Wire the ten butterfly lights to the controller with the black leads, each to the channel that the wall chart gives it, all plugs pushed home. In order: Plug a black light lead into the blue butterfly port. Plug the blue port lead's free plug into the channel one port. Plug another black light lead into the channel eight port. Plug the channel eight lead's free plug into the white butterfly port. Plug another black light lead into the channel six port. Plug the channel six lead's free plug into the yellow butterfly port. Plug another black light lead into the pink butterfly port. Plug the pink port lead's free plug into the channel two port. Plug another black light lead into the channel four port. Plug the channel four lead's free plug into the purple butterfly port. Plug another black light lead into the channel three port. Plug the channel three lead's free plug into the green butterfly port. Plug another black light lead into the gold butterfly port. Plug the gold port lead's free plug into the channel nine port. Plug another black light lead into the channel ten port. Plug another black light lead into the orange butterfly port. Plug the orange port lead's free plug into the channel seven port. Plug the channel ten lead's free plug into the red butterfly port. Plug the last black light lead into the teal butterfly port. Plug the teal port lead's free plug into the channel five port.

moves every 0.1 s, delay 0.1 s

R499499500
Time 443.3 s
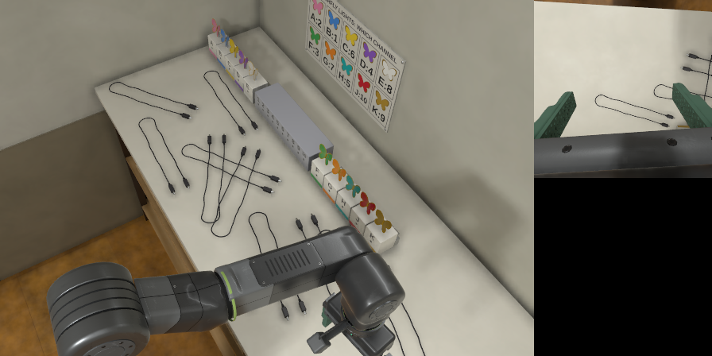C553 R536734333500600500437500578110e449650312

B500502500
R499500500 B501507499
B502514498
B504522497
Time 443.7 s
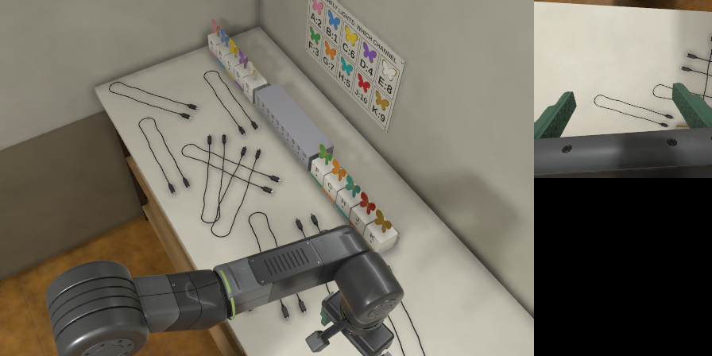C553 R535734334500600500437500578110e449650313

B505529497
B505535496
B506541495
B507546494
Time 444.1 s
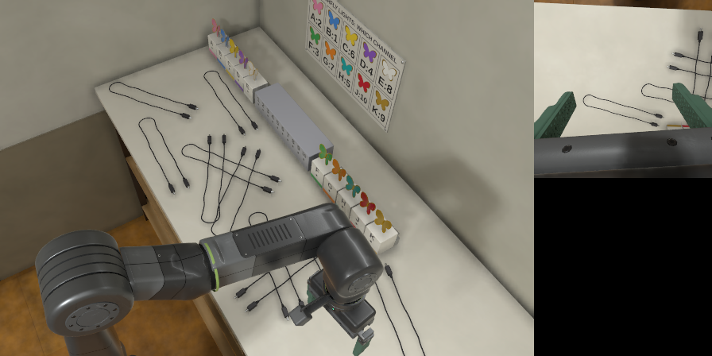C553 R527734347500600500438500579110e440650327

B508551493
B509556493
B510560493
B510563492
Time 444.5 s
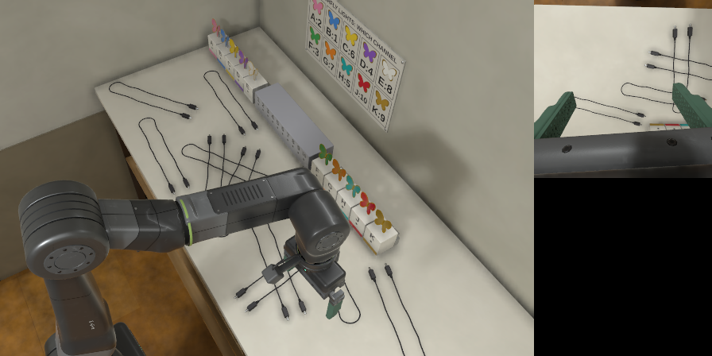C553 R517734364500600500440500580110e432650342

B510566491
B511568491
B511569491
B511570491
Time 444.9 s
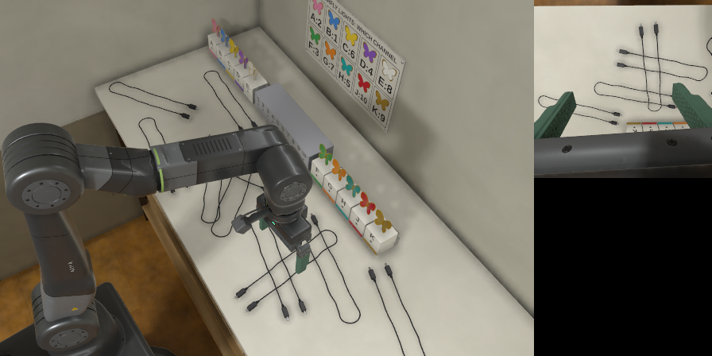C553 R504734387500600500442500581110e419650367

B511570492
B511568492
B510566492
B510564492
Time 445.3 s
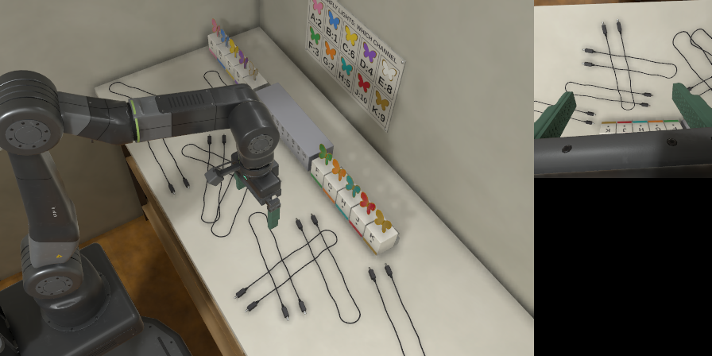C553 R491734412500600500444500583110e405650395

B510561492
B509557492
B508553493
B507548494
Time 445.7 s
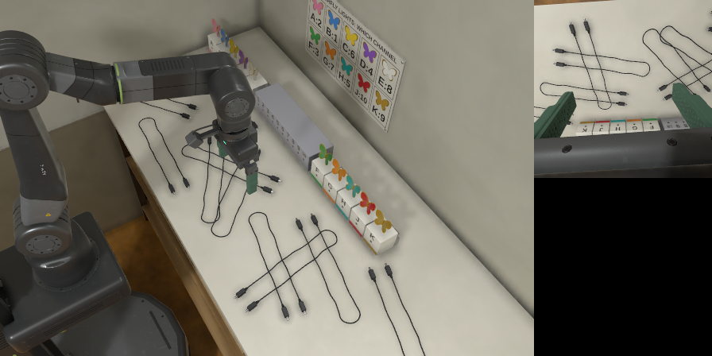C553 R479734436500600500446500584110e391650424

B507542495
B506536496
B505530496
B503523497
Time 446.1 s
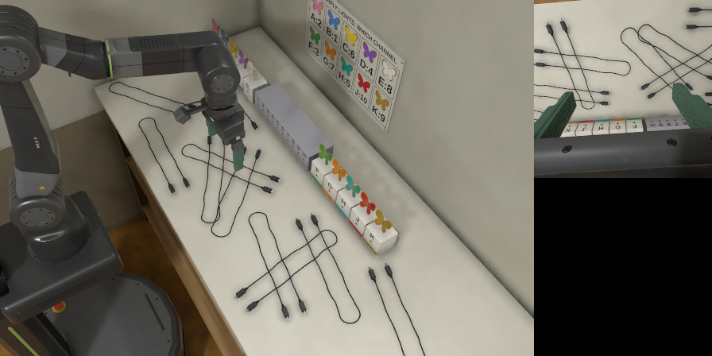C553 R474734448500600500447500585110e386650436

B502516498
B501509499
hold
hold
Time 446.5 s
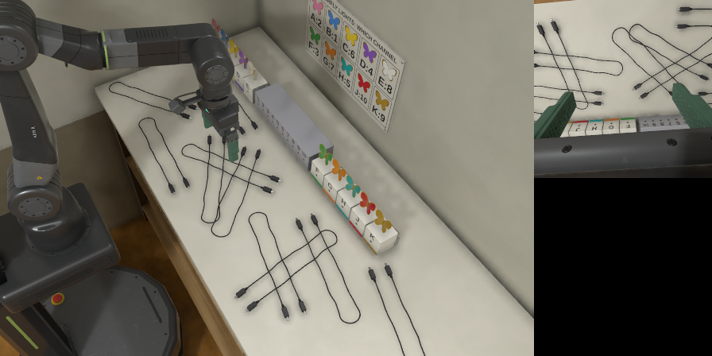C553 R471734453500600500448500585110e383650443

R501508510501505499460
R503517523501511498460
R504526535501517498460
R506531542501521497460
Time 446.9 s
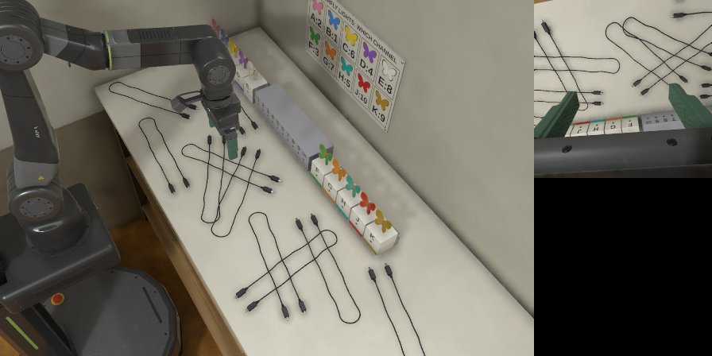C553 R473741462502600501462500592081e386651446

R506534545501522497460
R506534546501522496460
R506534545501522496466
R506534545501523496500
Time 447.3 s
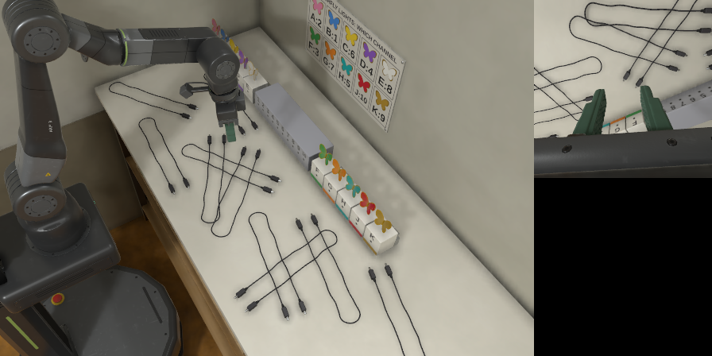C553 R475755480507600500490501600028e392654453

R506534545500523496500
R507534545500522496500
R507533545500522496500
R506533545500522496500
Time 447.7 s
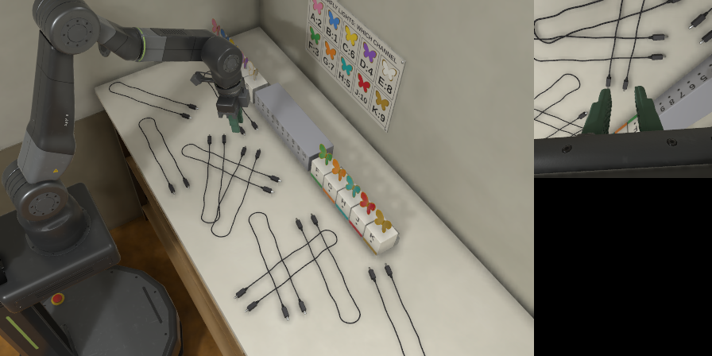C553 R479772502512599496529501596026e403662470

R506533544499522497500
R507533544499522497500
R507534544499522496500
R506534544499522496500
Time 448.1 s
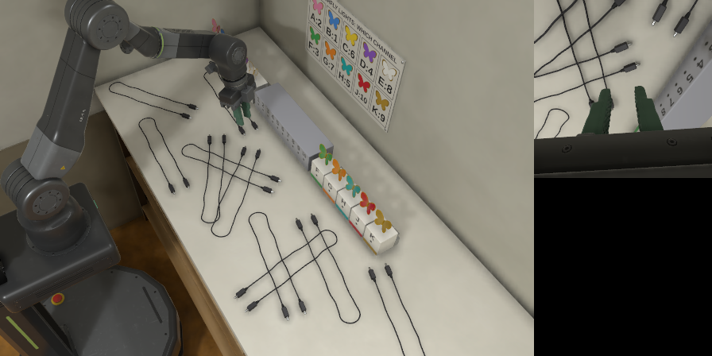C553 R481785520514599490556501583026e409671483

R506533544498521497500
R506532542498521498500
R506528536499519498500
R505522529499515498500
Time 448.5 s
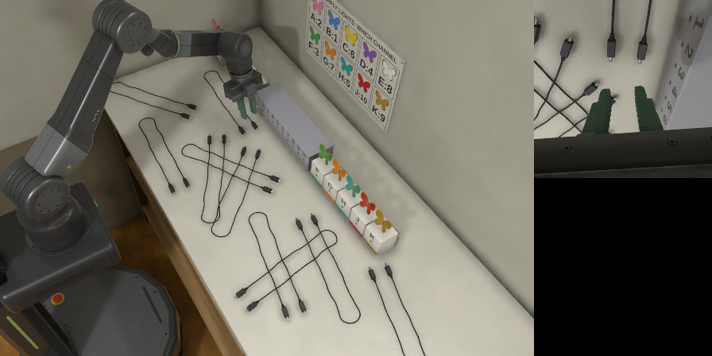C553 R484800539513597482580501560026e416689501

R503516521499511499500
R501511514500507499500
R501505506500503499500
R500500501
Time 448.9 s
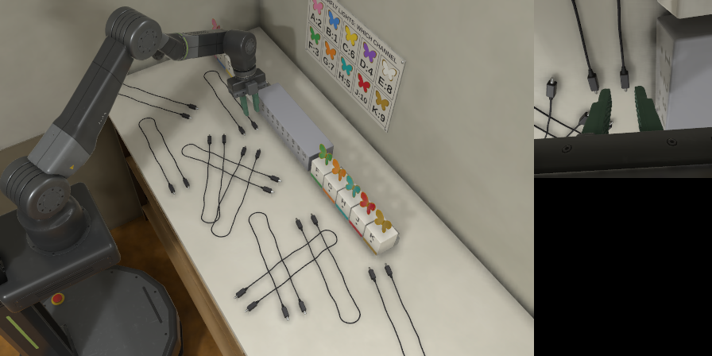C553 R485807548511597478588500547026e418702510

hold
hold
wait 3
R500498498
hold
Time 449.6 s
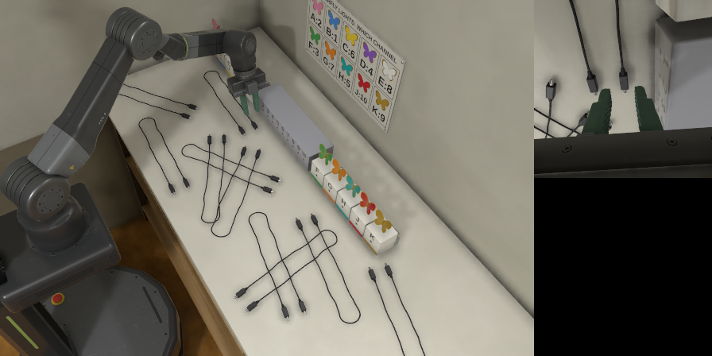C553 R485807548512597478588500547026e418702510

hold
hold
R501512496
R503524493
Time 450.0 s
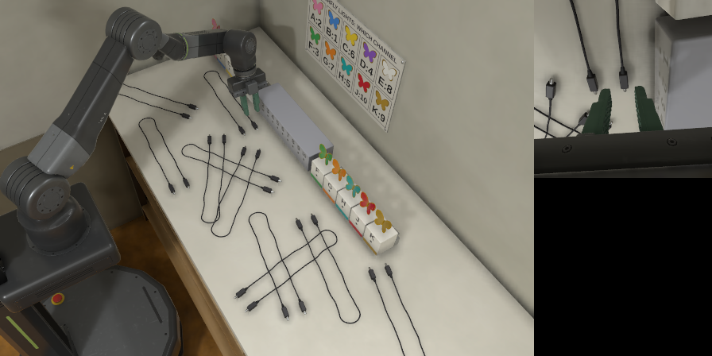C553 R485807548512597478588500547026e418701510

R504526493
R502520494
R501513496
R500508497
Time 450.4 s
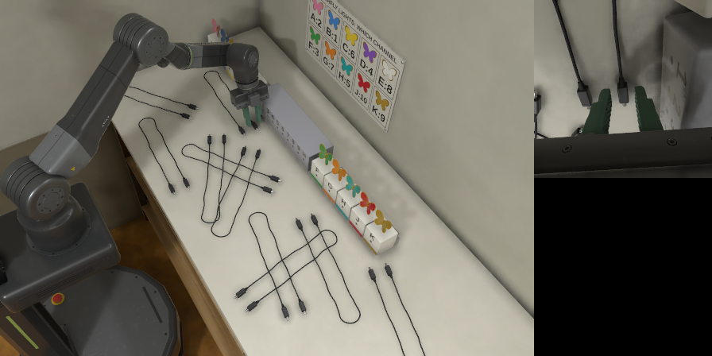C553 R487818545511597478588500547026e421706511

R500504498
hold
hold
R499499499501500500474
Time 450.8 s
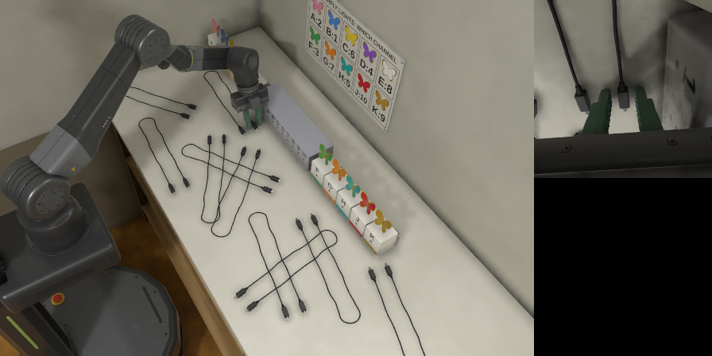C553 R487819545512597478588500547026e422708511

hold
hold
R500499500
hold
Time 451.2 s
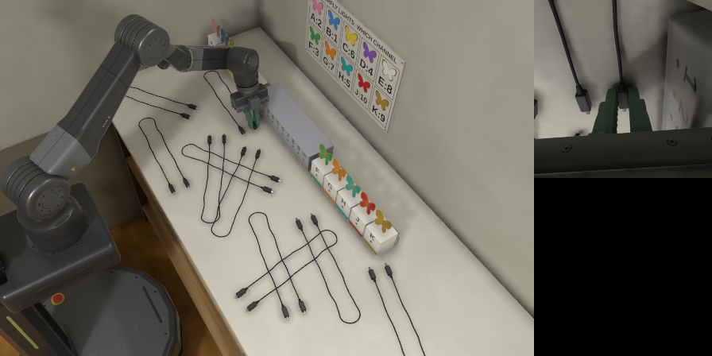C553 R487819545512597479588500547011e422707511

hold
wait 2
R499485500500498500500
R497471503500495500500
R490465514501484499500
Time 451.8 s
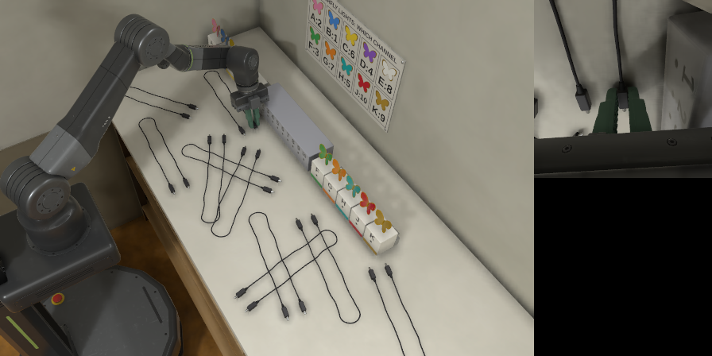C553 R487817545512597479588500548011e421706511

R482468527501474498500
R474478538501469498500
R470490545502468498500
R468498548503468498500
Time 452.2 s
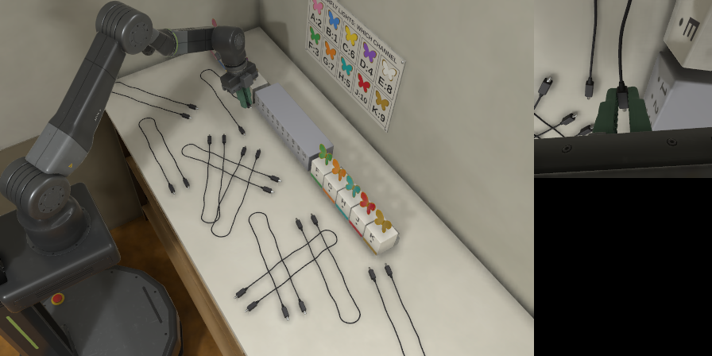C553 R478804559521597488561497579011e409697513

R467500548504468499500
R467499548504468499500
R468499548504468499500
R468500548503468500500
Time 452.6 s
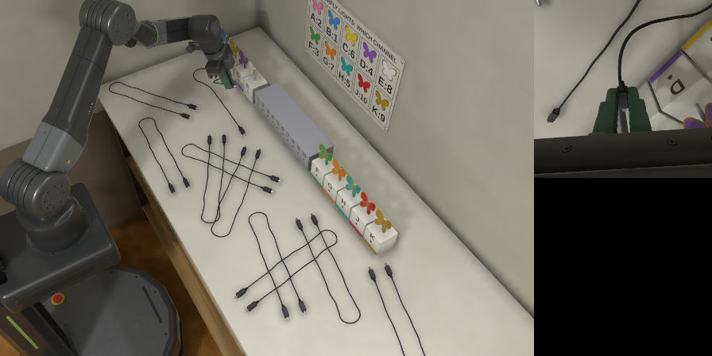C553 R463804581525597504516491598011e400697518

R468501548503467501500
R469501549504467501500
R472503547504469501500
R484510538503477501500
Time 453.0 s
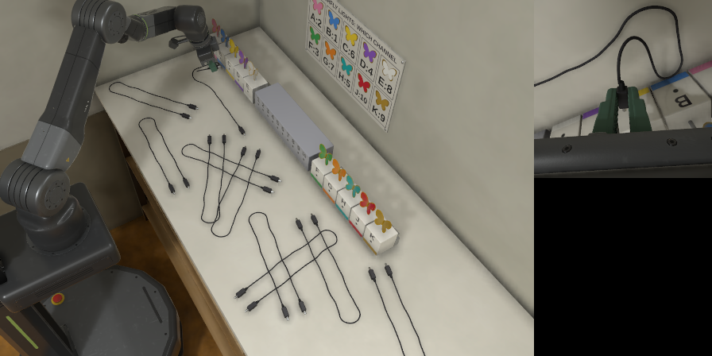C553 R449805603518596520466487593011e394704525

R497515527502485501500
R506515515501492501500
R508511506
R505505502
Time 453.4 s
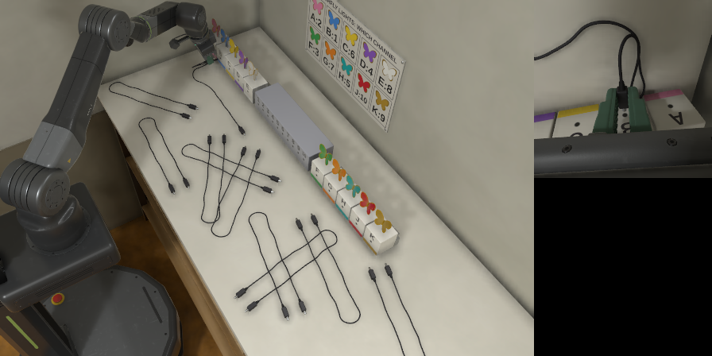C553 R447811614513596525449485585011e396712529

hold
hold
hold
hold
R502499500
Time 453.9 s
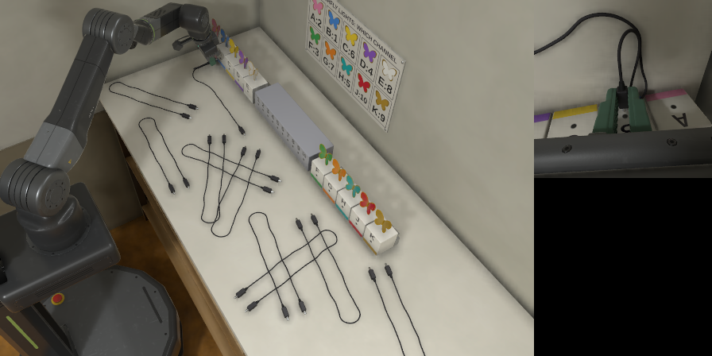C553 R449812615513596525449485584011e397715529

R504499501
R504499501499501501500
R504499501
R505499501
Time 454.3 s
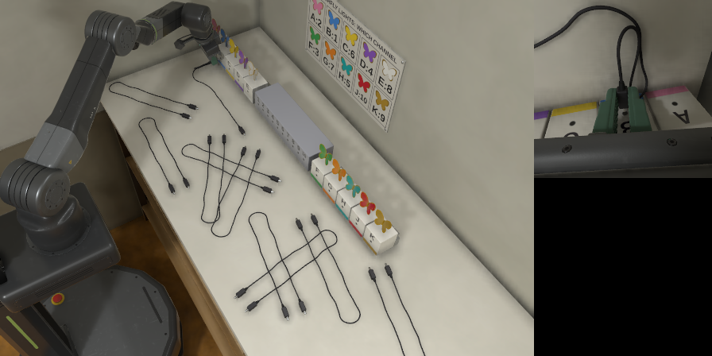C553 R450812616512596524450485585011e397717530

R505498501
R505499501
R506499502
R507499502
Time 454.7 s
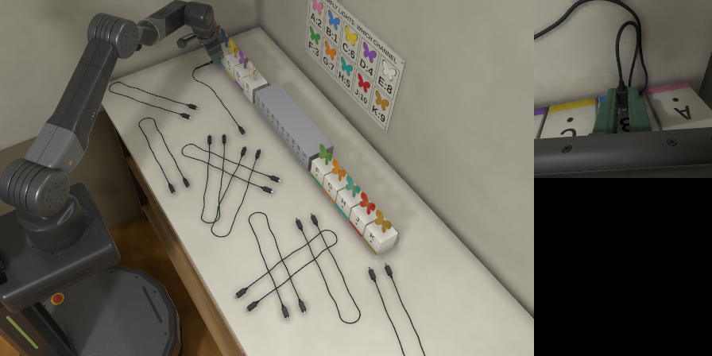C553 R452812617511597524449485585011e399719531

R508499503
R508499503
R508499503
hold
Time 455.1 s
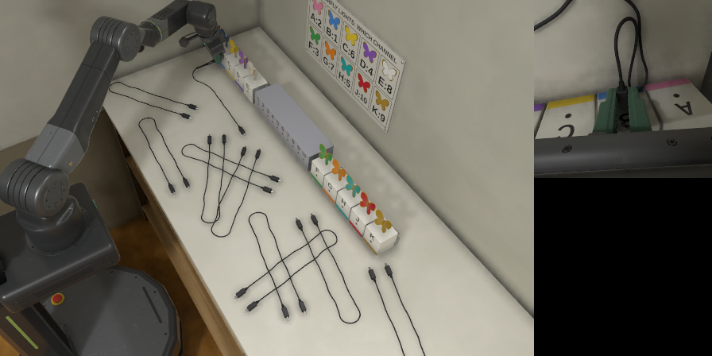C553 R453812617511597523449485585011e400722531

R503499500
R501499499
R500499499
hold
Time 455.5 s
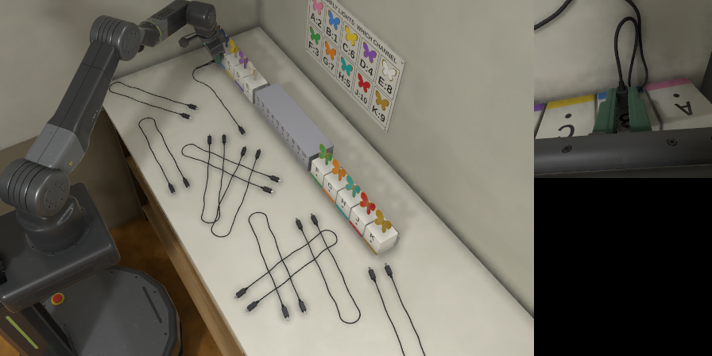C553 R453812617512596524449485585011e399721531

hold
R500498499500500500500
hold
hold
hold
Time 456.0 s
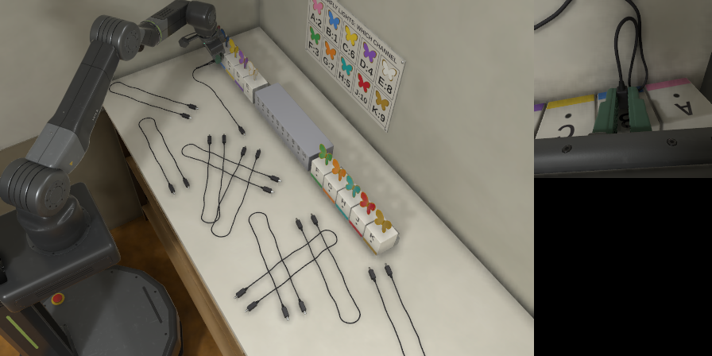C553 R453812617511597524449485585011e399721531

R500499499501500500510
R499499499501500500509
hold
hold
R499496497
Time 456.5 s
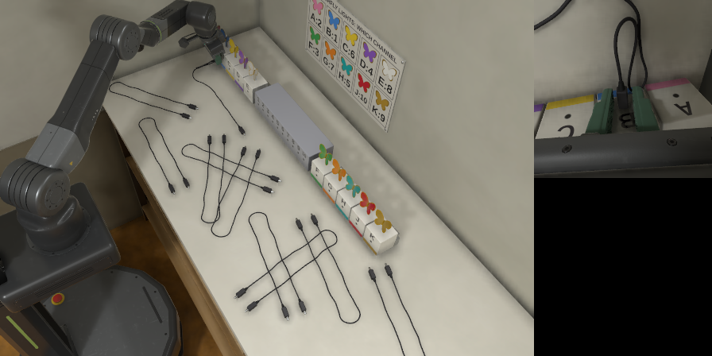C553 R453812618511596524449485585021e399721531

R497485492500502499500
R496476483500507498500
R500477466499519497500
R508484452498530497506
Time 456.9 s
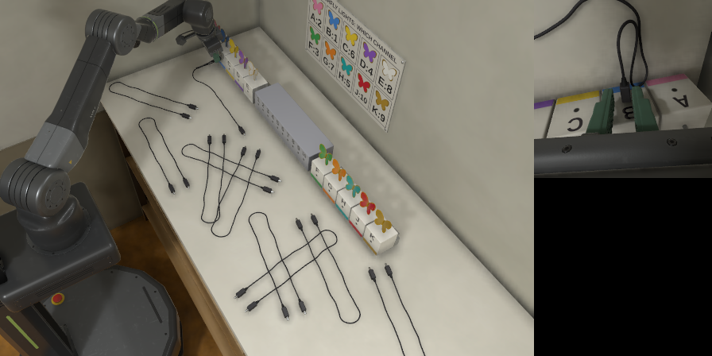C553 R452807614514596524453485587020e398713528

R514492446498534496500
R517499444497535496500
R518502444496535497500
R519503445496535497500
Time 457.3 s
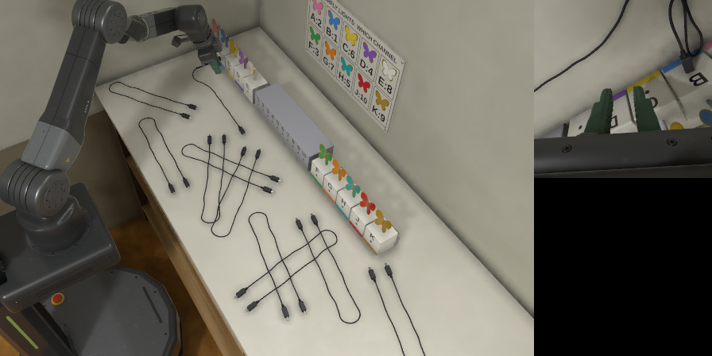C553 R458803589529595508506490599026e397698519

R520503445496535497500
R519503444495535498500
R519502444495535499500
R518502446495533499500
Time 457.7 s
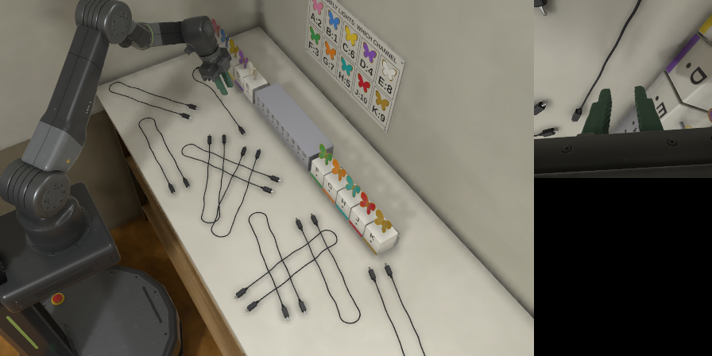C553 R467805565530594485556495583026e403696515

R515502453495529500500
R512502463496523500500
R509501473498517500500
R506500481499511501500
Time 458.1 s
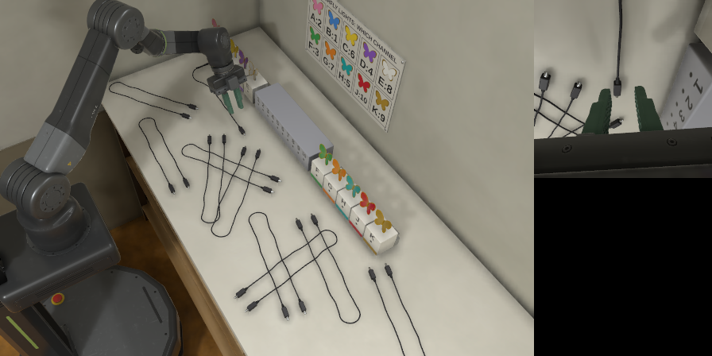C553 R473806548522593470582499557026e409696512

R503499490499505500500
R500499497499502500500
R499500499
hold
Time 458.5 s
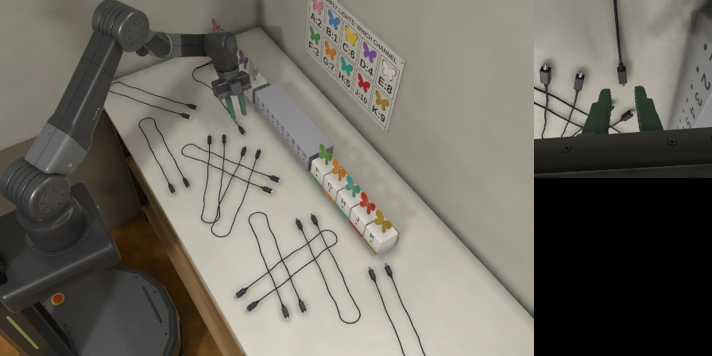C553 R475806543518592466588500547026e411697511

hold
R500501498
R501511495501499500500
R503522492
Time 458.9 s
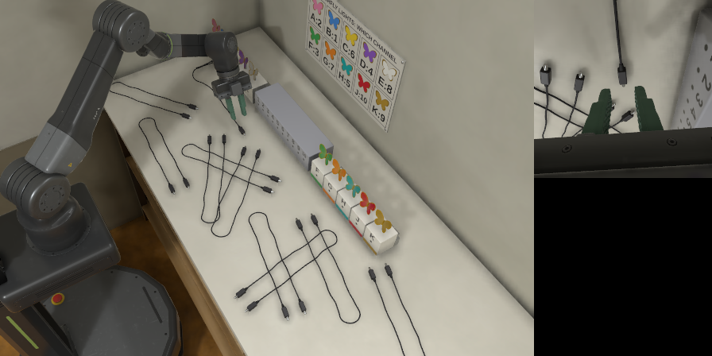C553 R475807543518593467588500548026e412698511

R503524492
R503519494
R501513496
R500508497
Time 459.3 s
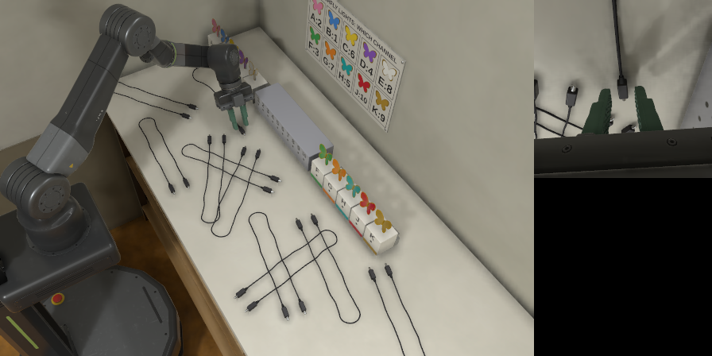C553 R477817540518593467588500548026e415702513

R500504499
R500501499
hold
R499499499500500500474
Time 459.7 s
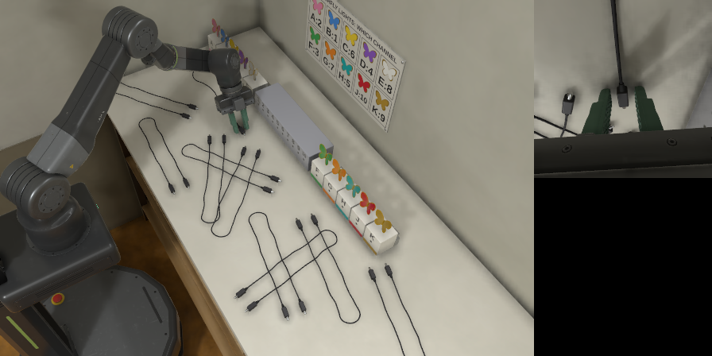C553 R477819540518593467588500548026e415703513

hold
hold
hold
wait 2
R499487500500498500500
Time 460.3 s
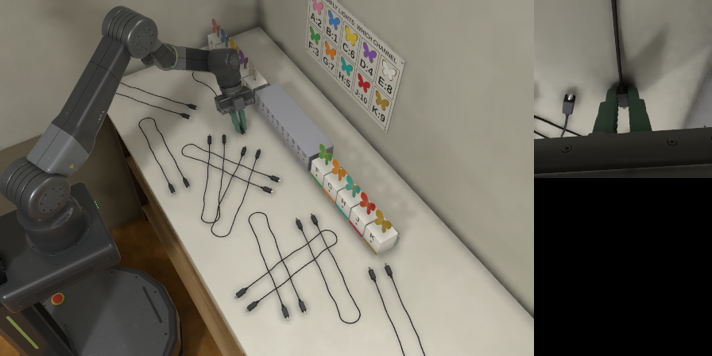C553 R477819540518593467588500548011e415703513

R499477501500495500500
R499476501501484500500
R499481501500473500500
R499483502500469500500
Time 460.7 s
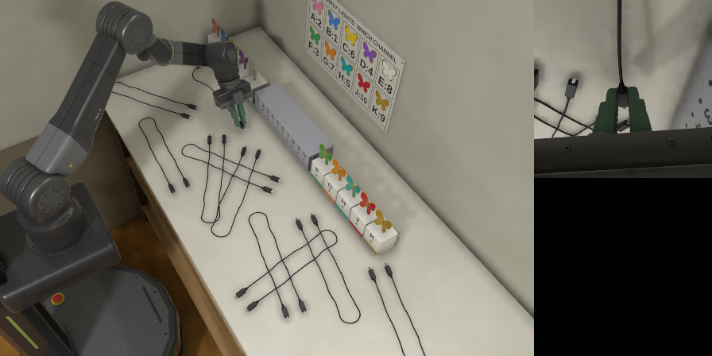C553 R477812541522593470581500558011e413697511

R500485504500468500500
R500487508500468500500
R500490511500468500500
R501494513500468500500
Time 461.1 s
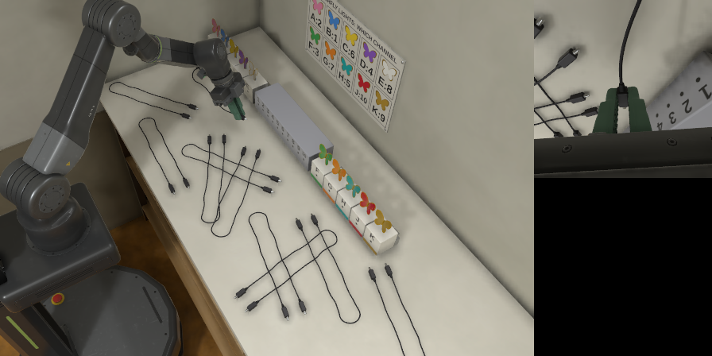C553 R476805544535593486538500592011e407687506

R502496514501468500500
R502499514501469500500
R503501514500468500500
R504504513500468500500
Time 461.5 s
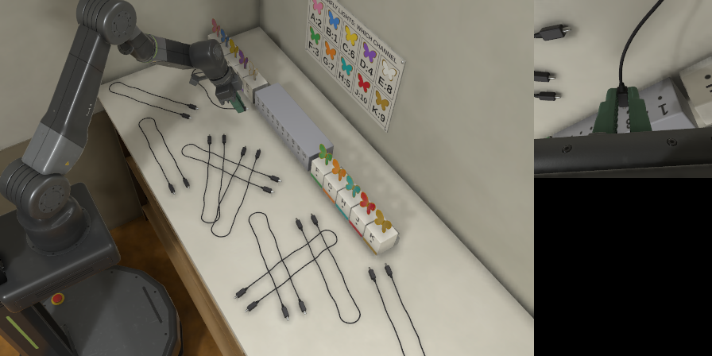C553 R477804551537593504490500600011e408685504

R505506511500470500500
R507509510500477500500
R509512508500485500500
R509512505500493500500
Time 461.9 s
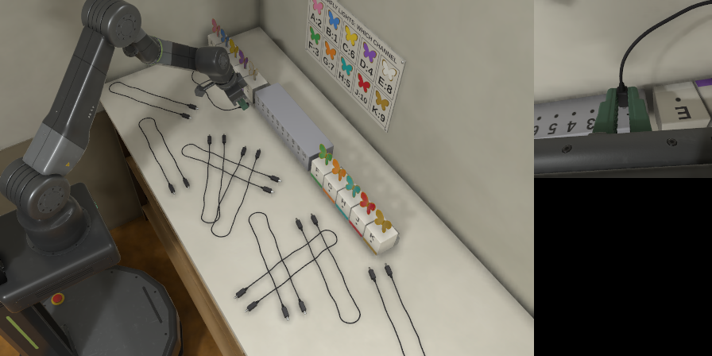C553 R480808556533593518452500588011e412689504

R508510504
R504505502
R501501500
hold
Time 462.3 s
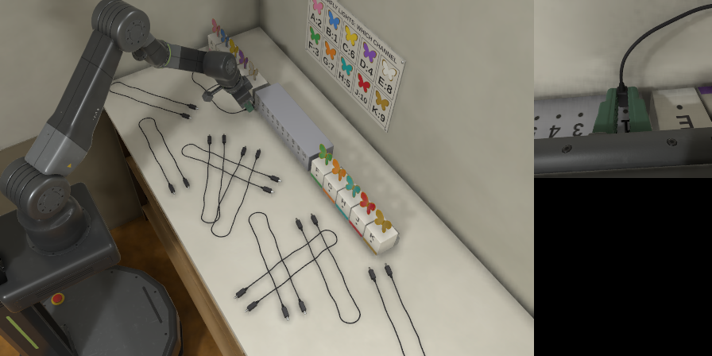C553 R483812558532593519449500586011e413692506

R500499499500499500500
hold
hold
hold
R501500500
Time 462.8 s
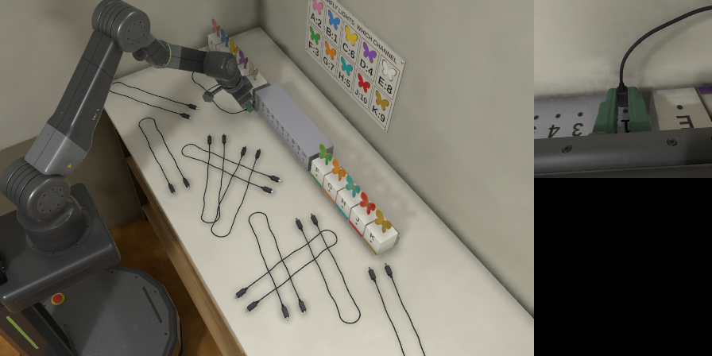C553 R483812558532593519448500586011e414692506

R503500502501501499500
R504499502
R504498502500500500500
R505499502
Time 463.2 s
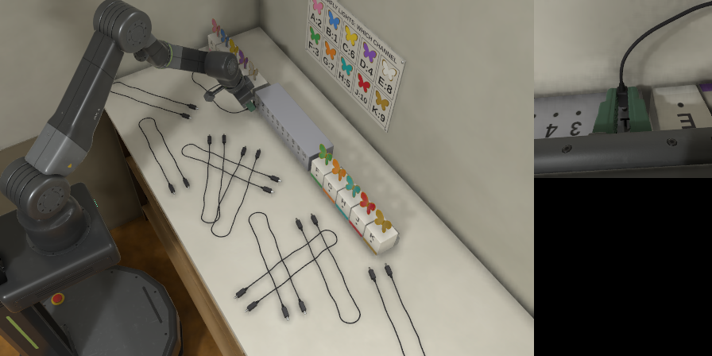C553 R485812559533593519449500586011e414693506

R504499502
R505499502
R507499503
R508499504
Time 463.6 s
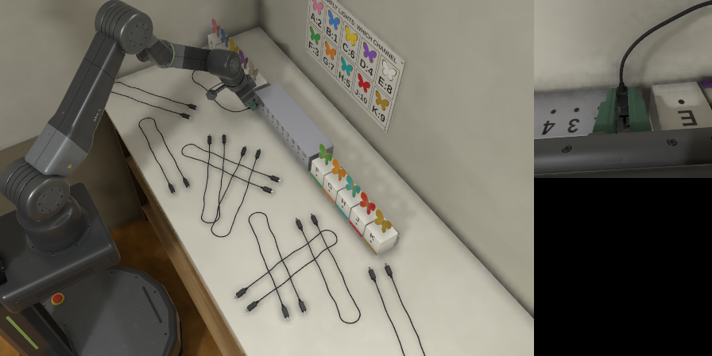C553 R486812560532593519449500586011e415694507

R508499504
hold
hold
R502499501
R500499500
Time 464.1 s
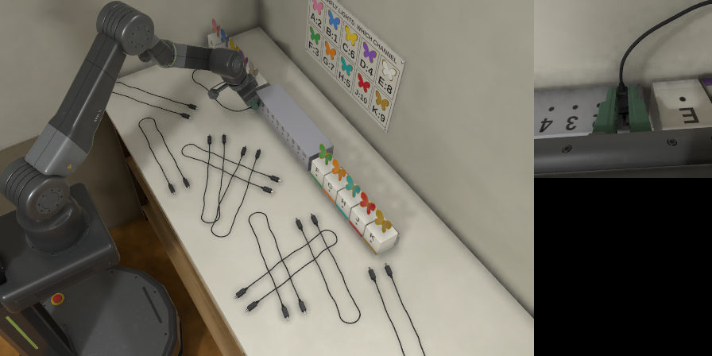C553 R487812560532593518449500586011e416695507

R500499499
hold
hold
R500499499501500500510
R500499499501500500509
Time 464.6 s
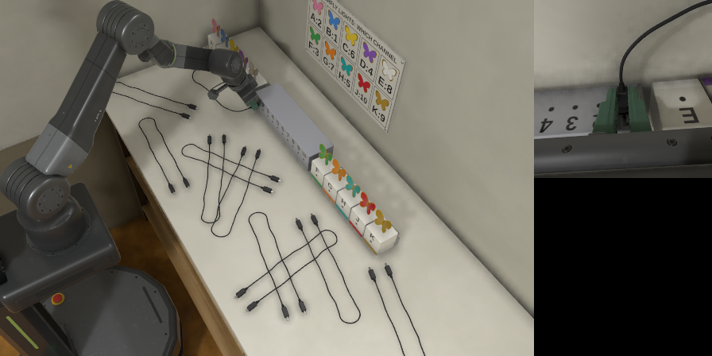C553 R487812560532593519449500586011e415695507

R500499499500500499500
hold
hold
hold
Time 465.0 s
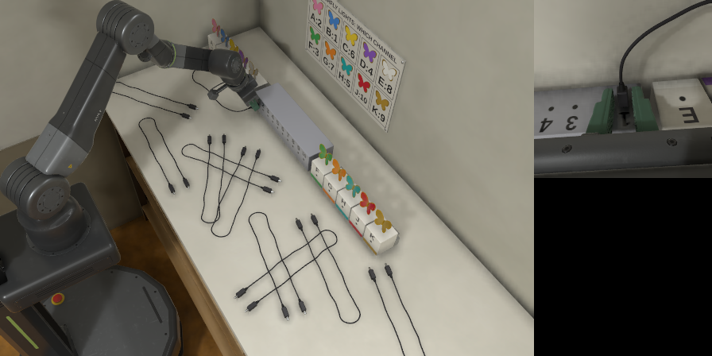C553 R487812560533593519449500586021e415695507

R498494497
R493484492500498500500
R491478481500493500500
R495480464500484500500
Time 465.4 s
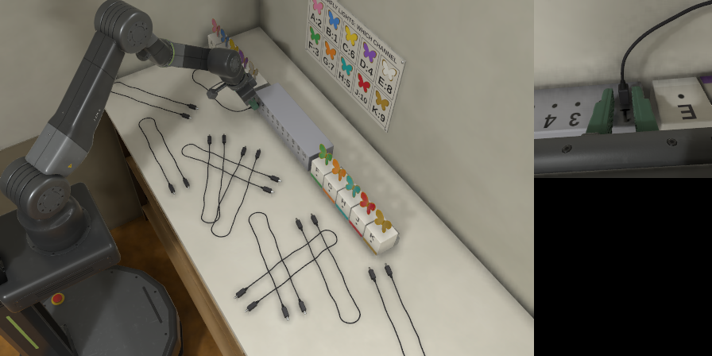C553 R486809559532593520448500585020e414692505

R500488451500477500506
R504496446500475500500
R506502445500475501500
R507504446500475501500
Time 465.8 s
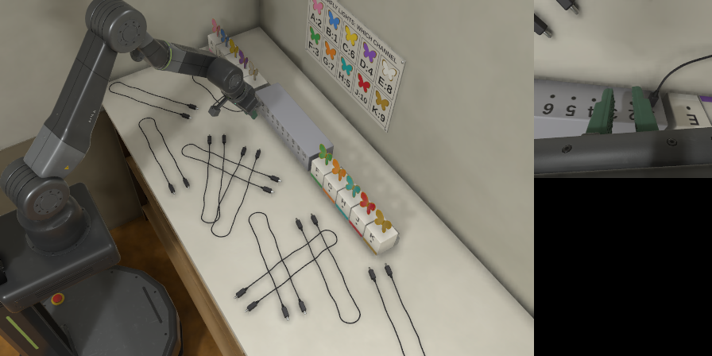C553 R486804537524592530422500562026e418680488

R506504450500476500500
R504503457500479500500
R503502466499484500500
R503502476499489500500
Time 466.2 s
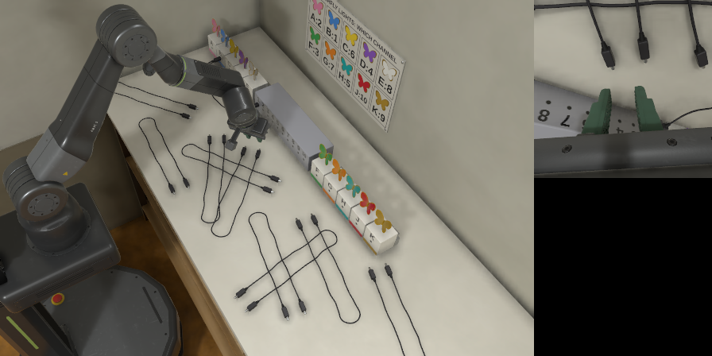C553 R489806518513592536407500536026e424679478

R501501485500493500500
R500500493
hold
hold
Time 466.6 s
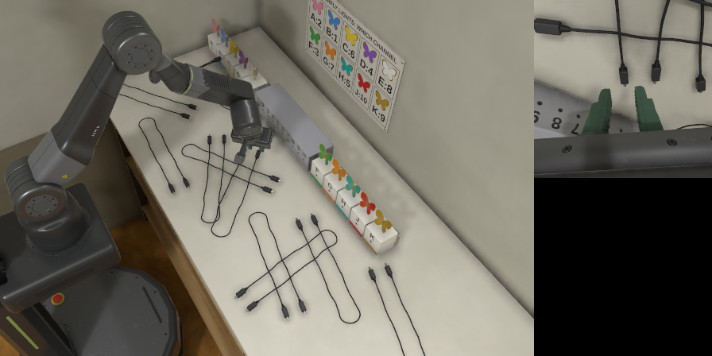C553 R490806511509592537403500525026e427679474

hold
hold
R499513504499499500500
R500525508
R501525508
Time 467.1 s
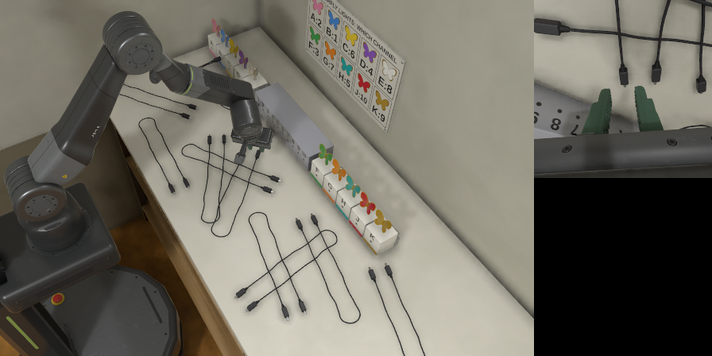C553 R490810512509593536403500524026e430683476

R501518505
R500513503
R500508501
R499504500
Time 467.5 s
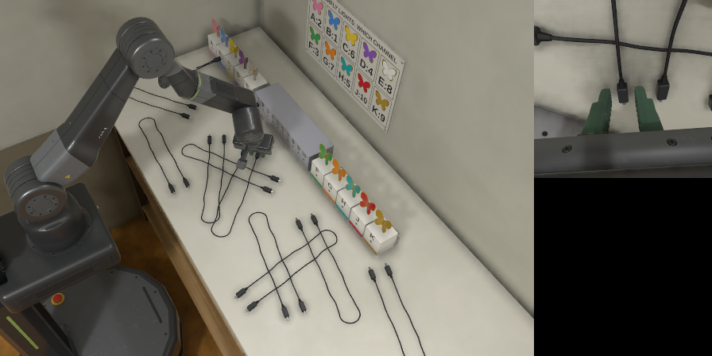C553 R490818515509593536403500524026e433688479

hold
hold
R499499500500500500474
hold
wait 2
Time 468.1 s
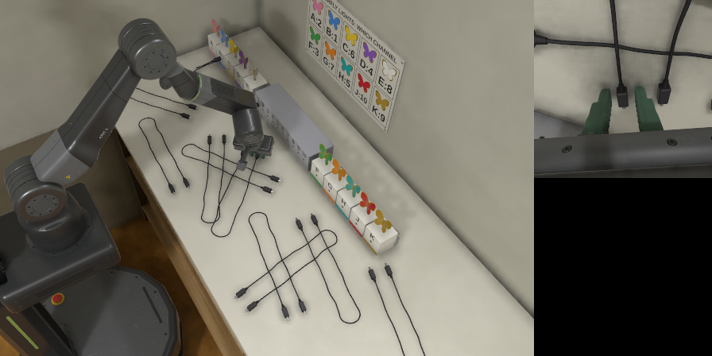C553 R490819515509593536403500524026e433688479

hold
hold
hold
hold
R499487498500501500500
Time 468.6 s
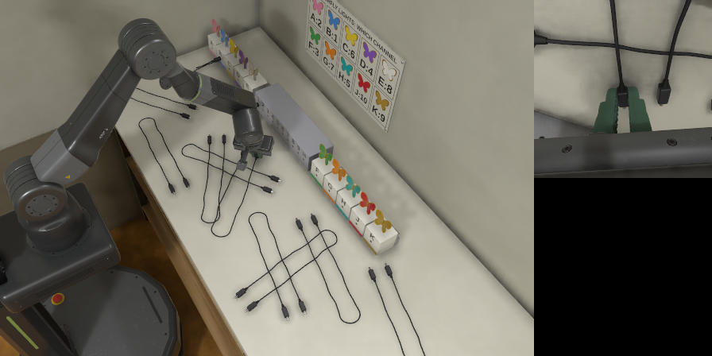C553 R490819515509593536403500524011e433688479

R500475497500504500500
R502470496500514499500
R505471495500524500500
R514478494500529500500
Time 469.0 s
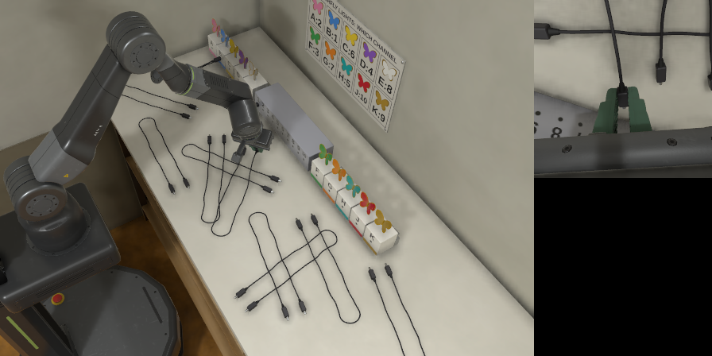C553 R491809513515593535408500539011e428682477

R524487493499530500500
R530498493499530500500
R530505495500529499500
R524511500500522499500
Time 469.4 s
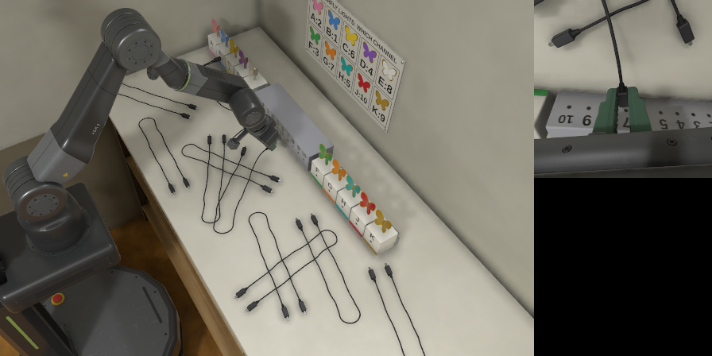C553 R502805511527593524434500575011e426680478

R518514504500513499500
R513514505500506499500
R508511504
R503506502
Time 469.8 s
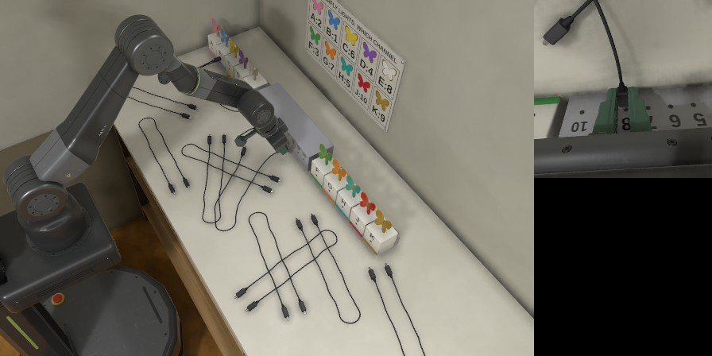C553 R510811512532593518448501586011e431687482

hold
hold
R499499500
R501499501501501499500
R502499502502501498500
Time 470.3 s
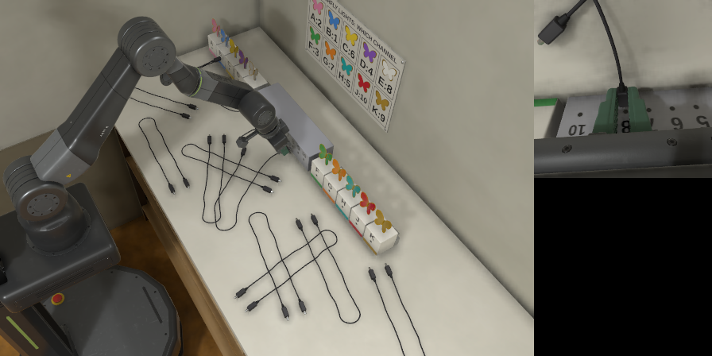C553 R510812513532593519448501585011e432689483

R503499503
R504499503
R504500502
R505499502
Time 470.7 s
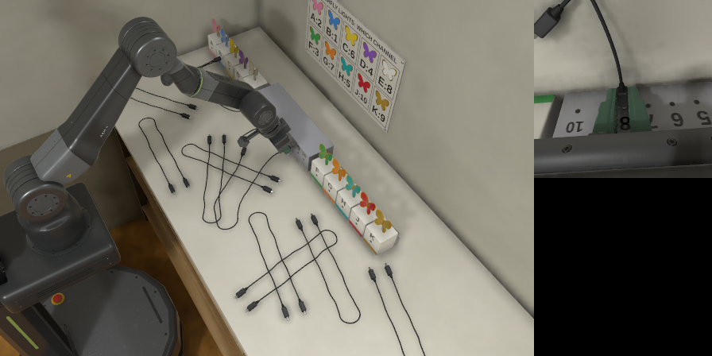C553 R512812514534592520449500586011e433690483

R505499503
R506499504
R507499504
R508499505
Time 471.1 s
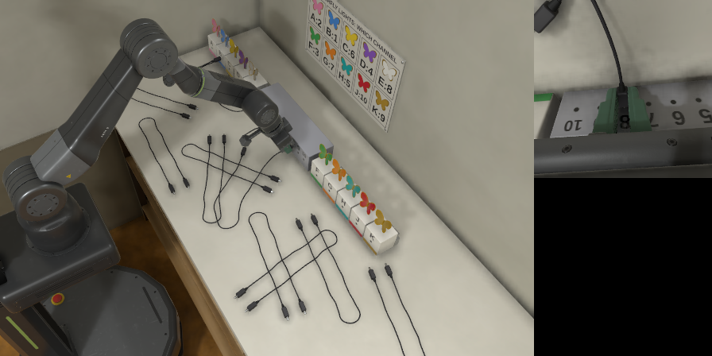C553 R513812515533592519449500586011e433691483

hold
R504499502501500498500
R502499501
R500499500
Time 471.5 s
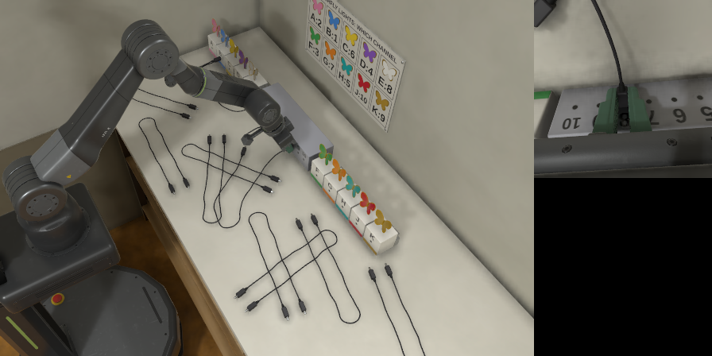C553 R514812515533592519449500586011e434692484

hold
hold
hold
R499499499
hold
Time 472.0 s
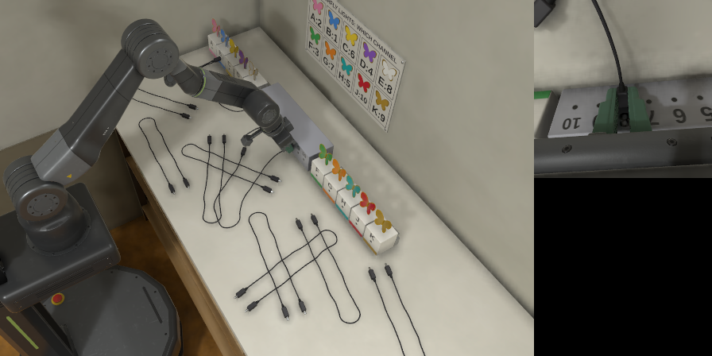C553 R514812515534592520449500586011e433691483

R499499500500500500500
hold
R499499500500500500510
R499499499500500500509
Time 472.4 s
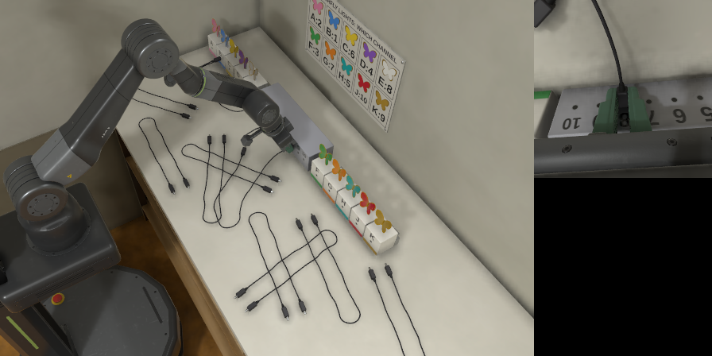C553 R514812515534592520449500586011e433691483

hold
hold
R498496499
R492486497500498500500
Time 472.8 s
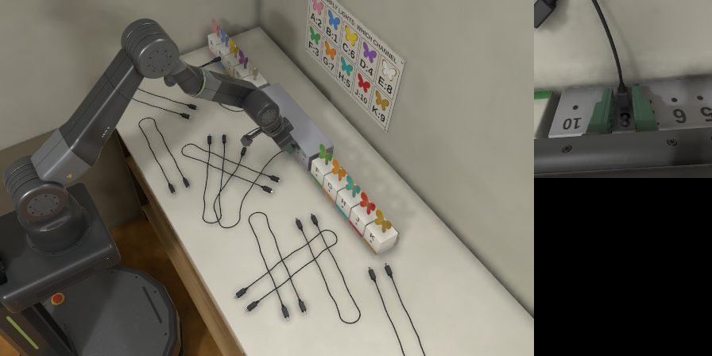C553 R514812515534592520449500586020e433691483

R482478495500492500500
R467480496500480500500
R456488497500470500506
R451496499500466501500
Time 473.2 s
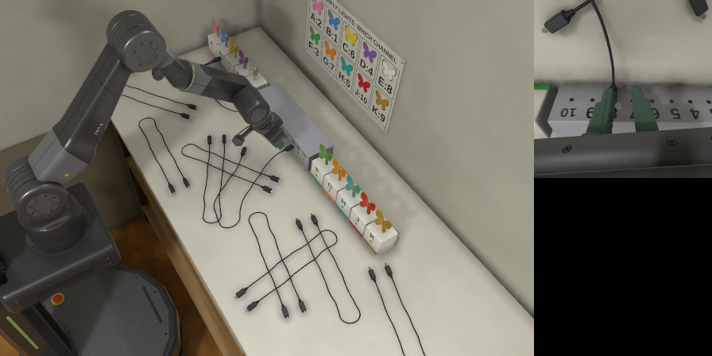C553 R503805514529592526432501573020e428683480

R452502501499467501500
R458504502499471501500
R466504502500477501500
R475503501500483501500
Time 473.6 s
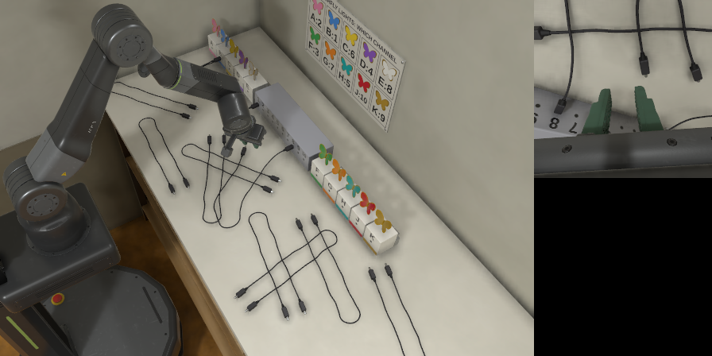C553 R483805514513592536405501531026e422676476

R484502500500489501500
R492500500500495501500
hold
hold
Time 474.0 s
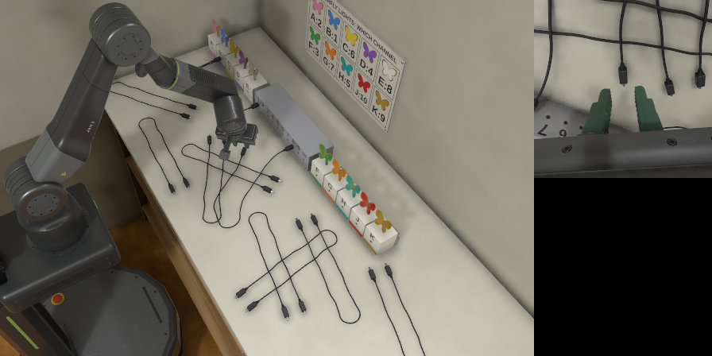C553 R478806514508593537402500522026e422676476

R500513504500501500500
R501526507499502499500
R501526507499502500500
R500519505500501500500
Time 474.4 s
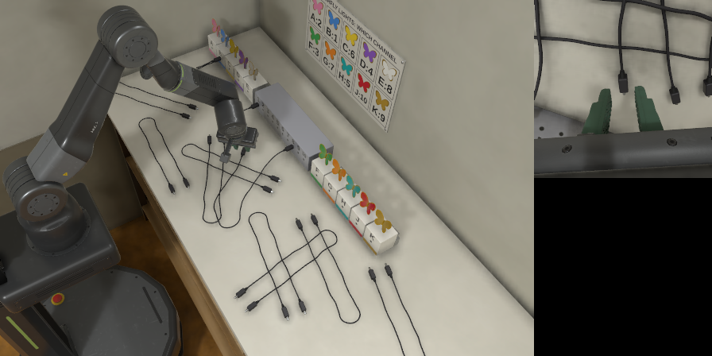C553 R479815517509593536403500523026e425681480

R500513503
R500509501
hold
hold
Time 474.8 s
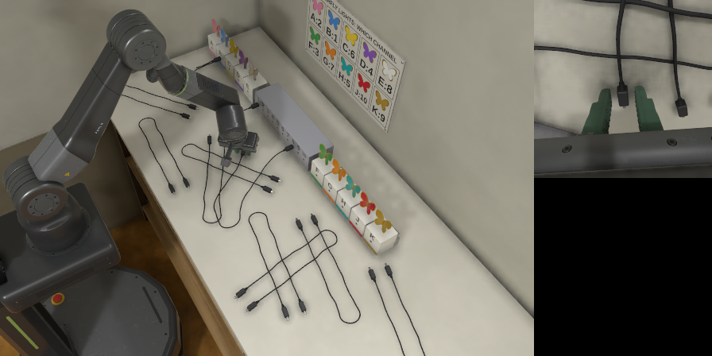C553 R479819518509593536403500524026e428684482

hold
R499500500500500500474
hold
hold
hold
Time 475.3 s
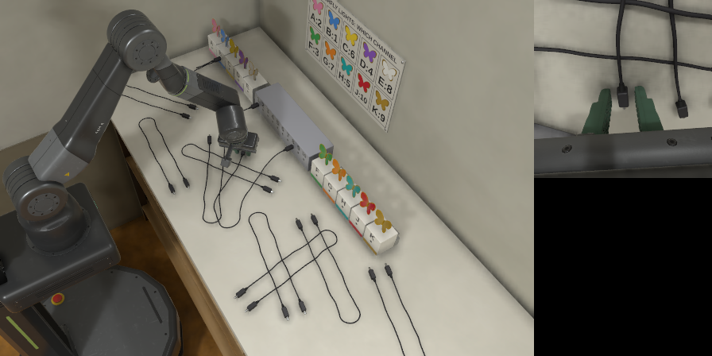C553 R479819518509593536403500524023e428684482

hold
hold
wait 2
R499486498500501500500
R499473499500503500500
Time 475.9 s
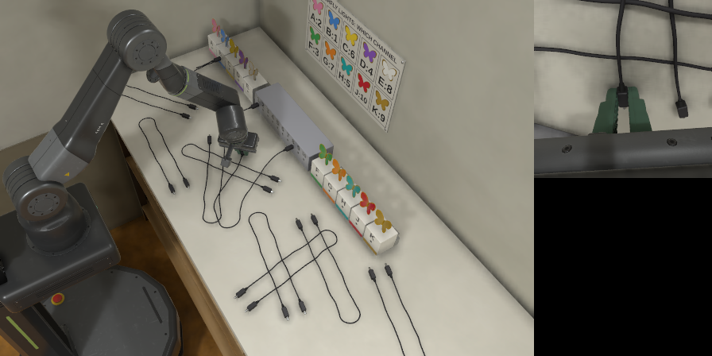C553 R479819518509593536403500524011e428684482

R496466509500509500500
R493468523500515500500
R491478537500518500500
R491490546500519500500
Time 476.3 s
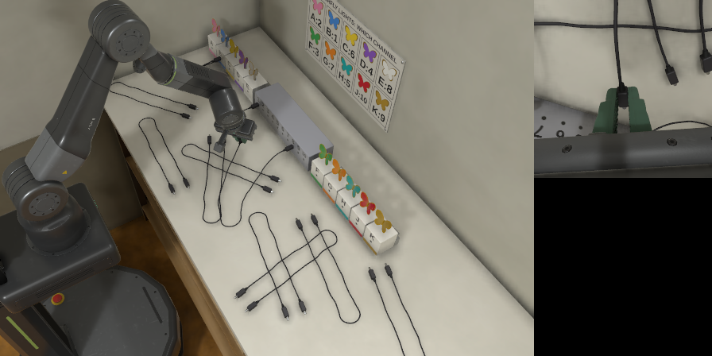C553 R478806522514593535407500536011e418676481

R491497549500519499500
R491500549501519499500
R490500549501519500500
R491500549501520500500
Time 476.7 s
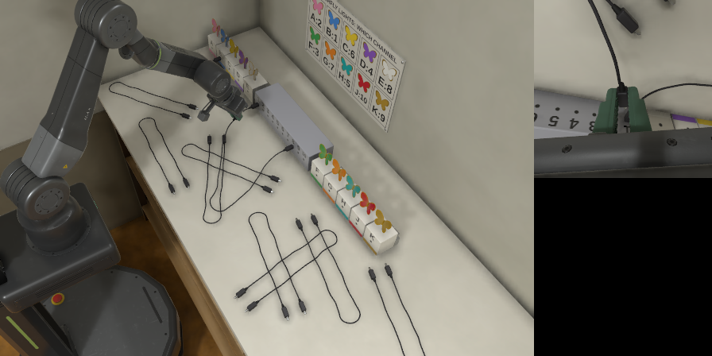C553 R474804543523593529421501561011e410678493

R492502549501520500500
R495505547501518500500
R502510536501513500500
R508515523501509500500
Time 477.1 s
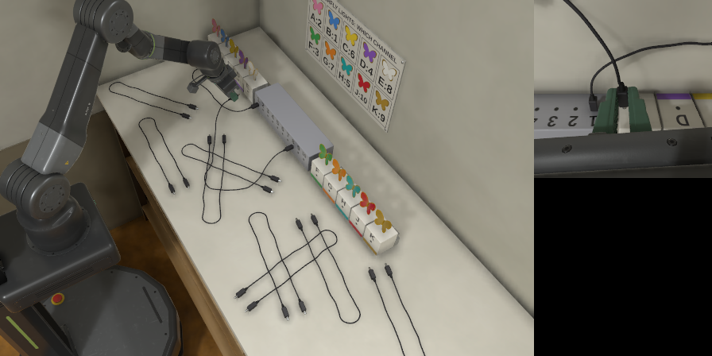C553 R470806568531593520444501583011e405689509

R509514512
R508511506
R505505501
hold
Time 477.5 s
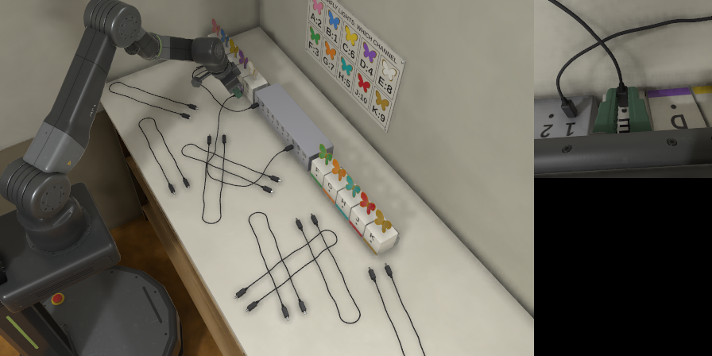C553 R474812573532593519449500586011e408696513

hold
hold
hold
R501499500500500499500
R503499501501500498500
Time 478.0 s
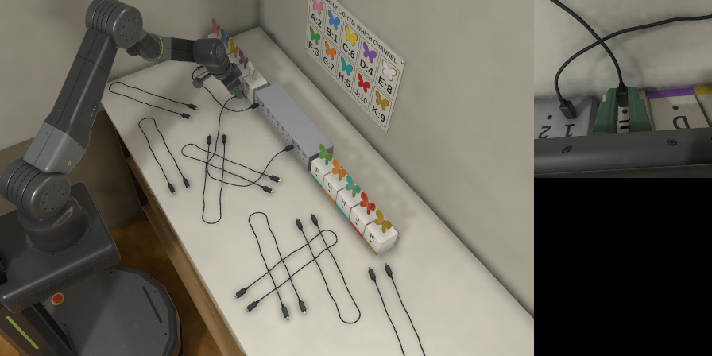C553 R474812573532593519449500586011e408696513

R505500502
R505499502
R505499501
R505499502
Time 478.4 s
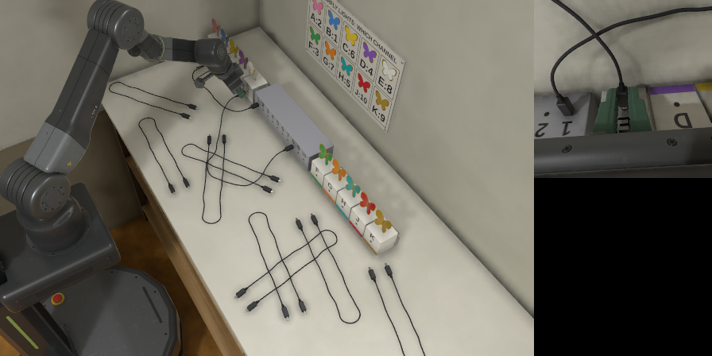C553 R476812574533592520449500586011e408697513

R505499503
R506499503
R507499504
R508499504
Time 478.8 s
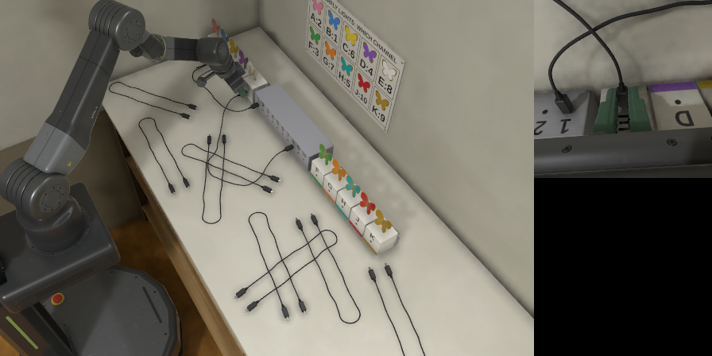C553 R477812575533593519449500586011e409698514

R507499504
hold
R503499501
R501499500
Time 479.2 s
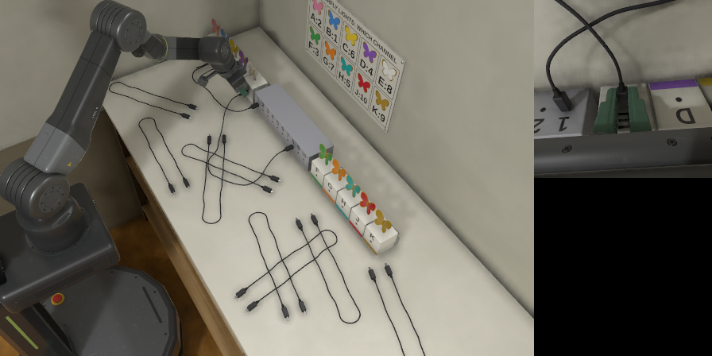C553 R478812575532593519449500586011e410699514

R500499500
hold
hold
R500499499500500500500
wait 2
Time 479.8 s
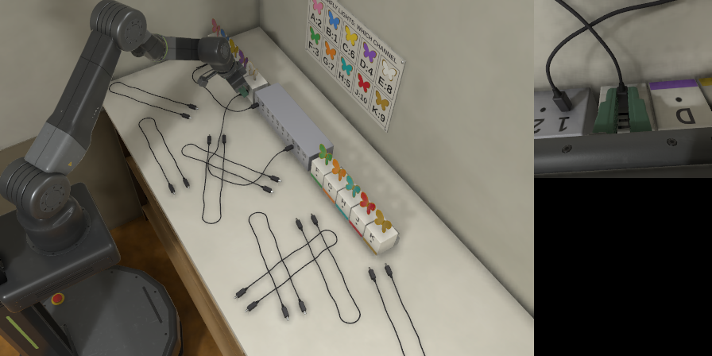C553 R478812575533592519449500586011e409698514

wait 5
R499499499500500500510
R499499499500500500509
hold
hold
hold
hold
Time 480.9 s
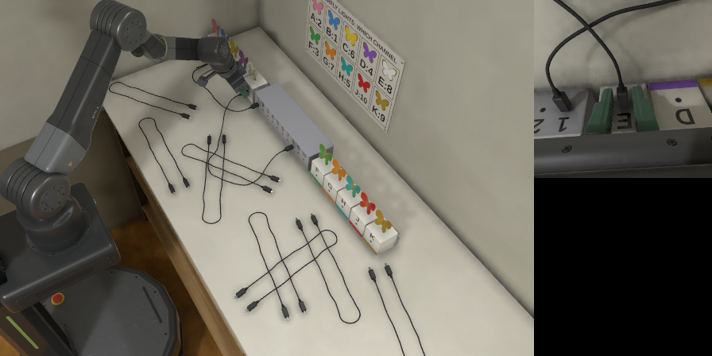C553 R478812575533592519449501586020e409698514

R499497498
R495487494501498499500
R490477487501494499500
R486478472500483500500
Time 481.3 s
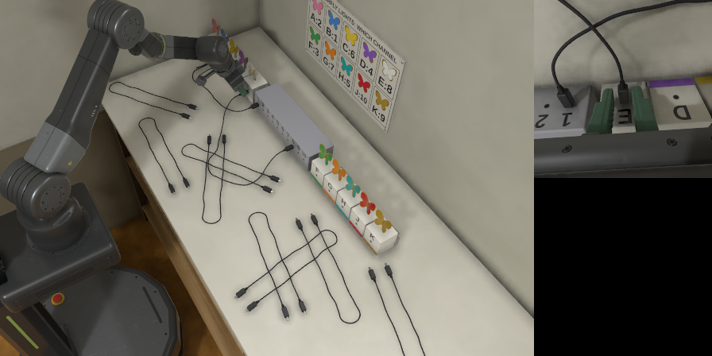C553 R476807573533592521445500583020e407693511

R484485458500472501506
R486493452500469501500
R488499452500469500500
R489503452499469500500
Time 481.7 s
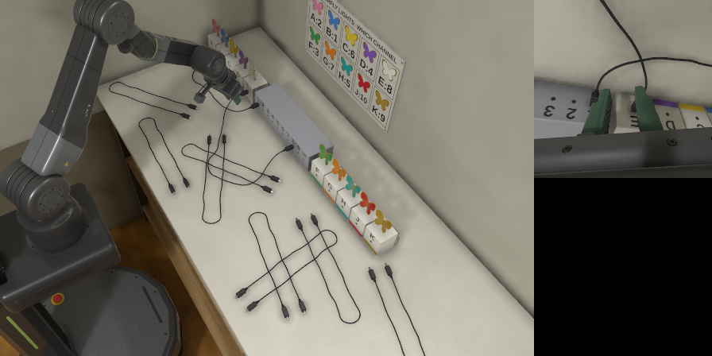C553 R470803556522592532418500557026e407682500

R489504451499470501500
R489504454500471501500
R490503459500473501500
R491503466499478501500
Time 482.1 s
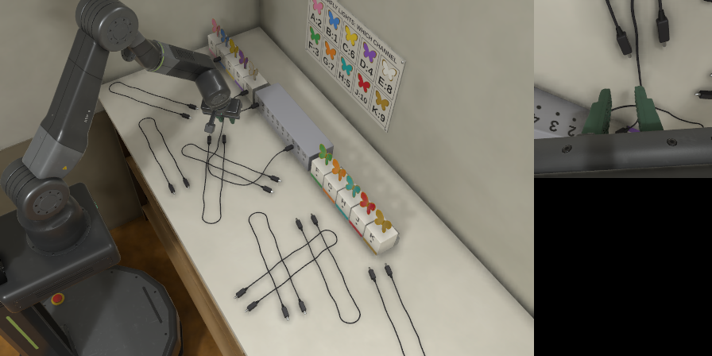C553 R466805536506592538401500515026e413676488

R493502475499484500500
R496501484500489500500
R498500492
hold
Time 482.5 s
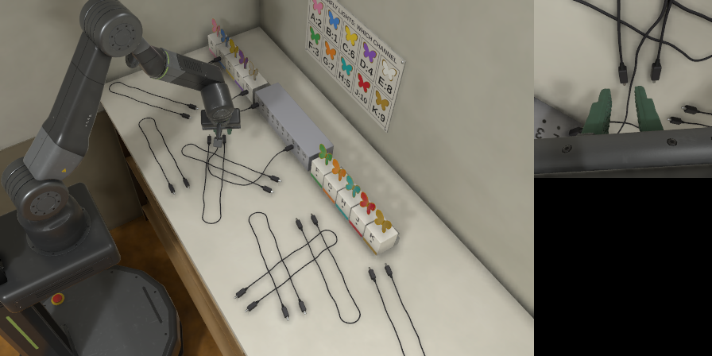C553 R464806526497592539400500493026e416675482

hold
R499506502499500500491
R499512504
R499513505
R499513505
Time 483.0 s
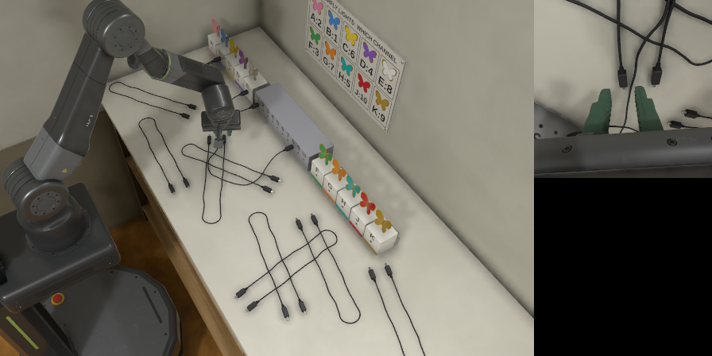C553 R464810528497593537400500493017e418678484

R499515505
R498517504
R499513503
R499508501
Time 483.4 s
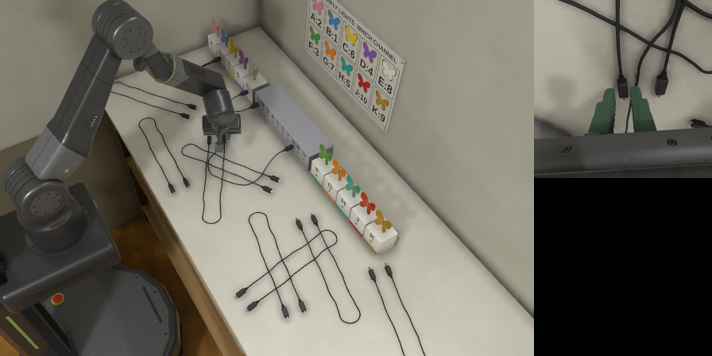C553 R463817530497593537400500493017e421682488

R499504500
R499501499499500500500
R500499499
R500499499500500500483
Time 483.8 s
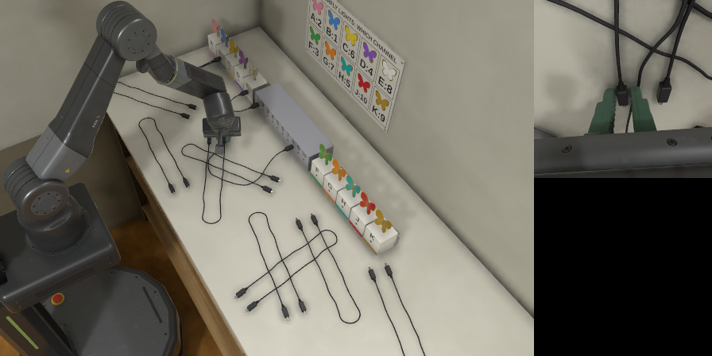C553 R463818530497593537400500493017e421683489

hold
hold
hold
hold
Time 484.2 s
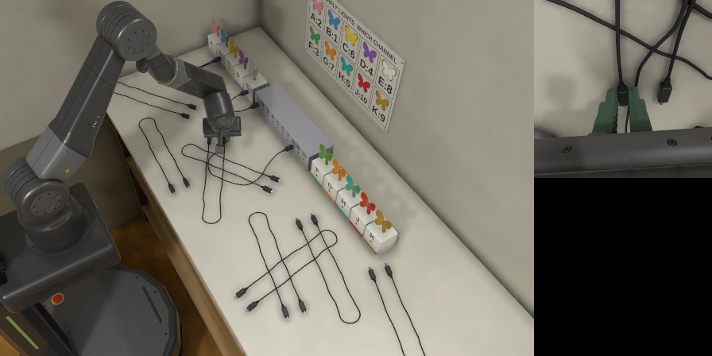C553 R463818530497593537400500493011e421683488

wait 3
R499487498500501500500
R501474497500505500500
R509468495500516499500
R519471493500526499500
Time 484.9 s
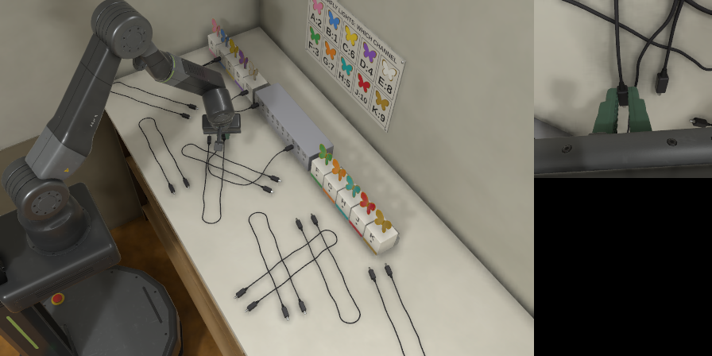C553 R464813529498593537400500496011e419679486

R529479492500531500500
R537489491500532500500
R541495491500532500500
R540499492500532499500
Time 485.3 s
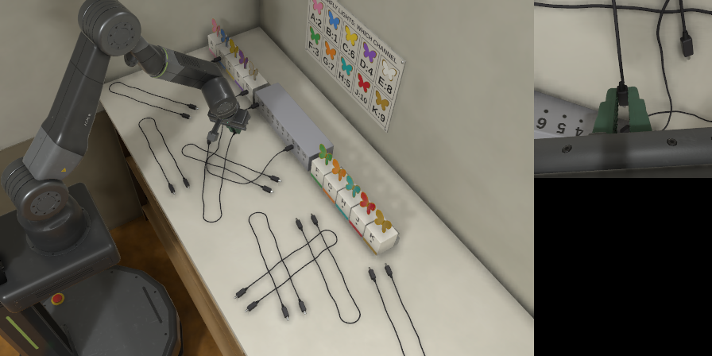C553 R476804526514593534408500539011e416675483

R540502493500532499500
R539505496500531499500
R532510499500524499500
R523514503500515499500
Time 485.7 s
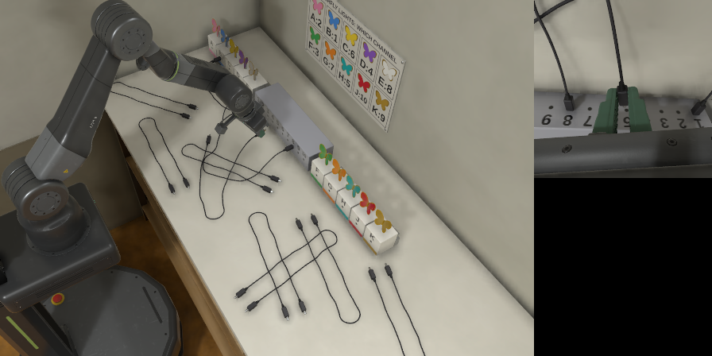C553 R494805524528593523437500578011e421681485

R515514504
R509512504500502500500
R504506502
R501501500
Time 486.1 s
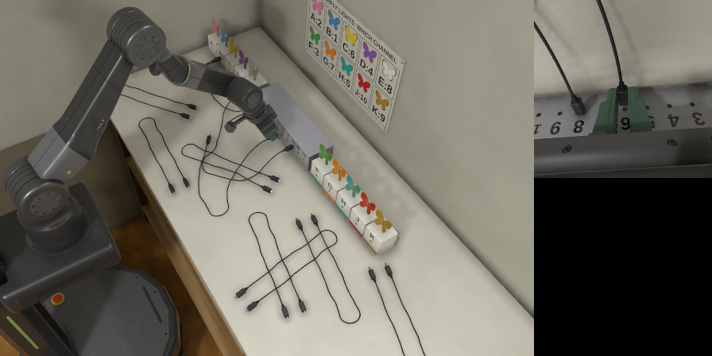C553 R502811526532593519448500586011e426688489

hold
hold
R499500500
R499500500500500499500
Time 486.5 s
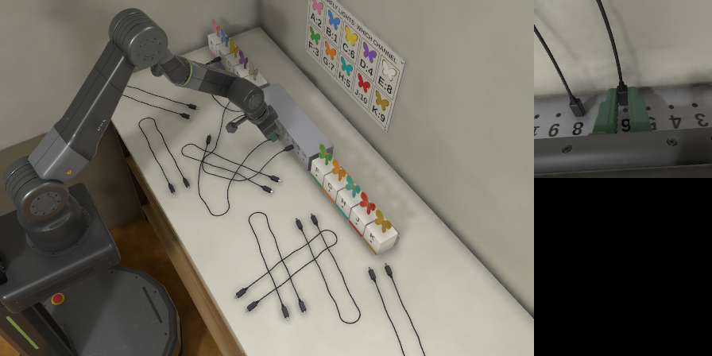C553 R502811526532593519449500586011e427688489

R501500501502500497500
R503500502503500496500
R504499502
R505499502
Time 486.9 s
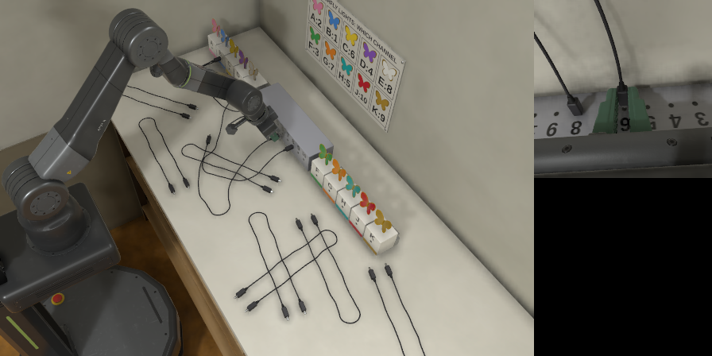C553 R504812527535591521449500586011e427689490

R505499502500500499500
R504499503
R505499503
R506499504
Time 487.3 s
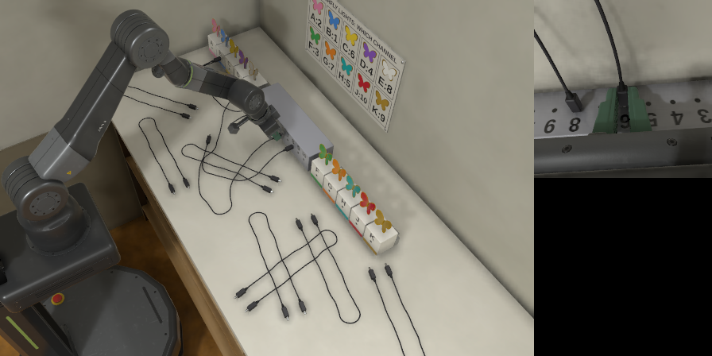C553 R505812527535591520449501586011e427690490

R508499505
R508499505
R506499504
hold
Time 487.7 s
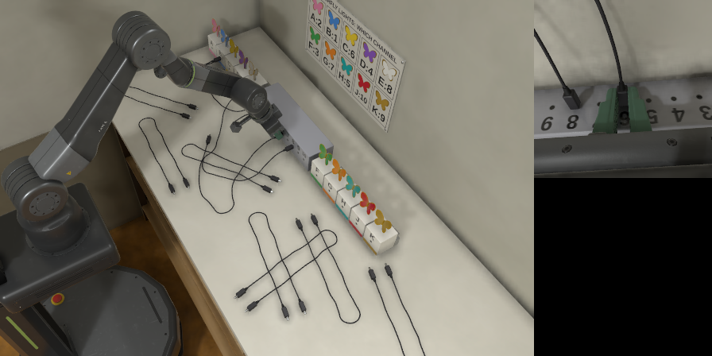C553 R506812528535592520449501586011e428691490

R502499502
R501499501
R500499500
hold
hold
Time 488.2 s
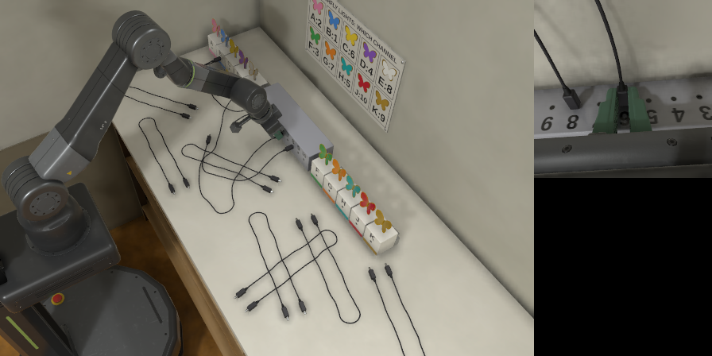C553 R506812528536591521449501586011e428690490

R499499499500500500500
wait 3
R499499499500500500510
R499499499500500500509
hold
hold
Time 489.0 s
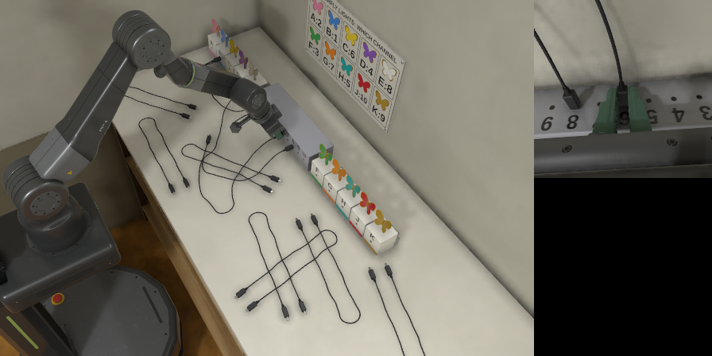C553 R506812528535591520449501586013e428690490

hold
hold
R498496499
R492486497501498500500
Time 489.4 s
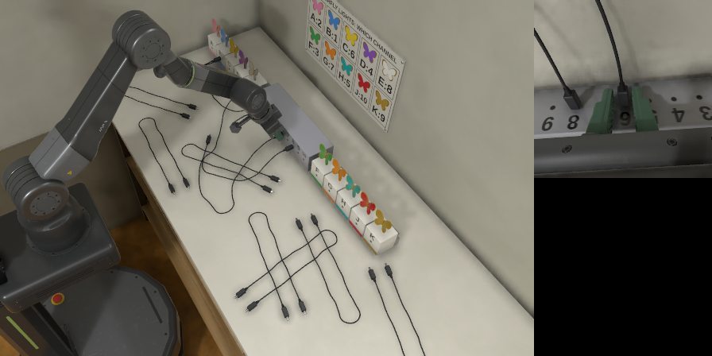C553 R506811528535591520449501586020e428690490

R480479496501493500500
R463480495500483500500
R448487496499475501506
R442496498499471501500
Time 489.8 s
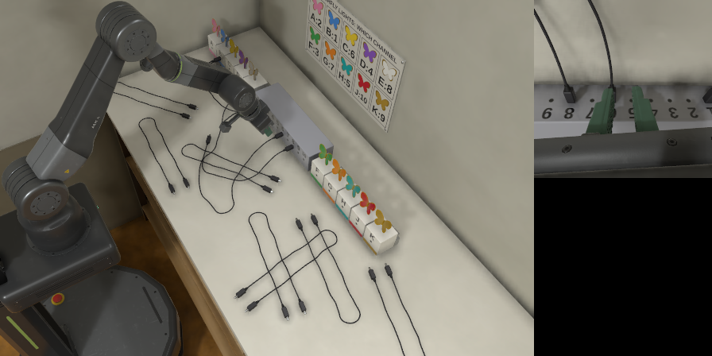C553 R494804526531591527434500575020e422682486

R440502500499470501500
R440504501499470502500
R442504501499471502500
R450504500499475501500
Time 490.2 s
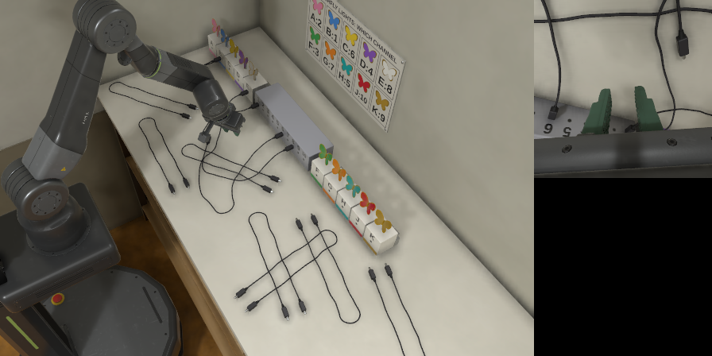C553 R468805526515592536408500539026e413673483

R459503500499480501500
R471503500500486501500
R481501500500490501500
R490500500
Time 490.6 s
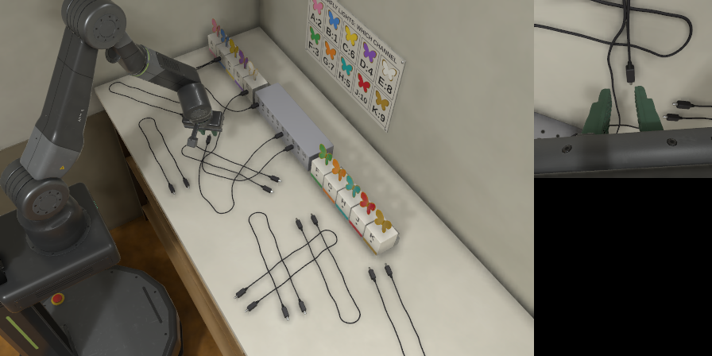C553 R452806526504592538401500511026e408670483

hold
hold
R500512502500502500500
R500524506499504500500
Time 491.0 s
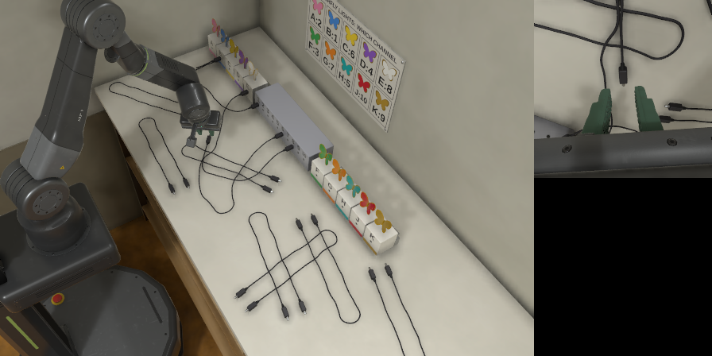C553 R451808527504593538401500511026e409672484

R500526507499504500500
R500520505
R500513503
R499508501
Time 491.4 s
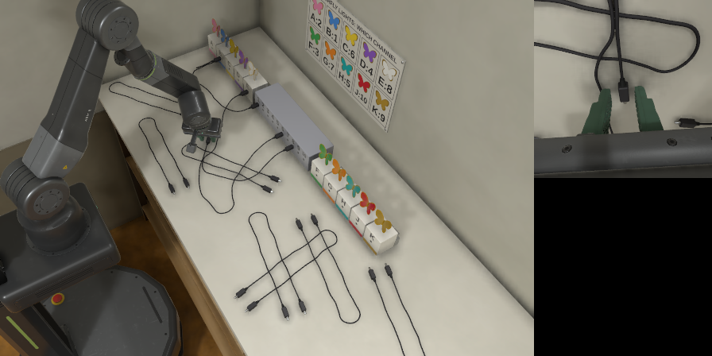C553 R451817529505593537401500515026e412677489

hold
hold
hold
R500500499500500500474
hold
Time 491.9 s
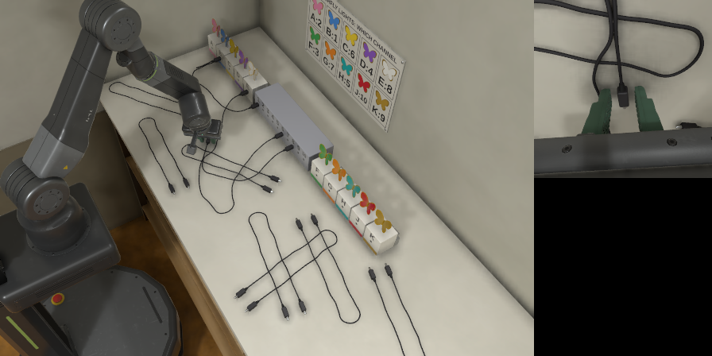C553 R451819529505593537401500515026e413679491

hold
hold
hold
hold
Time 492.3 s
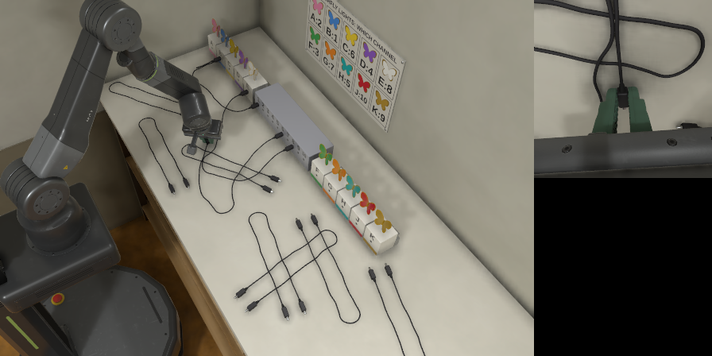C553 R451819529505593537401500515011e413679491

hold
hold
R499486498
R499473499500502500500
R499466511500509500500
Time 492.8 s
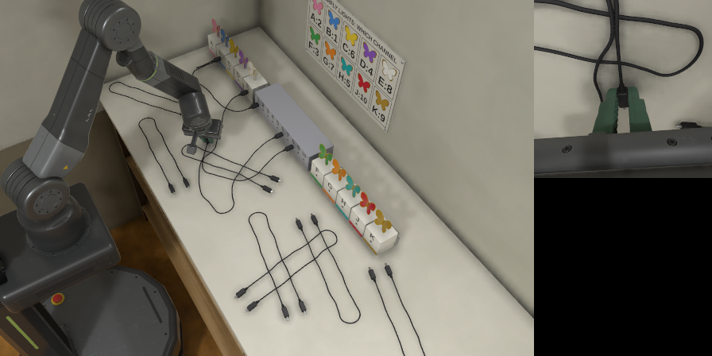C553 R451817529505593537401500515011e412677490

R500467527500515499500
R500478541500517499500
R500491550501518500500
R500498553501518500500
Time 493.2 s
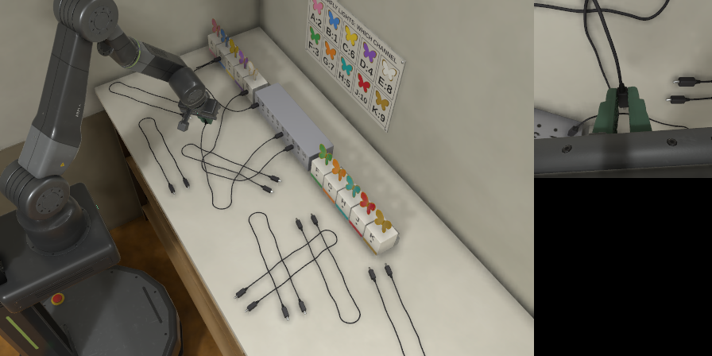C553 R451804540512593535406500533011e402672490

R500499553501518500500
R500499552501518500500
R501500552501518499500
R501500552501518499500
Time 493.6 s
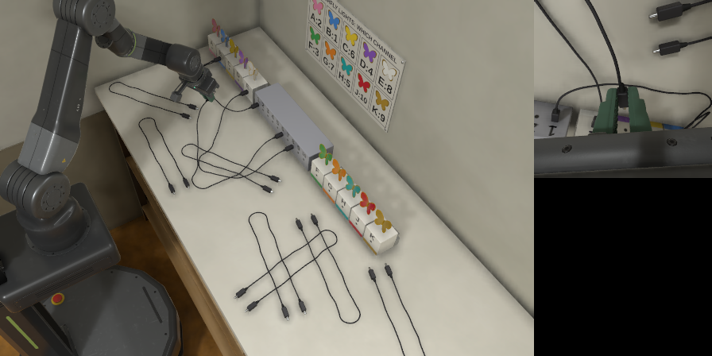C553 R451804564521593530418500557011e397679503

R501500552501518500500
R503501551500518500500
R505505548500517500500
R508510537501513500500
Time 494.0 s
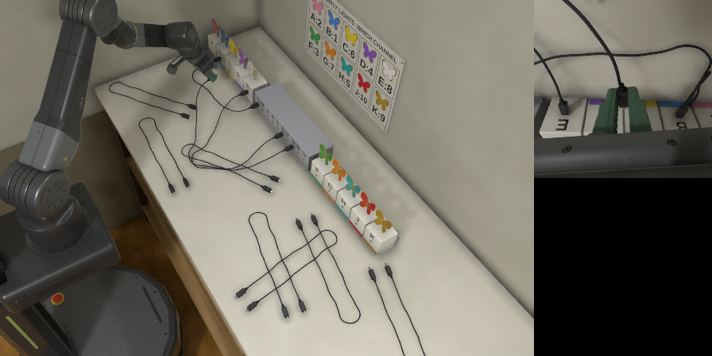C553 R452804588529593523437501578011e394691516

R511514524501508500500
R511514513
R508511506
R504505501
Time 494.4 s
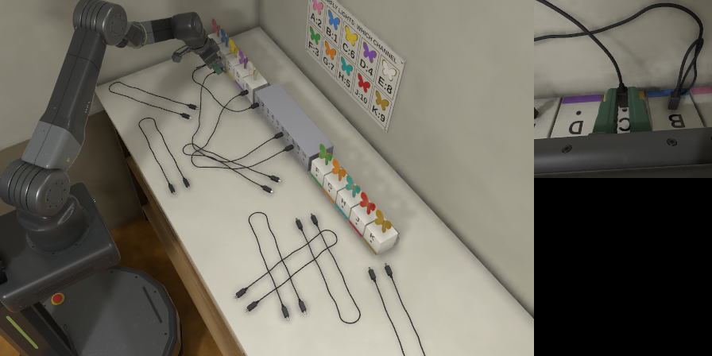C553 R456810600532593519448501586011e395705525

hold
hold
hold
R501499499
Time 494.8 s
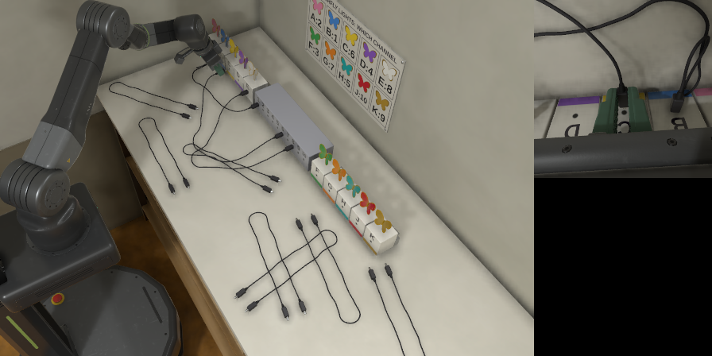C553 R457812601532593519448500585011e396706525

R503499500
R504499500500501500500
R504499500
R505498501
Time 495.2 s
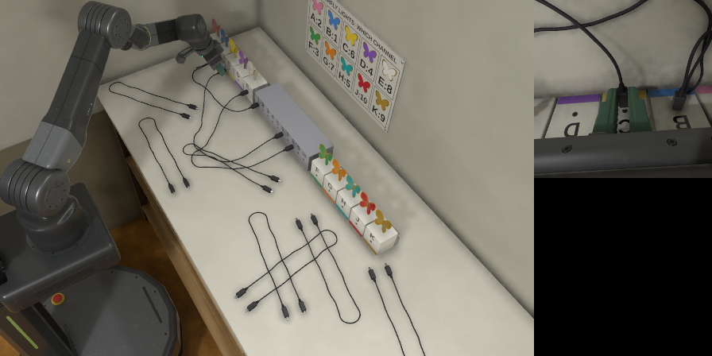C553 R459812601532593519449501586011e397707526

R505498502
R505499502
R506499502
R507499503
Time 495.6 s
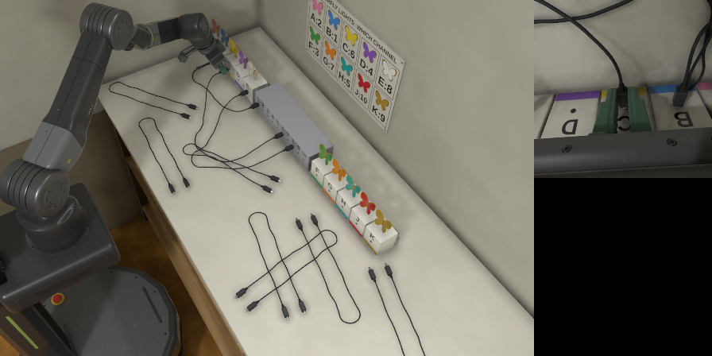C553 R460812602531593518449501586011e398709526

R508499503
R509499504
R507499503
hold
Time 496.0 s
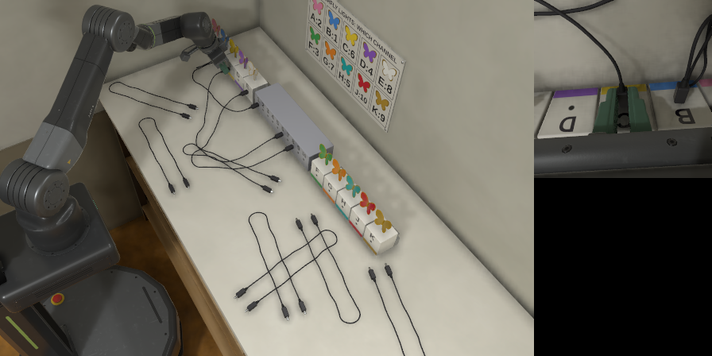C553 R461812603531593518449501586011e399711527

R505499502
R503499501
R502499500
hold
R502499500
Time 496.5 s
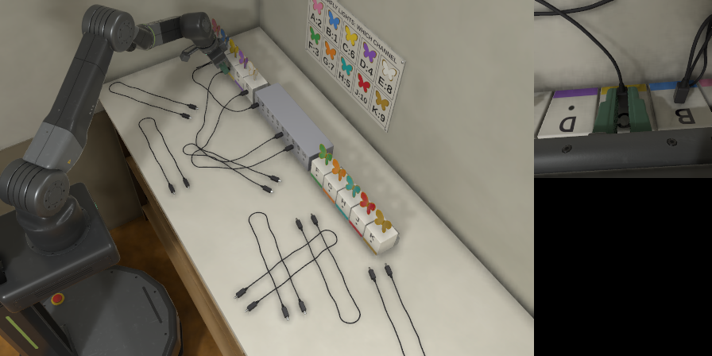C553 R461812603531593518449500586011e399710527

hold
hold
R500499499500500500500
hold
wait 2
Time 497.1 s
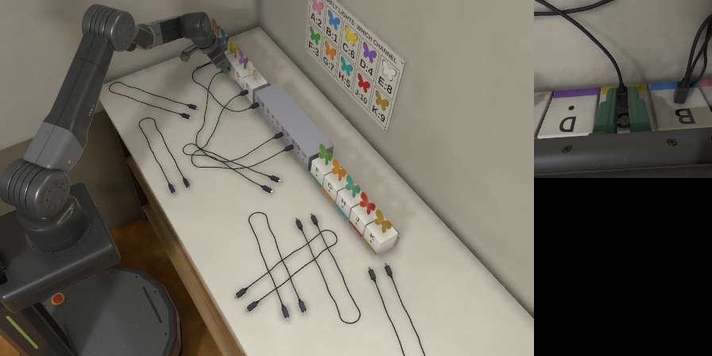C553 R461812603531593518449500586011e399710526

hold
hold
hold
hold
R499499499500500500510
R499499499500500500509
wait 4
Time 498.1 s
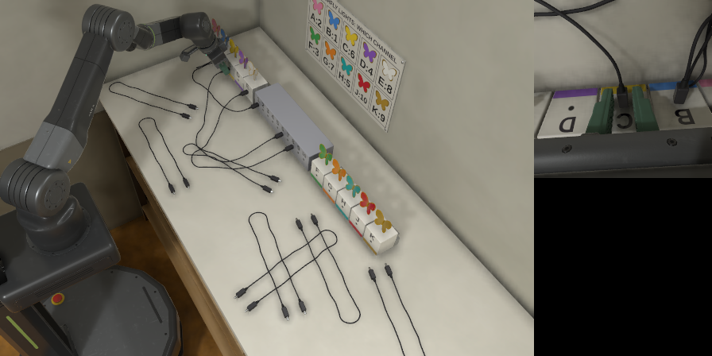C553 R461812603531593518449501586020e398710527

R499497498
R496488495501501499500
R490479490501504499500
R480479479500515500500
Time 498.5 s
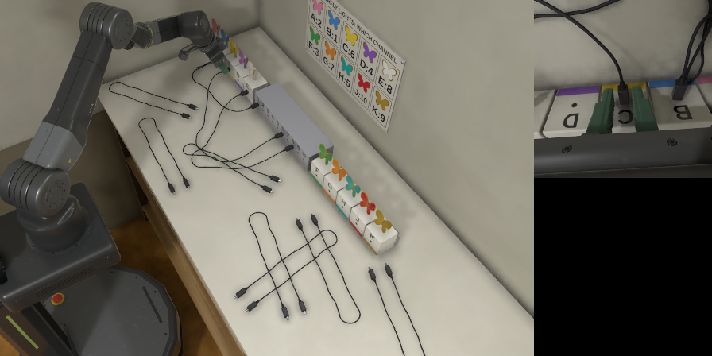C553 R460809602532593518450500586020e398708526

R472485469500526500506
R469492463500530499500
R469499460500531499500
R470503460500531500500
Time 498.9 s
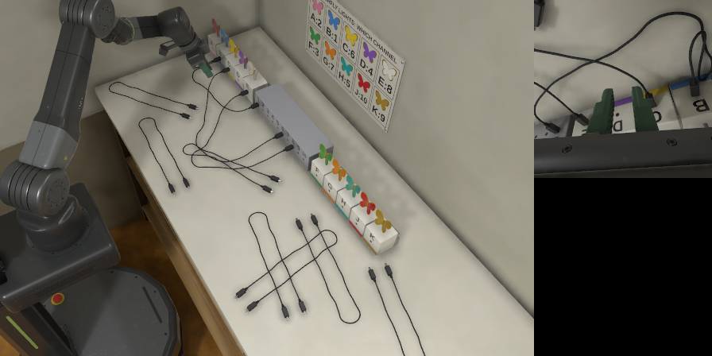C553 R448804588538593505486500599020e390696521

R471504461500531500500
R474504466500527500500
R478503472500522500500
R484502479500516500500
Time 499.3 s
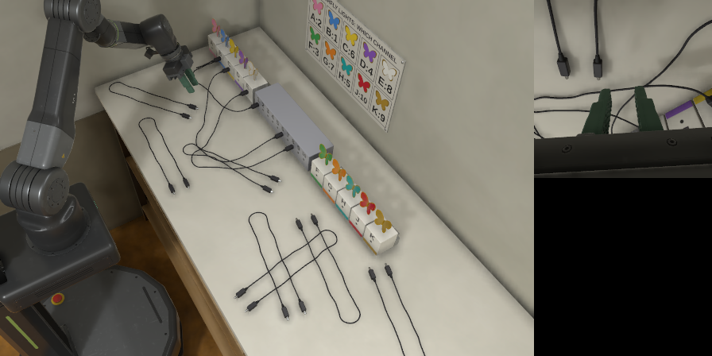C553 R435806571536592488532499595026e383689518

R490501485499511500500
R495500492
hold
hold
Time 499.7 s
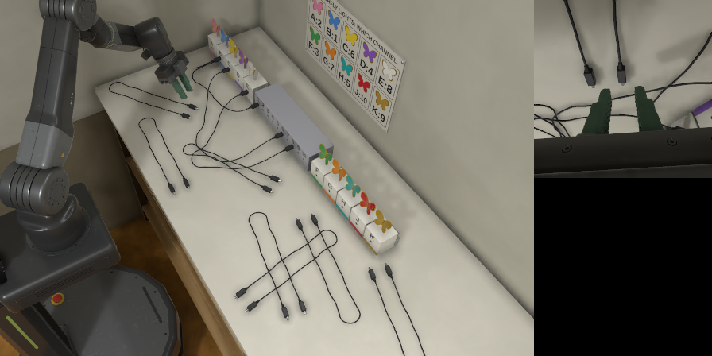C553 R432806568535592484541500591026e382688518

hold
R502512497501500501500
R505524495
R506526495501500501500
R505519496
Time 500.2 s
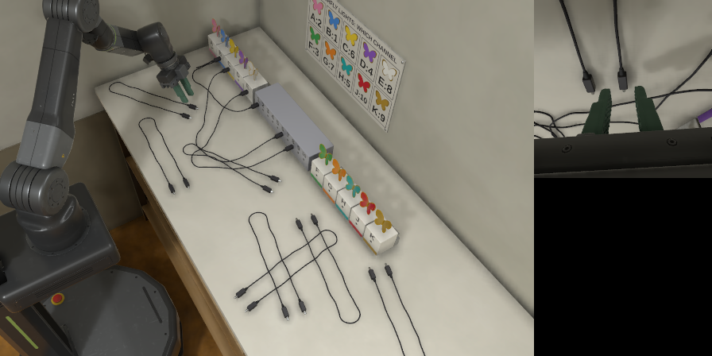C553 R433812567534593484541500591026e383691520

R503513497
R501508498
R500504499
hold
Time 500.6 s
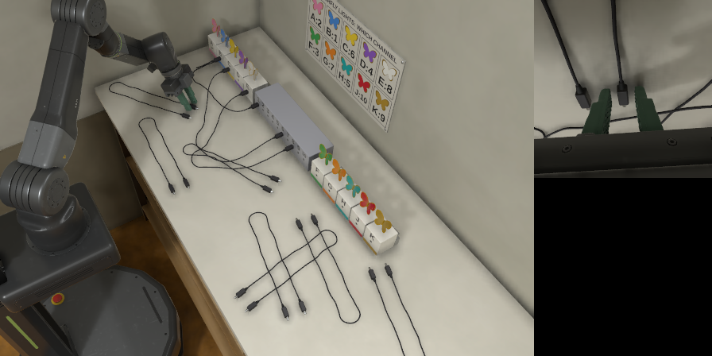C553 R435819566534593485541500591026e385695522

hold
R499498499500500500474
hold
R500499499
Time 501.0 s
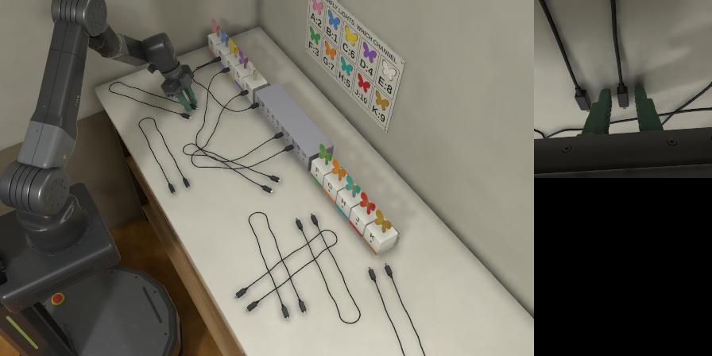C553 R435819566534593485541500591026e385695522

hold
hold
hold
hold
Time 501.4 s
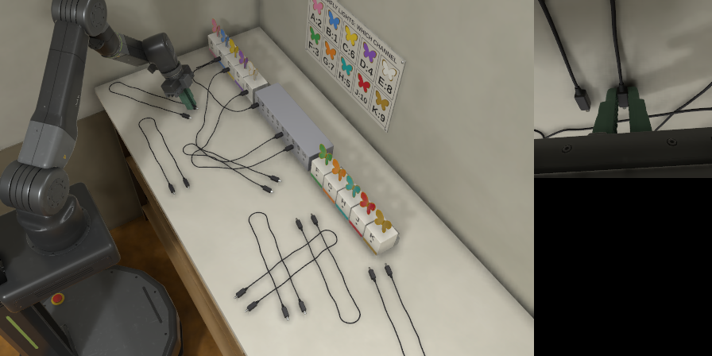C553 R435819566534593485541500591011e385695522

hold
R498487499500499500500
R497474502501497500500
R497466514503490499500
R498467528505481498500
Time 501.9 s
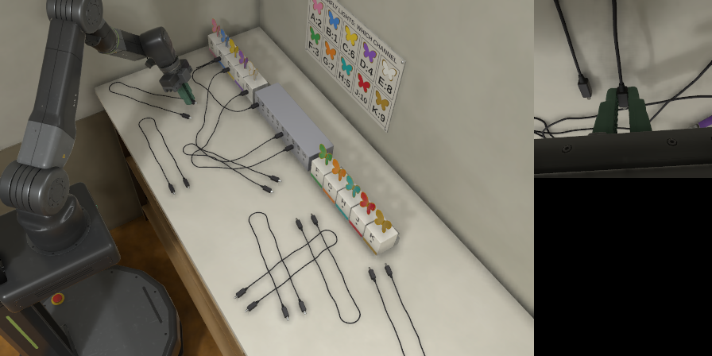C553 R434812568534593488537499593011e384692520

R500477541506477498500
R502490550507477499500
R503497555507477500500
R502499555508477500500
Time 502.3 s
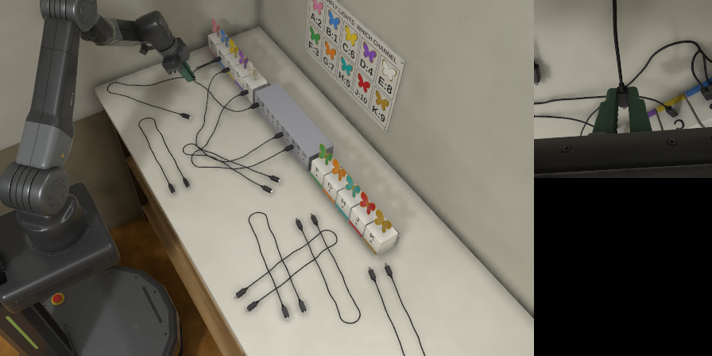C553 R434804591536593511500489599011e382691520

R502499554508476500500
R502500553507476501500
R504502553507477502500
R506505551507478503500
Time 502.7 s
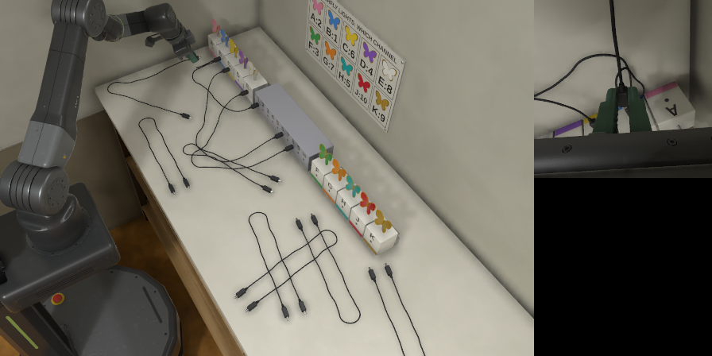C553 R435804612529591530469480593011e384698525

R509511538505484502500
R511515524504490501500
R510514513
R508510506
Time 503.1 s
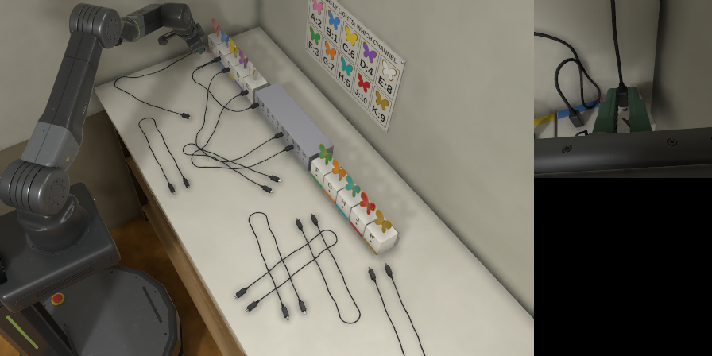C553 R439810628519589541451473583011e390714532

R504505502
hold
hold
hold
hold
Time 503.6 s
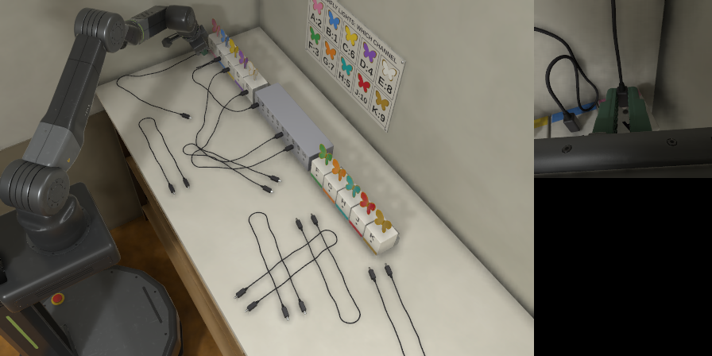C553 R441812629519589541451473583011e390716532

R500499499
R502499500
R503499501501500499500
R504498502
R504498502
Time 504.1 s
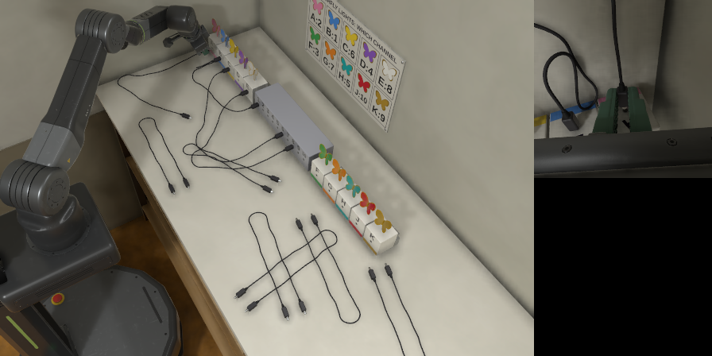C553 R442812629520589541451472582011e391717532

R505499502
R505499502
R506498502
R507499503
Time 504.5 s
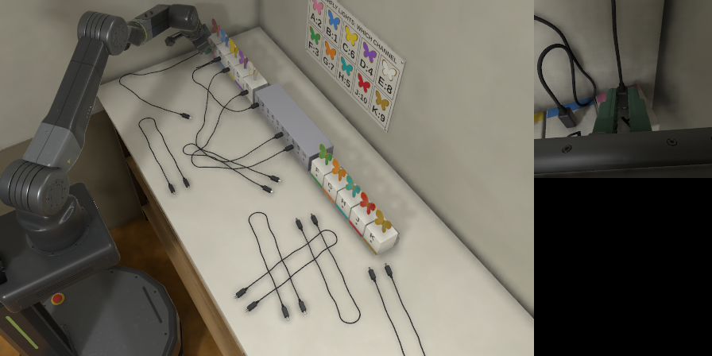C553 R443812630519589541451473583011e392719533

R508499503
R508499504
hold
hold
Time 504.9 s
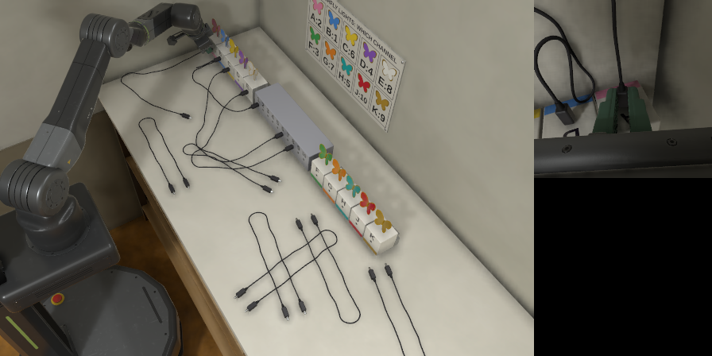C553 R444812631519589541451473583011e392721533

R502499501
R501499500
R500499499
hold
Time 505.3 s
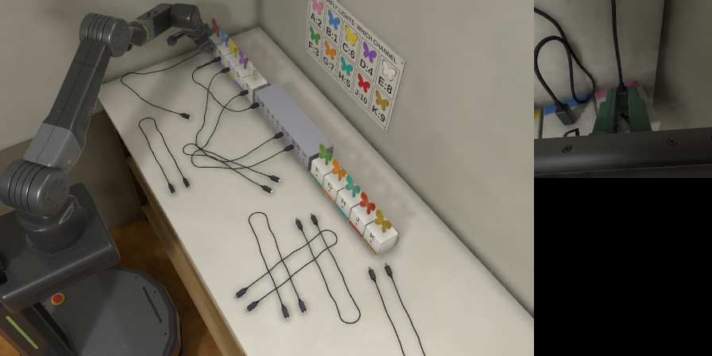C553 R444812631519589541451472582011e392721533

hold
R501498499500500499510
R501498499500500499509
hold
hold
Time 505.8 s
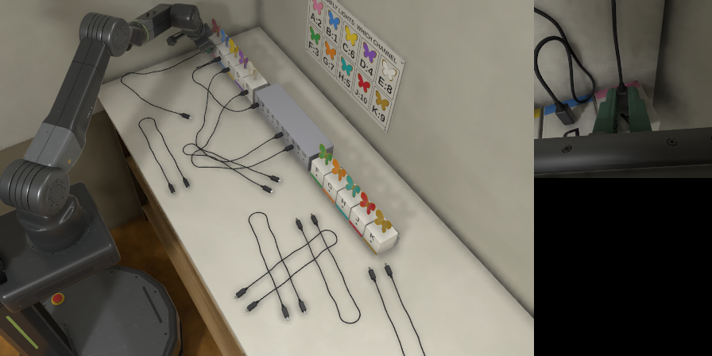C553 R444812631520589541450473582011e392720533

hold
hold
R498494496
R495485490500501500500
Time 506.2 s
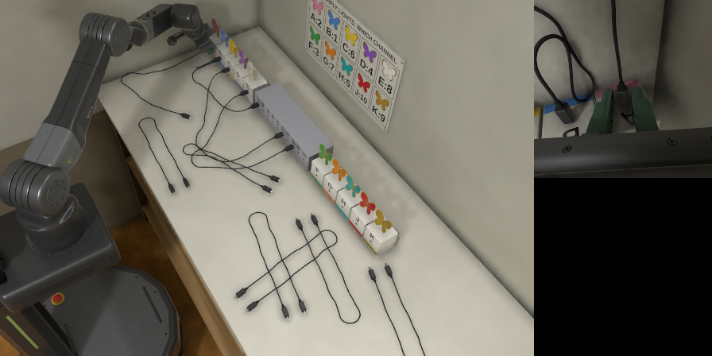C553 R445812631520589541450473582020e392720533

R492478480499505500500
R489479467497511499500
R487485458496516498506
R488493455495518498500
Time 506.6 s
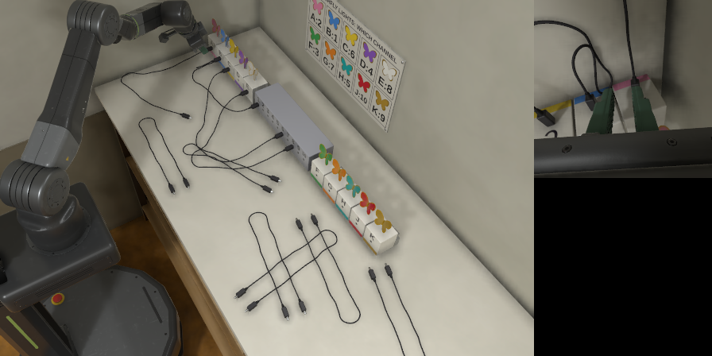C553 R440803618527590535463476590020e387703527

R489499453495518498500
R490501453495518499500
R489502453494518499500
R490502452494518499500
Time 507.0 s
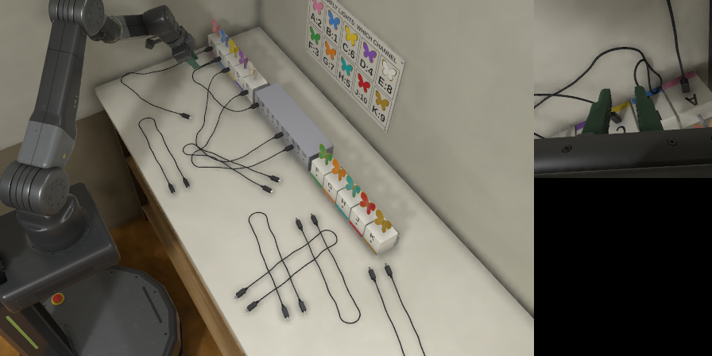C553 R436804598536591519489484598026e383693521

R490502452495518500500
R490502452495518501500
R489503453494518501500
R489503453494518501500
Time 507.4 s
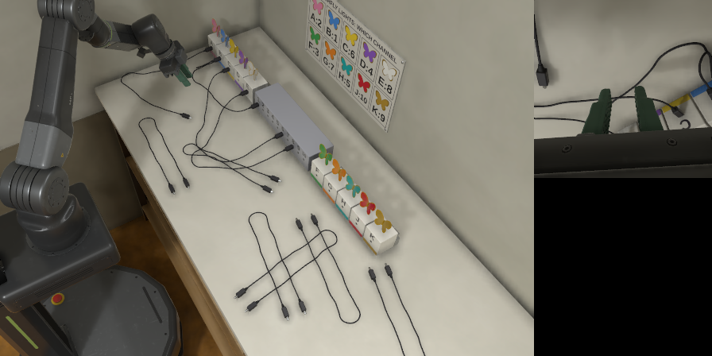C553 R431805577539592501516492598026e380687517

R490502456495517501500
R492501462496514502500
R493501470496511502500
R495501478497508501500
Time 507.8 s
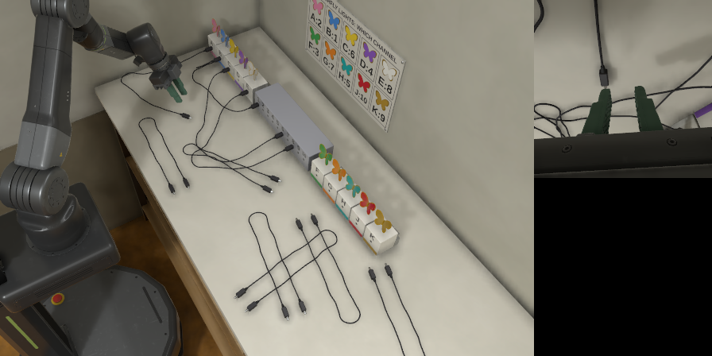C553 R428806560536593487537499593026e379683514

R497500487499505500500
hold
R499499498
hold
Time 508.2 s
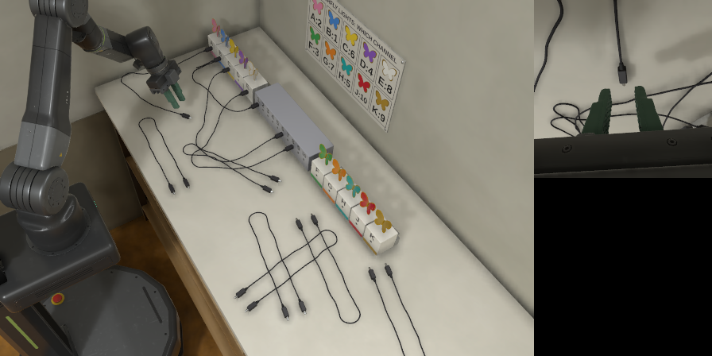C553 R427806557535592484541500591026e379682513

hold
R503512498500499501500
R506524496
R506525496
R505519496
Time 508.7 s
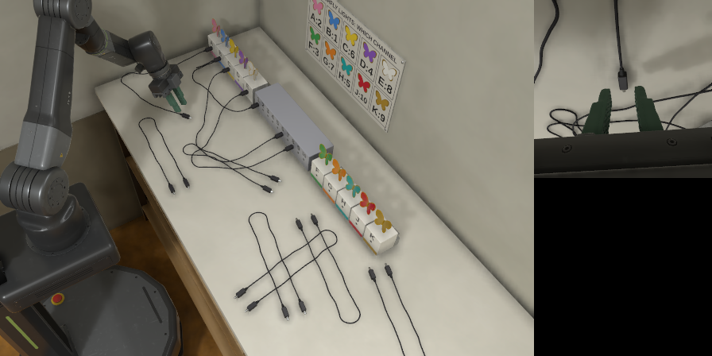C553 R428812556534593484541500591026e381685516

R503513497
R502508498
hold
R500500499
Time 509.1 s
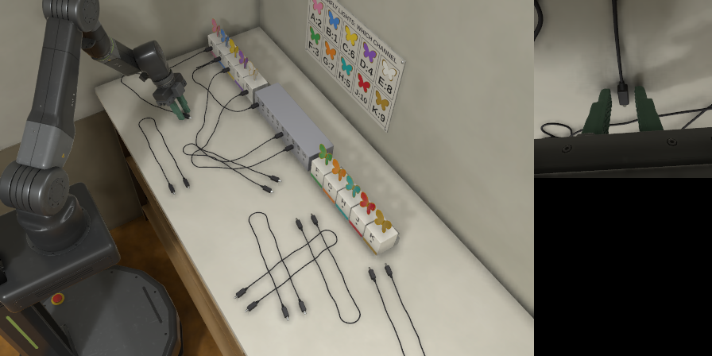C553 R430818556534593484541500591026e383690519

R499499499500500500474
hold
hold
R500499499
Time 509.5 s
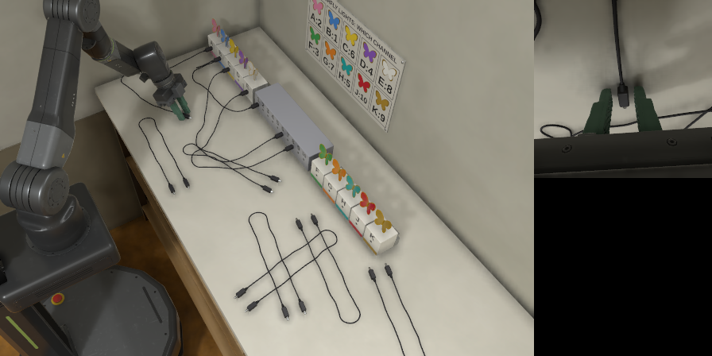C553 R430819556534593484541500591011e383690519

hold
hold
R499485499500498500500
R500470500500495500500
R516465497500486500500
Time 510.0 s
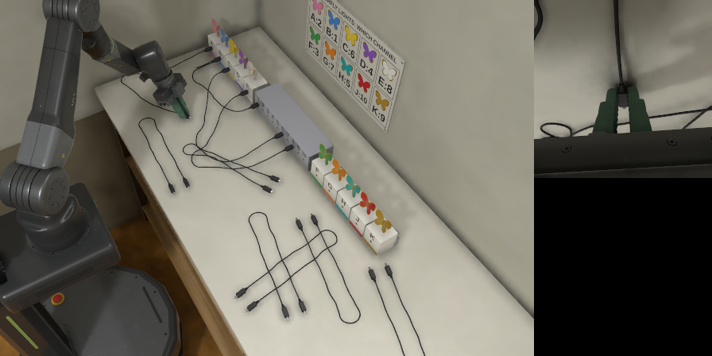C553 R430814556535593485539500592011e382685515

R535469493500477500500
R550481490500473500500
R556492490500473500500
R559498490500473500500
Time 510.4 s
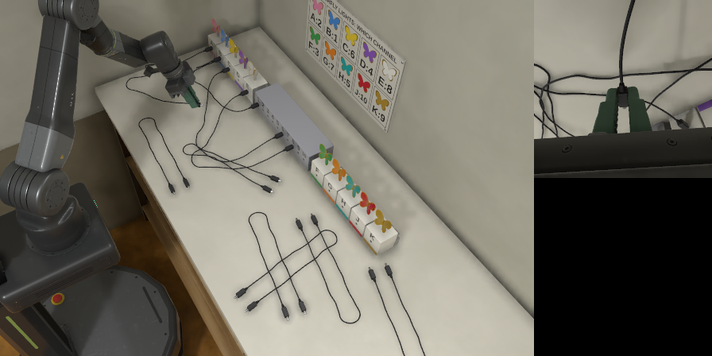C553 R447804553537593497505501600011e392680506

R559499490501472500500
R558501490501472499500
R556503491500474499500
R545509496500480499500
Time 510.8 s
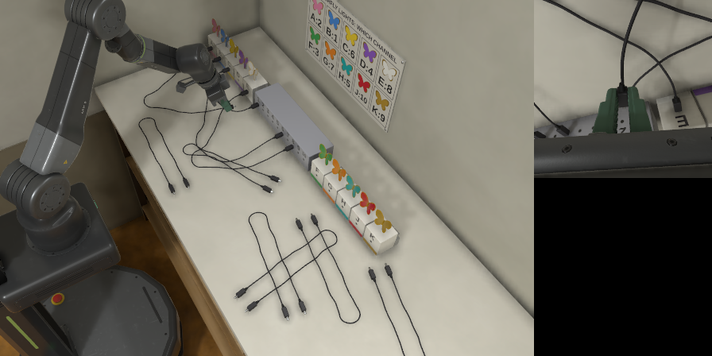C553 R473805550534593513464500593011e408683501

R532514502500487500500
R520515504500493500500
R511512504
R505506502
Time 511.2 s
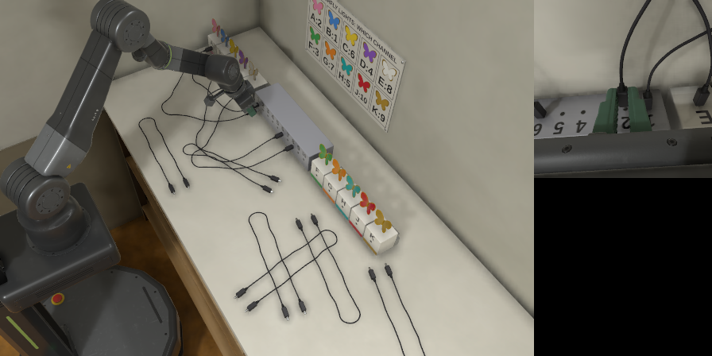C553 R486810551531593519448500586011e415689502

hold
hold
hold
R500499500500500499500
R501499501501500498500
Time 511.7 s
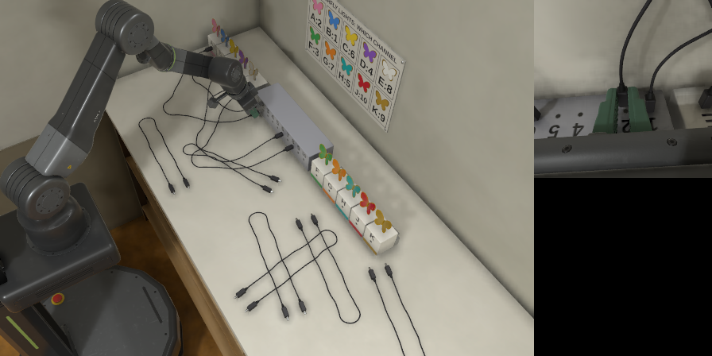C553 R487812551532593519448500586011e416691502

R502499502501500498500
R503499502
R504500502
R505499502
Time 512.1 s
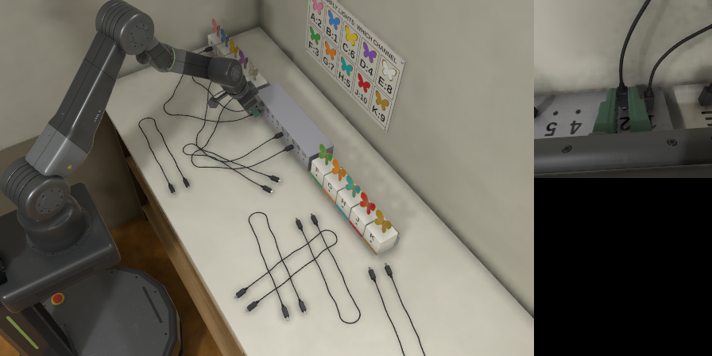C553 R488812553534592520448500586011e417692503

R505498502
R506498503
R507498503501500499500
R508499504
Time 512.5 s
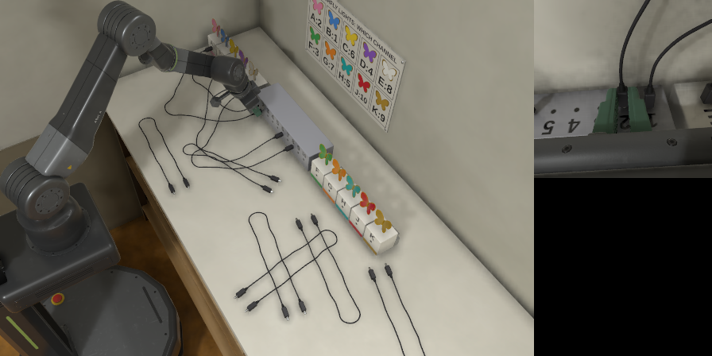C553 R490812553533592519448500586011e418693503

R508499504
hold
R503499501
R501499500
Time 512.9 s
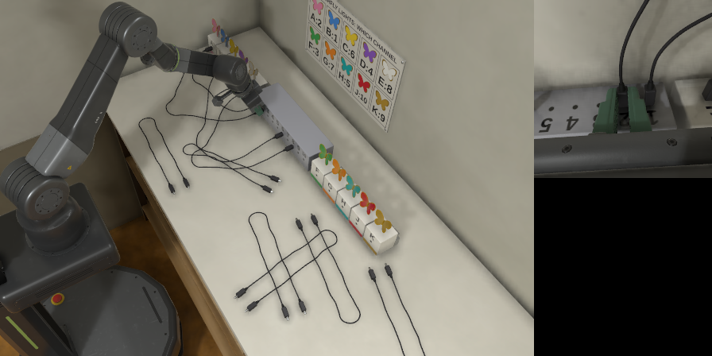C553 R491812554533592520448500586011e418694504

R500499499
hold
R500498499
hold
hold
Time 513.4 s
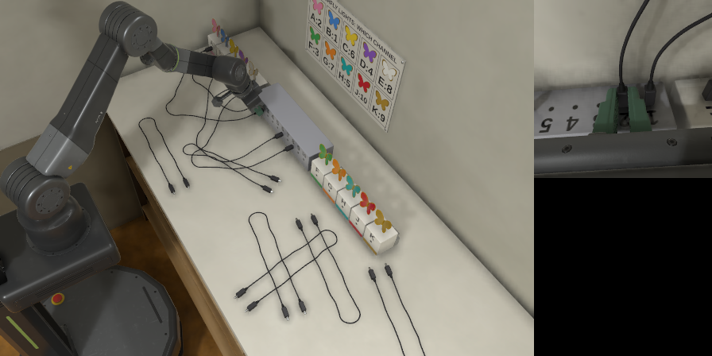C553 R491812554533592520448500586011e418693503

R500498499500500499510
R500498499500500499509
hold
hold
hold
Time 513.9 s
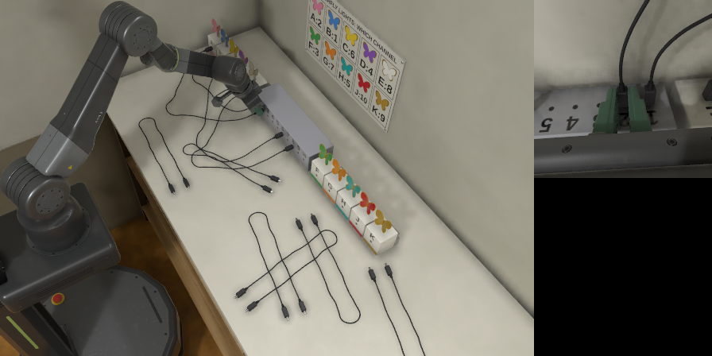C553 R491812554534592520448500586011e418693503

hold
R497495497500501500500
R493483492500503500500
R491476479501508500500
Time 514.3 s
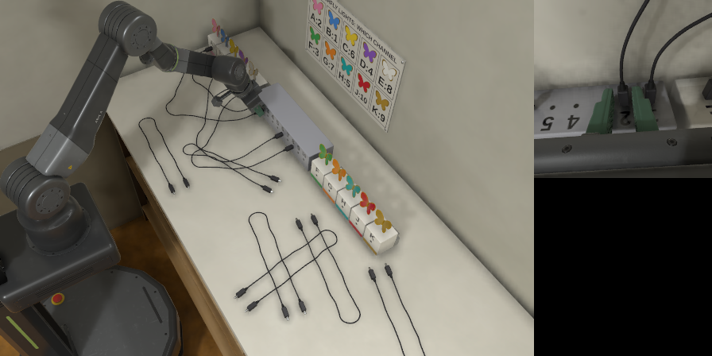C553 R490810553534592520449501586020e416690502

R494480458500518500500
R499489443500526501506
R503497438500529501500
R505502437500529500500
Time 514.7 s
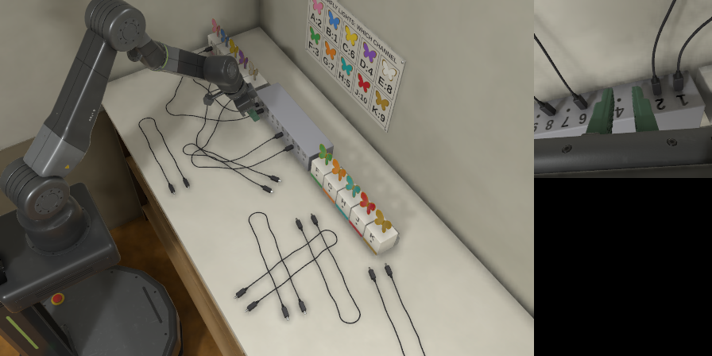C553 R489803534538592509477500597020e415681493

R506503437500529500500
R506503438500529501500
R506503438500529501500
R505504442499527500500
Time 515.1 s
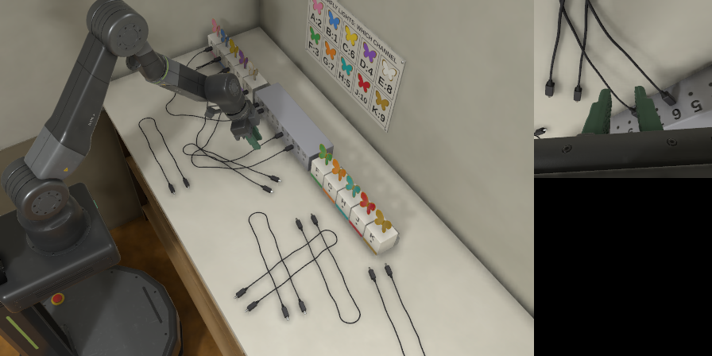C553 R492804506537592492522499598026e420679484

R504503451499523500500
R503502462500518500500
R502501473500512500500
R501500483500507500500
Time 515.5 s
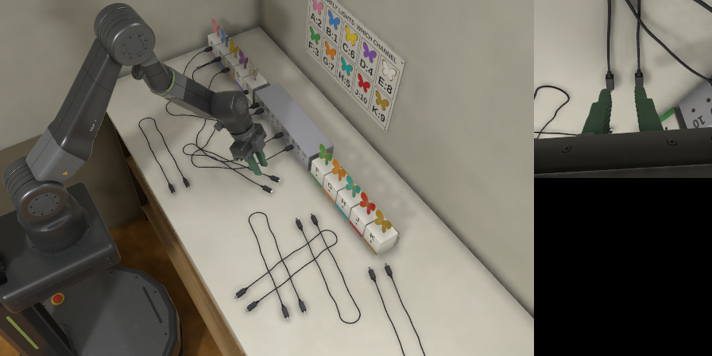C553 R494806486533593481551500586026e424678478

hold
hold
hold
hold
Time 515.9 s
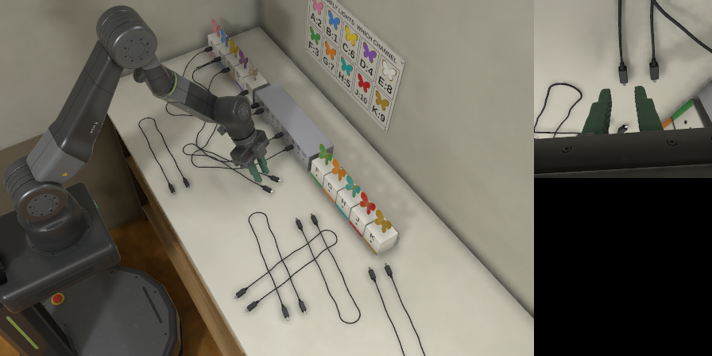C553 R494806484532593479555500584026e424678477

hold
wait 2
R502513498
R505525497500500501500
R506526496
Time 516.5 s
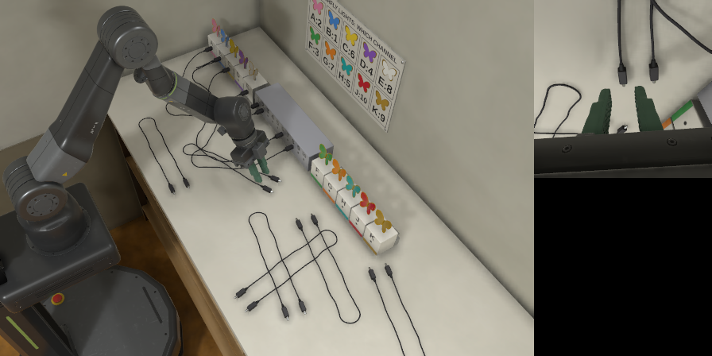C553 R495810483531593479555500584026e428682479

R505519496
R502513497
R500508499
R499504499
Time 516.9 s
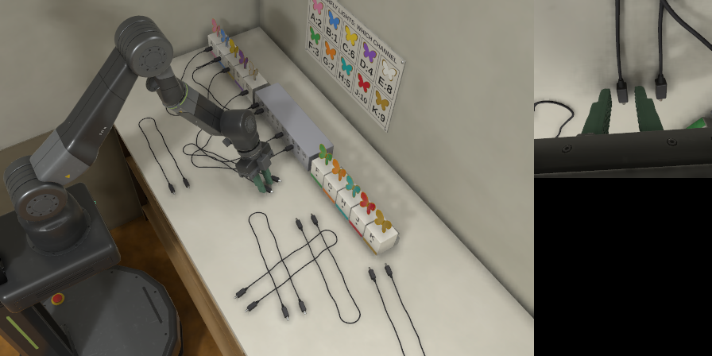C553 R497818482531593479555500584026e432687480

hold
hold
R499499500500500500474
hold
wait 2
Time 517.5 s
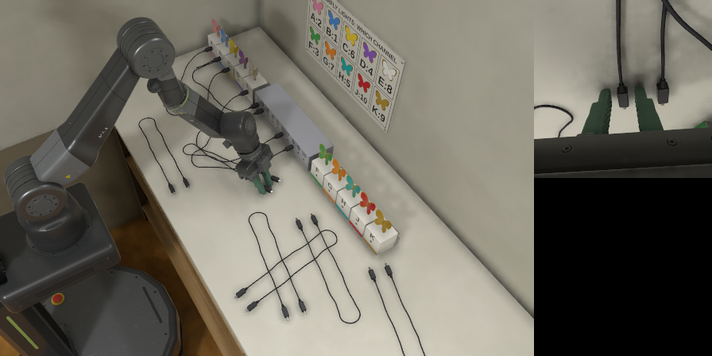C553 R497819482531593479555501584026e432687480

hold
hold
hold
hold
R499486500500498499500
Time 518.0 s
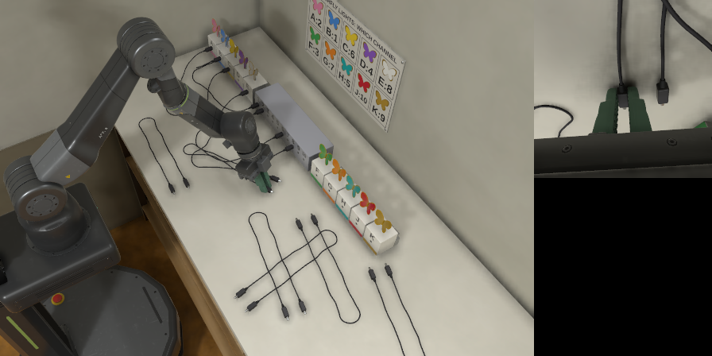C553 R497819482531593479555501584011e432687480

R497472504500495499500
R494465518500485500500
R492468535500474500500
R492479549500469500500
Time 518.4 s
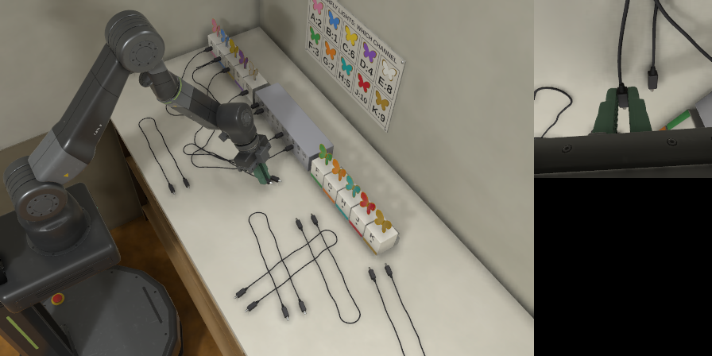C553 R496809486534593483545500589011e426680478

R492492557500467500500
R493498560500467500500
R492500560501468500500
R493502560501468500500
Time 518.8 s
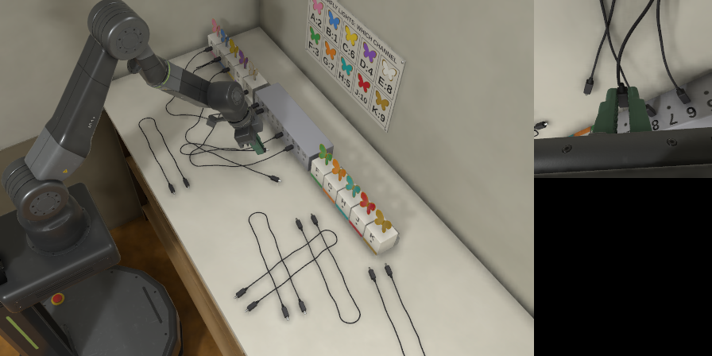C553 R493804510538593501497501600011e419678484

R496504557501469500500
R502510544500476501500
R507515529500484501500
R510515515501492500500
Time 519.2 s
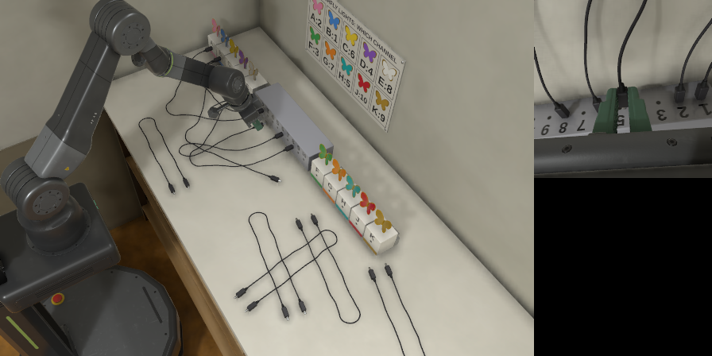C553 R491806534533593517455500589011e418684493

R509511506
R505506502
hold
R499499499
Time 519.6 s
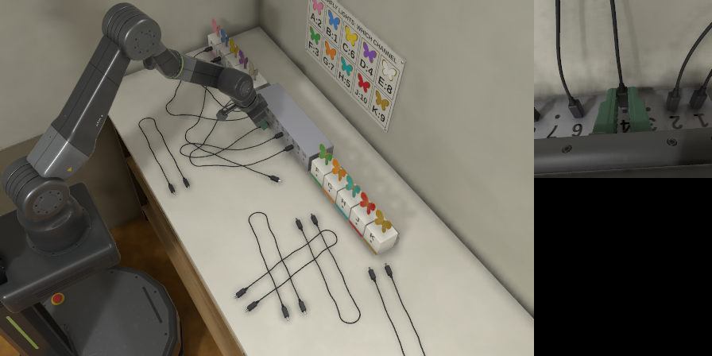C553 R495812539532593520449499586011e422690496

hold
hold
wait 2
R500499498
hold
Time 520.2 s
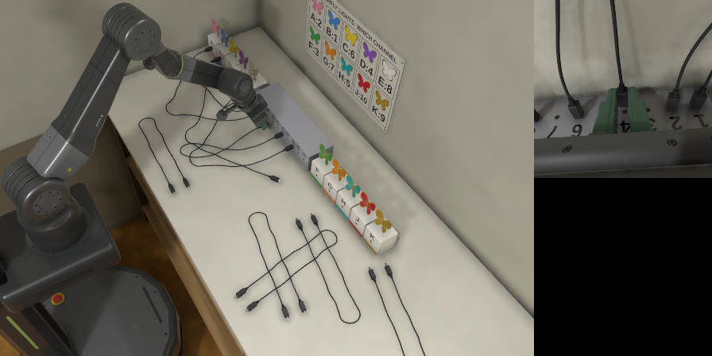C553 R495812539532593520449499586011e422689496

hold
hold
R500499500
R502499502
R503499503500500499500
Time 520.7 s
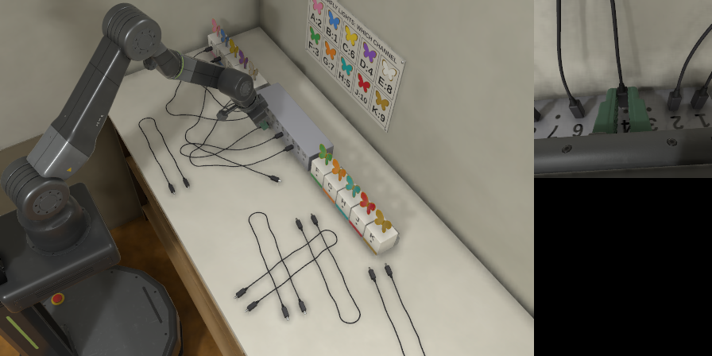C553 R495812539532593520449499586011e422690496

R504499502
R504499502
R504499502
R505499503
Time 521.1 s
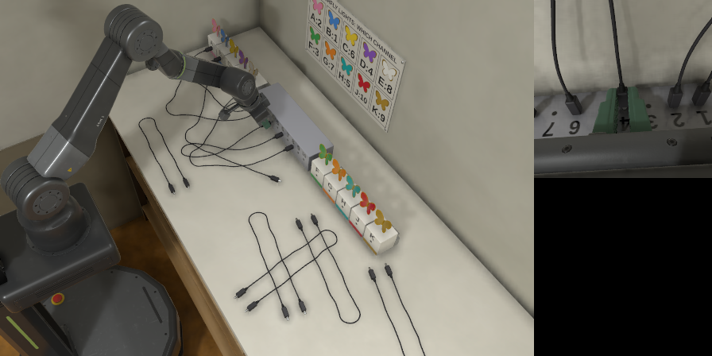C553 R497812540532593519449500586011e422691497

R506499503
R507499504
R508499504
R508499505
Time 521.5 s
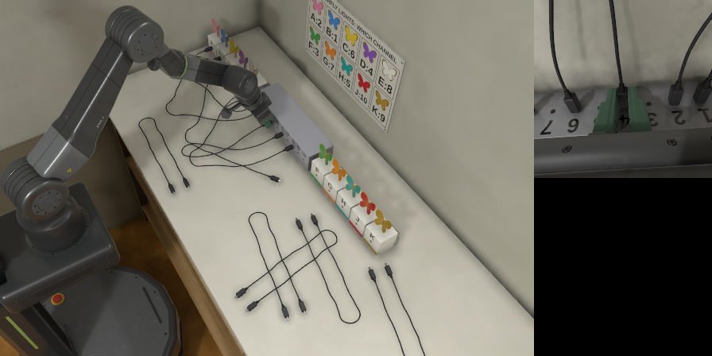C553 R498812541532593519449500586011e423692497

hold
R503499502
R501499501
R500499500
hold
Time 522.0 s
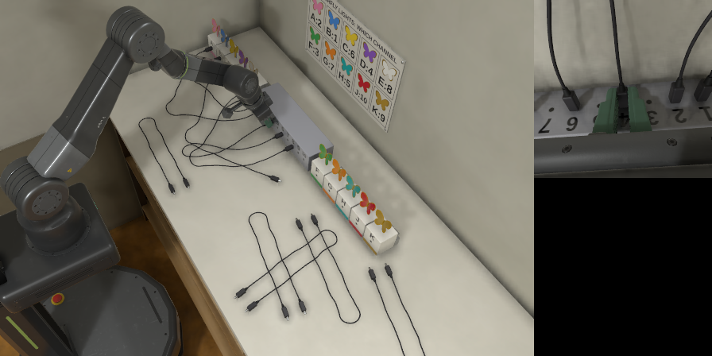C553 R498812541532593519449500586011e423692497

hold
R499499499500500500500
hold
hold
hold
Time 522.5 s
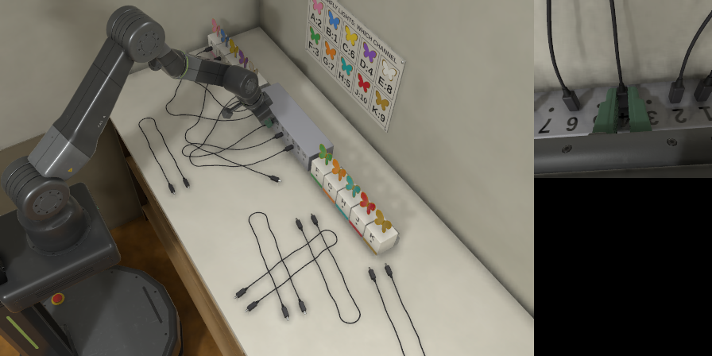C553 R498812541532593519449500586011e423692497

R499499499500500500510
R499499499500500500509
hold
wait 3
R499496498
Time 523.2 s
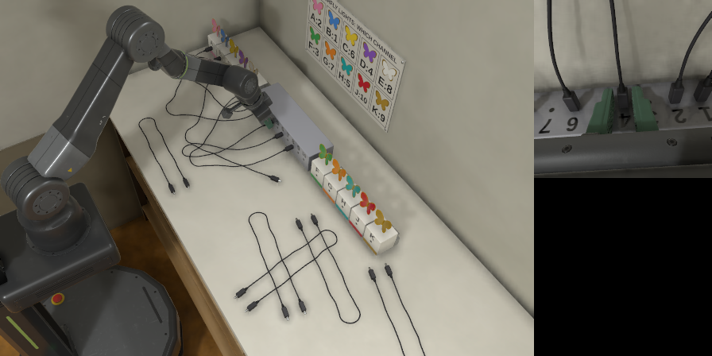C553 R498812541532593519449500586020e423692497

R495486494501502499500
R492478485501507499500
R493479469500518500500
R497486455500528500506
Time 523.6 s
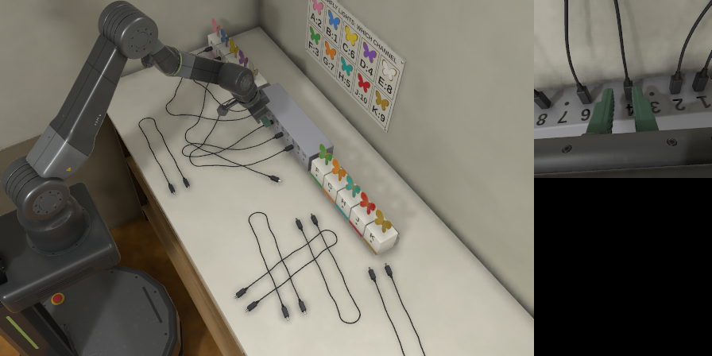C553 R496806536534592517456500590020e420687494

R502495448500532500500
R504502447500533500500
R505504447500533500500
R505504449500531500500
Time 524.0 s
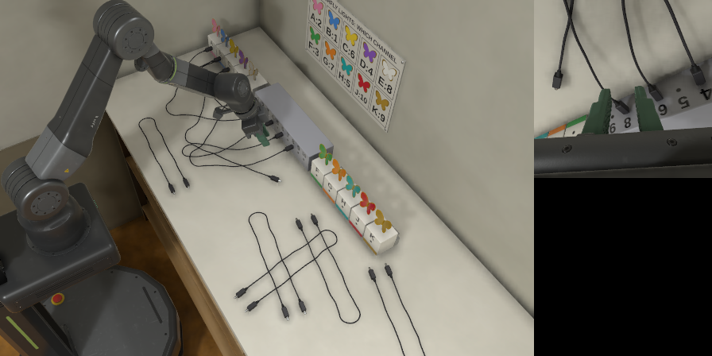C553 R497804514538592499504499600026e420682487

R504503456500527500500
R503503466500521500500
R502502475499515500500
R501501483499510500500
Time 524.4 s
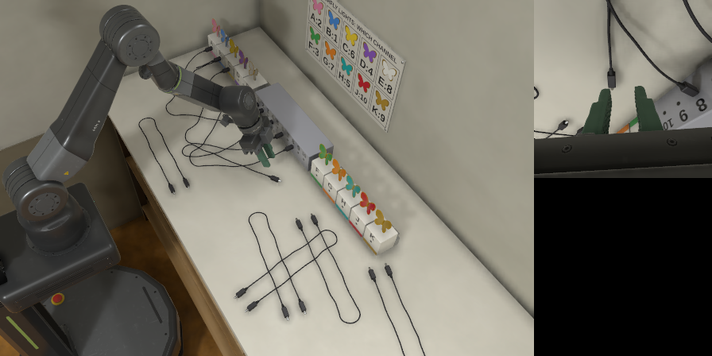C553 R500806496535593486540499592026e424681482

R500500492500505500500
hold
hold
hold
hold
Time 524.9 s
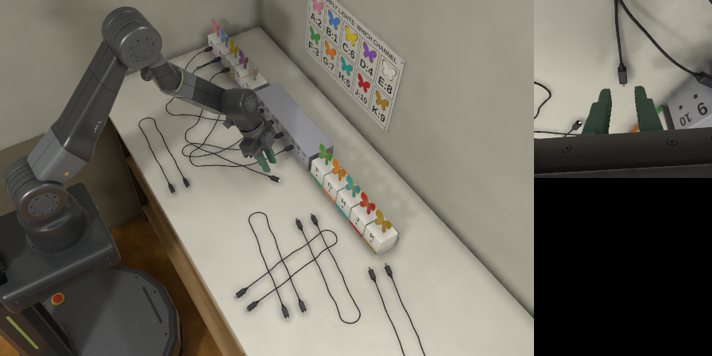C553 R500806493534593483546500589026e425682481

R499499500
hold
R499499500
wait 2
R503512498
R506524496
R506525495
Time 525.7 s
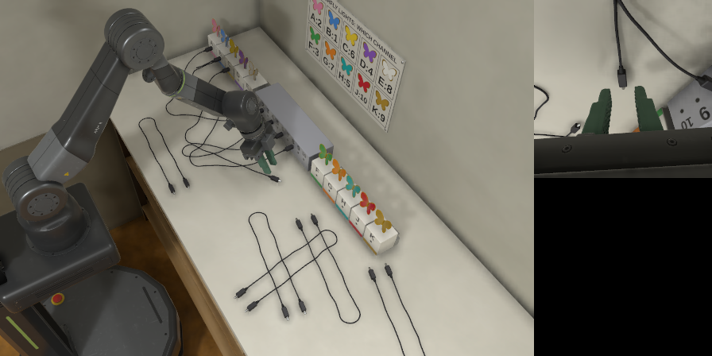C553 R501810493534593483546500589026e427683482

R504519496
R502513498
R501508499
R500504499
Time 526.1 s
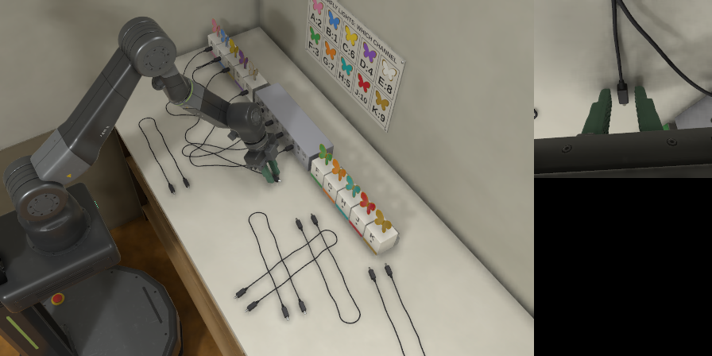C553 R503818492534593483546500589026e433690483

hold
hold
R499499500500500500474
hold
hold
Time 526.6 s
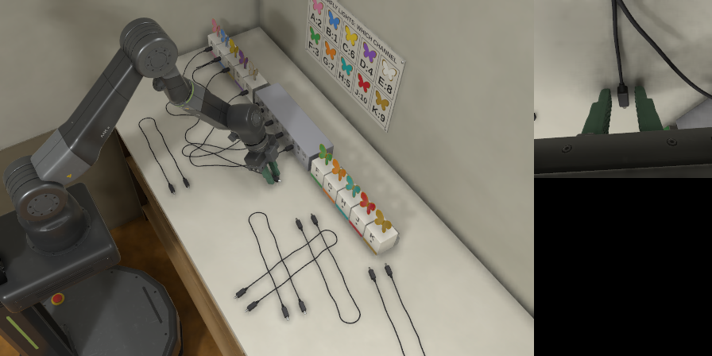C553 R503819491534593483546500589026e433690483

hold
hold
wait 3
R499487500
R497475502500499500500
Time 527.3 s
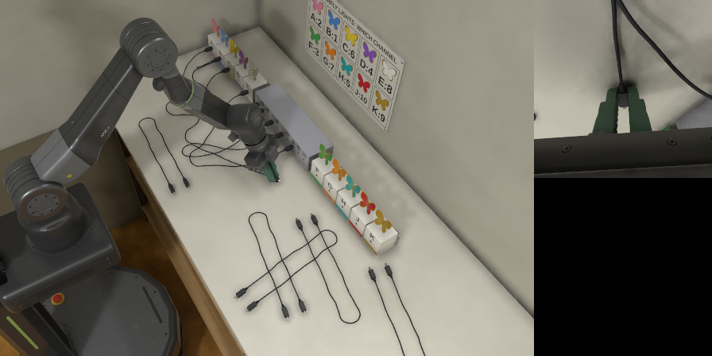C553 R503819491534593483546500589011e433690483

R491468512500494500500
R486468523500488500500
R482477535500486500500
R480489543500486500500
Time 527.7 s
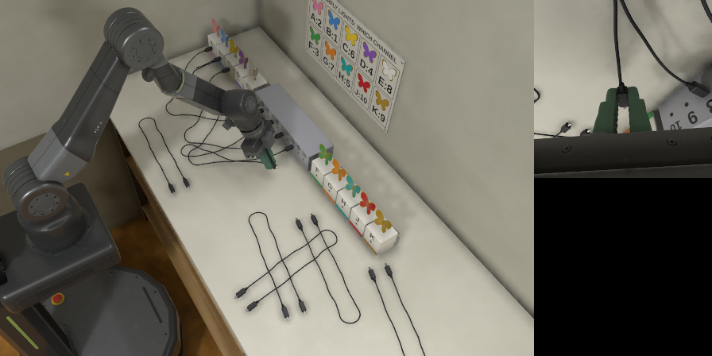C553 R500806497535593486537500593011e425682482

R479496546500486500500
R479498546500486500500
R478499546500486500500
R478500546501486500500
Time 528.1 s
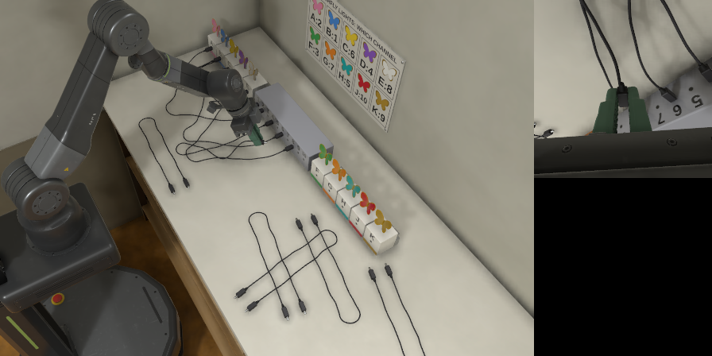C553 R489803519538592495514500599011e415681492

R479500546501486500500
R479500547500486500500
R479500547500486501500
R479500546500486501500
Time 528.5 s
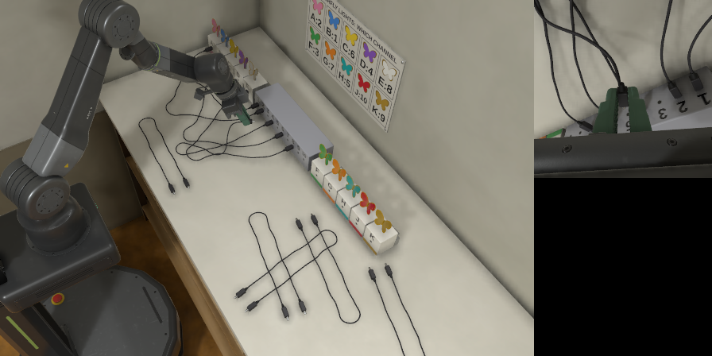C553 R481804538538592502495500600011e410682498

R479499545501486500500
R478499546501486500500
R478499546500486500500
R479500546500486500500
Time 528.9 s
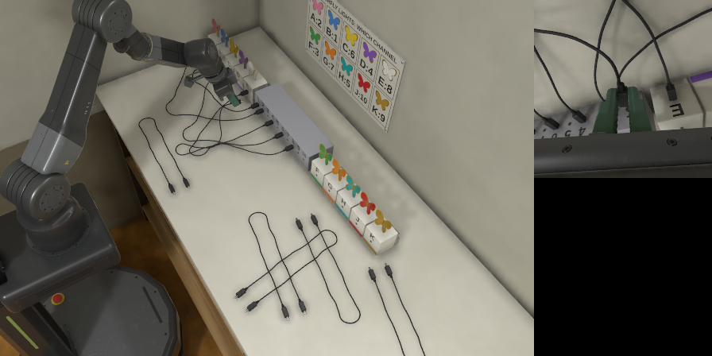C553 R470804561536593511471500596011e402687508

R481502546501486500500
R485504545501487500500
R494510534500490500500
R504515522500494500500
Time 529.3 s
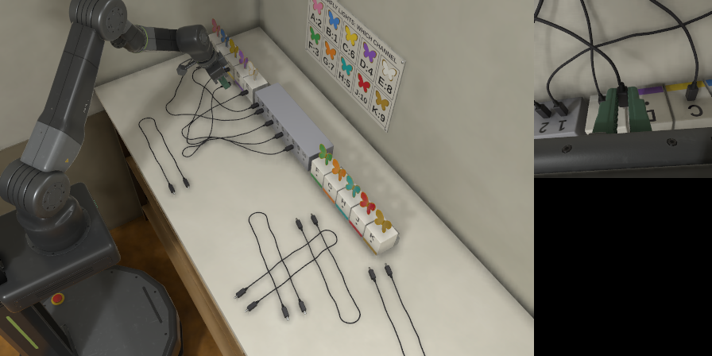C553 R463805580534593517454500589011e399692514

R508514512
R508510505501499500500
R504504501
hold
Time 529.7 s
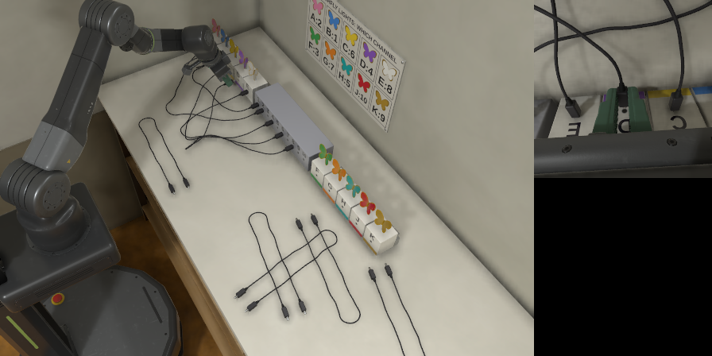C553 R466812587532593519448500586011e402700519

R499499499
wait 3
R500499498
R501499498
hold
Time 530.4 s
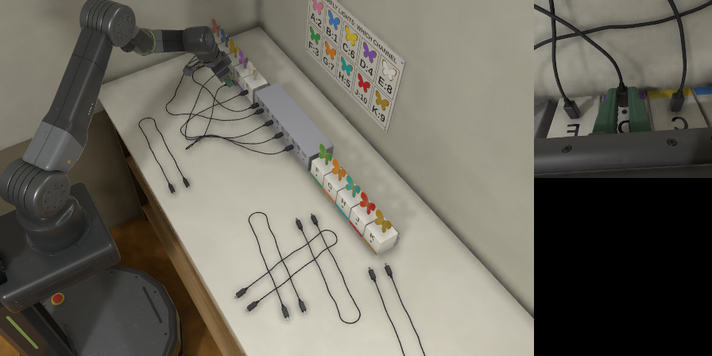C553 R465812587532593519448500586011e402700519

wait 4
R500498499
R502498500501500499500
R504499501501500498500
R504499502
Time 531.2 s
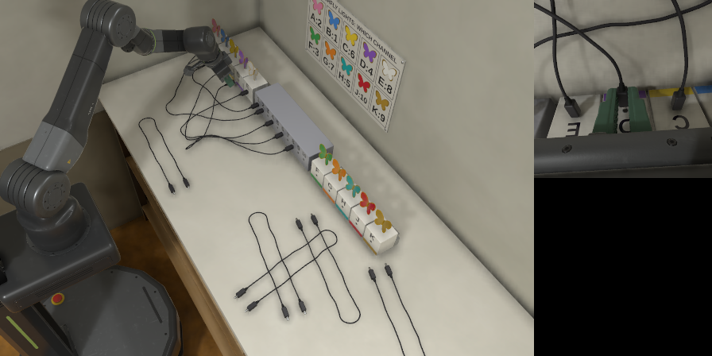C553 R466812587533592520448500586011e402700519

R504499502
R505499502
R505498502
R506498502
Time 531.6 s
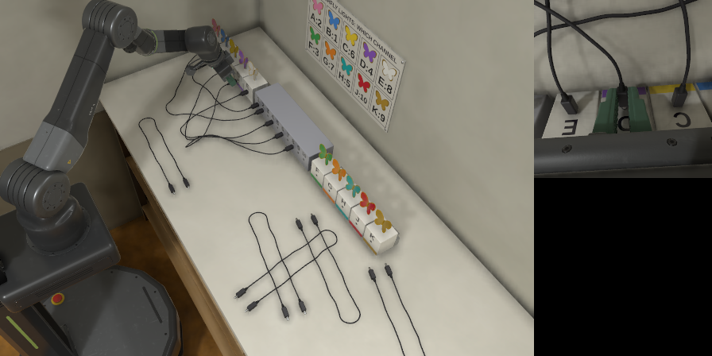C553 R468812588534592520448501586011e403702520

R507498503
R508498504
R508498504
hold
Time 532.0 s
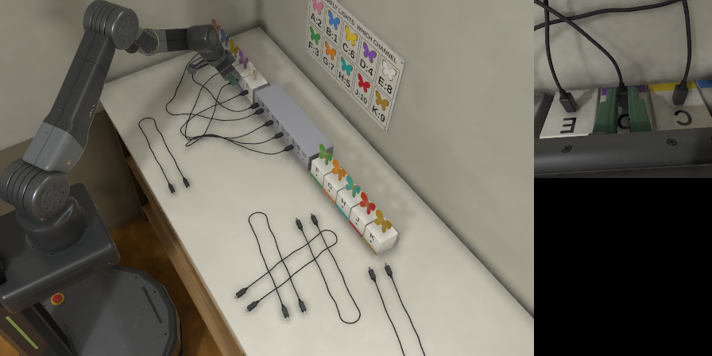C553 R469812589533592519449501586011e404703520

R503498501
R501498500
R500498499
hold
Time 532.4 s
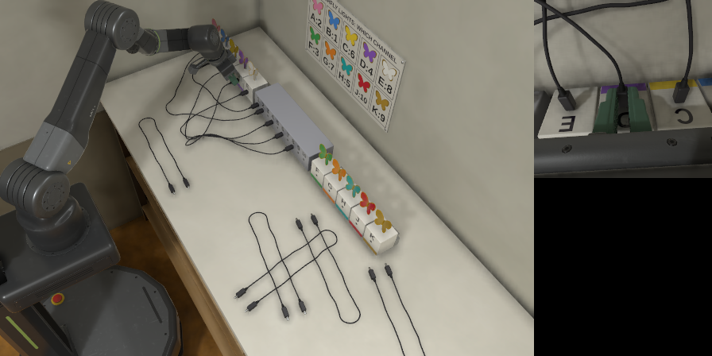C553 R469812589533592519448501586011e404703520

hold
R501498499501500499510
R501498499501500499509
hold
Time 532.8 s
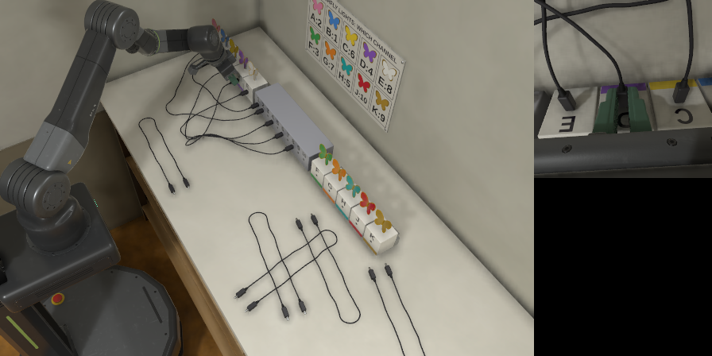C553 R469812589534592520448500586011e403703520

hold
hold
hold
R497494496500501500500
R492484492500502500500
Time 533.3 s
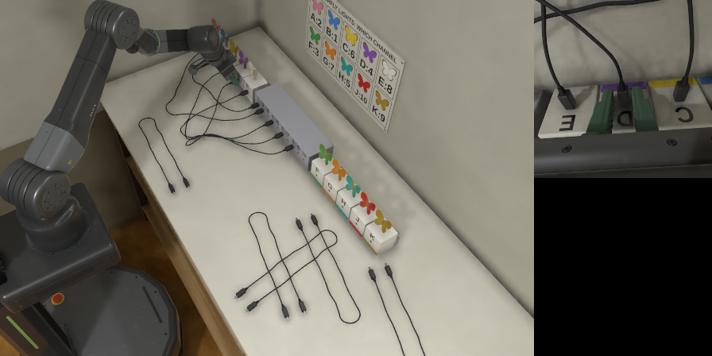C553 R470812589534592520449500586020e403702520

R486477482500507500500
R481479465500517500500
R479486452500524500506
R480494447500526500500
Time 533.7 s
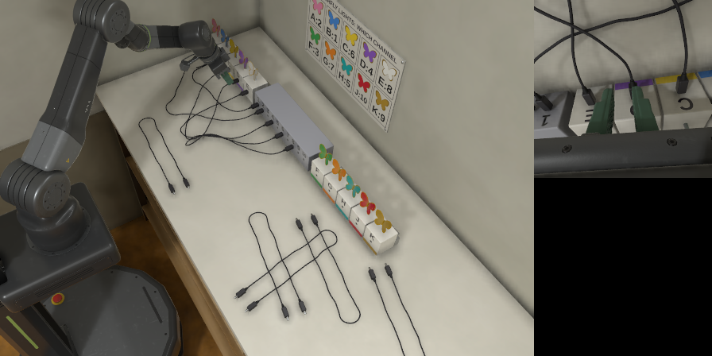C553 R464804581536592515461500592020e399692515

R482499445500527501500
R483501443500527501500
R483502443500527500500
R483502443500527500500
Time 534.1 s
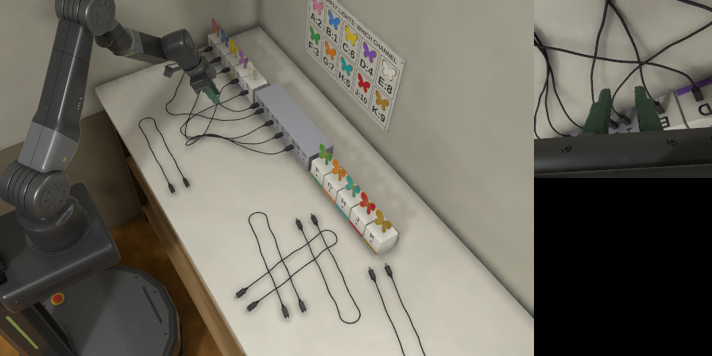C553 R456803557539592500500500600026e395682507

R483502443500527501500
R482502443500527501500
R482502444500526500500
R482502444499526500500
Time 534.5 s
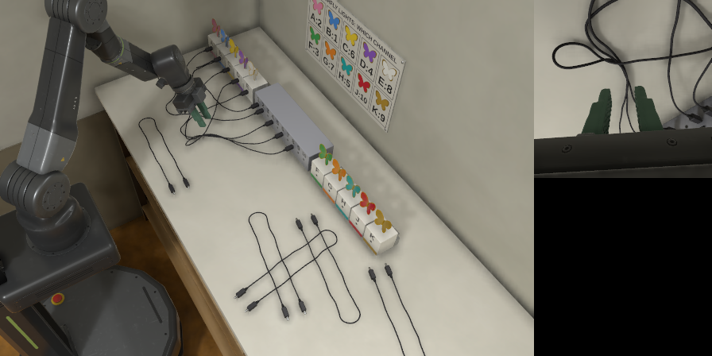C553 R449804532536592485540499592026e393675501

R483502444500527501500
R483502444500527501500
R483501448500525500500
R485501456500521500500
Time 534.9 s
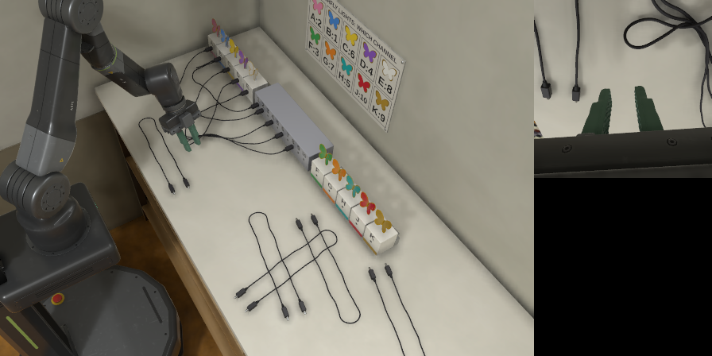C553 R441805504525592471576499564026e394670492

R489501466499516500500
R493501476499511500500
R495500485500507500500
hold
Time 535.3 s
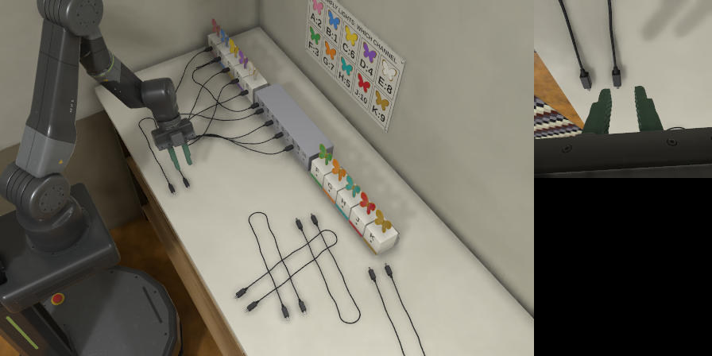C553 R437806492519592466588499547026e395668490

R499500498
hold
hold
hold
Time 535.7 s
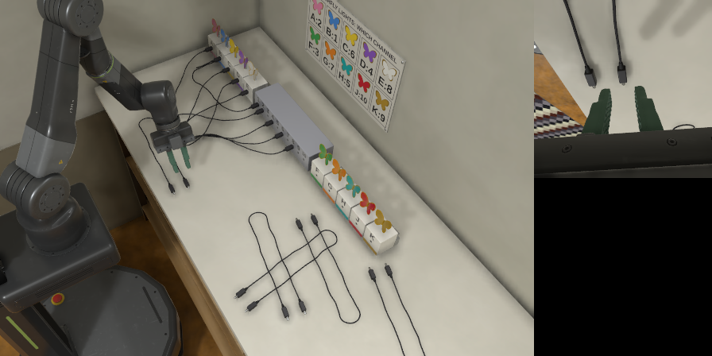C553 R436806490518592466589499545026e395668489

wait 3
R501512497501500501500
R502525494501499501500
R502526493
R502520494
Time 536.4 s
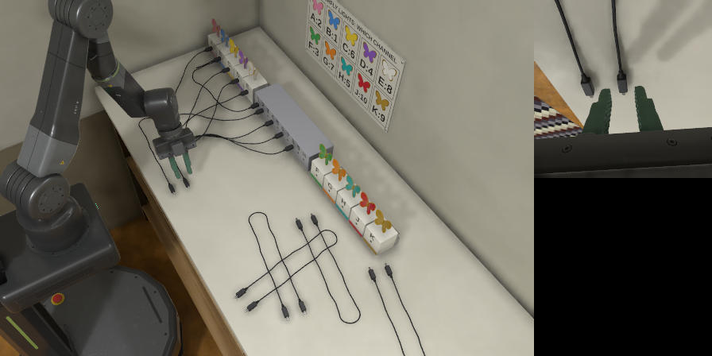C553 R437813489517593467589500546026e399672492

R501513496
R500508497
hold
R500501499
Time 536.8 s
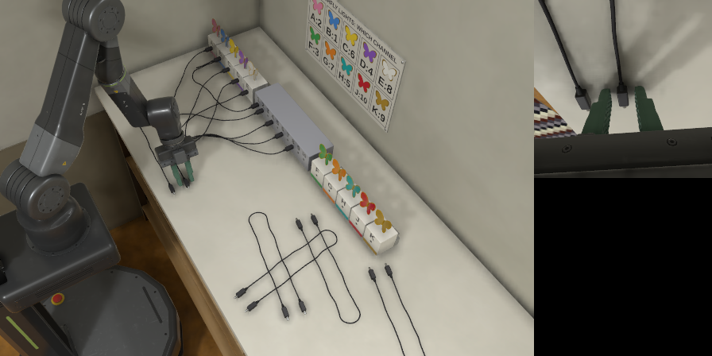C553 R437819487517593467589500545026e404677496

hold
R499499499500500500474
hold
hold
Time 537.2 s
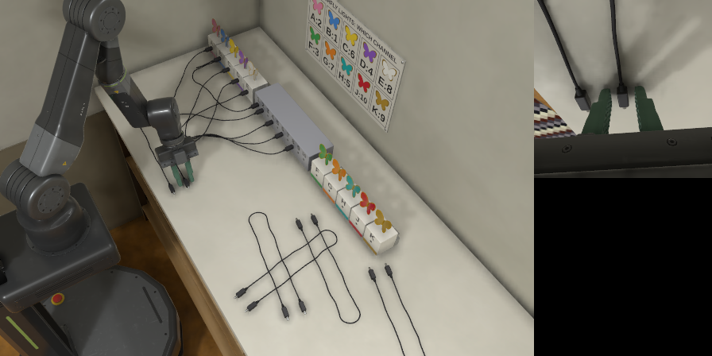C553 R437819487517593467589500545018e404677496

hold
hold
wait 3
R499486501500498500500
R501473504500494500500
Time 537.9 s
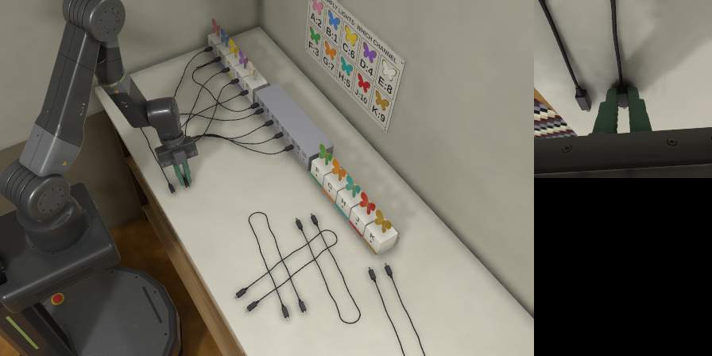C553 R438817488518593467588500547011e402675495

R509467513500484500500
R519468524500473500500
R529479533500468500500
R535491538500468500500
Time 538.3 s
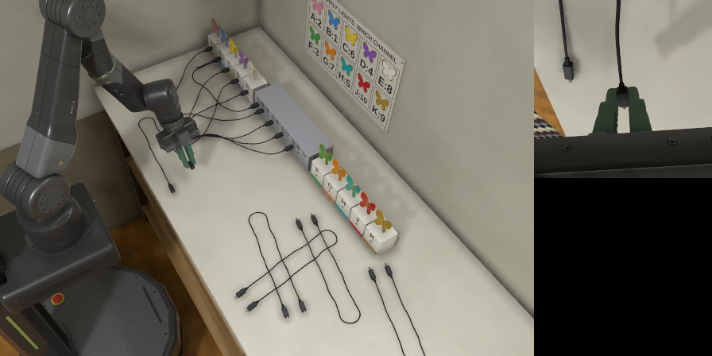C553 R445804498528593475566500575011e397668488

R538498540500468500500
R538500540501467499500
R537500540501467499500
R537499540500467500500
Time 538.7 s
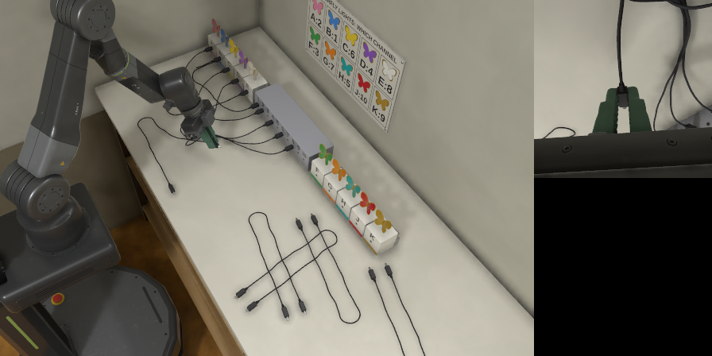C553 R462804516536593491522500597011e402672491

R537500540500467500500
R538500539501467500500
R538501539501467500500
R537504537500469499500
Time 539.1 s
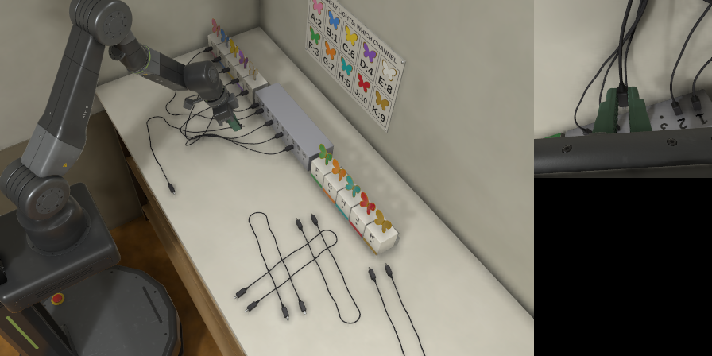C553 R477804532536593508478500598011e408677493

R531510528500476499500
R523514519500484500500
R515514511500492500500
R509511506
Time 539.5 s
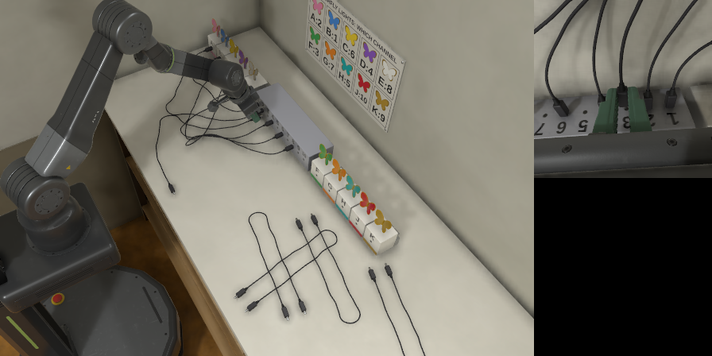C553 R490810544532593519449500586011e418689499

R504506502
hold
hold
hold
hold
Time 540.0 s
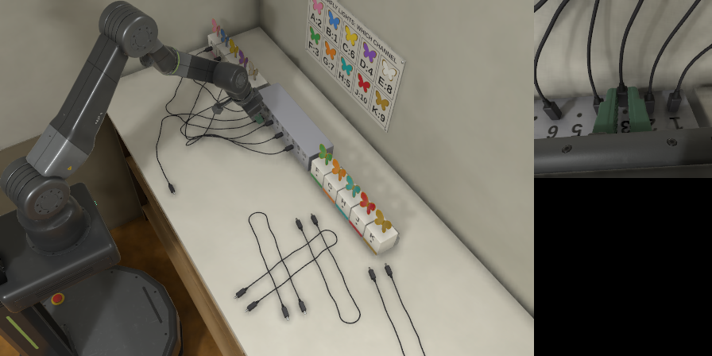C553 R491812545532593519448500586011e419690500

hold
R500499500501500499500
R502498501502500498500
R503498501502500498500
R504499501
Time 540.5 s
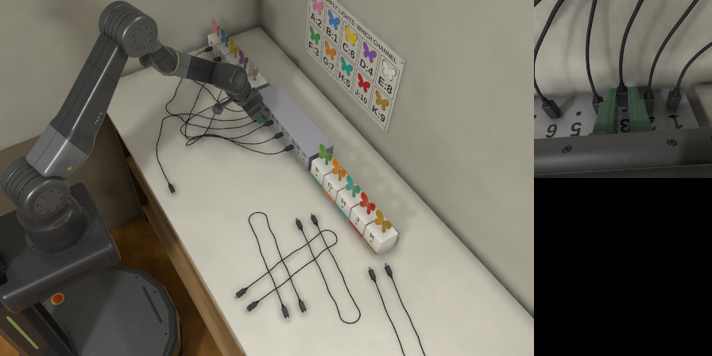C553 R492812546533592520448500586011e419690499

R505499502500500499500
R505499502
R505498502
R506498503
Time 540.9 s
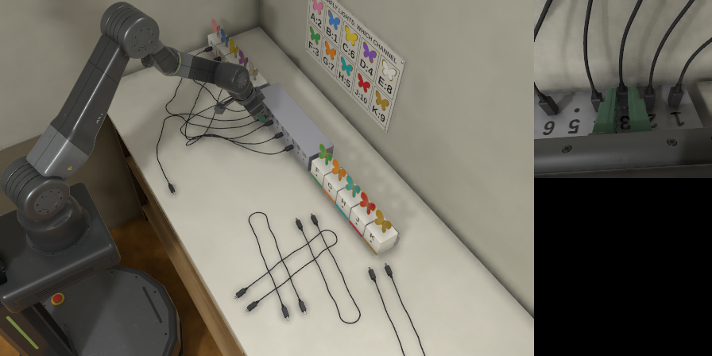C553 R493812547534592520448500586011e420692500

R507498504
R508498504
R508498504
hold
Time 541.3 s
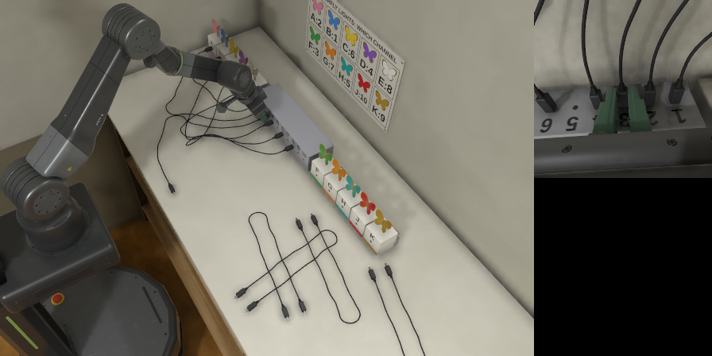C553 R495812547533592520448500586011e420693500

R504498501
R502498500
R500498500
hold
hold
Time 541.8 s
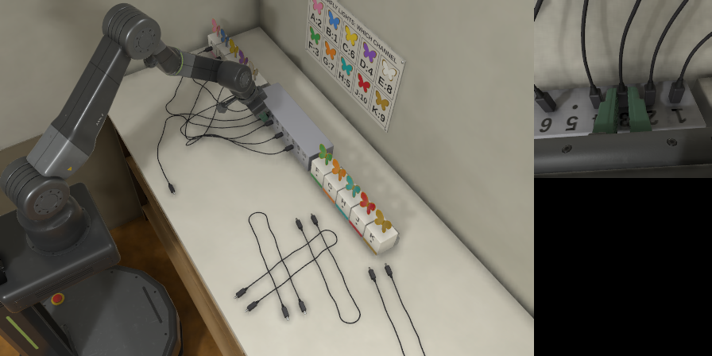C553 R495812547534592520448500586011e420692500

R501498499501500499510
R501498499501500499509
hold
R500499499500500500500
R496495497
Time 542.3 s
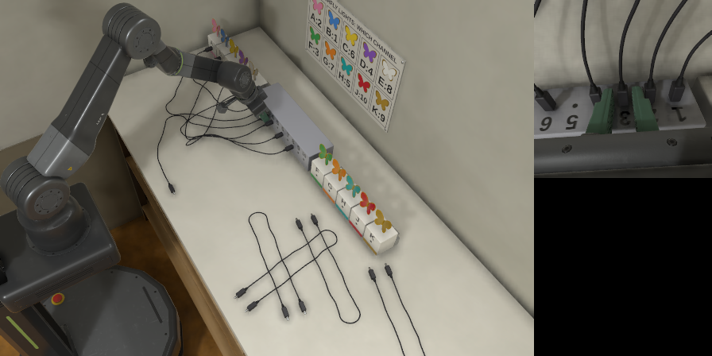C553 R495812548534592521448500586020e420692500

R491484494500502500500
R481477486500508500500
R469479475500519500500
R461486466500527500506
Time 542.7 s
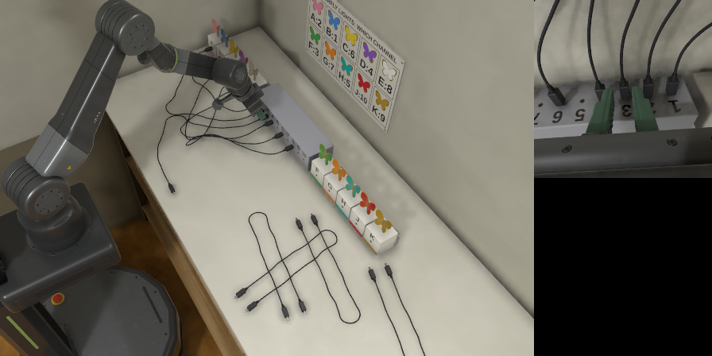C553 R489805543536592517457500590020e414683496

R458494462500529500500
R457500461500530500500
R457503461500530501500
R456503460500530501500
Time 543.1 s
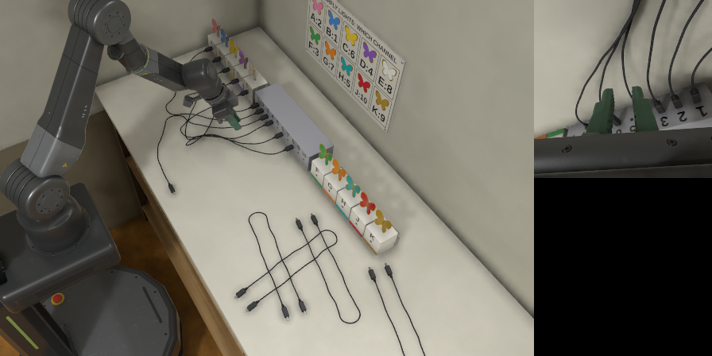C553 R470803526540592500500500600025e404675492

R457502460500531500500
R457502460500531500500
R456503459500530501500
R456503460501530501500
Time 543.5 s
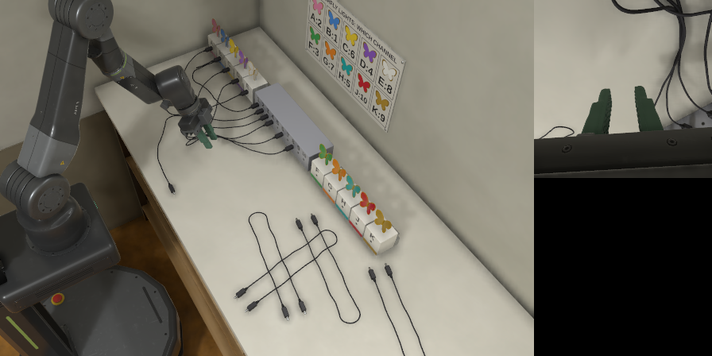C553 R452804509535592483544500590026e397670490

R456503460501531501500
R459502462500529501500
R465502468500525501500
R472502475500519501500
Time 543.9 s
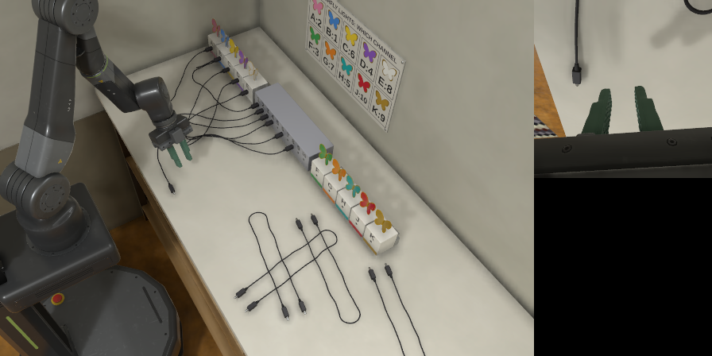C553 R435805494526592471575499566026e392667489

R480502482500514501500
R488501489500509500500
R495500495500504500500
hold
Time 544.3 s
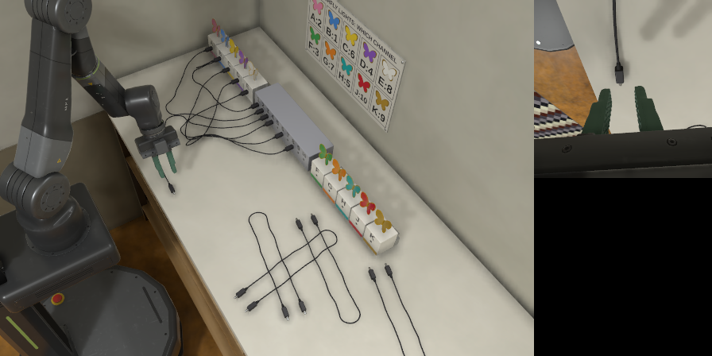C553 R426806485519592466588500548026e390666488

hold
R501513497500500501500
R502526494501501501500
R502526493
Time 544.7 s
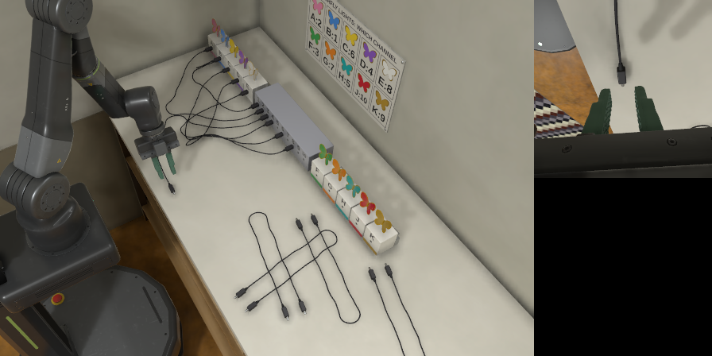C553 R426810484517592466588500547026e394670492

R501520494
R501514496
R501509498
hold
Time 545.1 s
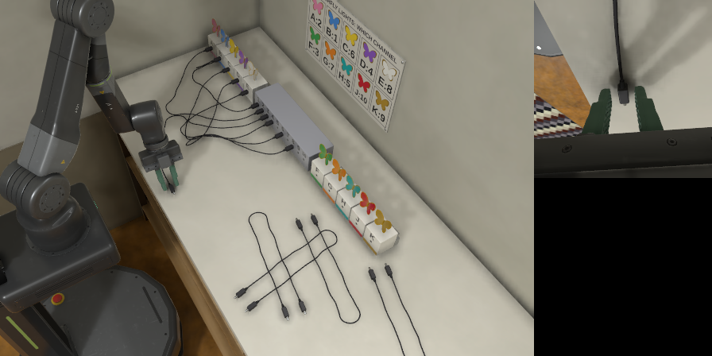C553 R427818482517593467589500546026e400675497

hold
R499499499
R499500499500500500474
hold
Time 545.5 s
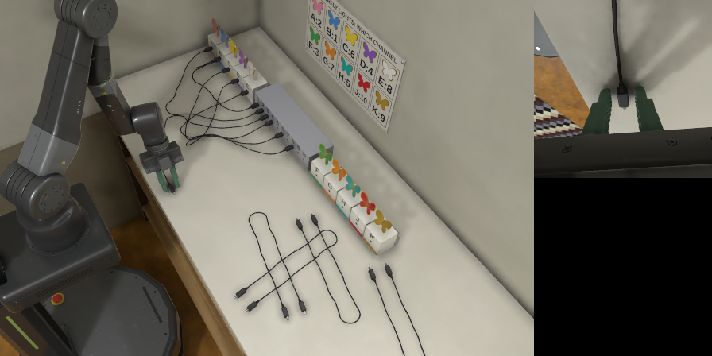C553 R427819482517593467589500546026e400675497

hold
R500499499
hold
hold
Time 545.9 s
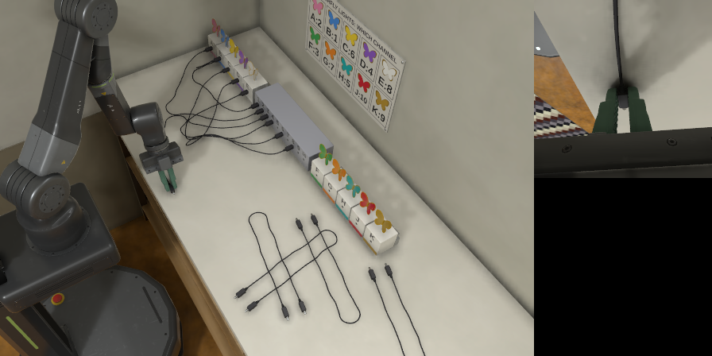C553 R427819482517593467589500546011e400675497

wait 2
R499486501500498500500
R501472502500496500500
R512463501500488500500
R527461500500479500500
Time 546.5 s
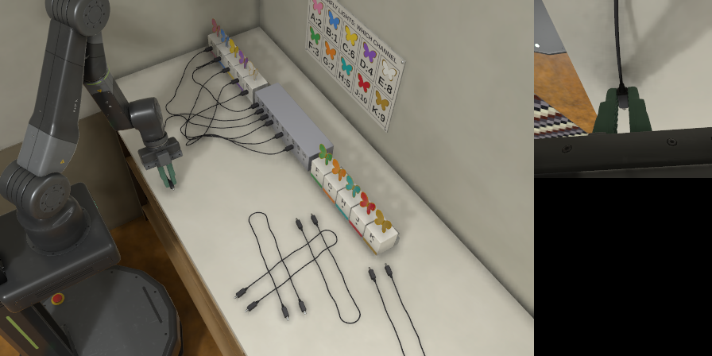C553 R428811483519593468586500551011e394667488

R541468499500476500500
R551477499500475500500
R555483498500474499500
R556486498500474499500
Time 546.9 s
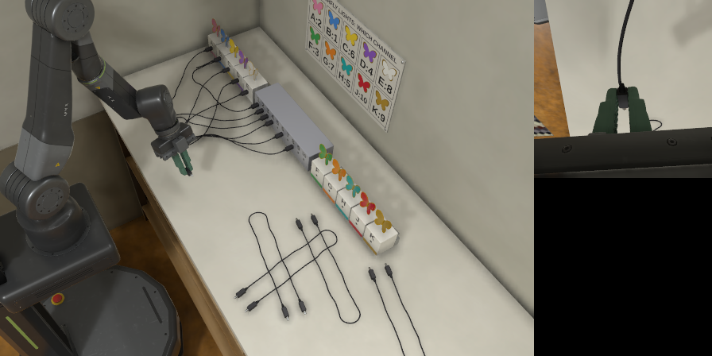C553 R447798483528593477561501579011e397662475

R556488498500475499500
R556491498500475499500
R556497498500474499500
R556502498500475499500
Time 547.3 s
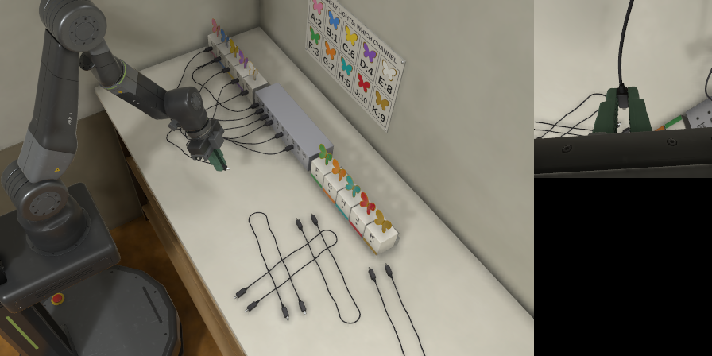C553 R469794483535593488531500595011e404662470

R556507498500475499500
R555511498500475499500
R554514498500475500500
R553514498500475500500
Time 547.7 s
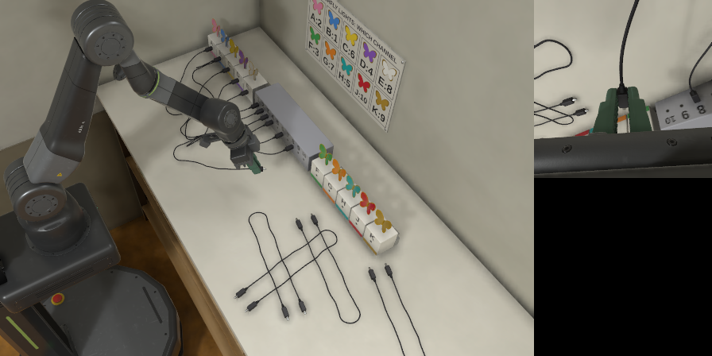C553 R497798482537593504489500599011e422672467

R552516499500475499500
R549517501500476499500
R539518504499482499500
R527518506500489500500
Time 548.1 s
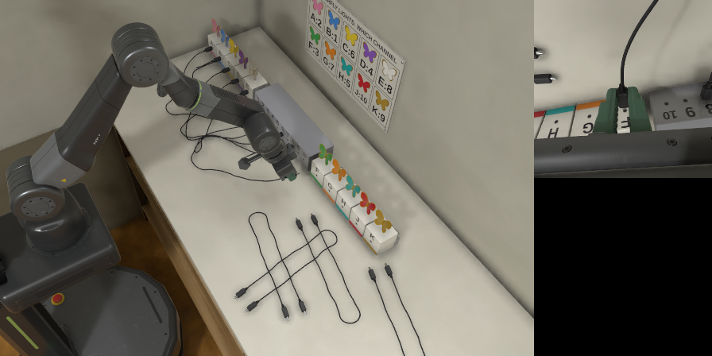C553 R520805482533593517455500589011e438685465

R516516506500494500500
R509512505
R503505503
R500501501
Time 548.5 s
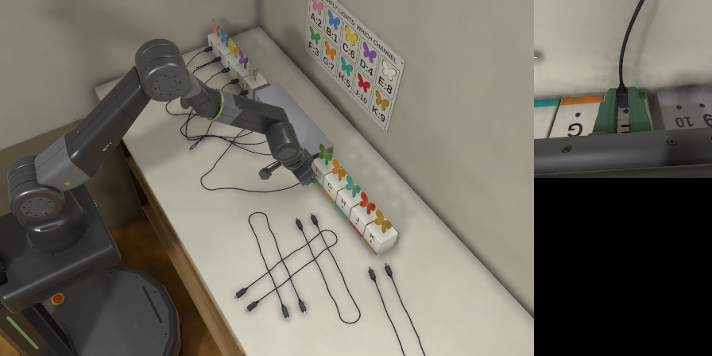C553 R527812485531593519448500585011e443692466

R499499500
hold
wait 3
R498499501
hold
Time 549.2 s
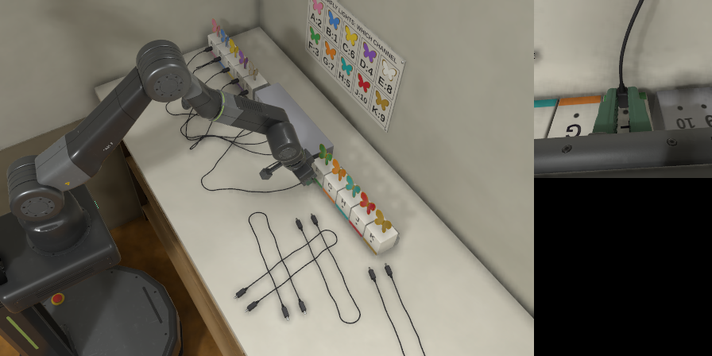C553 R527812485532593519448500585011e443692466

hold
hold
R500499500500500499500
R502499501501501498500
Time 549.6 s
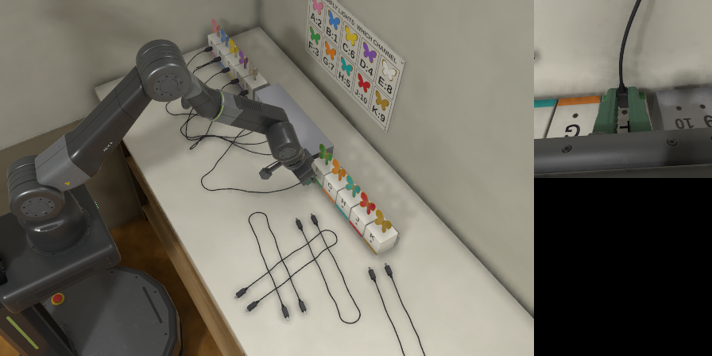C553 R527812485532593519448500585011e442692467

R503499502
R503499502
R504499502
R504499503
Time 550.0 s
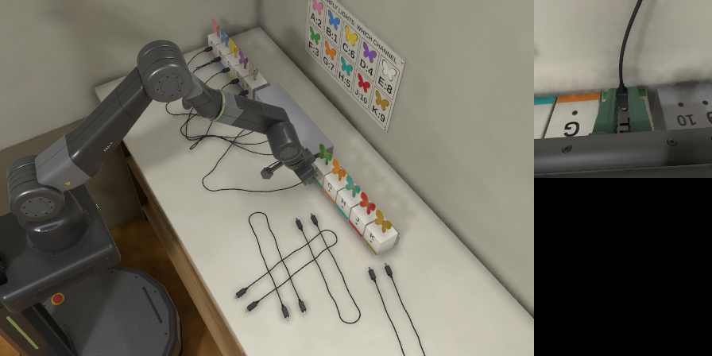C553 R529812486533592520449500586011e443693467

R505498503
R506498503
R507498504
R507498504
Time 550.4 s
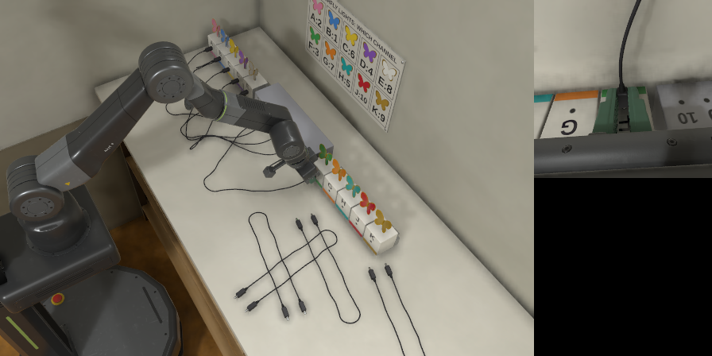C553 R530812487532593519449500586011e444694467

R507498504
hold
R503498501
R501498500
R499498499
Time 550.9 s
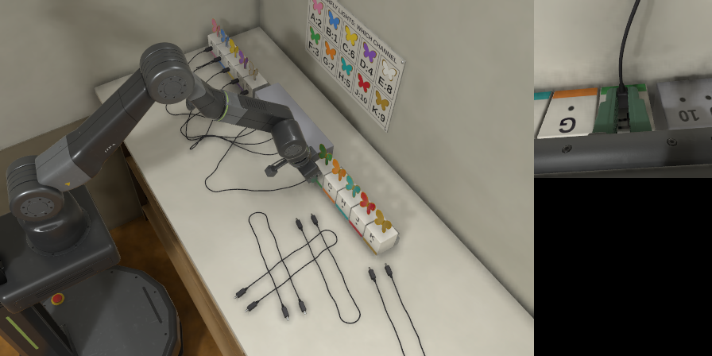C553 R531812487532593519448500586011e444695468

hold
hold
R499498500500500499510
R499498500500500499509
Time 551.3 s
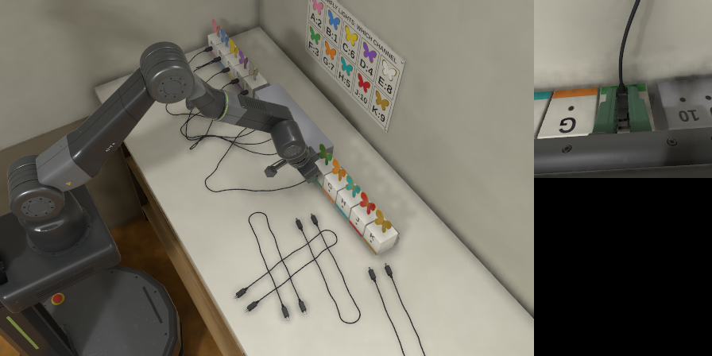C553 R531812487533592520448500586011e444694468

hold
hold
R497495498500499500500
R493484494500497500500
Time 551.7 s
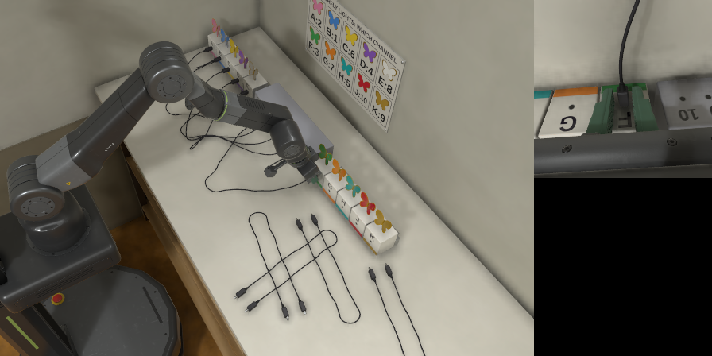C553 R531812487533592520448500586020e444694468

R491478487500490500500
R494482478500478500500
R498489472500469500506
R501495469500466501500
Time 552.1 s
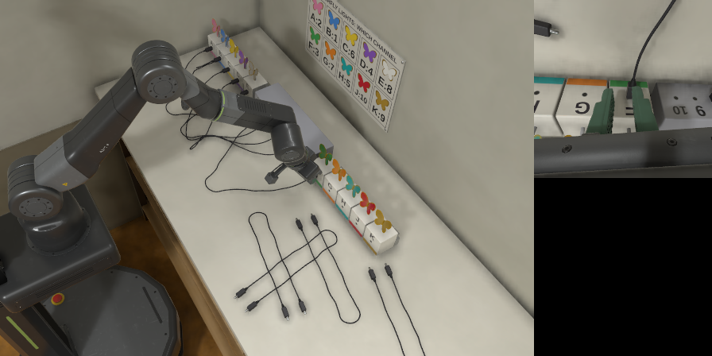C553 R528804478526592529425501566020e442688458

R502499469500465501500
R503501469500465500500
R503502469500465500500
R503503469500465500500
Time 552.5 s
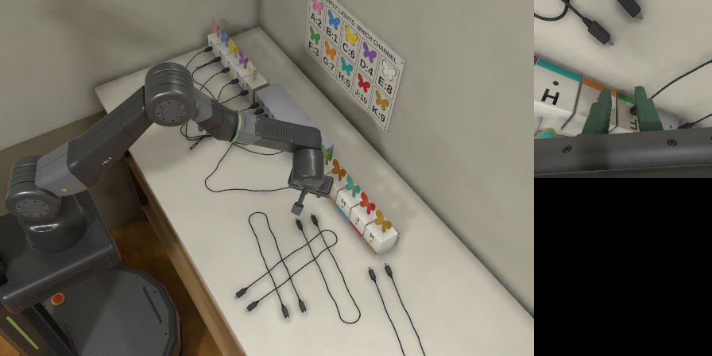C553 R530804465507592538402500519026e450695447

R504503471500468500500
R503503475500473499500
R501502481500479499500
R501501487499485500500
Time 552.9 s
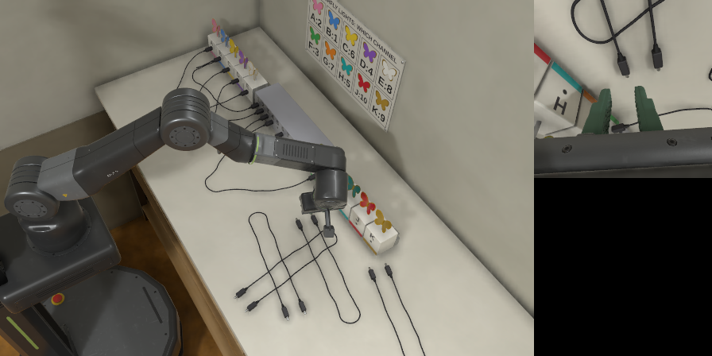C553 R532806454493592538402500480026e455703442

R501500492499491500500
hold
hold
R498499500500500500500
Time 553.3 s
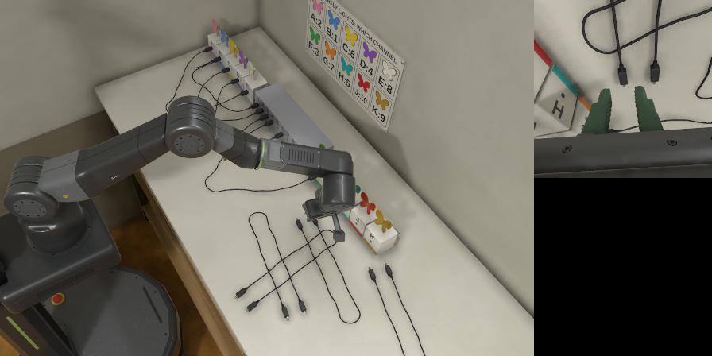C553 R532806451488592536405500468026e457707441

hold
hold
R498511505500499499500
R497523510499497499500
R497525510
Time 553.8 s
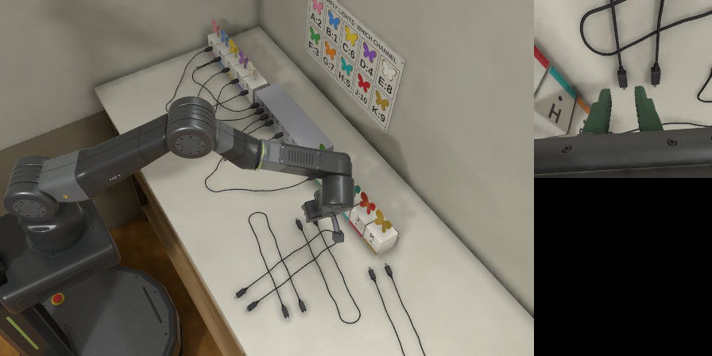C553 R532810452488593536406500467026e458708441

R497520506
R497513503
R498508502
hold
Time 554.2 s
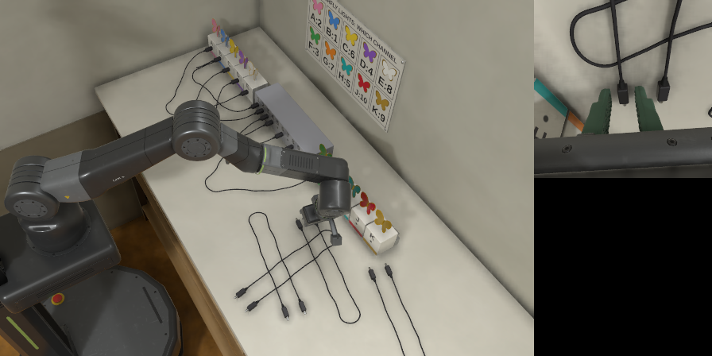C553 R531818455488593535406500466026e460713443

R499500501
R499499500500500500474
hold
hold
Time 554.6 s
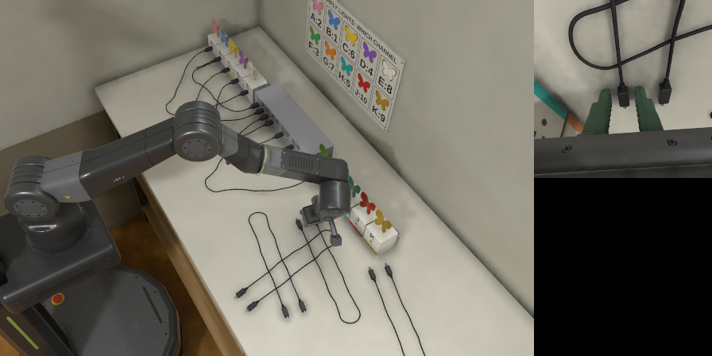C553 R531819455487593535406500466014e460714443

hold
hold
hold
hold
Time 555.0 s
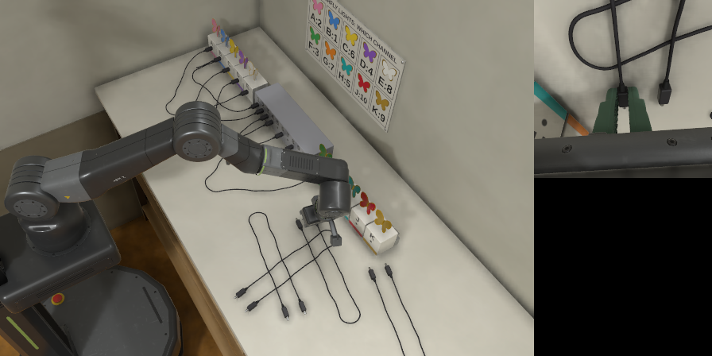C553 R531819455487593535406500466011e460714443

hold
R499486499500502500500
R500474498500505499500
R503470493500516498500
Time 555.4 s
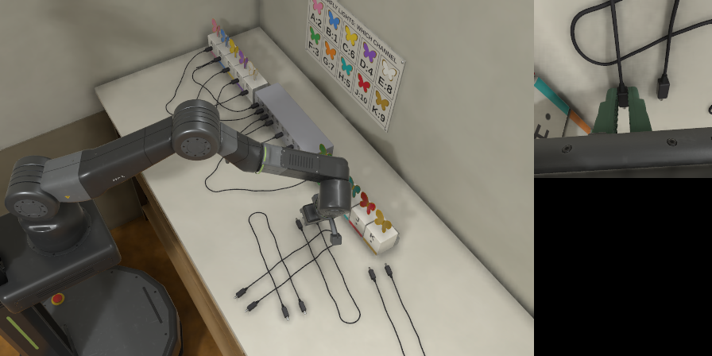C553 R532813454489593536405501469011e458710443

R508472488501527497500
R514479481501531496500
R518487476500532496500
R520493474499533496500
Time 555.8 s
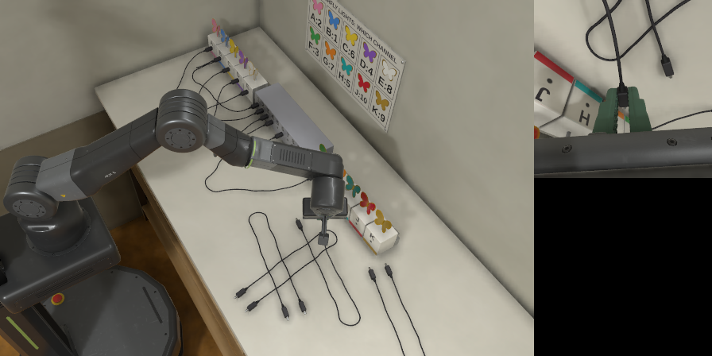C553 R538805446510592537401506514011e453700438

R520496473498533496500
R521498474498532497500
R521500475498532497500
R522503475497532496500
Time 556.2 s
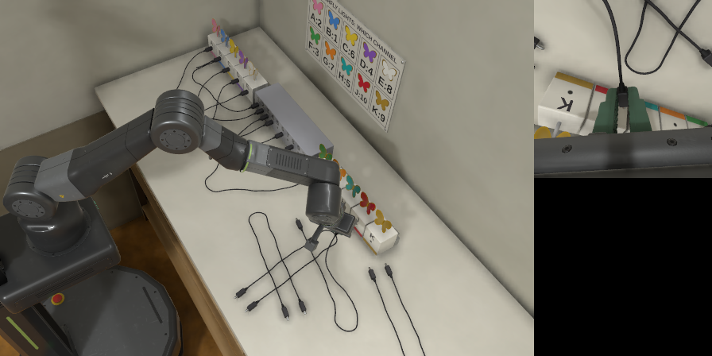C553 R547804436528592526417510555011e453699436

R523505478497531497500
R521509487498524498500
R518514496498515498500
R513514502498507499500
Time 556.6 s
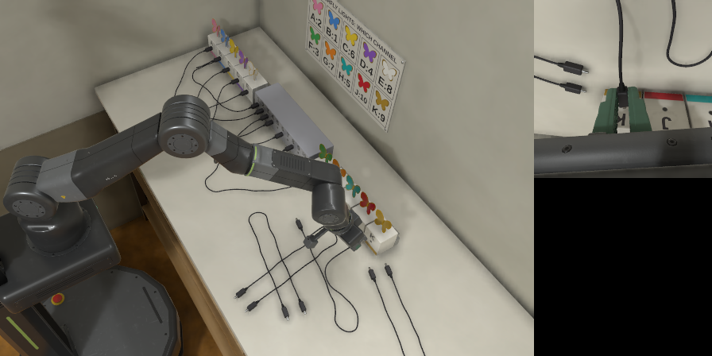C553 R557808428539592508447515584011e456706438

R509511504
R504506503
R500501501
hold
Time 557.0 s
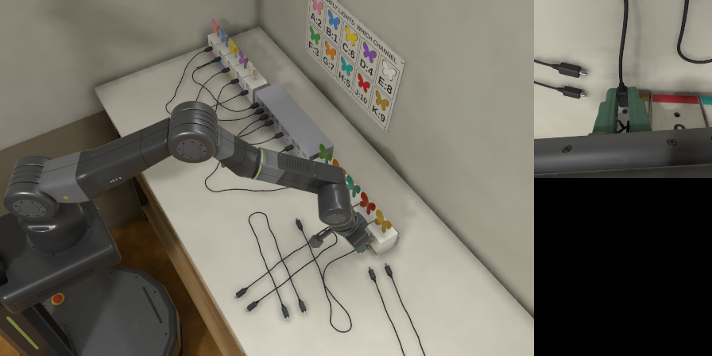C553 R560812430539592507449516585011e459710439

hold
hold
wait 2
R501499501501500499500
R503499502502500498500
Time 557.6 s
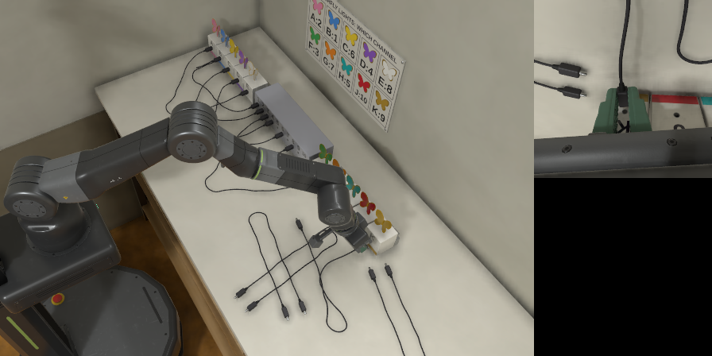C553 R560812430540592507449516584011e459710439

R504499503501500498500
R504498503
R503498503
R504498503
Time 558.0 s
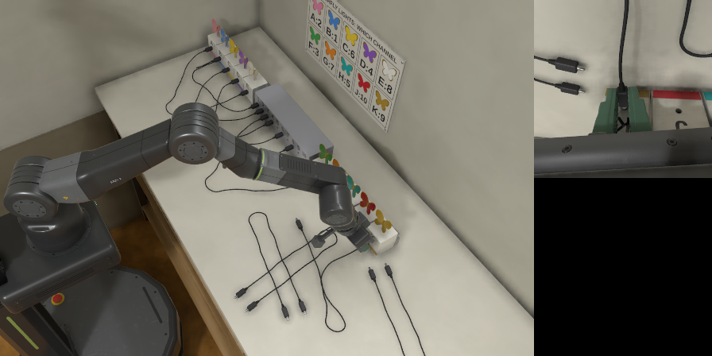C553 R562812431541591508449515585011e459711439

R505498504
R506498504
R507498505
R507498505
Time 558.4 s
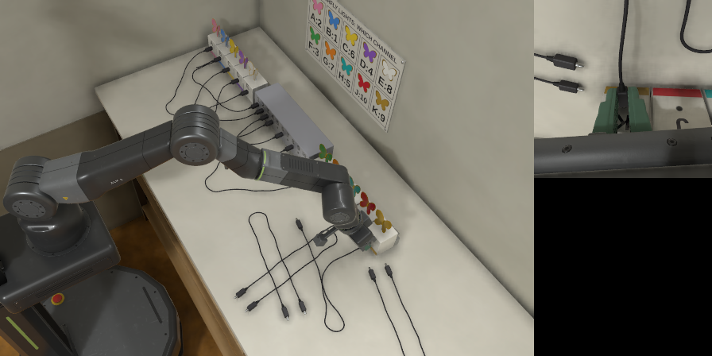C553 R563812431540591508449515585011e460713440

R507498505
R503498503
R502498502
R500498500
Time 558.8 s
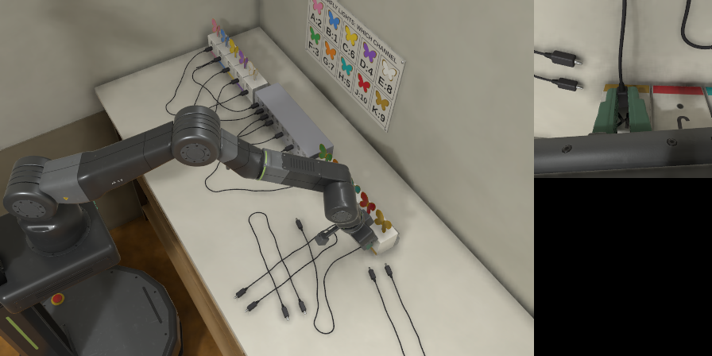C553 R564812432540591508449515585011e460714440

R499498500
hold
hold
hold
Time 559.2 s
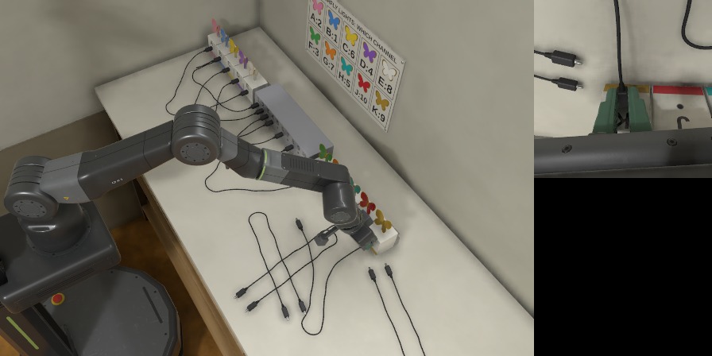C553 R564812432541591508449516585011e460713440

hold
R500498501500500499510
R500498501500500499509
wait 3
R498499500
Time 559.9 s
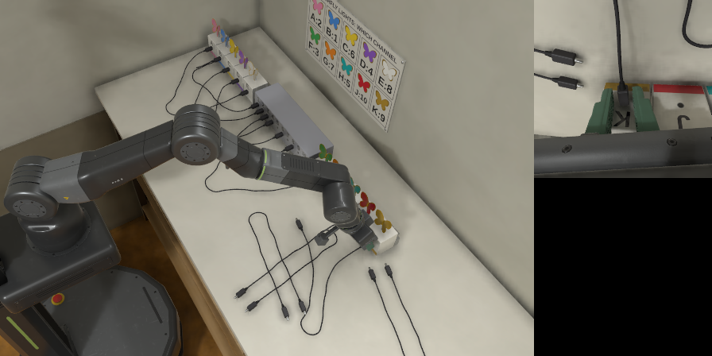C553 R565812432541591508449516585020e460713440

R495494500
R490485499500499500500
R483480501501492501500
R476481504502481502500
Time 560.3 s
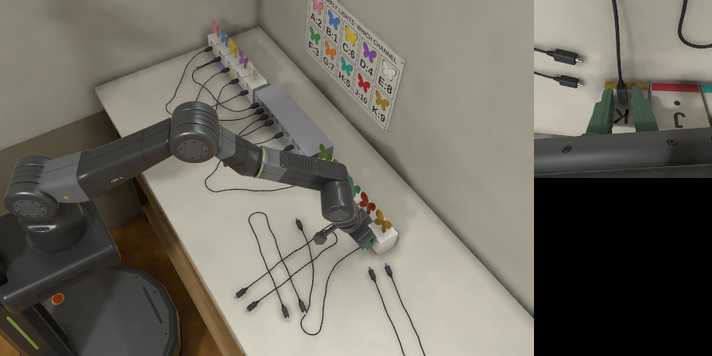C553 R563809432541591508449516584020e458709440

R471487507502473502506
R469493510502470502500
R468497513502470503500
R469500514502470504500
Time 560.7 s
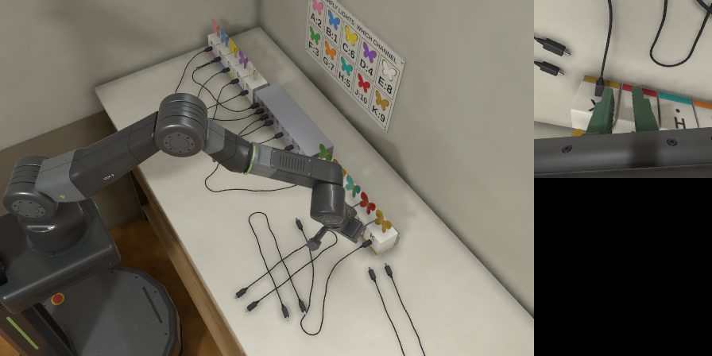C553 R549803435531591526418512556020e453699435

R469502514501470504500
R469502514501470504500
R468502515500469504500
R468503514500469504500
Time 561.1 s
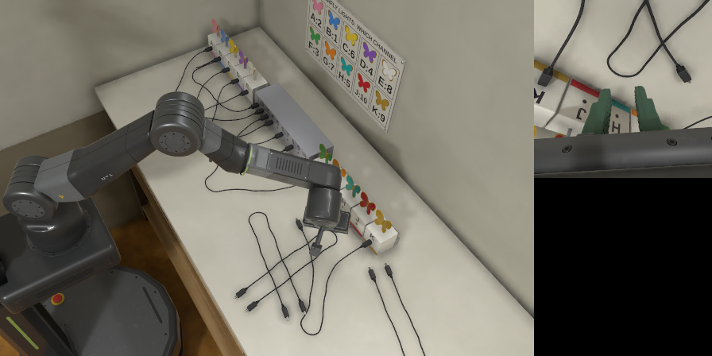C553 R538804440514592537402507520026e453699435

R471503513500472504500
R475502511499477503500
R480501509499482502500
R486500507500487501500
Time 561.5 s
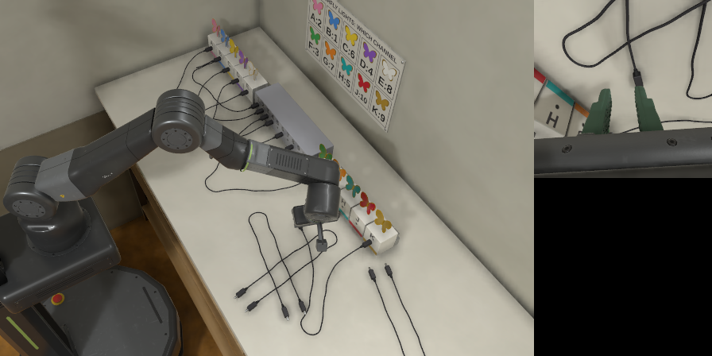C553 R526806446493593537402502478026e453699438

R491500504500492501500
hold
hold
R499499500500500500500
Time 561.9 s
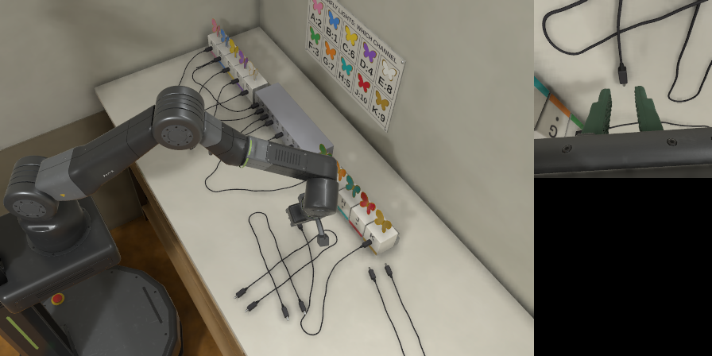C553 R522806448487592536406500465026e453699439

hold
R498505502
R497517506499499500500
R496525508
R497523507
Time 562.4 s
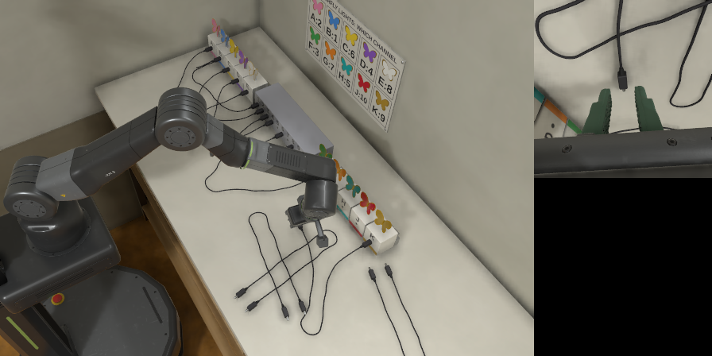C553 R521811449486593535407500464026e454701440

R497516505
R497511503
R498506501
R499502500
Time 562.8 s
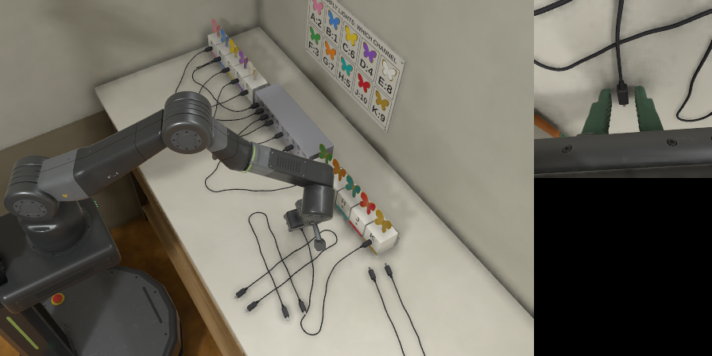C553 R520819451486593535407500464026e456705441

hold
R499499500500500500474
hold
hold
hold
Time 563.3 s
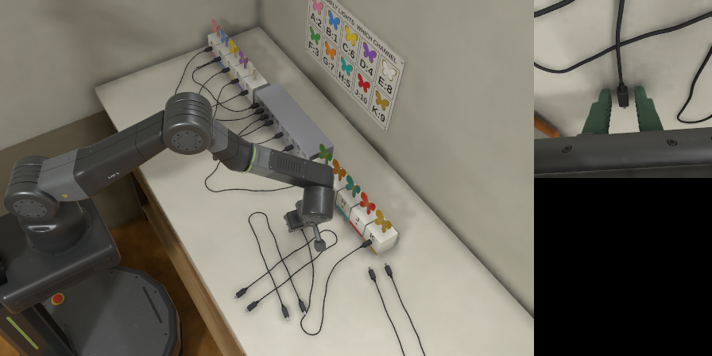C553 R520819451486593535407500464018e456705441

hold
hold
R499486499500501500500
R499472500500505500500
R497466511500516499500
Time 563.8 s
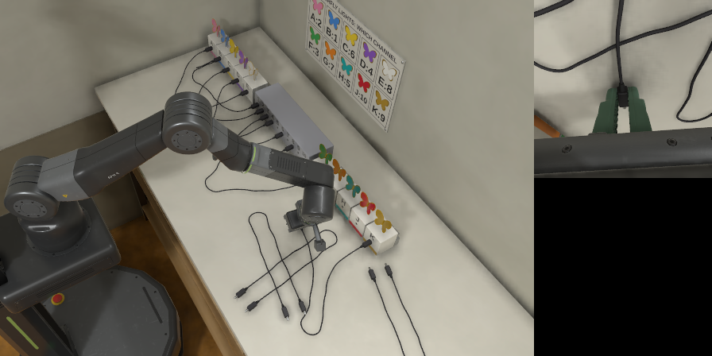C553 R521815451487593535406500466011e454701441

R494468526500527500500
R490478539500532500500
R488490546500533500500
R488497549500533500500
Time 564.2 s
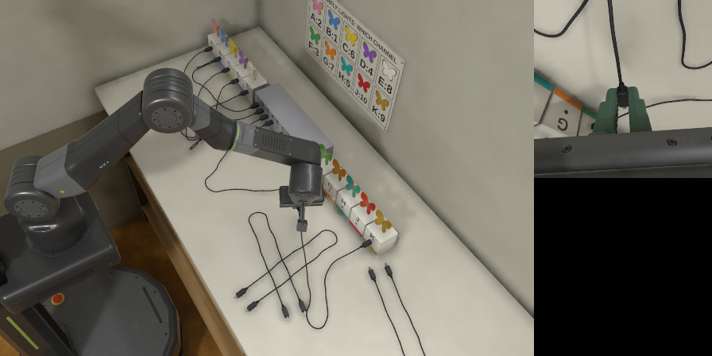C553 R518804461500593537400500500011e446690446

R488498550500533500500
R488499550500532500500
R488500549500532500500
R490502547500532500500
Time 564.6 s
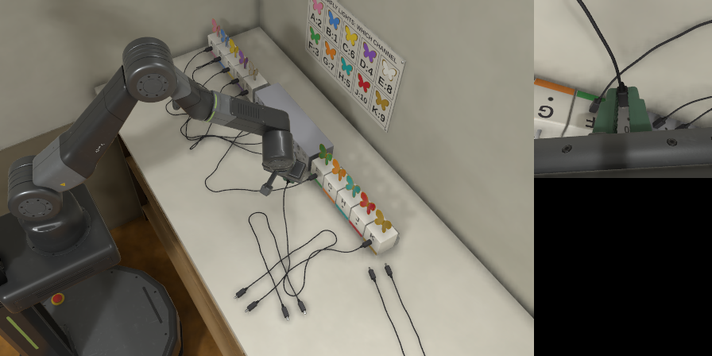C553 R513804483518593532413500549011e437683459

R493503545500530499500
R498508537500524499500
R505514527501517500500
R509515516501509500500
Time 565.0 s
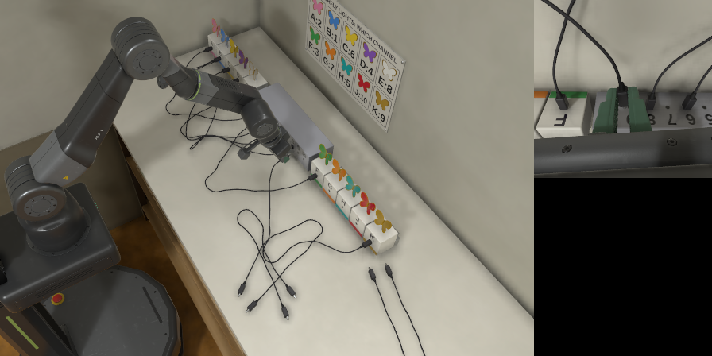C553 R511807503531593520444501583011e432685477

R508513508
R505507503
hold
hold
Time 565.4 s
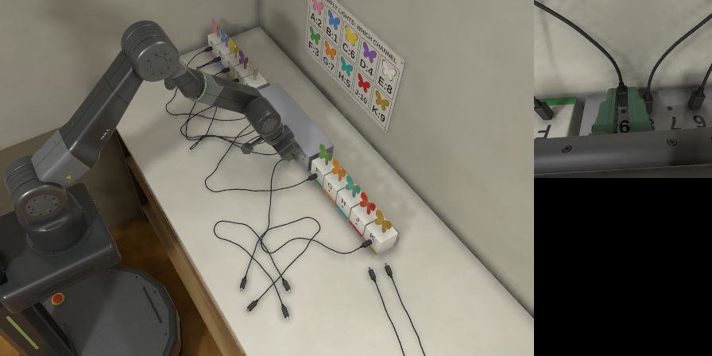C553 R514812507532593519448500585011e434689479

hold
R499499499500501500500
hold
hold
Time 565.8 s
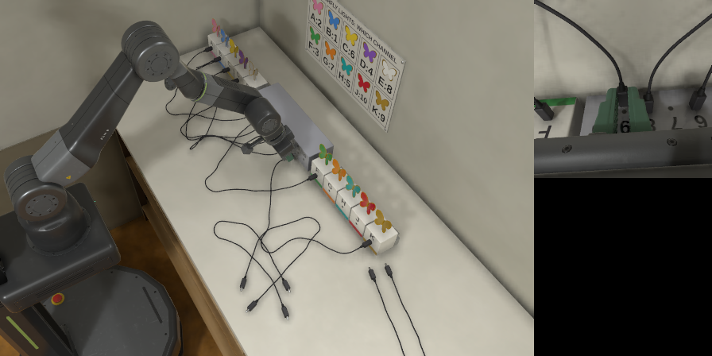C553 R514812507532593519448500586011e434689479

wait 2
R500499500
R502499501501500499500
R504499501501501498500
R504499502
R504499503
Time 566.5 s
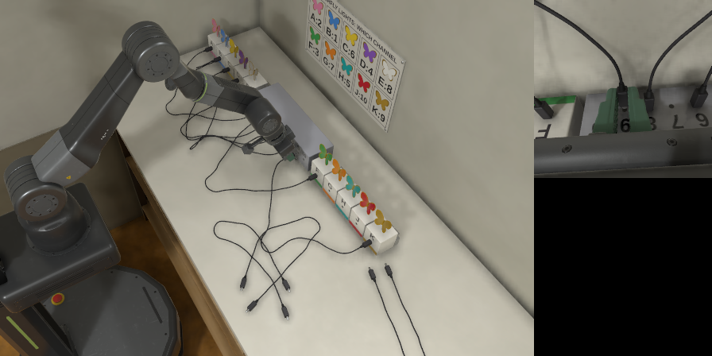C553 R515812507533592520449500586011e435690479

R504499503
R505498503
R505498503
R506499504
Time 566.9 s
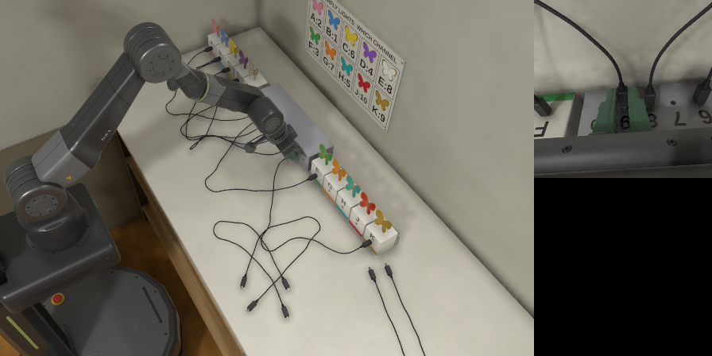C553 R516812508533593519449500586011e435691480

R507499505
R508499505
hold
R503499502
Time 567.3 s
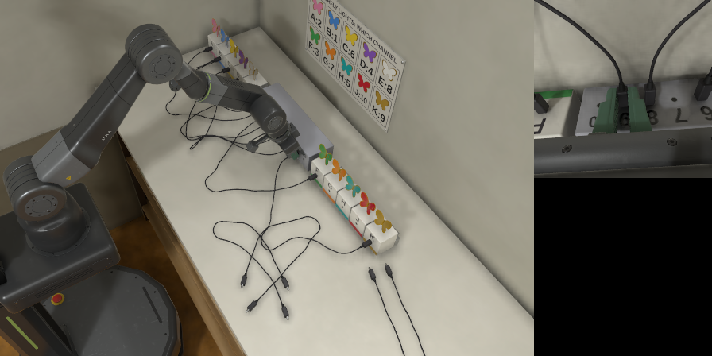C553 R518812509532593519449500586011e436692480

R501499501
R500499500
hold
hold
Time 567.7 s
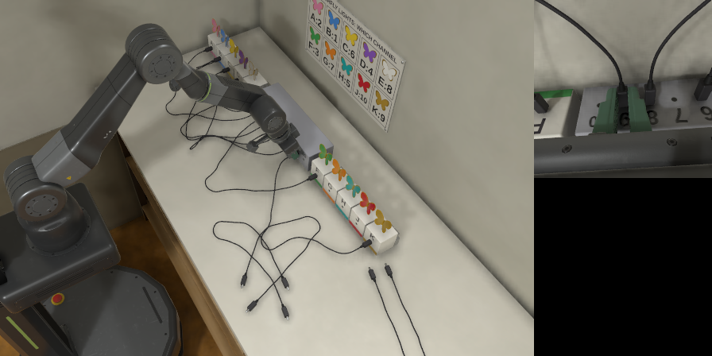C553 R518812509533592519449500586011e436692480

R499499500500500500500
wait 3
R499499499500500500510
R499499499500500500509
hold
hold
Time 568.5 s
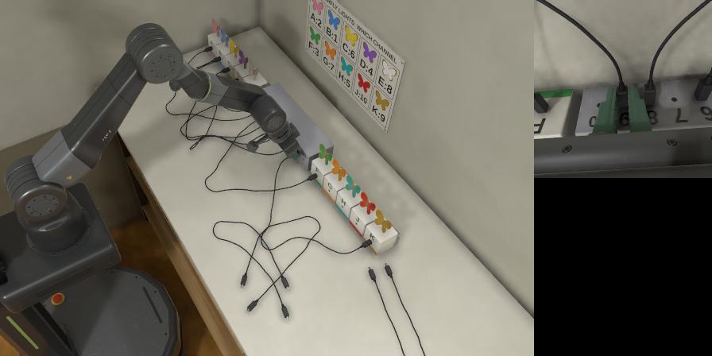C553 R518812509533593519449500586020e436691480

R498497499
R494488496501502499500
R489479489501506499500
R484477475500517499500
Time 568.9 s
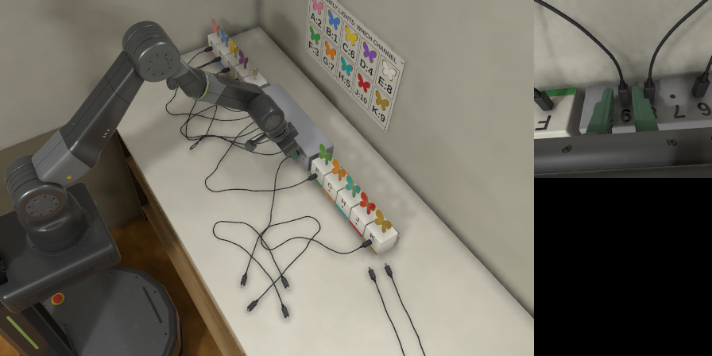C553 R515807507534592518453500588020e433687478

R481483462500528500506
R481491456500532500500
R483497453500533500500
R484501453500534500500
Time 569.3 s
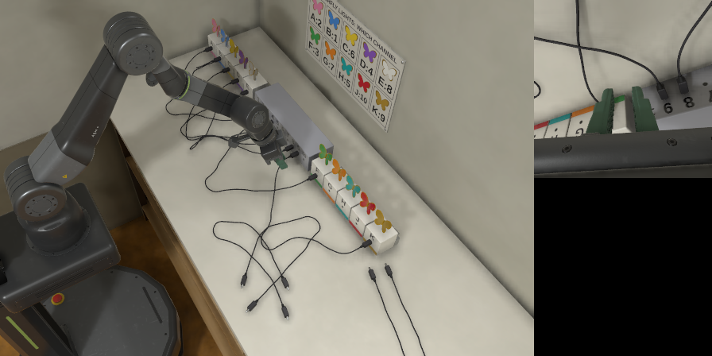C553 R508803488539592501497500600020e427679472

R484502452500534500500
R483502452500534500500
R483501452500534500500
R484501452500534500500
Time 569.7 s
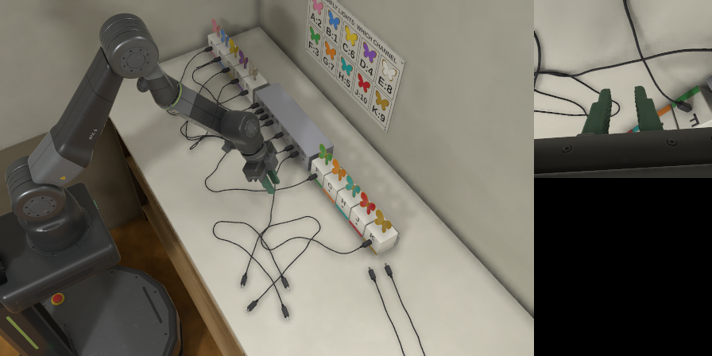C553 R501804467534592482547500588026e427676466

R484502451500534500500
R483502451500534500500
R483501452500534500500
R484501453500533500500
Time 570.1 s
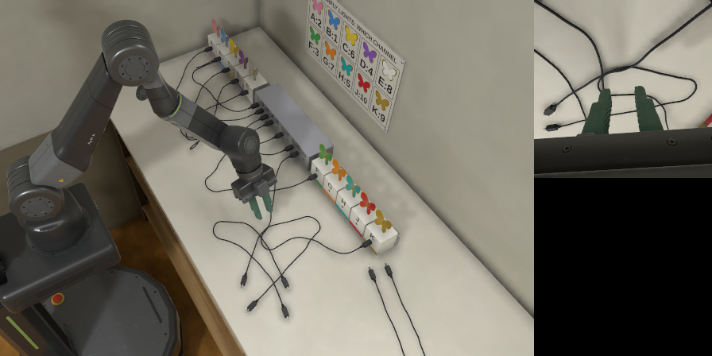C553 R494805445521592468585500553026e430676459

R484502453499533500500
R483502452499534500500
R484501453500533500500
R486501460500528500500
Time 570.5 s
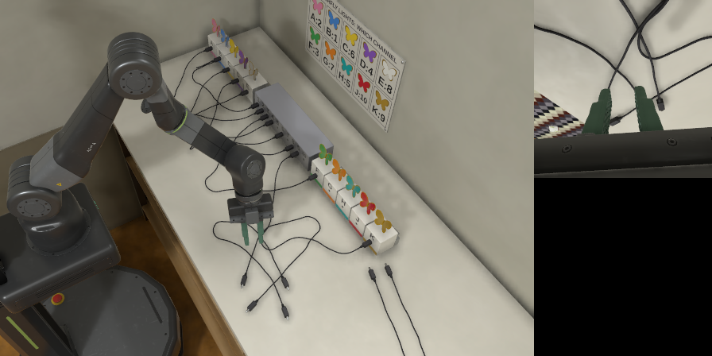C553 R488806424502592462600499504026e433677450

R488501468500522500500
R491500477500516500500
R494500484499511500500
R496499492499506500500
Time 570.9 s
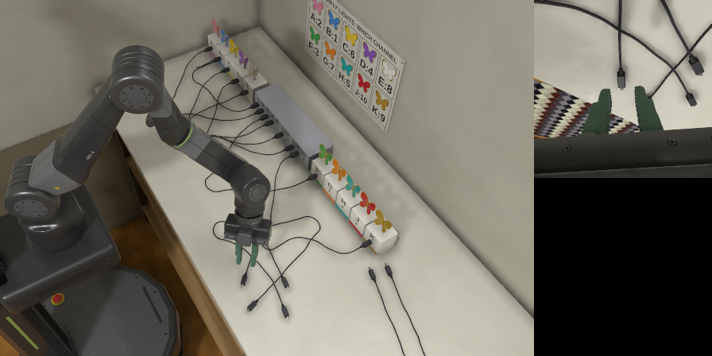C553 R484806413492593463598500479026e435678444

R498499498
hold
R499499500500500500500
hold
R499501500
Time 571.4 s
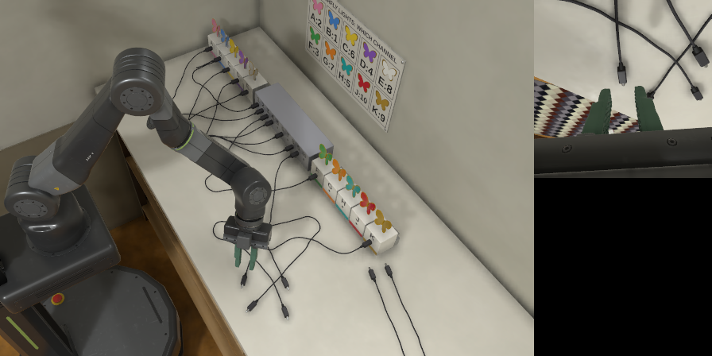C553 R484806412491592463597500476026e436678443

R498512497
R497523494501499500500
R496524494
R497519495
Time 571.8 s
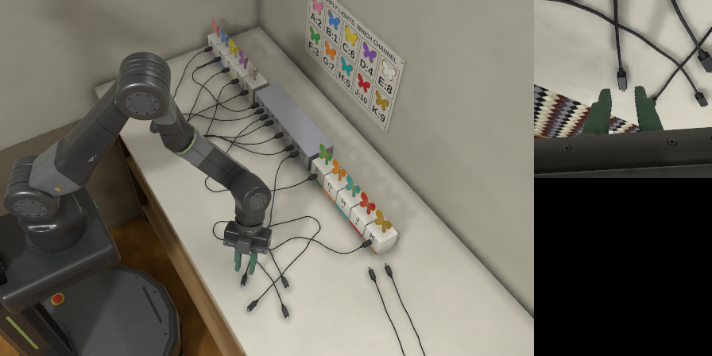C553 R484812410491593463597500476026e439681442

R498513497
R498509499
hold
R499500500
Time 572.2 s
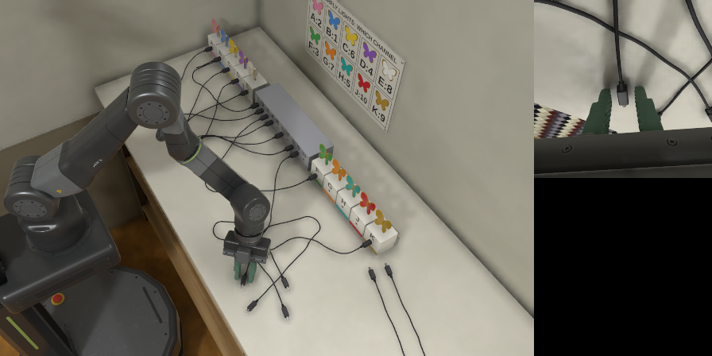C553 R483819409491593464597500477026e443686441

hold
R499499500500500500474
hold
hold
hold
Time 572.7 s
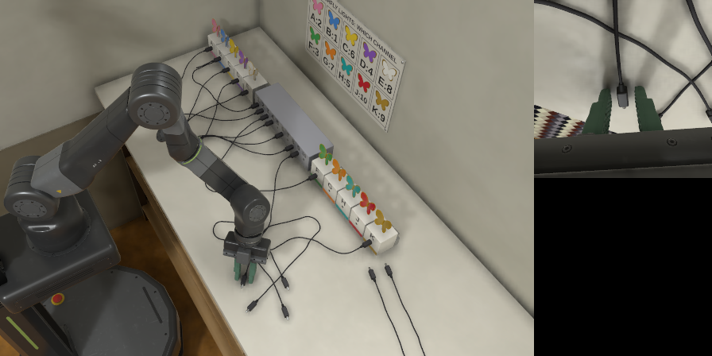C553 R483819409491593464597500477014e443686441

hold
hold
hold
hold
R499487501500498500500
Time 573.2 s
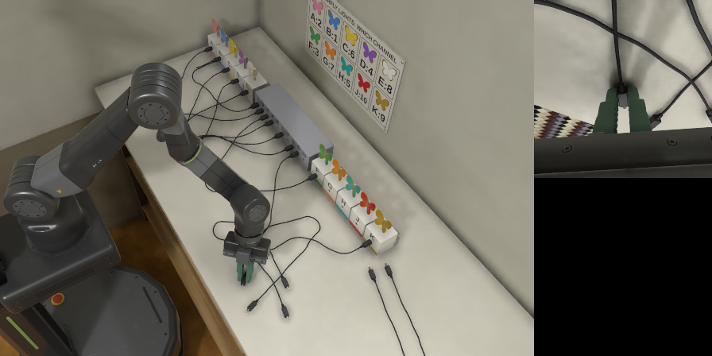C553 R483819409491593464597500477011e443686441

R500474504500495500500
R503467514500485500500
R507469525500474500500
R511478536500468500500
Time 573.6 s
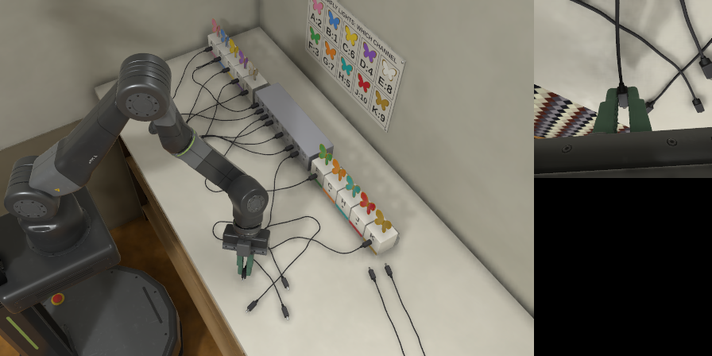C553 R484810411495593463599500488011e437679443

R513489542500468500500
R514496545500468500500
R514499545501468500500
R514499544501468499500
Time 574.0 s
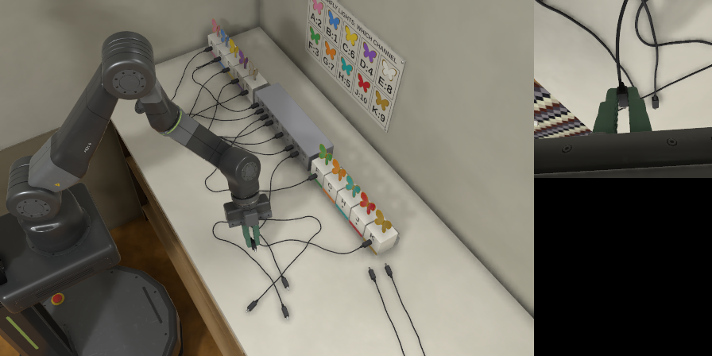C553 R490804429513593464593501536011e430674451

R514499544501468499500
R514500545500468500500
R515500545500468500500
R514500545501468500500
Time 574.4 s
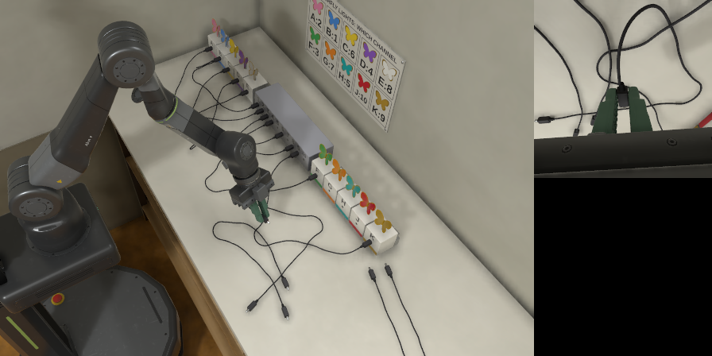C553 R496804449528593475564501576012e428674459

R514499544501468500500
R515499544501468500500
R515500544501468500500
R514500544500468500500
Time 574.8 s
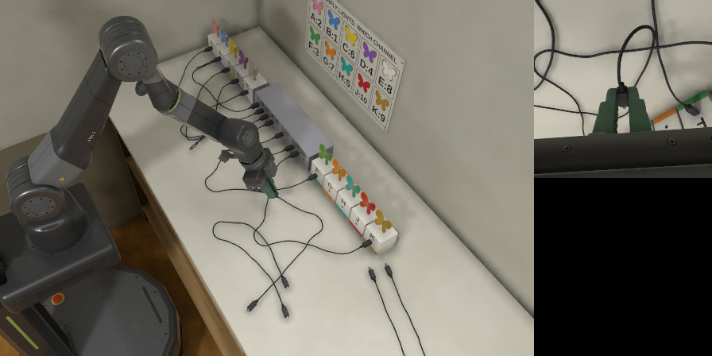C553 R504804472537593495514500599011e428677466

R514500544500468499500
R515501544500468500500
R516505541500469500500
R516510532500476500500
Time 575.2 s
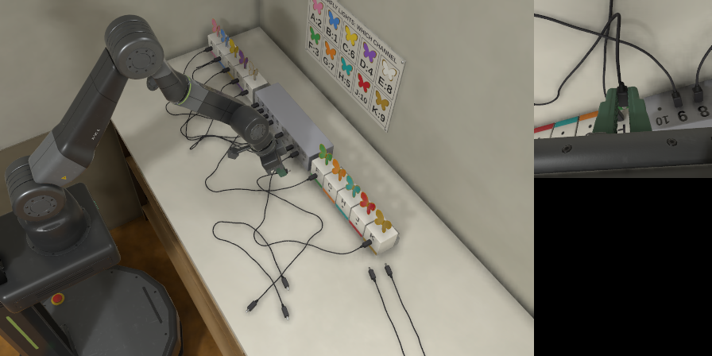C553 R510804489536593510472500596011e430680471

R515514521500485500500
R512513512501493500500
R508511506
R504505502
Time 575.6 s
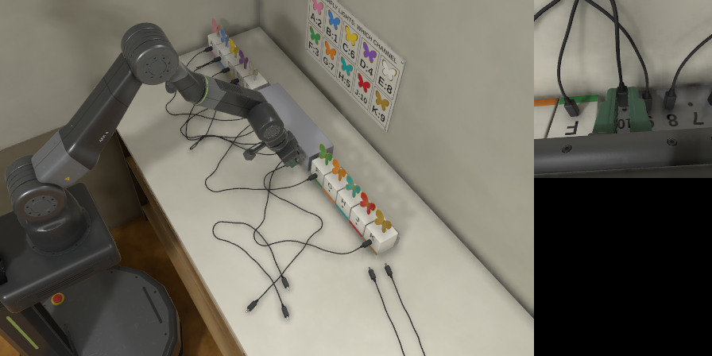C553 R516810500532593519449500586011e436688475

hold
hold
hold
hold
R501500500500499499500
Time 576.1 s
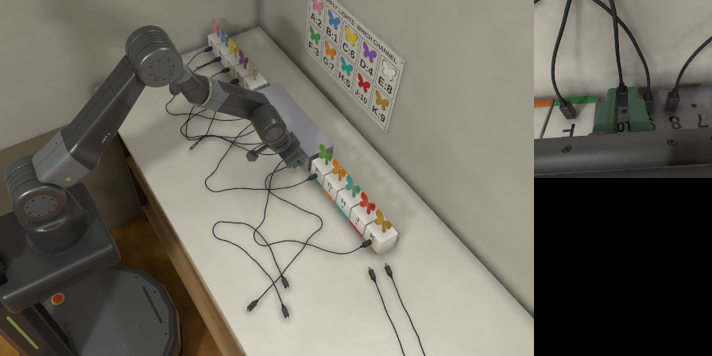C553 R518812500532593520449499586011e437689475

R504500501501499498500
R504499501
R504499502
R504499503
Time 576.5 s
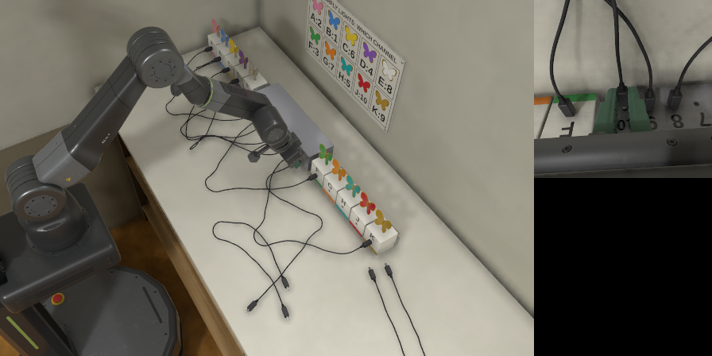C553 R519812501533592521448500585011e437690475

R504499503
R505499503
R506499503
R507499504
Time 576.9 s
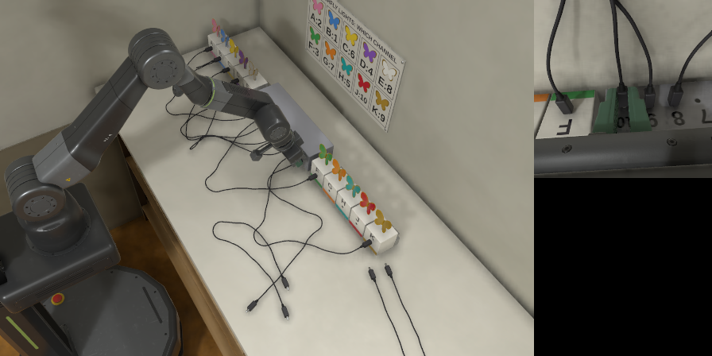C553 R521812502532592520448499585011e438691476

R508499504
R507499504
hold
R502499501
R500499500
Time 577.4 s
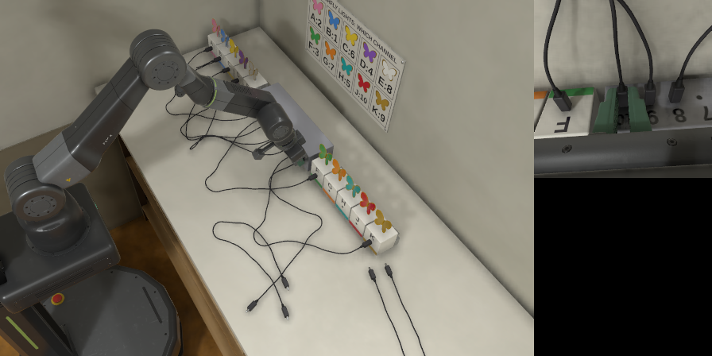C553 R522812503532593520448499585011e439692476

hold
R500499500
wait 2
R500499500500500499510
R500499500500500499509
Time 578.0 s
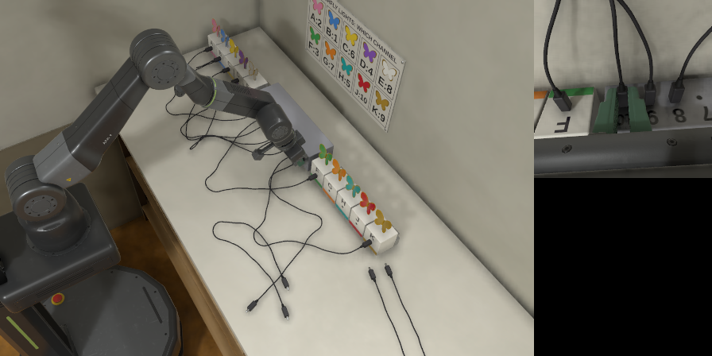C553 R522812502533592520448500585011e438692476

hold
hold
R496495497
R491484494500502500500
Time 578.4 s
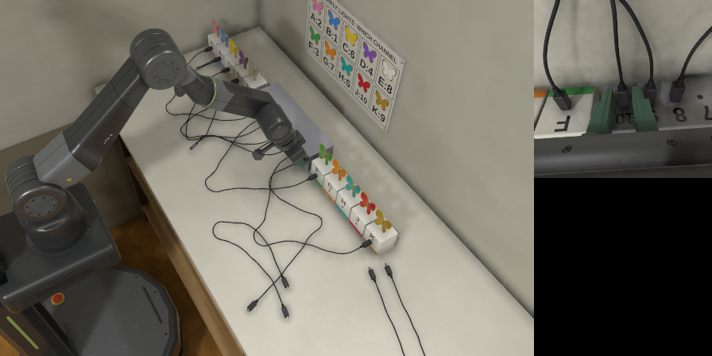C553 R522812503533592520448500585020e438692476

R484478487500510500500
R476480476500521500500
R472486468500529500506
R471493465500533500500
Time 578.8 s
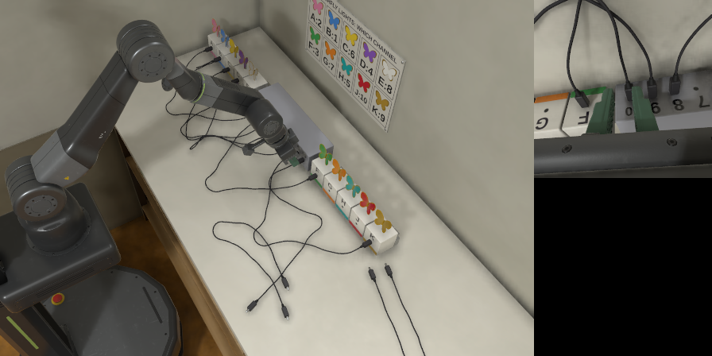C553 R515805496536592515463500593020e432683473

R471499464500533500500
R472502463500533500500
R472503463500533500500
R471502463500533500500
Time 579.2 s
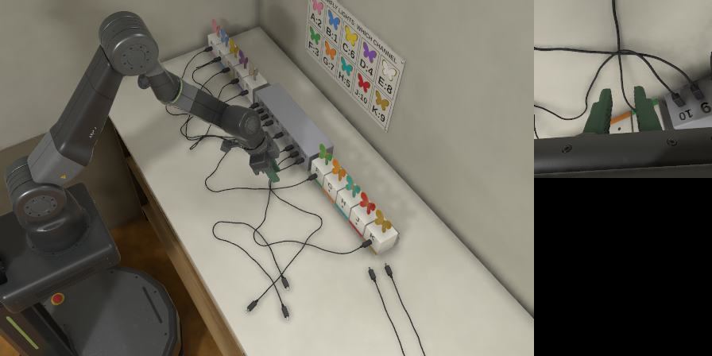C553 R503803480538592496512500599026e426677470

R471502462500534500500
R472502462500534500500
R472503463500533500500
R471503463500533501500
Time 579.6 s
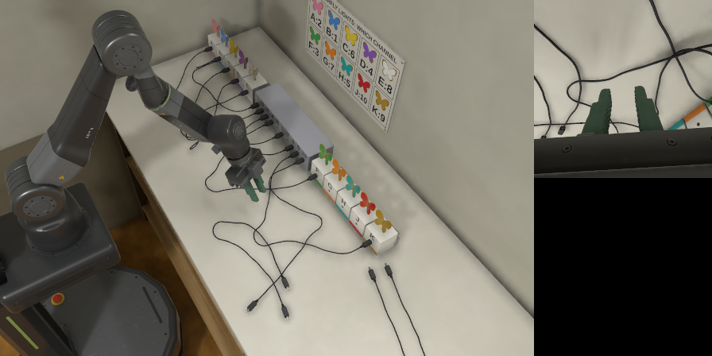C553 R491805463531592477559500581026e424674466

R473502465500531501500
R477501470500526500500
R482501477499520500500
R487501484500514500500
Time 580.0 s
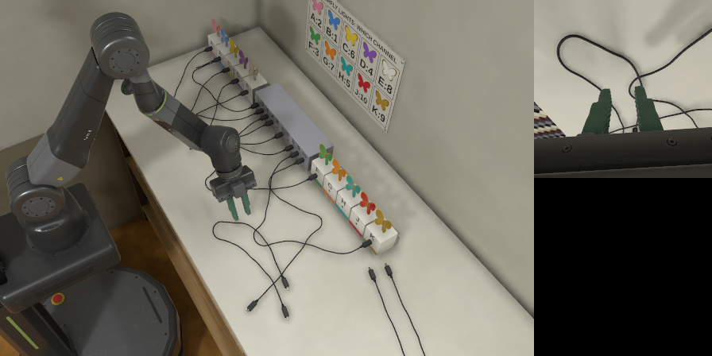C553 R479806447517592466590500543026e424672462

R491501490500509500500
hold
hold
R499499500
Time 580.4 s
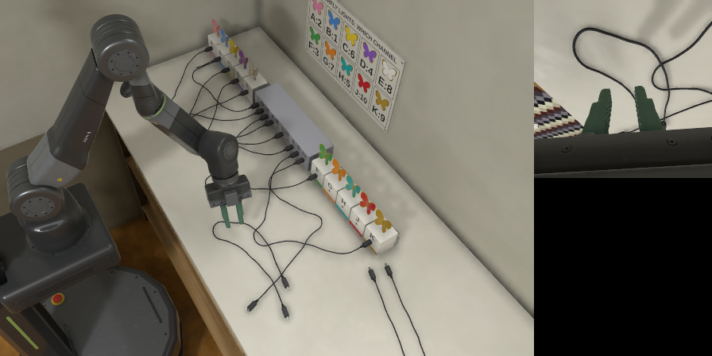C553 R476806443513592464595500533026e425672461

hold
B500498500
B500489500
B500477500
B501464500
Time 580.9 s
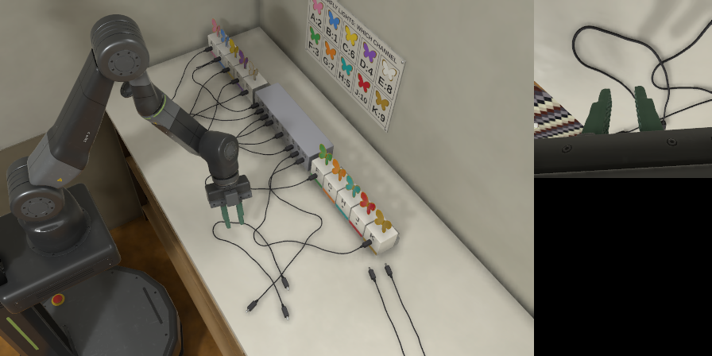C553 R477806442513592464594500533026e426672459

B501454500
B501446500
B500441500
B500439501
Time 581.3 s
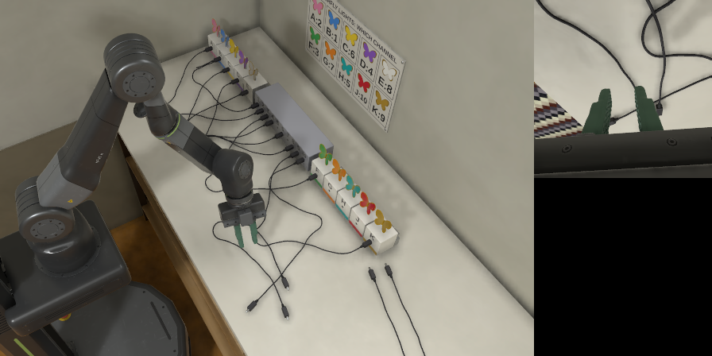C553 R487806426513592464594500533026e436672443

B501439501
B501442500
B501448500
B500457500
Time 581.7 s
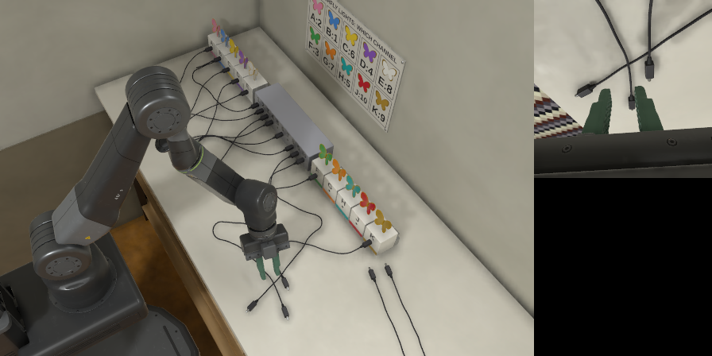C553 R502806403513592464594500533026e450672420

B500468500
B500480500
B500491500
hold
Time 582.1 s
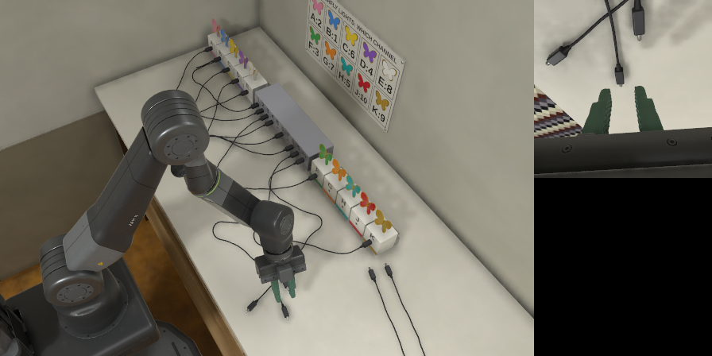C553 R510806390513592464594500533026e458672407

hold
hold
hold
hold
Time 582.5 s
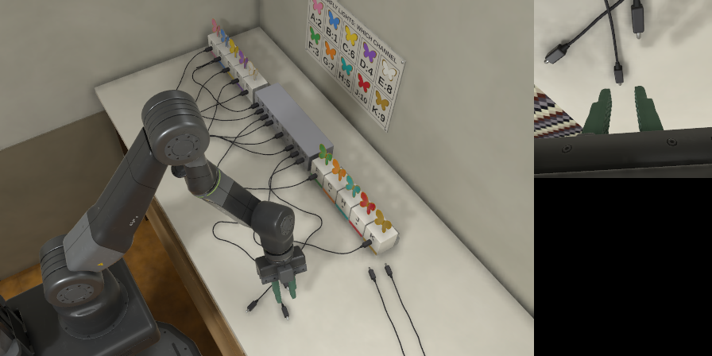C553 R510806390513592464594500533026e458672407

hold
R497512497
R496524494501501500500
R498524493
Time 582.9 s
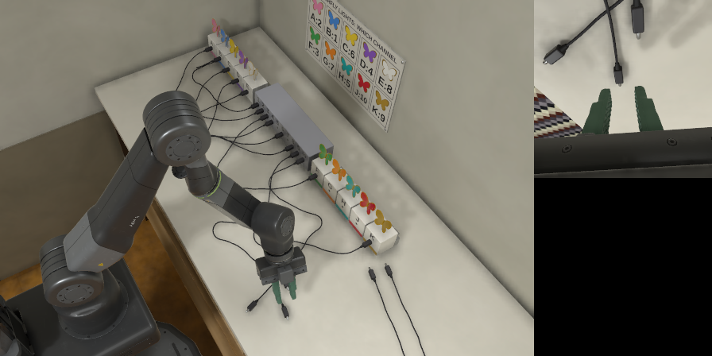C553 R509810389512592464595500533026e462675407

R499519495
R499514497
R500508498
R499504499
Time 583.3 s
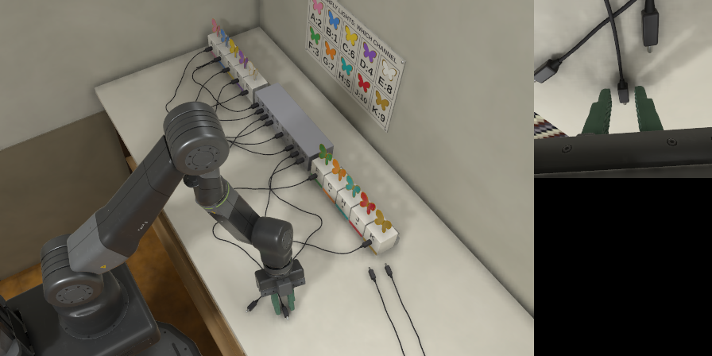C553 R509818387512593464595500532026e467679407

hold
R499499500
R499499500500500500474
R499499500
hold
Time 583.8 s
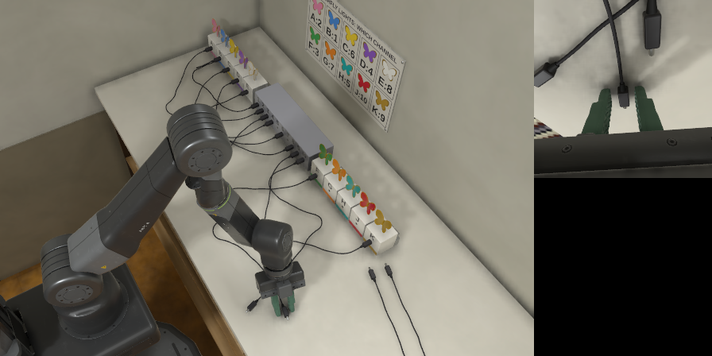C553 R509819387512593464595500532026e468680407

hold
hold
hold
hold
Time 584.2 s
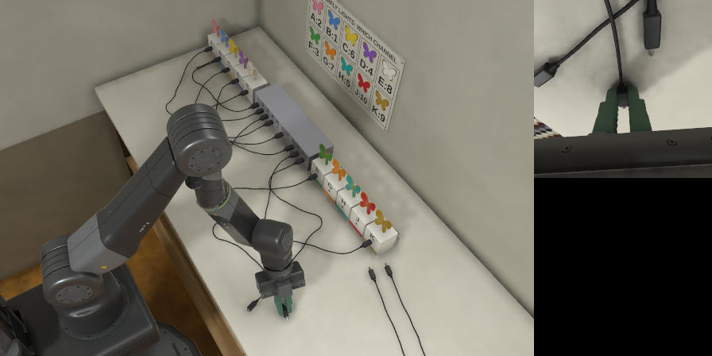C553 R509819387512593464595500532011e468680407

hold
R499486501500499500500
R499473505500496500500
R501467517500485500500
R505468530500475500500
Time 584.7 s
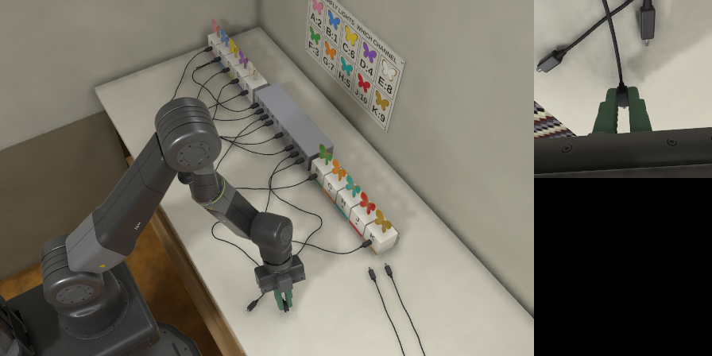C553 R509811389514593465593500538011e463676407

R510479542500470500500
R513491550500469500500
R514497553500469500500
R513499552500469500500
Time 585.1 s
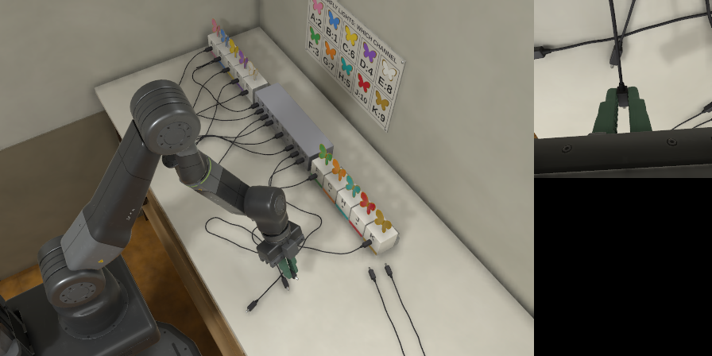C553 R514804408528593475566501575011e454670412

R513500552501469500500
R513500553501469500500
R513499553501469499500
R513500552501469500500
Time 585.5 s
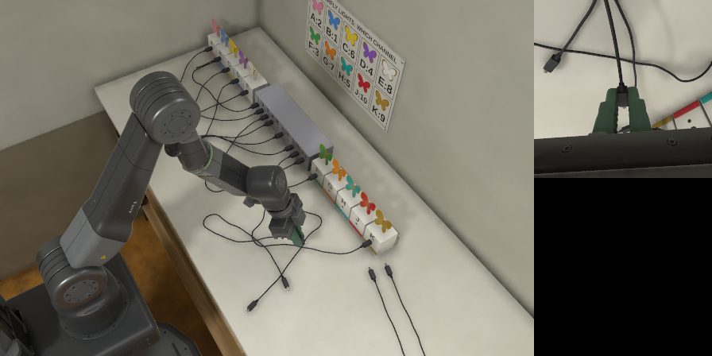C553 R520804432536593490524501597011e452672420

R514500552501469500500
R514500552500469500500
R514501551500469500500
R515504549500470500500
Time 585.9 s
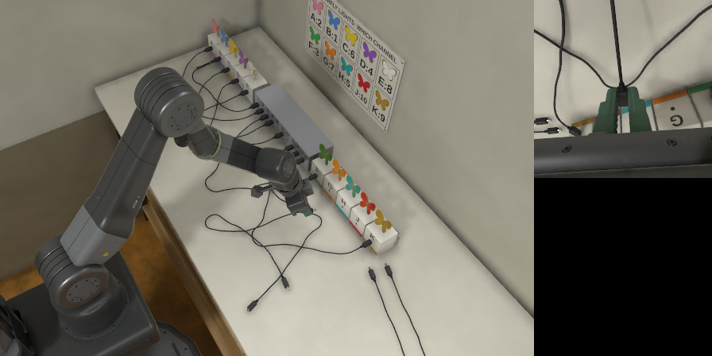C553 R527804458536593511471500596011e453678429

R516510537500477500500
R515515524500486500500
R512514512501493500500
R508511505
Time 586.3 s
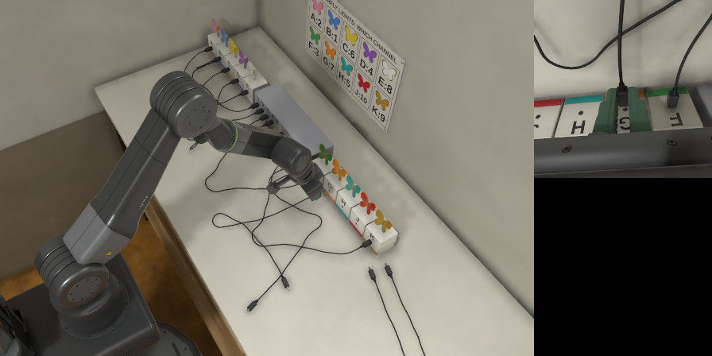C553 R533810471532593519449500586011e459686435

R504505502
R501501500500500499500
hold
hold
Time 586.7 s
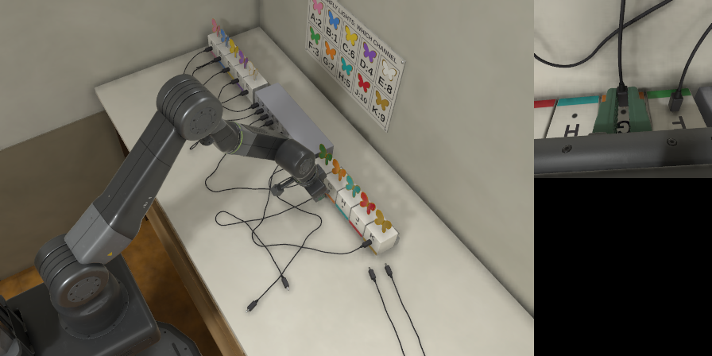C553 R535812472532593520449500586011e460688435

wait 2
R501499500
R503499500501500499500
R505499501501500498500
R505499501
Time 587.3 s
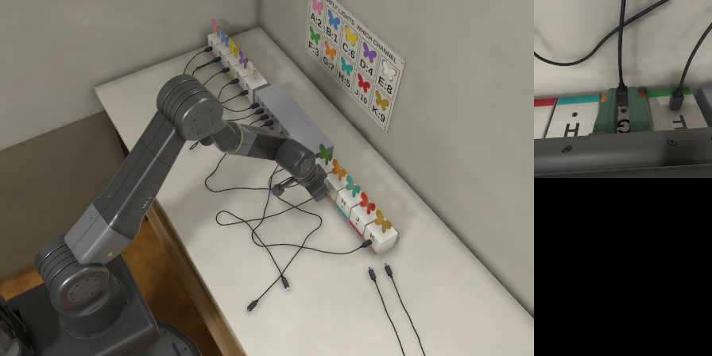C553 R536812472533592520449500586011e460688435

R504500502
R504500502
R505499503
R506499503
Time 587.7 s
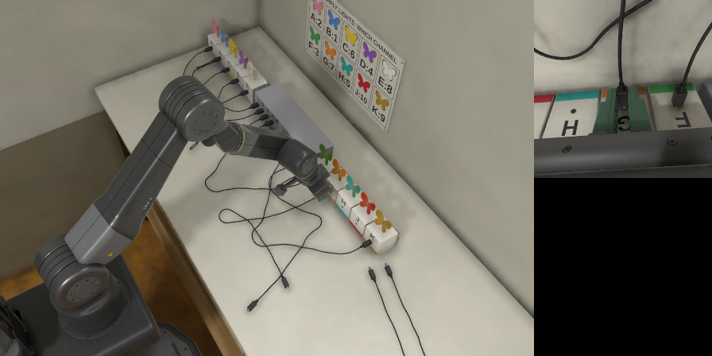C553 R537812473534592520449500586011e461689436

R507499503
R507499504
R508499505
R507499504
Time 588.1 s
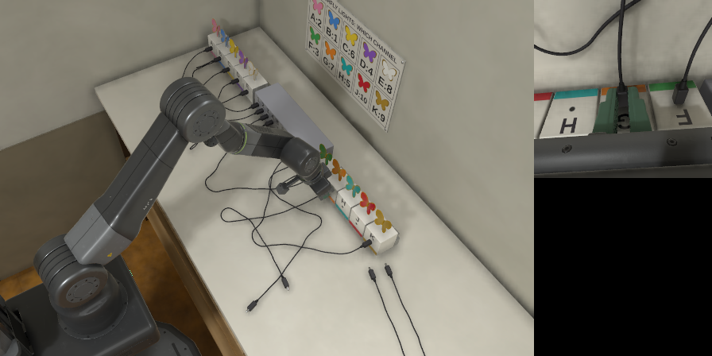C553 R539812473533592520449500586011e462690436

hold
R503499501
R501499500
hold
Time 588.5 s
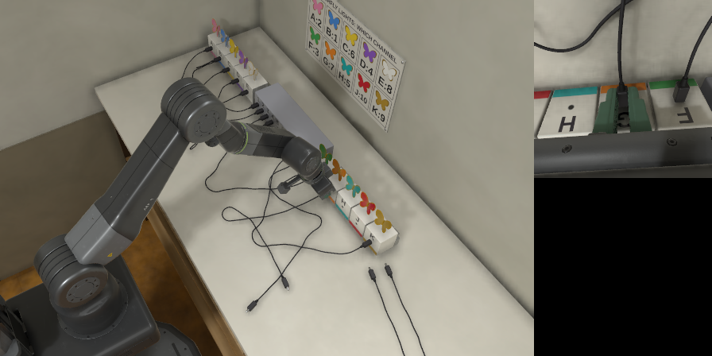C553 R539812474533592520449500586011e462691436

hold
R499499499500500500500
hold
hold
hold
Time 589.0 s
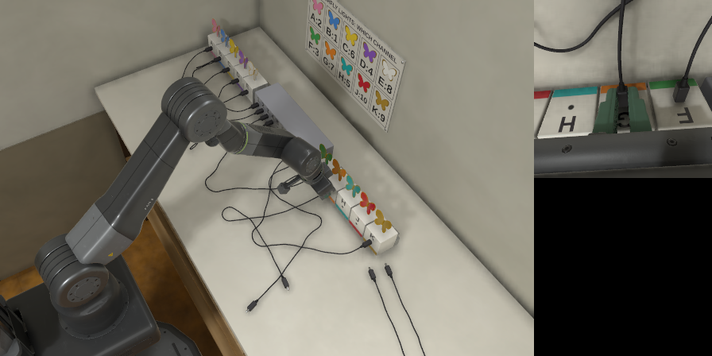C553 R539812474533592520449500586011e462690436

R500499499500500500510
R500499499500500500509
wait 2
R498497499
R494487496501502499500
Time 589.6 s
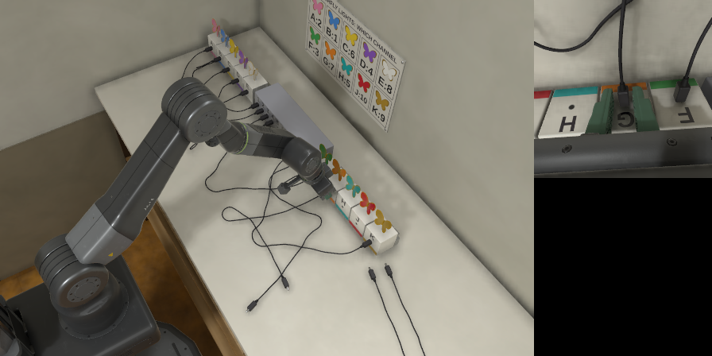C553 R539812473533592520449500586021e462690436

R489479490501506499500
R483479478500517500500
R480485468499527500506
R479492463500531500500
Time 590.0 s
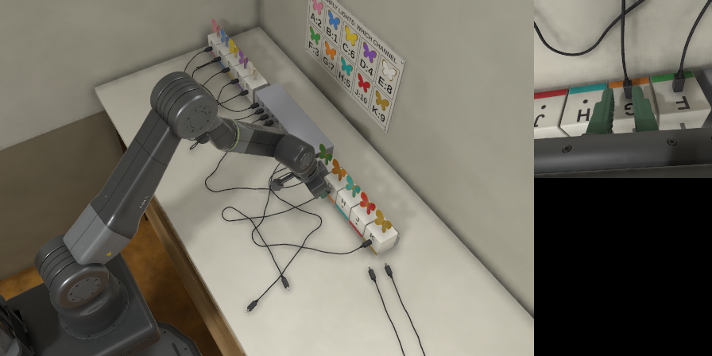C553 R535805468536592516460500592020e457683433

R480497460500532500500
R481501459500532500500
R481503459500532500500
R482502459500532500500
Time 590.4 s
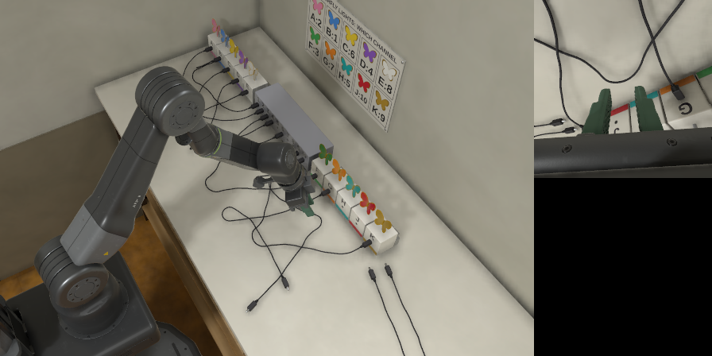C553 R525803449539592495513500599026e452676428

R481502459500532500500
R481502459500532500500
R481502459500532501500
R481503459500532501500
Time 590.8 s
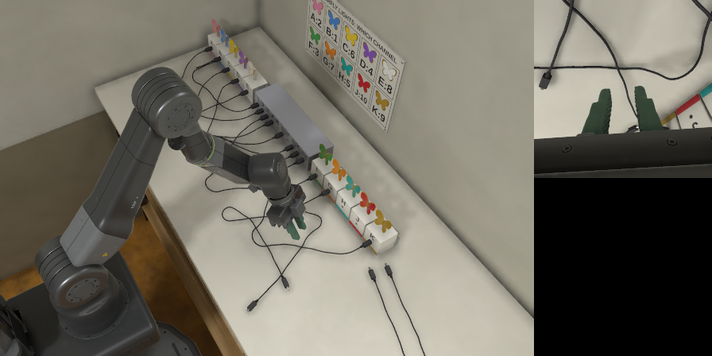C553 R519804433534592479553500585026e452675425

R482503461500531500500
R484502466500527500500
R487501473500522500500
R490501481500515500500
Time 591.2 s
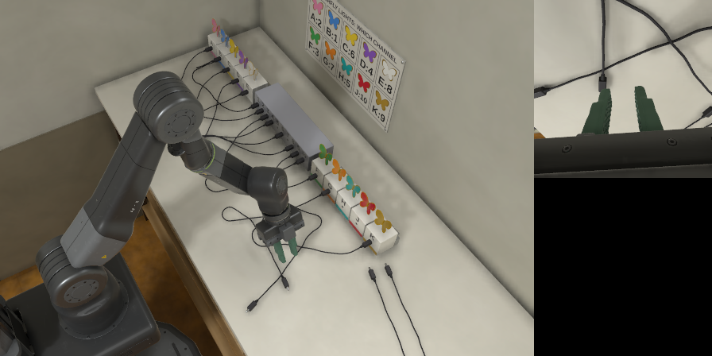C553 R511806415519592467587500549026e454674420

R493500487500510500500
R496500493
hold
hold
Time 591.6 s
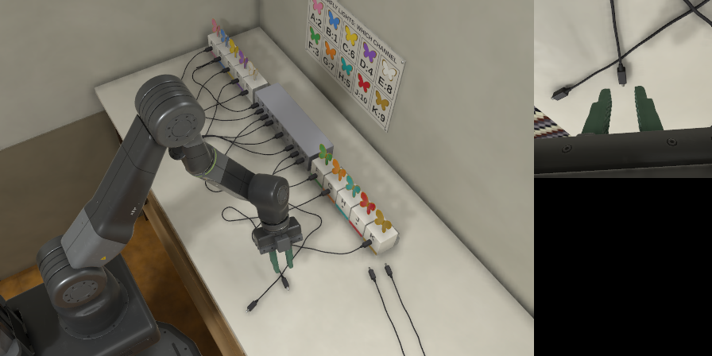C553 R508806410515592465593500537026e454674419

R500501499
R501512496500500501500
R502523493
R502524493
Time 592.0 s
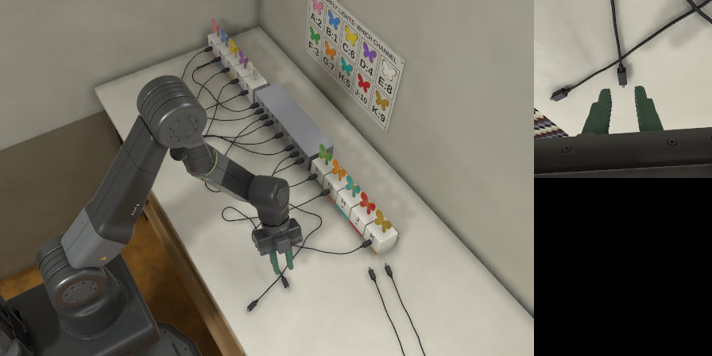C553 R509808409514592464593500537026e456675419

R501519494
R500513496
R500509498
hold
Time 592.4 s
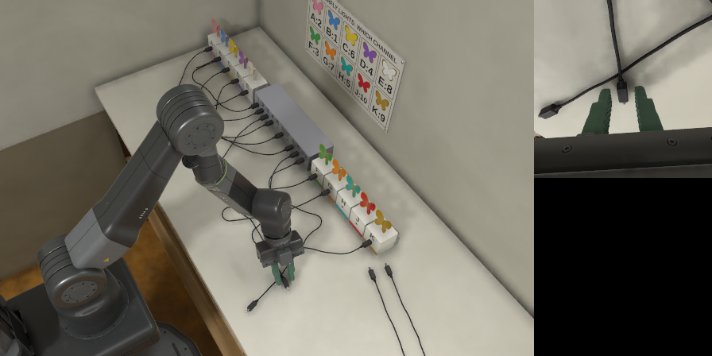C553 R510818407514592464593501537026e463682421

hold
R499499500
R499499500500500500474
hold
hold
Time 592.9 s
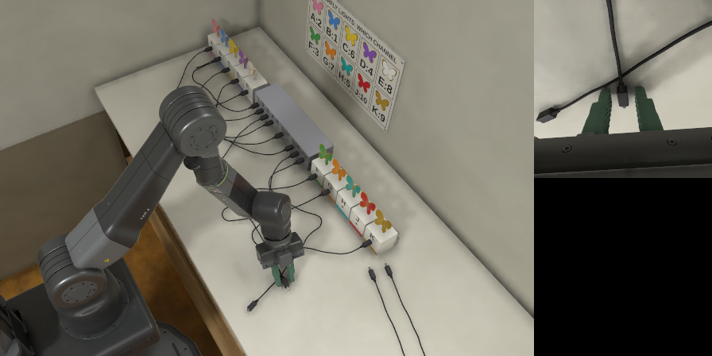C553 R510819407514592464593501537026e463682421

hold
hold
hold
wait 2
R499486501500498500500
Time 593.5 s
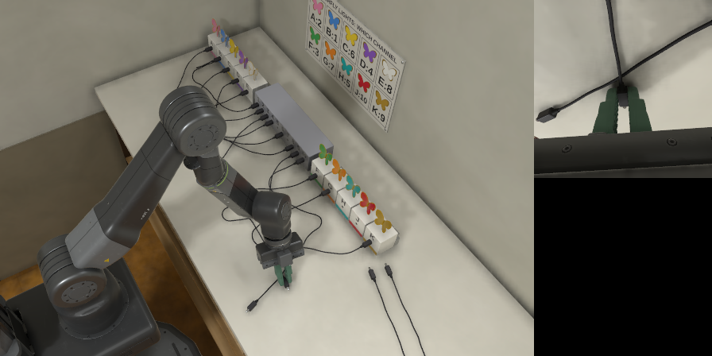C553 R510819407514592464593501537011e463682421

R498472505500495500500
R496466520500487500500
R496469538500479500500
R495480551500475500500
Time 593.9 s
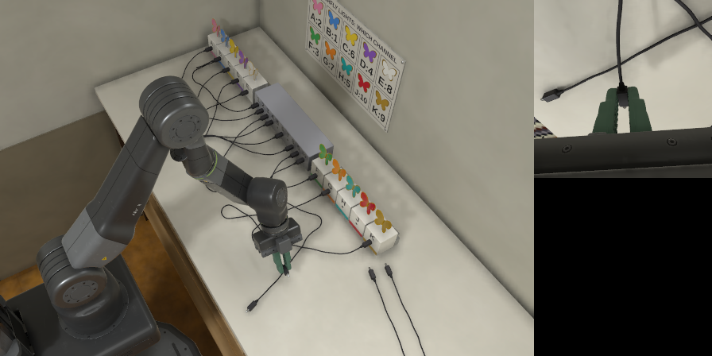C553 R509806416520592468584501555011e452673421

R495492557500474500500
R496498560501474500500
R496500560501474500500
R495500560501474500500
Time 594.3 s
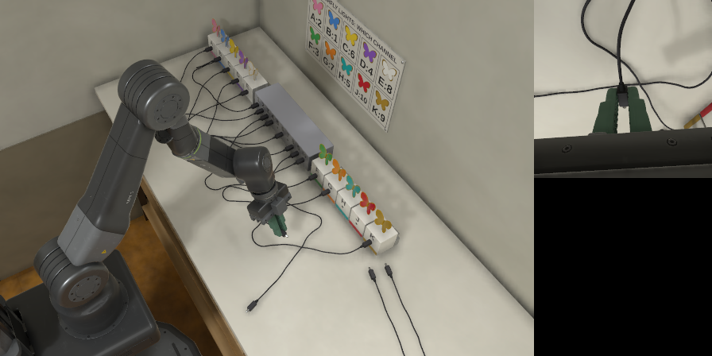C553 R507804442531592478556501583011e445673431

R495500560501474500500
R495500561501474500500
R495500561500473500500
R496499560500473500500
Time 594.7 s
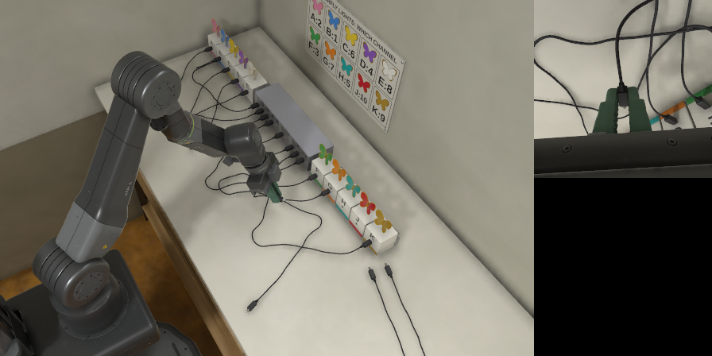C553 R505804466537592491523501597011e441675438

R496499560501474500500
R496499560501474500500
R496500560501474500500
R497501560501474500500
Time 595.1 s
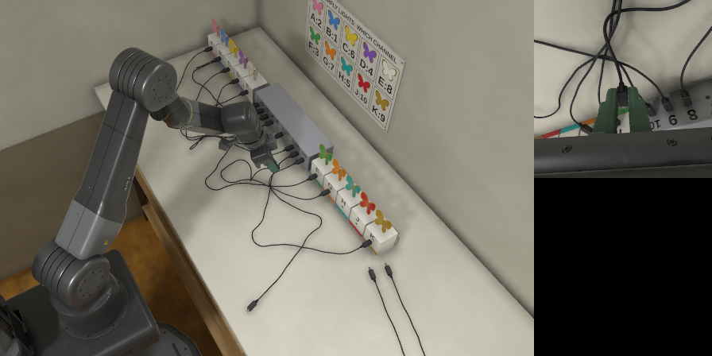C553 R502804497537593508478501597011e437682449

R498503557500474500500
R503509544500480500500
R509514529501488500500
R511515516501494500500
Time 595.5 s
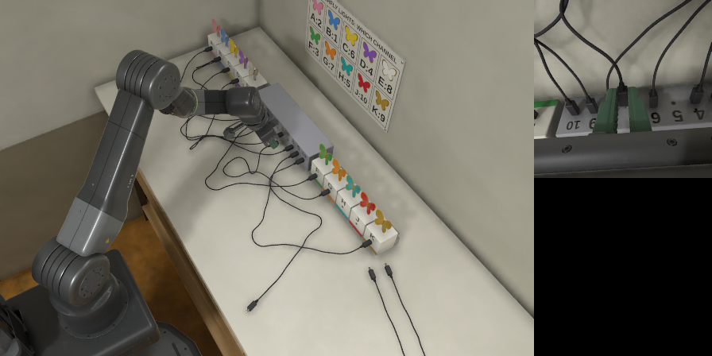C553 R503807516533593518451501587011e437689456

R510512507
R505506501
R501501499
hold
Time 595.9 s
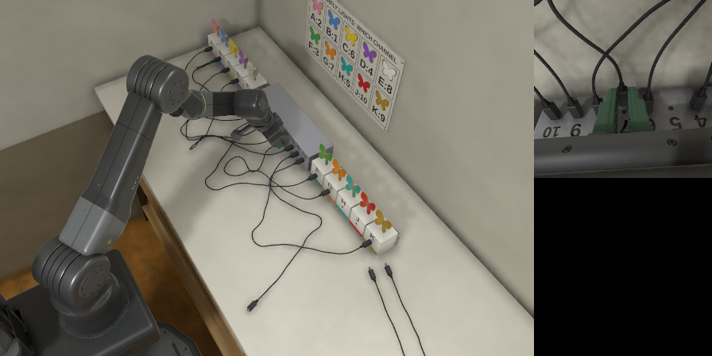C553 R506812520533593519448500586011e440695459

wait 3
R500499498
R501499497
hold
hold
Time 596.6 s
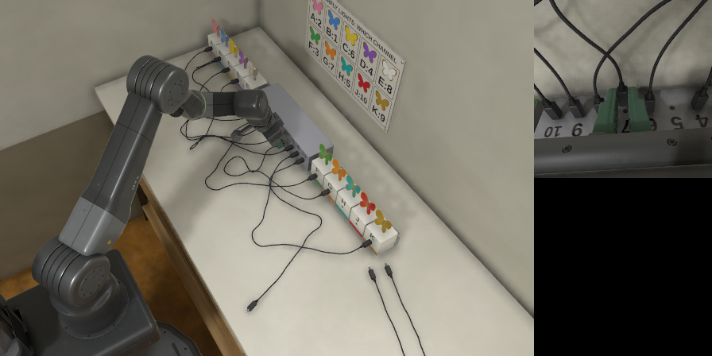C553 R507812519533593519449500586011e440695459

hold
R500498500
R501498501
R503498502
R504498502
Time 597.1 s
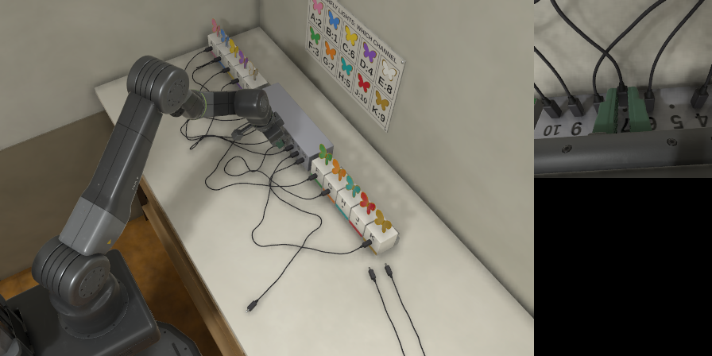C553 R507812520533593519449500586011e440695459

R504498501501500500500
R504499501
R505498502
R506498503
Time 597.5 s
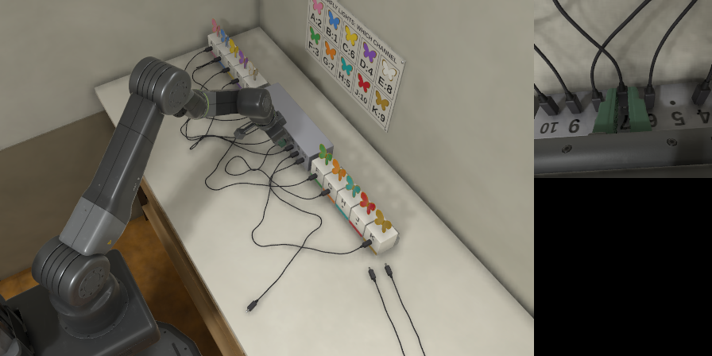C553 R509812521532593519449500586011e442697460

R507498504
R508498504
R508498504
hold
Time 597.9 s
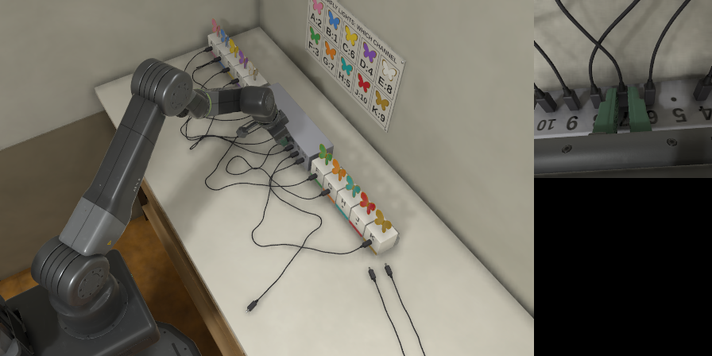C553 R510812522531593519449500586011e442698460

R503498502
R501498500
R500498500
hold
hold
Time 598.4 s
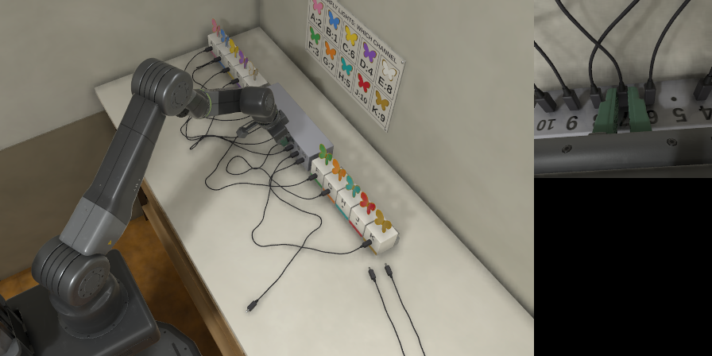C553 R510812522532593519449500586011e442698460

R500499499500500500500
hold
hold
hold
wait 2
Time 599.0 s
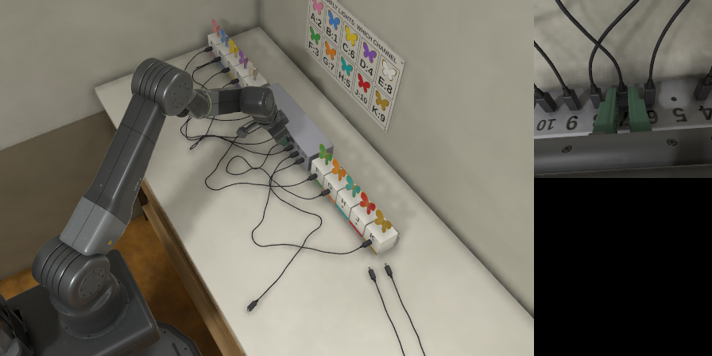C553 R510812522532593519449500586011e442698460

hold
hold
R500499499500500500510
R499499499500500500509
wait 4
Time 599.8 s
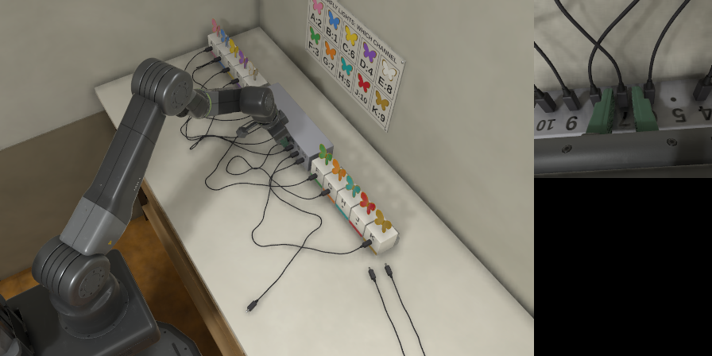C553 R510812522532593519449500586020e442698460

R499497498
R495487494501502499500
R491478487501505499500
R488477472500516499500
R488483457500528500506
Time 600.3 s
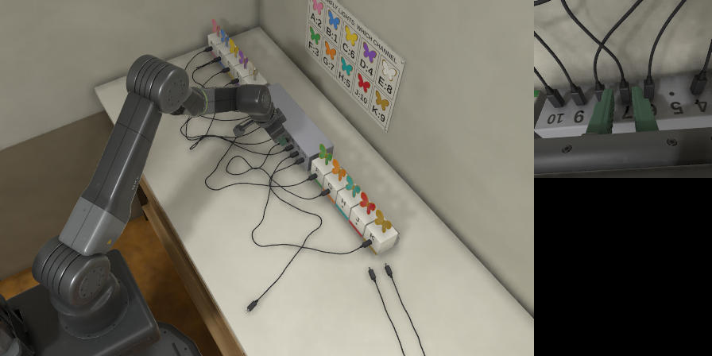C553 R508807519533592519452500588020e440693457

R489491450500533500500
R492498447500534500500
R494501447500534500500
R493501446500534500500
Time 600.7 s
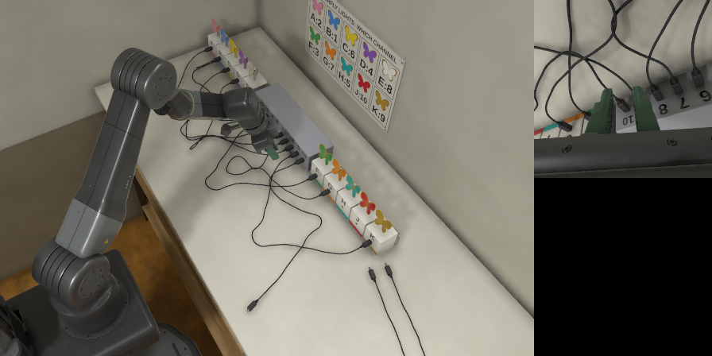C553 R503802499538592502496500600026e436683451

R493501447500534500500
R493501447499534500500
R493501447499534500500
R493501447500534500500
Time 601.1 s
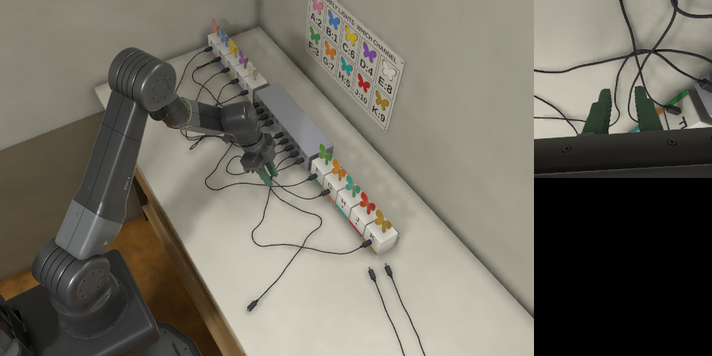C553 R501803473533592480552500585026e438678444

R493501447500534500500
R493501447500534501500
R493501447500533501500
R493501448499533500500
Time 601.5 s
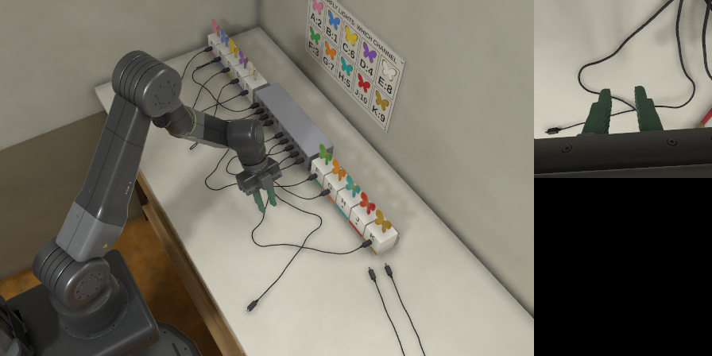C553 R498804449518593467588500548026e443676437

R493501448499534500500
R493501448500534500500
R493501447500533500500
R493501447500533500500
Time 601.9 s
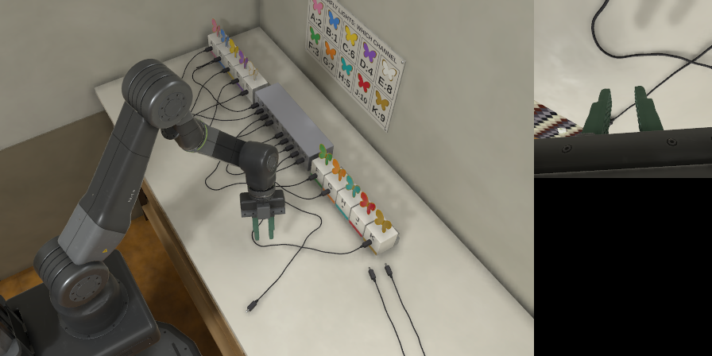C553 R496805429501592462600500504026e448675430

R493502448500533500500
R493501450499532500500
R494500456499528500500
R494500464500523500500
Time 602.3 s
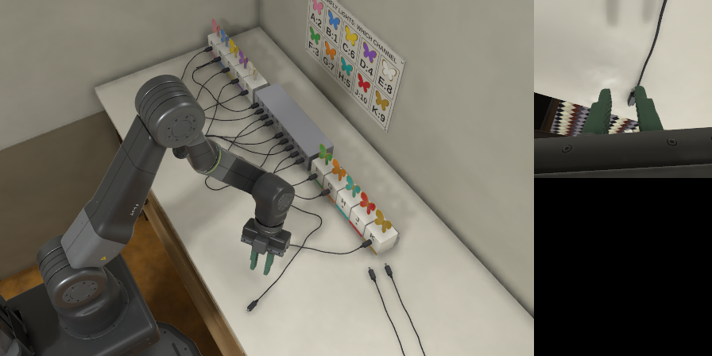C553 R493806406483592466589500454026e455673417

R496500474500517500500
R497500482500511500500
R498500491499505500500
hold
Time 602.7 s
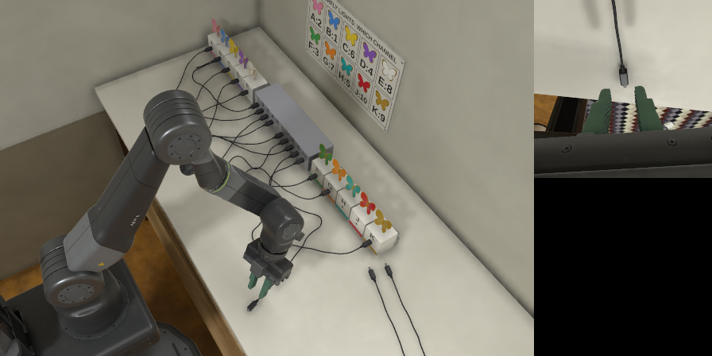C553 R492806394474592473573500432026e459673408

R499500500500500500500
hold
R499501499
R496512498500498499500
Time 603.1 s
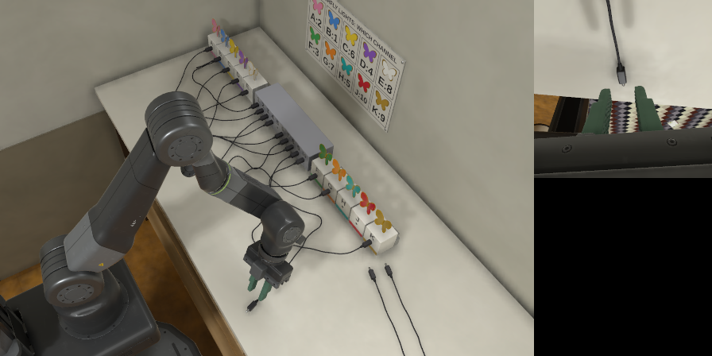C553 R492806393473592472572500431026e460673408

R493524496501496499500
R493525495
R494519495
R496513497
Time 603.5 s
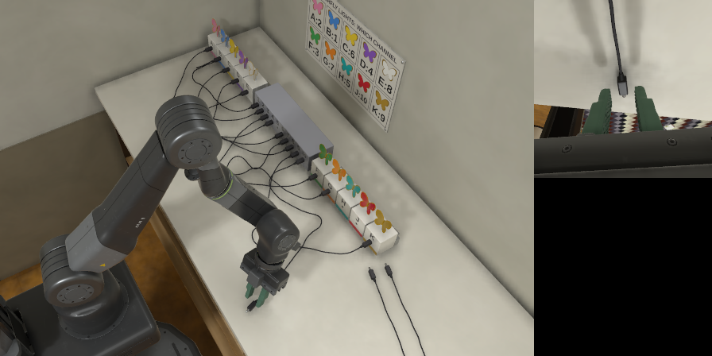C553 R490814391475593472575500433026e464677409

R498508499
R499504500
R499501500
hold
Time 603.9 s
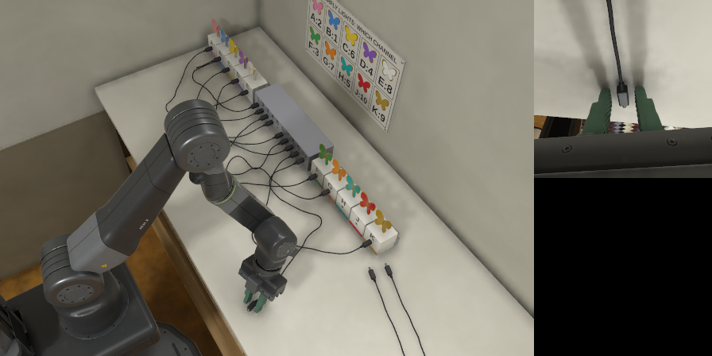C553 R489819391475593472575500433026e467680410

R499499500500499500474
hold
hold
hold
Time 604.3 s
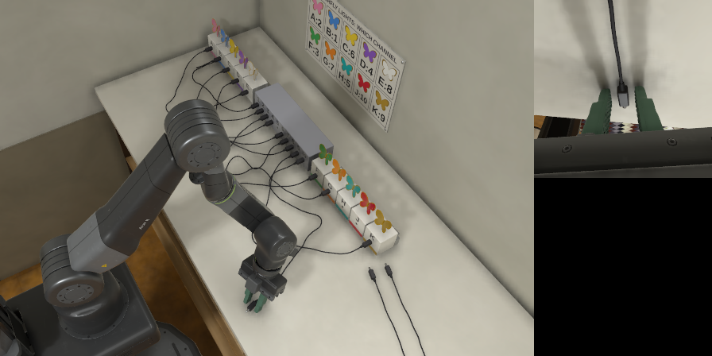C553 R489819391475593472575501434026e467680410

hold
hold
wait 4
R499500501
hold
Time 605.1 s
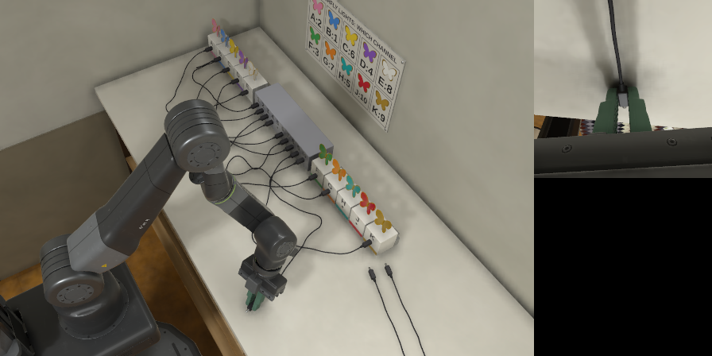C553 R489819391475593472575500434011e467680410

hold
hold
R500487501500498500500
R501474503500494500500
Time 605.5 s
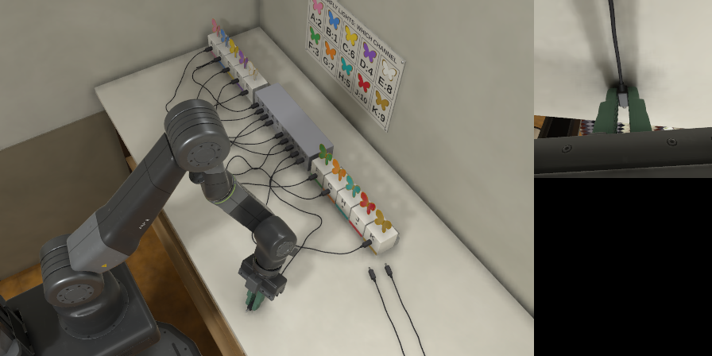C553 R489817391475593472576500435011e465679410

R505470506500483499500
R511473510500471500500
R518480516499466500500
R524487520500465500500
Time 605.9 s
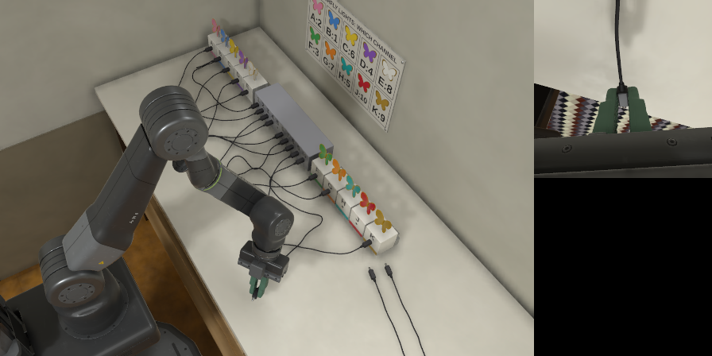C553 R493806395485593466592500462011e457672410

R526494522500465500500
R526497522500466499500
R526499522500466499500
R526499522501465500500
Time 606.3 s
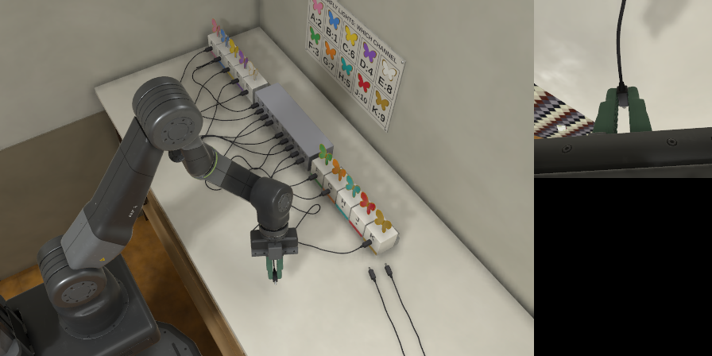C553 R506804406508593463598500521011e454672416

R526500522501465500500
R526500522500466499500
R527500522500466499500
R527499522501465500500
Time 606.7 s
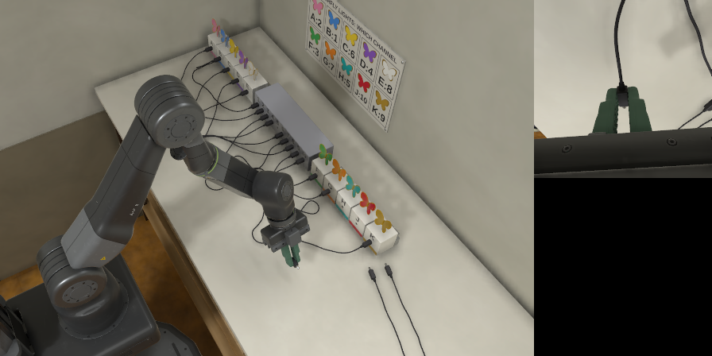C553 R518804416525593472573500568011e455673418

R526499522501465500500
R526500522501466499500
R526500522500466499500
R526499522500466500500
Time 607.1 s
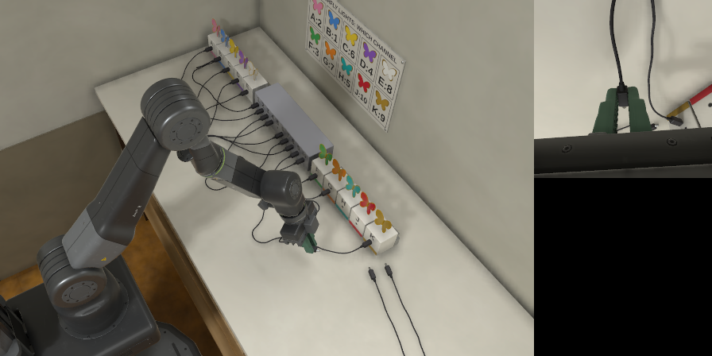C553 R528804425535593487535500594011e457675418

R525499521500466500500
R525500520500467500500
R524502519500468500500
R524504519500469500500
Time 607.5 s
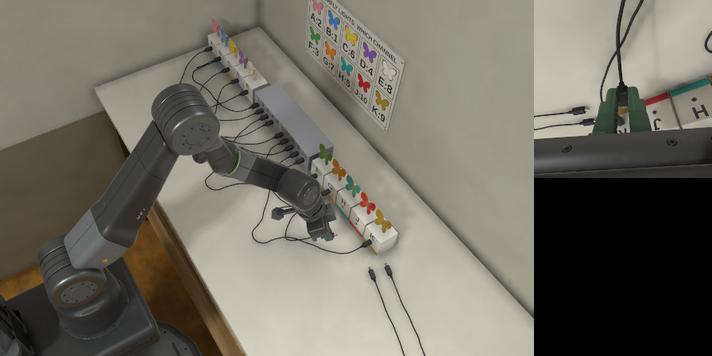C553 R540804435537593506484500599011e461678418

R521507517500473500500
R518511514500479500500
R515513510500488500500
R511512507
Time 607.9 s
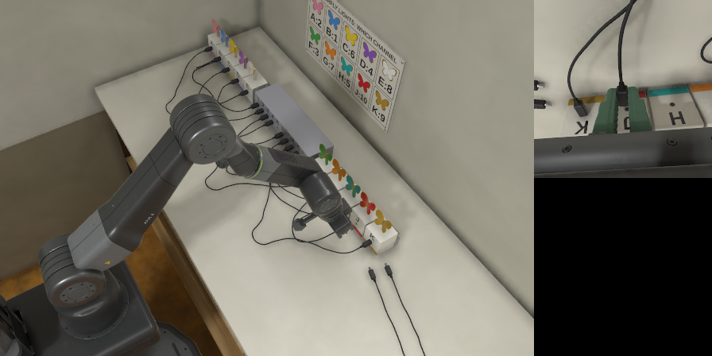C553 R549809442532593519451500587011e468685418

R506508504500499499500
hold
R499500500
hold
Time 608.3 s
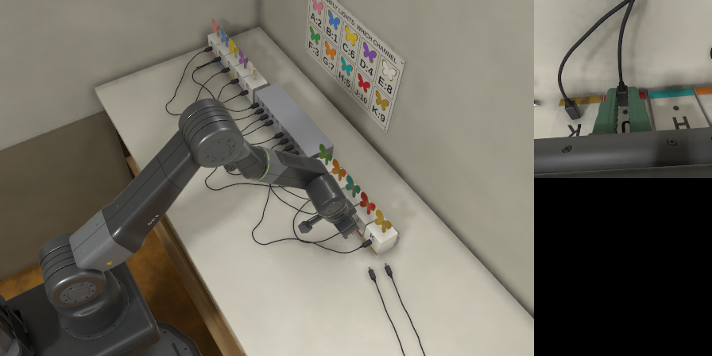C553 R552812443532593519449500586011e471689420

hold
R500499501
R503499502501500499500
R504499503
R504499503501500499500
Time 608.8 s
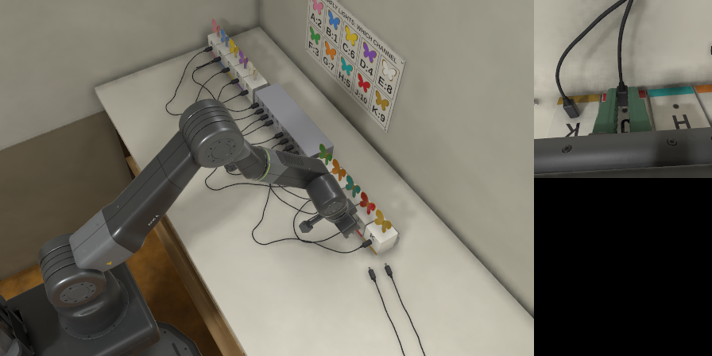C553 R553812444533592520449500586011e471690420

R504498503
R504498502
R505499503
R506499504
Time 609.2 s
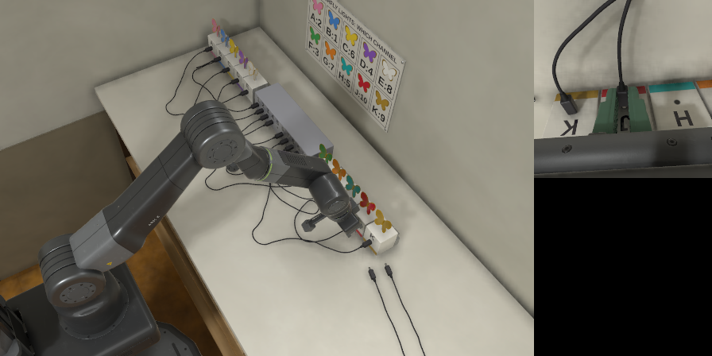C553 R555812445533592520449499586011e472691420

R507499504
R507499505
R508499505
hold
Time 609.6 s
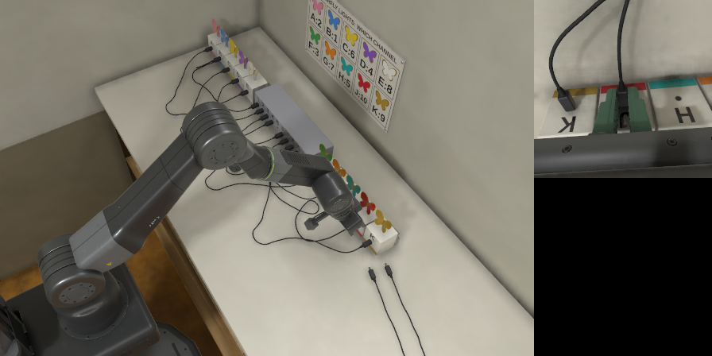C553 R556812446532593520449499586011e473692421

R503499502
R501499501
R500499500
hold
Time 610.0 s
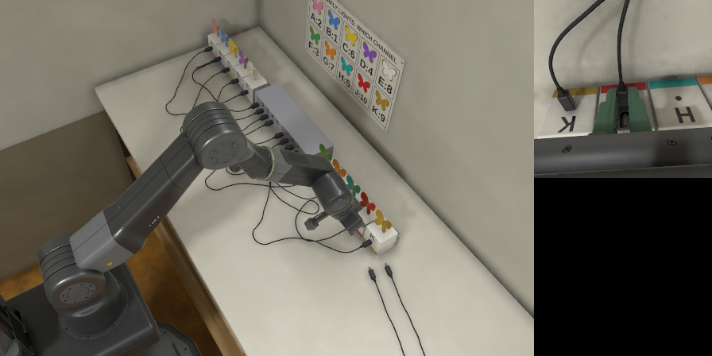C553 R556812446533592520449499586011e473692421

hold
R499499500500500500500
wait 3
R499499500500500500510
R499499500500500500509
hold
hold
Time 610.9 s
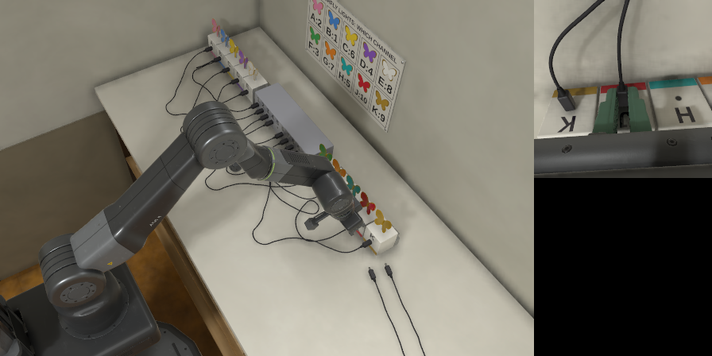C553 R556812446532592520449499586011e473692421

hold
hold
R498497499
R496488496500499499500
R495480490500496499500
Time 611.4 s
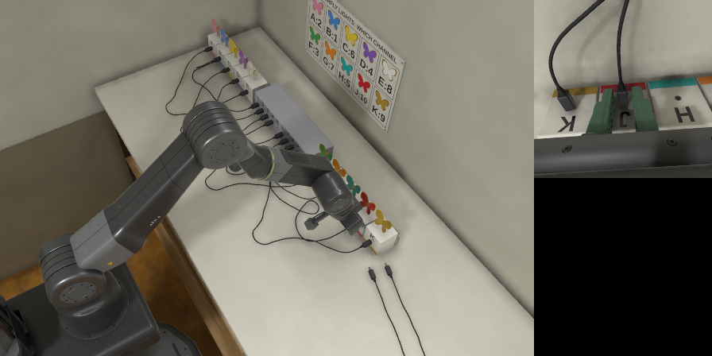C553 R556811446532592520449499586020e472690420

R502480481500486499500
R510486473500476500506
R518492469500471501500
R521498469500471500500
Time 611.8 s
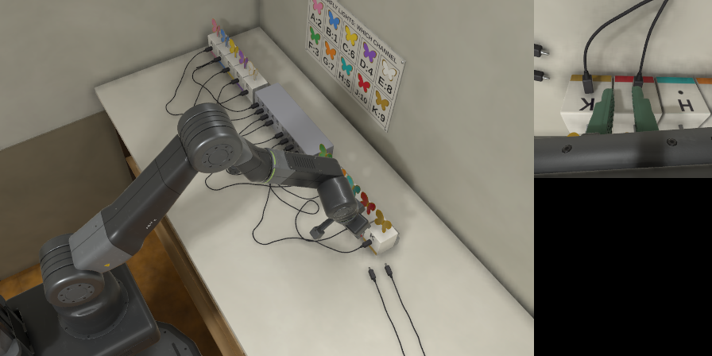C553 R557804438529592526432500574020e472687413

R522502470500471500500
R522503471500471500500
R523503471500471500500
R522503472500472500500
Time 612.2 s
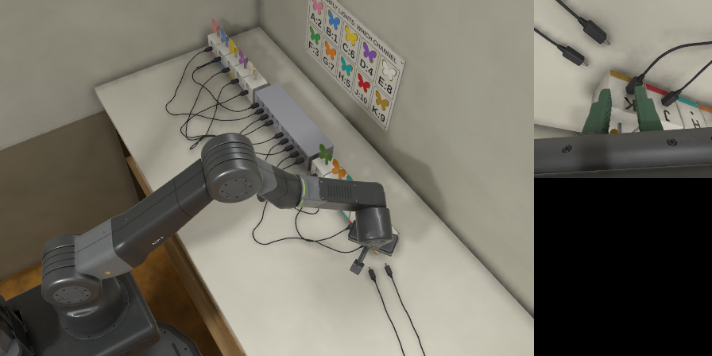C553 R569805423512592537405500532026e486700400

R518502476500476499500
R514502481499481499500
R510501486499486500500
R506501492500491500500
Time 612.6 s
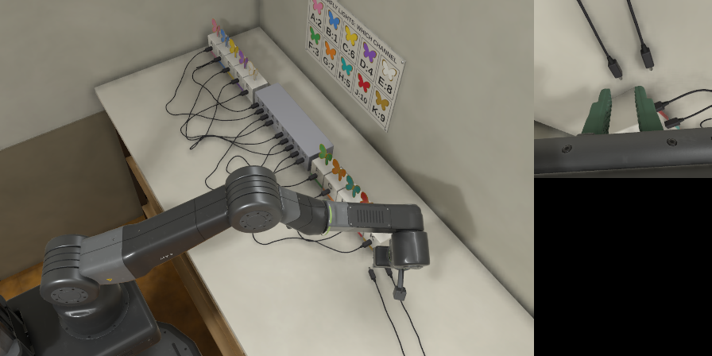C553 R576806414500592538400500500026e492710395

R503500496
R500498499500499499500
hold
hold
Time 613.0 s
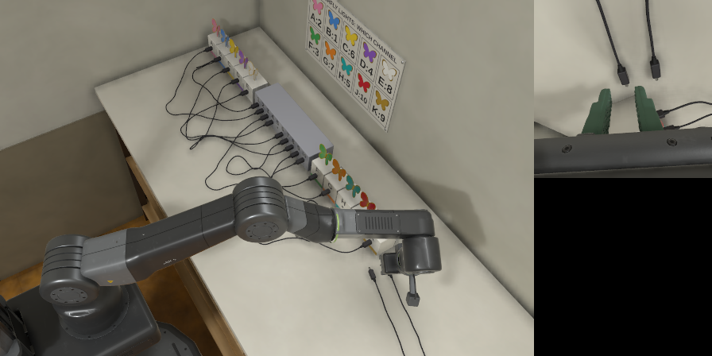C553 R578806412497592538400500492026e494715394

hold
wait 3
R498512505
R497524509499499500500
R497525509
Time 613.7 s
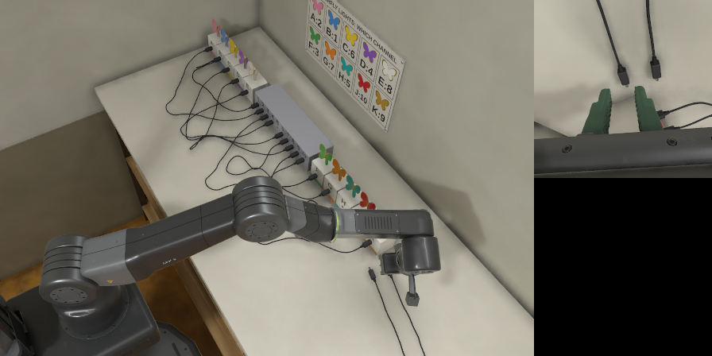C553 R578810413497592538400500492026e495718396

R499518506
R498513503
R498508502
R499503501
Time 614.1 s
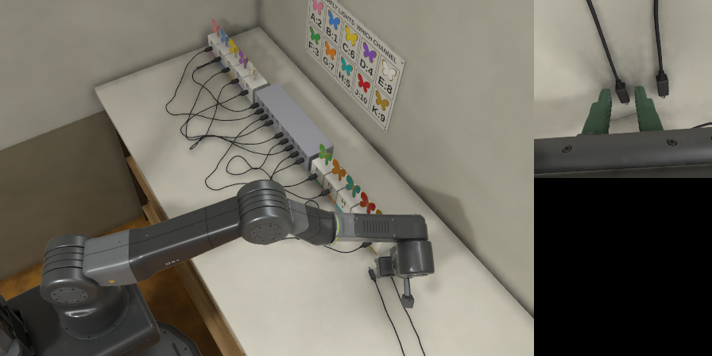C553 R578818415497593537400500491026e496722397

R499500501
hold
R499499500500500500474
R499499500
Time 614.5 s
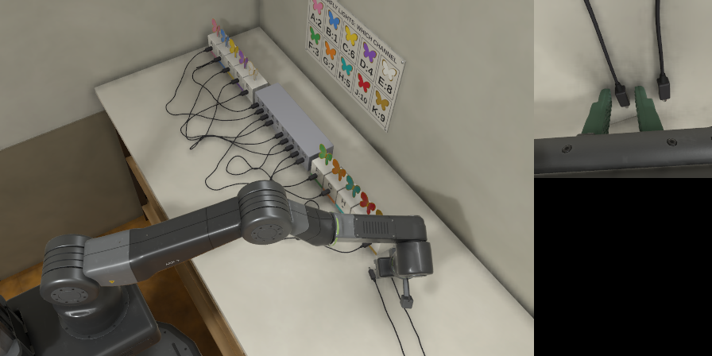C553 R578819415497593537400500491026e496722397

hold
hold
hold
hold
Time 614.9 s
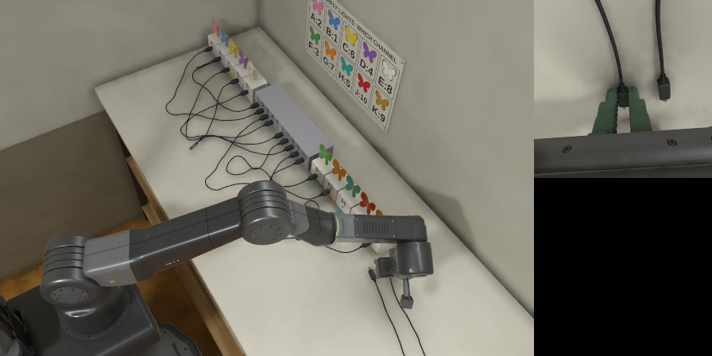C553 R578819415497593537400500491011e496722397

hold
hold
R499486499500501500500
R497473500500504500500
R489466507500513500500
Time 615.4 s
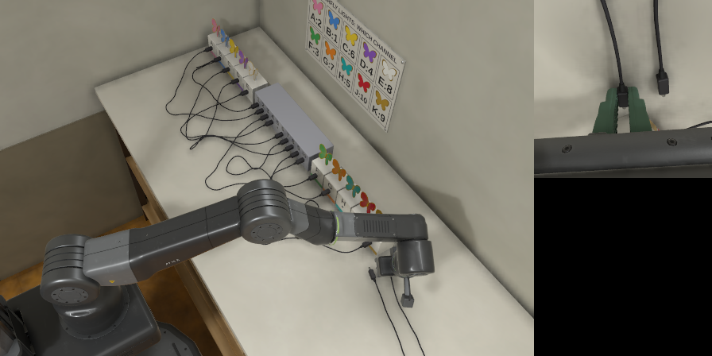C553 R578815415497593538400500493011e496721396

R479467518500522500500
R470477528500526500500
R465489534500527500500
R461497539501526501500
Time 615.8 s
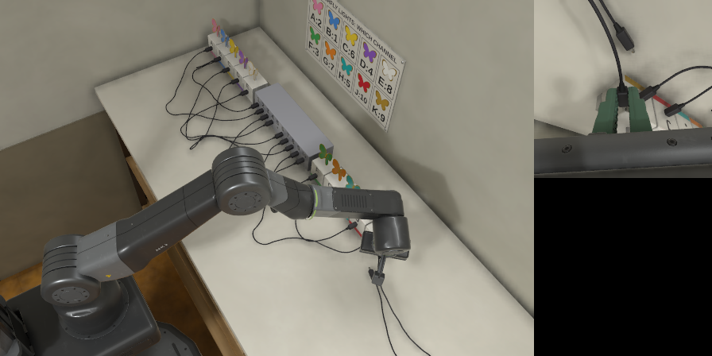C553 R569803422515593534406503534013e482695402

R454500549502523503500
R462500539501525502500
R464500535501525501500
R465502536501525501500
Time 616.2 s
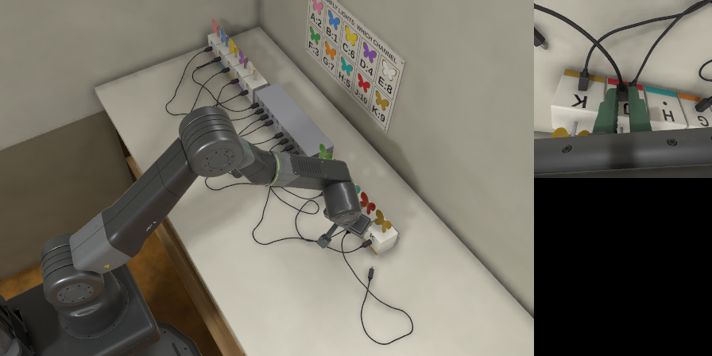C553 R552804441524593529422500563011e472686412

R469504537500524501500
R482510531500519500500
R496515522500512499500
R504516512500506500500
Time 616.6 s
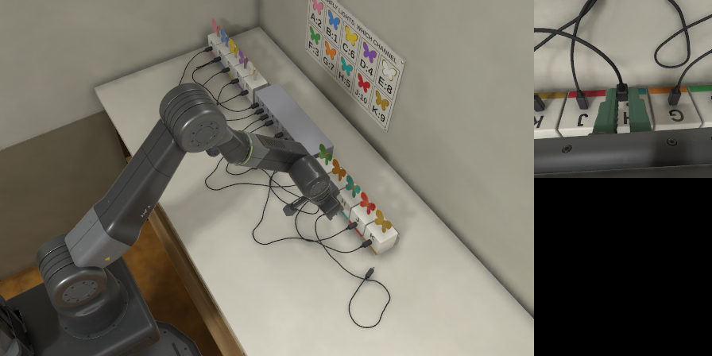C553 R541807455531593520446500584011e463683424

R506511506
R504505502
R501501500
hold
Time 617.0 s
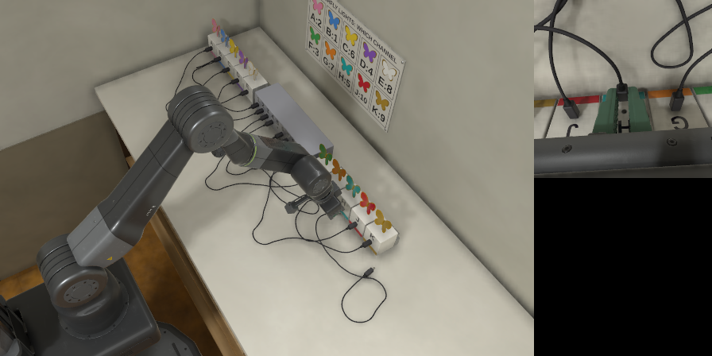C553 R544812458532593519448500586011e466688428

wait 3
R500499499
hold
R499499499
hold
hold
R500499499505501498500
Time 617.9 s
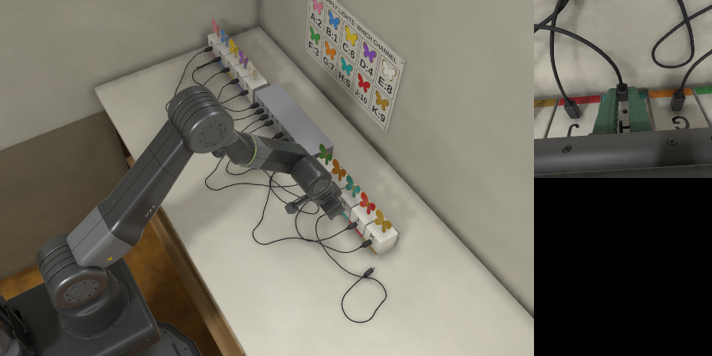C553 R544812457532593519448500586011e466688428

R499499499510501497500
R499499499514501497500
R499498500516501496500
R499498499516501496500
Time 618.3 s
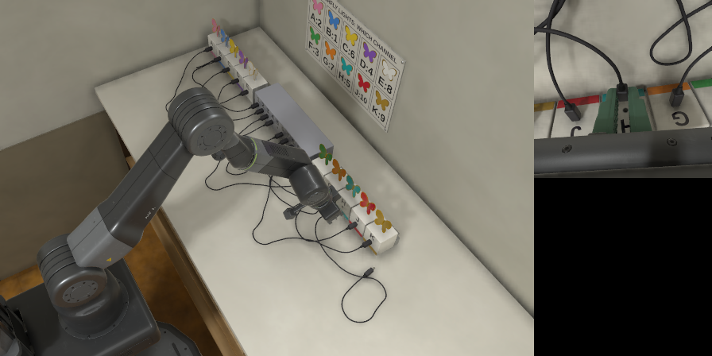C553 R544812457536587533450488586011e467687423

R499498499514502496500
R499498500511502497500
R499498500508501498500
R499499500505500499500
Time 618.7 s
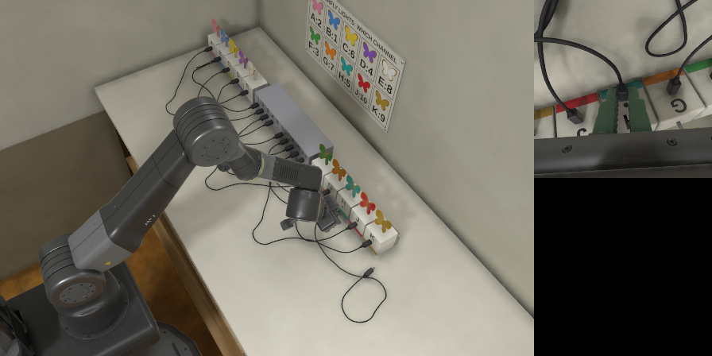C553 R544811457541578547451476584011e469686417

hold
hold
hold
hold
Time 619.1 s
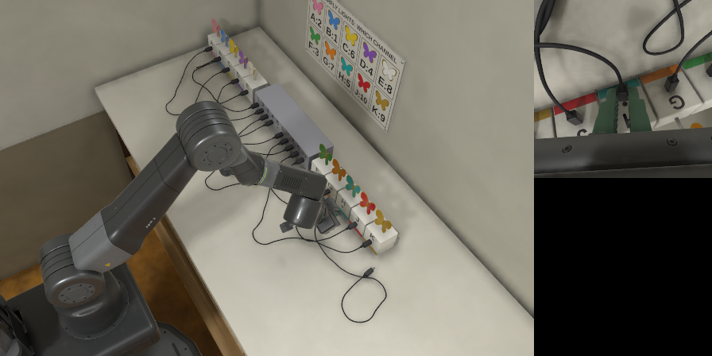C553 R544811457542576550451472583011e471686415

R501499501
R503499502
R504499503
R504499503
R504499503
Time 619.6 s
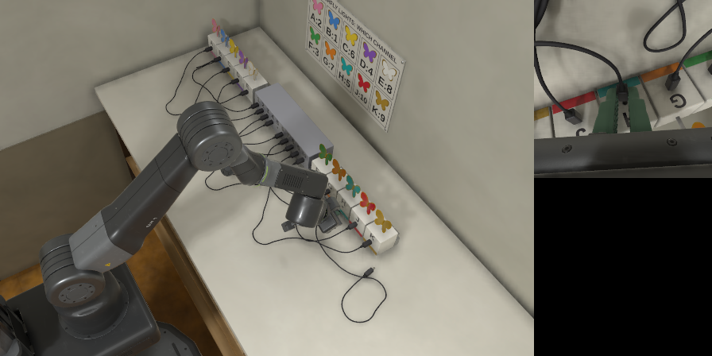C553 R545811458542576550451472583011e471687416

R504499503
R504499502
R505499502
R506499503
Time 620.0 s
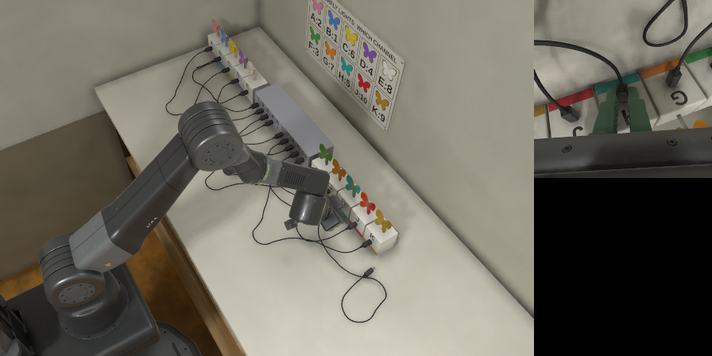C553 R547811459541576550451472582011e472688417

R506499504
R507499504
R508499505
R508500504
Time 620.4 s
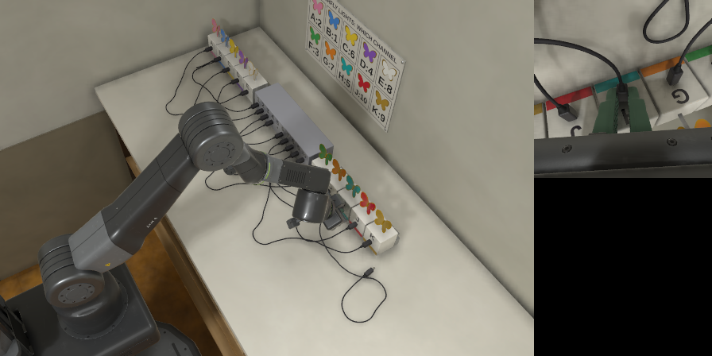C553 R548811460541576550451472583011e472689417

R504499502
R503499501
R501499500
R500499500
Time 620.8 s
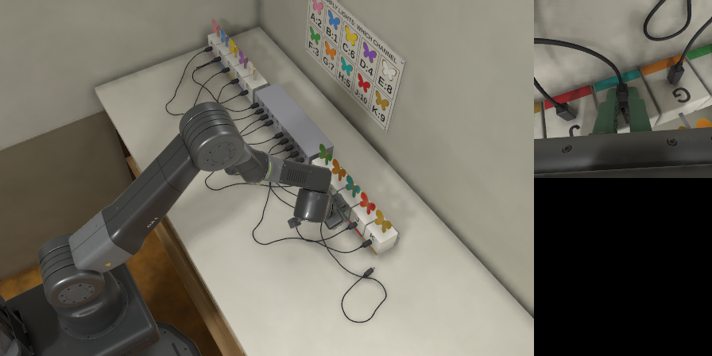C553 R549811460541576550451472582011e472689418

hold
hold
R499499500500500500500
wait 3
R499499500500500500510
R499499500500500500509
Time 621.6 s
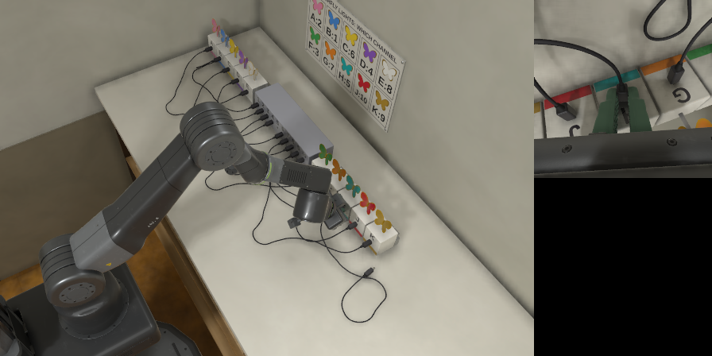C553 R549811460541576550451472583011e472689417

hold
hold
R498496497
R497488491
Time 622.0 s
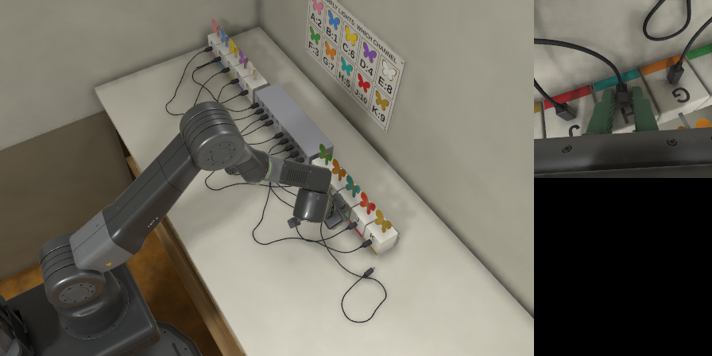C553 R548811460541576550451472582020e472688417

R497481481498499500500
R501482466493496501500
R508487454489494502506
R513495449488494502500
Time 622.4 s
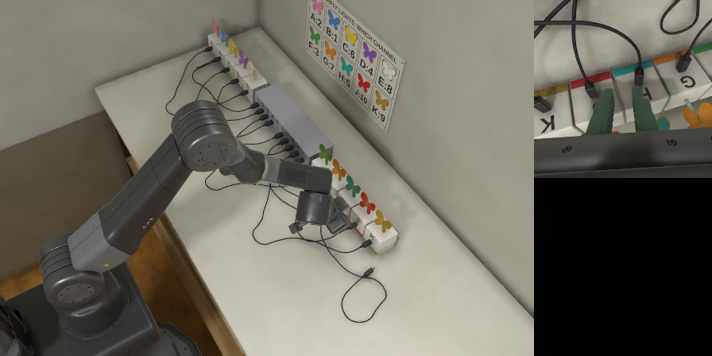C553 R550804446538581545447479582020e469683411

R516501449488495502500
R517505448487495502500
R517505450487495502500
R514504458489496502500
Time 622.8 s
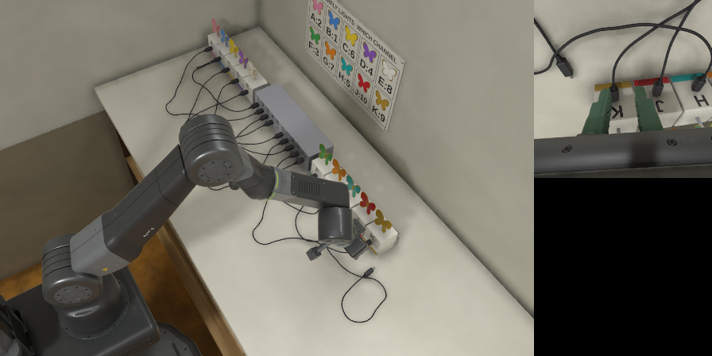C553 R557805424532589532440493580026e474685403

R511502467491497501500
R508502476494498500500
R504501484496499500500
R501500493
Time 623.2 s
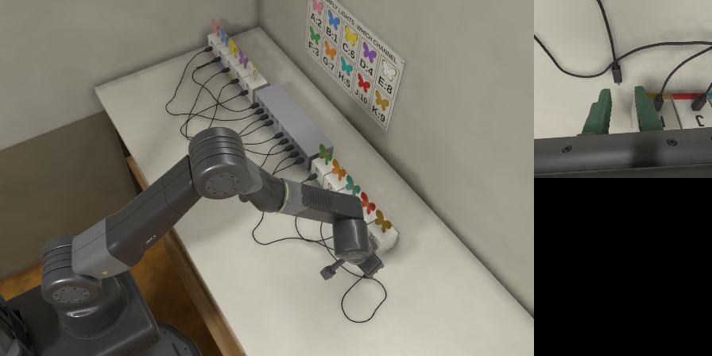C553 R562806413530592525438499578026e476687400

R500499499
hold
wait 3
R498498501
hold
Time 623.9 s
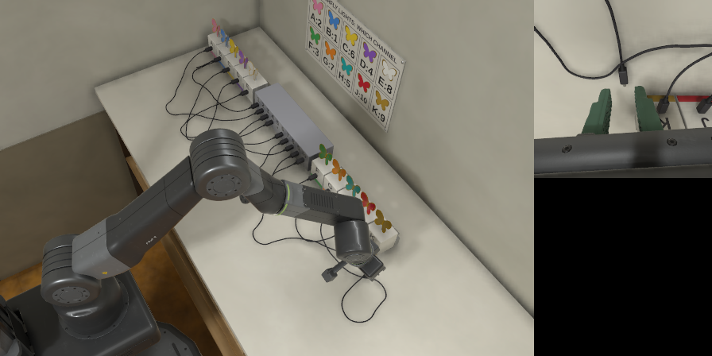C553 R562806412530592524438500578026e477688400

R499499501
hold
hold
R504505504500500500491
R509511508
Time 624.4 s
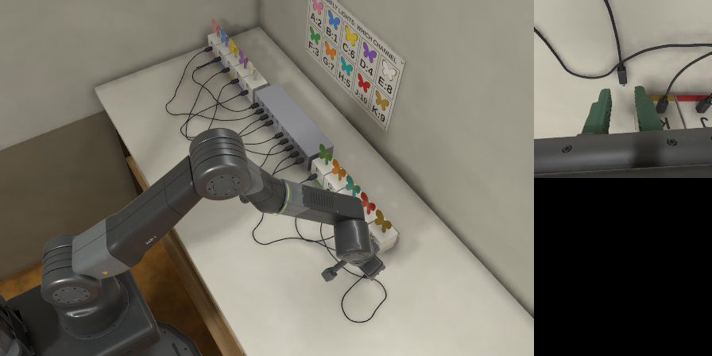C553 R562806412530592524438500578026e477688400

R511514510499499500500
R511514509
R506515505
R501516502
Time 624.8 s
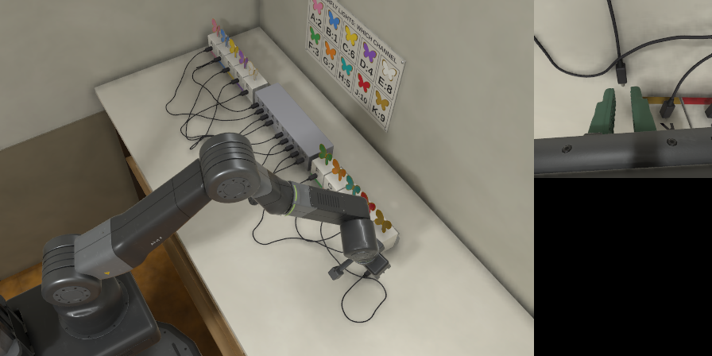C553 R567812416529593523437500578017e481694402

R499513501
R498508500
R496503498
R493500495
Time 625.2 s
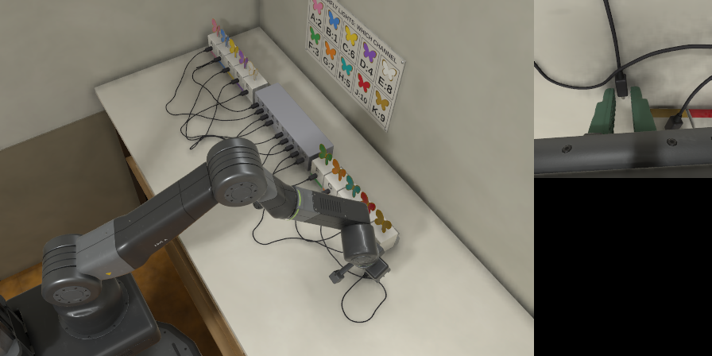C553 R567818416529593523437501578017e483698403

R492499495
R493499495
R496499497
hold
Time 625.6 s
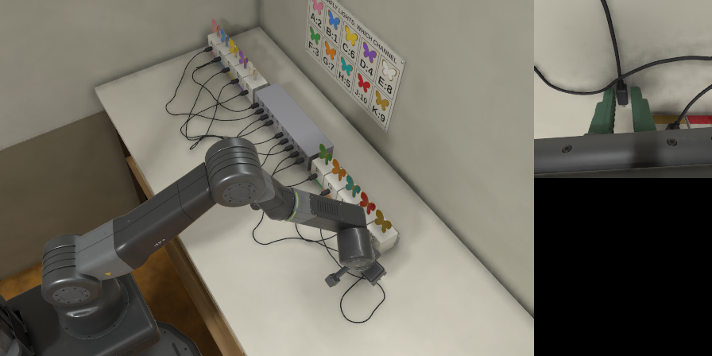C553 R565819414529593523437501578017e483697402

hold
R498499500500500500483
hold
R499499500
hold
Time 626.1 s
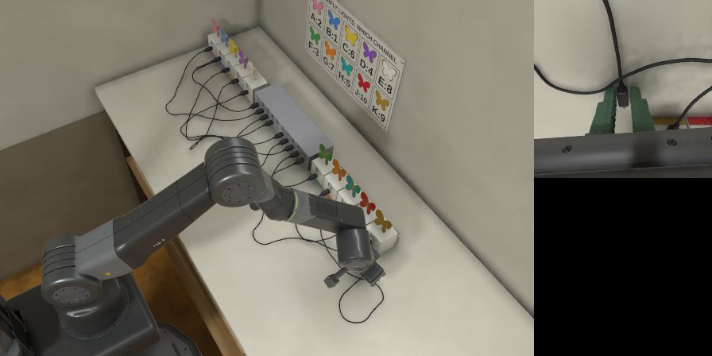C553 R564819414529593523437500578011e483696402

hold
hold
R498485499
R495470501
R486464515500501500500
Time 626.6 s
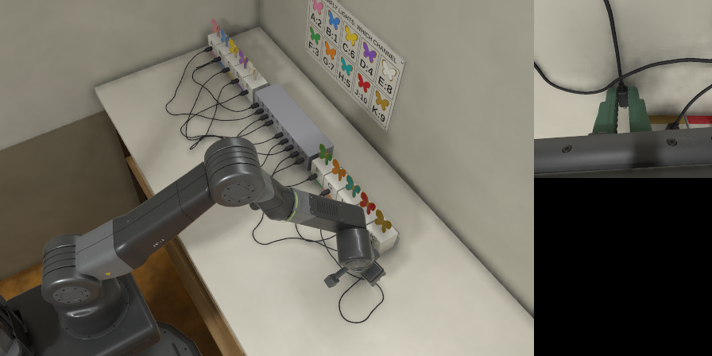C553 R564817414529593523437500578011e482695402

R477469532
R472480544500501500500
R469492550500502500500
R469498552500502500500
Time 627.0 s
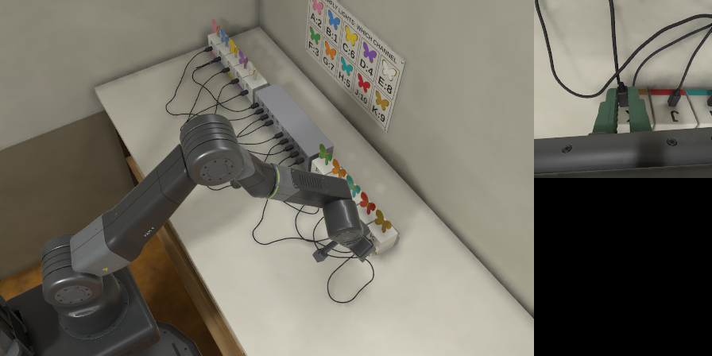C553 R556804426530593523438500579011e472684407

R469499552
R468499552501501500500
R468499551501502500500
R468500551500502500500
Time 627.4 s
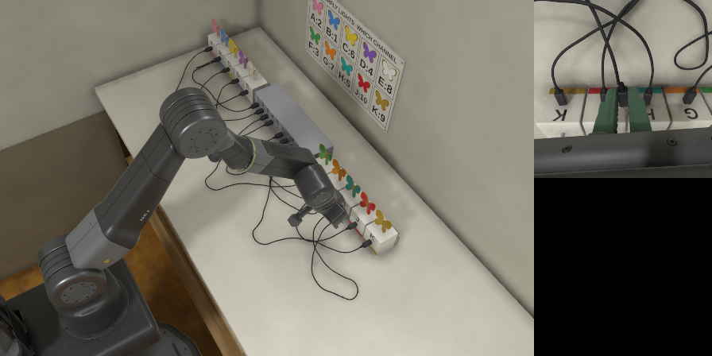C553 R542804449530593522440500580011e463681420

R469500552500502500500
R469499552
R468499551501501500500
R468500551501502500500
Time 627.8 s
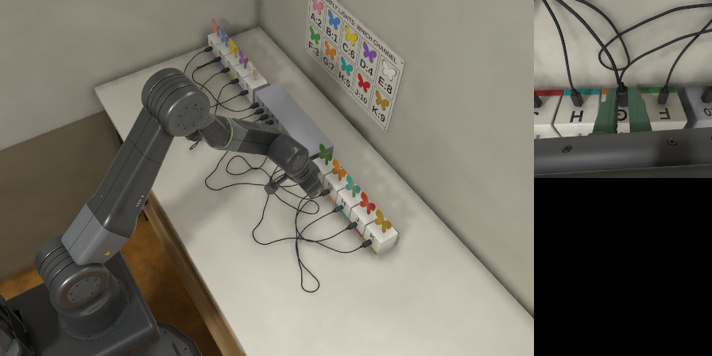C553 R528804472531593521443501582011e453680433

R469500551
R469499551500501501500
R469499551501502501500
R469499551501502500500
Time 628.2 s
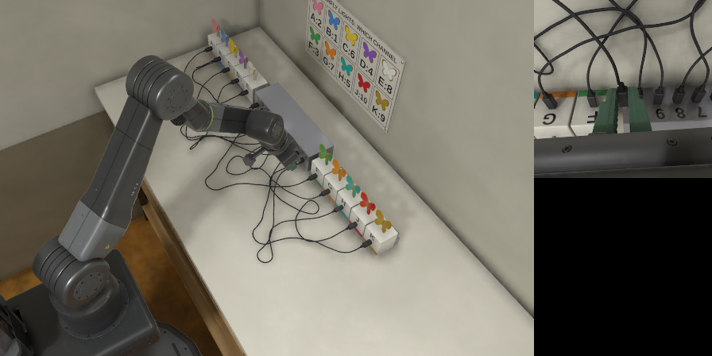C553 R514804495531593520445500583011e444683444

R469500551
R470501551500501500500
R473503549501502500500
R485509540
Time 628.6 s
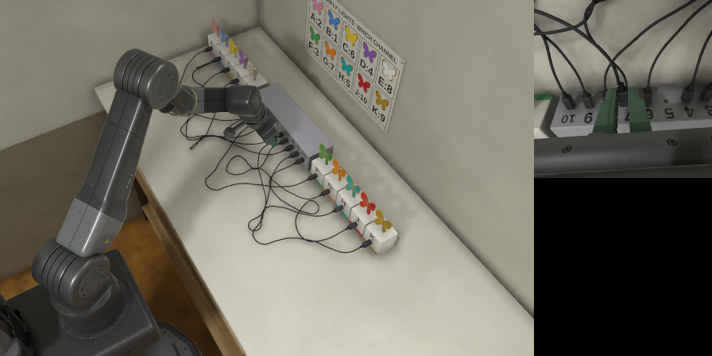C553 R500804518532593519447500585011e435688456

R498514528
R506515516
R508512507
R505506502500501500500
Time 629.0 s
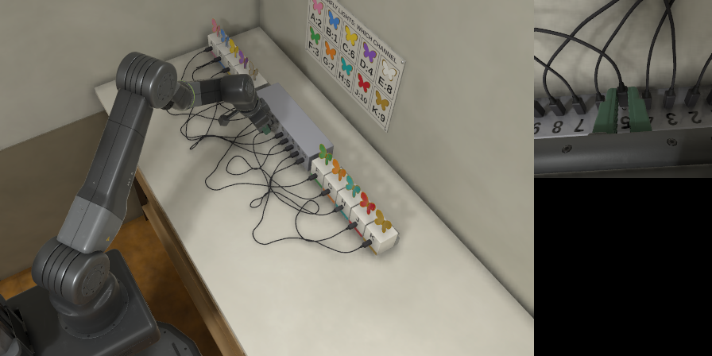C553 R497810532532593520448500585011e434697464

hold
hold
hold
hold
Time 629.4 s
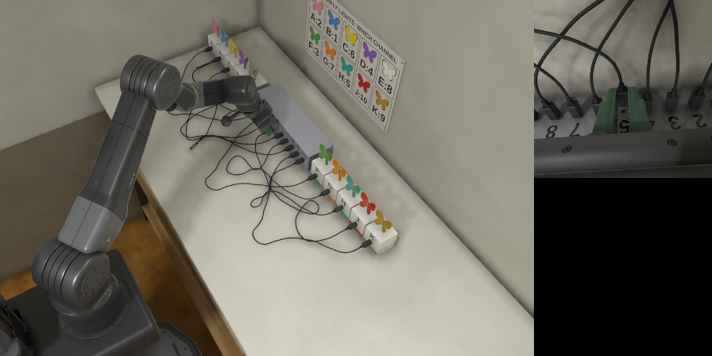C553 R498812533532593519449500586011e435699465

hold
R500499498
R501499497
hold
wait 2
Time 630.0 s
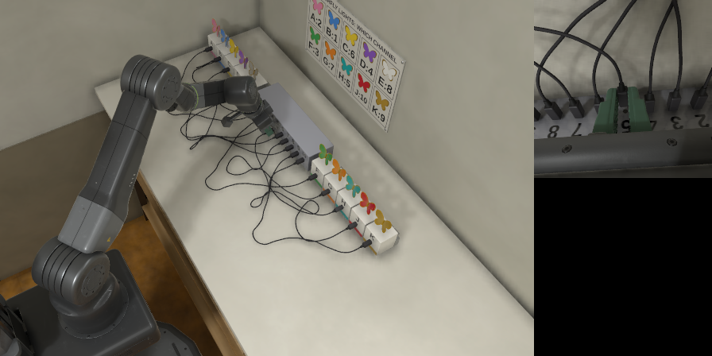C553 R499812532532593519449500586011e435699465

R500499499
R502499500501500499500
R504498501
R504498502
R504499502
R504500501
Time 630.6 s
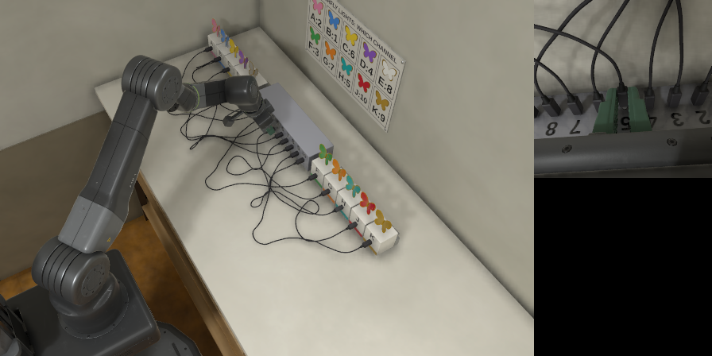C553 R500811533533592520448500586011e436700465

R505499502
R506499503
R507499503501499499500
R508499504
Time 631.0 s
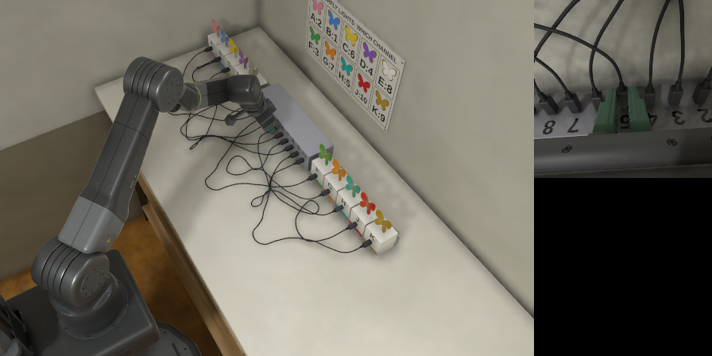C553 R501812534532593519449500586011e437701466

R508499504
R506499503
R504499501
R502499500
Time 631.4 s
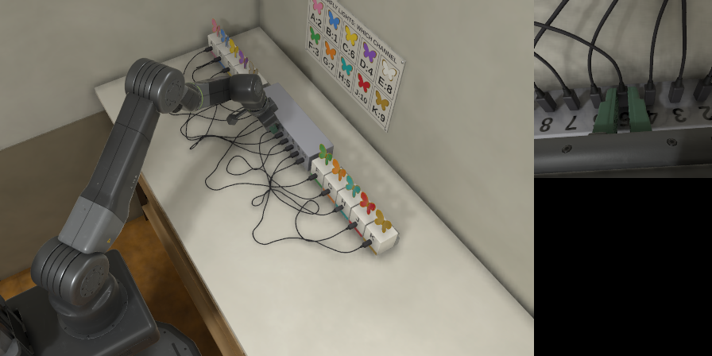C553 R502812534532593519448500586011e437702466

R500499499
hold
hold
R501499499500500499510
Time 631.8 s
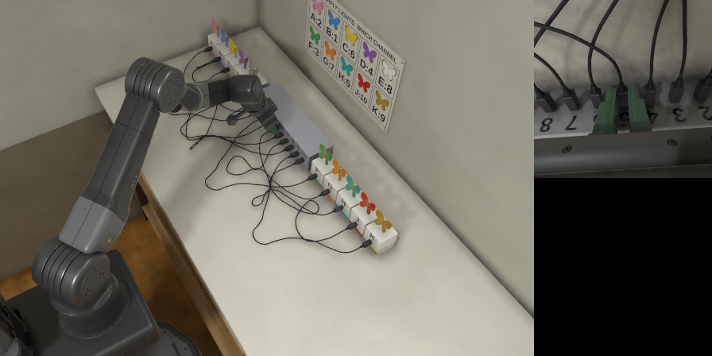C553 R502812534533592520448500585011e437702466

R501499499500500499509
hold
R501498499501500500500
hold
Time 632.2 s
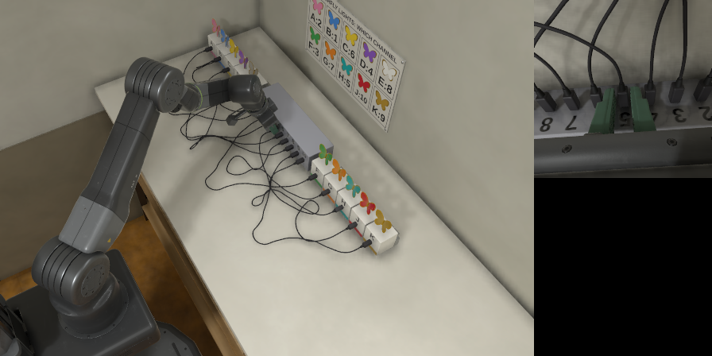C553 R503812535533592520448500585021e437702466

hold
R497495498
R493485494
R487475487
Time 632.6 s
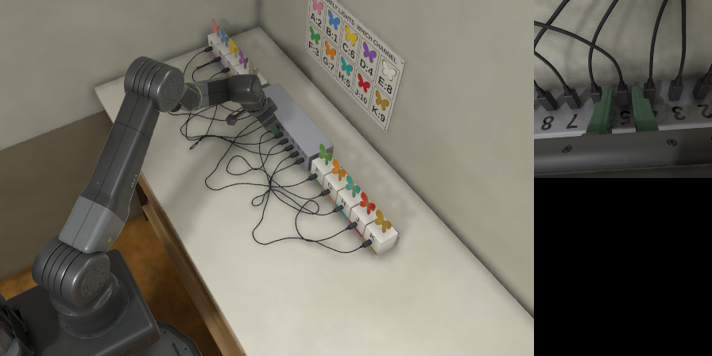C553 R501809534533592521448500585020e436699464

R480469475
R476467466500500500540
R475470461499500500540
R475474459499500501540
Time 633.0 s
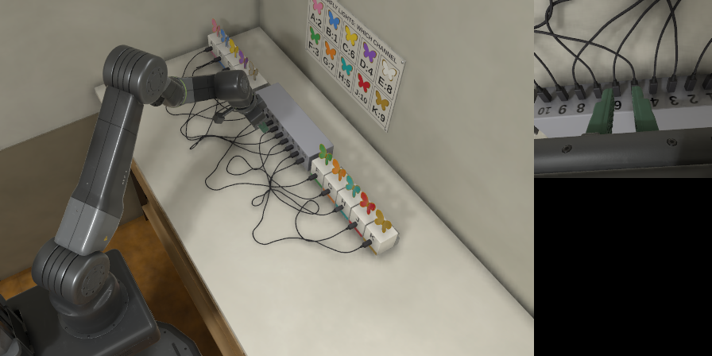C553 R492795520533592520448500585020e429682453

R474476458500501501540
R475476457500501500540
R475476457499500500540
R475477456499500501540
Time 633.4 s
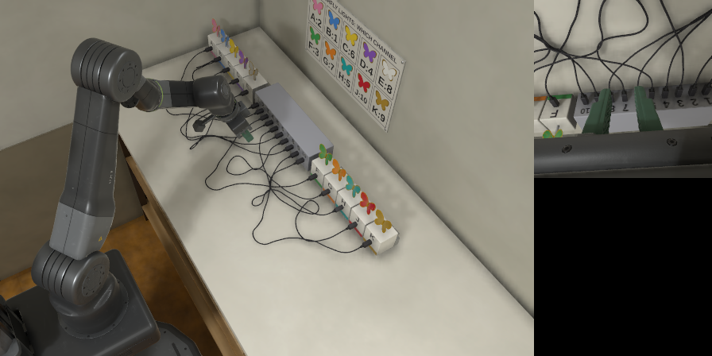C553 R482786504533592520448500586036e423670442

R475477457500500501533
R477477459
R480480465
R484485473
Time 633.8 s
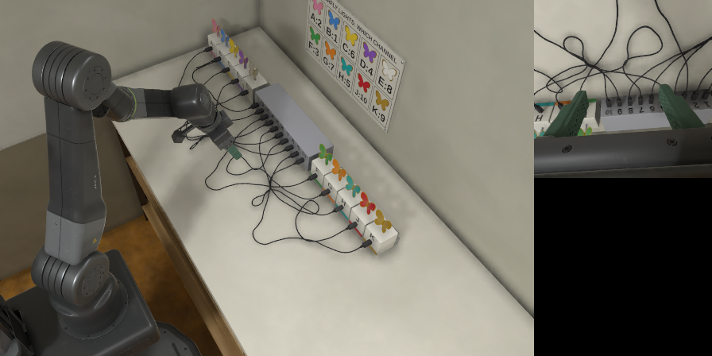C553 R471775484533592521448499586080e412656421

R489490481
R493493487
R496497494499500500500
R499499498
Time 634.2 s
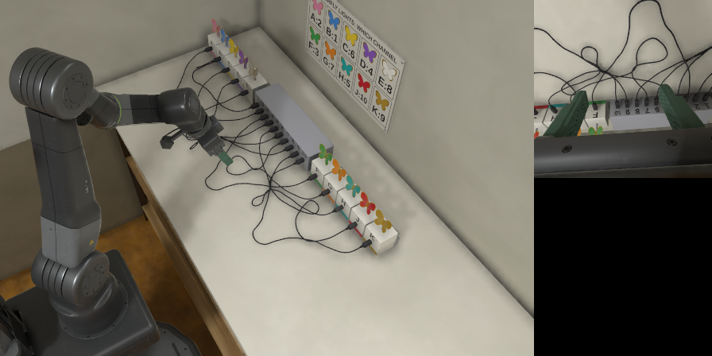C553 R467772478533592520448500586080e409654415

hold
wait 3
R500500500
hold
hold
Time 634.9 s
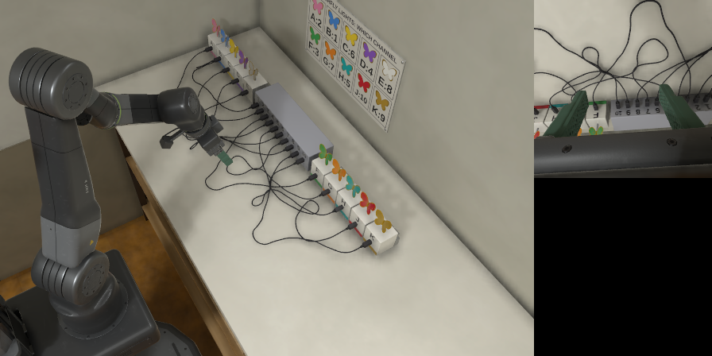C553 R468772479533593520448500586080e409654415

hold
hold
hold
hold
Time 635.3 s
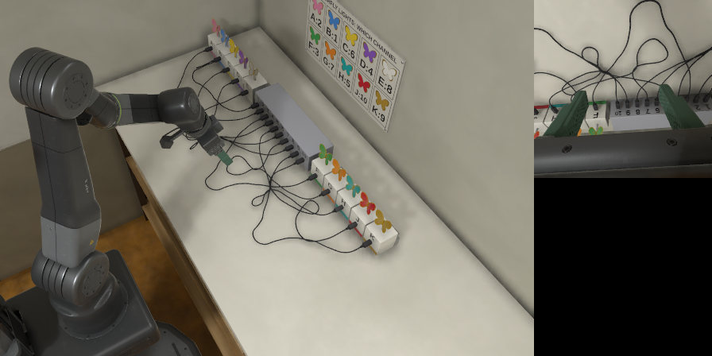C553 R468772479533593520448500586080e409654415

hold
hold
hold
hold
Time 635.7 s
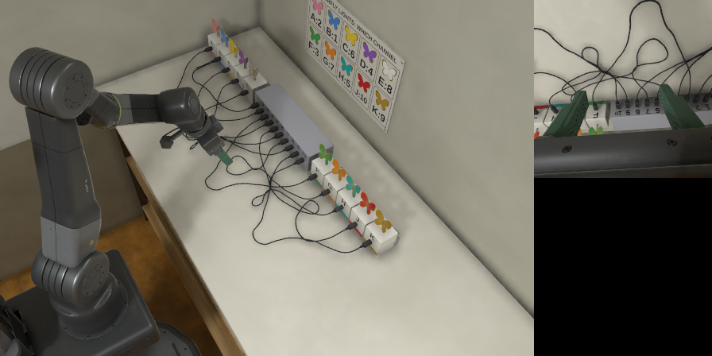C553 R468772479533593520448500586080e409654415

done
